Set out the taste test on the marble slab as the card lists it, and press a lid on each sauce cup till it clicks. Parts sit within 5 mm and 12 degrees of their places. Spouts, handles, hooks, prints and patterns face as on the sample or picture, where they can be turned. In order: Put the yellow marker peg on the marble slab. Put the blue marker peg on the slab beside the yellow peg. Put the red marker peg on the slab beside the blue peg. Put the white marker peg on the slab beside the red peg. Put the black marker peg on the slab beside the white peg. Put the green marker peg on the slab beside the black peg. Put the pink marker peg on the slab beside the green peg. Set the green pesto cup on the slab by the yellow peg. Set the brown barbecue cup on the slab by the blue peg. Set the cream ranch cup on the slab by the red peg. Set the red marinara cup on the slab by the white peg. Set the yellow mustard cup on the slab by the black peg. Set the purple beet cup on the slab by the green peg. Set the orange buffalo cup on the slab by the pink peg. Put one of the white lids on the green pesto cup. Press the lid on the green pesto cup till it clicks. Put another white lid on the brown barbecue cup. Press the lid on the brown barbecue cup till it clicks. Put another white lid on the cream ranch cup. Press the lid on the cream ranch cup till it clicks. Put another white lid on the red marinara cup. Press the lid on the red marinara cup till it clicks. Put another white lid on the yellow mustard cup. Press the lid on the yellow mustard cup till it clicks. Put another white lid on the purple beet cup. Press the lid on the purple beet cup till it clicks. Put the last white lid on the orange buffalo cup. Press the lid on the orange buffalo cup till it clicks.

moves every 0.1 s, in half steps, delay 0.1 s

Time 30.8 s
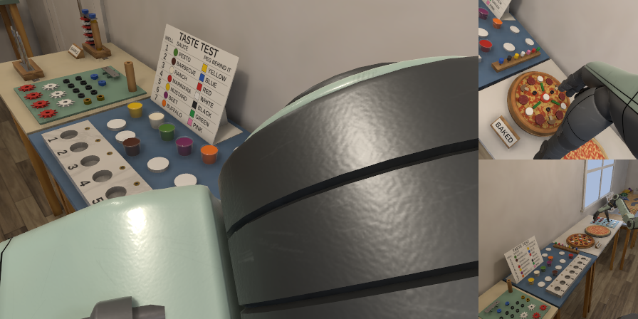C537 R522571290500600500551500586115t519487648i527625649m505626650r484626645e432547268

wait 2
Ri501500500m501500500r500488501
Ri502500500m502500500r500451492
Ri503500500m502500500r502430465
Rm502500500r503440438
Rr504472445
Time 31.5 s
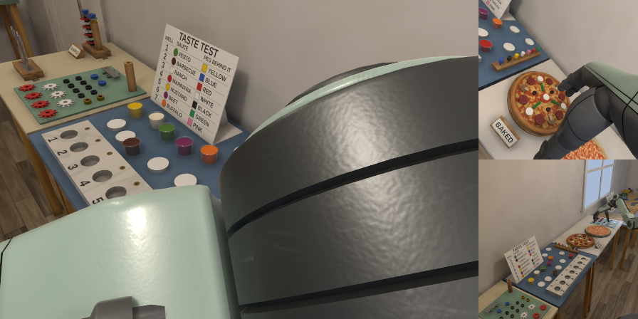C537 R522571290500600500551500586115t519487648i529625649m507626650r483576636e432547268

hold
Rr500500491
Rr500500497
B504500497
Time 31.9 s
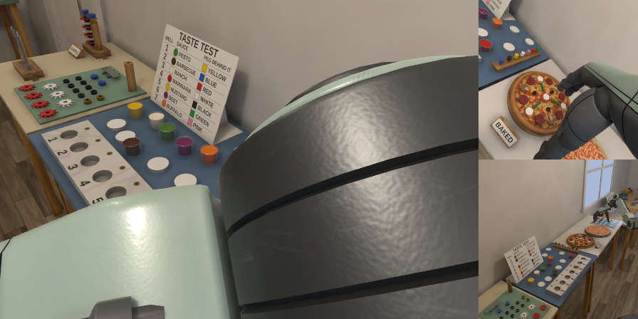C537 R522571290500600500551500586115t519487647i530625649m508626650r487548581e432547268

B513500489
B525500478
B536499469
R505504504 B545498461
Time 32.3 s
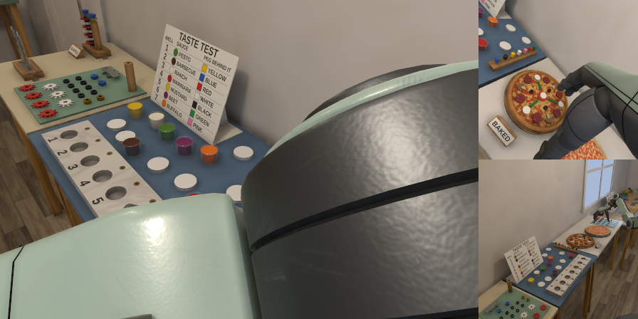C537 R525570288501600500553499585115t519487647i530625649m508626650r487548580e435547269

B551498456
B554498455
B554498455
B551498456
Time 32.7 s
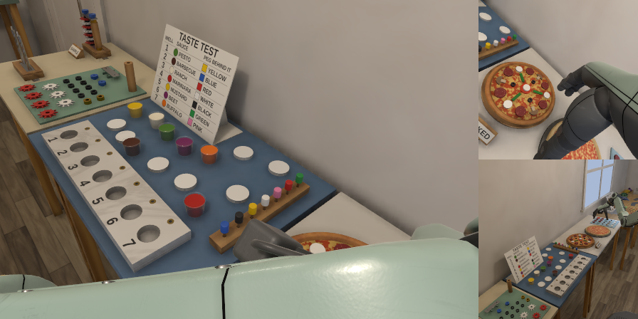C537 R540571282500600500564500577115t519487647i530625649m508626650r487548580e448547275

B545498462
B536499470
B525499480
B513500489
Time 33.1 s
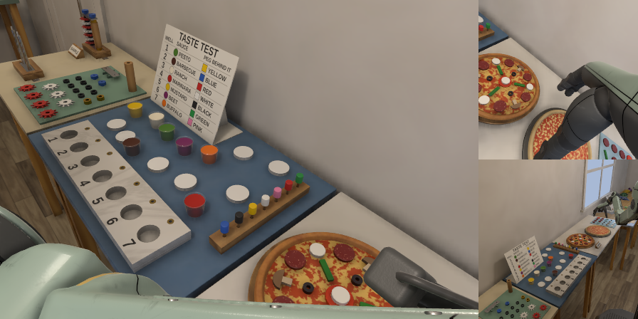C537 R553571275500600500572500569115t519487647i530625649m508626650r487548580e460547278

R494496500
R496496501
hold
hold
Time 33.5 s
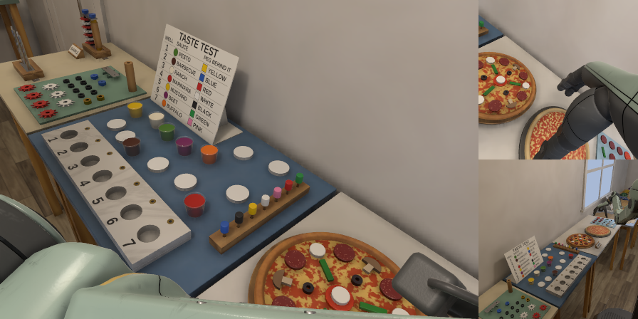C537 R555570274500600500574500568115t519487647i530625649m508626650r487548580e462547279

hold
hold
hold
R497500503i500499500
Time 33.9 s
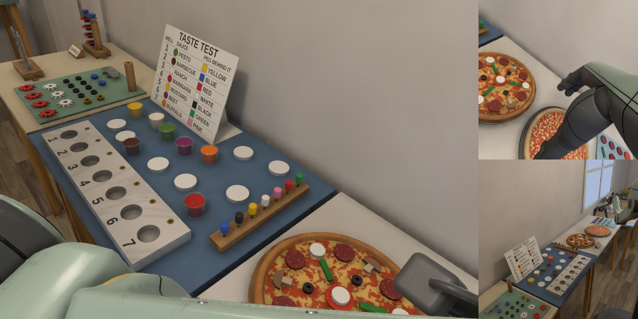C537 R555571274500600500574500568115t519487647i530625649m508626650r487548580e462547279

R493506517500494500500t500504501i500494501m500496500
R487514536500486500500t500507501i500491501m500493500
R481520553500482500500t500510501i500489500m500490500
R475526566499478502500t500510500i500489500m500489500
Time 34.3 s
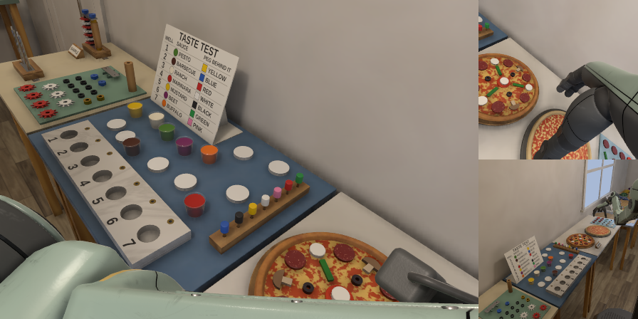C537 R553572277501600500570500571110t520491648i530619650m508622650r487548580e462549280

R471530579499472502500t500510500i500490500m500489500
R466534588500468500500t500510500i500490500m500489500
R465536592502466501500t500511500i500489500m500489500
R464536595502466501500t500511500i500489500m500489500
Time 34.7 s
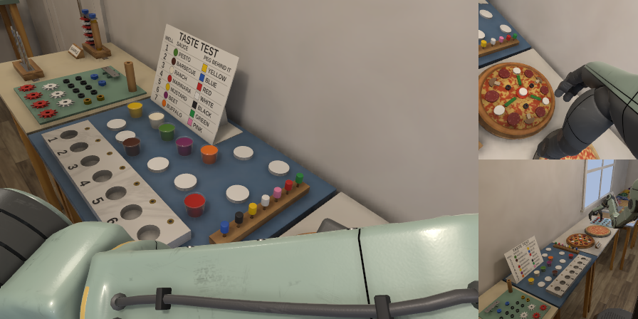C537 R547578294500600499555500584084t520503649i530605650m508608650r487548580e459555288

R464536595502466501500t500511500i500489500m500489500
R464536595500466500500t500510500i500489500m500489500
R464536595499466502500t500510500i500489500m500489500
R464536595501468503500t500509500i500495500m500489500
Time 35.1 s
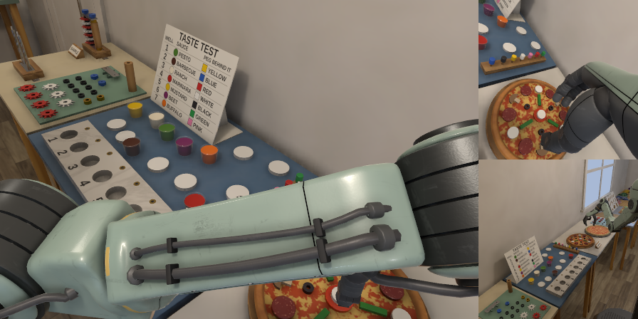C537 R539586315501600500531500595057t520517649i530591650m508594650r487548580e456561298

R466534596502468501500t500509500i500495500m500495500
R464534594502466501500t500503500m500495500
R464534595502466501500t500503500
R464534595500466500500t500502499i500498499
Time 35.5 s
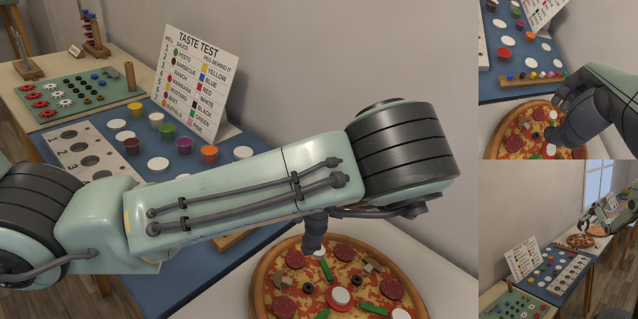C537 R531594336500600500506500600038t520527649i530583650m508585650r487548580e453564308

R464534595500466500500t501513497i500493498m500494498r500500498
R464536595502466501500t500502500i501500500m501500500r499500500
R467542592502466501500t500504499i500499500m500497499r500500499
R470548589502466501500t499496502i500503501m500503501r500500501
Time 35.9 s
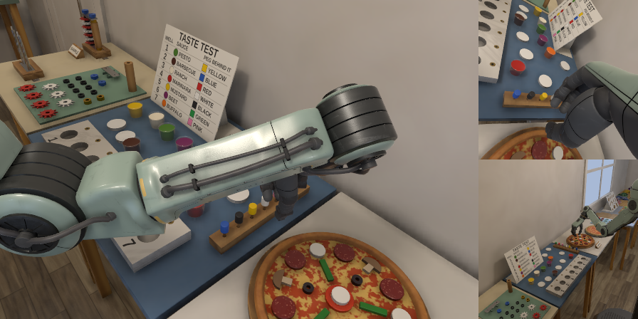C537 R523602357500600500479500598025t520534647i530579649m508580649r487548579e452565318

R475552578500468500500
R481556565500472500500
R488550544502480501500t500499500i500501500
R493542523503488499500
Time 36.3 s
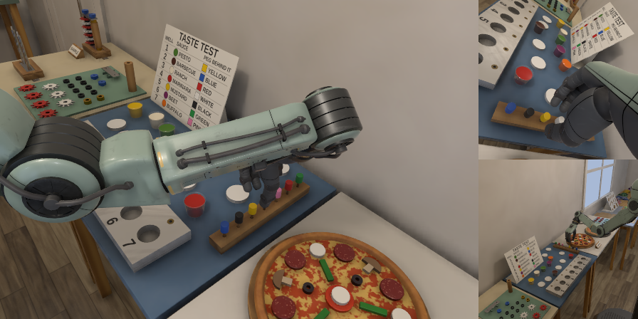C537 R518614375500600499456501590032t519531649i530581650m508582650r487548579e453562328

R498522508
hold
R500500500500500500500
hold
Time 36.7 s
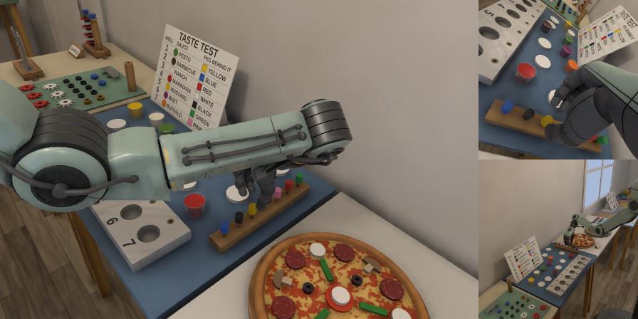C537 R516620378500600500451500587033t519530649i530582650m508582650r487548579e453561330

hold
R501520498t500502500i500499500m500498500
R499538497t500505500i500496500m500495500
R499536497t500505500
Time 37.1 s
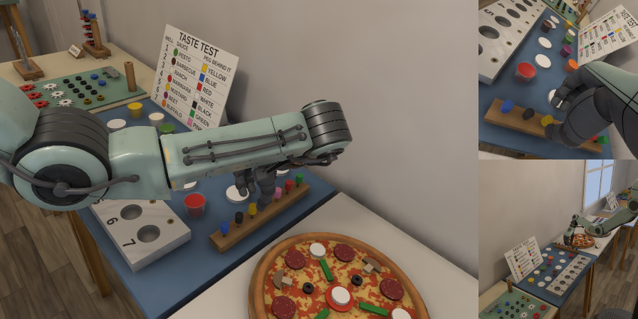C537 R517622378500600500451500587032t519530649i530582650m508582650r487548579e454561330

R500522500t500505500i500496500m500495500
R500510500t500504500i500496500m500495500
Rt500504500i500496500m500495500
Rt500504500i500496500m500495500
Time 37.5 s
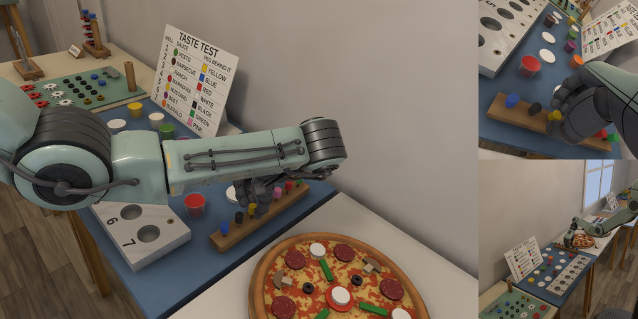C537 R517627378500600500451500587020t520537649i530577650m508576650r487548579e454561330

Rt500504500i500496500m500495500
Rt500504500i500496500m500495500
Rt500505500i500495500m500495500
Rt499500500i500495500m500500499
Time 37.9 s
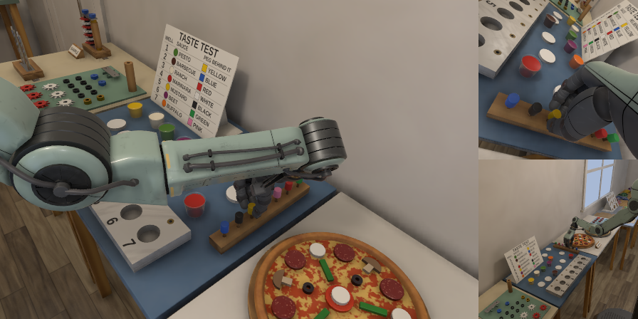C537 R516627378500600500451500587011t520540649i531572650m508570650r487548579e454561330

Rt500504498i500499499m500498498
R500498500t500509497i499499499m500497498r500500497
R500482500t502514496i499497498m500494498r500500496
R497464503t502514496i499495498
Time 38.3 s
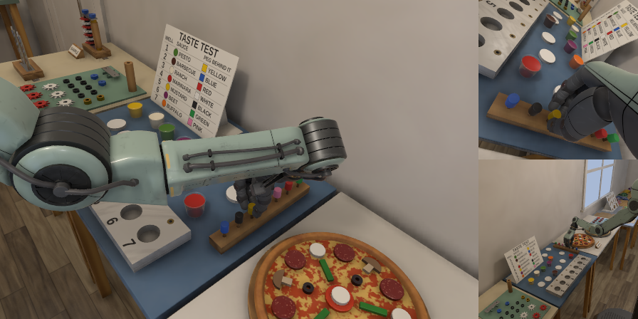C537 R516627378500600500451500587010t519541649i531571650m508569649r487548579e454561330

R481456513i499493498m499493497r500500497
R462456526t501513496r500500497
R443466541t501515495i498492497m499492496r500500497
R427478552t502517495i498491497r500501497
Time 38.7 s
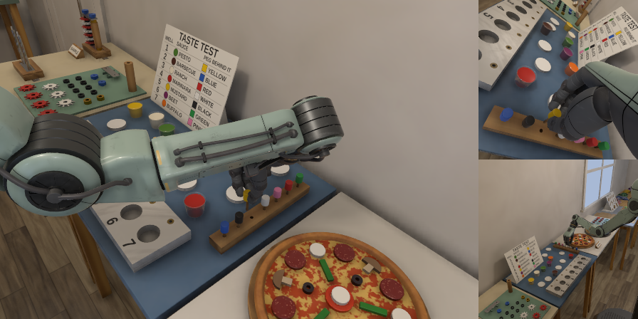C537 R512618380500600500451500587007t520543648i531571650m508568649r487549574e450564330

R419490558t502518494r500501497
R416494560r500501497
R414496559t502517494i498490497r500501497
R414498559
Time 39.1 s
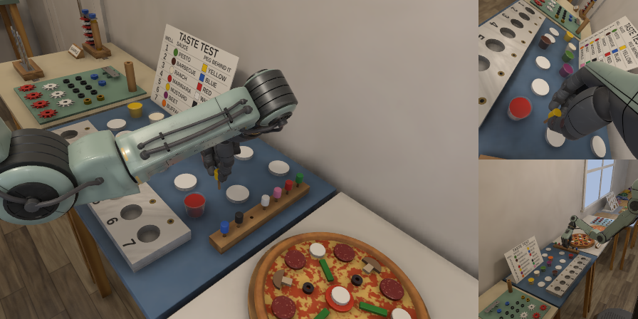C537 R495615393501600500451501587007t520544648i531571650m507568649r487550570e438572334

R414498559
R414498561r500502499
R416498561t502515495m500494498
R416498560t501513496i499491497
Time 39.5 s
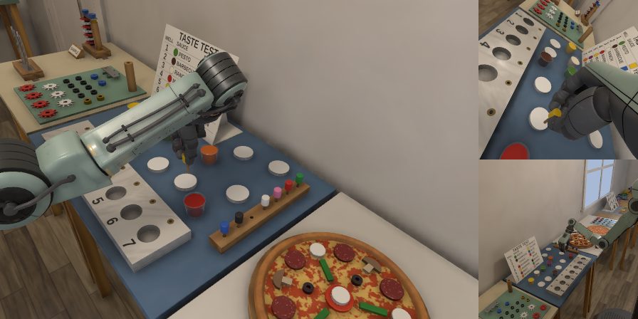C537 R476614406501600499451501587007t520544648i530571650m507568649r487551568e426578337

R417498558t501515495
R415498557t501513496
R416498560t501511496i498492497m500495498
R416498560t501513496
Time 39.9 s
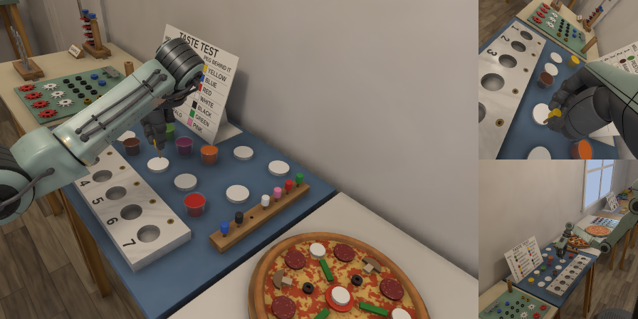C537 R458614419500600499451501587007t520543648i531571650m507568650r487552568e417581339

R416498560t501512496
R416498560t502515495i499491497m500494497
R414498559t501513496i499492497m500495498
R414498559t502515495i498491497m500494497
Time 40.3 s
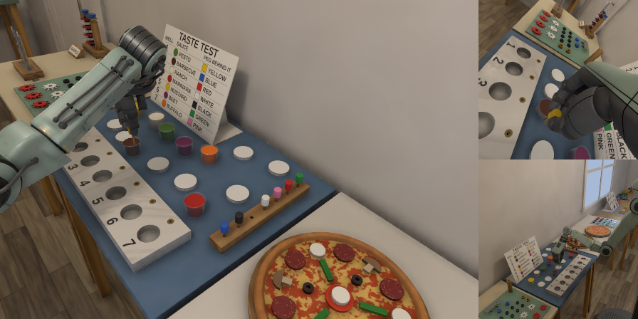C537 R439613432500600499451501587007t520543648i531571650m507568650r487552568e409582343

R414498559t502516494
R416498560t502517494i498490497m500493497
R416498560i498490496
R417498558
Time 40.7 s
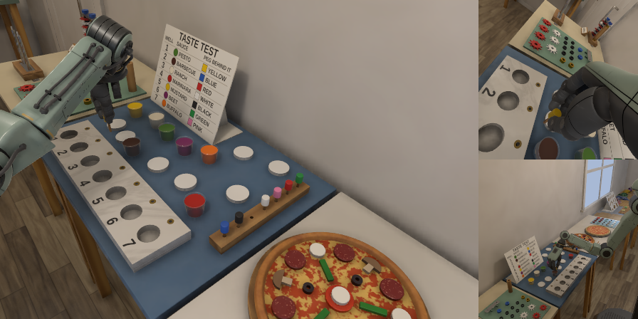C537 R420613445500600499451501587007t520543648i531571650m508568649r487552568e403581348

R422504553
R432508548
R451516535
R471522520
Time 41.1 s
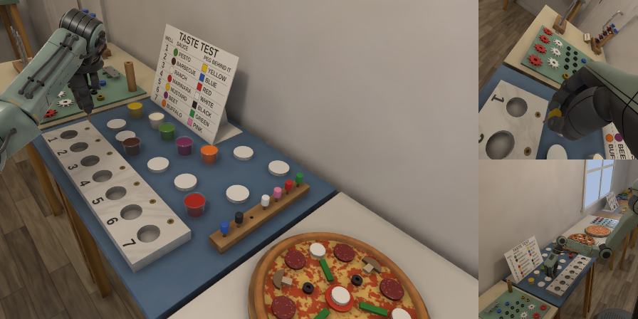C537 R403614457500600499451501587007t520543648i531571649m508568649r487552568e398579354

R489516509
Rt501514495i498491497m500495497
Rt501511497i499492498m500496499
R501502498
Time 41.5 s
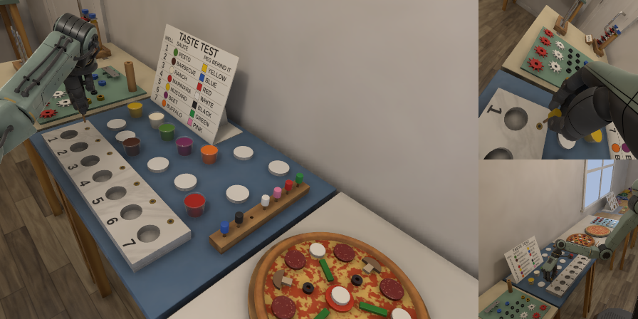C537 R399617460500600500451500587007t520543648i531571650m508568649r487552568e397579355

Rm500496498
R501504498
R503508497
R503512497
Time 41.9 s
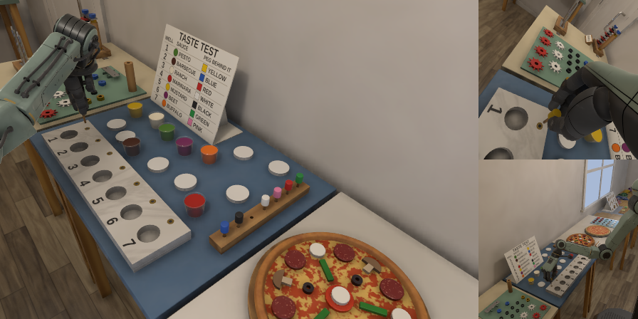C537 R399617460500600500451500587007t520543648i531571650m508568649r487552568e397579355

R503512499
R501510498
R500510500
R500510500
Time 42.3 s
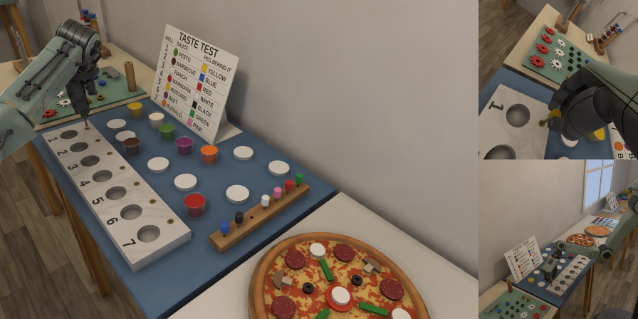C537 R399620459500600500451500587007t520543648i531571650m508568649r487552568e397580354

R500510500
R500512500
R500512500
R500510500
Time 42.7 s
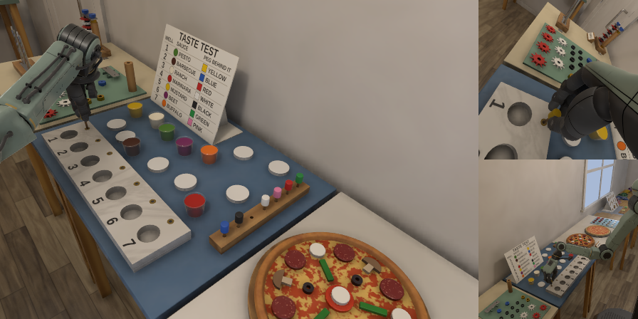C537 R399622460500600500451500587007t520543648i531571650m508568649r487552568e397580354

R500510500
R501510498
R501510498
R500512500
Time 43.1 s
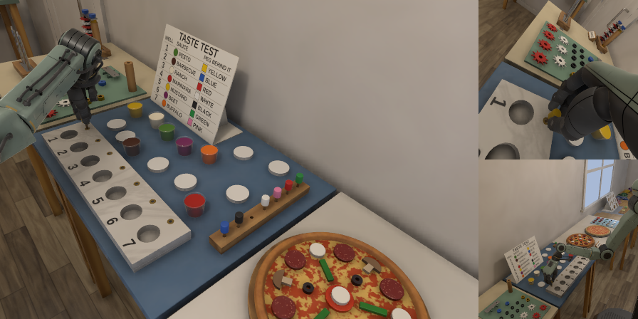C537 R399625459500600500451500587007t520543648i531571650m508568649r487552568e397580353

R500508500
hold
Rt502512496i498492497m500496499
hold
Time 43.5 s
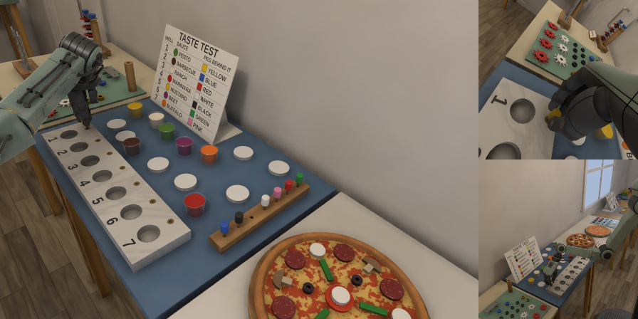C537 R399626459500600500451500587007t520543648i531571650m508568649r487552568e397580353

Rt502511497i498493497m500497499
Rt501505499i499497499m500498499
Rt500499500i501500500m500500499
Rm500501500
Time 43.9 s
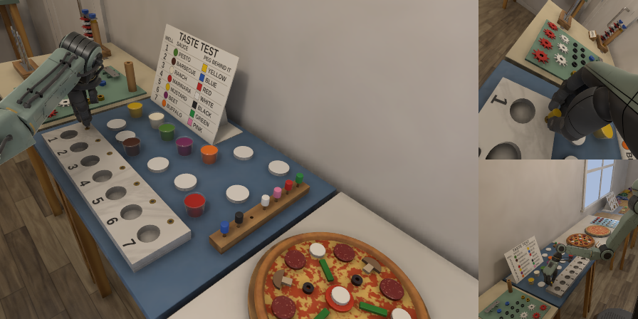C537 R399626459500600500451500587008t520542649i531571650m508568650r487552568e397580353

R500500500500498500500t500499500i500501500m500501500
Ri499501500m500502500
R502496501t500499500i499502500m500503500
R500482500t500494500i500506500m500508500r500499502
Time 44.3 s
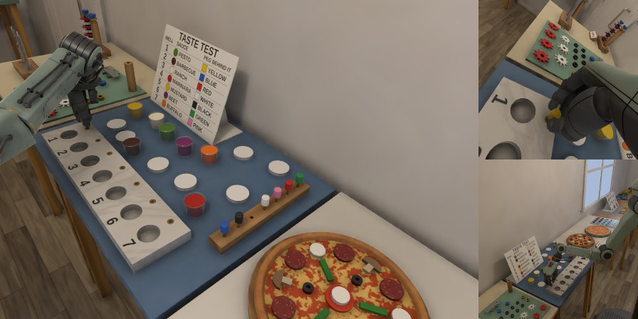C537 R399626459500600500451500587011t520541649i531573650m508569649r487552568e397580353

R500464500t500490500i500510500m500511501r500498506
R515458486t500491500m500510500r500499506
R536462467i499504500m500506500r500499507
R556476448r500499506
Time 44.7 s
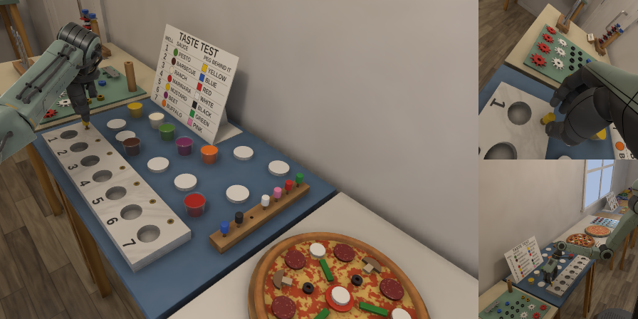C537 R401620458500600500450500587029t520532649i531581650m508580650r487550573e397580353

R570488436r500498505
R577496430498502499500
R577500428
R577502428
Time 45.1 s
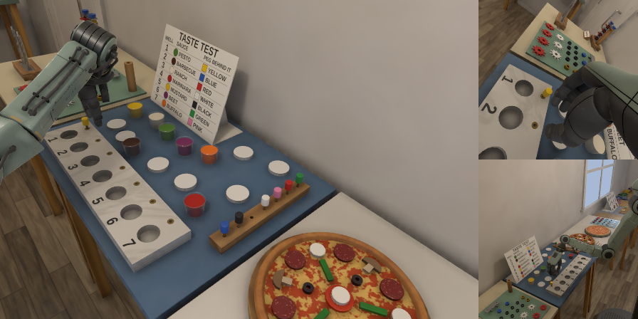C537 R415616445500600501451499587033t519530649i530582650m508582650r487549579e401583346

R580502427
R580500427498502499500
R580500427
R580502427
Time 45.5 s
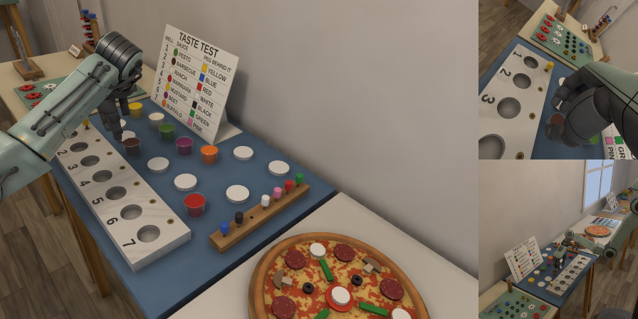C537 R432616429500600501452500588033t519530649i530582650m508582650r487548579e404585338

R582502427498502499500
R582500427
R580500427
R580500427498502499500
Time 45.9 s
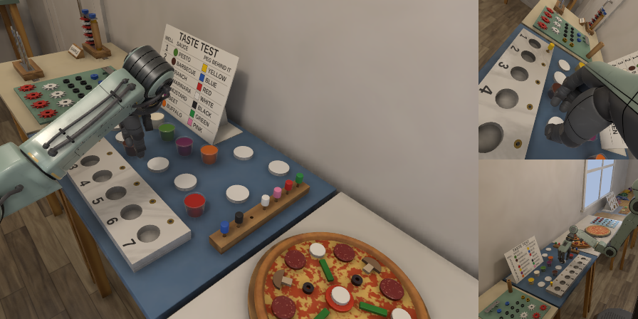C537 R450616413500600501453500588033t519530649i530582650m508582650r487548579e409585332

R582500427
R582500427
R580500427498502499500
R580500427
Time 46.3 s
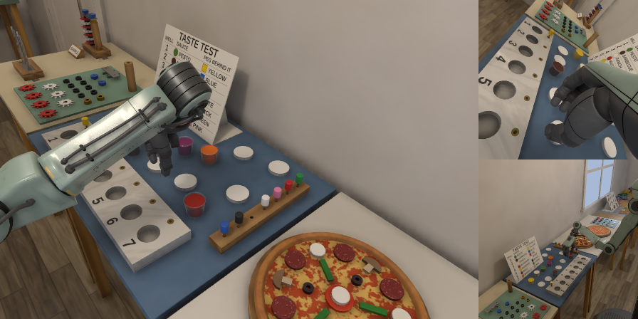C537 R467616397500600501454500589033t519530649i530582650m508582650r487548579e416584329

R580500427498502499500
R581500429
R579500428498502499500
R576502432
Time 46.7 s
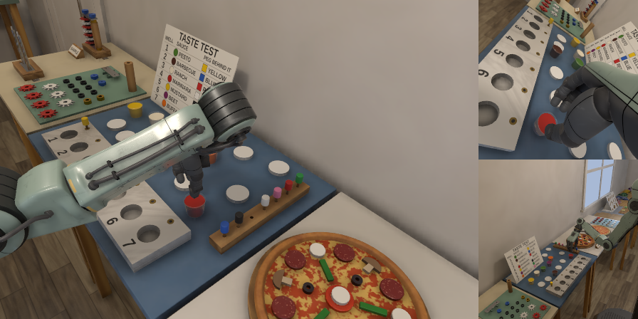C537 R485616381500600500455500589033t519530649i530582650m508582650r487548579e426581326

R569504436500500500500
R552510449500496500500
R532518464
R516516482499496497500
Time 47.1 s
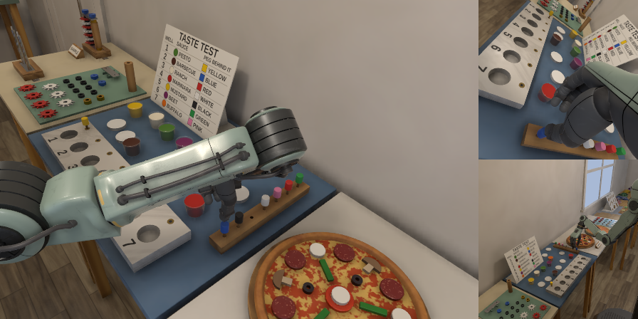C537 R499617367499600501455499589033t519530649i530582650m508582650r487548579e436576322

hold
R500500500498500499500
hold
Rt500501500
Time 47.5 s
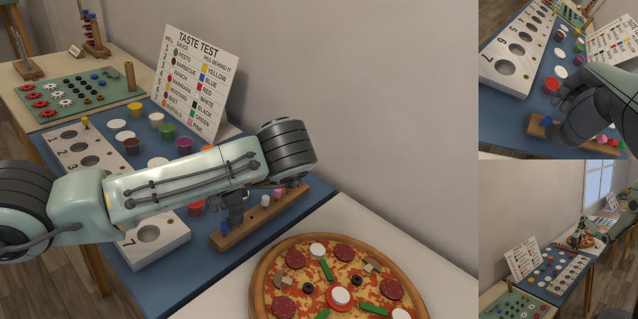C537 R501619365500600500453500588033t519530649i530582650m508582650r487548579e438575322

R500516500t500504500i500496500m500496500
R501536498t500505500i500495500
R499538497t500505500i500495500m500495500
R500528500t500504500i500495500m500495500
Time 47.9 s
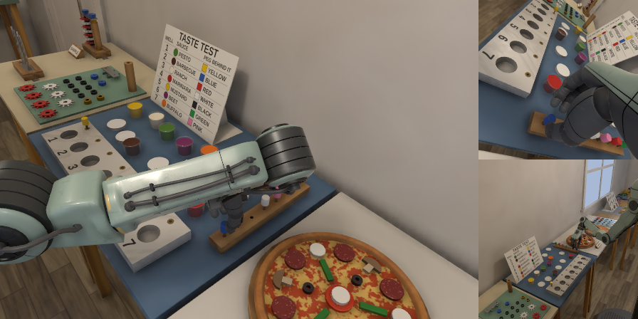C537 R501623364500600500453500588027t520533649i530579650m508579650r487548579e437575321

R500514500t500504500i500495500m500495500
R500504500t500504500i500495500m500495500
Rt500504500i500495500m500495500
Rt500504500i500495500m500495500
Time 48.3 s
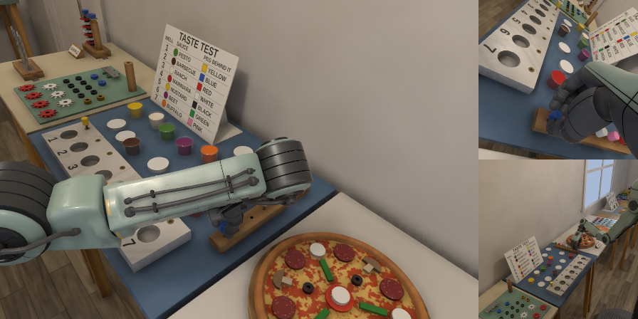C537 R501627364500600500453500589016t520538649i530573650m508574650r487548579e437575321

Rt500505500i500495500m500495500
Rt500501500i500499500m500499500
Rt500505498i500498499m500499499r500500499
Rt500506498m500498499r500500497
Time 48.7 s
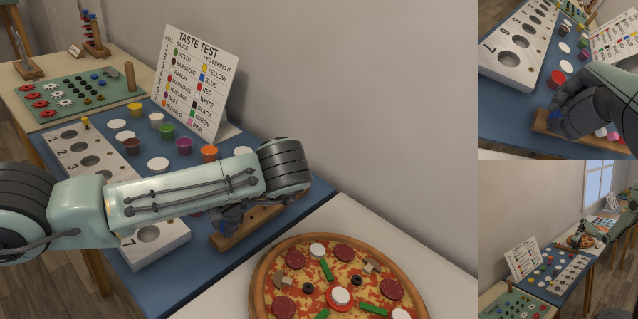C537 R501627364500600500453500589010t520540649i531569651m508570650r487548579e437575321

Rt500508498i500496499m500496499r500500496
R500486500t501512497i499493498m500493498
R500468500t501518495i498490497m499490496r500500497
R490456512500502500500t502520493m499490495r500500497
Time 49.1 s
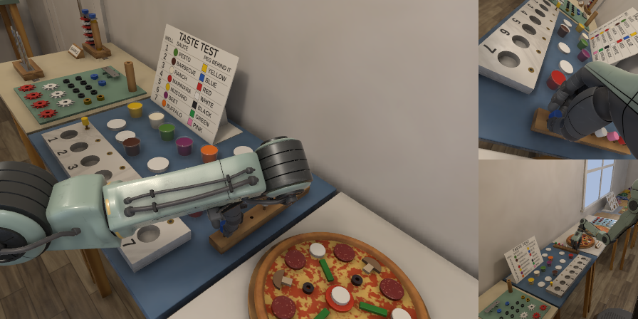C537 R501626364500600500453500589008t520542649i531568650m508570650r487549576e437575321

R474454530500504500500i498491497m499489495r500500497
R454464546r500501497
R437474560i498490496r500501497
R428484568r500501497
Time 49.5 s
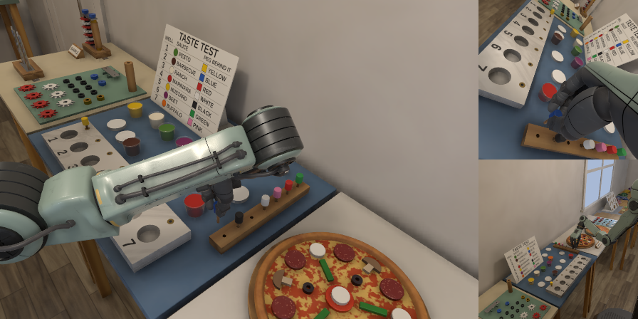C537 R496617370500600500455500589006t520543648i531568650m508569650r487549572e433577323

R424490568500498500500
R422494568t501519494r500501498
R422494568501498503500
R421496570501498503500
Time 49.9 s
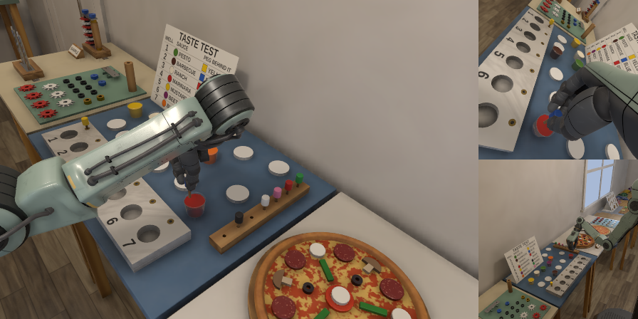C537 R480614385501600499454501589006t520543649i531567650m508569650r487550569e423582327

R421496570r500501499
R421496570
R422498568
R422498568
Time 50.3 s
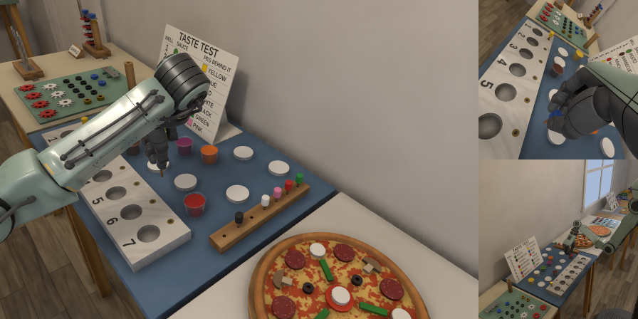C537 R462613400500600499454501589006t520543649i531567650m508569650r487551567e414584330

R421498570
R423498570
R423498570
R424500568
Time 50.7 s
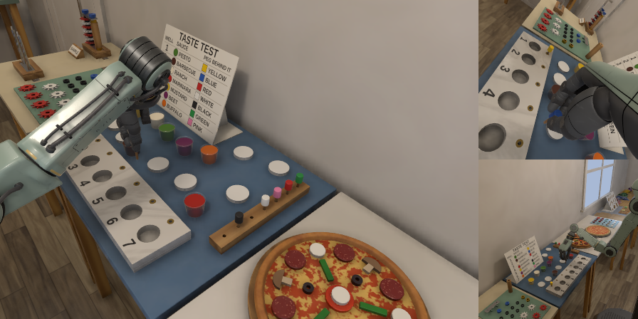C537 R445613416500600499454501589006t520543649i531567650m508569650r487551567e408585334

R423500570
R423500570
R423500570
R427504565
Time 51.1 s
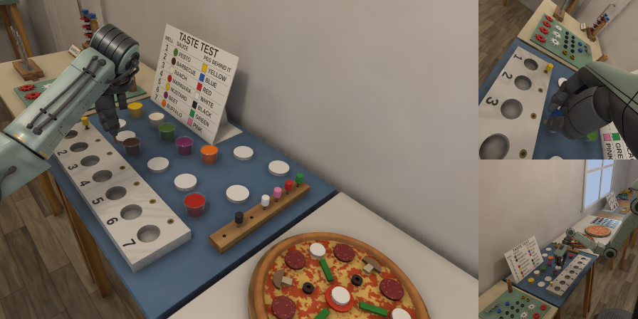C537 R428613431500600499454501589006t520543649i531567650m508569650r487551567e403585339

R433508559
R450516545
R470522530
R484520516
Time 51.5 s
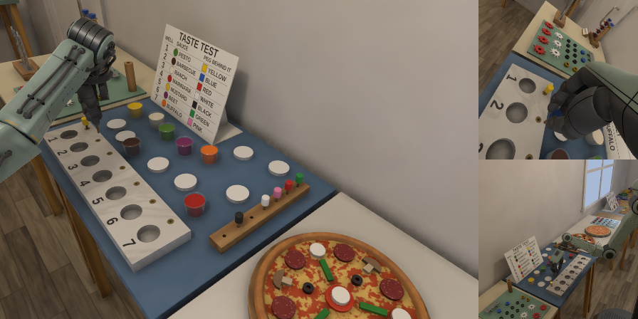C537 R413614443500600499454501589006t520543649i531567650m508569650r487551567e400583344

hold
hold
hold
hold
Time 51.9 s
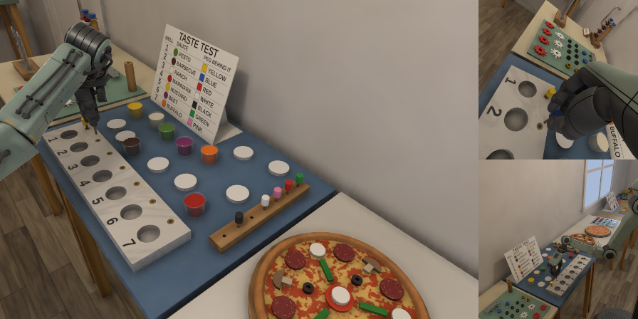C537 R411617446500600500454500589006t520543649i531567650m508569650r487551567e399583345

R501504498
R501508496
R503510497
R503510499
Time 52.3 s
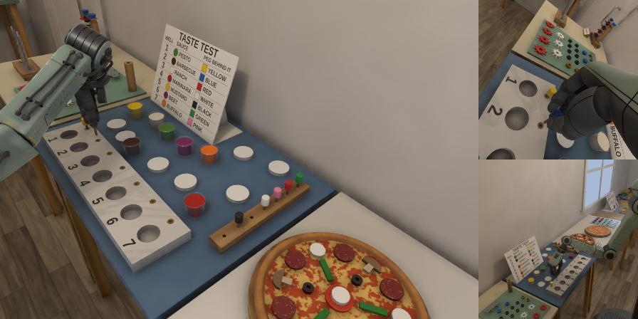C537 R411618445500600500454500589006t520543649i531567650m508569650r487551567e399584344

R501510498
R501510498
R500510500
R500510500
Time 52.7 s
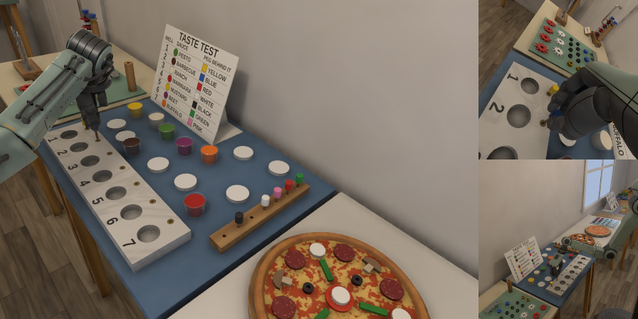C537 R411620445500600500454500589006t520543649i531567650m508569650r487551567e399584343

R500512500
R500512500
R500512500
R500510500
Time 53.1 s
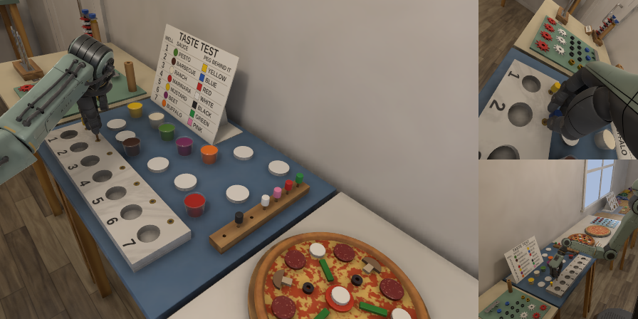C537 R411623445500600500454500589006t520543649i531567650m508569650r487551567e398584343

R500510500
R500510500
R500512500
R501510498
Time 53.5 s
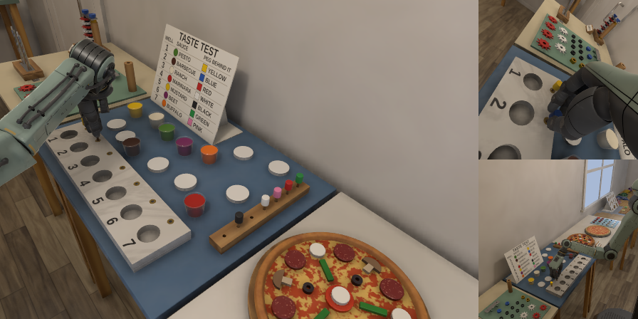C537 R411625445500600500454500589006t520543649i531567650m508569650r487551567e398584342

hold
hold
R500502500
hold
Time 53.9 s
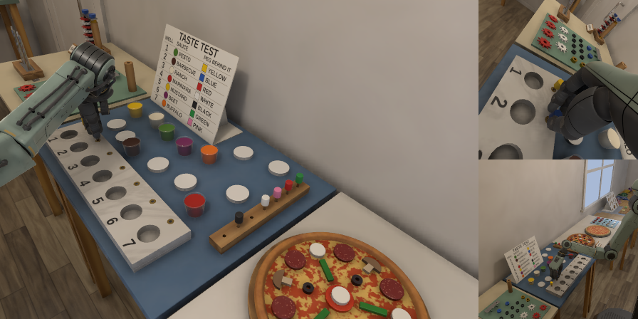C537 R412626445500600500454500589006t520543649i531567650m508569650r487551567e398584342

Rt500510497i499495498m500494497
R500502500500498500500t500501500i500499500m500499500
Rt500499500i500501500m500501500
hold
R500500500500498500500t500500499i500501500m500501500
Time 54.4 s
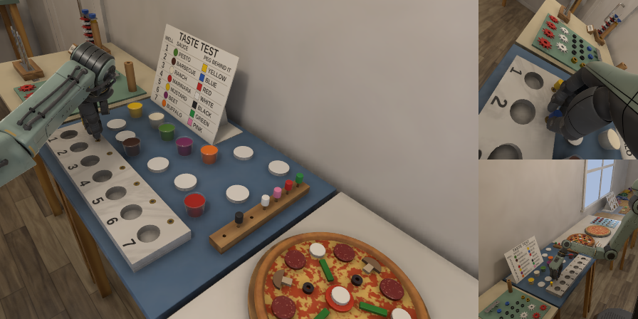C537 R411626445500600500453500588009t520541649i532568650m508570650r487551567e398584342

R500496500t500500499i500501500m500501500
R500486500t500496500i500505500m500505500
R500470500t500492500i500510499m500509499r500498505
R511462497500508500500t499490500i499513500m500511499r500497508
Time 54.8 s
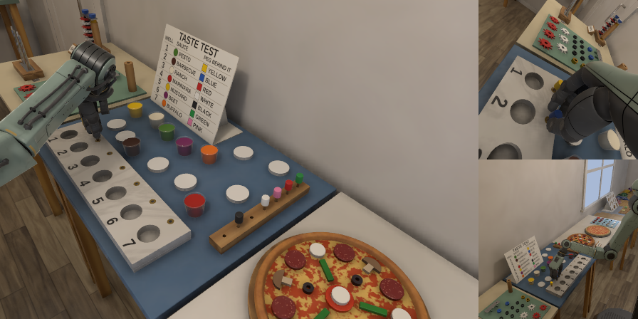C537 R411625445500600500452500588013t520539648i532570650m508572650r487551567e398584343

R535462488498522499500i499509500m500507500r500497508
R560472477498536499500r500499507
R579484468500546500500t500499500
R591494466500554500500r500500503
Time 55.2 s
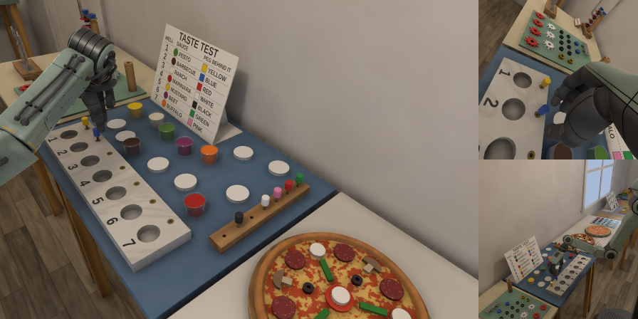C537 R419617442500600500467500594033t519530648i531582650m508583650r487548576e399585341

R597498466501558498500
R599500464499558497500r500500501
R599500464499558497500
R599502464501560498500
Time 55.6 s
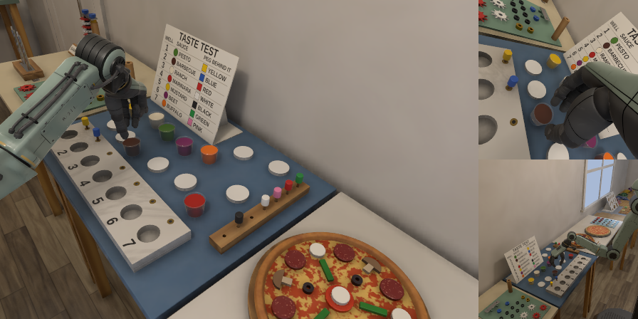C537 R440616434500600500508500600034t519530649i531582650m508583650r487548579e400586334

R600500462501560498500
R600498462499560497500
R599498464499560497500
R599500466499558497500
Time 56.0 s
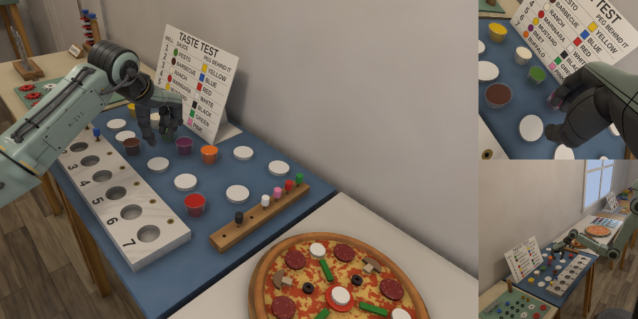C537 R461616426499600500551500586034t519530649i531582650m508583650r487548580e402586332

R599500464499558497500
R601498465499560497500
R599498464499560497500
R599498464499560497500
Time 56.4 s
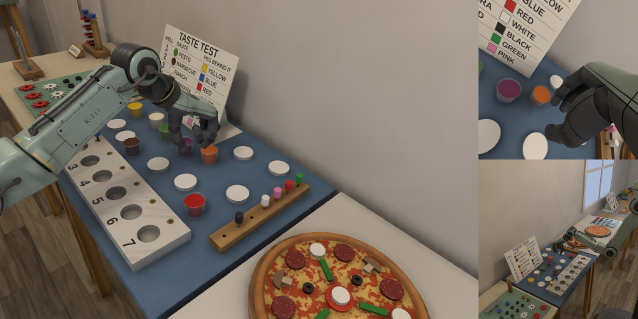C537 R483616418499600500584500555034t519530649i531582650m508583650r487548580e407585336

R599500464499560497500
R601498465499560497500
R601496465498560499500
R599496464498558499500
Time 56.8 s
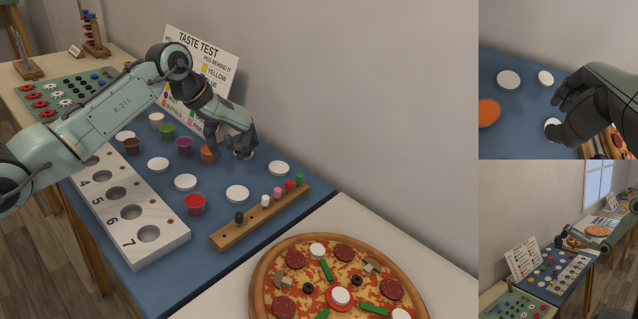C537 R505616410500600500599500513033t519530649i531582650m508583650r487548580e417580343

R599498464499558497500
R594498467499556497500
R582500471499550497500
R569506475499542497500
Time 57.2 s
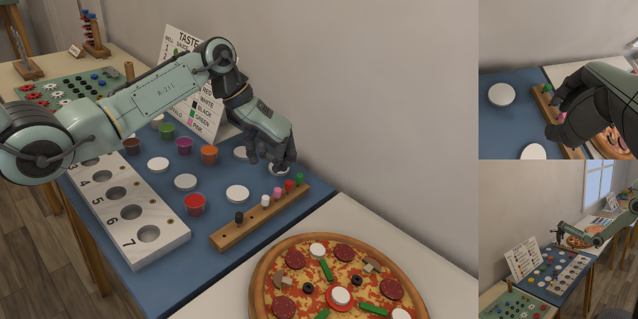C537 R527616402499600500595501469033t519530649i531582650m508583650r487548580e432569351

R550516482498530499500
R531522487500520500500
R514514494
hold
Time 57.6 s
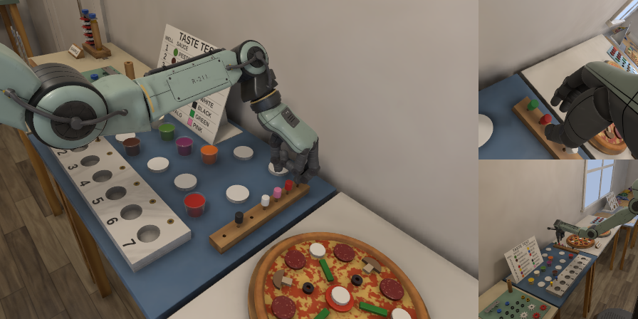C537 R538619398499600500585501447033t519530649i531582650m508583650r487548580e443558357

hold
R497500501
hold
Rm500499500
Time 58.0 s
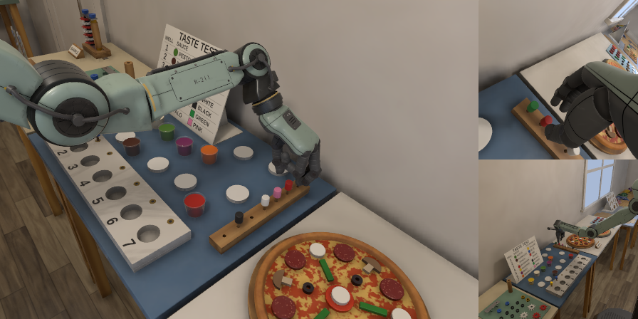C537 R539619398500600500584500446033t519530649i531582650m508583650r487548580e444557357

R500514500t500504500i500497500m500496500
R499534502t500505500i500496500m500495500
R499538502i500496500m500495500
R499528502t500504500i500496500m500495500
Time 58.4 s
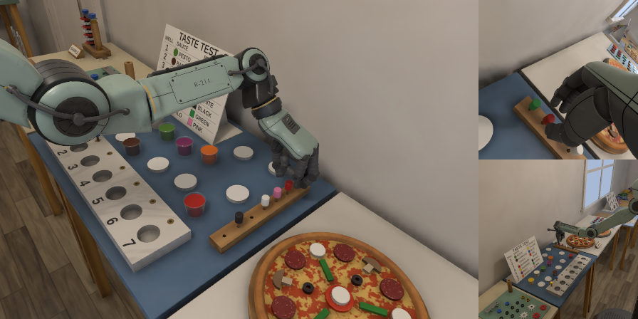C537 R539623398500600500584500446028t520533649i531580650m508579650r487548580e444557357

R500516500t500504500i500496500m500495500
Ri500496500m500495500
Rt500504500i500496500m500494500
Rt500504500i500496500m500494500
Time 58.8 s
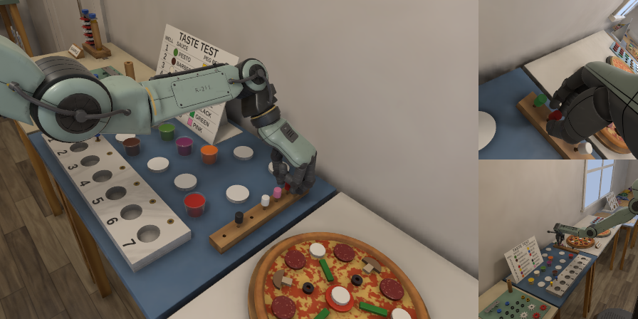C537 R539627398500600500584500446018t520537649i531575650m508573650r487548580e444556358

Rt500504500i500496500m500494500
Rt500504500i500495500m500494499
Rt500501500i500499500m500499499
Rt500505498i499499499m500498498r500500498
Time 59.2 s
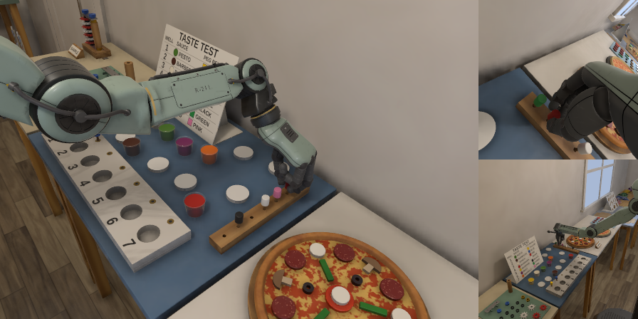C537 R539627398500600500584500446010t520540649i531571650m508567651r487548580e444556358

Rt500506498m500499499r500500496
R500490500t501511496i499496498m500496498
R500470500t501516495i499492497m500493497r500500496
R488456505t501517494i499490497m500492496r500500497
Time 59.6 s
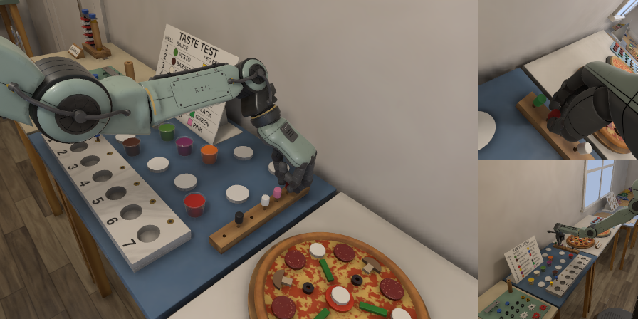C537 R539626398500600500584500446009t520541648i530572650m508567650r487548576e444557357

R468454509498498499500r500500497
R443462515498494499500r500501497
R422472522500492500500t501516495r500501497
R408484526500490500500r500501497
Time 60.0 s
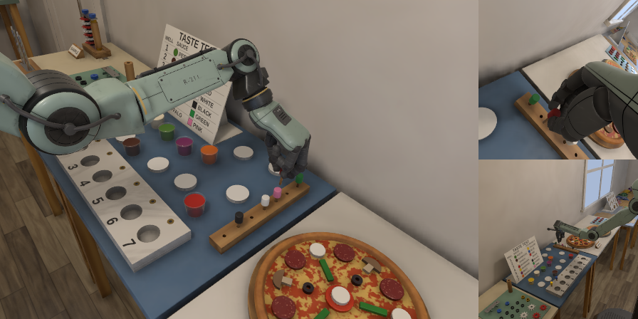C537 R532617400501600500586499448006t520543648i531572650m508566649r487549572e438562356

R403492528499490502500
R401496528499490502500r500501498
R401496528499490502500
R401498529499490502500
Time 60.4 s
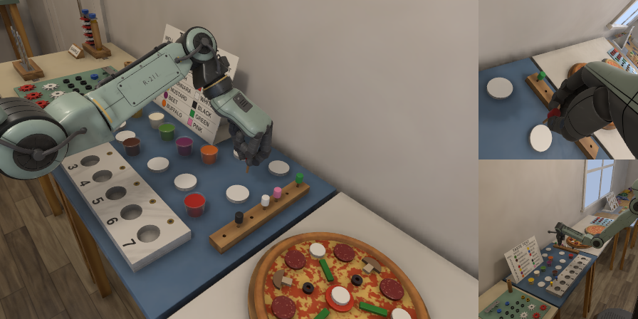C537 R511614406501600500589499455006t520543648i531572650m508566649r487550569e424572353

R401498529499490502500i498489496m499493497r500502499
R399500529499488502500
R401500529499488502500
R401500529499490502500
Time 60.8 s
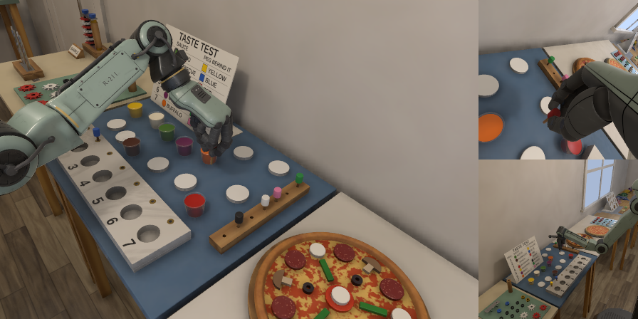C537 R489613412501600500593499462005t520544648i532572650m508564649r487552568e412578351

R401498529499490502500m500498499
R401500528499490502500
R401500529499490502500
R401500529499488502500
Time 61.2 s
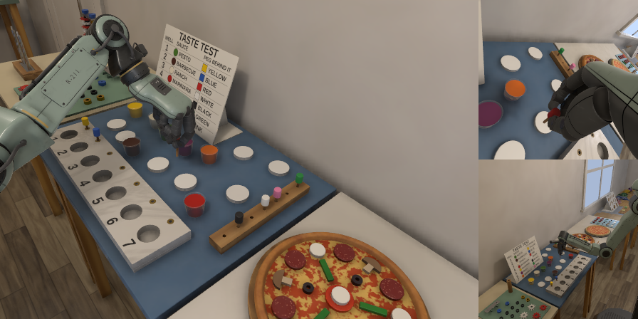C537 R468613418501600500595499470004t520544648i532572650m507563648r487552568e403581349

R401500529499488502500
R401502529499490502500
R401502529499490502500
R406504527500490500500t502515495i497488496
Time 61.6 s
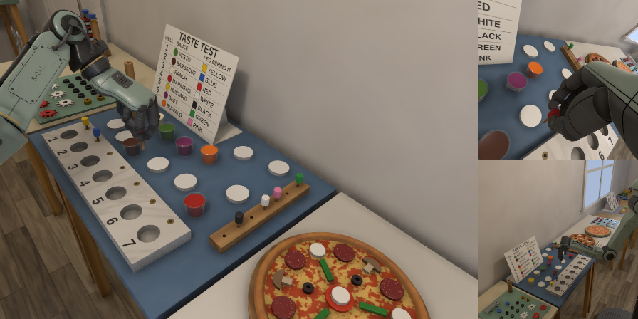C537 R446613424501600500597499478004t520544648i532572650m508563648r487552568e394583348

R415508524500492500500
R433514519
R454520513
R475518507
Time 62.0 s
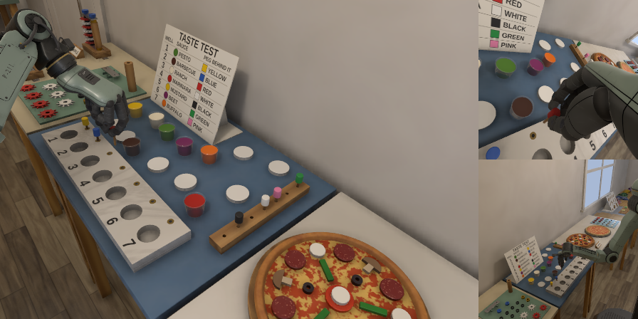C537 R427614430501600500599499483004t520544648i532572650m508563648r487552568e388583349

R491510501
Ri497487495m500499500
hold
hold
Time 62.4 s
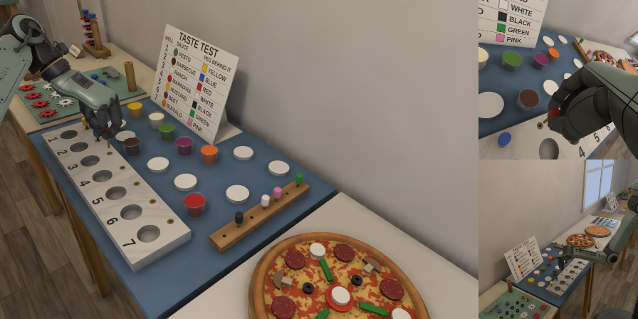C537 R424617430501600500599499483004t520544648i532572650m507563648r487552568e387583349

R500502500
R500506500t502509497i497490497m501501501
R498510499
R496512499
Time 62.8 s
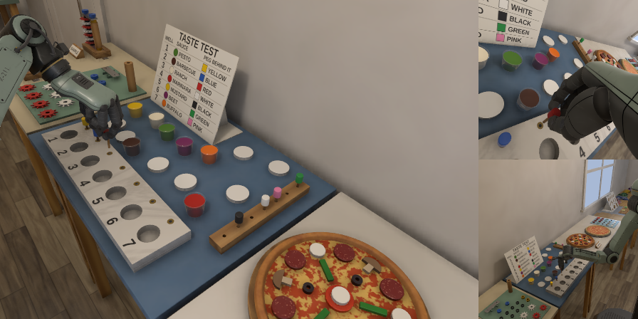C537 R424618430501600500599499483005t520544648i531572650m508564649r487552568e387583349

R498512499i498489496
R500510500
R500510500
R500512500t501511497i498488496
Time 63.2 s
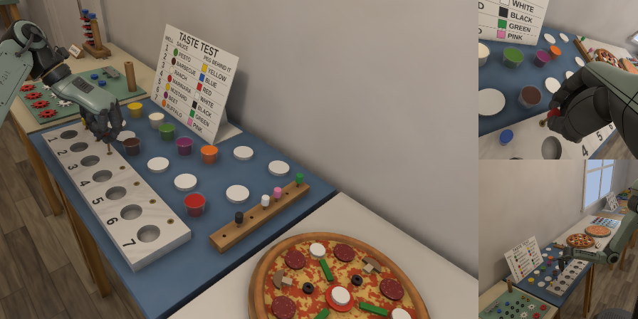C537 R424620430501600500599499483005t521543648i531572650m508564649r487552568e387583348

R500512500
R500512500t501512496i497488496
R499514497t501514495i497487495m500500499
R500500500t501515495i497486495m500499500
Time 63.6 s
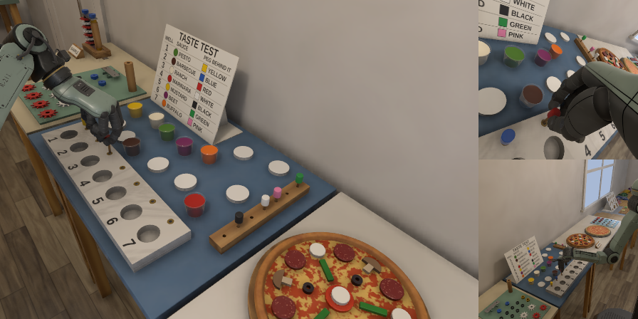C537 R424622430501600500599499483005t520544648i532572650m508563649r487552568e387583348

hold
Rt502515495
hold
hold
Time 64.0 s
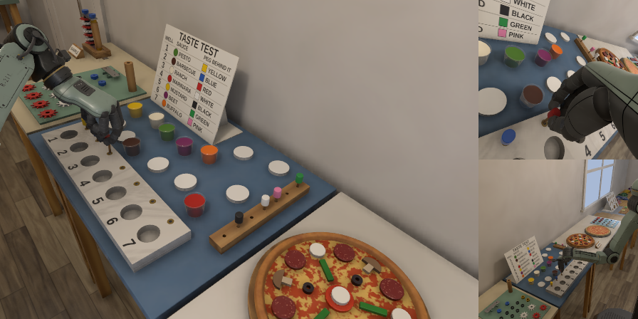C537 R424622431501600500599499483005t520544648i532572650m508563649r487552568e387583348

hold
R500494500499500502500
R500488500
R503482499
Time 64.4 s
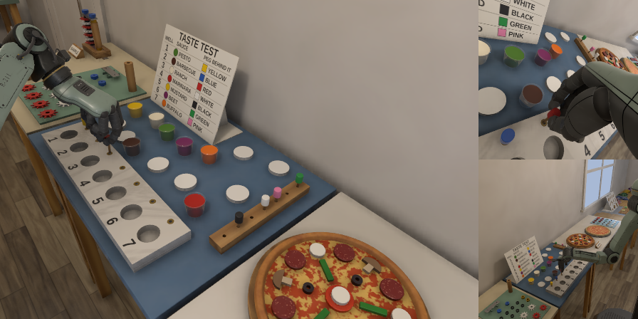C537 R424621430500600500599500483005t520544648i532572650m508564649r487552568e387583348

R503480499502498501500
R503484499
R501490498
R500494500
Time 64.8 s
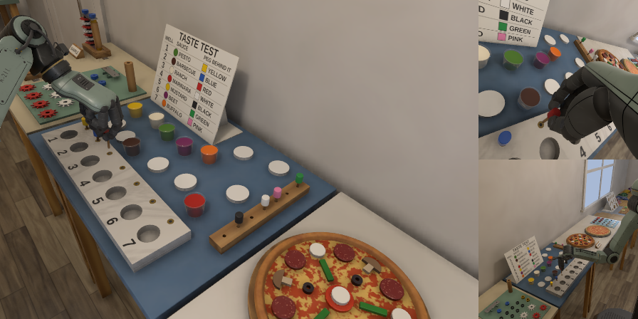C537 R424618430499600500599501484005t520544648i532572650m508564649r487552568e387583348

hold
hold
hold
R500502500
R499506497
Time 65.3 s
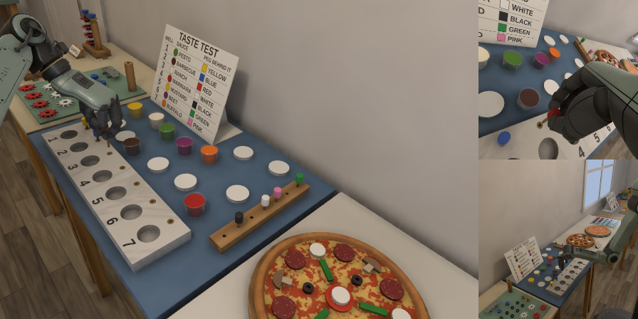C537 R424617430499600500599501484005t520544648i532572650m508564649r487552568e387583348

R497510497
R497512497
R499512497
R500510500
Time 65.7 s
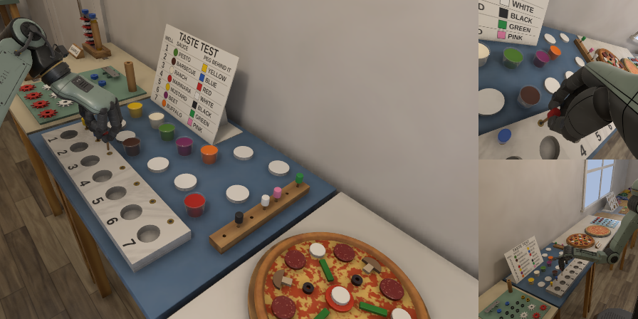C537 R423619430499600500599501484005t520544648i532572650m508564649r487552568e387583347

R500510500t503515495i496485494m500501500
R500512500
R500512500
R500510500
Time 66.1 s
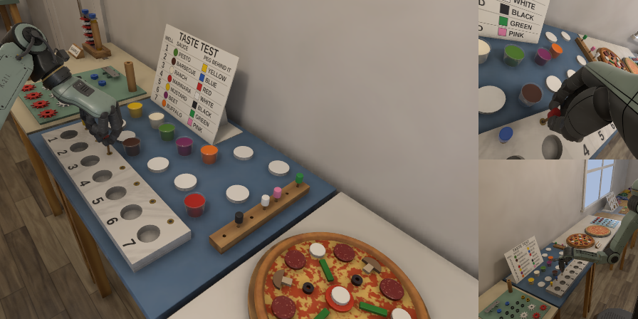C537 R423622430499600500599501484005t520544648i530572650m508564649r487552568e387584347

R500510500i498486495
R500510500
R500510500t502510497i498488496m500502501
R498512499t502509497i498489496
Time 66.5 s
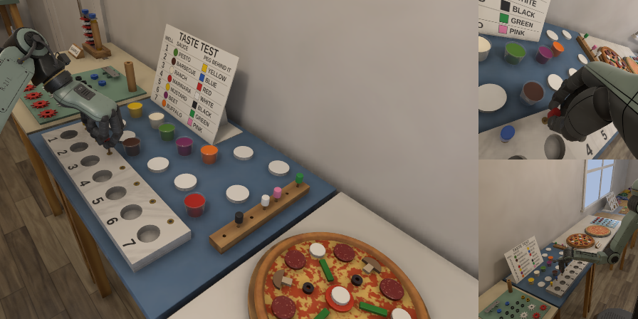C537 R423624430499600500599501484005t520544648i531572650m508564649r487552568e387584346

R498512499
R500508500
hold
hold
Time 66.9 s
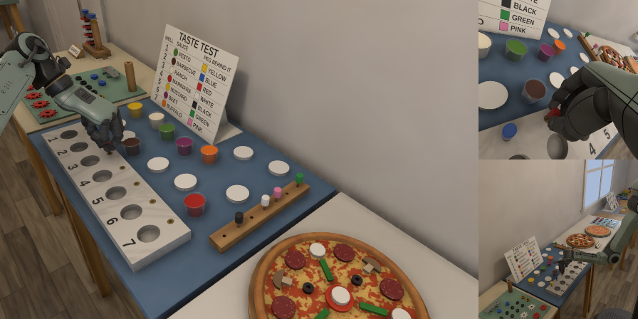C537 R423626430500600500599501484005t520544648i531572650m507564649r487552568e387584346

Rt502509498i498490497
Rt501504499i499495499m500501500
R500498500500498500500t500499500i500501500m500501500
hold
R500496500m500501500
R500492500t500499500i500500499m500502501
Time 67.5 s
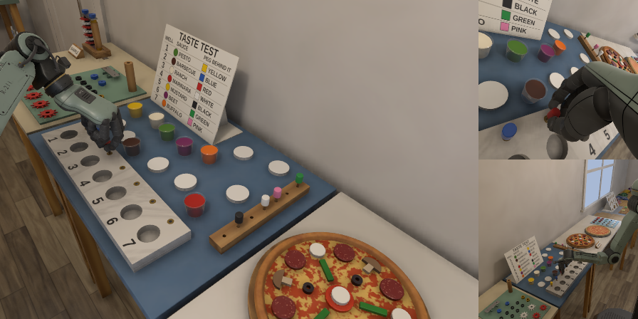C537 R423626430499600500599501485008t520542648i532574650m507565649r487552568e387584346

R500478500t500498500i500501500m500503501
R505464497t500494500i500506500m500508500r500499502
R524462489498502499500t500490500i499510500m500516500r500498506
R548468480500506500500t500490500r500499506
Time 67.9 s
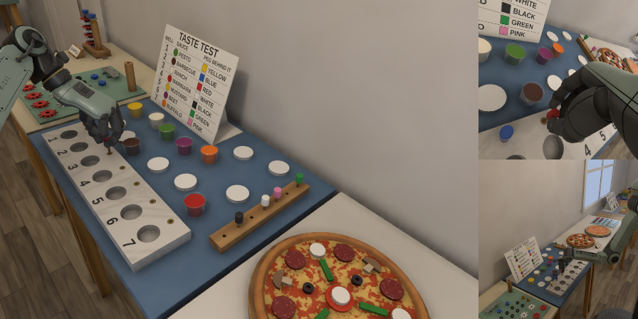C537 R424621430500600500599501485013t520540648i532576650m507568649r487552568e387584346

R568482469500510500500t500494501i499504500m501509501r500499507
R583492461500512500500i500499500r500499506
R590496459500512500500r500498505
R593498458498512499500
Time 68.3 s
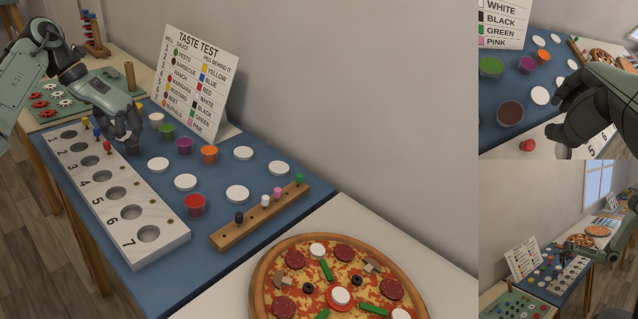C537 R438617423499600500598501478033t520530649i531583650m508582650r487550577e392584345

R595500457498512499500
R595500457501512498500r500500501
R595500459501514498500
R593498458499514497500
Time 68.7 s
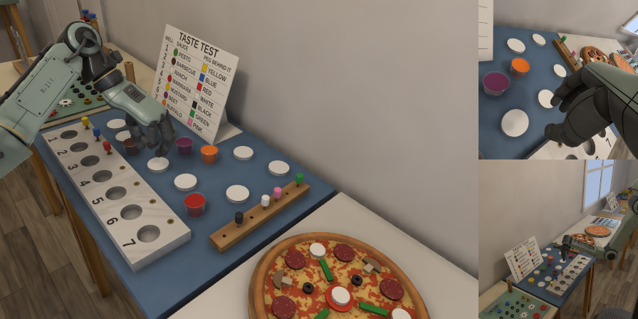C537 R459616414499600500595501469033t520530649i531582650m508582650r487548579e398584343

R595498459499512497500
R595500459501512498500
R595500459501512498500
R593498458498512499500
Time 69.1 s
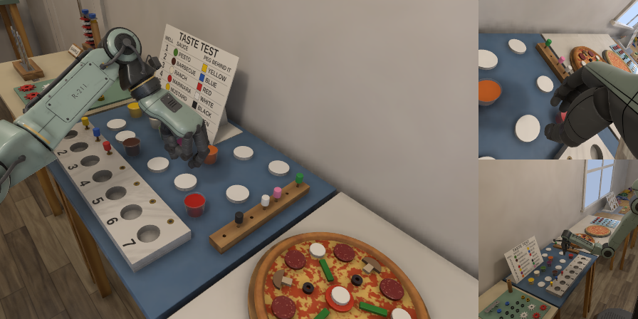C537 R479616405499600500592501460033t520530649i531582650m508582650r487549580e406583343

R594498456498514499500
R595498459501514498500
R595498459501512498500
R593498458499512497500
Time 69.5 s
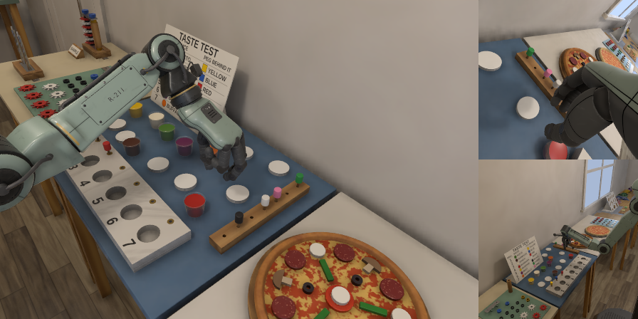C537 R500616395498600500587501451033t520530649i531582650m508582650r487549580e416579345

R585502462499512497500
R575508467501510498500
R553518477501506498500
R534522486501504498500
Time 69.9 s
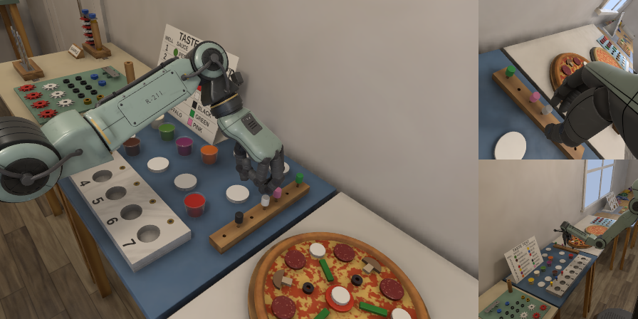C537 R519617387499600500583501444033t520530649i531582650m508582650r487549580e428574346

R514514494
hold
hold
R499500502
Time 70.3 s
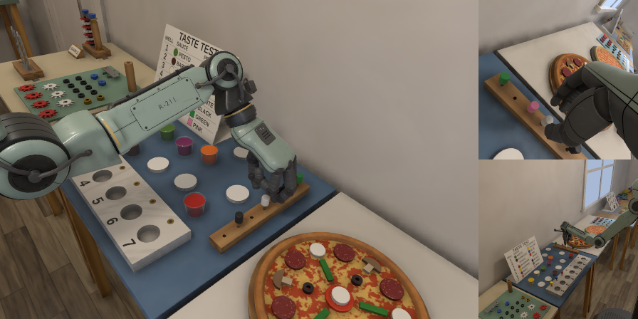C537 R524620385499600500582501442033t520530649i531582650m508582650r487549580e430573346

R500504500t500503500i500499500m500498500
R499522502t500506500i500496500m500495500
R497538501t500506500m500495500
R497534501t500506500i500496501m500495500
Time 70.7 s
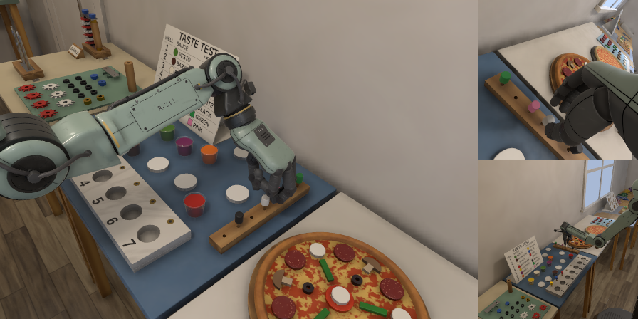C537 R524622385499600500582501442028t520533649i531581650m508580650r487549580e430573346

R500522500t500505500i500496501m500495500
R500512500t500505500i500495500m500495500
Rt500505500i500493500m500494500
Rt500505500i500493500m500494500
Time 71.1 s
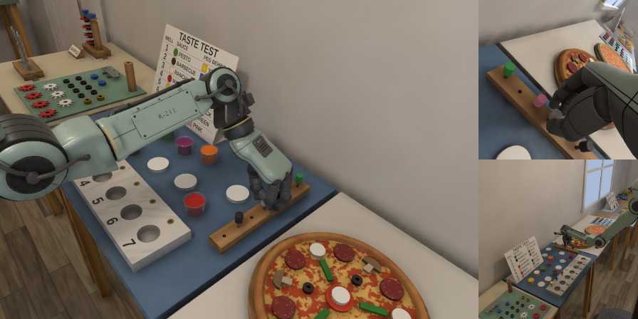C537 R524627385499600500582501443016t520540649i531575651m508574650r487549580e429573345

Rt499501500i500493500m500497500
Rt500503499i499497499m500498499
Rt500507497i499497498m500497498r500500498
Ri499499499r500500496
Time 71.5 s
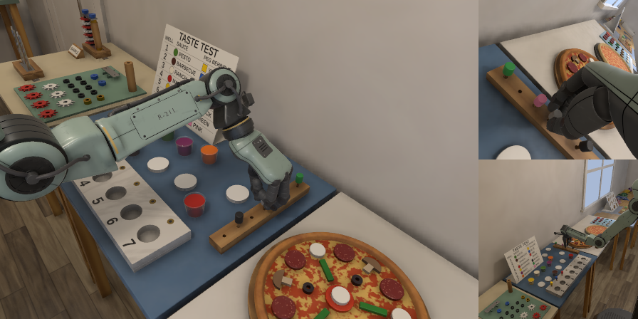C537 R524627385499600500582501442010t519540650i531569651m508570651r487549580e429573345

Rt500507498
R500496500t500507498i499497499r500500497
R500478500t501511497i499494498m499495498r500500497
R496460501t501515496i499492498m499493497r500500497
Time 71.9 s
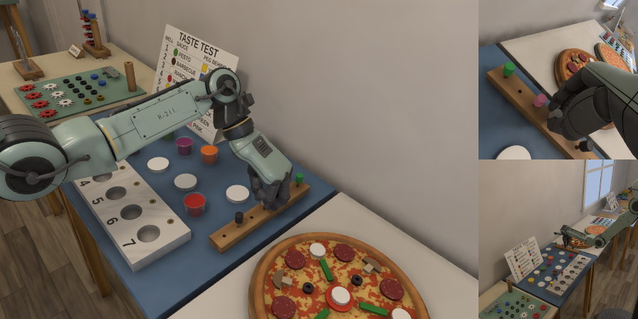C537 R524627385499600500582501442009t520542649i531570650m509570650r487549576e429573345

R476454509498498499500i499493498r500500497
R452456519498494499500t501515496m500492497r500501497
R426466527500490500500t502517495i498492497m500491496r500501497
R408480532499488502500t502518494i498491497m500490496r500501497
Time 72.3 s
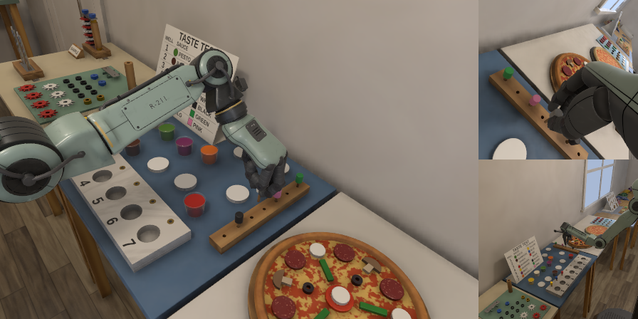C537 R519618387500600500583500444007t520543649i531569650m508570650r487549572e426575345

R399490535499486502500t502519493i498490496m499489495r500501497
R396494537500486500500
R396496537499486502500r500501498
R396496537499486502500
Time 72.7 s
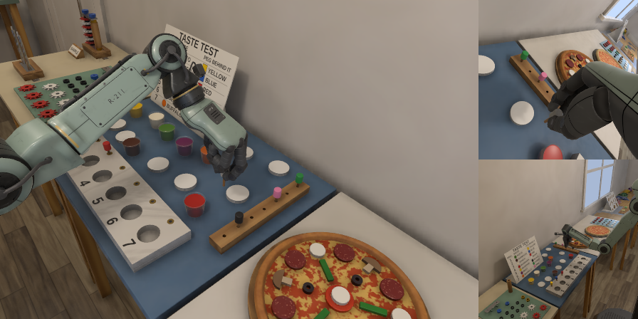C537 R497614394501600500588499453007t520544649i531569650m508570650r487550568e413581343

R396498538499486502500
R396498538499486502500
R396498537501486503500
R396498537501486503500
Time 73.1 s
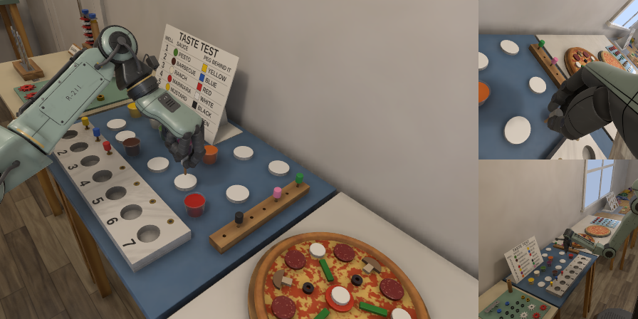C537 R474613402501600500593499462007t520544649i531569650m508570650r487551567e403584340

R396498537499486502500
R396500538499486502500
R403504536499486502500
R413508531499488502500
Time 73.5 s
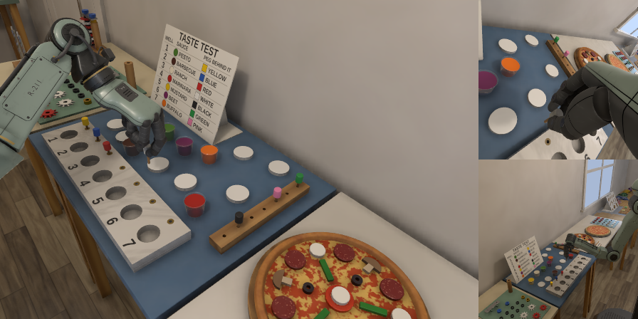C537 R452613410501600500596499472007t520544649i531569650m508570650r487551567e395586339

R436516522501492503500
R460524515
R481518507
Rt501513496i498494498m500492497r500501500
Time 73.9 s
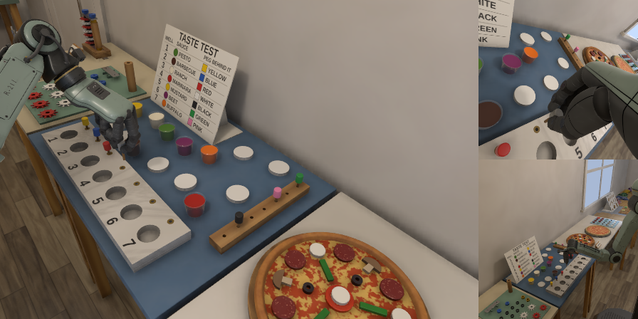C537 R437616415500600500598500478007t520544649i531569650m508570650r487551567e390586338

hold
R500500500
hold
R497504501
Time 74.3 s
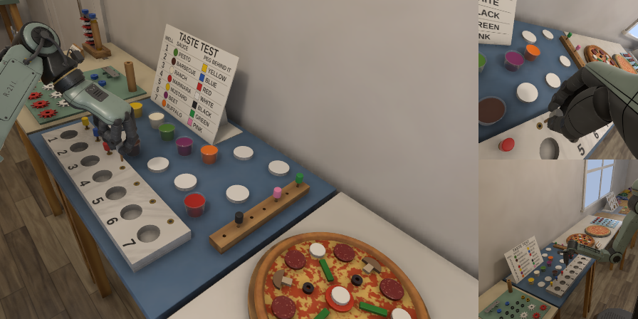C537 R436617416500600500598500478007t520543649i531569650m508570650r487552567e390586338

R496508501
R496510501
R496510501
R497512501
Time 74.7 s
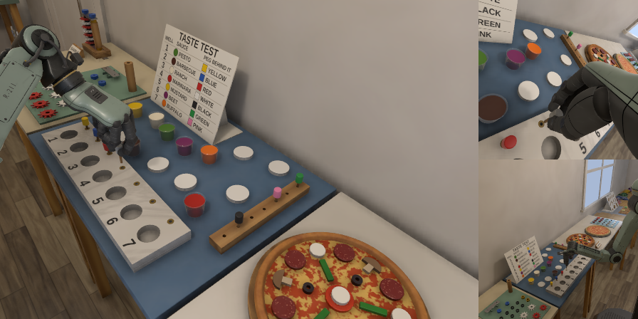C537 R436618416500600500598500478007t520543649i531569650m508570650r487552567e390586338

R499512502
R499510502
R500510500
R500512500
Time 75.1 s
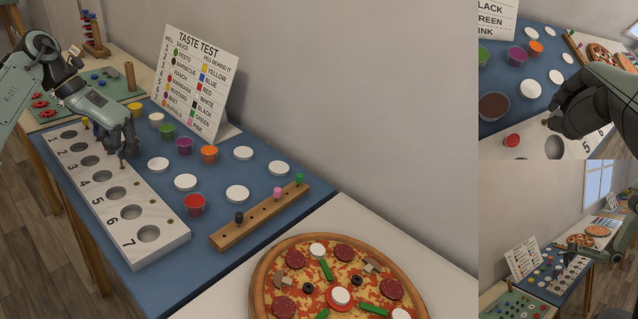C537 R435621416500600500598500478007t520543649i531569650m508570650r487552567e390587337

R500512500
R500510500
R500510500
R500510500
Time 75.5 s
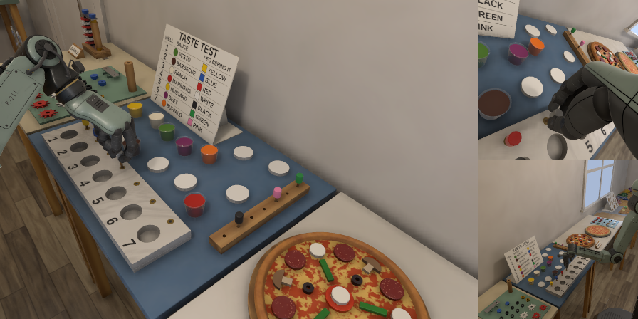C537 R435624416500600500598500478007t520543649i531569650m508570650r487552567e390587337

R498510499
R498512499
R500510500
hold
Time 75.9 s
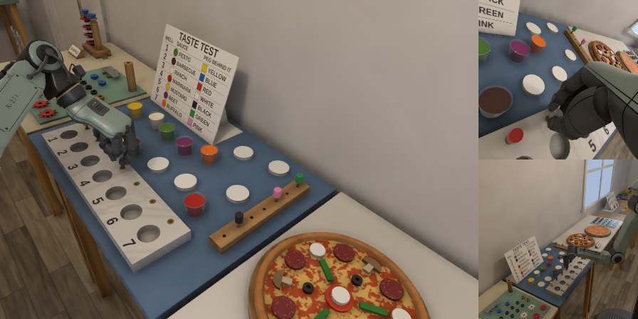C537 R435626416500600500598500478007t520543649i531569650m508570650r487552567e389587336

hold
R500500500500498500500t501511496i499494498m500493496
Rt500505499i500498500m500497499
R500500500500498500500t500499500i500501500m500501500
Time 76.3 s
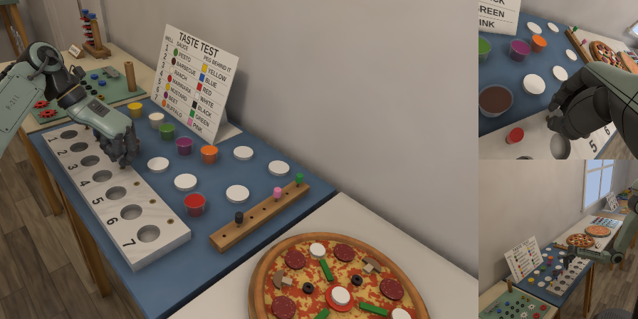C537 R435626416500600500598500479008t520543649i531569650m508570650r487552567e389587336

R500498500
R500496500i499501500m500501500
R500492500t500500499i500501500m500501500
R500478500t500498500i500502500m500502500
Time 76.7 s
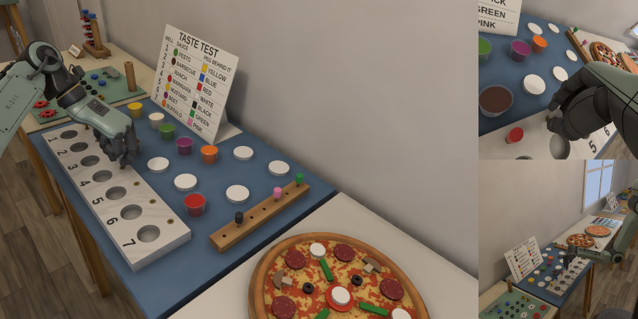C537 R435626416500600500598500480011t520541649i531571651m508572650r487552567e389587336

R503464497t500494500i500506500m500506500r500499502
R521462486t500491500i500510499m500510499r500497507
R544470474t500491500i500509500r500497508
R565480462i500506500r500498508
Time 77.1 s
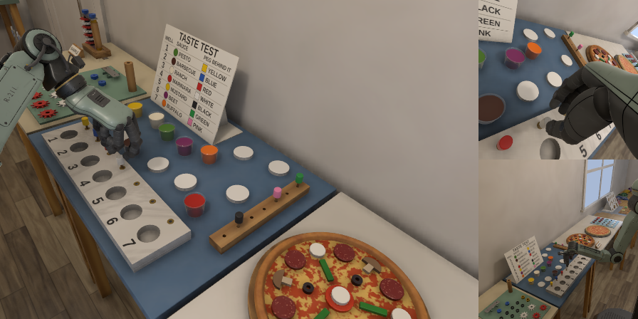C537 R438619414500600500598500480026t520534649i531579650m508580650r487550572e390587336

R578490453i500502500r500500506
R586496447r500500504
R586498445
R586496445
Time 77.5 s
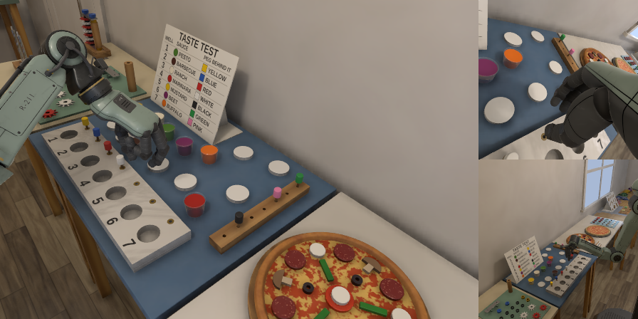C537 R456617404499600500598501480033t519530649i531582650m508583649r487549579e393588332

R588498446
R588500448
R588498448
R588498448
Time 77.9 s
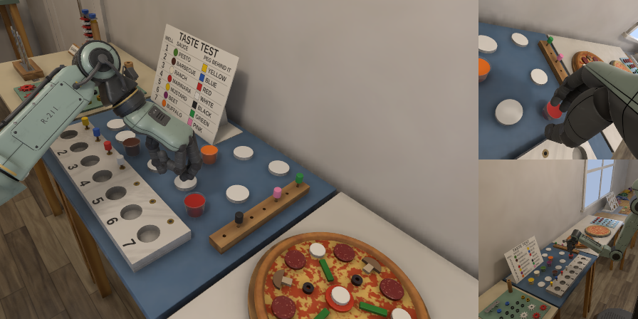C537 R475616392499600500598501480033t519530649i531582650m508583649r487549579e397588328

R588498446
R588498446498502499500
R588498448
R580504452501502498500
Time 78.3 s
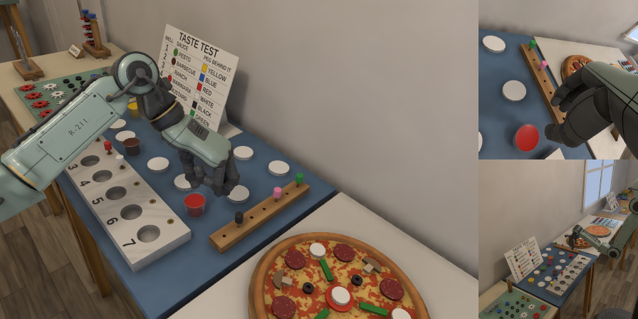C537 R494616380499600500598501479033t519530649i531582650m508583649r487549579e404587328

R570508459
R551518470
R531522482
R513516492
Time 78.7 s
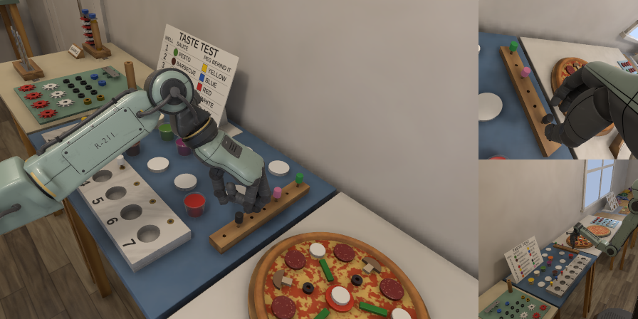C537 R508618372499600500598501478033t519530649i531582650m508583649r487549579e410586328

hold
hold
hold
R500520500t500504500i500497500m500497500
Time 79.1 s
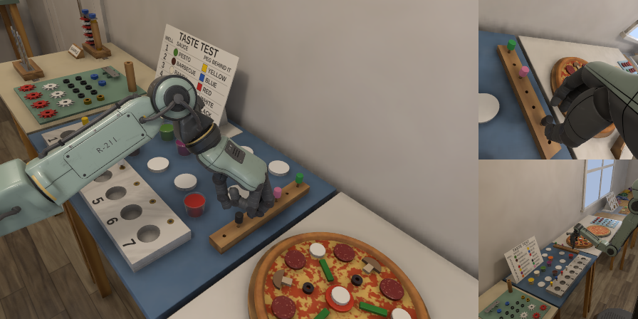C537 R509620371499600500598501478033t519530649i531582650m508583649r487549579e410586327

R500538500t500506500i500495500m500496500
R497536501m500496500
R497524501t500505500i500495500m500496500
R500512500t500504500i500495500m500496500
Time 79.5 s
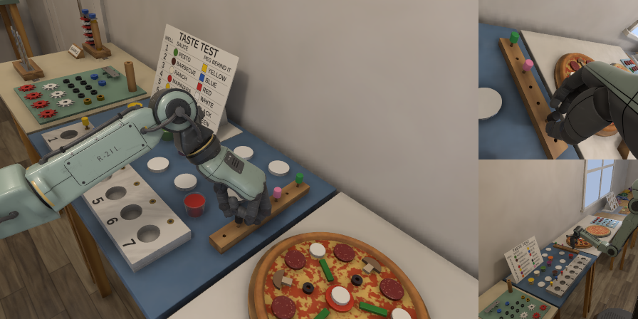C537 R509626371499600500598501478023t520535649i531578650m508579649r487549579e409586326

Rt500504500i500495500m500496500
Rt500505500i500495500m500496500
Rt500505500i500495500m500496500
Rt500505500i500495500m500496500
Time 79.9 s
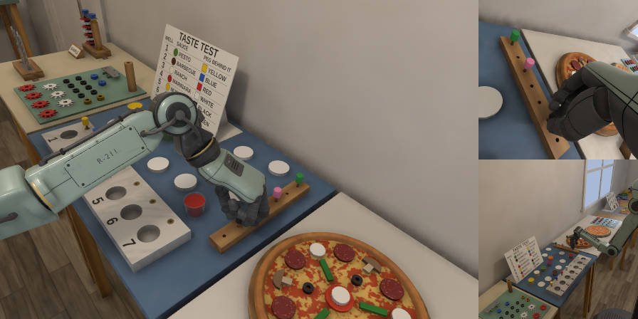C537 R509627371499600500598501478013t520541649i531571650m508574650r487549579e409586326

Rt500500499i500494500m500498500
Rt500504498i499499499
Rt500507498i499499499m500499499r500500497
R500498500t501508498
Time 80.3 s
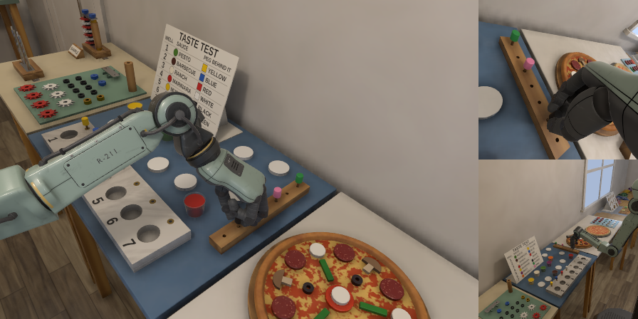C537 R509627371500600500598500478010t519541648i531569650m508572650r487549579e409586326

R500480500t501510497i499496498m500496498r500500496
R496462501t502513496i499493498m499493497r500500497
R478452510r500500497
R457454522i499493498m499493497r500500497
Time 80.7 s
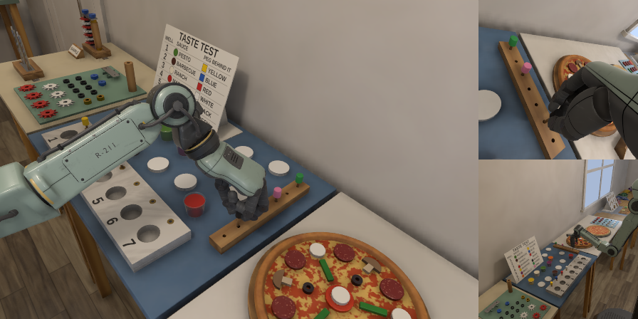C537 R508622372500600500598500478008t520544648i531569650m508573650r487549575e409586327

R432464535t501513496m500492497r500501497
R413478544t501515495i498493497m500491496r500501497
R405488548t501516494i498492497r500501497
R403492549t502517494m500491496r500501497
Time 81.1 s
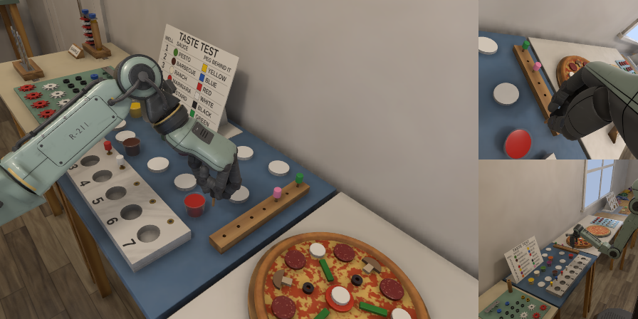C537 R492615379500600500598500478007t520544648i531568650m508572649r487550571e404587327

R403494549
R403496549
R400498550m500490496r500501499
R400498550
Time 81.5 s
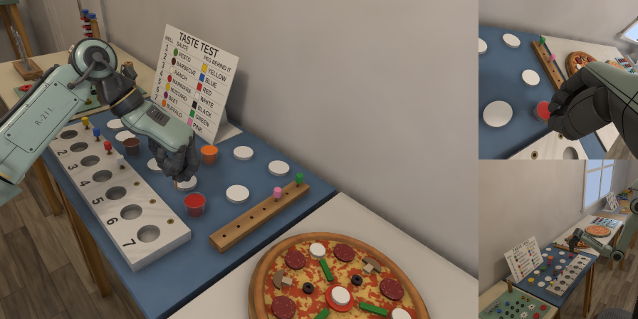C537 R471613390500600500598500478006t520545648i531568650m508572649r487550568e396588326

R408500546
R418506541
R440518529
R462524520
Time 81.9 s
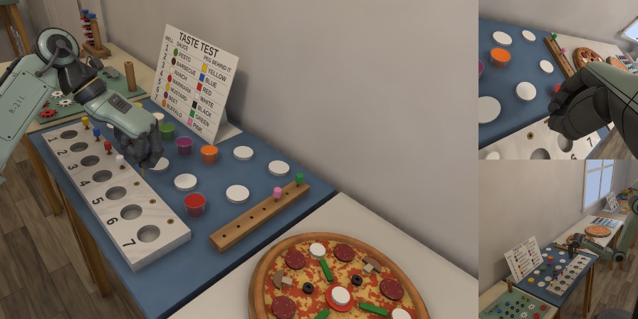C537 R452614399500600500598500478006t520544648i531568650m508572649r487551568e392589328

R482518509
R495506503
R500500500500500500500
hold
hold
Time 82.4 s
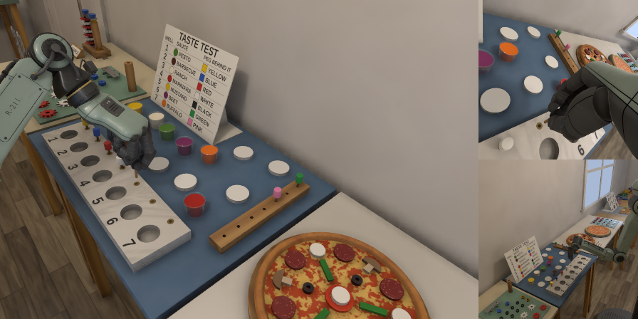C537 R449617401500600500598500478006t520545648i531568650m508572649r487551568e391589328

hold
R497504501t501516495
R497510501
R497512501
R496510501
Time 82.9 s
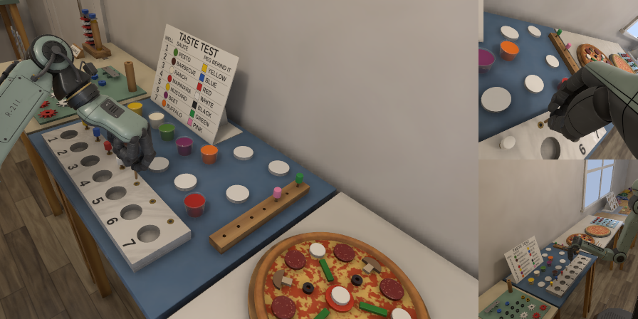C537 R448618401500600500598500478006t520544648i531568650m508572649r487551568e391589327

R497510501
R499512502
R500512500
R500510500
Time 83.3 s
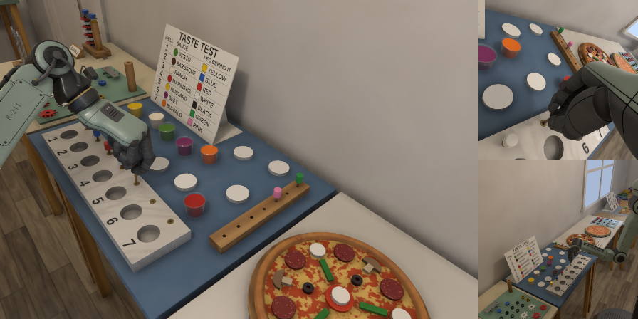C537 R448621402500600500598500478006t520544648i531568650m508572649r487551568e391589327

R500510500
R500512500
R500512500
R500510500
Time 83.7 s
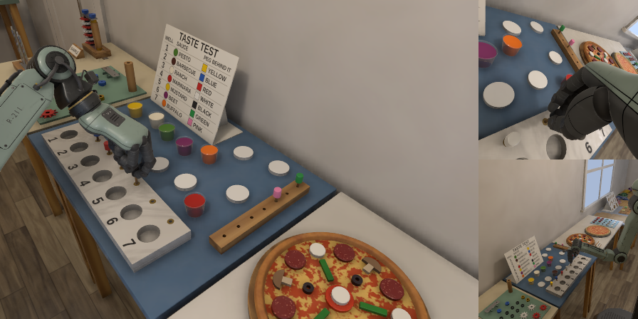C537 R448623402500600500598500478006t520544648i531568650m508572649r487551568e390589326

R498510499
R498512499
R498512499
R500508500
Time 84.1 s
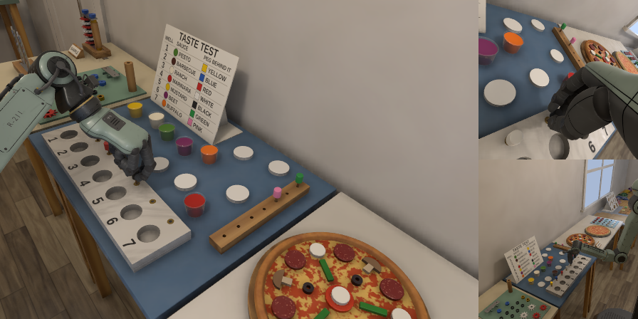C537 R448626402500600500598500478006t520544648i531568650m508572649r487551568e390589325

hold
R500500500
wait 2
Rt500508498i499496499m500495498
R500500500500498500500t501500500i500499500m500499500
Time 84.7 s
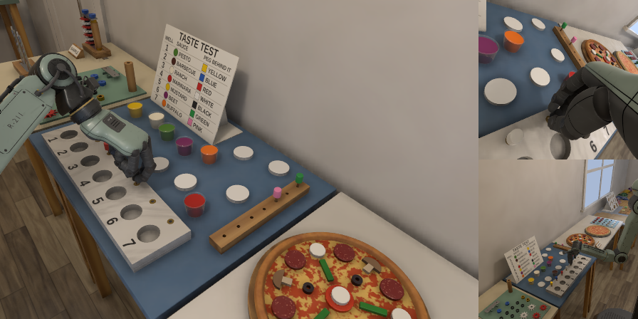C537 R448626402500600500598500478007t520544648i531568650m508572650r487551568e390589325

Rt500499500i500501500m500501500
R500500500500498500500
R500498500t500500499i500501500m500501500
R500492500t500500499i500501500m500501500
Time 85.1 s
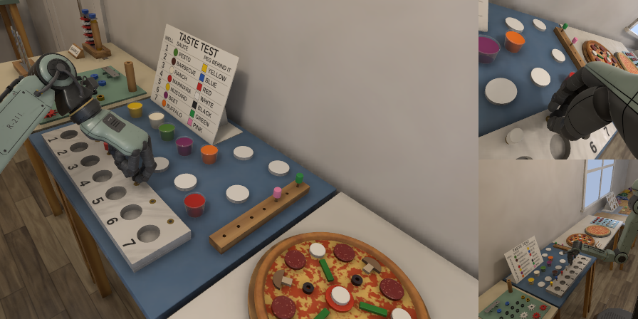C537 R448626402500600500598500480010t520542649i531569650m508574650r487551568e390589325

R500478500t500495500i500506500m500505500r500500501
R504464499t500490500i500511499m500510499r500498505
R527462502t500488501i499512500m500510500r500499506
R552468502t500492500i499507500m500505500r500499506
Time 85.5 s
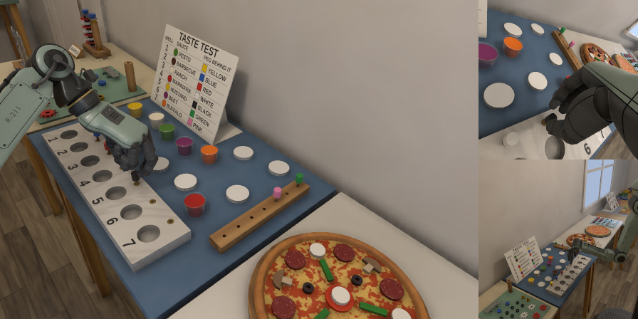C537 R449621402500600500598500480025t520535648i531577649m508581649r487550571e390589326

R577478503m500500501r500499506
R593490504m500498500r500499506
R600496502r500499504
R602496503
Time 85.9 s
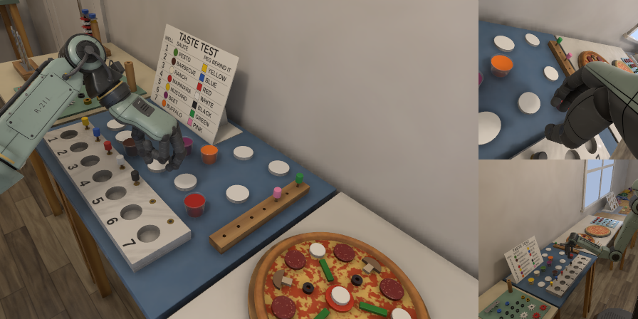C537 R466617402499600500598501480033t520530648i530582650m508583650r487549578e396587332

R604498503
R604498503501498498500
R604498503
R604498503
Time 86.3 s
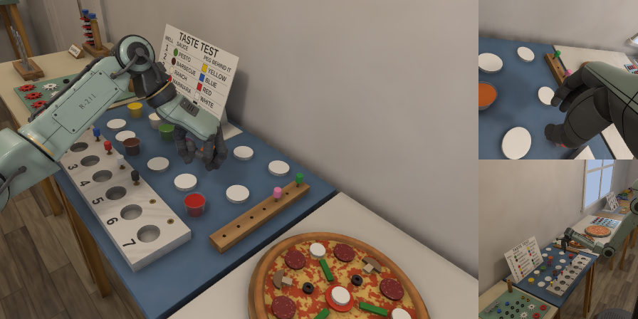C537 R489616403499600500598501481033t520530648i530582650m508583650r487548579e407584339

R604498503
R604498503
R604498503
R604498503
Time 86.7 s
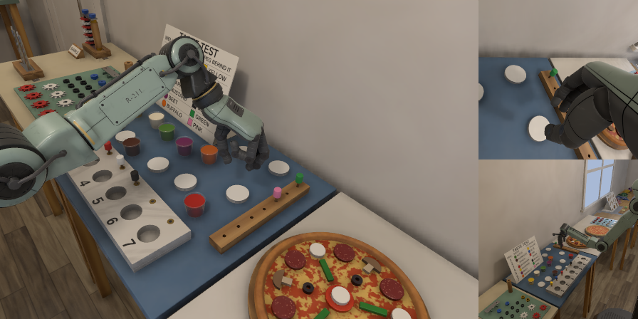C537 R512616404499600499598501481033t520530648i530582650m508583650r487548579e420577346

R604498503
R604500503
R596502503
R583506503
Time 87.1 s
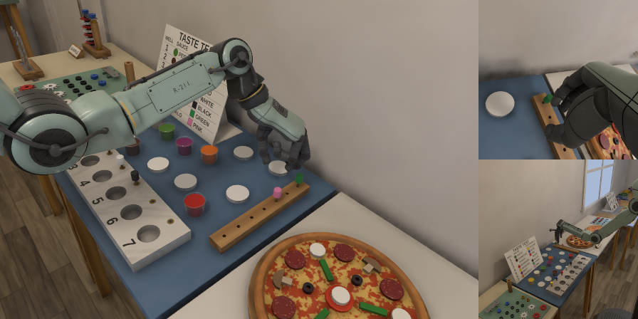C537 R534616404499600499598501481033t520530648i530582650m508583650r487548579e436566352

R560516502
R537522501
R516516503
R503506503
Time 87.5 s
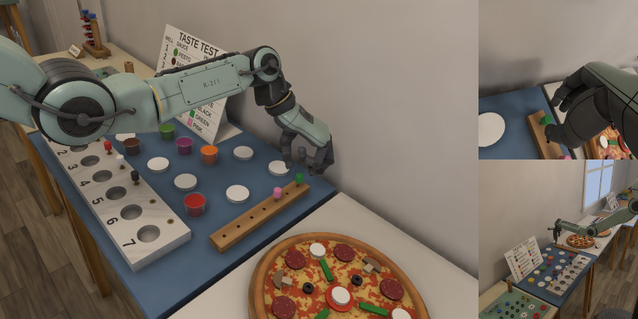C537 R546619405499600500598501481033t520530648i530582650m508583650r487548579e446556355

hold
hold
R498520499t500501500i500499500m500498500
R498540499t500504500i500496500m500495500
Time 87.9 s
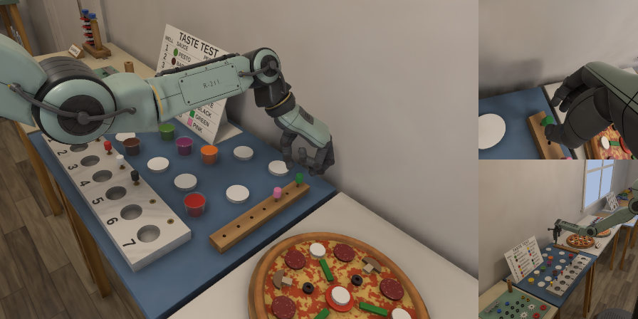C537 R546620405500600500598500481033t520530648i530582650m508583650r487548579e447556356

R498538499
R500524500i500496500m500495500
Rt500503500i500496500m500495500
R498502499i500496500m500495500
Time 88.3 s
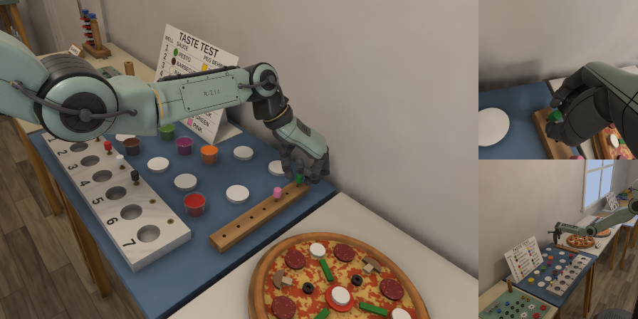C537 R546627405500600500598500481024t520534648i530577650m508577650r487548579e447555356

Rt500503500i500496500m500495500
Rt499503500i500496500m500495500
Rt499503500i500496500m500495500
Rt500504500i500496500m500495500
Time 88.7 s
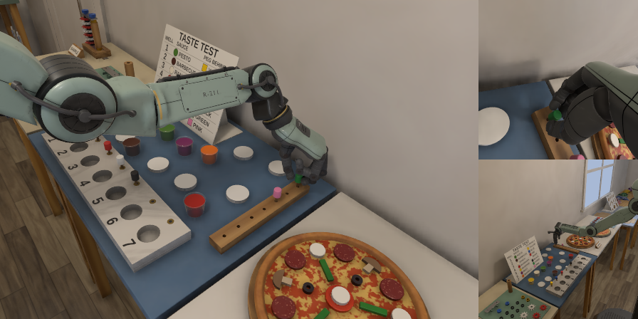C537 R546627405500600500598500481015t520537648i530572650m508570650r487548579e447555356

Rt500504500i500496500m500495500
Rt500499500i500495500m500498500
R500496500t500503499i500499499m500499499
R500482500t501510497i499497498m499497497r500500498
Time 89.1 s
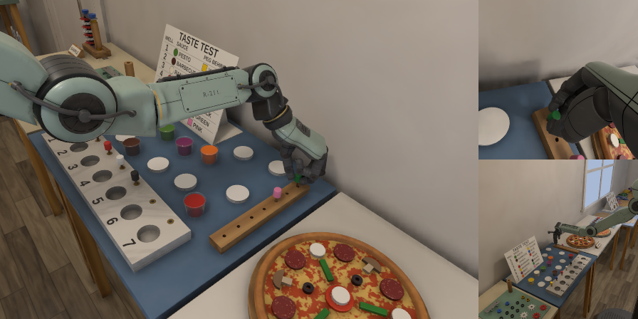C537 R546627405500600500598500481011t519537649i531569650m508567650r487548579e447555356

R498464499t502517495i499496498m499494497r500500496
R482456496t501513496m500495497
R461458492t501513497i499492498m500494498r500500496
R441468488t501513496i498490496r500500497
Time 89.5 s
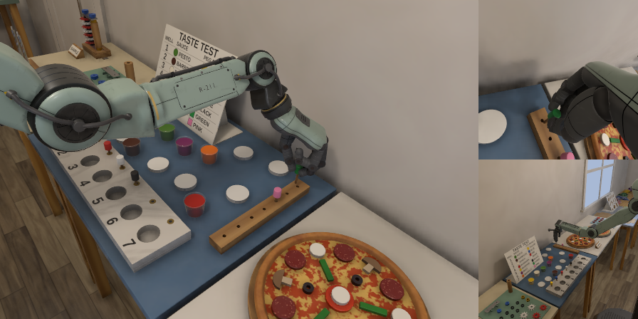C537 R543619404500600500598500481007t520542648i531571650m508566649r487549576e445558355

R427478485t501515495i498489496m499493497r500500497
R417488482r500501497
R406492479r500501497
R398496478r500501497
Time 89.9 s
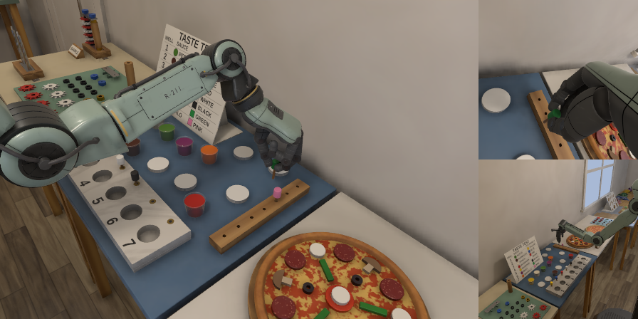C537 R527615401501600500598499481006t520542648i531570650m507564649r487549572e432570349

R396498478
R396498478m500495498r500501498
R397498480
R398498478
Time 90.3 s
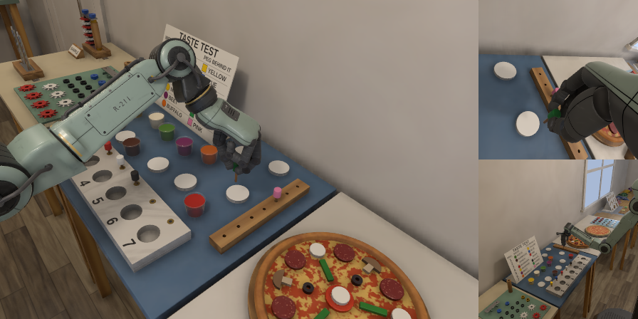C537 R504614396501600500598499481006t520542648i531570650m507564649r487550569e416581340

R396498478r500501499
R396498478
R396498478
R400500479
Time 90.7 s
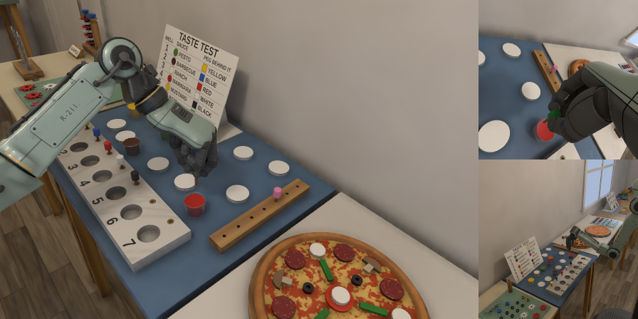C537 R482613391501600500598499481006t520542648i531570650m507564649r487551568e402587331

R409506482
R425514485
R447522488
R471522493
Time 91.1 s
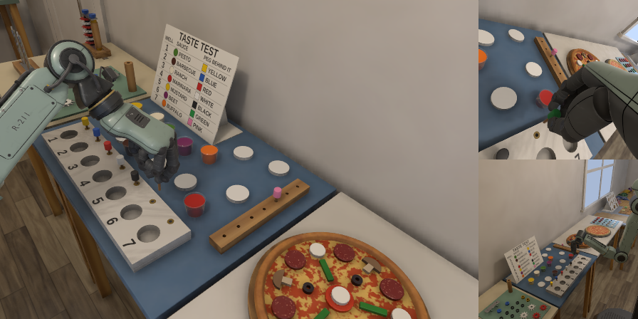C537 R463614387501600500598499481006t520542648i531570650m507564649r487551568e392590321

R488512498
hold
hold
hold
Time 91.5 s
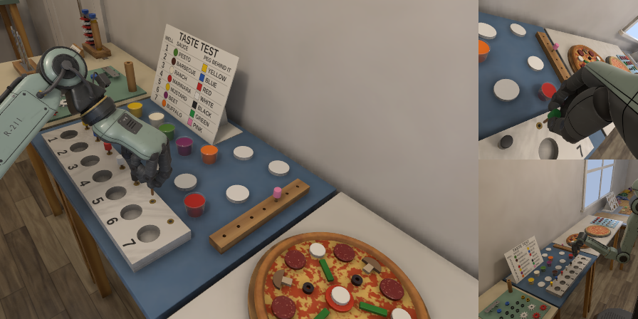C537 R461617386500600500598500481006t520542648i531570650m507564649r487551568e390590319

R500502500t500515495i497488496m500496498
R498506499
R497510501
R496512501
R496512501
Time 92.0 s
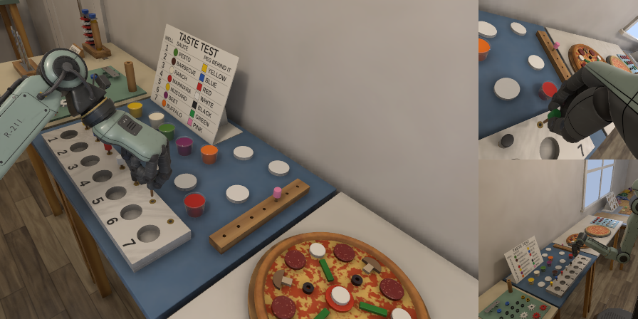C537 R461618387500600500598500481006t519542648i531570650m507564649r487551568e390590318

R498512499
R500510500
R502510501
R502510501
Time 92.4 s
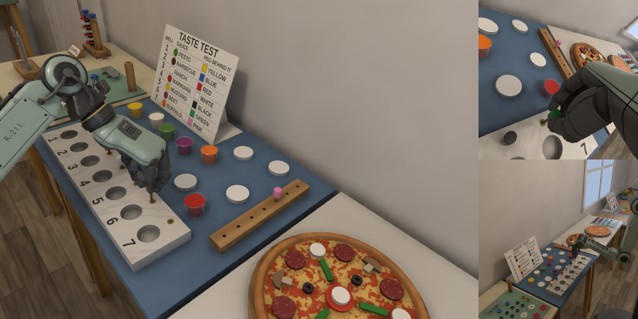C537 R460620387500600500598500481006t519542648i531570650m507564649r487551568e389590317

R500510500
R498512499
R498512499
R500510500
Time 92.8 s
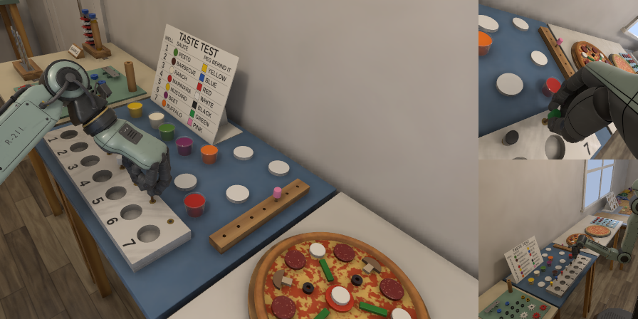C537 R460623387500600500598500481006t519542648i531570650m507564649r487551568e389590317

R500510500
R500512500
R500510500
hold
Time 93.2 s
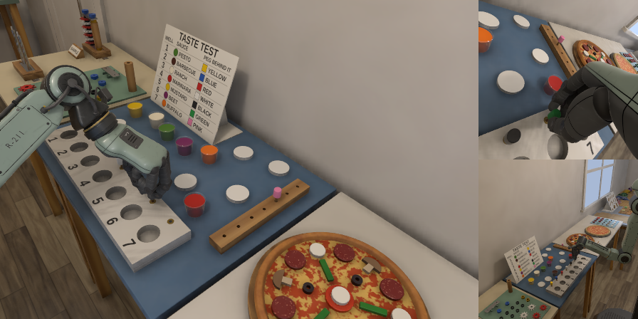C537 R460625387500600500598500481006t519542648i531570650m507564649r487551568e388590316

hold
R500500500500498500500t500512496i498489496m500497499
Rt500505499i499495499m500499500
R500500500500498500500t500499500i500501500m500501500
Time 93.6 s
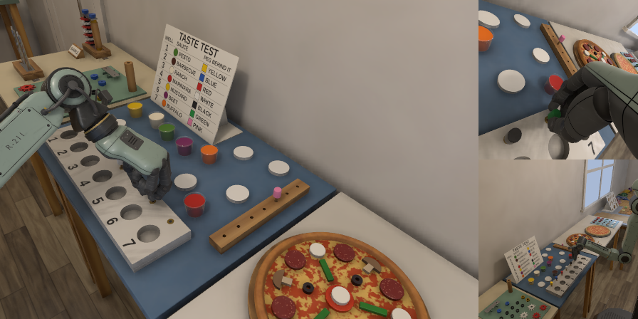C537 R460626387500600500598500481006t519542648i531570650m507564649r487551568e388590316

hold
R500498500i500501500
R500492500t500500499i500501500m500501500
R500478500t500498500i500502500m500503500
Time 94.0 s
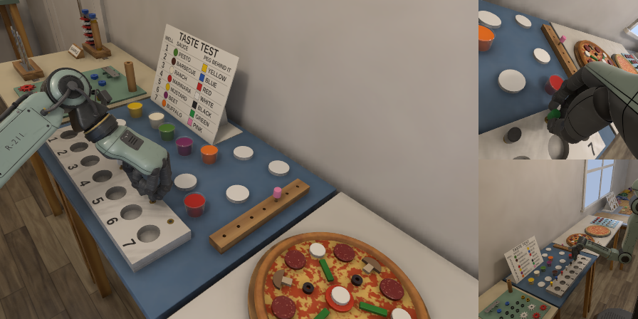C537 R460626387500600500598500482010t519540648i531572650m507565649r487551568e388590316

R504466499t500493500i499506499m500509500r500499502
R523462501t500490501i499509499m500515500r500499506
R547468504t500491501i500508500m501513501r500497508
R570478505t500495501r500498508
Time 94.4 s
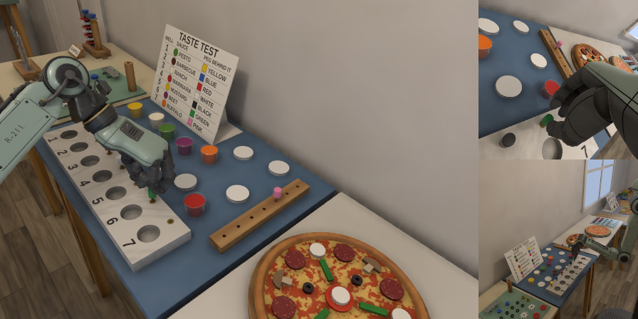C537 R462620387500600500598500482023t519534648i530578650m507574649r487550570e390590318

R586488506t500499500r500499506
R594494507
R599496506r500500502
R599496506
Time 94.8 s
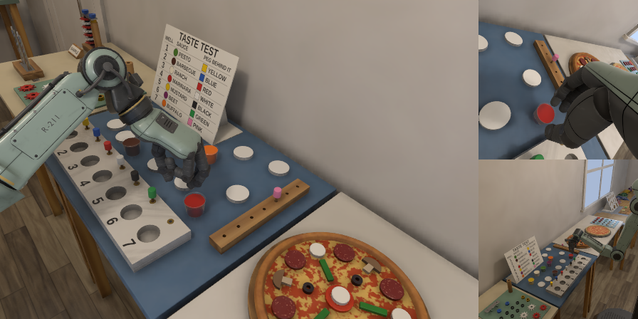C537 R480616388499600500598501482033t519530648i531582650m508582650r487549578e398588327

R599496506
R598498508
R601498507501502498500
R599498506
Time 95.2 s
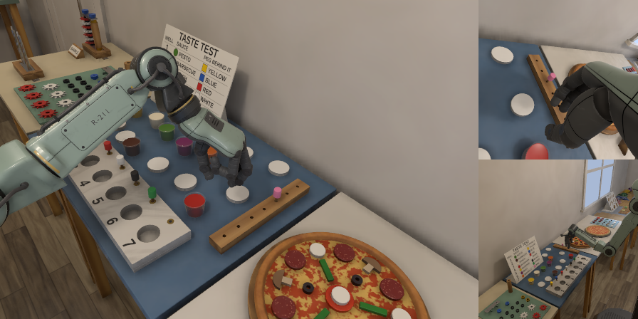C537 R502616389499600500598501482033t519530648i531582650m508582650r487548579e411584335

R596500507
R588504507
R578508506
R555516505
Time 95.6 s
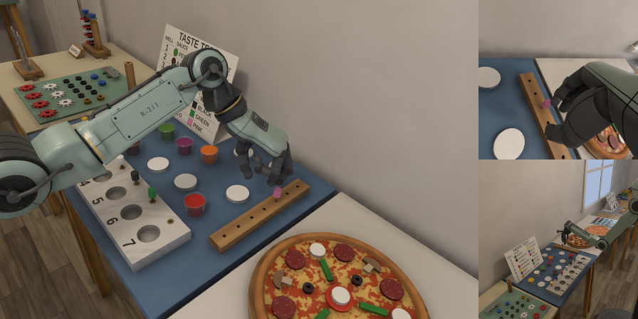C537 R523616391499600499598501481033t519530648i531582650m508582650r487548579e426576341

R532522504
R515516500
R504506501
hold
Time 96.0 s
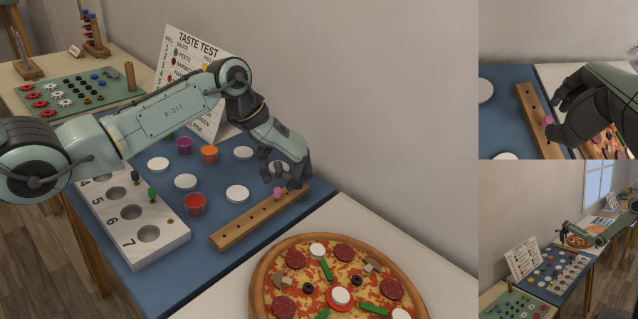C537 R531619391499600500598501481033t519530648i531582650m508582650r487548579e432573343

hold
R498522499t500501500i500498500m500498500
R498540499t500504500i500494500m500495500
R498538499m500495500
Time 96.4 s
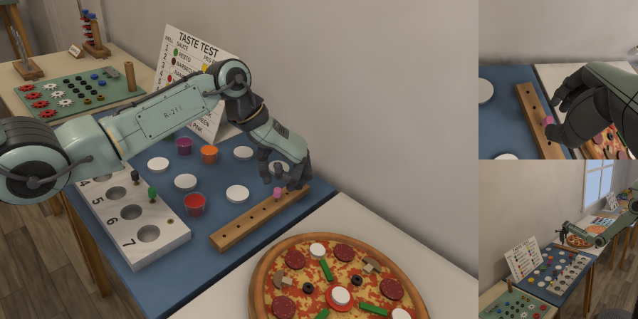C537 R531621391500600500598500481032t519530648i531582650m508581650r487548579e431573343

R500522500t500504500i500494500m500495500
R498510499t500503500i500494500m500495500
Rt500503500i500494500m500495500
Rt500503501i500494500m500495500
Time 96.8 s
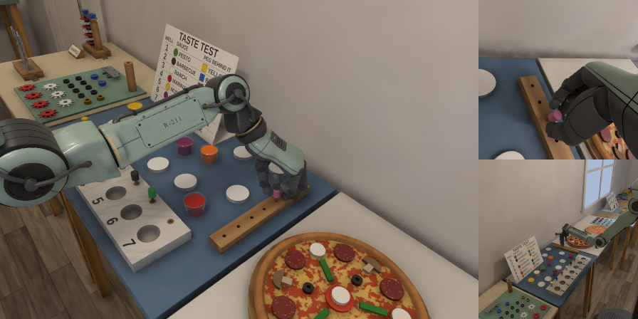C537 R531627391500600500598500481021t519535648i531574650m508575650r487548579e431574343

Rt500504501i500494500m500495500
Rt500504500i500494500m500495500
Rt500507500i500493500m500494500
Rt500505499i500498499m500499499
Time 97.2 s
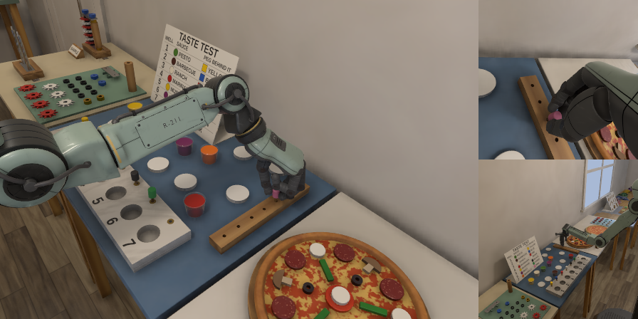C537 R531627391500600500598500481011t519538649i531567651m508569650r487548579e430574343

Rt501508498i499498498m500498498r500500498
R500498500t501510497i499498498m499497498r500500496
R500482500t501514495i498494497m499493496
R498464499t502519493i498490496m499490495r500500496
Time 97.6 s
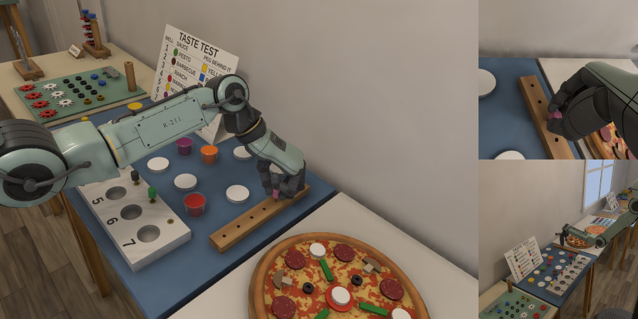C537 R531627391500600500598500481009t520540649i531567650m508569650r487548577e430574343

R483454495r500500497
R462456488r500500497
R437466480r500501497
R419476472i497491497r500501497
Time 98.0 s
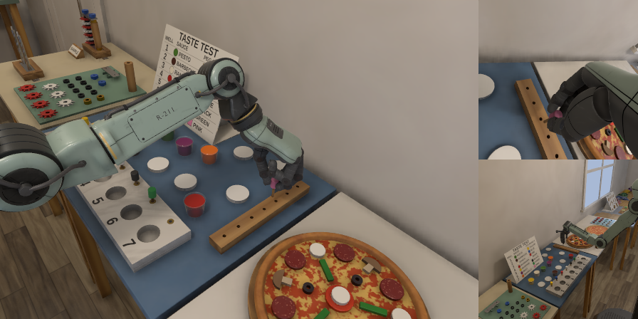C537 R527618390500600500598500481006t520542648i532566650m508569650r487548573e428575341

R407486469
R403492467r500501497
R401496467
R403496467
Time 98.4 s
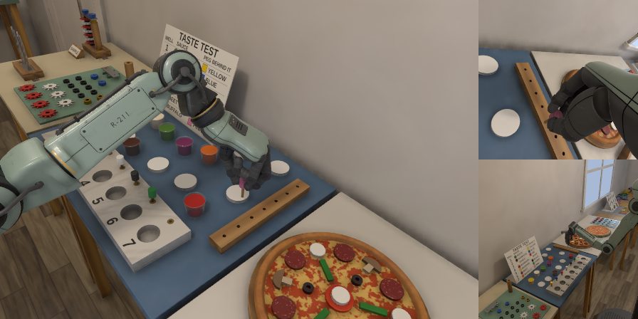C537 R508614384501600500598499481007t520542648i531566650m508569650r487550570e413584333

R403496467r499502499
R403498467
R409502469
R420508473
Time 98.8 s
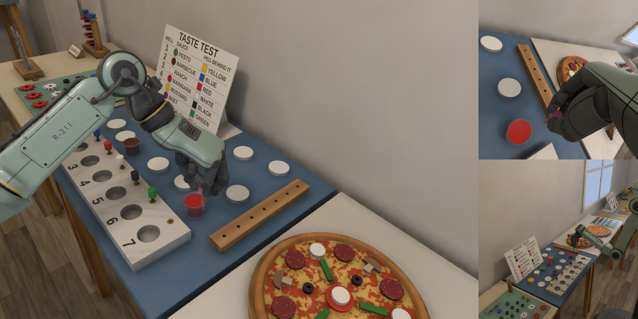C537 R487613377501600500598499481007t520542648i531566650m508569650r486552568e398589323

R443518482
R466524489
R485518495
R494508498
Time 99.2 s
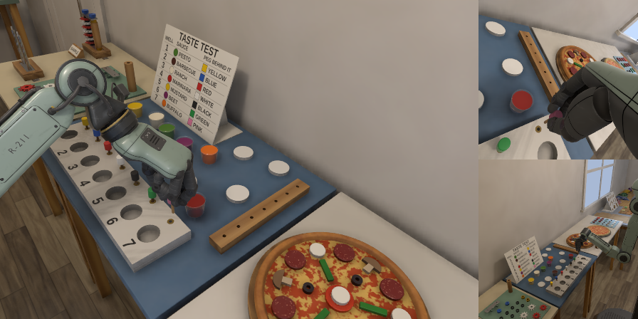C537 R474616372501600500598499481007t520542648i531566650m508569650r486552568e389590315

Rt501517494i498490496
hold
hold
R499504502
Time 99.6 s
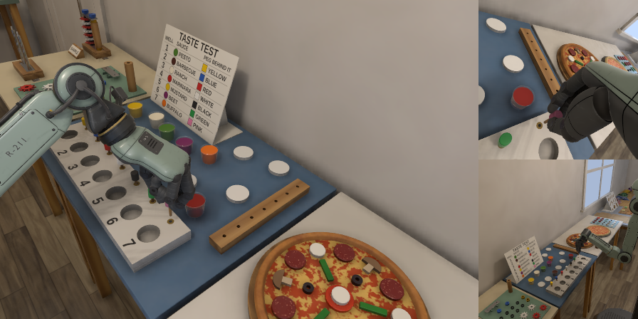C537 R473617372500600500598500481007t520541648i531566650m508569650r486552568e388590314

R499510502
R497512501
R496510501
R497510501
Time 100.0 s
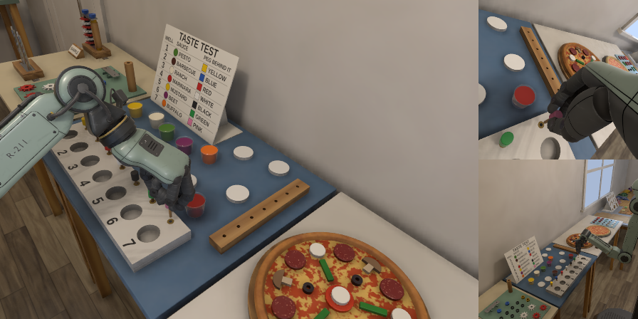C537 R473618372500600500598500481007t519541648i531565650m508569650r486552568e388590314

R500510500
R500510500
R500512500
R500512500
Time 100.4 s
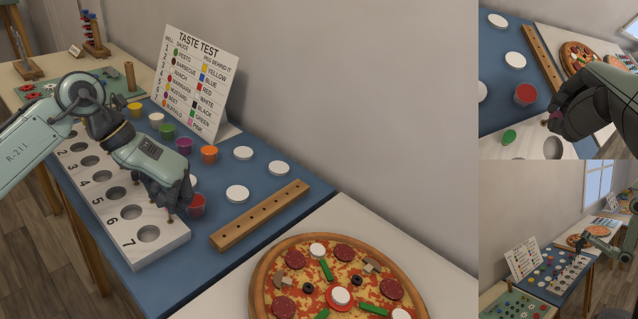C537 R472621372500600500598500481007t519541648i531565650m508569650r486552568e388590313

R500512500
R500510500
R500510500
R500512500
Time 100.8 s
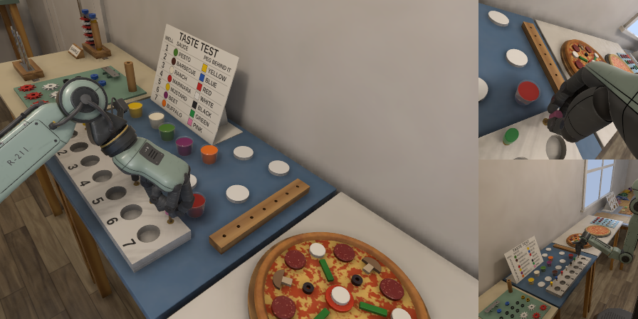C537 R472623373500600500598500481007t519541648i531565650m508569650r486552568e387590313

R500512500
R501510498
R500508500
R500504500
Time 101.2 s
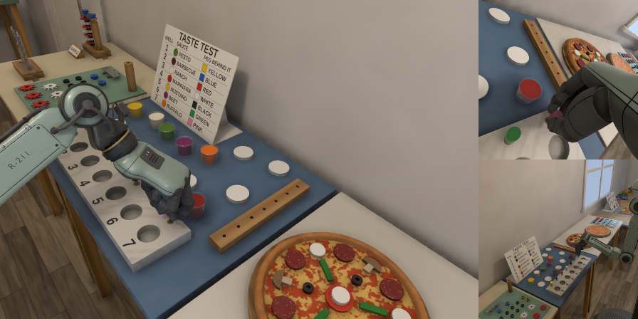C537 R473626372500600500598500481007t519541648i531565650m508569650r486552568e387590312

hold
hold
Rt500516495i498491497
Rt500508498i499496499m500495498
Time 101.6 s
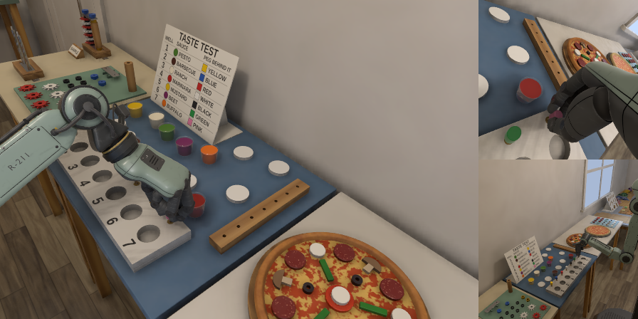C537 R473626372500600500598500481007t519541648i531565650m508569650r486552568e386590312

Rt501500500i500501500m500499500
R500500500500498500500t500499500m500501500
R500498500
R500496500t500500499i500501500m500501500
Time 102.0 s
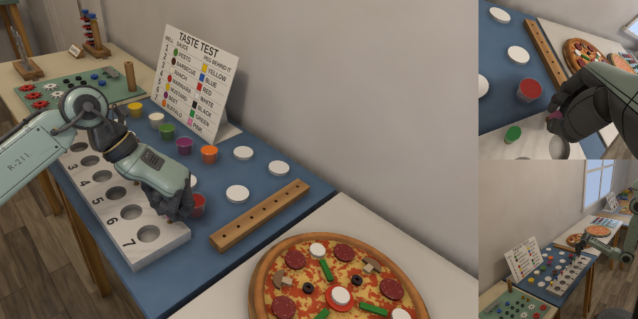C537 R473626372500600500598500482010t520539649i531567650m508570650r486552568e386590312

R500492500t500499500i500502500m500502500
R500478500t500495500i500506500m500506500r500499501
R498464506t500490500i500515499m500511499r500498505
R495464530t500489500i499515500m500512500r501497508
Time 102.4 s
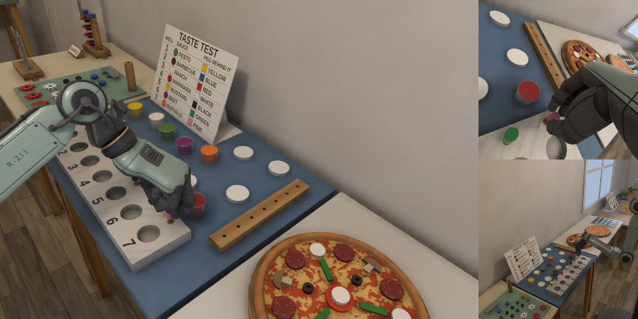C537 R473623372500600500598500482017t519536648i531571650m508574650r486551568e387590312

R491472556t500489500i499513500m500511500r501497508
R487484580t500489500i500510500m500510500r500499506
R483494595t500489500i500510500m500510500r500500504
R482500603t500489500i500511500m500510500
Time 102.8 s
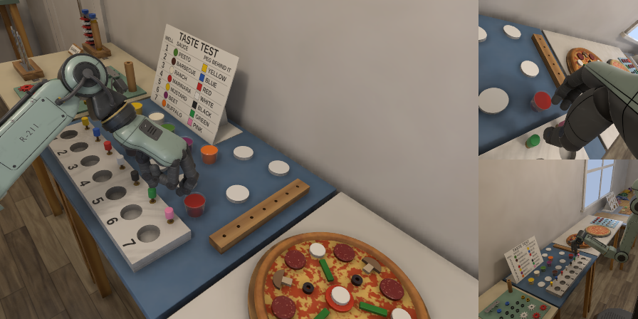C537 R470618386500600500598500482047t519522648i531588650m508589650r486548577e392590320

R482502605t500492500i500508500m500508500r500500502
R482504603502498501500t500496500i500505500
R482504603t500499500
R482502603
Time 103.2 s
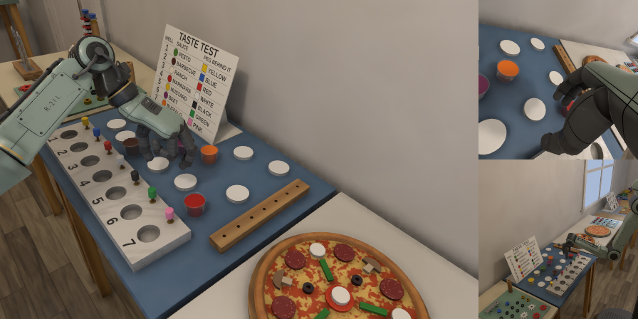C537 R466618409500600499598500483065t519513648i531598650m508598650r486549580e398586335

R482502605
R480504605
R480504603
R482502603
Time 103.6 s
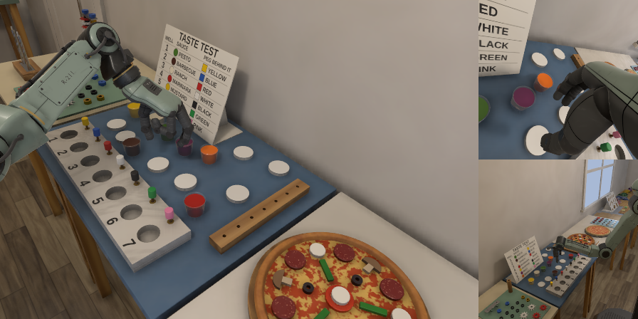C537 R462619432500600500598500483065t519513648i531598650m508598650r486549580e401580352

R483504601
R485508594
R487512582
R490518560
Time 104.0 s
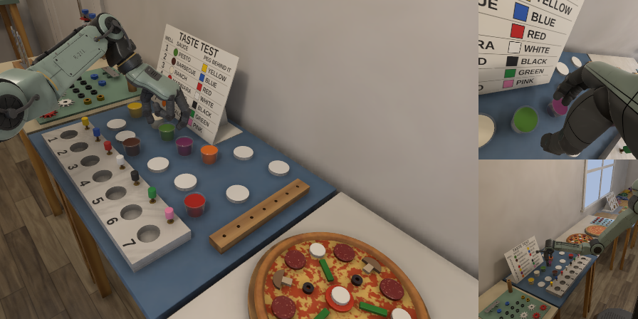C537 R458621454500600499598500483065t519513648i531598650m508598650r486549580e403568371

R492524537
R496518518
hold
hold
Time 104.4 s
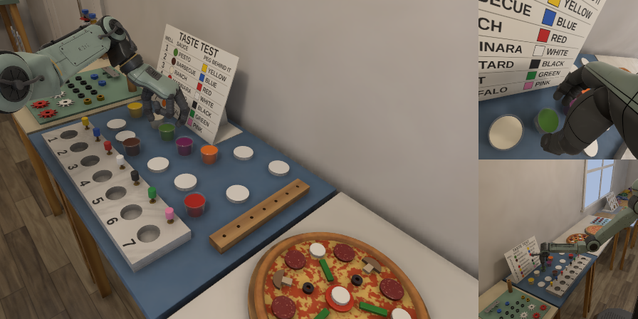C537 R456625461500600500599500483065t519513648i531598650m508598650r486549580e403561380

hold
hold
R500520500t500503500i500498500m500498500
R500536500t500506500i500495500m500495500
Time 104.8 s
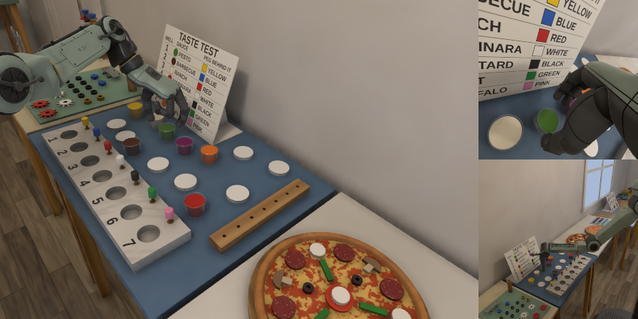C537 R457625461500600500599500483065t519514648i531598650m508598650r486549580e403561379

R500534500
R500522500t500505500i500495500m500495500
R500510500t500504500i500495500m500495500
R500502500m500495500
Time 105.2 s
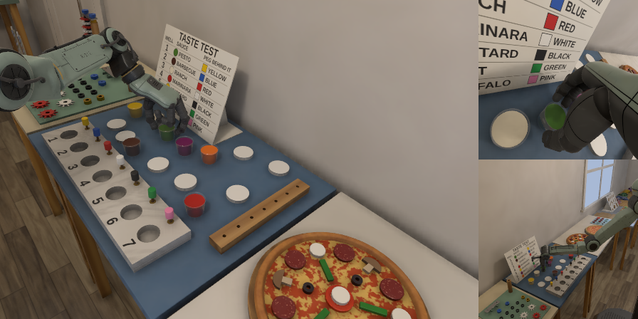C537 R456632461500600500599500483053t519520648i531592650m508592650r486549580e404560380

Rt500503500i500495500m500495500
Rt500503500i500496500m500495500
Rt500504500i500496500m500495500
Rt500504500i500496500m500495500
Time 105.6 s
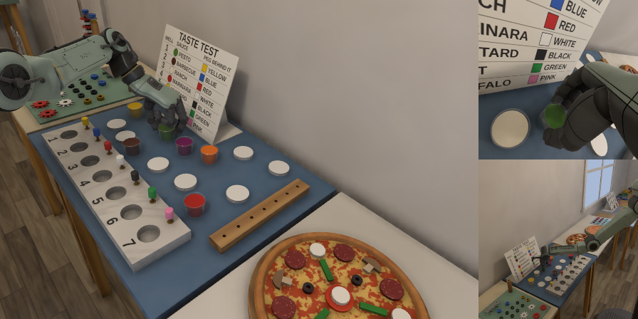C537 R457632461500600500599500483044t519523648i531587650m508586650r486549580e404560380

Rt500499500i500496500m500501500
R500498500t500502500i499500500m500499500
R496484499t500506499i500499500m500498499r500500497
R490466497t501508499m500497499r500500496
R475456494500498500500i500497499m500496499
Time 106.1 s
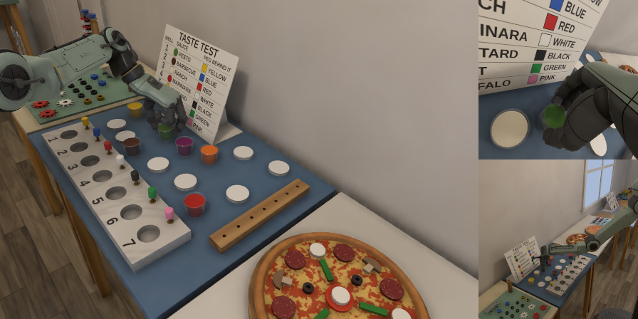C537 R456630461500600500599500483043t519523649i530585650m508585650r486549579e403561380

R458452493r500500497
R438454489498498499500t500506499i500496499r500500497
R422460488498498499500i500497500m500496499r500500497
R411468484498496499500r500501497
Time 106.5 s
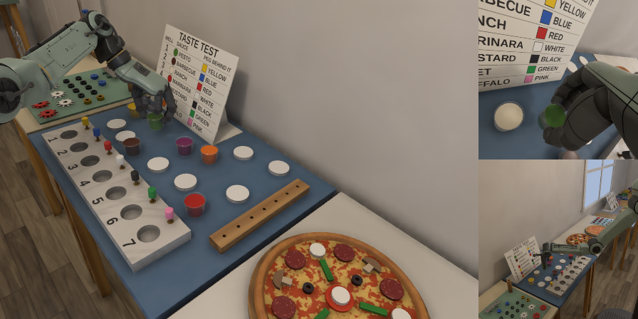C537 R447620460500600501599500484041t520524648i531585650m508585650r486549575e399565376

R405474483499496502500r500501497
R404480480499496502500
R404482480497494501500r500501498
R402486479498492499500
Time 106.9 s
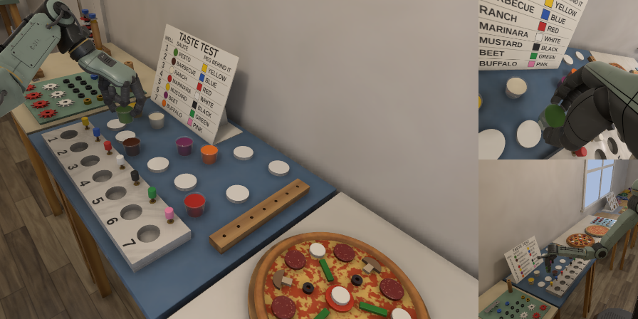C537 R427614456500600501599500487041t520524648i531585650m508585650r486550571e390570370

R400492477500492500500
R401504475499494502500
R406516479
R417530491497504501500
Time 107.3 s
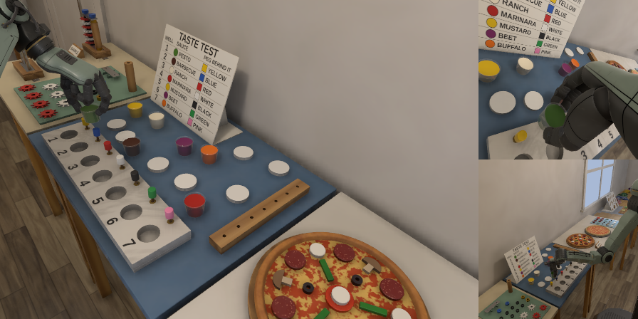C537 R406613451501600501600500492041t520524648i531585650m508585650r486550570e381574365

R432540504497510501500
R455542509499512502500
R474536509499512502500
R489520503
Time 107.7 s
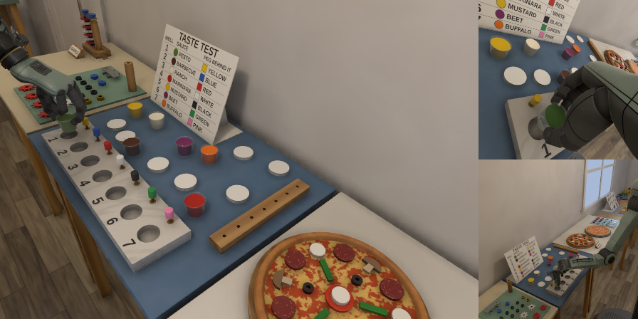C537 R391621450500600500599500487041t520524648i531585650m508584650r486550570e375573366

R498504499
R503498499502500501500
hold
R500502500
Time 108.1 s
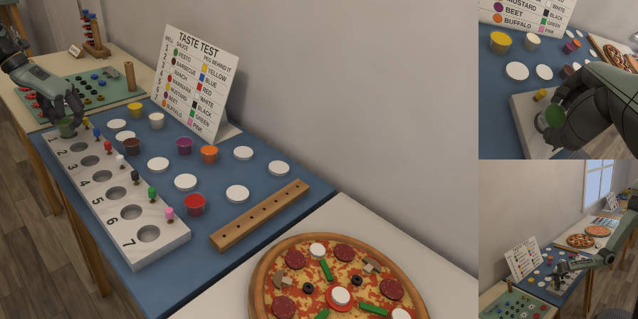C537 R389623451500600500599500484041t520524648i531585650m508584650r486550570e374572367

R499512502
R501522503
R502522501
R502518501
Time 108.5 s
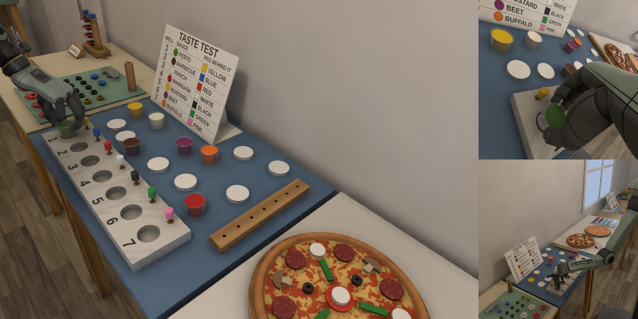C537 R389626451500600500599500484041t520524648i531585650m508584650r486550570e374572367

R500516500
R500510500
R500504500
hold
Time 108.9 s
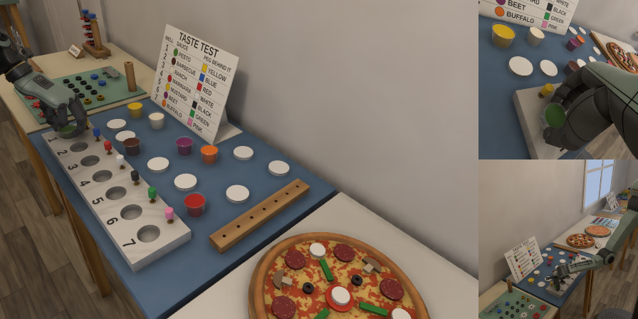C537 R390629451500600500599500484041t520524648i531585650m508584650r486550570e374572367

hold
Rt500503500i500499500m500498500
Rt499500500i500499500m500499500
R500500500500498500500t500499500i500501500m500501500
hold
R501498498t500499500i500502500m500502500
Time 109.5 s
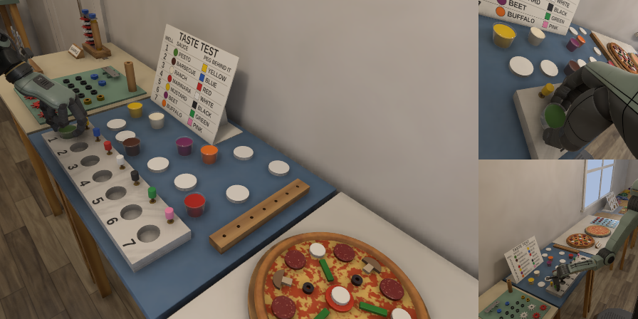C537 R390629451500600500599500484043t520523649i531585650m508585650r486550570e374572367

R501492498i500502500
R500478500t500495500i500505500m500505500r500500501
R503464499t500492500i500509500m500509500r500499505
R520458498500498500500t500491500i500510500m500511500r500499506
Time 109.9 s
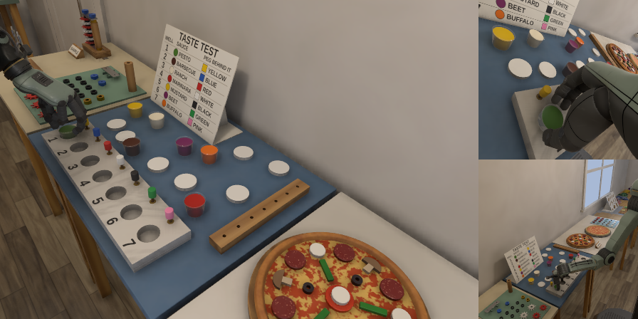C537 R390626451500600500599500484050t519520649i531589650m508589650r486550570e374572367

R542460494t500495500r500499506
R564468491500502500500t500499500r500499505
R582478486498504499500
R591488483498506499500
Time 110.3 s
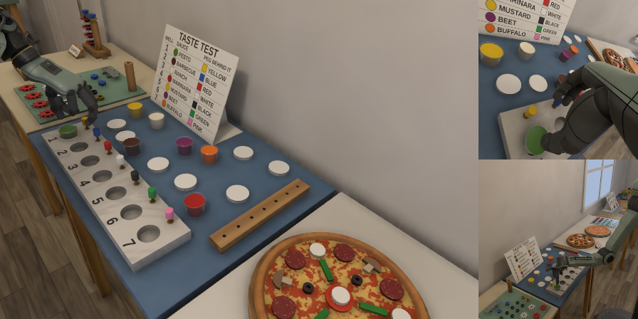C537 R400618450500600500599500484065t519514649i531598650m508598650r486549578e378574366

R595496479500510500500r500500501
R595502478500512500500
R593508477501512498500
R584516480501510498500
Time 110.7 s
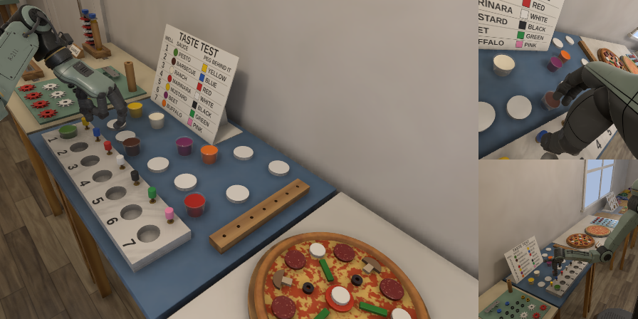C537 R421617445499600500597501477065t519514649i531598650m508598650r486549579e386575364

R571526482501508498500
R548532488501506498500
R527530494
R511518497
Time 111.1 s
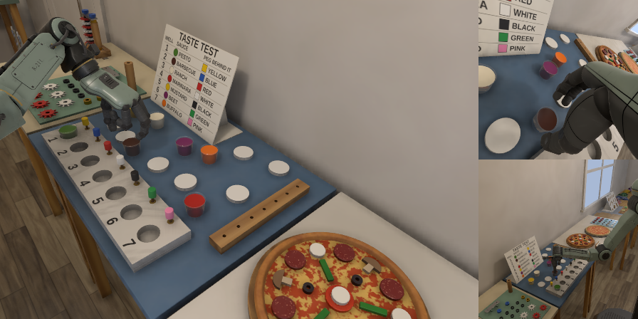C537 R435623442500600500596500472065t519514649i531598650m508598650r486549579e392576362

hold
R498500499500502500500
hold
R500500500
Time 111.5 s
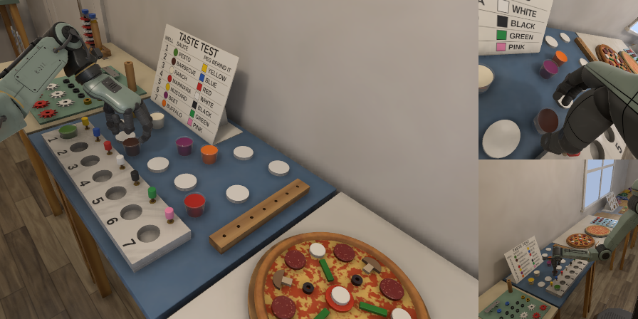C537 R435625442500600500596500471065t519514649i531598650m508598650r486549579e392576362

R500504500t500502500i500498500m500498500
R500520500t500505500i500495500m500495500
R500534500t500505500m500495500
R501532498t500505500i500495500m500495500
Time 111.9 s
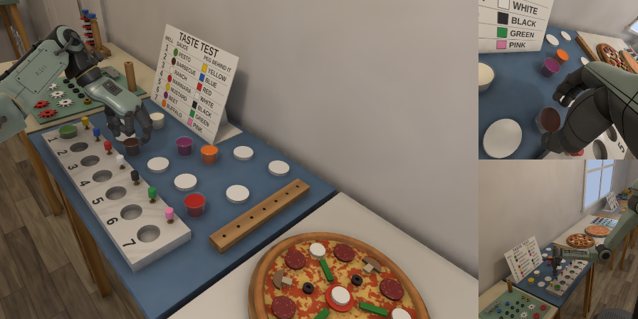C537 R435628442500600500596500471059t519517649i531595650m508595650r486549579e392576362

R500522500t500504500i500494500m500495500
R500510500t500504500i500494500m500495500
Rt500504500i500494500m500494500
Rt500504500i500494500m500494500
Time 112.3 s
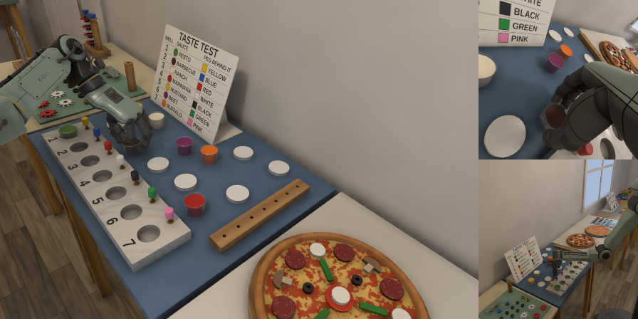C537 R435632442500600500596500471047t520522649i531588650m508589650r486549579e392576361

Rt500504500i500494500m500494500
Rt500499500i500499500m500498500
Rt500504499i499498499m500499499
Rt501508499i499497499m500498499r500500496
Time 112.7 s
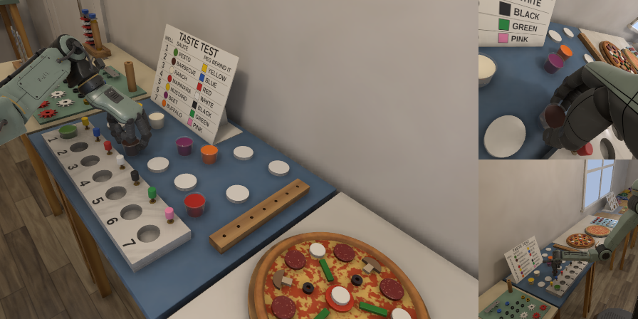C537 R436632442500600500596500471043t519522649i531584650m508585650r486549579e392576361

R500498500
R498482499500498500500i500496499m500497499
R492464500r500500497
R477454501500494500500t500506499m500496499r500500497
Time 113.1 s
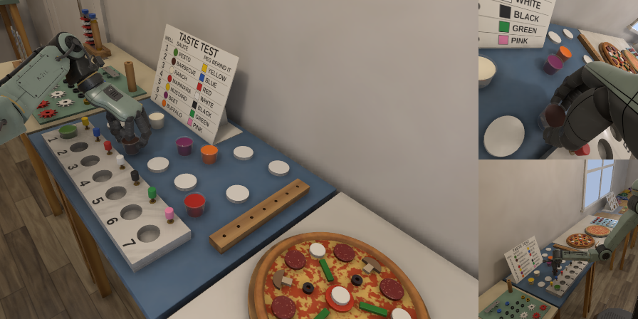C537 R435629441500600500596500472041t520524649i531584650m508585650r486549575e392576361

R462448501500488500500r500500497
R444446497500484500500m500497499r500501497
R428450488498480499500
R419468472498478499500
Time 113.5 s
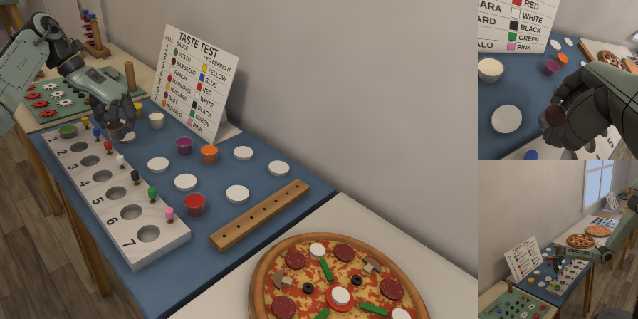C537 R425618441500600501598500481041t519524649i531584650m508584650r486549571e389578359

R415490465500480500500t501507499r500501498
R419514477499488502500
R430532495
R451538503497502501500
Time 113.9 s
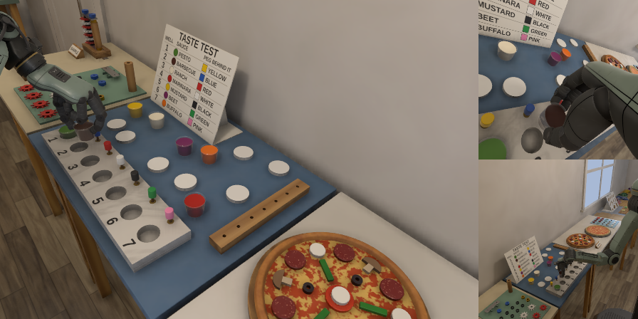C537 R407617436500600500600500493041t519524649i531584650m508584650r486550569e383582351

R471536506500504500500
R487520502
R496506499
hold
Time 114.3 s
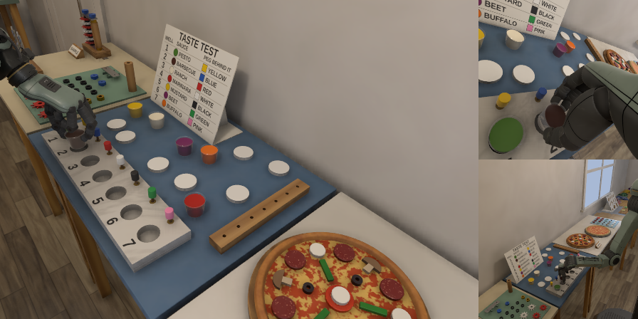C537 R402623436501600500600499491041t519524649i531584650m508584650r486550569e380582351

hold
R501512503
R501522503
R502524501
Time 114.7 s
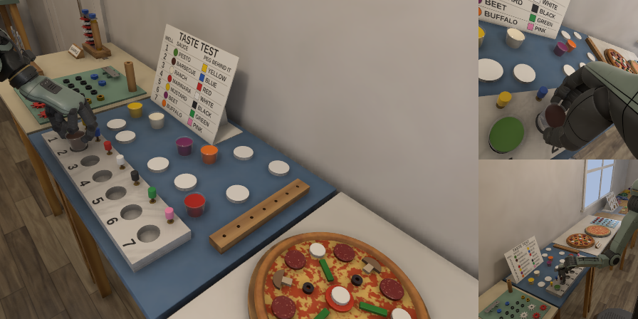C537 R402625437500600500600500491041t519524649i531584650m508584650r486550569e380582351

R501520498
R501514498
R500510500
hold
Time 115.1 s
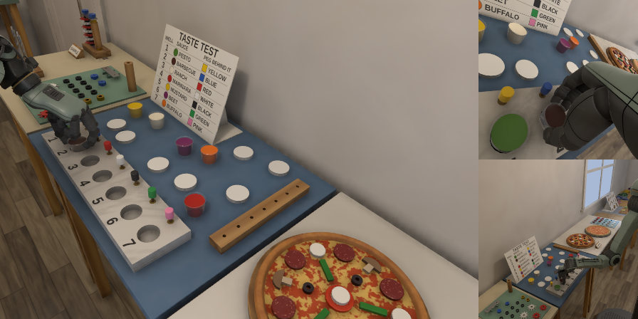C537 R402629437500600500600500491041t519524649i531584650m508584650r486550569e380582350

hold
hold
Rt501505500i499497500m500498500
Rt500502500i500499500m500499500
R500500500500498500500t500499500i500501500m500501500
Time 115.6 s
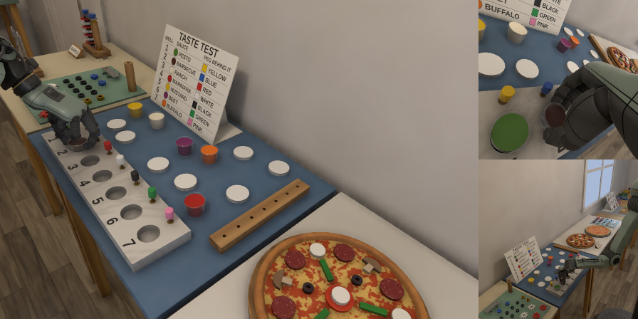C537 R402629437500600500600500491041t520524649i531584650m508585650r486550569e380582350

hold
R500498500t500499500i500501500m500501500
R500492500t500499500i500501500m500501500
R500478500t500497500i500503500m500503500
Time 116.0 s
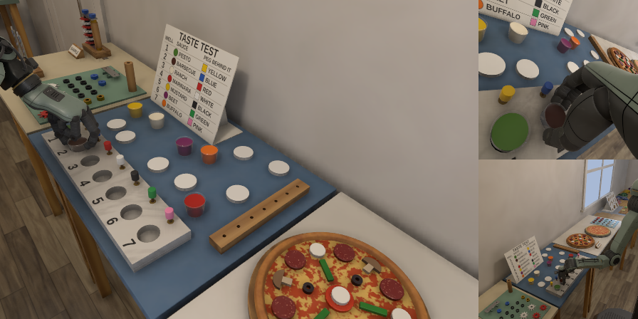C537 R402629437500600500600500492044t519522649i531585650m508586650r486550569e380582350

R504464501t500493500i500508500m500508500r500499503
R520458510500498500500t500491500i500511500m500510500r500499506
R537462522498496499500t500493500i500509500m500509500r500499507
R554474542497492501500t500498500r500499506
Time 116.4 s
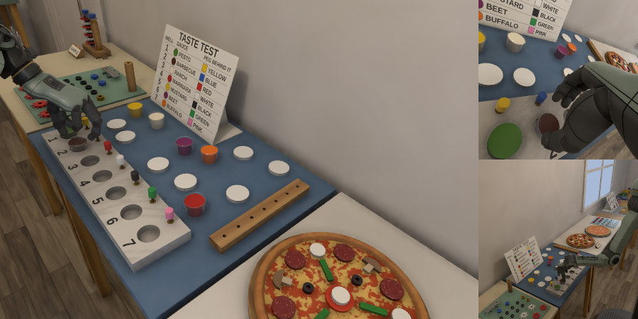C537 R405621438500600500600500493061t519515649i531595650m508595650r486549573e381582351

R564486558500490500500r500499504
R569494566500488500500r500499503
R571500568500486500500i499501500r500500502
R572502571503486499500
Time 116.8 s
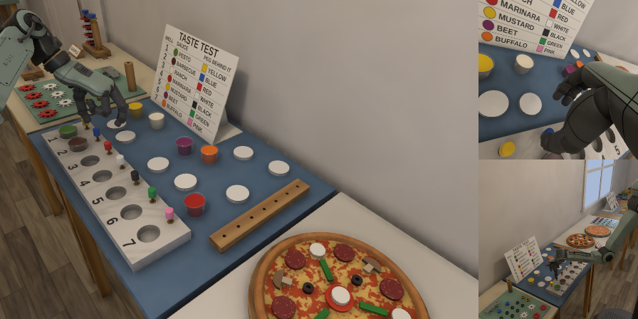C537 R419619451500600499600500501065t519514649i531597650m508598650r486548579e385577361

R573502569503486499500
R575504570503484499500
R573506569503484499500
R564510564502486501500
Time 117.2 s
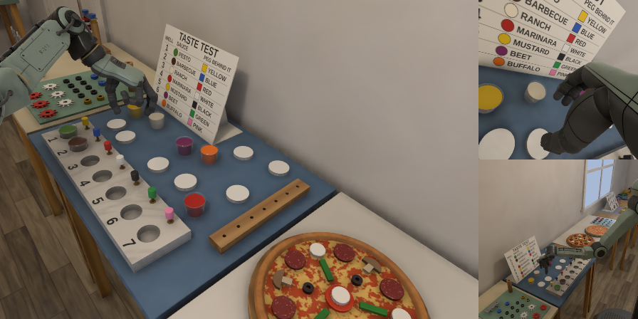C537 R435620466500600499599500513065t519514649i530598650m508598650r486548580e392569372

R556514555502488501500
R540522538503492499500
R524526524
R511516512503498499500
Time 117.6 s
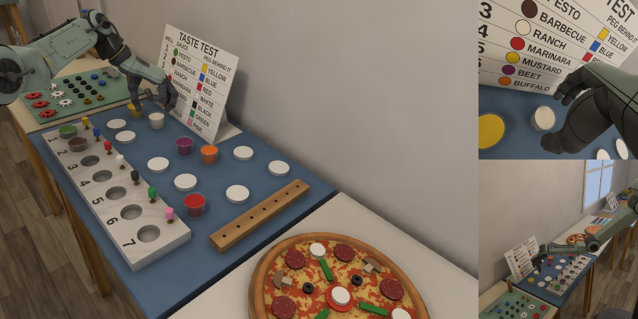C537 R446624476500600499598501520065t519514649i530598650m508598650r486548580e399559382

hold
R498500499
hold
hold
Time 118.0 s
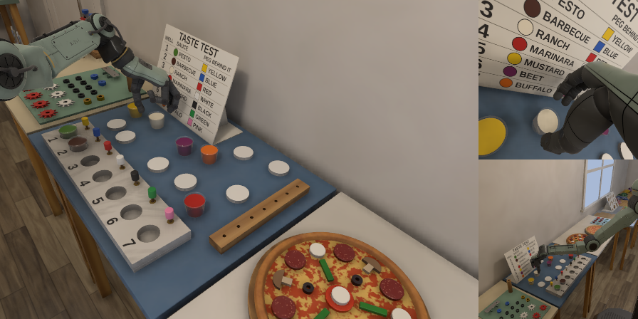C537 R446625478500600499598500521065t519514649i530598650m508598650r486548580e400557384

hold
R500520500t500504500i500497500m500496500
R500538500t500505500i500495500m500495500
R500534500m500495500
R500520500t500504500i500495500m500495500
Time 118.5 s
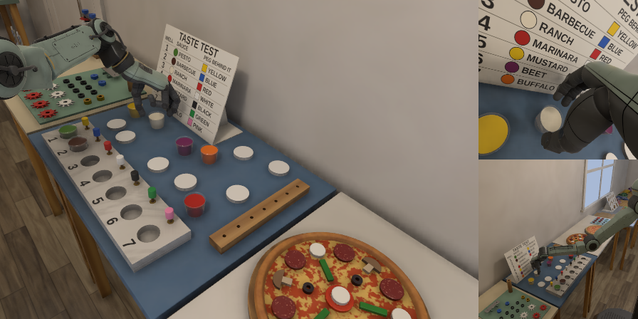C537 R446629477500600499598500521059t519517649i530596650m508595650r486548580e400557384

R501510498502500501500t500504500i500495500m500495500
Rt500504500i500495500m500495500
Rt500504500i500495500m500495500
Rt500504500i500495500m500495500
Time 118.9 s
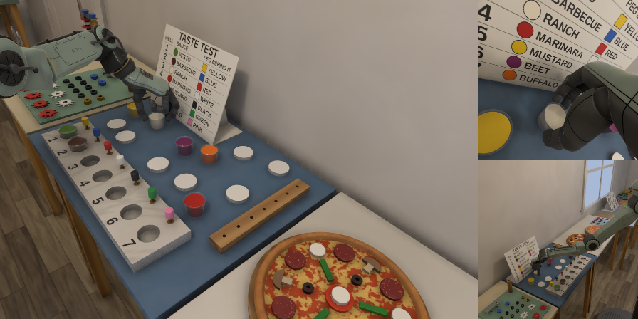C537 R446632477500600500598500521049t519521649i530590650m508589650r486548580e400557384

Rt500504500i500495500m500495500
Rt500500499i500498500m500495500
Rt500504499m500499499
R498498499t501508499i500498499m500498499r500500497
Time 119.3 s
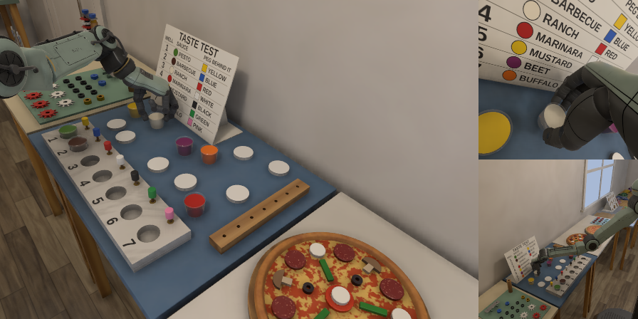C537 R446632477500600500598500521043t519522649i530585650m508584650r486548580e400557384

R497482497m500499499r500500496
R492464491500502500500t500507499i500496499m500497499
R483454476500504500500r500500497
R473454460500504500500r500500497
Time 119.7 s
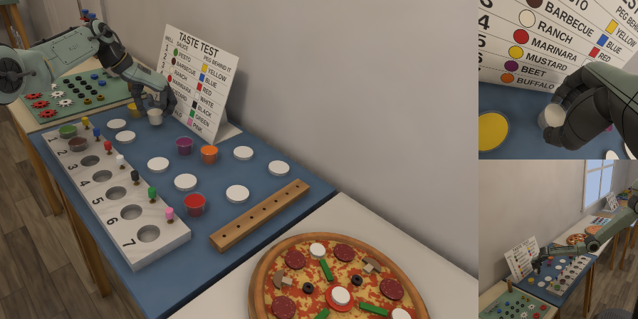C537 R445627476500600500598500520041t520525649i531586650m508585650r486548576e400559383

R462458446500506500500r500500497
R455464436498508499500r500501497
R448472427498510499500
R442478419497512501500r500501497
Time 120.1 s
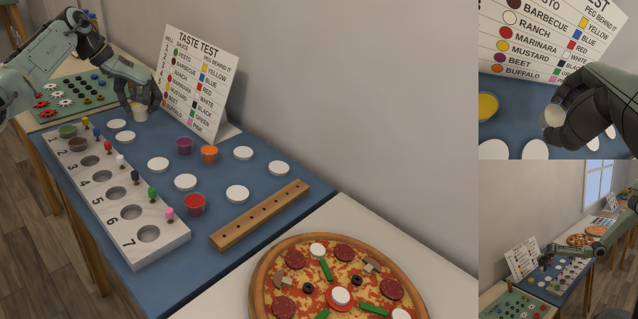C537 R436618464500600501599499515041t519525648i531585650m508585650r486549572e395569371

R436482411497512501500
R434484410497512501500
R436490409497512501500
R438496409497514501500r500501499
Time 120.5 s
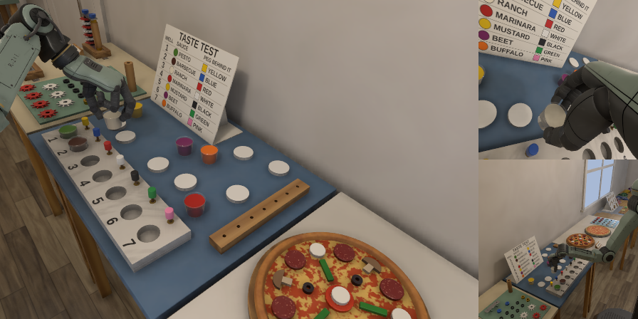C537 R422614445500600501600500506041t519525648i531585650m508585650r486550570e388579357

R450510411497514501500
R470530417497514501500
R488542433497512501500
R500546460498508499500
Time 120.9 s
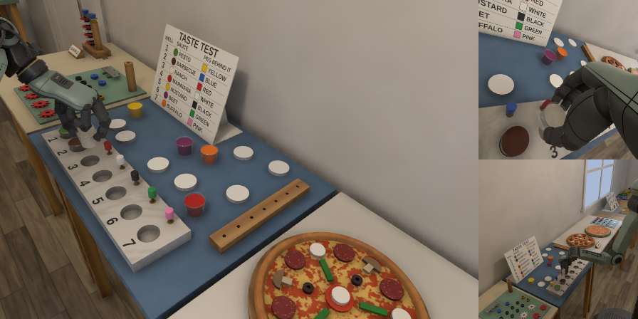C537 R413617426500600501600500496041t519525648i531585650m508585650r486551569e384585342

R504536480
R502518494497502501500
hold
R500498500
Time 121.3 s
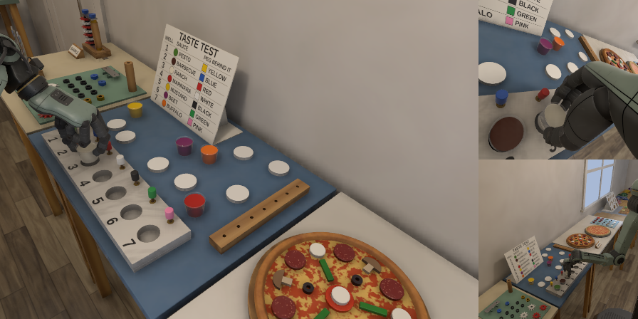C537 R414623422500600500600500493041t519525648i531585650m508585650r486551569e384587336

hold
hold
R500512500
R501522498
R501524498
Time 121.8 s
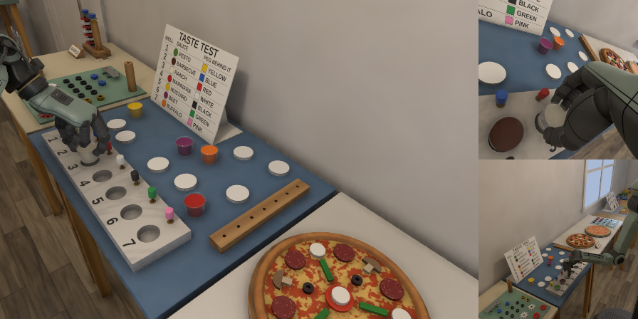C537 R414624422500600500600500493041t519525648i531585650m508585650r486551569e384587336

R501520498
R500516500
R500510500
R500504500
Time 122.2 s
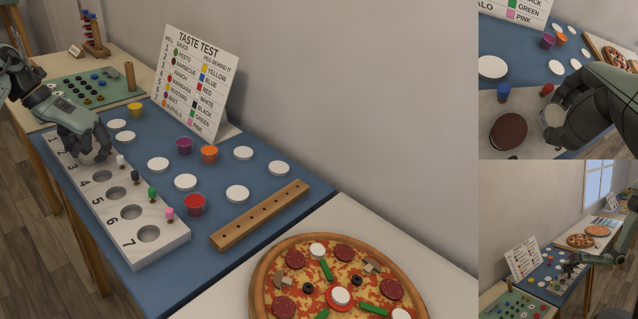C537 R414629422500600500600500493041t519525648i531585650m508585650r486551569e384587335

hold
hold
R500500500501498498500t501505500i499497500
Rt500502500i500499500m500499500
R500500500500498500500t500499500i500501500m500501500
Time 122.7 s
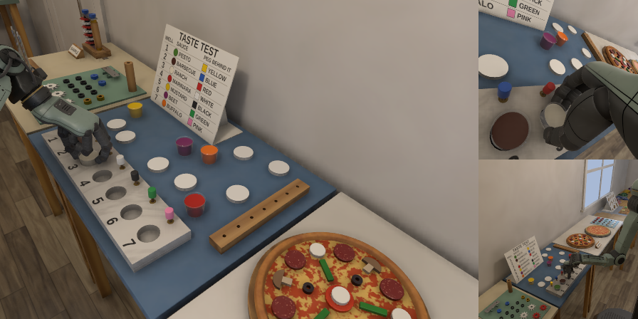C537 R414629422500600500600500494041t519525648i531585650m508585650r486551569e384587335

R500498500
Rt500499500i500501500m500501500
R500492500t500499500i500501500m500501500
R501476498t500497500i500503500m500503500
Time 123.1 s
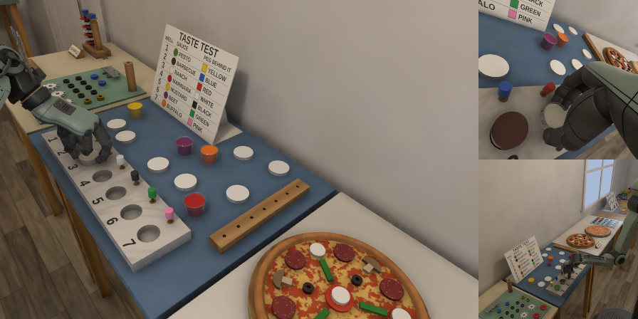C537 R414629422500600500600500494044t519523649i531586650m508586650r486551569e384587335

R505460497t500493500i500507500m500508500r500499503
R523456486t500490500i500510500m500511500r500499506
R546460475t500494500r500498508
R568470463500502500500i500505500r500499506
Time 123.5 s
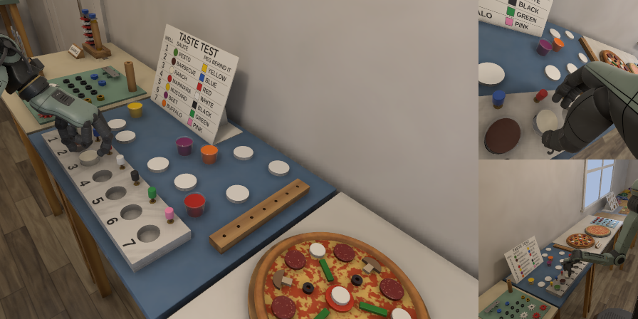C537 R416622421500600500600500494058t519516649i531593650m508594650r486550572e385587335

R585480457r500499505
R594490454500502500500
R597496453
R597500453
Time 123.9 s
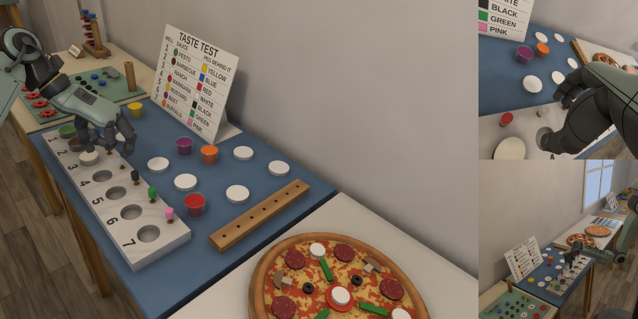C537 R434617412499600500600501493065t519514649i531598650m508598650r487548579e388588330

R597504453499502497500
R599504453
R599504453501502498500
R599506453501504498500
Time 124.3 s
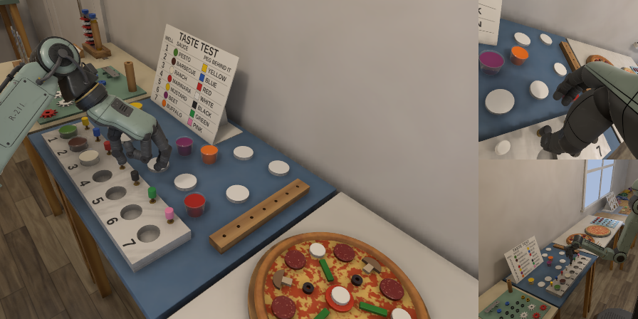C537 R455617401499600500600501493065t519514649i531598650m508598650r486548579e392589325

R596508455
R589514457
R578522459
R555528471
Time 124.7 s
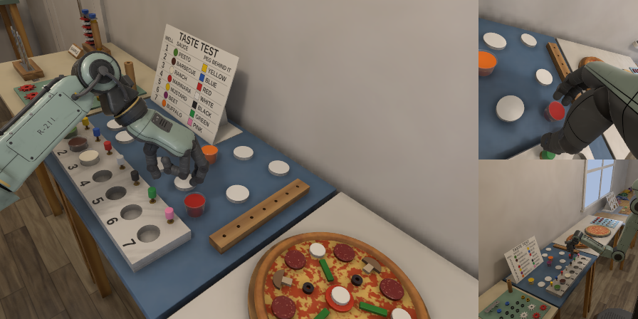C537 R476619391499600500600501491065t519514649i531598650m508598650r486548579e396589325

R533530483
R513520492
hold
hold
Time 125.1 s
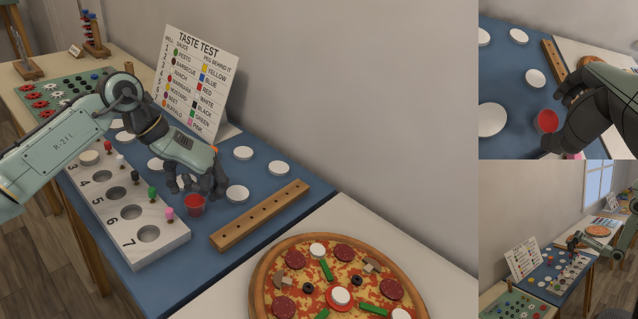C537 R484625386500600500600500491065t519514649i531598650m508598650r486548579e397589324

hold
R502520501t500502500i500498500m500498500
R502536501t500506500i500495500m500495500
R500534500m500495500
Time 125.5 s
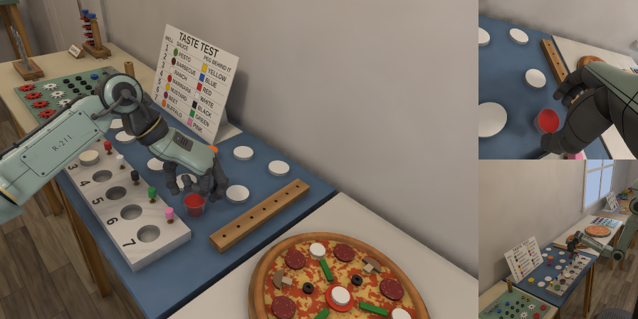C537 R484626386500600500600500491065t519514649i531598650m508598650r486548579e397589323

R499522502i500495500m500495500
R498512499t500504500i500495500m500495500
Rt500504500i500495500m500495500
R500500500t500504500i500495500m500495500
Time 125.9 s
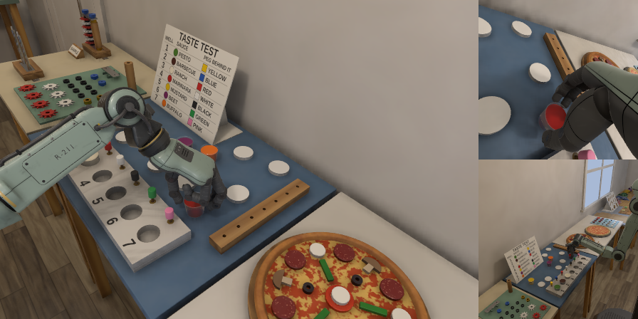C537 R484632387500600500600500491052t519520649i531591650m508591650r486548579e396589322

Rt500504500i500495500m500495500
Rt500504500i500495500m500495500
Rt500499500i500495500m500499500
Rt500502500i500499500m500499500
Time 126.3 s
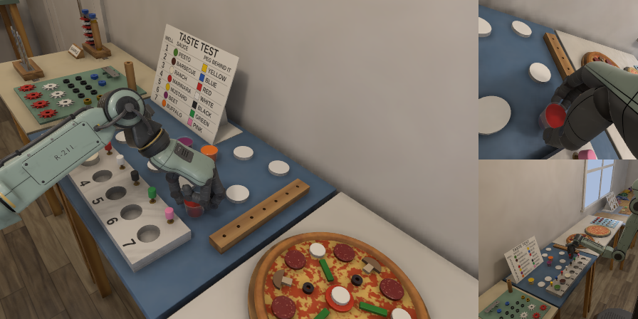C537 R484632387500600500600500491043t519523649i531586650m508586650r486548579e396589322

R500496500t500507499i499498499m500498499r500500498
R495482503t501509499m500497499r500500496
R490464505i499497500m500496499
R477452514i500496500r500500496
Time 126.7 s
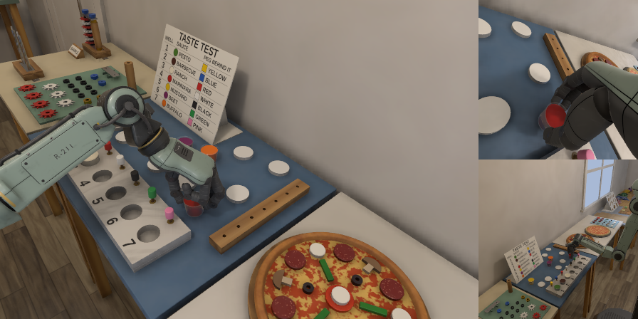C537 R484630387500600500600500491042t519524649i531585650m508586650r487548577e396589323

R459448523r500500497
R442448532i500496499m500496499r500500497
R427452538t500507499r500501497
R414460540
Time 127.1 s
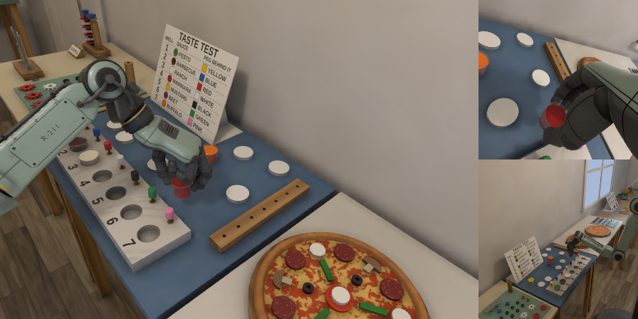C537 R475620391501600500600499491041t520525649i531585650m508585650r487548573e395589324

R406470538
R402480532r500501498
R399488529
R397504526
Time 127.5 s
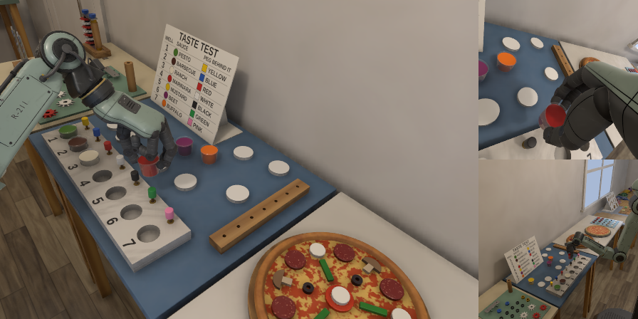C537 R455612399501600500600499491041t520525649i531584650m508585650r486550571e392589325

R400520525
R411532524
R424540522
R447542517
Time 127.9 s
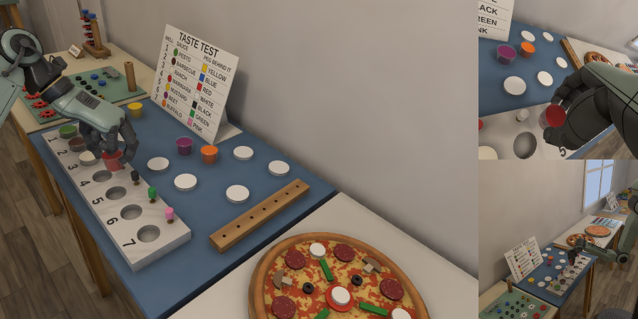C537 R434616405501600500600499491041t519525649i531584650m508585650r486550569e388589325

R470538509
R488522505
hold
R500500500
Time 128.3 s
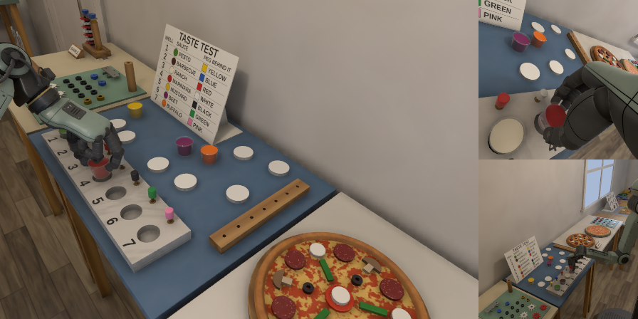C537 R426623407501600500600499491041t519525649i531584650m508585650r486550569e386589324

hold
R500502500
R500512500
R500520500
R500522500
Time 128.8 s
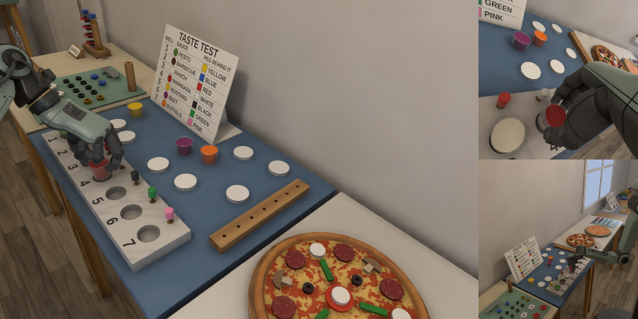C537 R426624408500600500600500491041t519525649i531584650m508585650r486550569e386589324

R500520500
R500516500
R500510500
R500506500
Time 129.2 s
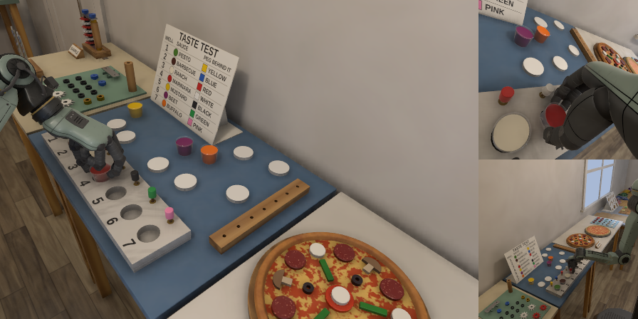C537 R426629408500600500600500491041t519525649i531584650m508585650r486550569e386590323

hold
hold
Rt500505499i500498499m500497499r500501500
R500500500500498500500t500502500i500499500m500499500r500501500
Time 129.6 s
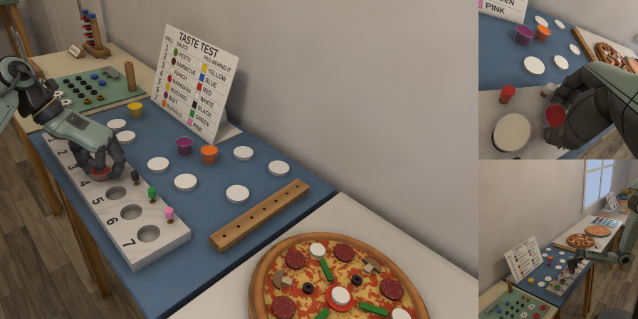C537 R426630408500600500600500491041t519525649i531584650m508585650r486550569e386590322

Rt500499500i500501500m500501500r500499500
R501498498r500499500
R501496498t500499500i500501500m500501500
R500492500t500499500i500501500m500501500
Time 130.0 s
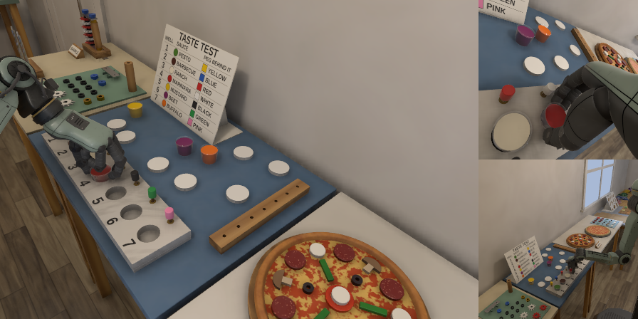C537 R426629407500600500600500492044t519523649i531586650m508586650r486550569e386590322

R499478502t500497500i500503500m500503500
R499462504500498500500t500493500i500508500m500507500r500499503
R501450517500494500500t500491500i500510500m500510500r500499506
R504450535498490499500i500509500m500509500r500499507
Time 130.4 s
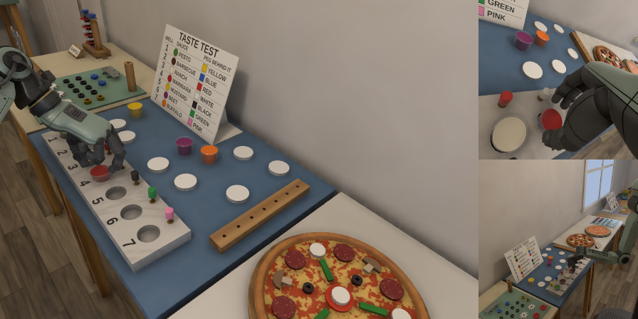C537 R426623408500600500600500493054t519518649i531591650m508591650r487549571e386590323

R503464564500482500500t500497500r500500506
R501484589500474500500r500500504
R500496601500470500500t500501500r500500503
R499502604500470500500
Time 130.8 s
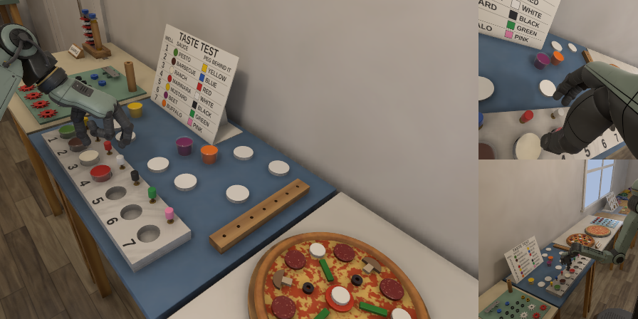C537 R427617424500600500600500509066t519513649i531598650m508599650r487549578e387587334

R499504604502470501500
R500504605502470501500
R500504605502470501500
R498506606502468501500
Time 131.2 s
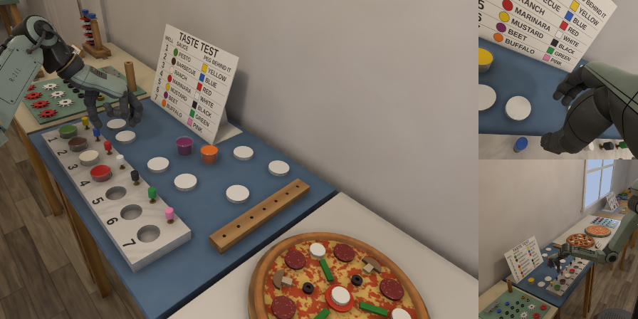C537 R427618447500600499595500531065t519514649i531598650m508599650r487549579e389582349

R499506604502468501500
R500506605504470501500
R500506605504470499500
R501508603504470499500
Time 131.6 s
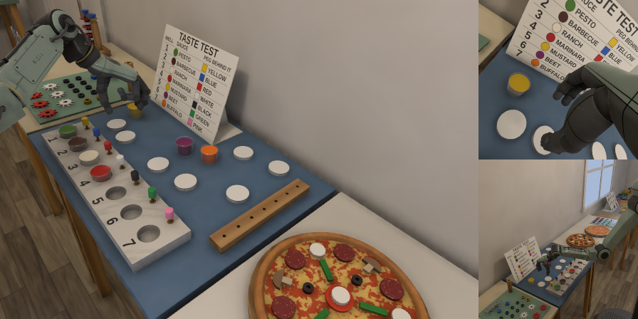C537 R426619470500600499585501552065t519514649i531598650m508599650r487549579e392574365

R500512594502472501500
R499516584502476501500
R500522561504482501500
R499526535504488501500
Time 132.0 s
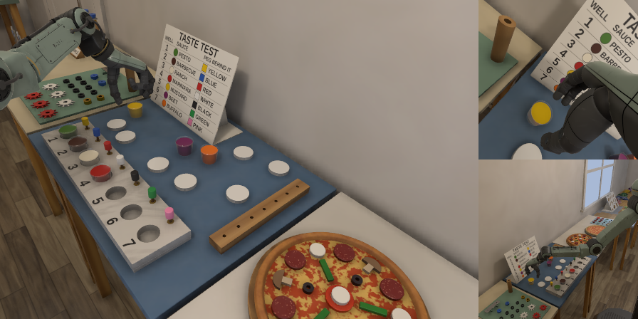C537 R426622490500600498574501568065t519514649i531598650m508599650r487549579e395562380

R500518515
hold
hold
R500520500t500501500i500498500m500498500
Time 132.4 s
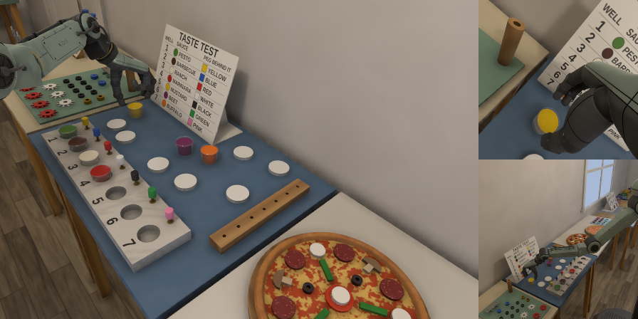C537 R426625493500600500571500570065t519514649i531598650m508599650r487549579e396558384

R500538500t500505500i500495500m500494500
R500536500
R500522500t500504500i500495500m500494500
R500510500t500504500i500495500m500494500
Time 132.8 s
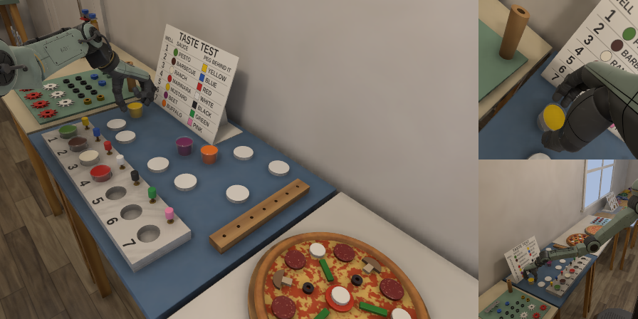C537 R426631493500600500571500570056t519518649i531594650m508593650r487549579e396557385

Rt500504500i500494500m500494500
Rt500504500i500494500m500494500
Rt500504500i500494500m500494500
Rt500505500i500494500m500494500
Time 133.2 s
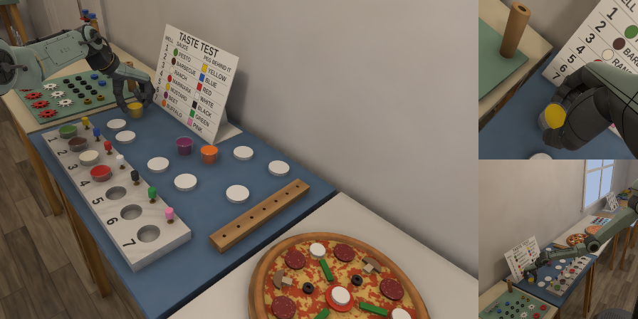C537 R426632493500600500571500570045t519522649i531587650m508586650r487549579e396557385

Rt500500499i500494500m500499500
Rt500503499i499499500m500498499
R501498498t500508499i499498499m500496498r500500498
R501482496t501509499i499499499m500497499r500500496
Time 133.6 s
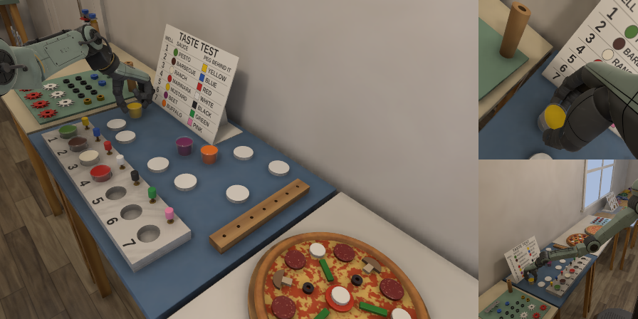C537 R426632493500600500571500570043t519522649i531583650m508584650r487549579e396557385

R501464490500498500500i500497499m500496499
R501456475500494500500r500500496
R504458459500492500500r500500497
R507462450500490500500t500507499r500500497
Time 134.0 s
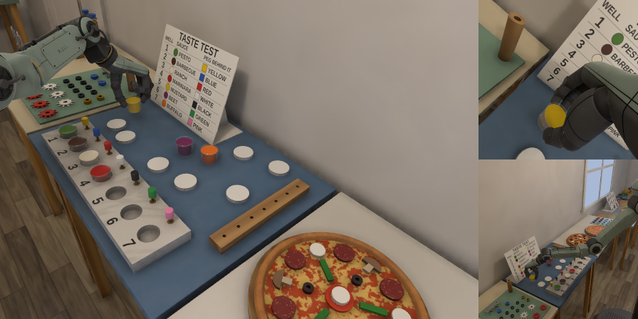C537 R426625489500600500569500572041t520523649i531584650m508584650r487549575e396562380

R508470440500488500500r500501497
R509476432498488499500
R509482419498484499500
R510484407499482502500r500501498
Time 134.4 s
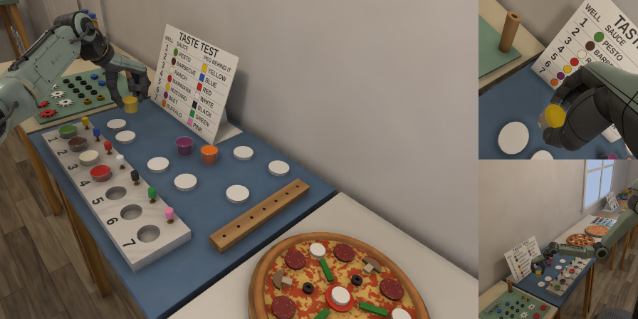C537 R428618475501600501562499578041t520523649i531584650m508584650r487550571e396572367

R513488397499480502500
R515488393497480501500
R513490393497480501500
R513492393498480499500
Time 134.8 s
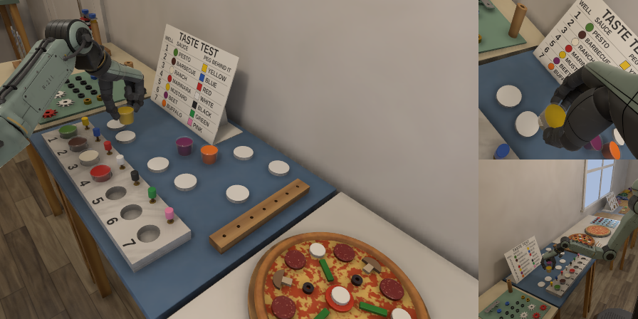C537 R431615453500600501550499587041t520523649i531584650m508584650r486550570e396583348

R513492393498478499500
R513492391497478501500
R513492391497480501500
R515494392497480501500
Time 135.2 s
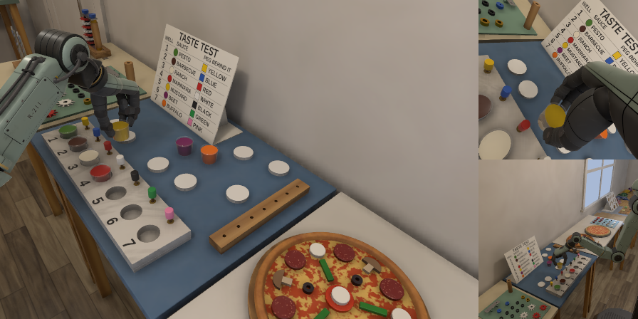C537 R433613429500600501535499594041t520523649i531584650m508584650r486550569e393588329

R515502393497480501500
R514514395497480501500
R512528401497480501500
R513538412498482499500
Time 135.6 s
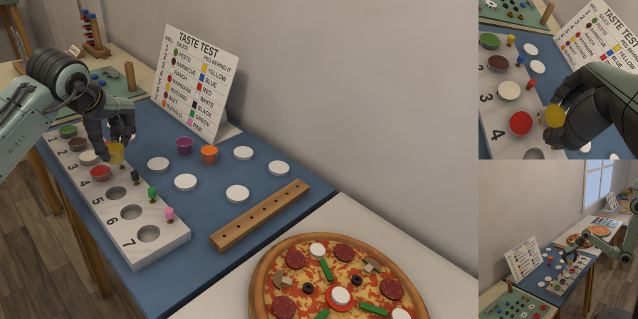C537 R436614406500600501521499598041t520523649i531584650m508584650r486550569e388590314

R510544434498486499500
R507542458497492501500
R504530480497496501500
R502514492
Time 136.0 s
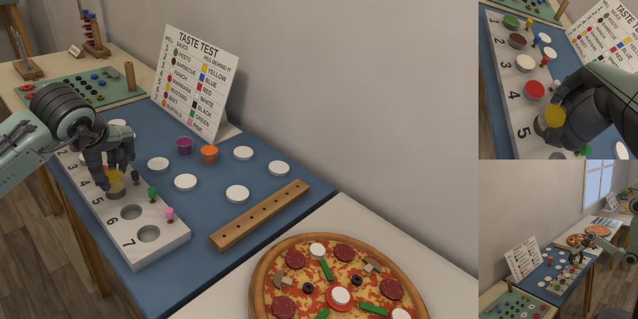C537 R438622393500600500512500599041t520523649i531584650m508584650r486550569e381590306

hold
R500500500
hold
R499506502
R499518502
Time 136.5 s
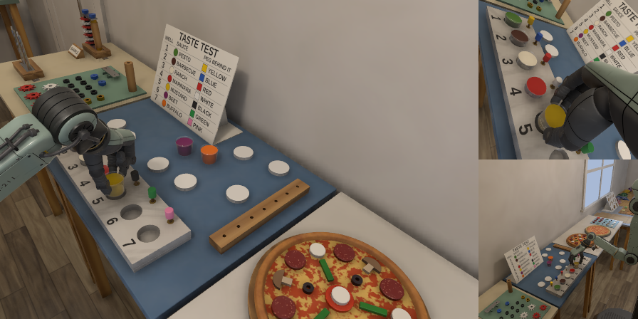C537 R438623393500600500511500599041t520523649i531584650m508584650r486550569e380590306

R499524502
R500522500
R500518500
R502512501
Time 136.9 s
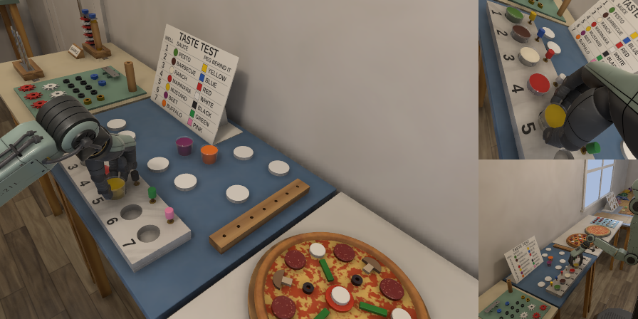C537 R438628393500600500511500599041t520523649i531584650m508584650r486550569e380590305

R500506500
R500502500
hold
hold
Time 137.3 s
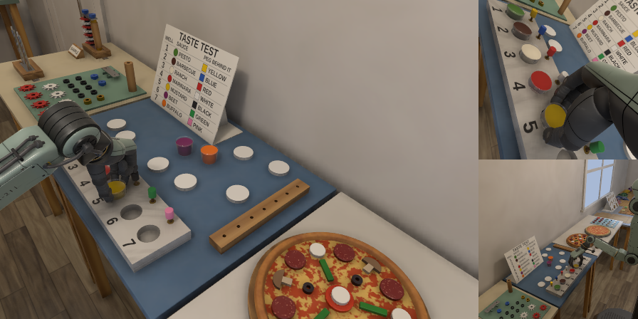C537 R438629393500600500511500599041t520523649i531584650m508584650r486550569e379590305

Rt500505499i500498499m500497499
R500500500500498500500t500501500i500499500m500499500
Rt500499500i500501500m500501500
R500498500500498500500
Rt500499500i500501500m500501500
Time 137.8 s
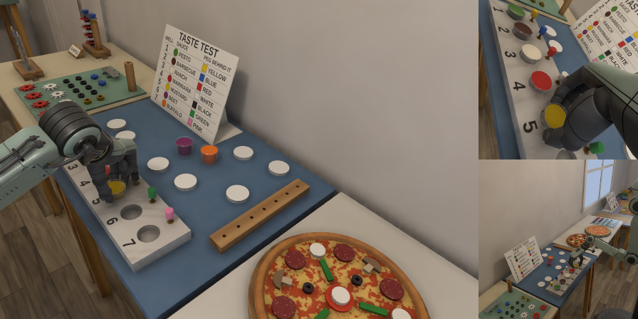C537 R438629393500600500510500599043t520522649i531584650m508585650r486550569e379590305

R500492500i500502500m500501500
R500478500t500497500i500504500m500504500
R503464505t500493500i500508500m500509500r500499503
R510458520t500490500i500511500m500511500r500499506
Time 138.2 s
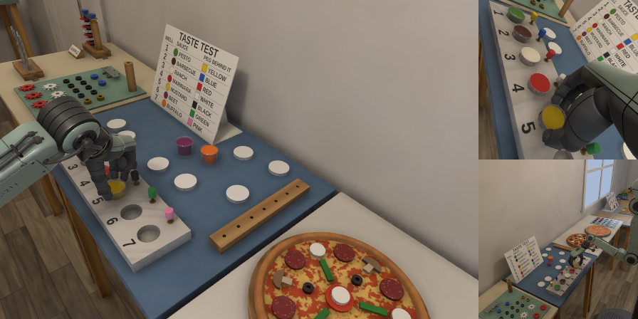C537 R438626393500600500510500600049t519520649i531588650m508588650r486550570e380590305

R521462540t500493500m500509500r500499507
R536470559t500498500r500499506
R549480572t500501500m500502499r500499504
R555490578t500502500
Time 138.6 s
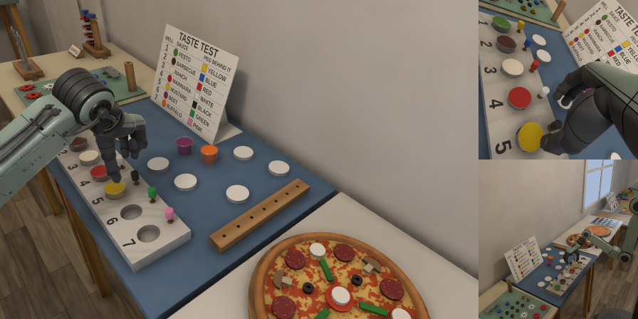C537 R444619403500600500510500600066t519512649i531597650m509598650r487549577e388590313

R556494583r500500502
R556500583r500500501
R556504583503502499500
R556506583
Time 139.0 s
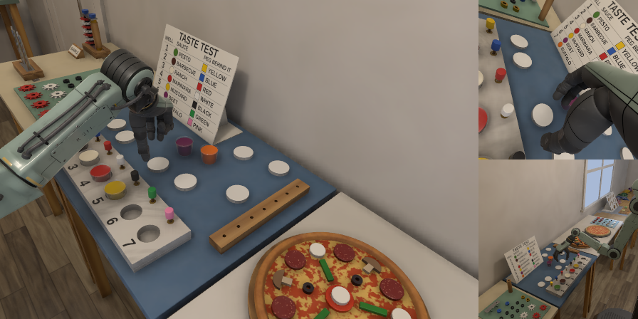C537 R456618421499600499510501600065t519514649i531597650m509599650r487548580e402587329

R556508581
R552514575501502498500
R545520564
R530524545
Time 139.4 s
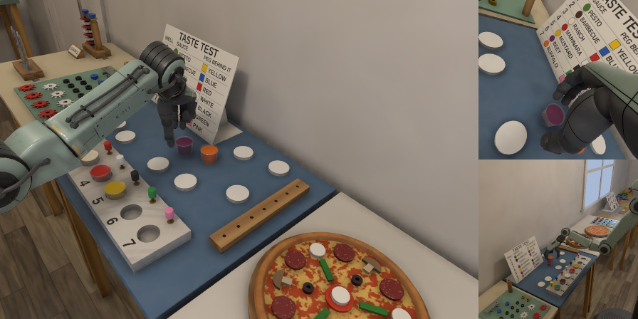C537 R468621439499600499511501599065t519514649i531598650m509599650r487548580e414580343

R517526526
R507518511
hold
R501502498
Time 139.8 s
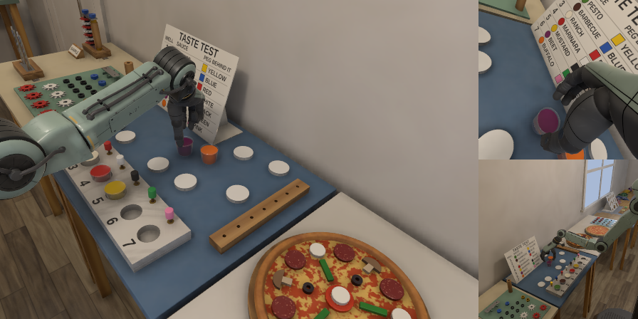C537 R472625444500600499511501599065t519514649i531598650m509599649r487548580e418577349

hold
hold
hold
R500518500t500504500i499496500m500497500
R498536499t500505500i500495500m500495500
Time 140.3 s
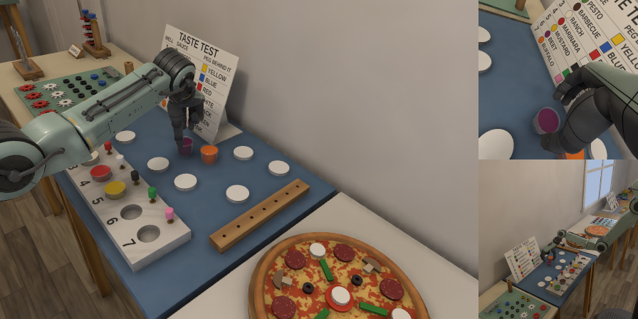C537 R472625444500600500511500599065t519514649i531598650m509599649r487548580e418577348

R498536499t500505500i500495500
R500522500t500504500i500495500m500495500
R500510500t500504500i500495500m500495500
Rt500504500i500495500m500495500
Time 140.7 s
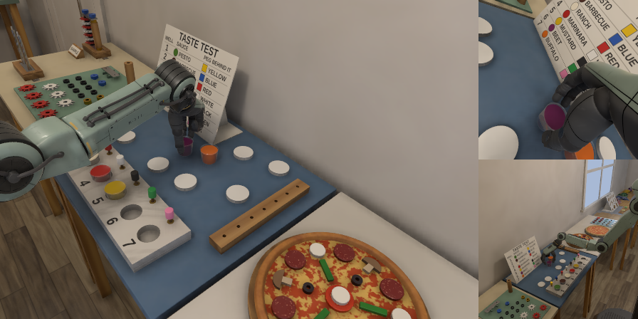C537 R472631444500600500511500599054t520519649i531592650m508593650r487548580e417577348

Rt500504500i500495500m500495500
Rt500504500i500495500m500495500
Rt500504500i500495500m500496500
Rt500499500i499500500m500496500
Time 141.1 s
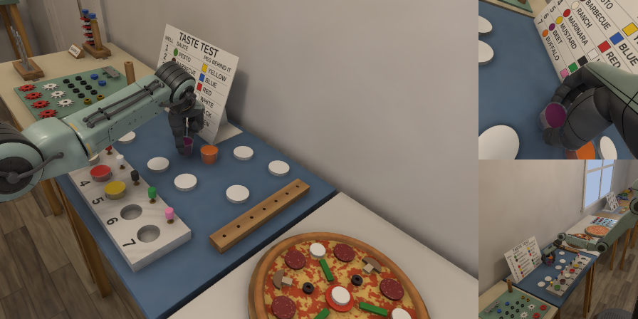C537 R472632444500600500511500599044t520523649i531586650m508587650r487548580e417577348

Rt500502500i500499500m499500500
R500498500t500507499i500497500m500499500r500500498
R499484496t501509498i500496499m500499499r500500496
R497466491i499495499m500496499
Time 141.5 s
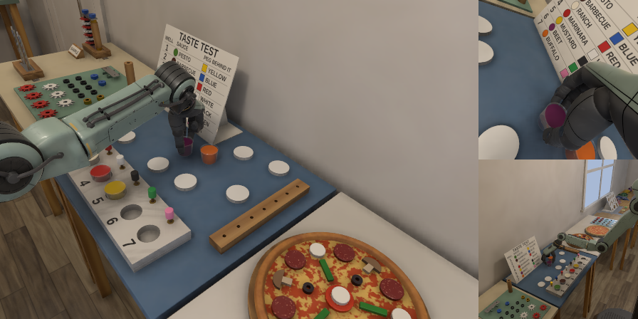C537 R472632444500600500511500599042t519524649i531585650m508586650r487548579e417577348

R491456476t501507499r500500496
R486452458r500500497
R479454439r500500497
R473460425t500507499r500501497
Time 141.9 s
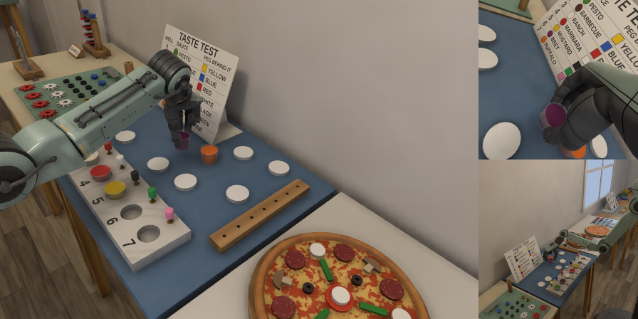C537 R470623439501600500511500599040t520525648i531584650m508585650r487548574e415580344

R470470415499500502500
R468476408
R467482406r500501498
R465484405
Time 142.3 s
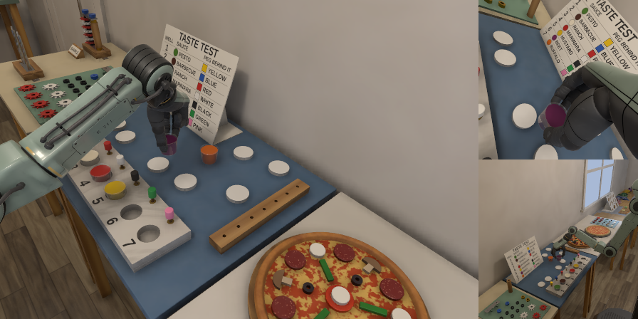C537 R463616421501600501511499599040t519525649i530584650m508585650r487549571e407586332

R462488406
R462492406
R463502404
R466514408
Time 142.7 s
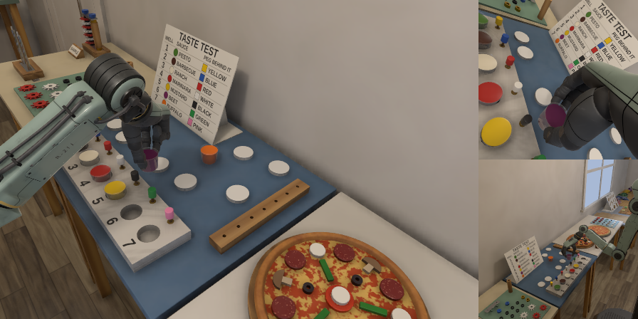C537 R455613400501600501511499599040t519525649i530584650m508585650r487550570e396589319

R478528418
R490540432
R498544453
R500538473
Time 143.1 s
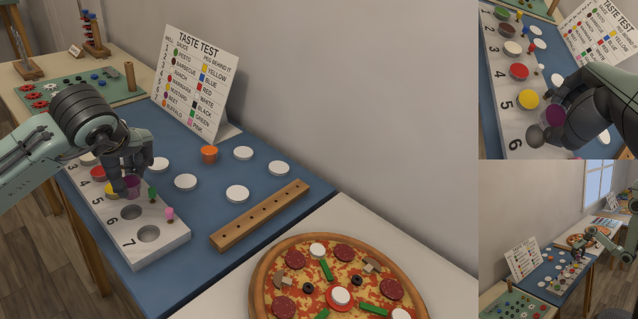C537 R450618382500600501511499599040t519525649i530584650m508585650r487550570e383590309

R502522488
hold
R500500500
hold
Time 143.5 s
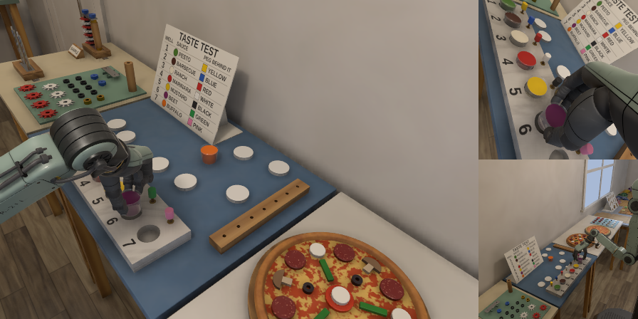C537 R451623378500600500511500599040t519525649i530584650m508585650r487550570e380590308

R500502500
R499512502
R497520501
R498522499
R500520500
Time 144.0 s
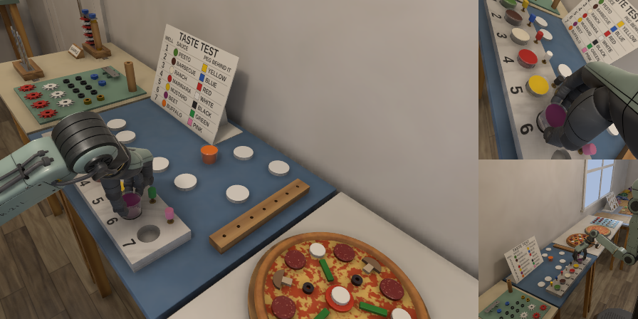C537 R450626379500600500511500599040t519525649i530584650m508585650r487550570e380590307

R500516500
R500510500
hold
hold
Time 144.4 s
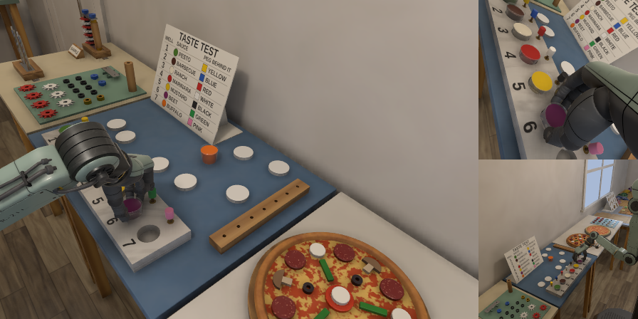C537 R450629379500600500511500599040t519525649i530584650m508585650r487550570e379590307

hold
R500502500t500504500i500498500m500498500
R500502500500498500500t500501500i500499500m500499500
R500500500t500499500i500501500m500501500
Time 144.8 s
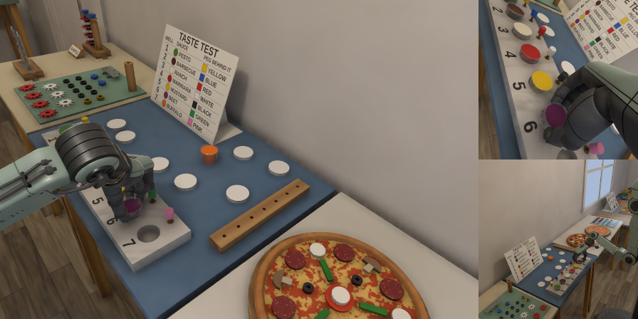C537 R450629379500600500511500599041t519524649i531584650m508585650r487550570e379590307

Ri500501500
R500498500t500499500i500502500m500502500
R500492500t500499500m500502500
R500476500t500495500i500505500m500506500r500500501
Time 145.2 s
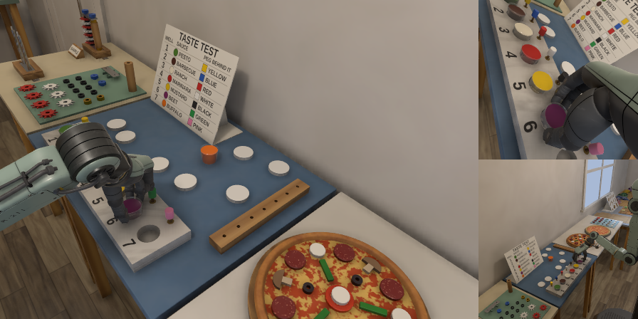C537 R450629379500600500510500599044t519523649i531586650m508587650r487550570e379590307

R503460505500498500500t500492500i500509500m500508500r500499505
R512456527500492500500t500491500i500511500m500510500r500499507
R528460551500488500500t500495500r500499507
R545472571500484500500r500499505
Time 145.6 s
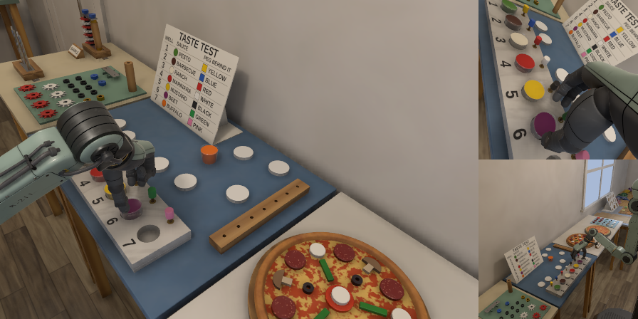C537 R452621383500600500507500600062t519515649i531596650m508596650r487549575e383590309

R558484583500480500500
R563492587499480502500r500500502
R564496589502480501500r500500501
R564500589503480499500
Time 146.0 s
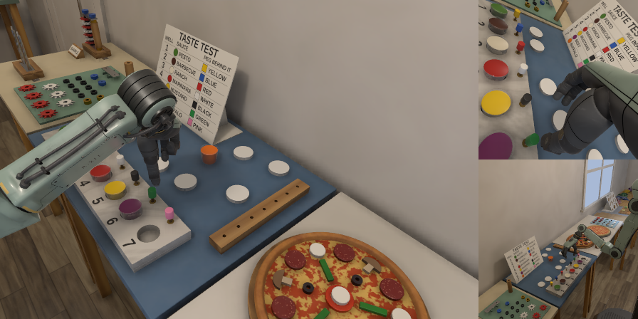C537 R465618401500600499492501600065t519514649i531598650m508598650r487548579e403588322

R565504587503480499500
R560506582502482501500
R555506578503482499500
R549508570503484499500
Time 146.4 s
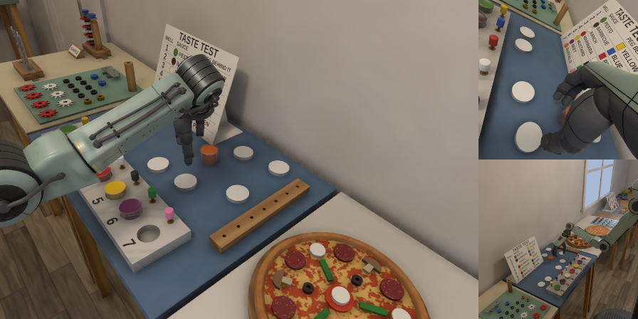C537 R478619419499600499477500597065t519514649i531598650m508598650r487548580e422579338

R546510561501486498500
R539514554501488498500
R530522543503490499500
R522528530503494499500
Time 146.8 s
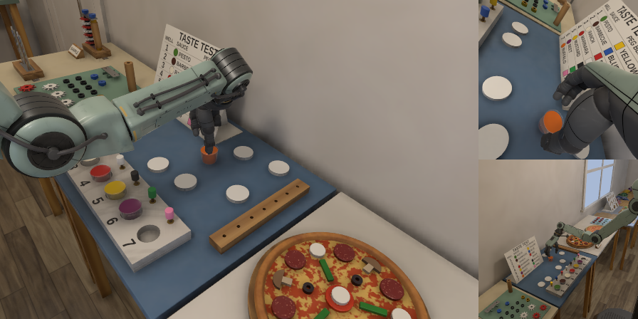C537 R487621433499600499467501594065t519514649i531598650m508598650r487548580e435567351

R512520514
hold
hold
hold
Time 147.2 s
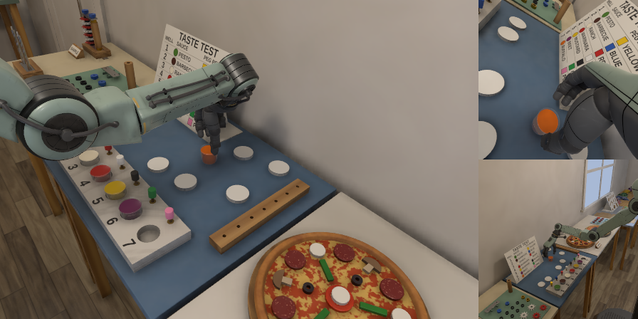C537 R490625436500600500465500594065t519514649i531598650m508598650r487548580e439562355

R501520498t500502500i500498500m500498500
R501538498t500505500i500495500m500495500
R499536497
R500522500t500505500i500495500m500495500
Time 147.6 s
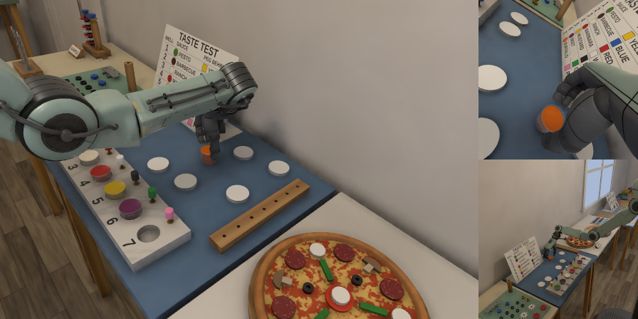C537 R490630435500600500465500594059t519516649i531595650m508595650r487548580e439562355

R500510500t500504500i500494500m500495500
Rt500504500i500494500m500495500
Rt500504500i500494500m500495500
Rt500504500i500494500m500495500
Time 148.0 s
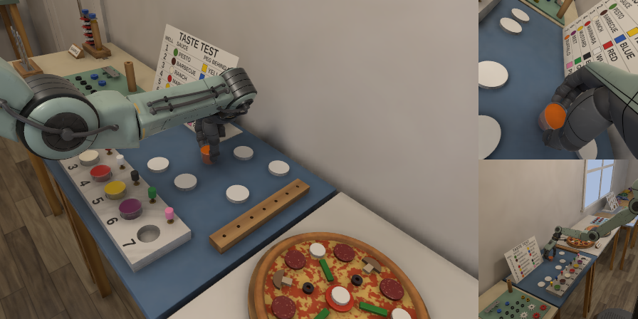C537 R490632435500600500465500594048t519521649i531588650m508589650r487548580e440562355

Rt500504500i500494500m500495500
Rt500499500i500499500m500495500
Rt500501500i500498500m500499500
R498498499t501506499i500496499m500499499r500500499
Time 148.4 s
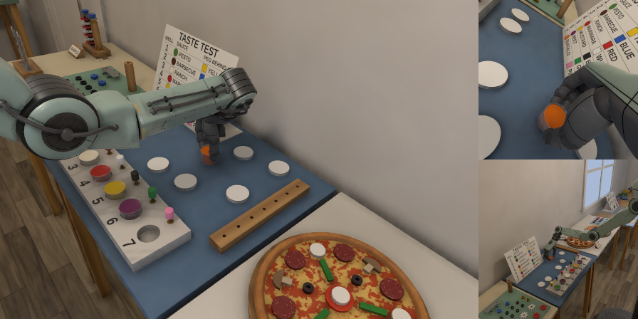C537 R490632435500600500465500594044t519522649i531585651m508584650r487548580e439562355

R497482495t501509499i499495499m500499499r500500496
R495464488
R489454474500504500500t500508499i499495499m500497499r500500496
R484452459500506500500r500500497
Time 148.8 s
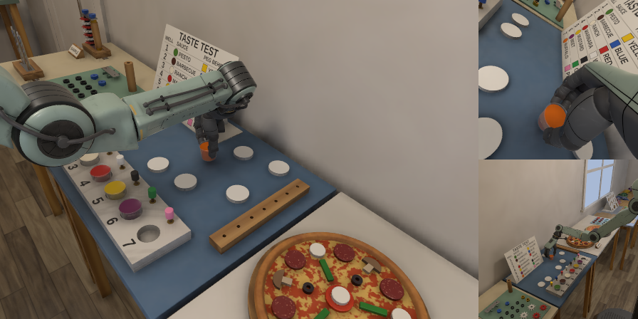C537 R489627434500600500466500594041t519523649i531584650m508585650r487548576e438564353

R476460444500508500500r500500497
R473468433500510500500r500501497
R468474423499512502500
R462478413499512502500r500501497
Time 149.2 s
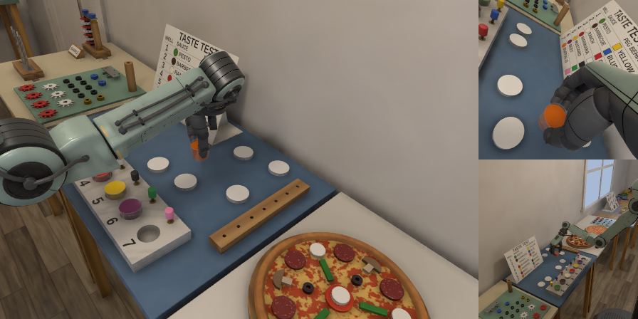C537 R484618421501600501472500596041t519524649i531584650m508584649r487549572e430574344

R459482403497514501500
R458486401497514501500
R456488400499514502500t501507499r500501499
R456490400499514504500
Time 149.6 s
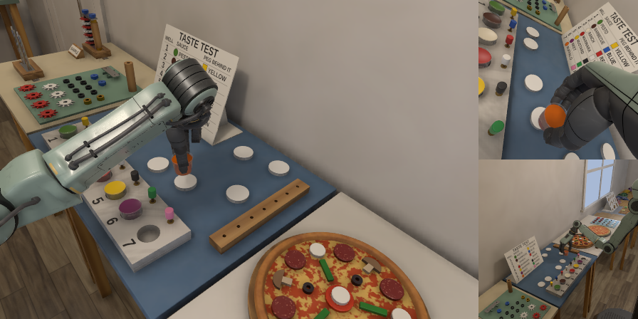C537 R475614400501600501483499599041t519524649i531584650m508584649r487550570e417583330

R456494400497514503500
R454504400497514501500
R459516403497514501500
R473530412497514501500
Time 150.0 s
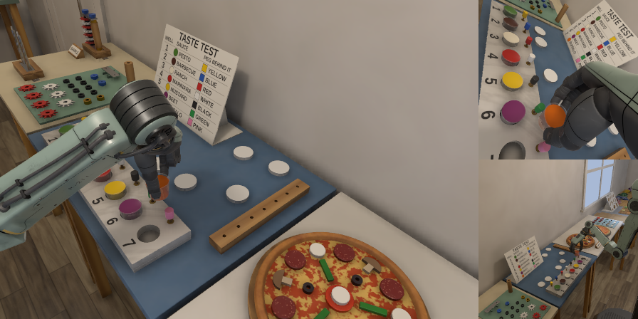C537 R465614378501600501494499600041t519524649i531584650m508584649r487551569e401589317

R487540429497512501500
R498544453
R503538476499504502500
R503520490
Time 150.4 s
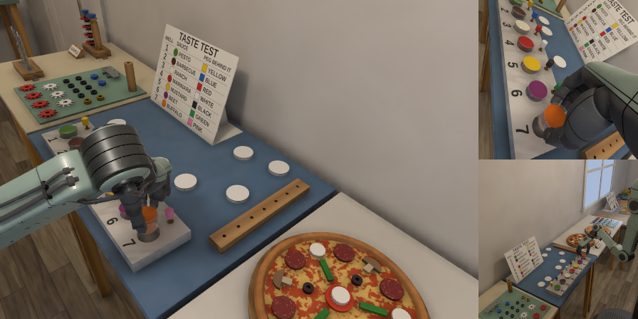C537 R462622364500600501501499600041t519524649i531584650m508584649r487551569e389590311

R501506498498500499500
hold
hold
R499510502
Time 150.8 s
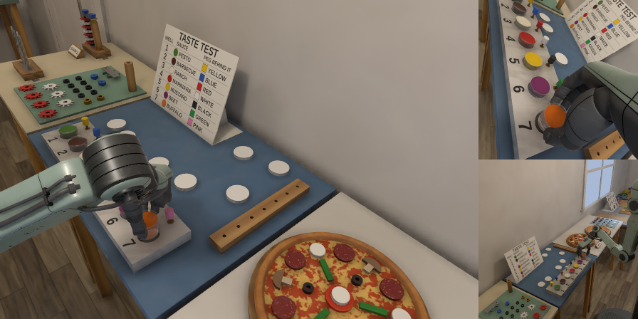C537 R463623364500600500501500600041t519524649i531584650m508584649r487551569e388590311

R501522503
R500524500
R500520500
R500516500
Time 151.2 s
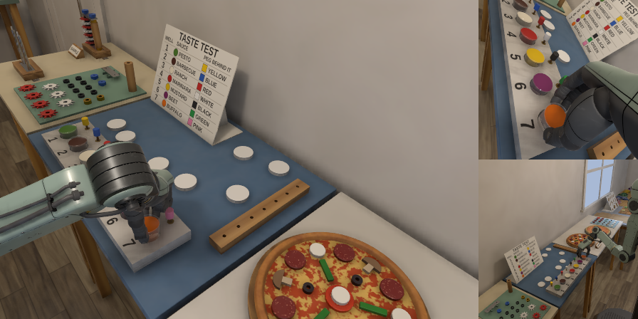C537 R463628364500600500501500600041t519524649i531584650m508584649r487551569e388590311

R500510500
hold
hold
Rt500505499i500496499m500498500
R500502500500498500500t500502500i500499500m500499500
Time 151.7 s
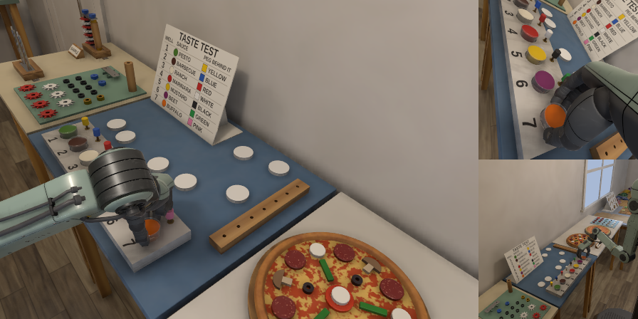C537 R463629364500600500501500600041t519524649i531584650m508584649r487551569e387590311

R500500500t500499500i500501500m500501500
R500500500500498500500
R500498500t500499500i500501500m500501500
R500492500t500499500i500501500m500501500
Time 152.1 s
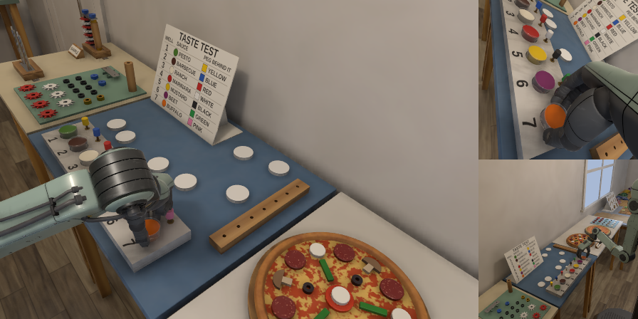C537 R463629364500600500500500600044t519522649i531585650m508585650r487551569e387590311

R500476500t500497500i500503500m500503500
R499462504t500494500i500508500m500507500r500499503
R496456526t501491500i500511500m500510500r500499506
R493458550500498500500t501491500i500512500m500511500r500498507
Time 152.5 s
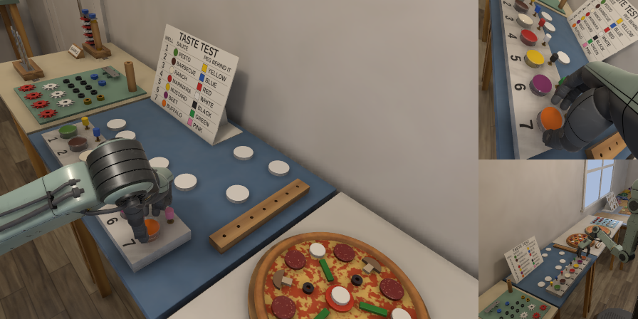C537 R463625364500600500500500600050t519519649i531588650m508589650r487550570e388590311

R492468577t500495500m500508500r500499506
R491480594t500499500r500499504
R488490603502498501500r500500503
R488498605
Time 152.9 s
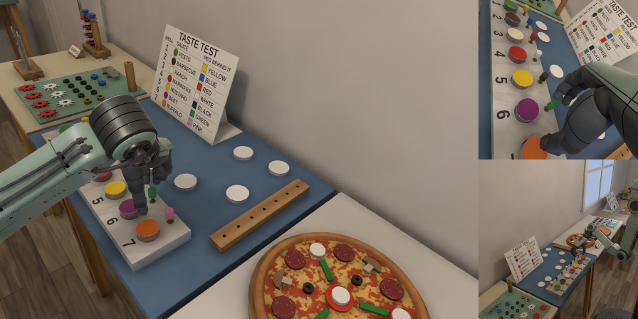C537 R461618380500600499499501600069t519511649i531600650m508600650r487548578e394590315

R488506605
R490514606503498499500
R490524604
R490532599502498501500
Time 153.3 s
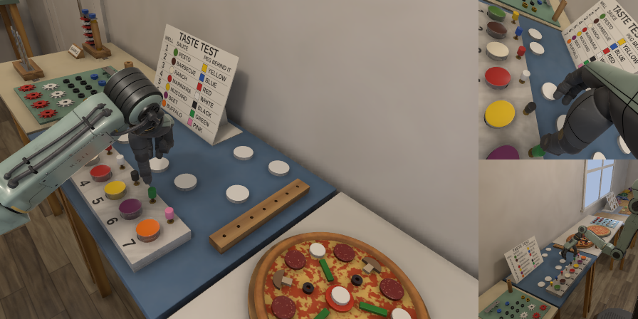C537 R458619403500600499498501600069t519512649i531600650m508600650r487549579e401588323

R491540589
R492542577
R494542553503500499500
R497538530
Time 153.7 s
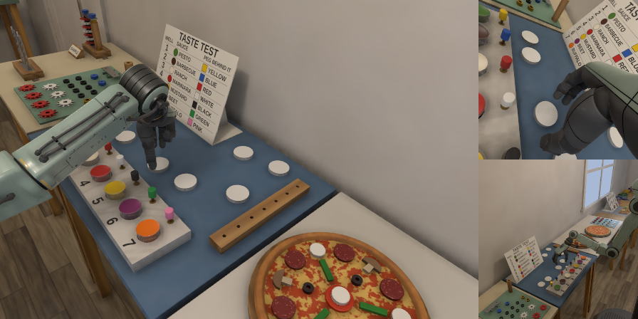C537 R456627423499600499497501600069t519512649i531600650m508600650r487549579e405586332

R498524512
hold
R501502498
hold
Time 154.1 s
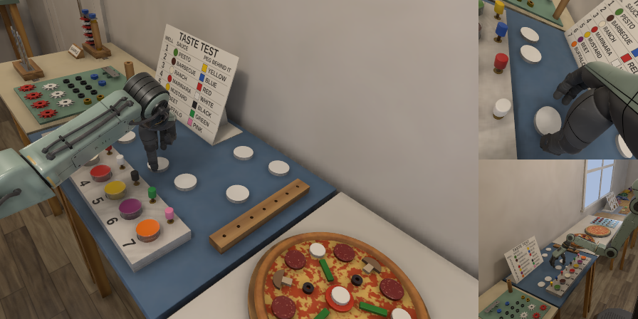C537 R456632427500600500497500600069t519512649i531600650m508600650r487549579e406585333

R500504500t500502500i500499500m500498500
R500518500t500505500i500496500m500495500
R500530500
R500530500t500504500i500496500m500495500
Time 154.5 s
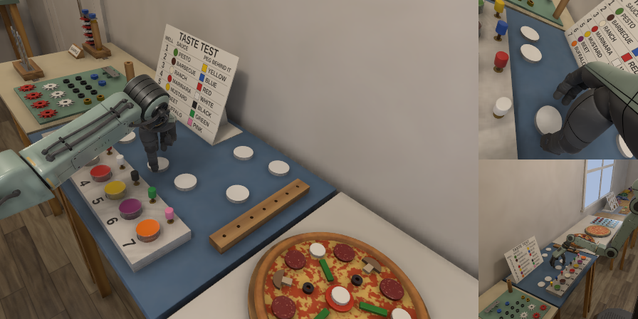C537 R456633427500600500497500600066t520514649i531599650m508598650r487549579e405586333

R500520500t500504500i500495500m500495500
R500510500t500504500i500495500m500495500
R501508498i500494500m500495500
Rt500504500m500495500
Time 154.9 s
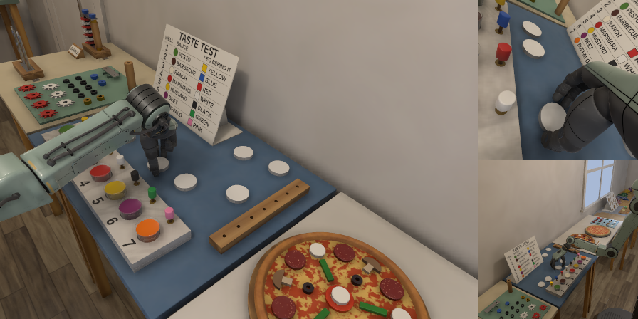C537 R456637427500600501497499600057t520517649i531595650m508592650r487549579e405586333

Rt500505500i500494500m500495500
Rt500501500i499493500m500501500
R499506497m500501500
R496492499i499492500
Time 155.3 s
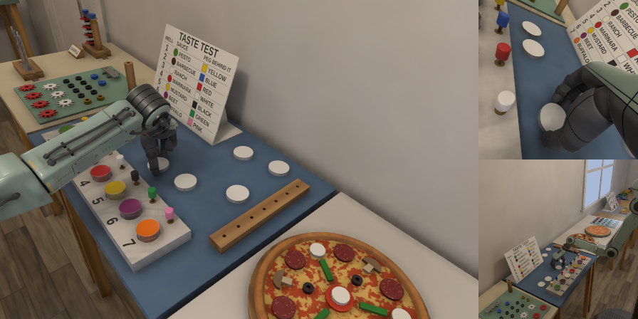C537 R456637428500600501497499600053t520517649i531591651m508588650r487549579e405586333

R491474501i500492499
R478456510t500505499i500498499m500498499
R461450517500498500500t500505499r500500498
R444450526r500500497
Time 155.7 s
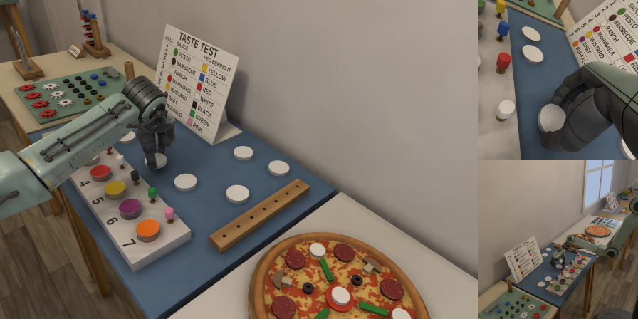C537 R453632428500600500497500600052t519516649i531586650m508589650r487549579e404586333

R431452533500498500500
R422456536500496500500
R415462536
R409472534
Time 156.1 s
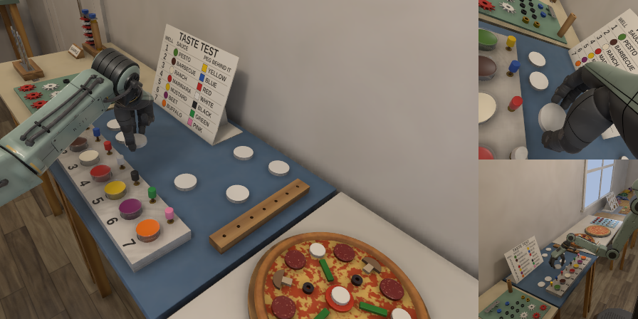C537 R439622435501600500495500600051t519518648i531588650m508589649r487549577e401586335

R406482531499498502500
R404490531
R404496531500498500500
R404500531
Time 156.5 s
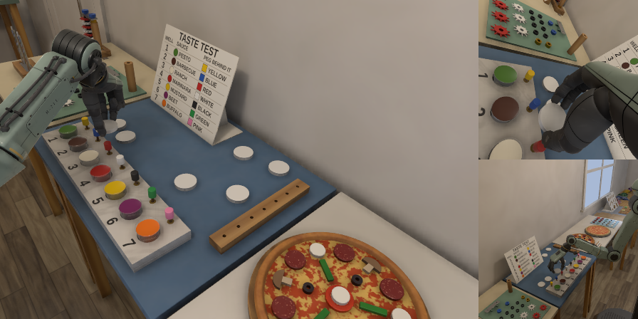C537 R418617442500600500493500600051t519518648i531588650m508589649r487549576e395586337

R404502531502498501500
R411506529501498503500
R425512525
R448522517500498500500
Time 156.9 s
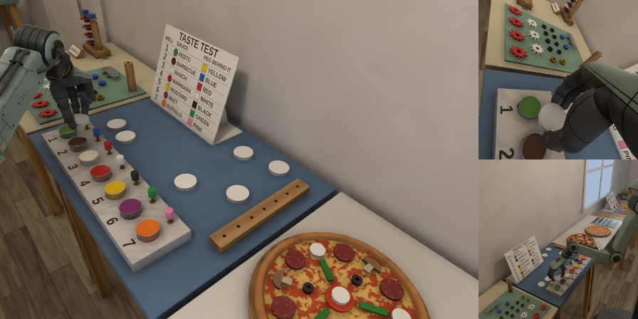C537 R398618449501600500492500600051t519518648i531588650m508589649r487549576e390586339

R469526511
R486516506t501503500r500501499
hold
hold
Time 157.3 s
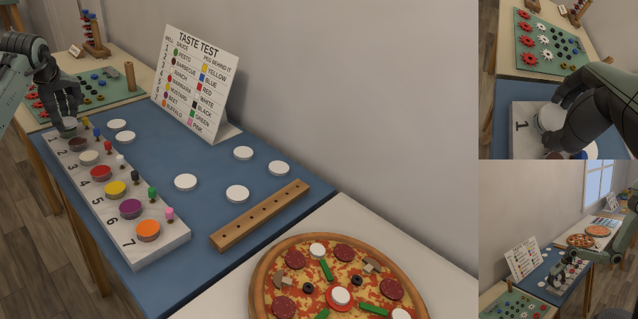C537 R389622452501600500492500600051t519518648i531588650m508589649r487549576e388586339

R501500498
R500502500
R500508500
R502516501
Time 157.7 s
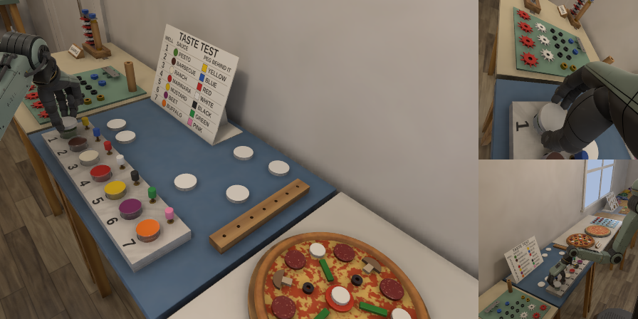C537 R389622452501600500491500600052t520517649i531588650m508589649r487550576e388586339

R502518501
R500516500
R498514499
R500510500
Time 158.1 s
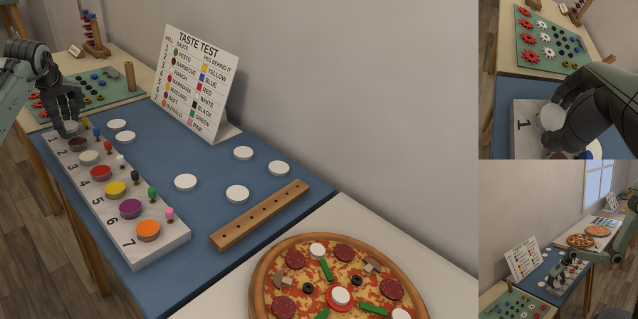C537 R390626452501600500491500600052t520517649i531588650m508589649r487550576e388586339

R500506500
hold
hold
Rt500503500
R500502500499498502500t500501500i500499500
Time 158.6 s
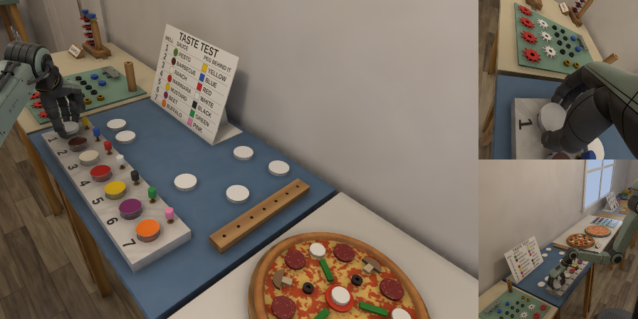C537 R389627452501600500491500600052t520517649i531588650m508588649r487550576e388586338

R500500500t500499500i500501500m500501500
R500498500500498500500
R500490500t500499500i500501500m500502500
R501480498t500499500i500501500
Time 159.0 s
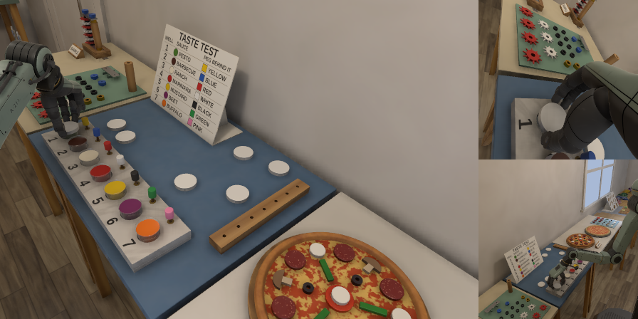C537 R389626452500600500490500600054t520516649i531589650m508589649r487550576e388586339

R499476496500502500500t500498500i500502500m500502500
R499480489i500504500m500504500r500500501
R499490477500502500500t500501500i500505500r500499502
R499498462r500499503
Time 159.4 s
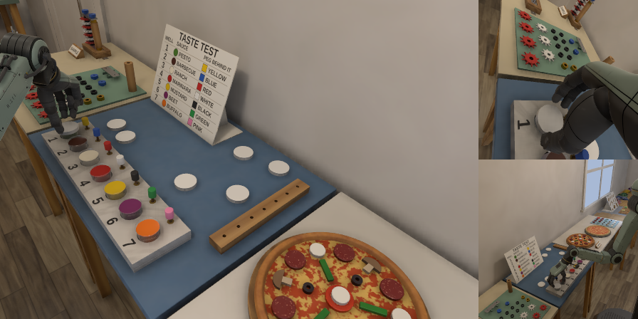C537 R389622450500600500491500600058t520515649i531592650m508593649r487549576e388586338

R499504458t500503500r500499503
R499508464
R498512479
R500518494
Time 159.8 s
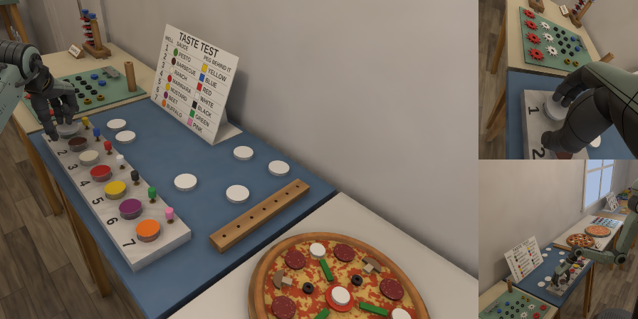C537 R389623442500600500491500600058t520517649i531594650m508594649r487548579e387588331

R500520500
R500524500m500501501
R501528498m500502501
R501532496i500503500
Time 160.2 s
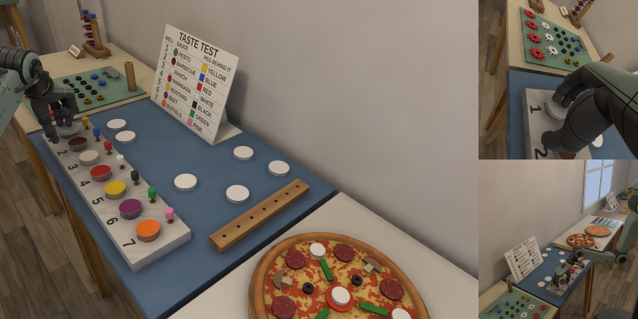C537 R389624442500600503491497600056t520517649i531592650m508592649r487548579e387589329

R501532498m500504502
R501532498i500504501
hold
Ri500505502m501506503
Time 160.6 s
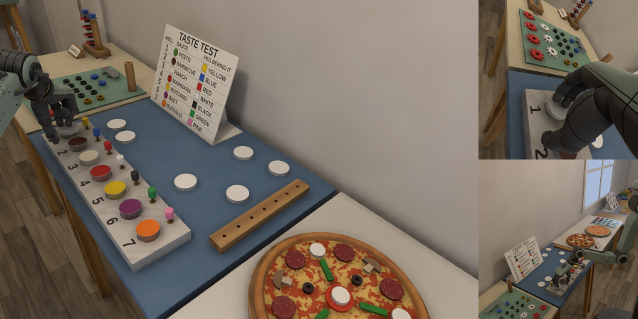C537 R389625442500600504491496600055t520518649i531592649m508592648r487548579e387589328

R501528496t500499500i500507501m501508503
R501514498t500495500i499512501m501512503
R503498499i499514500m501514502
R513478506492502500500i499513500m501514502
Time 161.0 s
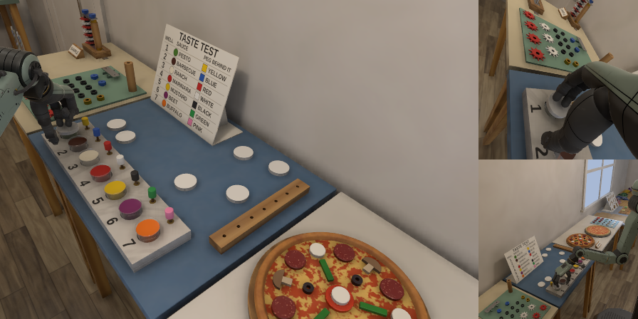C537 R389624441500600503491497600063t520515649i530598650m508596650r487548579e387589328

R527462513496506501500i500502500m500511501
R552466516497512501500i501496500m499498499
R576482520498516499500i501494500m499493499
R588498526498518499500m500493499
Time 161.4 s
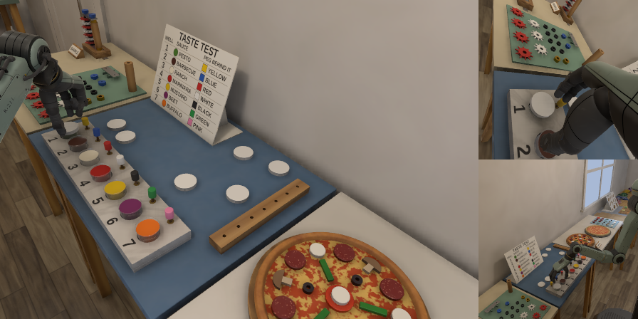C537 R397618444500600501498499600073t520513649i531603650m508606651r487548579e388588333

R591508531500518500500i500498500
R588522534501520498500
R581530536501522498500
R564538537501522498500
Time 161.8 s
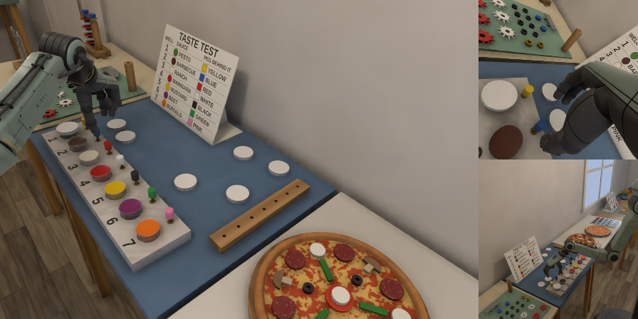C537 R417621451499600500512500599069t520512649i531600650m508601650r487548579e394586340

R545544537501520498500
R526544529501514498500
R514536517503508499500
R505522506503504499500
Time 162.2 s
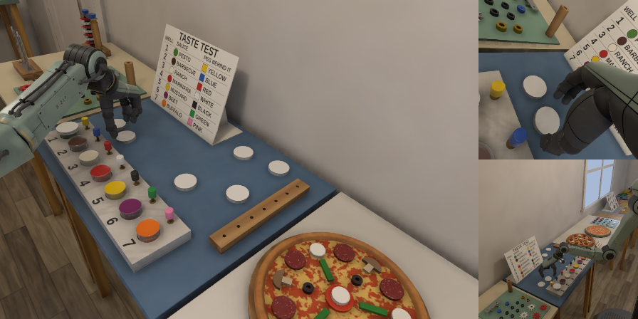C537 R426630458499600499525501597069t520512649i531600650m508601650r487548579e397583347

hold
hold
hold
R499518502t500502500i500498500m500498500
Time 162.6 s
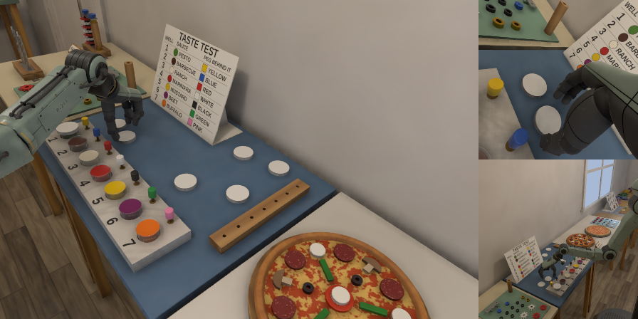C537 R426632458500600500526500597069t520512649i531600650m508601650r487548579e397583347

R499534502t500505500i500495500m500495500
R500530500m500495500
R500518500t499504500i500495500m500495500
R501510498t499504500i500495500m500494500
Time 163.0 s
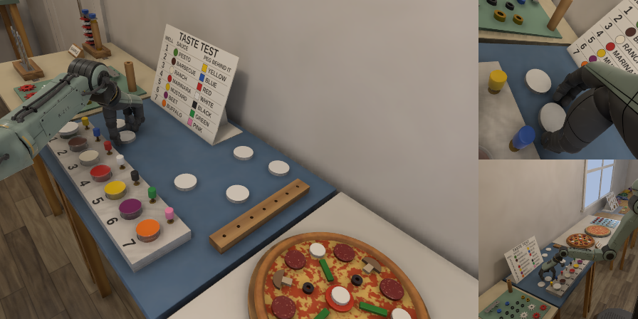C537 R426637459500600500526500597060t520517649i531596650m508596650r487548579e397583347

Rt500504500i500495500
Ri500495500m500495500
Rt500504500i500495500m500494500
Rt500505500i500495500
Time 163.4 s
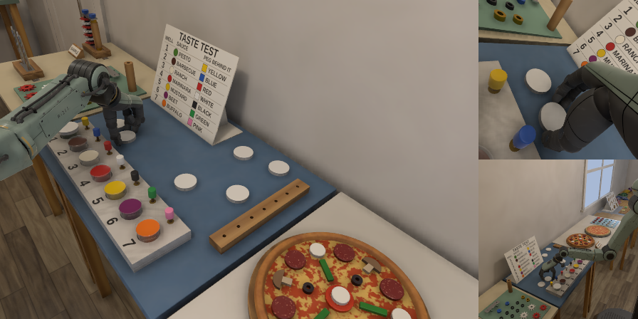C537 R426637459500600501526499597054t520518649i531590650m508592650r487548579e397583347

R499506497t499500500i500500499m500495500
R499490496498504499500t500503500i500499500m500499500
R498472493498508499500r500500498
R497452489500518500500r500501497
R495442477500528500500
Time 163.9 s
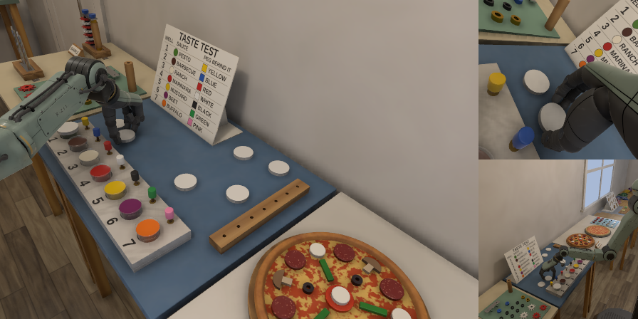C537 R426634458500600500529500596052t520518649i531589650m508590650r487548579e396583346

R489438469500542500500
R484440465500552500500
R472454464498558499500
R463470465498560499500
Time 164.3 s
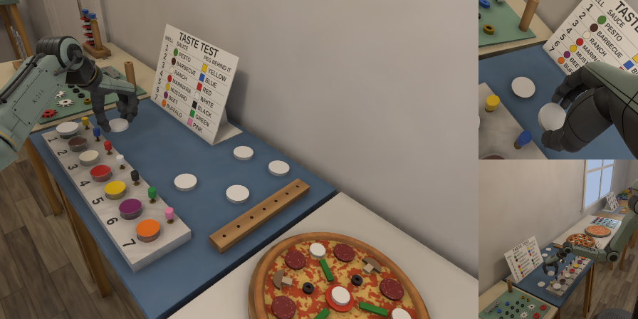C537 R424622452500600501556499583052t520518649i531589650m509590650r487549577e392585342

R456484467498562499500
R449492467498562499500
R447498469498562499500
R449502469497560501500
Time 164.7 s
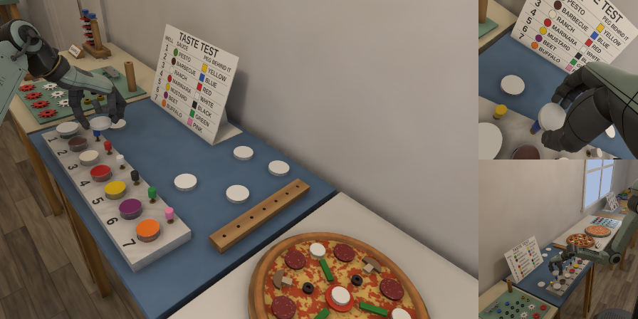C537 R415617444500600501587499549052t520518649i531589650m509590650r487549577e386585343

R455506471497556501500
R460510475498550499500
R468518482498536499500
R479526487497524501500
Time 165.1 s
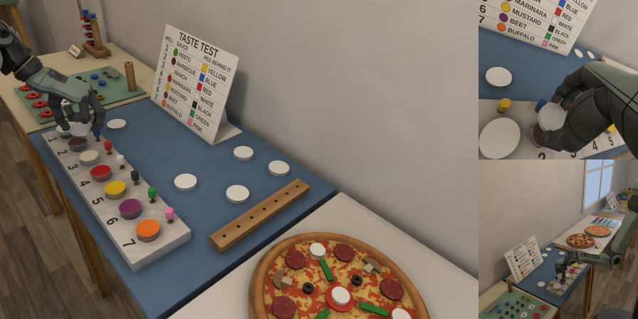C537 R405618438501600501600499509052t520518649i531589650m509590650r487549577e382583348

R489520494497512501500
hold
hold
hold
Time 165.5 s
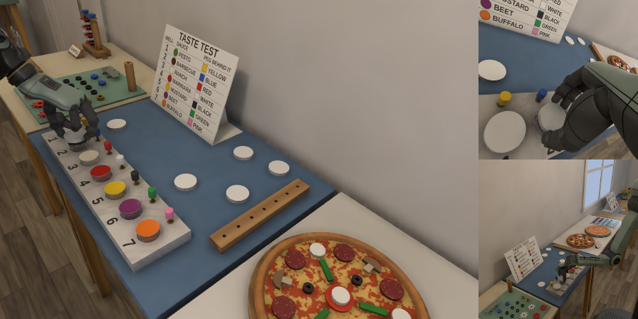C537 R402622437500600500600500498052t520518649i531589650m509590650r487549577e380582349

R500508500
R500516500
R500518500
R500516500502500501500
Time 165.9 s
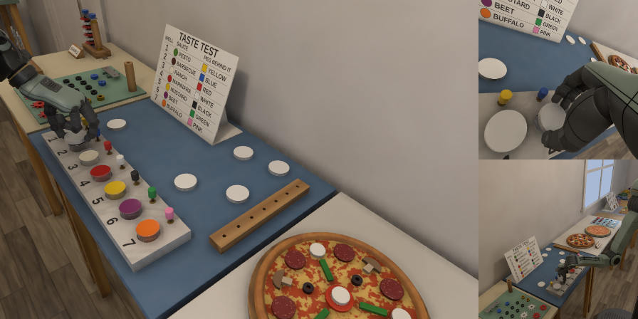C537 R402624436500600500600500498052t520518649i531589650m509590650r487549577e380583349

R500514500
R500510500
hold
R500504500
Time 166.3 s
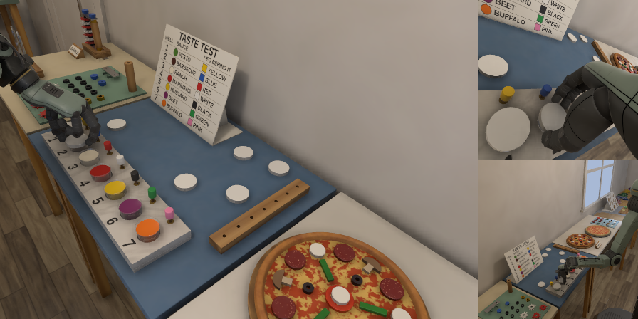C537 R402627437500600500600500498052t520518649i531589650m508590650r487549577e381583348

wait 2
R500500500t501502500r500500499
Rt500501500m500499500
R500498500500498500500t500499500i500501500m500501500r500500501
R500496500r500500501
R500490500t500499500i500502500m500501500
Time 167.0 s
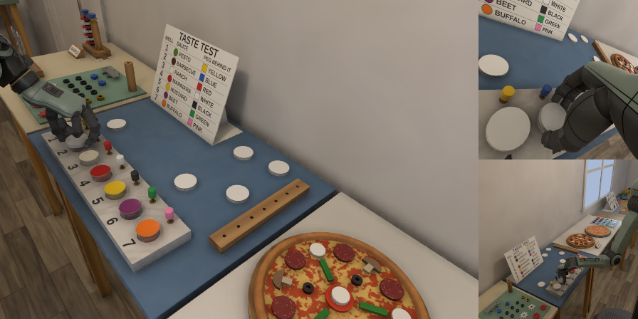C537 R402626437500600500600500499054t520517649i531590650m508590650r487549576e381583348

R500482500t500499500m500502500
R497478501t500497500i500503500m500503500
R491480501500502500500t500498500i500504500m500504500
R476488503t500500499r500499502
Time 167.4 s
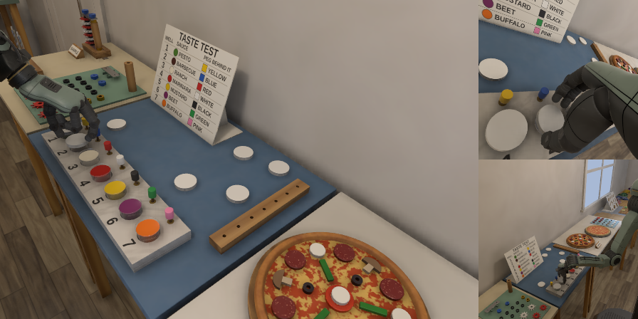C537 R401623437500600501600500499058t520516649i531592650m509593650r487549577e380583349

R463496505t500502500
R461504504r500499502
R465508504m500500499
R480514502t500501500r500500501
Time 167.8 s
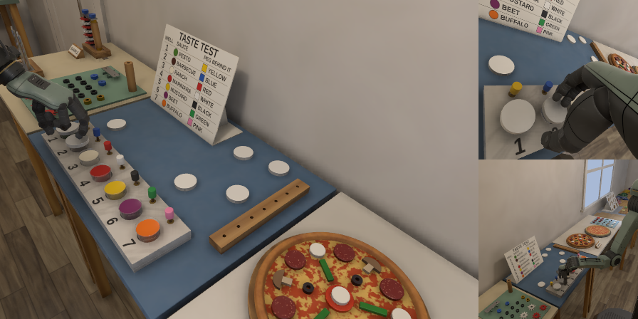C537 R394622438500600501600500498059t520517649i531595650m509595650r487548579e378582350

R494518500
R500518500
R500522500
R500528500m500500501
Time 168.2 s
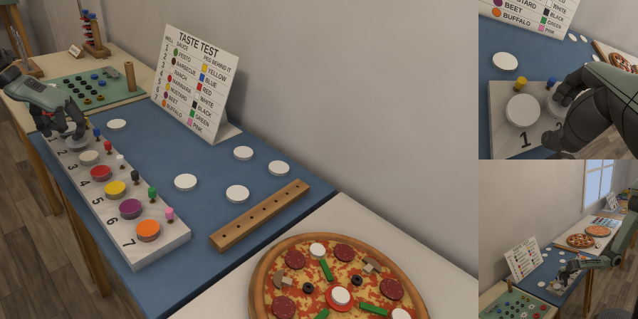C537 R392624438501600501600499498058t520517649i531594650m508595649r487548580e377582351

R500532500
Ri500501500m500501502
hold
hold
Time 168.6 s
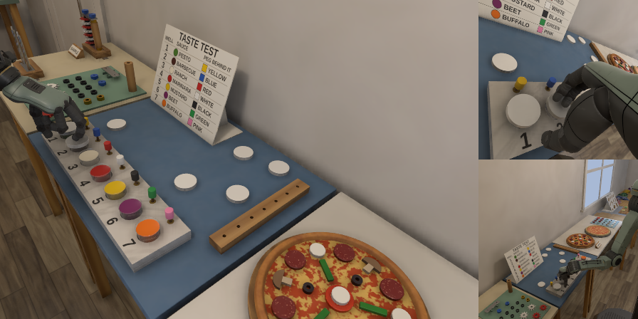C537 R393625438503600502600497498057t520518649i531594650m508594648r487548580e377581351

R500512500t500496500i500506501m500506503
R502492501t500494500i500509501m500509503
R513472512498490508500i500509500m500510502
R527460527499476504500i500503500m500506500
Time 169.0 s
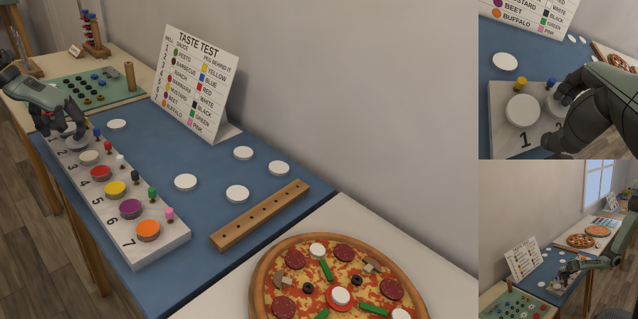C537 R393623438502600500600498499067t520514649i530600650m508600651r487548580e377582351

R542468545501460503500t500499500i500499500m500499499
R557486560501446503500
R566500571500440500500i500498500
R566508575500438500500
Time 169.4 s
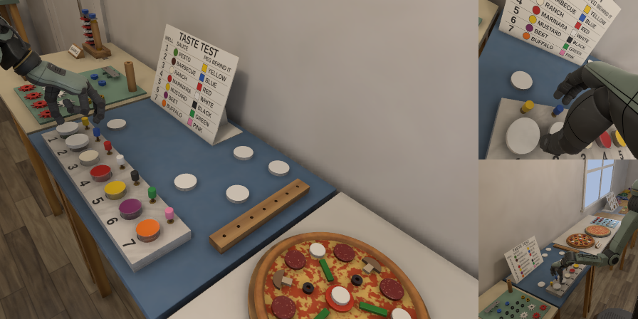C537 R403618449500600500595500532070t520512649i530601650m508601650r487548580e381581352

R561516578502436501500
R553524578504438501500
R532536573504450499500
R511546564504462499500
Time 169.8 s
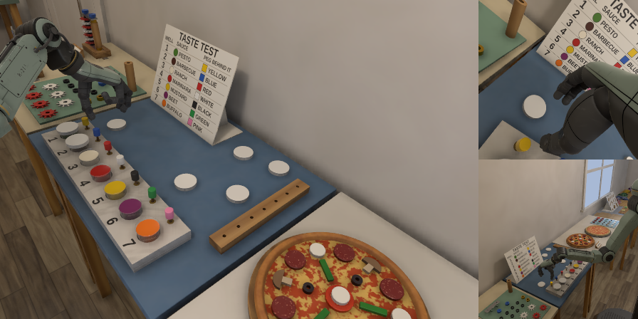C537 R415622466500600499570501571070t520512649i530600650m508601650r487548580e388579357

R500548546503476499500
R496542526502486501500
R495526509
hold
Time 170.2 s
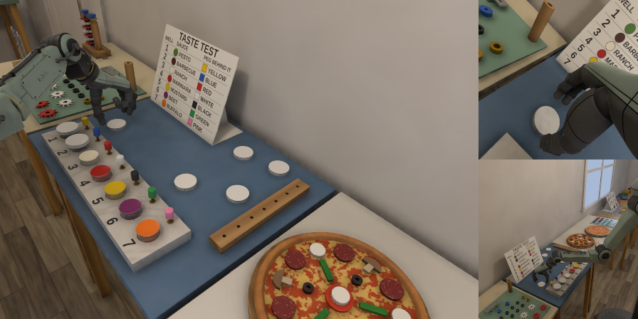C537 R415632475500600499558501582069t520512649i530600650m508601650r487548580e391575363

hold
R500500500
R499504502t500501500i500499500m500498500
R499518502t500505500i500495500m500495500
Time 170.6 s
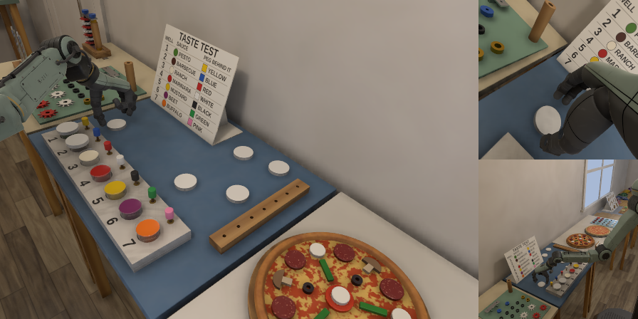C537 R415632475500600500558500582069t520512649i530600650m508601650r487548580e391576363

R500530500m500495500
R501528498t500505500i500495500m500494500
R500520500t500504500i500495500m500494500
R500510500t500504500i500495500m500494500
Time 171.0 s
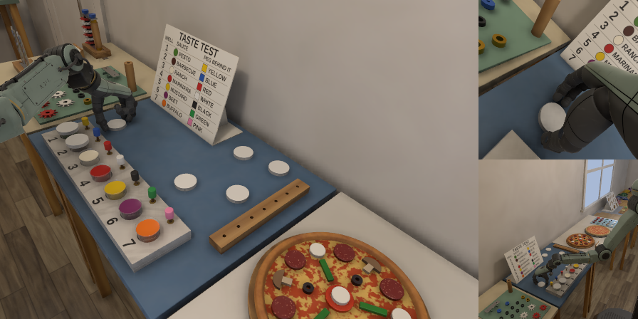C537 R415637475500600500558500582058t520517649i530595650m508594650r487548580e391576363

Rt500504500i500495500m500495500
R499508497500500500500t500504500i500494500m500494500
Rt500499500i500494500m500494500
Rt500502500i500499500m500499500r500500499
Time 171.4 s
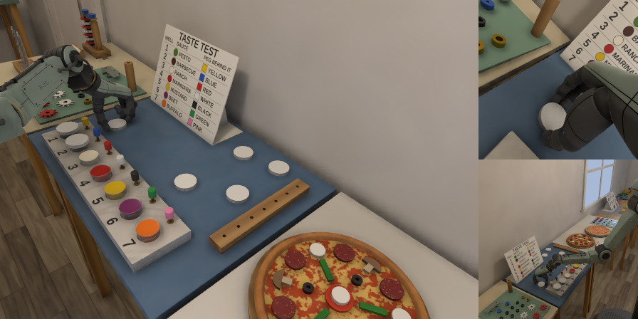C537 R415637476500600501558499582051t520519649i531589650m508590650r487548580e391575363

R499504496m500500499r500500498
R498488493498498499500r500501497
R500468487498496499500
R498448474500492500500t500504500i500498500m500498500r500500498
R497440457500488500500
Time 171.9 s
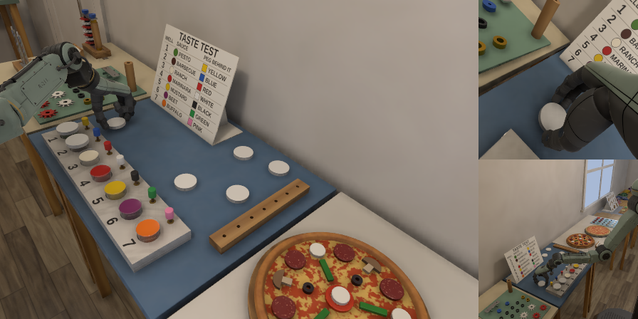C537 R415634474500600500557500582052t520519649i531590650m508590650r487549577e391576361

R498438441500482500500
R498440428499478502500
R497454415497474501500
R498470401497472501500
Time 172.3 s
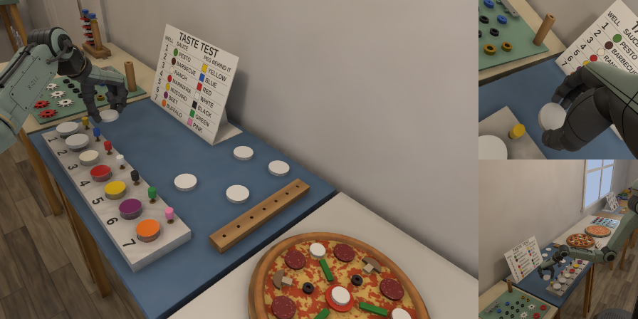C537 R414621462500600501546499589051t520519649i531589651m508590650r487549576e391582350

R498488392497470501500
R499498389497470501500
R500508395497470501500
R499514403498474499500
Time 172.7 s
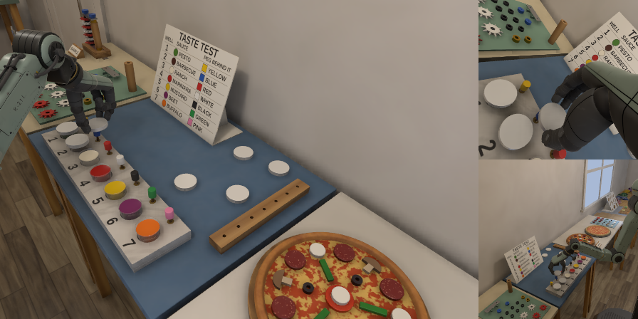C537 R414617440500600501525499597051t520519649i531589651m508590650r487549576e390588330

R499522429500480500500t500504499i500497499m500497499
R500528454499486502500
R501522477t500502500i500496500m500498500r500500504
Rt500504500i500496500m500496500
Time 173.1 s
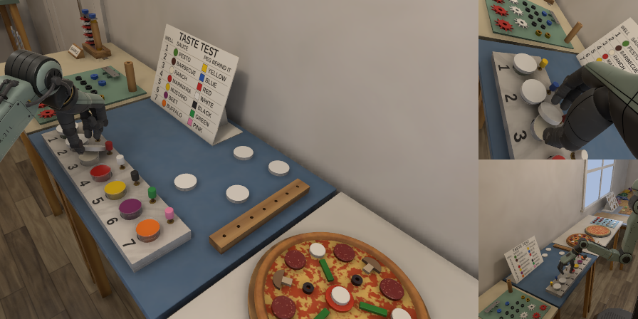C537 R414621423500600501510499600043t520524648i531586650m508587649r487549576e387590316

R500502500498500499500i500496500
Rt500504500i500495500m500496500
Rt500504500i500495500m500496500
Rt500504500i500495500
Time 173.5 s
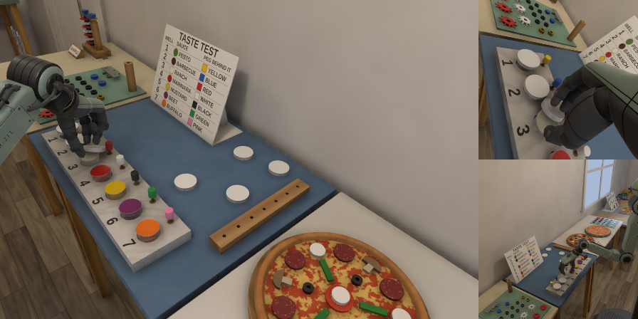C537 R414622423500600500509500600035t520528648i531581650m508583649r487549580e387590315

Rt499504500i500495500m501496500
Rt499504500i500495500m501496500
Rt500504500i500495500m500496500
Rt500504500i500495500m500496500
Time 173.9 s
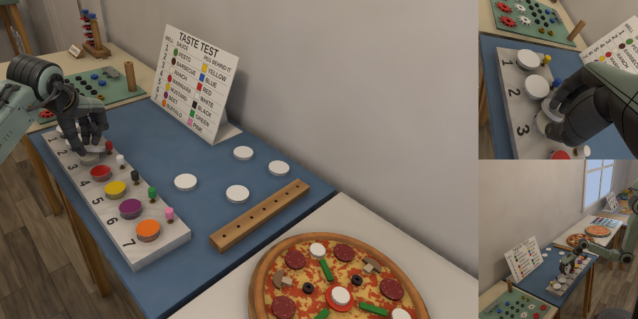C537 R414622423500600500509500600025t519532649i531575650m508578649r487549580e387590315

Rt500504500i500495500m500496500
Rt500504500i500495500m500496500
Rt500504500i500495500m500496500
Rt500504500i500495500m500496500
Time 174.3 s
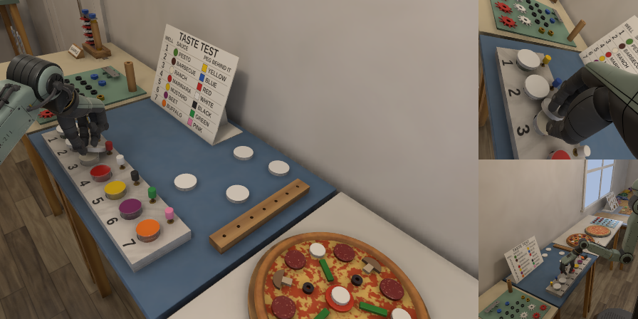C537 R414622423500600500509500600014t520537649i531569650m508573649r487549580e387590315

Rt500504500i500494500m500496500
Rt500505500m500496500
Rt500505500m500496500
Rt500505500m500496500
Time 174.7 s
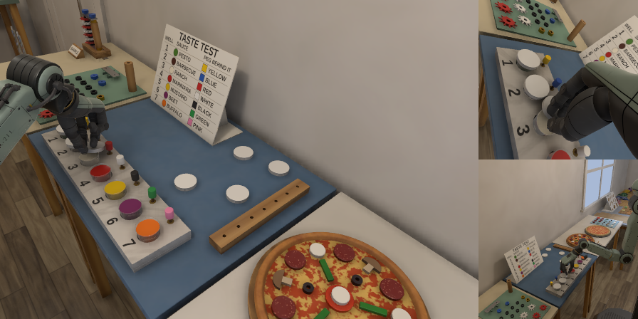C537 R414622423500600500509500600004t520542649i531562650m508568649r487549580e387590315

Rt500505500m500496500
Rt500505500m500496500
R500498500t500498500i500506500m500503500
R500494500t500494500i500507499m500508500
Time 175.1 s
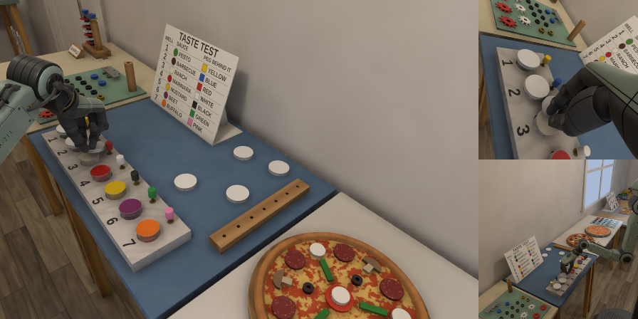C537 R414622423500600500509500600000t520548649i531562650m508563650r487549580e387590315

R500492500t500490500i500512500m500511500
R500490500t500489500i500513500m500512500
R501490504496504501500t500488500i500513500m500511500
R501492509489510501500t500488500i500512500m500511500
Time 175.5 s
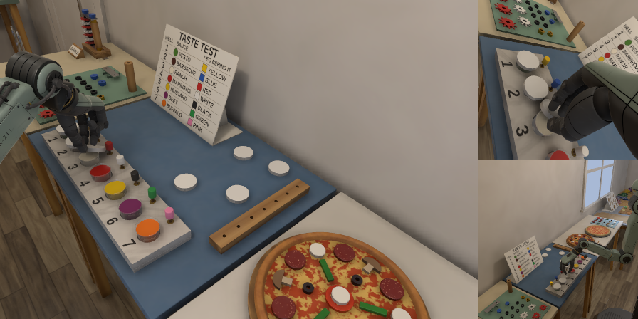C537 R414620423500600500509500600015t520539649i531573650m508574649r487549580e387590316

R502494513485512502500t500488500i500511500m500511500
R503496516485512502500t500489500i500511500m500511500
R502498515485514500500t500489500i500511500m500511500
R502500513485514500500t500489500i500511500m500511500
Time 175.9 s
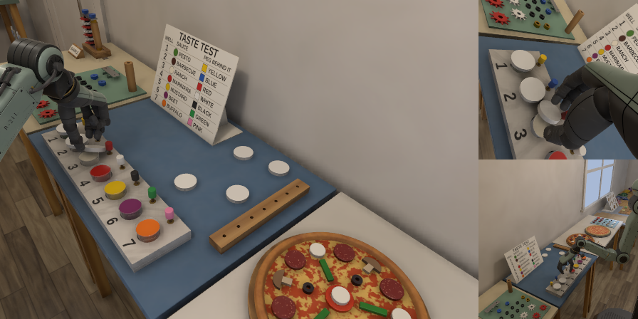C537 R414619425499600491517509598044t520525649i531588650m508588649r487549580e389589323

R502504513485514500500
R502504515485514500500
R502504515485514500500
R502504515486512498500
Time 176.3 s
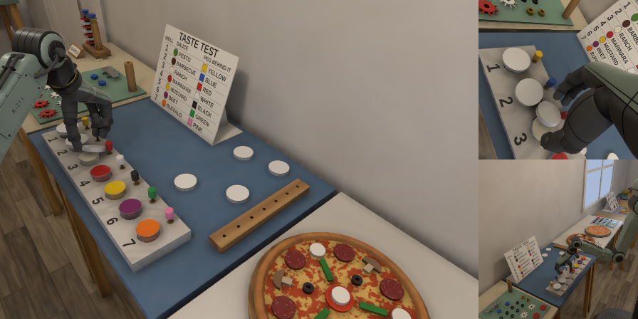C537 R415620427497598480528520594065t520514649i531598650m508598649r487549580e391588332

R502506513486510498500
R501504511488510498500
R501502509490510499500
hold
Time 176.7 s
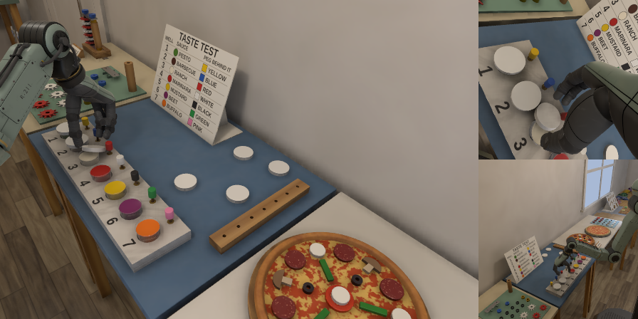C537 R415621430496595470536529589066t519514649i531599650m508599649r487549580e392586340

R499500502
hold
hold
R503508499502498507500t500502500i500498500m500498500
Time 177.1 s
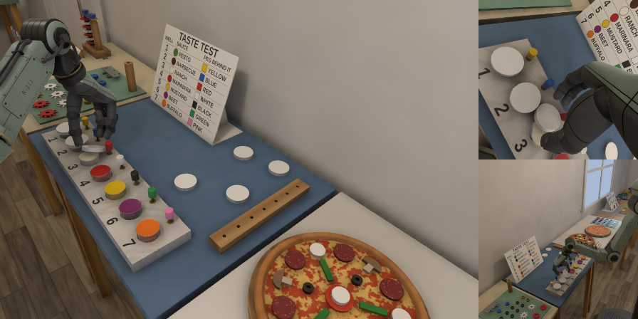C537 R415621430496595468538531587066t520514649i531599650m508599649r487549580e392585342

R503514497502496513500
R503518497502496513500
R503520499
R501520498
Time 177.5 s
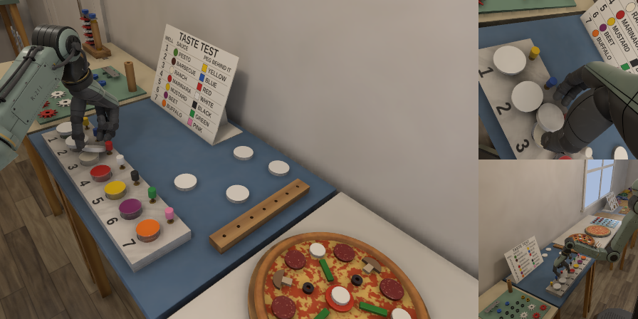C537 R415624430489594469534533588062t520516649i531597650m508597649r487549580e393585341

R498518499
R500514500
R500510500499500502500
hold
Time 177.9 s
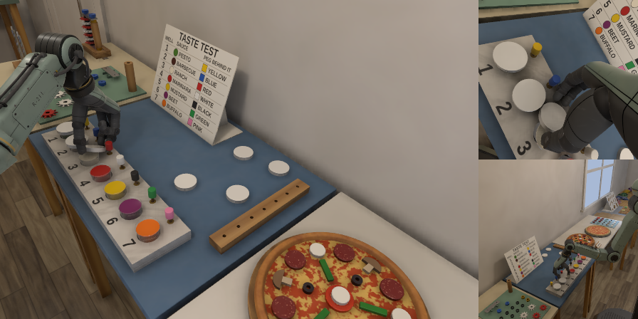C537 R415627430489594469534533588061t520516649i531596650m508597649r487549580e393586340

hold
R501506498t500501500i500498501m500499501
R500508500t500505500i500495500m500495500
hold
Rt500504500i500495500m500495500
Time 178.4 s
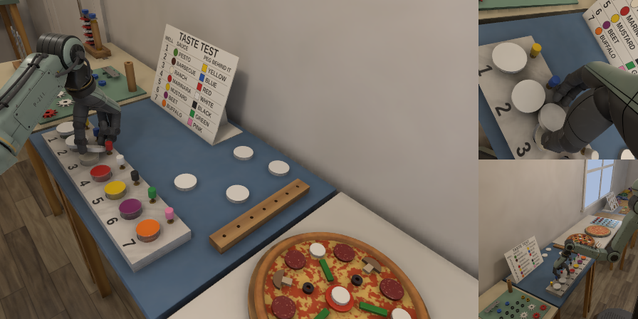C537 R415627431488595470534532588058t520517649i531594650m508595650r487549580e393585340

Rt500504500i500496500m500495500
Rt500499500i500500501m500495500
Rt500502500m500499500
Rm500501500r500500498
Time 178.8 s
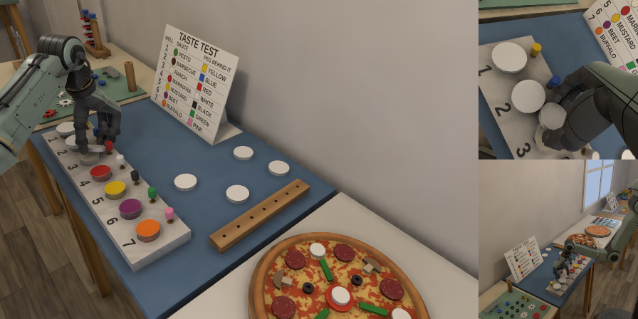C537 R415628431488595469534533588052t520519649i531590650m508590650r487549580e393586340

Rt500505500i500499500m500500499r500500497
hold
R499504497m500498500r500500498
R499498496502498501500
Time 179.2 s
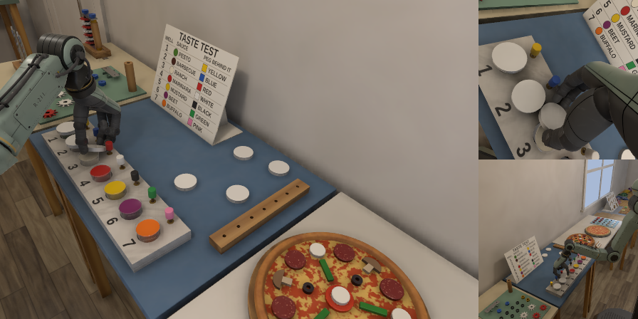C537 R415628431488595469534533588051t520520649i531590650m508591650r487549577e393586340

R497492495506496500500
R497486491511494499500
R496484486517492499500
R497486482525488501500
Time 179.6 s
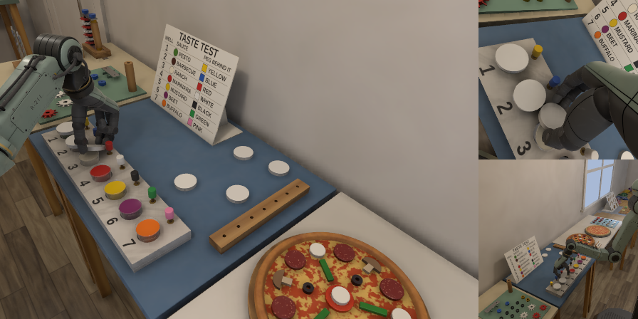C537 R415626430490596474531528591050t520521649i531590650m508591650r487549576e393587337

R498488479529486503500
R498490474531486501500
R498490474531486501500
R500492475531486501500
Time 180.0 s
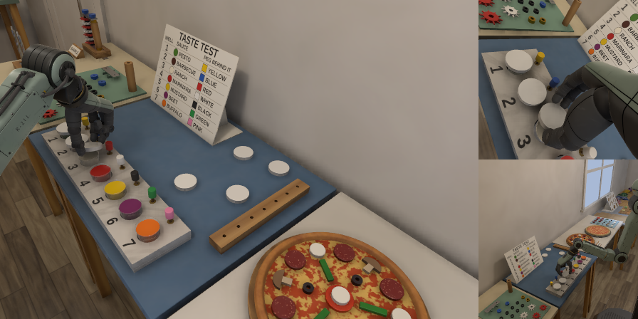C537 R414623426490599493522509597050t520521649i531590650m508591650r487549576e389590322

R501496477529486501500
R501500484523488501500
R502500488518492502500
R500502494510496501500
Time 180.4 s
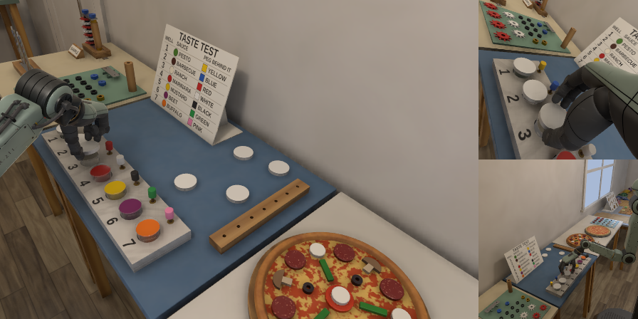C537 R414622422490599513511488599050t520521649i531590650m508591650r487549576e385590310

hold
hold
hold
R501510498503496505500
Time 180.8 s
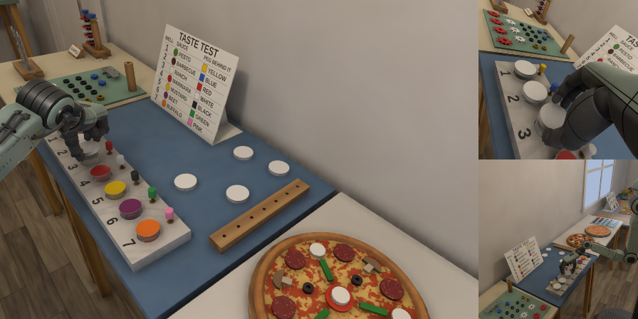C537 R414622422489598518510483598050t520521649i531590650m508591650r487549576e383590307

R503516497505494510500
R505516497504496508500
R503516499
R500514500
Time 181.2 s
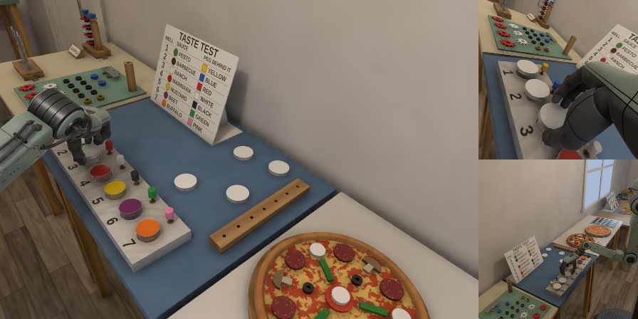C537 R415625421484597520507481598050t520521649i531590650m508591650r487549576e383590307

R500512500t500503499i500498499m500497499r500500499
R500508500
Ri500498500
hold
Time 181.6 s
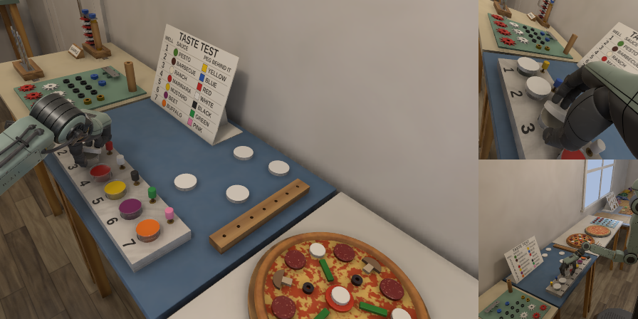C537 R415627421484597520508481598046t520523648i531588649m508589649r487549575e383590307

hold
hold
R500500500
hold
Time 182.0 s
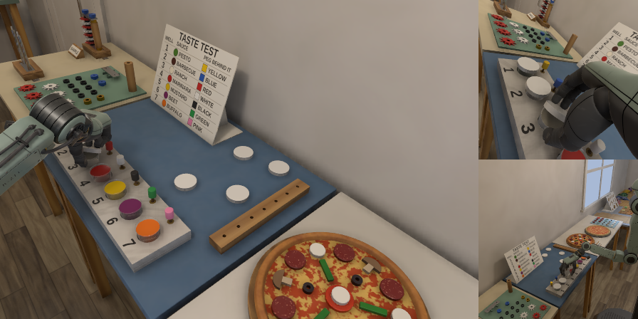C537 R415627421484597520508481598046t520523648i531588650m508589649r487549575e383590307

Rt500502500
hold
hold
hold
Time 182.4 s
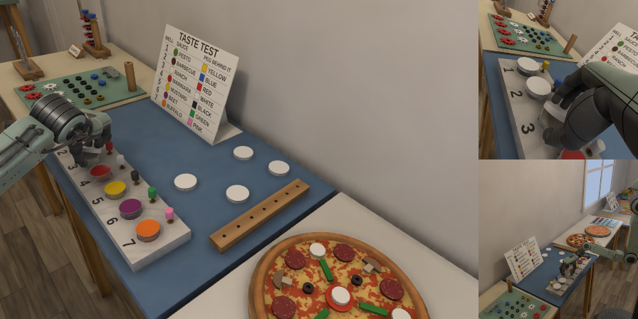C537 R415627421484597520508481598046t520523648i531588650m508589649r487549575e383590307

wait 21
R500500500t500501500i500499500m500499500
R500498500t500501500i500499500m500499500
R500496500t500499500i500501500m500501500
R499494502497500497500
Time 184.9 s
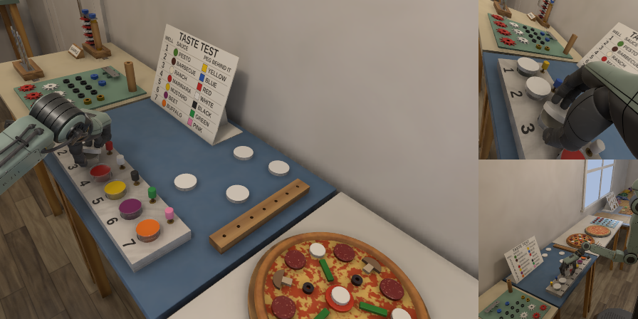C537 R415627421484597520508481598046t520523649i531588650m508589650r487549575e383590307

R499488504492500493500t500498500i500502500m500502500
R496482505488502492500i500502500m500502500
R496482507485502489500t500496500i500506500m500505500r500500501
R495484509482502484500i500505500m500504500r500500503
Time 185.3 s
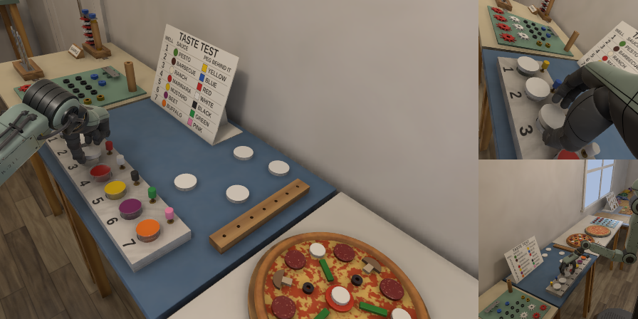C537 R414624422489599513508488599050t520521649i531590650m509591650r487549575e384590309

R496486507480504485500t500497500
R496490505483504488500r500500503
R499496504492500493500
hold
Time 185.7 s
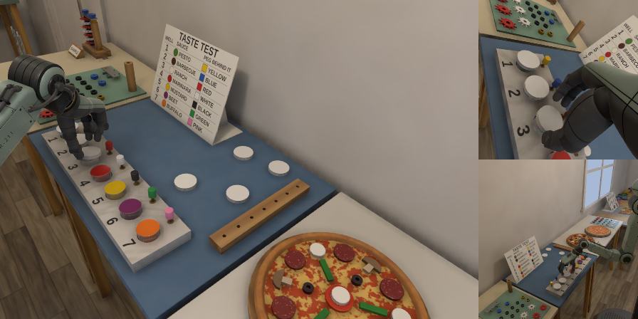C537 R414622423499600500509500600057t519518649i531595650m509595650r487548579e387590315

Rr500500501
hold
hold
R495500484
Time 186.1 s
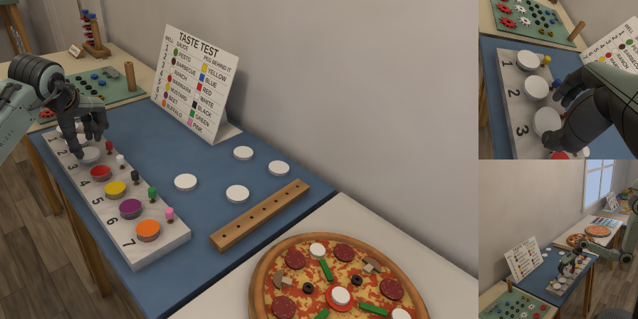C537 R414621423500600500509500600058t519518649i531595650m509595650r487548580e387590316

R491502468
R490504459
R490506459
R493508470498500499500
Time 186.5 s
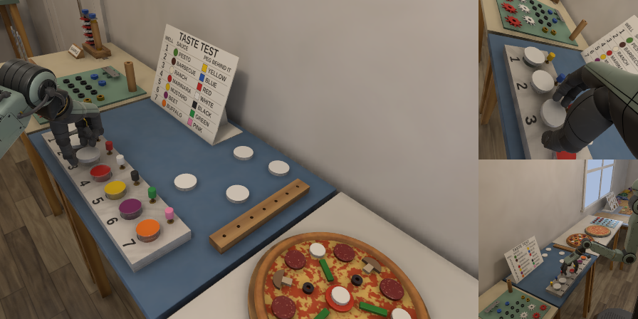C537 R412622416500600501509499600058t520518649i531595650m509595650r487548580e385590310

R496512486
R499512496
R500508500
R503508499
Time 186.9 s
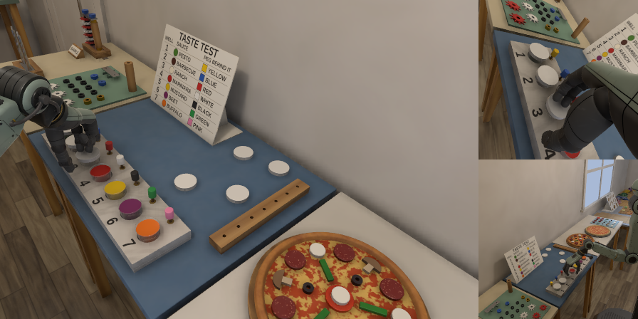C537 R411624413500600500509500600057t520518649i531594650m509594649r487548580e383590306

R504508501
R506508502m499501501
R506508502
R506508502
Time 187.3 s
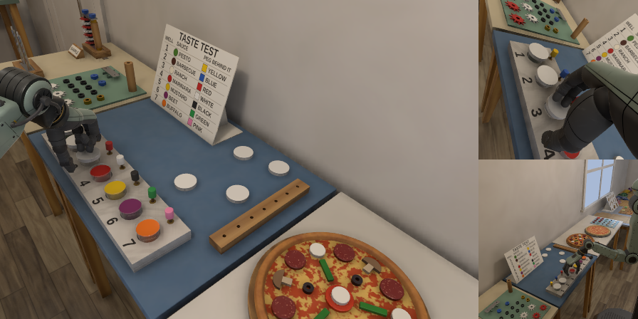C537 R412624413500600501508499600057t520518649i531594650m508594649r487548580e383590306

hold
hold
hold
hold
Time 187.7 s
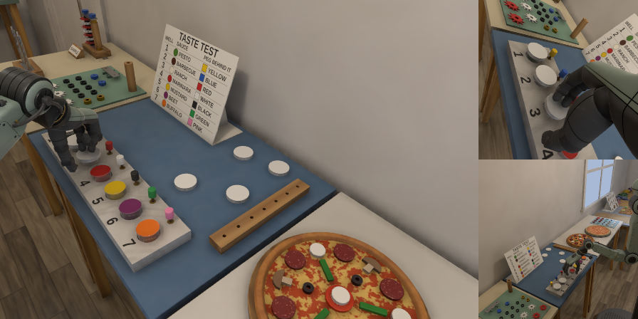C537 R412624413500600501508499600057t520518649i531595650m508594650r487548580e383590306

hold
Rm501502501
hold
R499514497
R497520497i499500500
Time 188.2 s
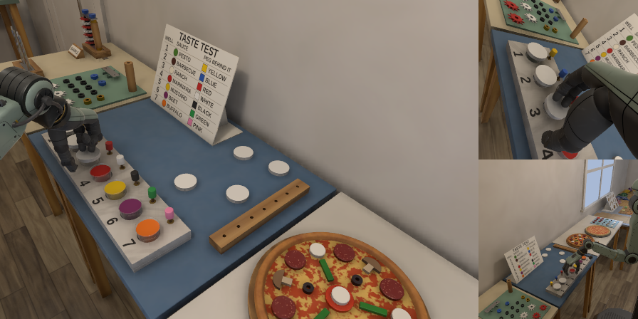C537 R413624413500600501508499600058t520518649i531595650m508594650r487548580e383590306

R497528497
R497532497i499500500
R497532497
R499532497
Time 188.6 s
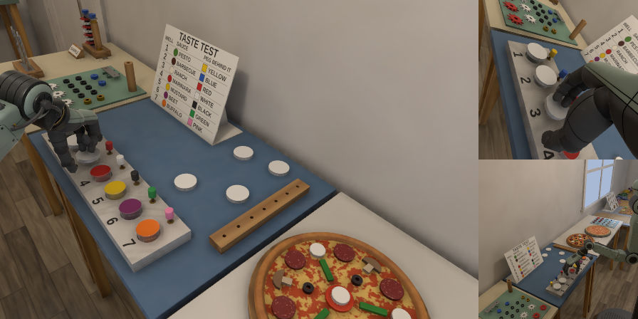C537 R412624413501600503509497600057t520518649i531595649m508594649r487548580e383590305

Rm501503502
Rm501504502
R497532495489500501500m501505502
Ri499501501
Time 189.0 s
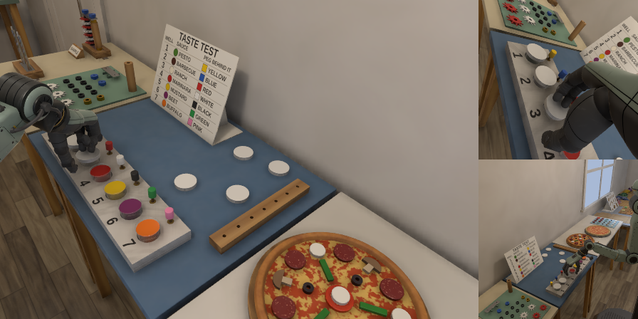C537 R412625414500600505509495600056t520518649i531594649m508593649r487548580e382590305

hold
R499520496t500497500i499505501m501509502
R499500496t500494500i500508501m501513502
R511482499489504501500i500508501m501512502
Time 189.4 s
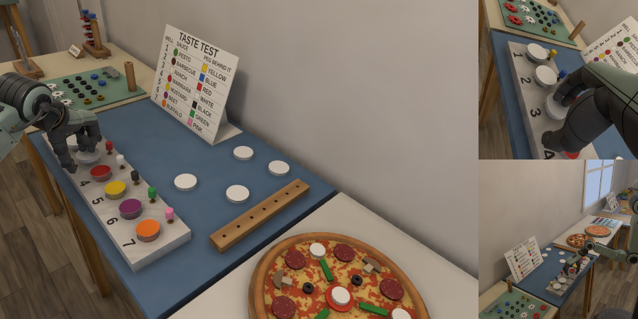C537 R412624413500600503509497600061t519517649i530597650m508596650r487548580e382590304

R531464501494512500500m501510501
R561460500497520501500i500500499m500498499
R587476496497530501500i500497499m499494499
R604490497498536499500m499494499
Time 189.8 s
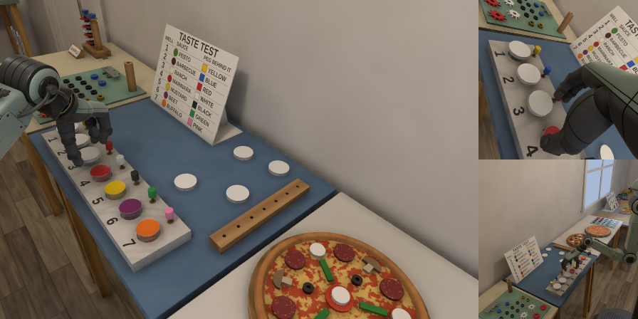C537 R422618413499600501520500598072t519512649i530602650m509605650r487548580e384590309

R609498499499536497500
R611500499499536497500
R609500499501538498500
R610508497501540498500
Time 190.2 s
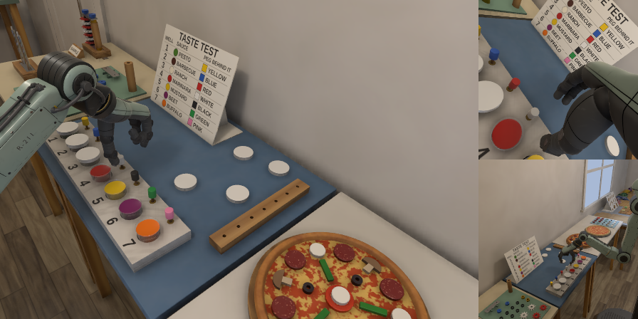C537 R446617412499600500546501589070t519512649i530600650m508601650r487548580e389590317

R609522494499540497500
R598538495499536497500
R583550495501534498500
R564552495501528498500
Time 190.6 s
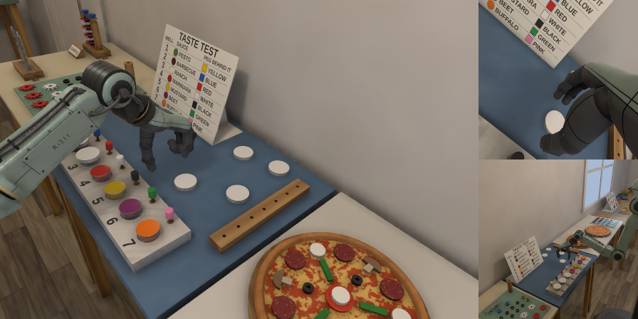C537 R468623411499600500569501572070t519512649i530600650m508601650r487548580e396589324

R541548496501518496500
R520534498501510496500
R505516497
R500504500
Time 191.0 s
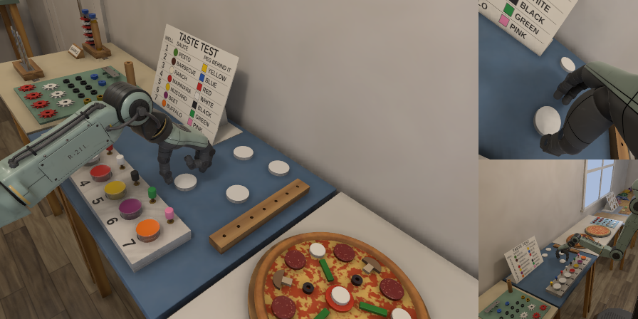C537 R476631410499600500578500563070t519512649i530600650m508601650r487548580e399588325

hold
hold
R499518502t500503500i500496500m500496500
R499534502t500505500i500495500m500495500
R500532500i500495500m500495500
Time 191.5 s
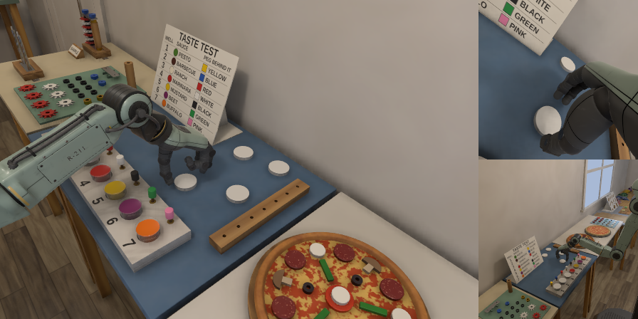C537 R476633410500600500578500563068t519512649i530599650m508600650r487548580e398588325

R500520500t500504500i500495500m500495500
R500510500t500504500i500495500m500495500
Ri500495500m500495500
Rt500504500i500495500m500495500
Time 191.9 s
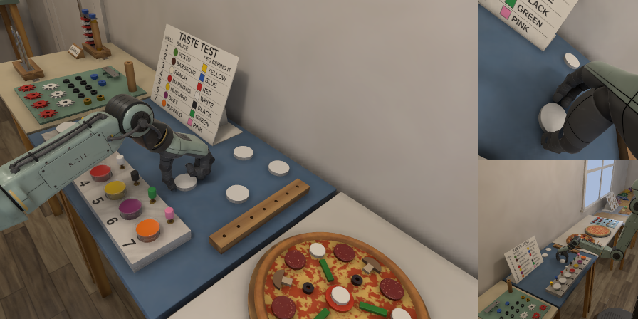C537 R476637411500600500578499563058t519516649i530593650m508594650r487548580e398588325

Rt500505500i500495500m500495500
Ri500495500m500495500
R499504497t500501500i500495500m501500500
R494490498i500495500m500501500
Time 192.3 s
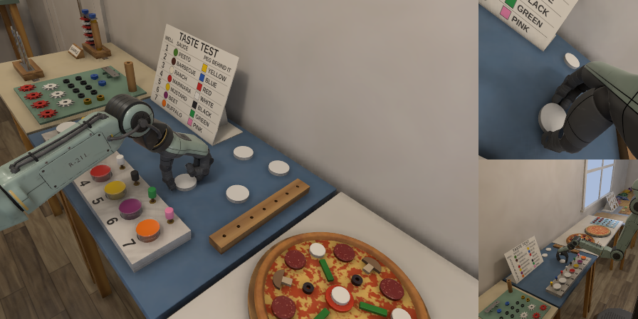C537 R476637411500600501578499563053t519517649i530589650m508589650r487548580e398588325

R487472500498504499500t500504500i500499500m500498500r500500499
R474454502500514500500r500500498
R457448503500524500500r500500497
R435448507500532500500m500499499r500500497
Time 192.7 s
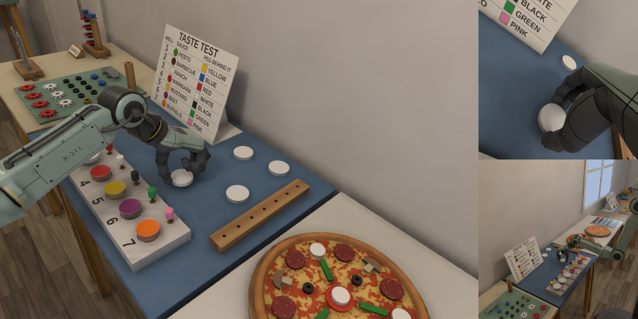C537 R473632411500600500581500559052t519517649i531588650m508588650r487549579e397589324

R420448508499538502500
R411454503497542501500
R405464495497544501500
R401478488499542502500
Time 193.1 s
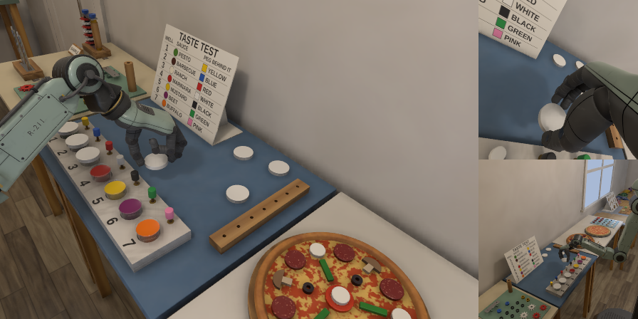C537 R457621412500600500594499535052t519518649i531588650m508589650r487549576e392589324

R399488483499542502500
R405500483497538501500
R416508486497534501500
R440520492497526501500
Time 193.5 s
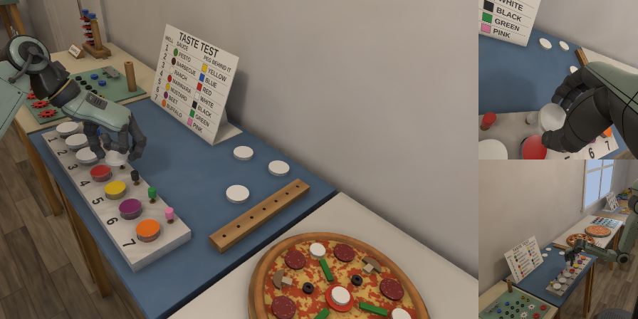C537 R435618408501600501600499504052t519518649i531588650m508589650r487548576e388589323

R464526495499516502500
R482520496
hold
hold
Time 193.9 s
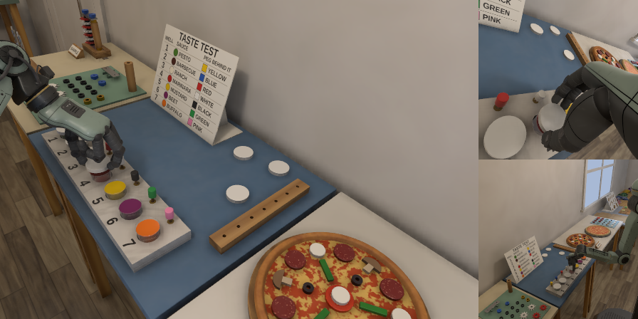C537 R426622407501600501600499491052t519518649i531588650m508589650r487548576e386589323

hold
R501508503
R501516503
R502518501
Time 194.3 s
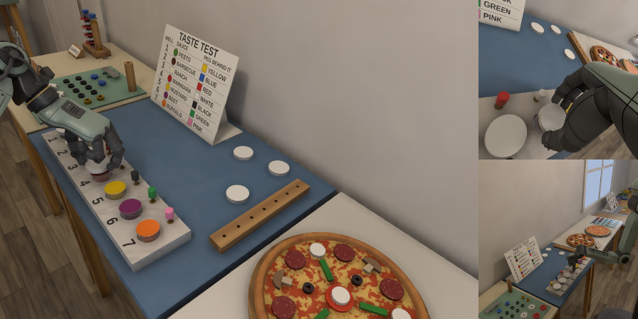C537 R426623407500600500600500491052t519518649i531588650m508589650r487548576e386589323

R500516500
R500514500
R500512500
hold
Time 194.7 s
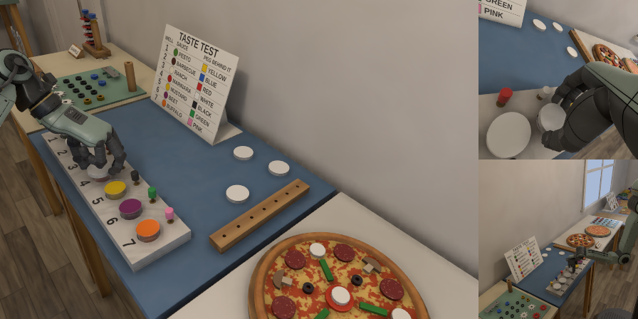C537 R426626407500600500600500491052t519518649i531588650m508589650r487548576e386590323

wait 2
Rt501502500m500499500
R500500500t501500500i500501500m500500501
R500500500498498499500t500499500m500501500
R500498500i500501500
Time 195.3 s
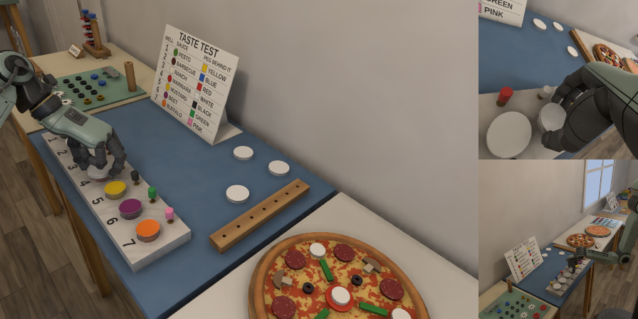C537 R426626407500600500600500491053t519517649i531589650m508589650r487548576e386590323

R500488500t500499500i500501500m500501499
R500480500t500498500i500502500m500502500
R496478501t500497500i500503500m500503500
R489482501500502500500t500498500i500504500m500504500r500500501
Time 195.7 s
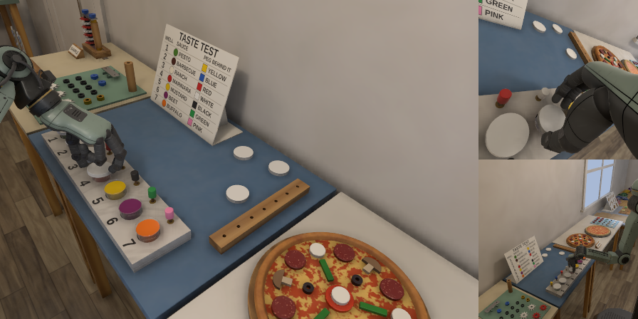C537 R426624407500600500600500492056t519515649i531591650m508591649r487548576e386590323

R475490505t500501500i500504500m500503500r500500502
R463496509t500503500r500500503
R460502508
R467508506r500500502
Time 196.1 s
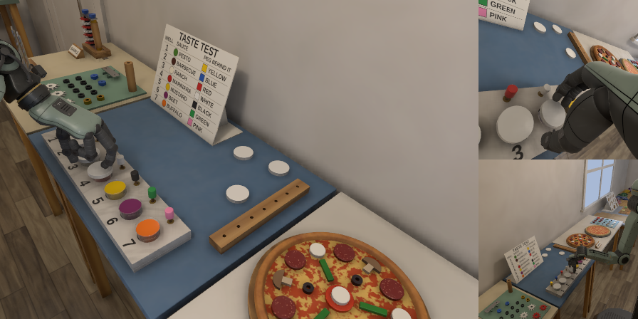C537 R420622408501600500600499491059t519516649i531595650m508594649r487548578e386589325

R480514504
R493516502
R500520500
R501524498
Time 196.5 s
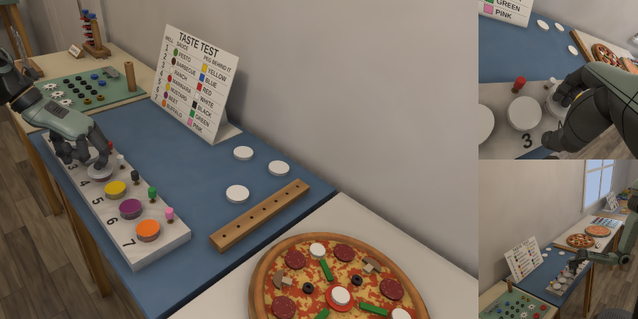C537 R416624409501600500600499491058t519517649i531594650m508594649r487548580e385589325

R501528498m500501501
R501530498i500501500
R501530498m500503502
hold
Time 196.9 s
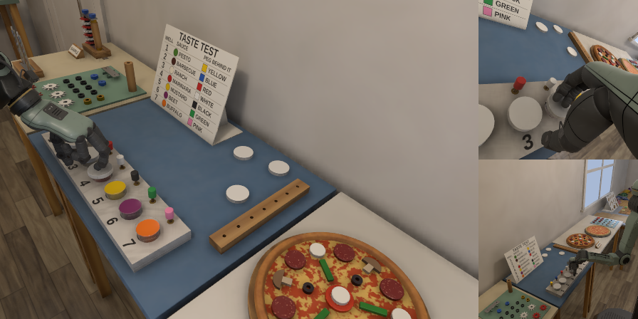C537 R417625409504600501599496491057t519517649i531593649m508593648r487548580e385589325

Ri500502501
Rm501505503
R499526497t500499499i500505501m501507503
R501510498t500495500i500509501m501512503
R504492499t500495500i500510501m501513503
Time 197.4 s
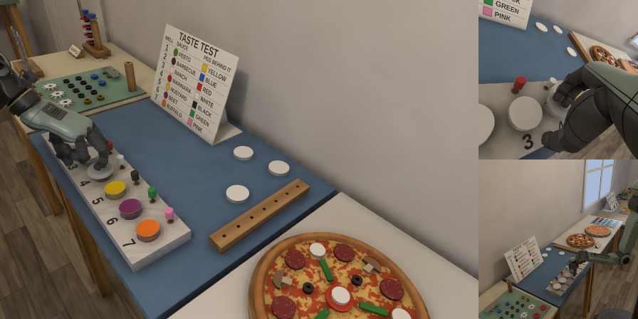C537 R416625409504600500599496491058t519517649i531595650m508594649r487548580e385589325

R520474498500500508500i500509500m500513502
R539460497i500502500m500504500
R563468493501498503500i500498500m500496499
R585484491i500497500m500494499
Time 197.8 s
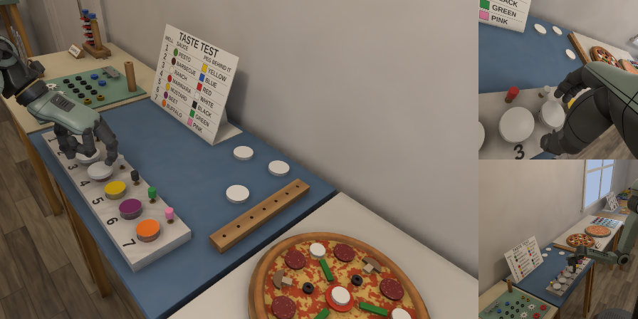C537 R422619409500600500600500491073t519512649i531603650m508606651r487548580e386589326

R597496493500498500500i500497500
R602500495500498500500
R605502493500496500500
R603502493
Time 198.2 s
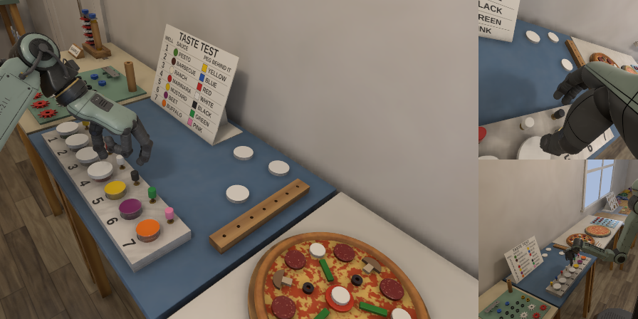C537 R443618407499600500600501493069t519512649i531600650m509601650r487548580e389589327

R602506490501498498500
R602508490501498496500
R602510490499496496500
R602512490499496497500
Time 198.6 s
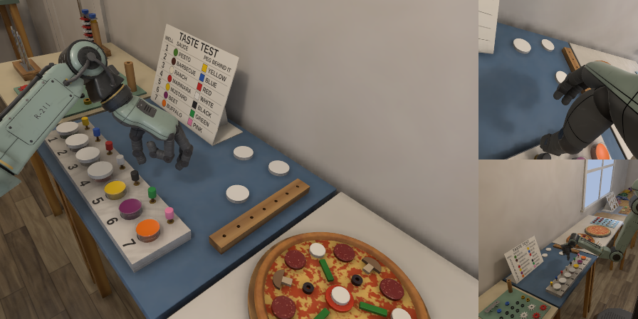C537 R466619405499600500600501495069t519512649i531600650m509601650r487548580e395588330

R602512490501496498500
R602514490
R600516489501498498500
R599518491501496498500
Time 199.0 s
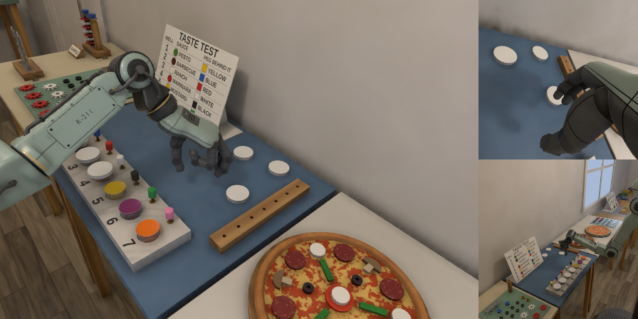C537 R488622403499600499600501498069t519512649i531600650m509601650r487548580e404585335

R588526492
R573532494501498496500
R549536497
R530534499501498498500
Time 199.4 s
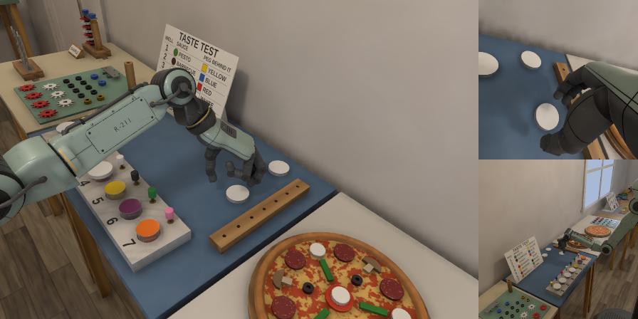C537 R507628401499600499600501500069t519512649i531600650m509601650r487548580e414582338

R513522500
hold
hold
hold
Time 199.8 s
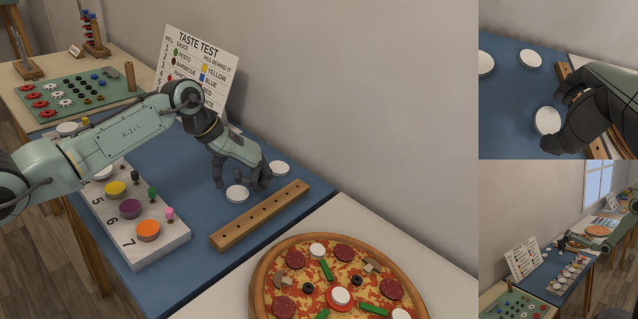C537 R509632401499600500600501501069t519512649i531600650m509601650r487548580e416581339

R498518499t500501500i500499500m500498500
R498534499t500504500i500496500m500495500
R498532499m500494500
R499520502t500504500i500495500m500494500
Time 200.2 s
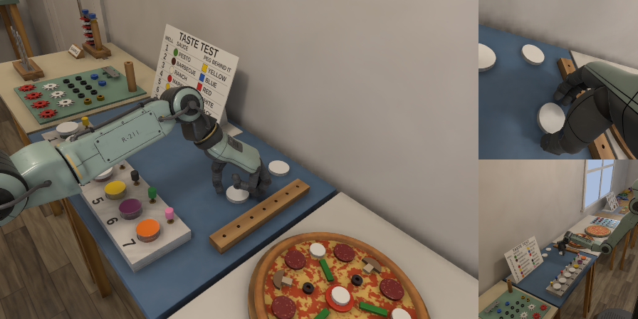C537 R509636401500600500600500501064t519514649i531598650m508597650r487548580e416581338

R500510500t500504500i500495500m500494500
Rt500504500i500495500m500494500
Rt500504500i500495500m500494500
Rt500504500i500494500m500494500
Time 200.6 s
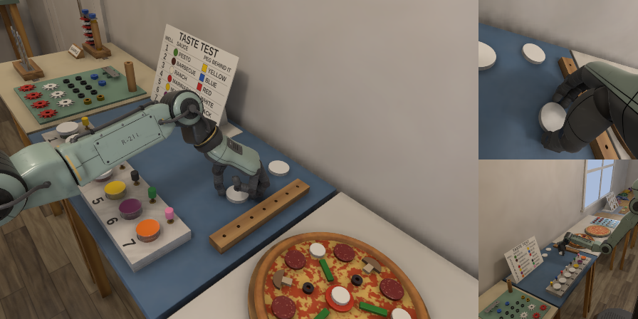C537 R509637401500600500600500501056t519517649i531593650m508591650r487548580e415581338

Rt500505500m500494500
R498504499t501500500i500494500m500500499
R494490498i500494500
R488474498t500504499i500498499m500497499r500500499
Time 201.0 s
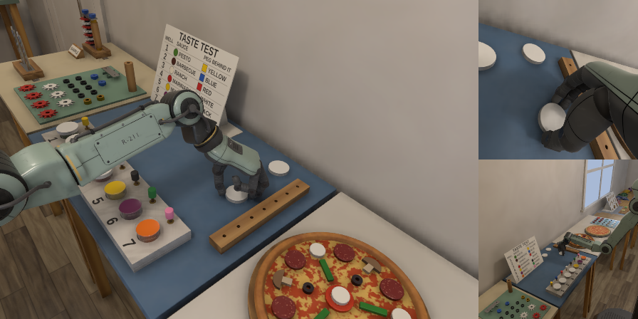C537 R509637401500600500600500501052t520517649i531588650m508589650r487548580e415581338

R475458499500502500500r500500498
R458452495r500500497
R437454493500504500500
R423460492500504500500
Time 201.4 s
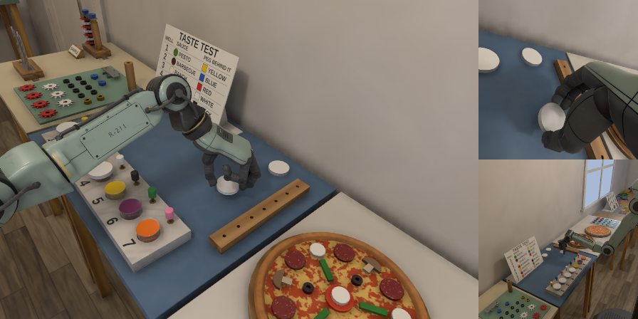C537 R502628400500600500600500500051t519518648i531588650m508588650r487548577e412583336

R411468489499504502500
R405474489499506502500r500501499
R403478488499506502500
R401480490499504502500
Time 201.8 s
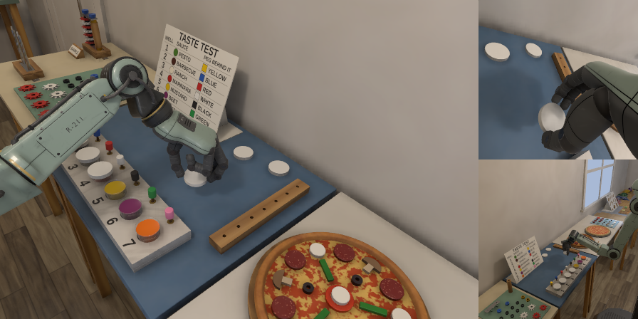C537 R482621398501600501600499495051t519518648i531588650m508588650r487549576e401587330

R401484488497504501500
R401486488497506501500
R399492487499506502500
R401498488499504502500
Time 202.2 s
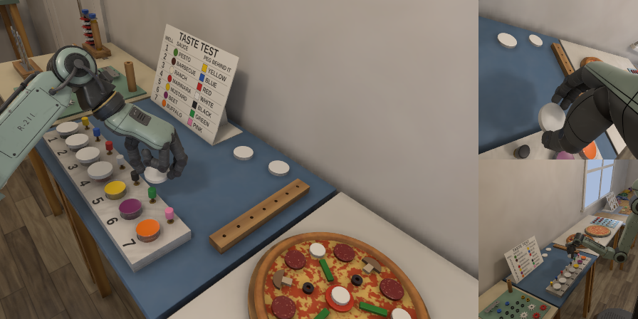C537 R461617395501600500600499492051t519518648i531588650m508588650r487549576e392589323

R409504488499504504500
R421512490499504504500
R443522495
R465526497499502502500
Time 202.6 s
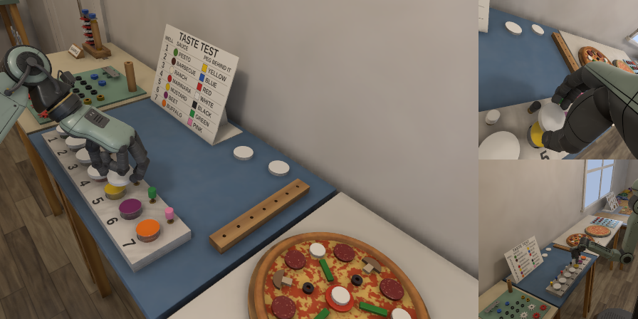C537 R442619393501600500599499489051t519518648i531588650m508588650r487549576e387590315

R484518499
hold
hold
hold
R500508500
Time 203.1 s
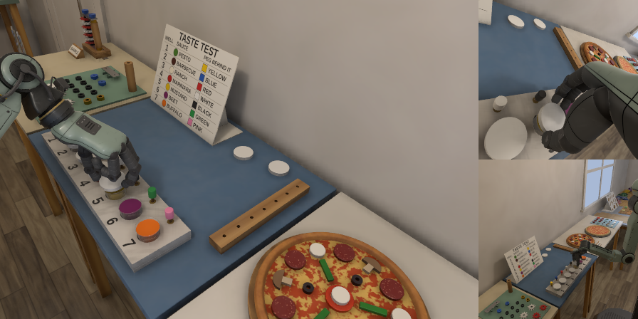C537 R439622393500600500599500488051t519518648i531588650m508588650r487549576e386590313

R501518498
R501520498
R502516501
R502512501
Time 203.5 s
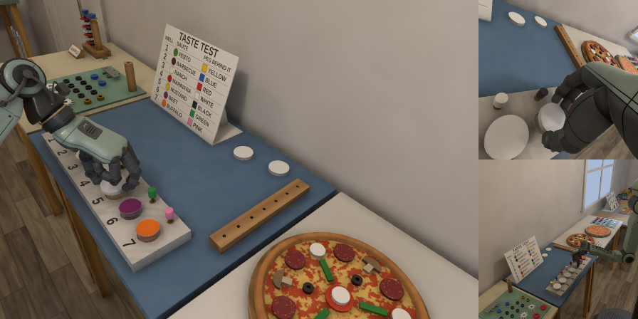C537 R439625392500600500599500488051t519518648i531588650m508588650r487549576e385590312

R500510500
hold
hold
R500500500
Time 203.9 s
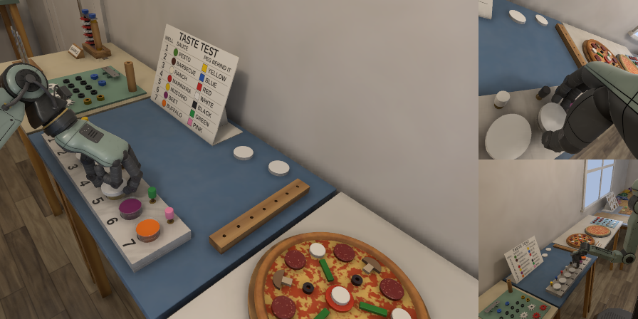C537 R439627392500600500599500488051t519518648i531588650m508588650r487549576e385590312

hold
hold
hold
R500500500
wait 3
Rt500503500r500500499
R500502500t500502500i500499500m500499500
R500502500500498500500t500499500i500501500m500501500r500500501
Rr500500501
R500498500500498500500t500499500i500501500m500501500
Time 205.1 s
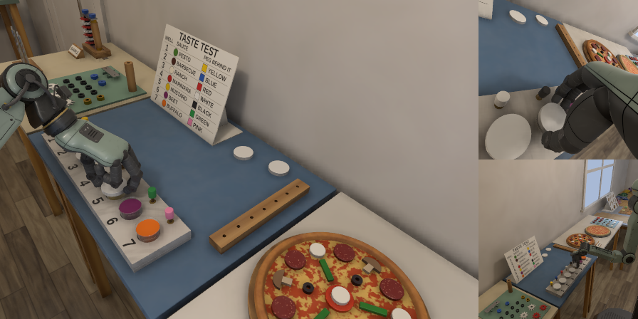C537 R439626393500600500599500489052t519517648i531588650m508588650r487549575e385590312

R500490500t500499500i500501500m500501500
R500480500t500498500i500502500m500502500
R496478501500502500500t500498500i500502500m500502500
R489482503t500499500i500504500m500504500r500500501
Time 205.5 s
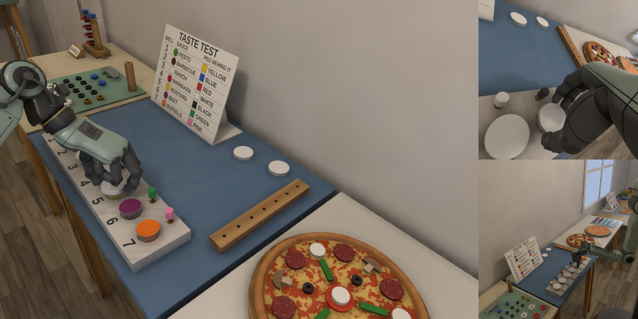C537 R439624392500600500599500490055t519516648i531590650m509590650r487549576e385590312

R477488507500502500500t500501500m500504500r500499502
R463496509t500503500i500503500r500499503
R461504511
R466510508
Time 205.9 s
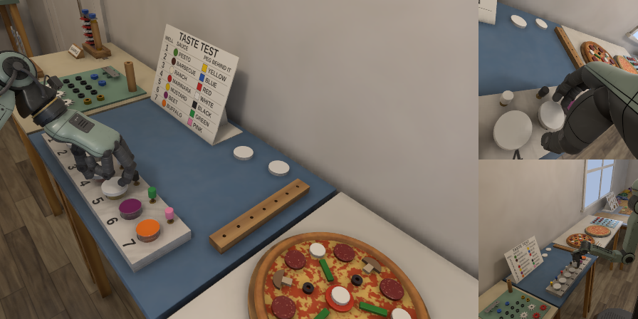C537 R434622394500600500599500488059t519516648i531594650m509594650r487549578e385590313

R480514504r500500501
R493516502
R500518500
R500524500
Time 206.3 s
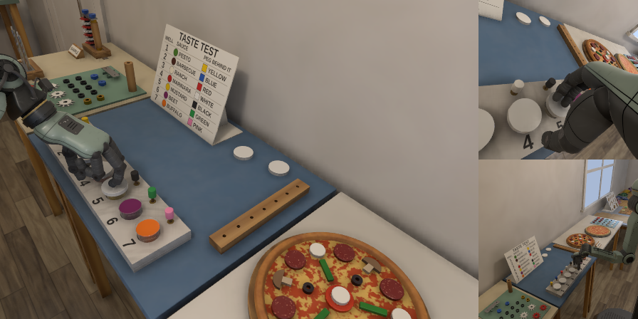C537 R429624395501600500599499488058t519517648i531594650m508594649r487548580e385590313

R500528500m500501501
R498530499i500502501
R498530499m500502502
Ri500503501
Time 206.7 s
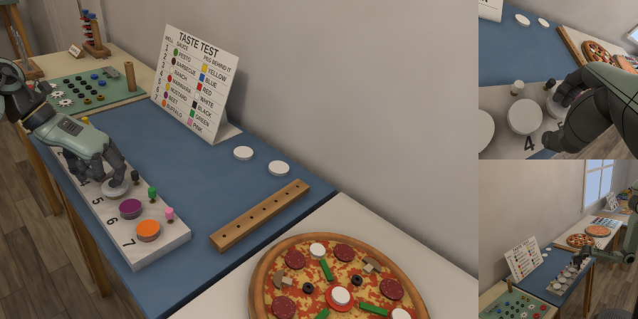C537 R429625395503600501599497488056t519517648i531593649m508593648r487548580e385590312

Rm500503502
Ri500504501m500503503
R501526498t500498500i500506501m500505503
R501510498t500495500i500510501m501510503
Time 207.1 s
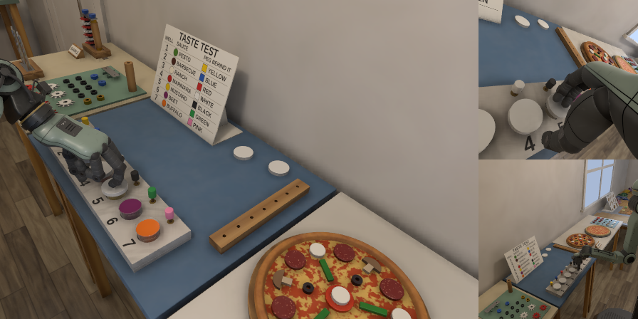C537 R429625395504600501599496488057t519517648i530593649m508594649r487548580e385590312

R502492501i501512501m501511503
R518472508500498508500i501511501m501511502
R538458518501494504500i500502500
R559466533499490502500i500496499m500498498
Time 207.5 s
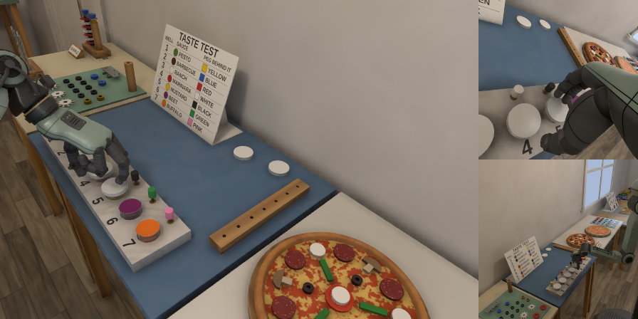C537 R432621396501600500599499489073t519513648i531605651m509605652r487548580e385590314

R578484546499486502500m499495498
R590496554500484500500i500497500
R594502555503484499500
R593504552503484499500
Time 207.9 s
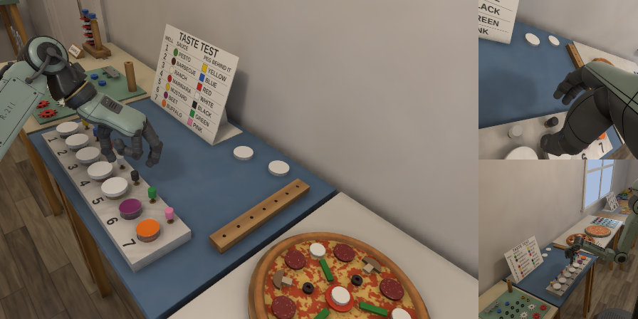C537 R449618407499600499600501500069t519512648i531601650m508601650r487548580e390589325

R593506552501484498500
R592506554501484498500
R592508554503484499500
R592508554503486499500
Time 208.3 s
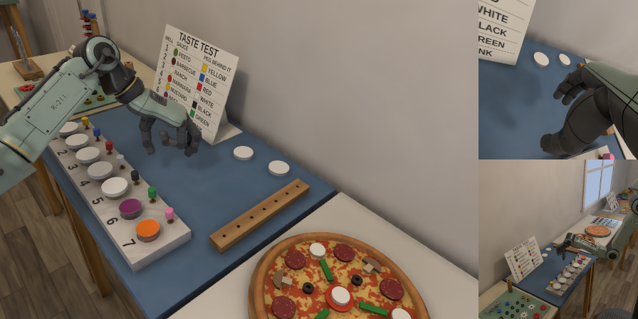C537 R469619418499600499599501512069t519512648i531600650m508600650r487548580e399586337

R593510552501486498500
R592510554501484496500
R590512554503484497500
R588514553503484499500
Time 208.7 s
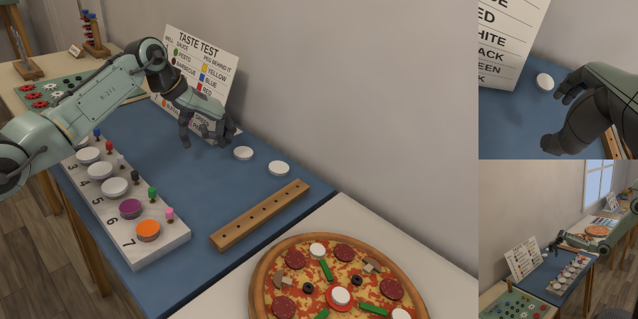C537 R490621430499600499597501524069t519512648i531600650m508600650r487548580e411579348

R585516550503484499500
R576522545503486499500
R566528537503490499500
R547532530503492497500
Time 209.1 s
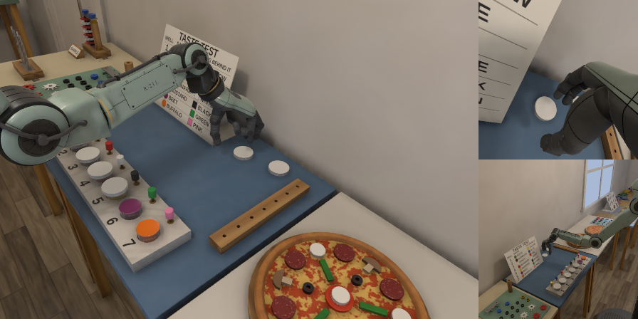C537 R507626440499600499594502534069t519512648i531600650m508600650r487548580e425569359

R529536520501494496500
R513530511
hold
hold
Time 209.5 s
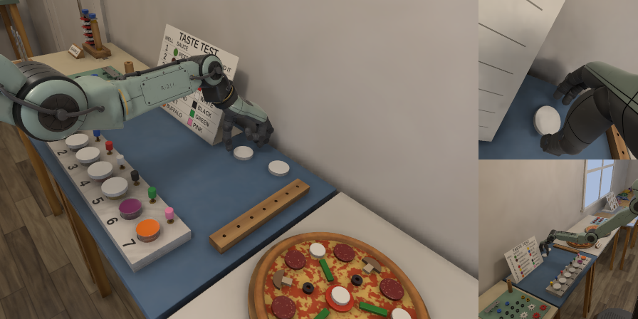C537 R514632443500600499593501537069t519512648i531600650m508600650r487548580e432561364

hold
hold
hold
R499502502
R501502503
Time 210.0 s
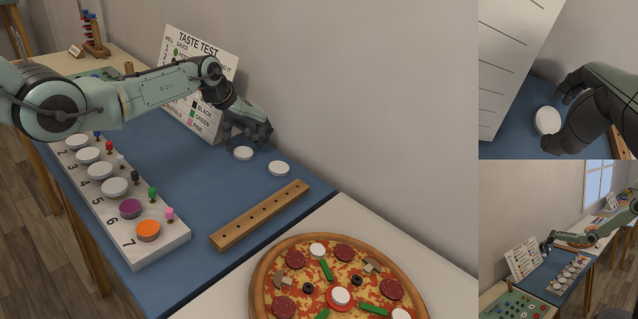C537 R513632444500600500593500537069t519512648i531600650m508600650r487548580e431561364

hold
hold
hold
R498518499t500502500i500498499m500498500
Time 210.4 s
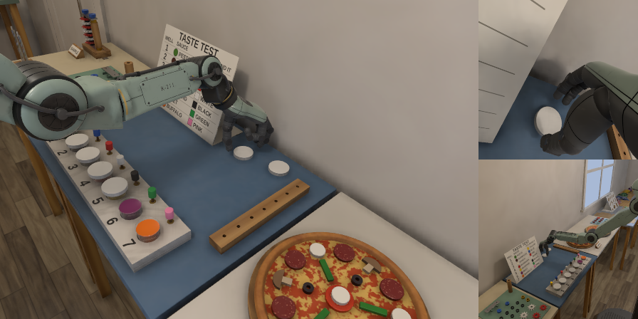C537 R514632444500600500593500537069t519512648i531600650m508600650r487548580e432561364

R499532497t500505500i500496499m500495500
R499530497i500495500
R500520500t500505500i500495500m500495500
R500510500t500504500i500495500m500495500
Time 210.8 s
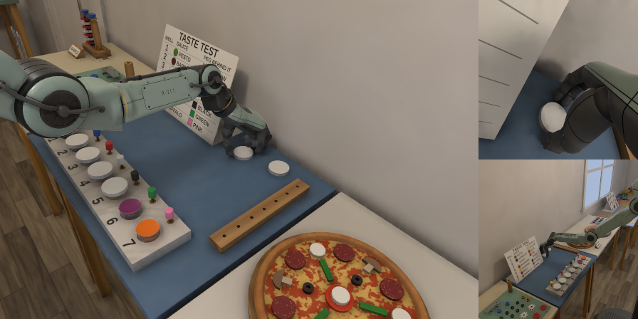C537 R514637444500600500593500537060t519516648i531596650m508596650r487548580e432560365

Rt500504500i500495500m500496500
Rt500504500m500495500
Rt500504500i500496500m500496500
Rt500505500i500496500m500496500
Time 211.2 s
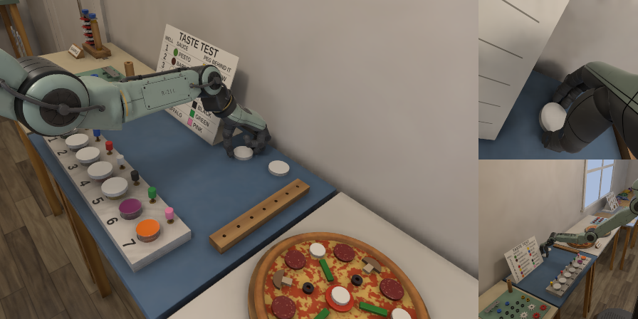C537 R514637444500600500593500537054t519518649i531591650m508590650r487548580e433560365

R499504497t501500500i500496500m500501500
R495488494i500496500
R492470491500502500500t500502500i499500500m500499500
R483456482500504500500t500505500i500501500r500500498
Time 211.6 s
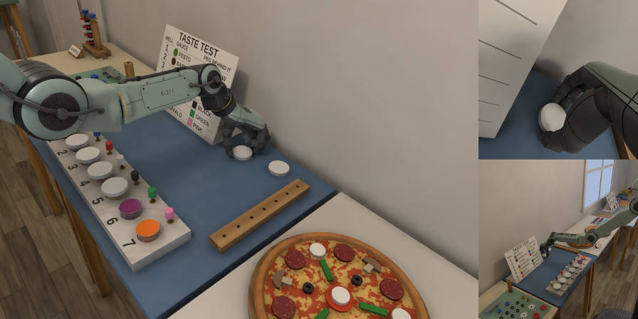C537 R513636443500600500593500537053t520517649i531588650m508591650r487548580e432561364

R471454472500506500500r500500497
R458460460500510500500i500499500r500500497
R451468449499512502500t500502500i500498500m500498500r500500498
R445474443499512502500
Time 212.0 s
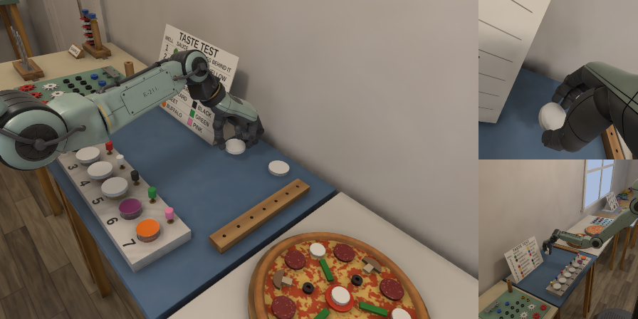C537 R506626436500600501595499531052t520519649i531590650m508590650r487548577e425570357

R437478434497514501500r500501499
R427484425497516501500
R424486422499516502500
R425488420497516501500
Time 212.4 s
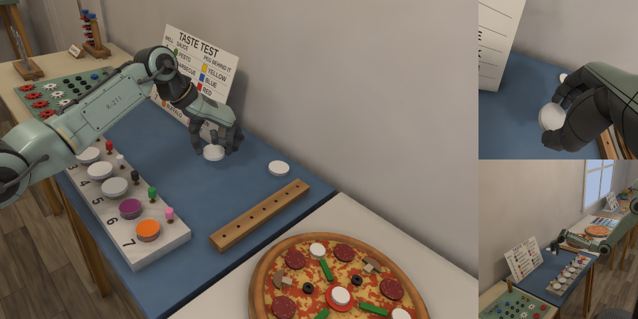C537 R491622421500600501598499521052t520518649i531589650m508589650r487549576e412580345

R426488422497516501500
R426490422497516501500
R426490422497516501500
R424490422499516502500
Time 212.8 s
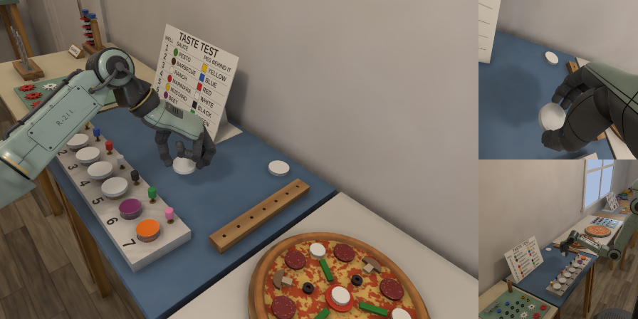C537 R475619404501600501600499509052t520518649i531589650m508589650r487549576e400587331

R425492420499516502500
R426498422497516501500
R430504428497516501500t499503499i500499500
R441512440497514503500
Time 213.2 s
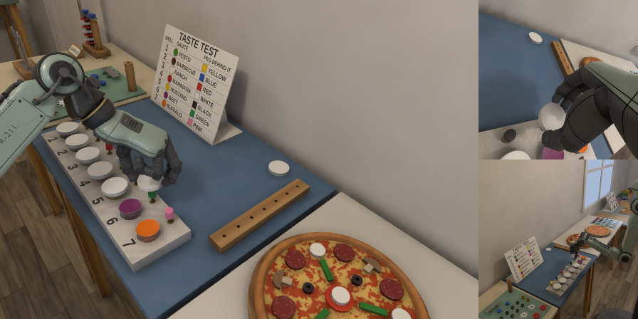C537 R459617387501600501600499497052t520518649i531589650m508589650r487549576e388590316

R459524458497508503500
R476528476497504501500
R488518490
hold
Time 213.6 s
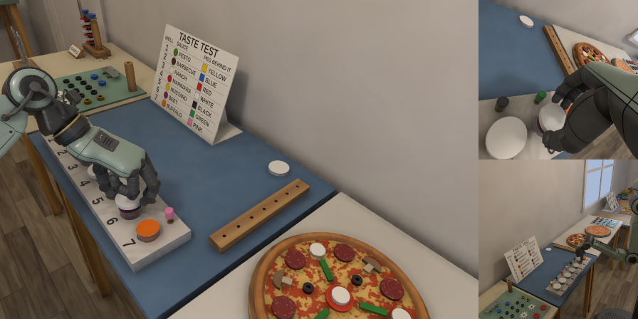C537 R451622379500600500600500491052t519519648i531589650m508590650r487549576e382590305

hold
R500508500
R500516500
R500520500
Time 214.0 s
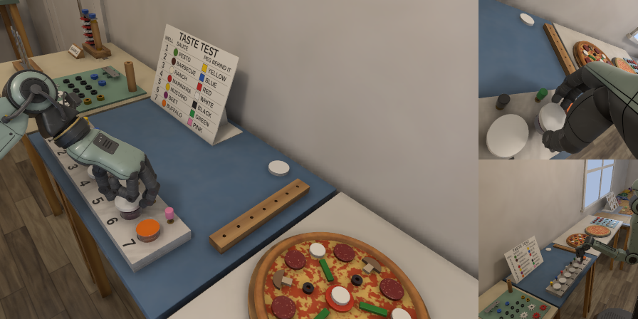C537 R451623379500600499600500491052t519519648i531589650m508590650r487549576e382590304

R502518501
R500514500
R500510500
hold
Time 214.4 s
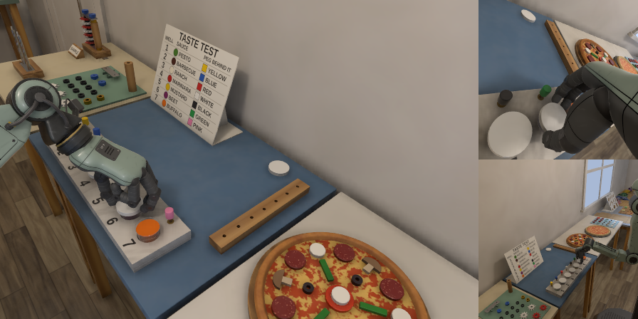C537 R451626379500600500600500491052t519519648i531589650m508589650r487549576e381590304

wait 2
Rt500501500
R500500500t500501500i500501500m500499500
R500498500500498500500t500499500m500501500
R500496500i500501500
R500490500t500499500i500501500m500502500
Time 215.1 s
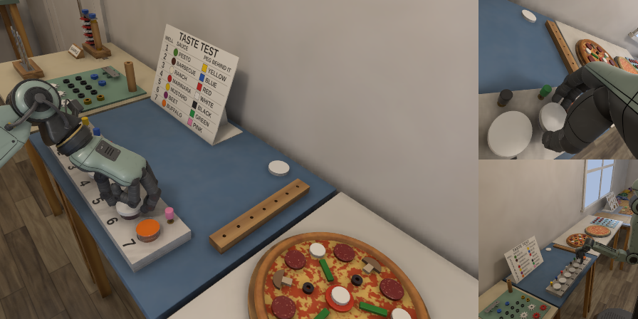C537 R451626379500600499600500492053t519518648i531590650m508590650r487549576e381590303

R499482502t500498500i500502500m500502500
R497478501i500503500m500502500
R491480501500502500500i500504500m500504500r500500502
R475488505t501501500m500503500r500499503
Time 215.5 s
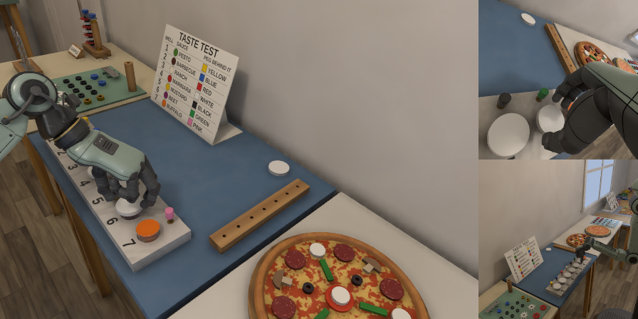C537 R450623379500600500600500492057t519516648i531592650m508592650r487549576e382590304

R462496507r500499503
R460504508
R466510508r500500501
R482514505r500500501
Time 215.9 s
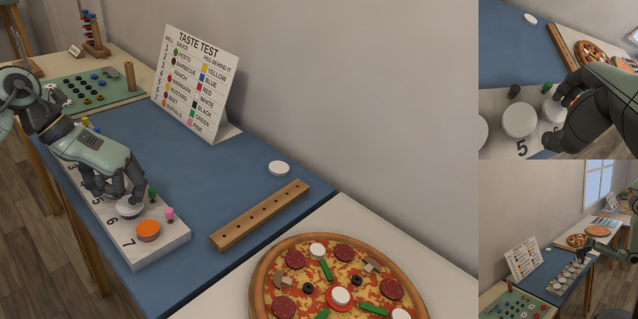C537 R443622380501600500600499491059t519517648i531595650m508595650r487548579e382590303

R495516503
R500518500
R498524499m501500500
R498528499
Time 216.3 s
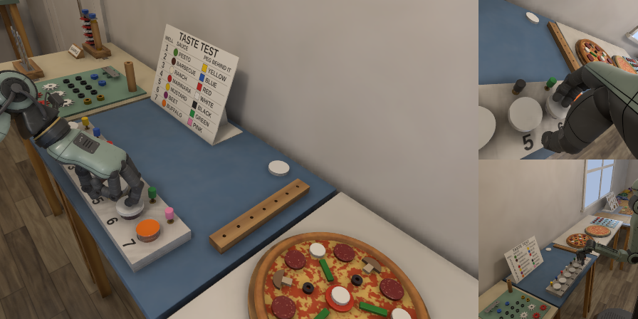C537 R441624381502600500600498491058t519517648i531594650m508594649r487548580e382590302

R498532499
hold
hold
R498510499i500502501m501502502
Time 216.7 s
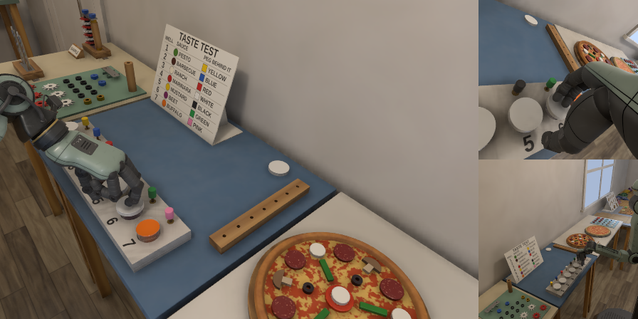C537 R442625381504600501599496491057t519517648i531593649m508594649r487548580e382590301

R502490501
R520470504500500508500i499501501
R539454508
R565460514i500499500m500499500
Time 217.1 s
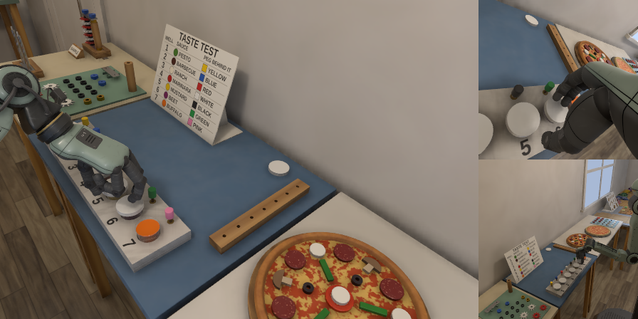C537 R444620382501600500600499491060t519517648i531596651m509596650r487548580e382590303

R588474521
R601482526
R605486527m500500499
R605486525
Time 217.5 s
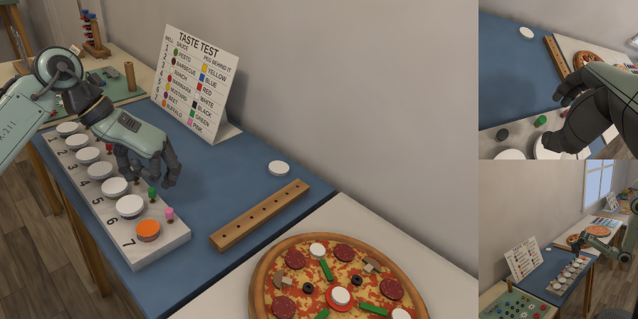C537 R463615386499600500600501491059t520517648i531595650m509595650r487548580e389590316

R604486522
R604486524
R603486526
R605488527
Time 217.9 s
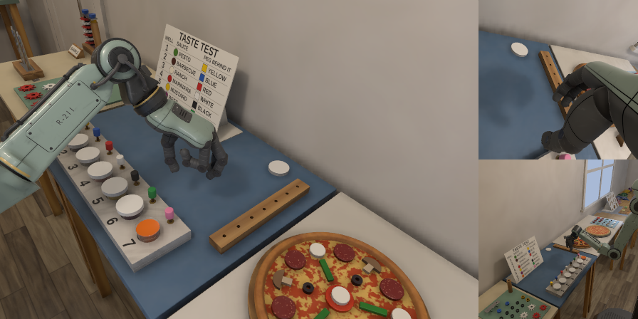C537 R486612391499600500600501491059t520517648i531595650m509595650r487548580e401587329

R603488526
R604488524501498498500
R604488524
R597492524
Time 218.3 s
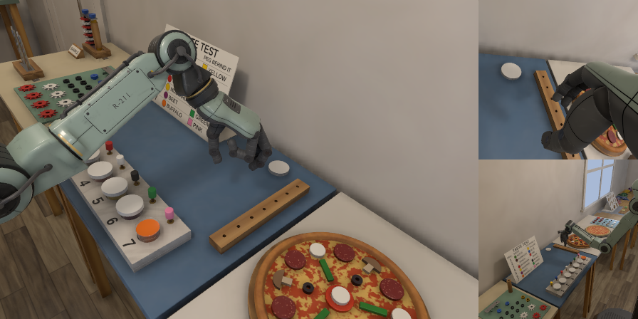C537 R509609397499600500600501492059t520517648i531595650m509595650r487548580e417581340

R585500523
R562512517
R539518510
R517514505
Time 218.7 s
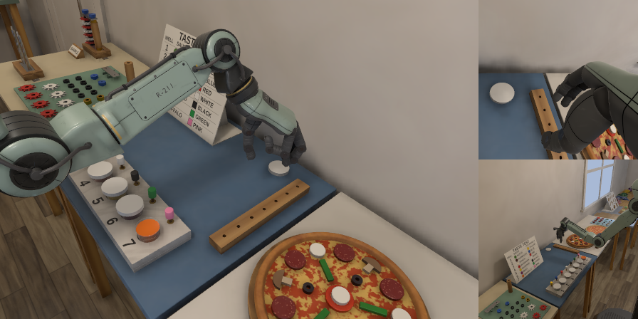C537 R526610401499600500600501492059t520517648i531595650m509595650r487548580e430572346

R503506503
hold
hold
B501500501
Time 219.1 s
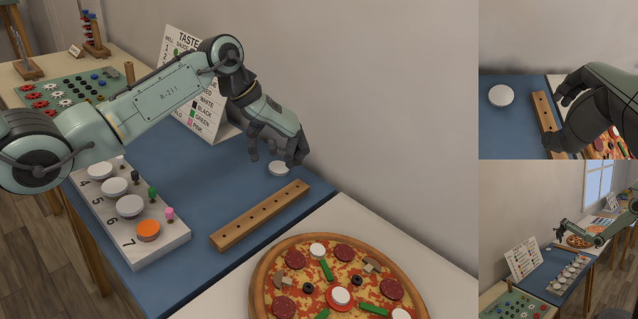C537 R527611401500600500600500492059t520517648i531595650m509595650r487548580e431571347

B509500509
B521500521
R500502506 B530501529
B529501528
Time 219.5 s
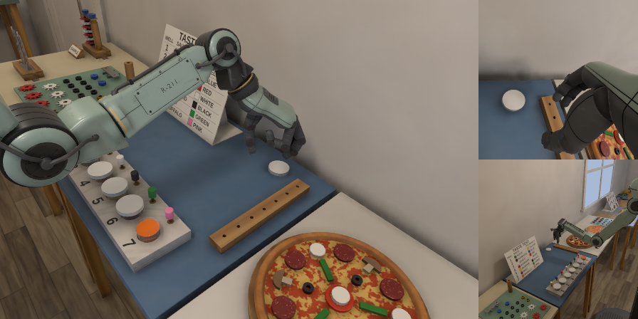C537 R526611411500600501600500496059t520517648i531595650m509595650r487548580e432572352

B517500516
R499496496
R494490486
hold
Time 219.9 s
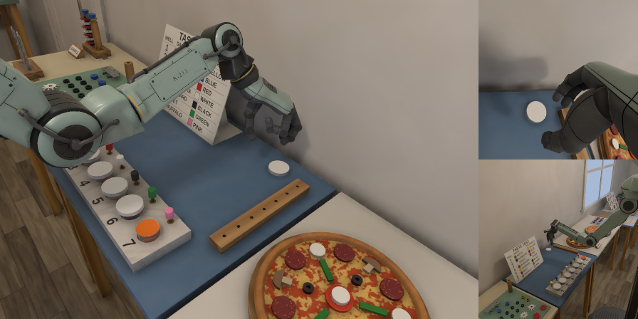C537 R527612424500600499600500500059t520517648i531595650m509595650r487548580e435571361

hold
hold
hold
hold
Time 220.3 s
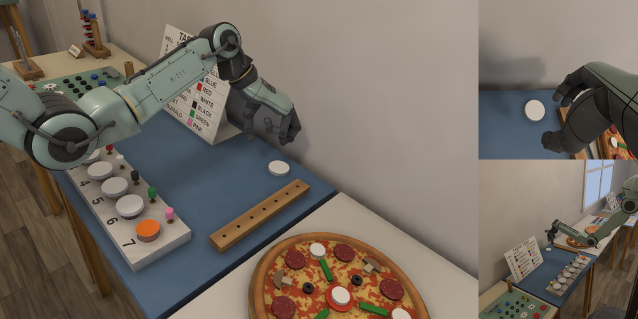C537 R526612423500600500600500500059t520517648i531595650m509595650r487548580e435572360

hold
hold
R503504503i500501499
R510516507500504500500t500496500i500504499m500504500
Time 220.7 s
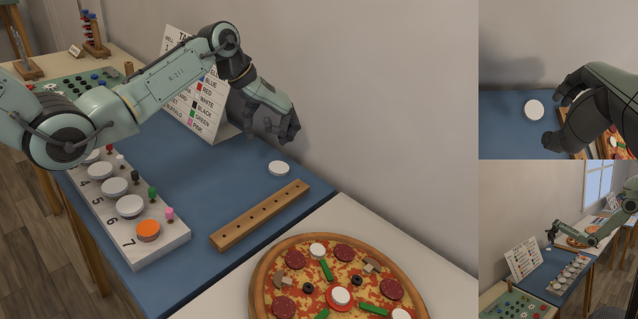C537 R526611423500600500600500500059t520517648i531595650m509595650r487548580e435572360

R520526509500508500500t500495501i500506500m500505501
R528538511500510500500m500504500
R534546513500512500500t500498500i500502500
R536552513501512498500
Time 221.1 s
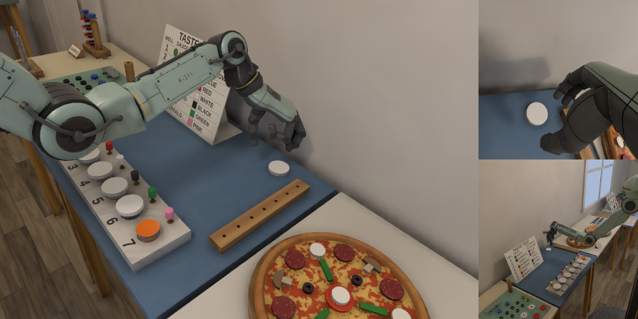C537 R531618425499600500600501494068t519512649i531600650m509600650r487548580e438569363

R533554515501512498500
R524550510501510498500
R513542506501506498500
R506528502
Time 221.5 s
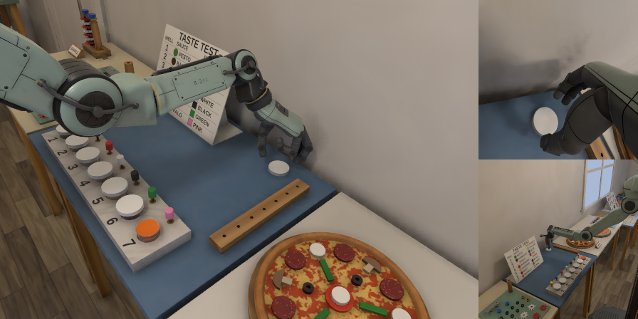C537 R537630428500600500599500486068t519512648i531600650m509600650r487548580e444561369

hold
hold
hold
hold
hold
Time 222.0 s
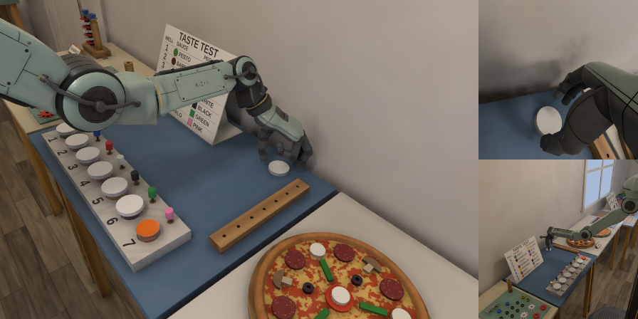C537 R538632428500600500599500486068t519512648i531600650m509600650r487548580e445560370

hold
R501500498
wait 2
R500516500t500502500i500499500
R500532500t500505500i500495500m500496500
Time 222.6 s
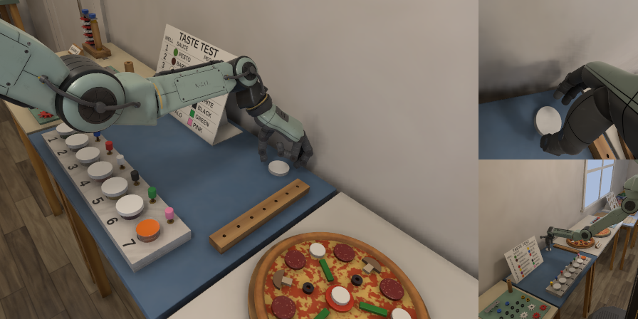C537 R538632428500600500599500486068t519512648i531600650m509600650r487548580e445560370

R498530499t500506500m500495500
R500518500t500505500i500495500
R500508500t500504500i500495500m500495500
Ri500495500m500495500
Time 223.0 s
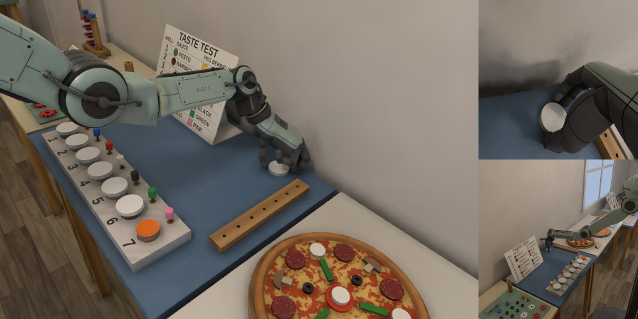C537 R538637428500600500599500486059t519517649i531595650m509595650r487548580e446558371

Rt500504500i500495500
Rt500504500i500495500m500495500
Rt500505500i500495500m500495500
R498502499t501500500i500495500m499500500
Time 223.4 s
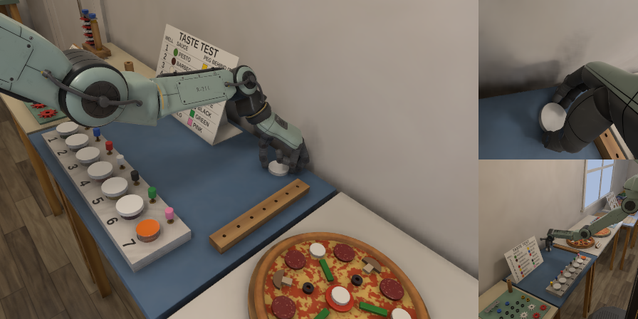C537 R538637428500600500599500486053t519518649i531589650m509590650r487548580e446558371

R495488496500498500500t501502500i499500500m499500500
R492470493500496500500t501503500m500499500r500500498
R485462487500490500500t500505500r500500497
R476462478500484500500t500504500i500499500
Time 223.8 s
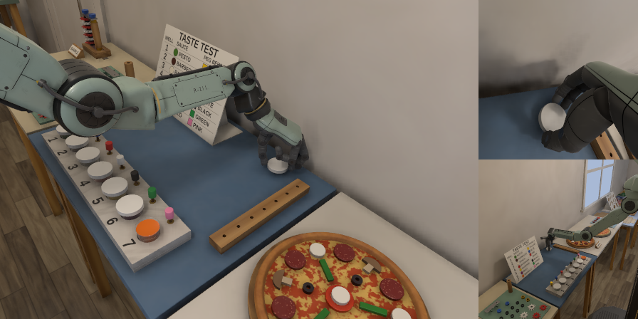C537 R537633427500600500599500488052t519518649i530589650m508590650r487548579e444561369

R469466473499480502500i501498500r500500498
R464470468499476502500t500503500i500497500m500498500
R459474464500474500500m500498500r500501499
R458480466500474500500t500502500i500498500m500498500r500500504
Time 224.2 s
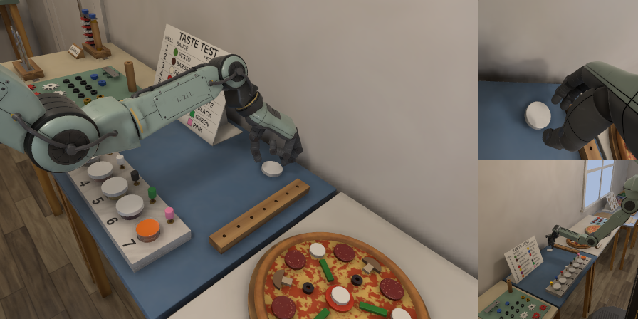C537 R529626420500600500600500505046t520522649i531587650m508588650r487548576e436572359

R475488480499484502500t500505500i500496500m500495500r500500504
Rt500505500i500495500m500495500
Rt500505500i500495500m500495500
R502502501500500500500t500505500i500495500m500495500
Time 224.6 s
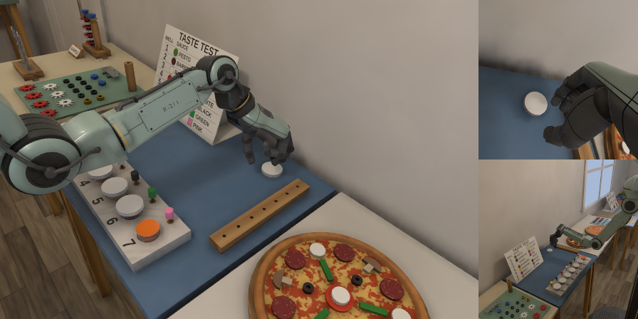C537 R525624417500600500599500514037t520526649i530582650m508583650r487549580e431577353

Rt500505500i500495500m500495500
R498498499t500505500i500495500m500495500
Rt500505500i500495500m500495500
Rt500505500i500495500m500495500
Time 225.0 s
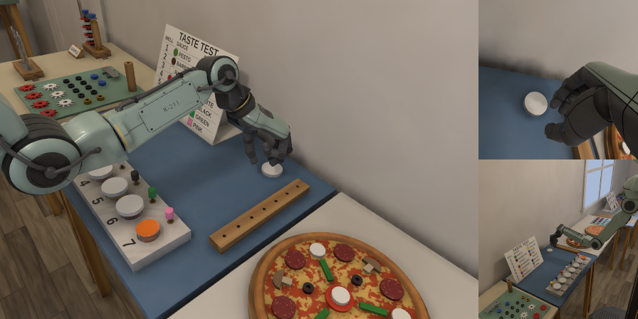C537 R525624417500600500599500514025t520532649i530576650m508577650r487549580e431577353

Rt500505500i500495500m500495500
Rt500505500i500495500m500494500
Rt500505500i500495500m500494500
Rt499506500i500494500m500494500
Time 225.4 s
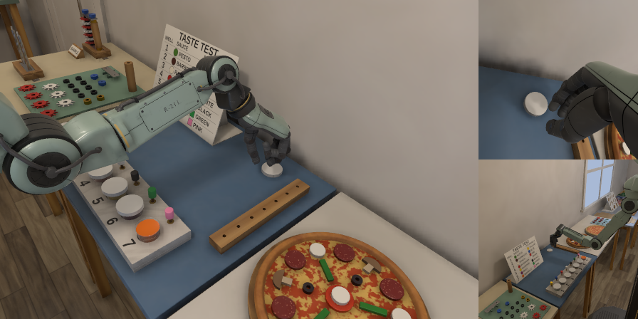C537 R525624417500600500599500514013t520538649i530570650m508570650r487549580e431577353

Rt499506500i500494500m500494500
Rt500506500i500494500m500495500
R500500500500498500500t500501500i500504500m500504500
R505502504500490500500t500495500i500510500m500509500
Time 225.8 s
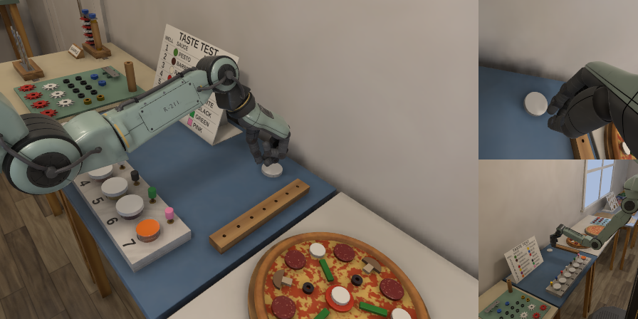C537 R525624417500600500599500514000t519545649i531563650m508563650r487549580e431577353

R510502509500480500500t500491500i500513500m500513500
R512504514500470500500t500489500i500512500m500512500
R515506517500464500500t500489500i500511500m500511500
R519508519500458500500t500488500i500511500m500511500
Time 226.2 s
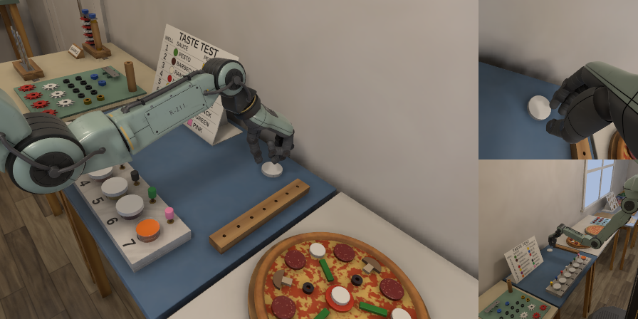C537 R527625419500600500595500532023t519535649i531578650m508578650r487549580e432576352

R520510523502452501500t500488500i500511500m500511500
R520514523502452501500t500488500i500511500m500511500
R517520520502456501500t500489500i500511500m500511500
R512526514502468501500t500489500i500510500m500510500
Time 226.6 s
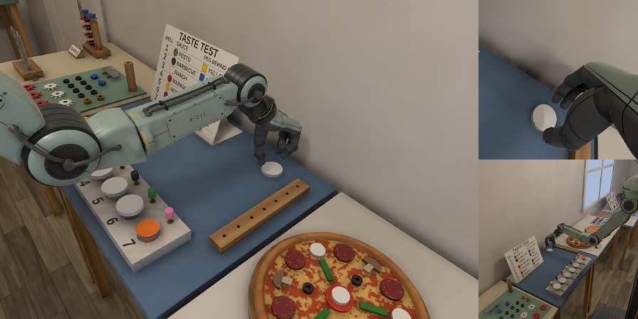C537 R531627424500600499578500562051t519521649i531592650m508592650r487549580e439573353

R508528509500480500500
R503520503500490500500
hold
Rm500501500
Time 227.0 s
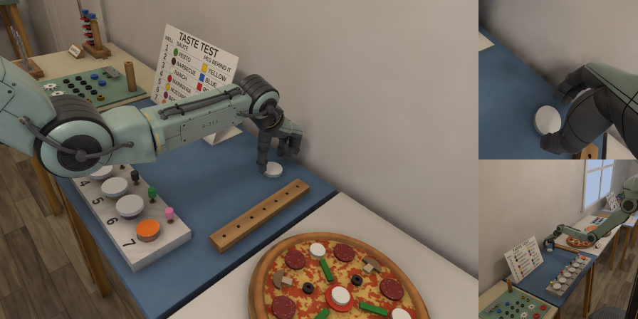C537 R533632426500600499569501572068t519512649i531600650m508599650r487549580e444569354

hold
R500502500t500503500i500499500m500498500
R500518500t500505500i500496500m500495500
R499532502m500495500
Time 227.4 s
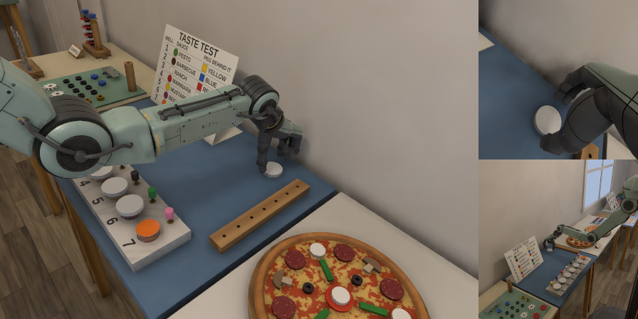C537 R533633426500600500569500572067t519513649i531599650m508599650r487549580e444569354

R497530501t500504500i500495500m500495500
R500518500t500503500i500495500m500494500
R500510500t500504500i500495500m500494500
R497510497500500500500t500504500i500494500m500495500
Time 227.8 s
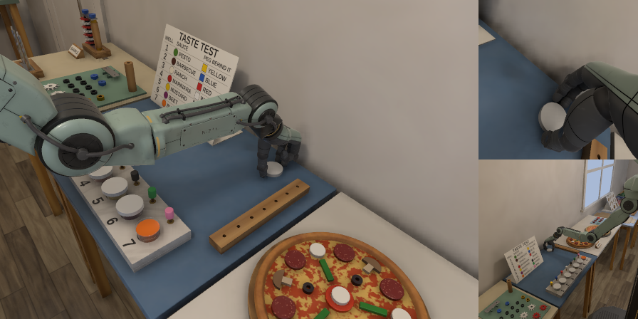C537 R533637426500600500569500572056t519517649i531594650m508592650r487549580e444569354

Rt500505500m500494500
Rt500500499i500494500m500499500
Rt500502499i500498499m500498499r500500499
Rt500503499r500500498
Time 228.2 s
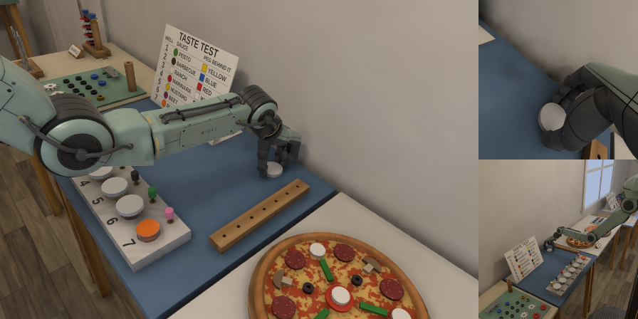C537 R533637426500600501569499572052t519517649i531589650m508589650r487549580e444569354

Rr500500497
R499508497i500499500r500500497
R499504497
R495490496
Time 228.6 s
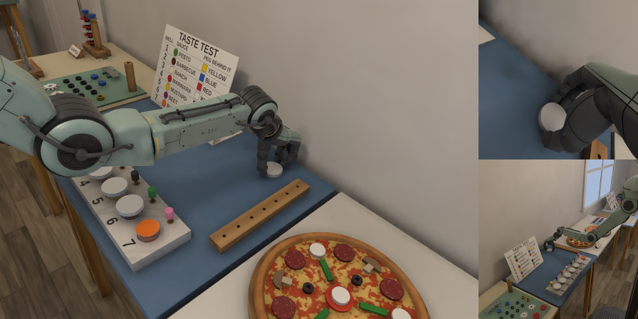C537 R533637426500600500569500572052t519518648i531589650m509589650r487549577e444569354

R492474493500498500500r500500499
R482456484500494500500
R467450471500490500500
R452456458500486500500
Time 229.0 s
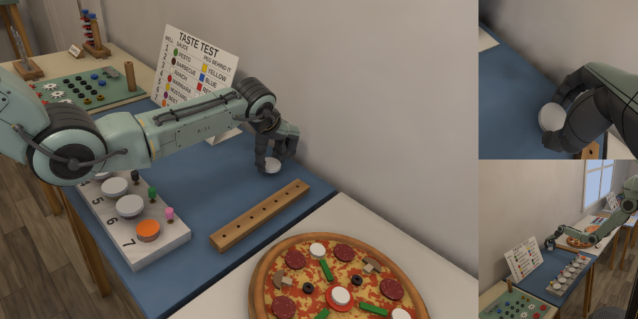C537 R530631424500600500567499574052t519518648i531589650m509589650r487549576e442572352

R441464448499482502500
R431474439499480502500
R426482435499480502500
R424486434499478502500
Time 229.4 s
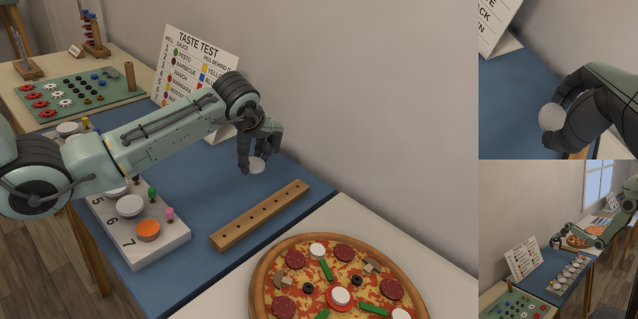C537 R516623412501600501557499582052t519518648i531589650m509589650r487549575e431580343

R423488432497478501500
R423490432497480503500
R424490434499480504500
R425490432499478504500
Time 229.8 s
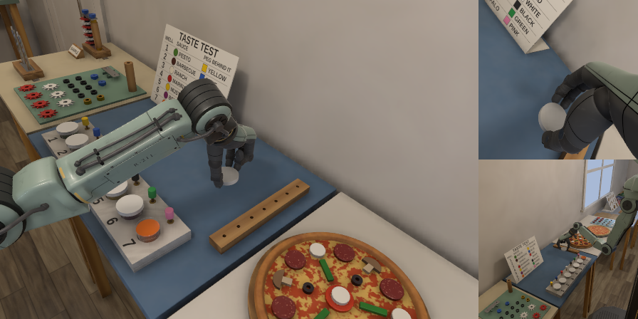C537 R500620397501600500543499590052t519518648i531589650m509589650r487549575e418586333

R423492432499478502500
R424492434499480502500
R424492434499480504500
R423492432497478503500
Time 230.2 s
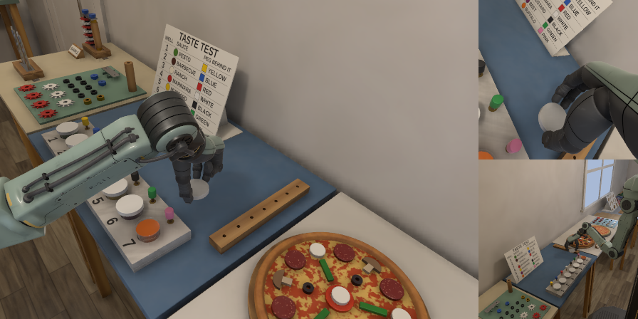C537 R483618382501600501529499596052t519518648i531589650m509589650r487549575e405590325

R425496432497478501500
R431502439499480502500
R439510447499484504500
R457522463499488504500
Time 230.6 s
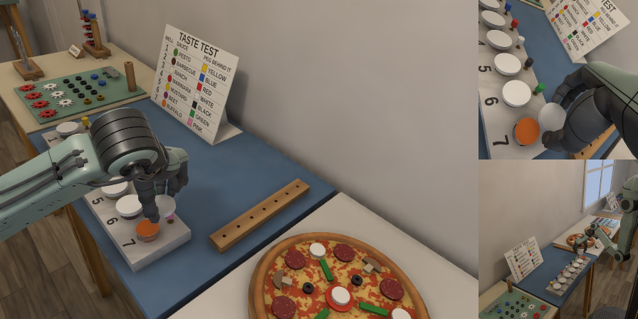C537 R468618369501600501514499599052t519518648i531589650m509589650r487549575e391590320

R476528478497492501500
R488520490
R497508497
hold
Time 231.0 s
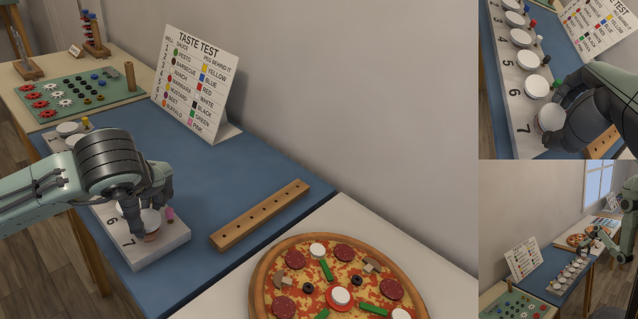C537 R463622364500600500509500600052t519518648i531589650m509589650r487549575e384590318

hold
R500508500
R498516499
R498518499
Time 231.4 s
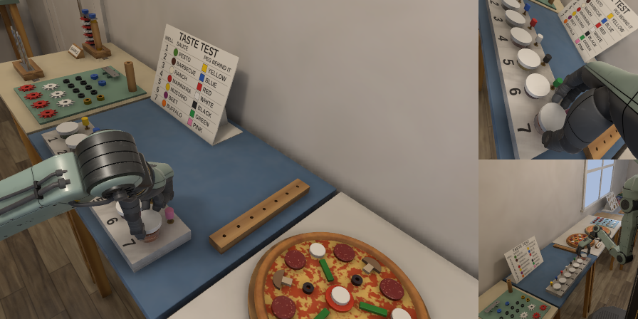C537 R463623364500600500509500600052t519518648i531589650m509589650r487549575e384590318

R500516500
R500514500
R500510500
R500506500
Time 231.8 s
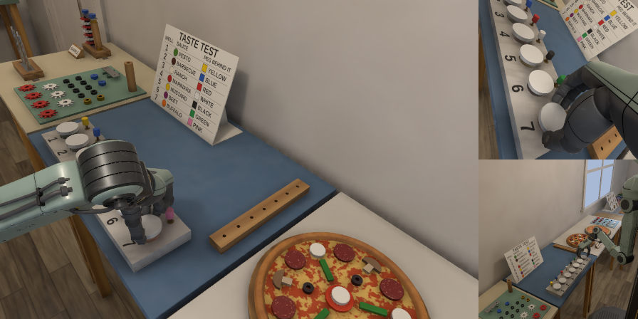C537 R463627364500600500509500600052t519518648i531589650m509589650r487549575e383590318

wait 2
Rt501502500m500499500
R500500500500498500500t500501500i500499500
R500498500t500499500i500501500m500501500
R500496500500498500500
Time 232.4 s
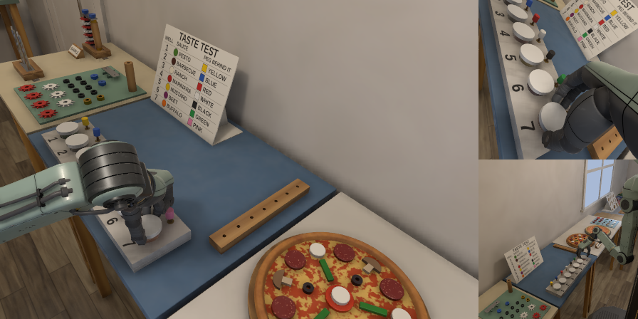C537 R463627364500600500508500600052t519518648i531589650m509590650r487549575e383590318

R500488500t500499500i500501500m500501500
R500482500t500499500i500502500m500501500
R499480497t500498500m500502500
R499480491502502501500i500502500m500502500
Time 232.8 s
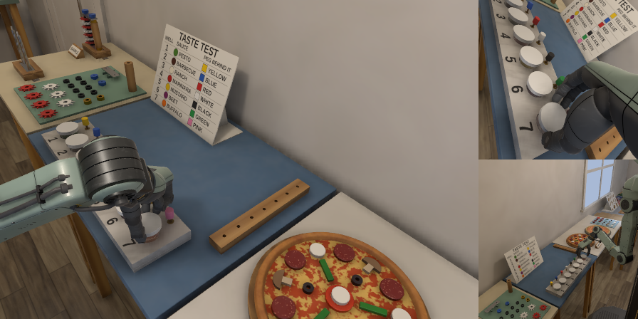C537 R463624364500600500508500600055t519517648i531591650m509591650r487549575e384590318

R497488476t501500500i500503500m500503500r500500502
R492498464499502502500t500502500r500500503
R491504462r500500503
R492508466r500500502
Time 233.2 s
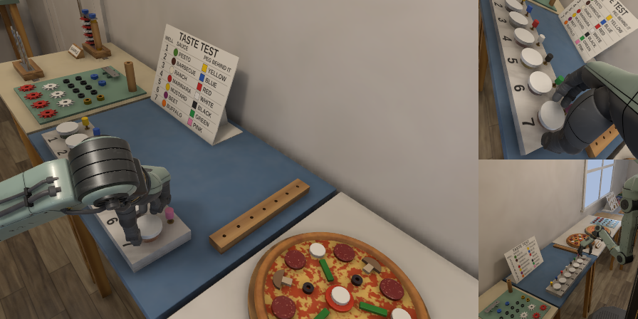C537 R462622360500600501509499600059t519516648i531594650m509594650r487549577e383590319

R494512479
R497516495r500500501
R500520500
R500524500
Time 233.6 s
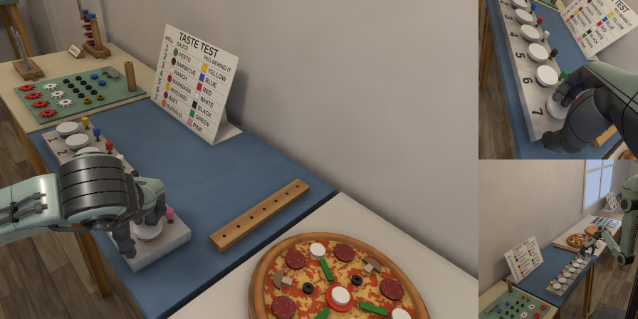C537 R460624355500600501509499600057t519517648i531594650m509594649r487549579e381590319

R502528501m499502501
R503532499i499502501
Rm499503502
Ri499503501m499504502
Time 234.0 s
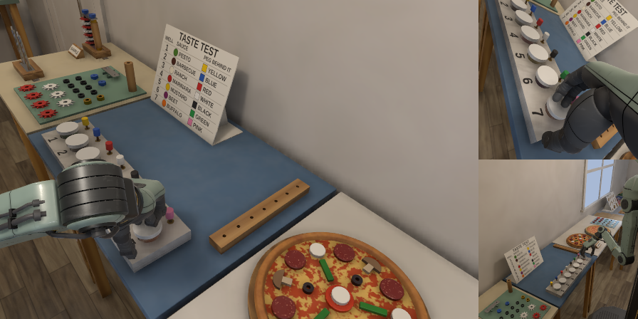C537 R460625355500600504509496600056t519517648i531593649m508593648r487549579e380590319

R502530501m499504502
Rm499504503
R502528501t500499500i500506501m500507503
R502512501t500495500i500510501m500511503
R504492501t500492500i500516501m500517503
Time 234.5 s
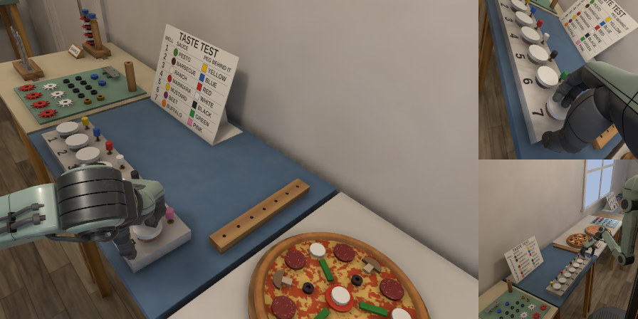C537 R460625355500600505508495600056t519517648i530593649m508593648r487549579e380590319

R510466507t500489500i500520500m500521502
R516442516t500489500m500517499
R528430525i500503500m500504499
R544430535t500495500i500498500m500497499
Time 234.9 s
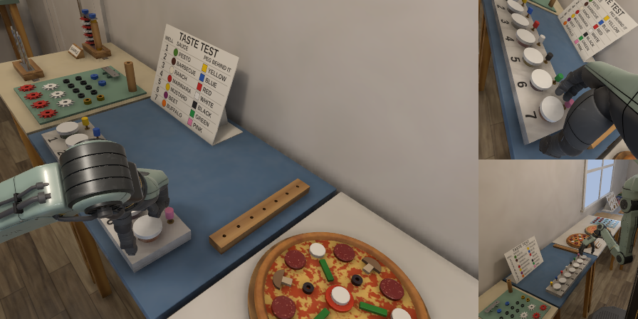C537 R462618356500600501509499600088t519506648i530613650m508614651r487549579e385590319

R552438542
R550450541500500500500
R538474533
R524498522
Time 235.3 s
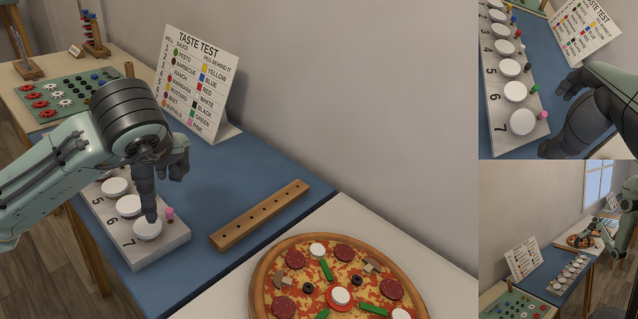C537 R472604365500600500509500600091t519501648i530611650m508611650r487549579e402590321

R512506510
R503502503
hold
hold
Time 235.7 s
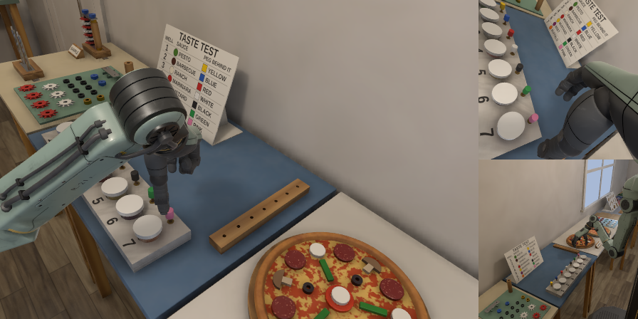C537 R476604368500600500509500600091t519501648i530611650m508611650r487549579e406589323

hold
hold
hold
hold
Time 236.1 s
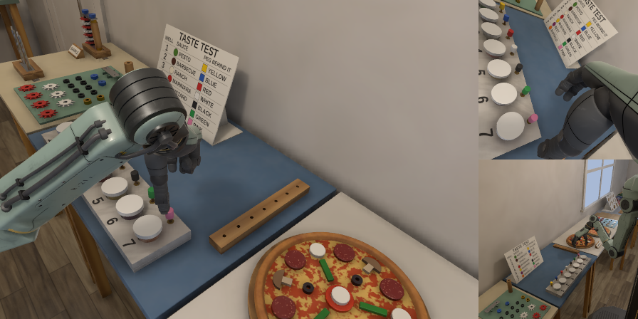C537 R476604368500600500509500600091t519501648i530611650m508611650r487549579e406589322

hold
hold
hold
hold
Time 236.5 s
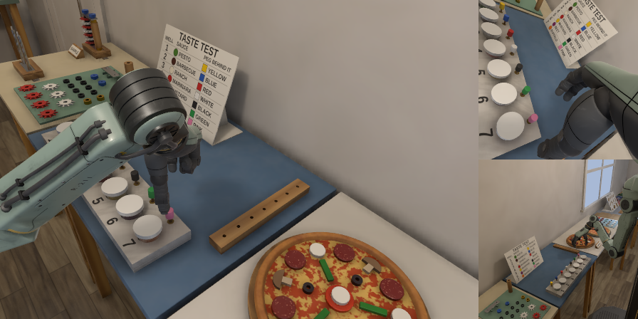C537 R476604368500600500509500600091t519501648i530611650m508611650r487549579e406589322

done
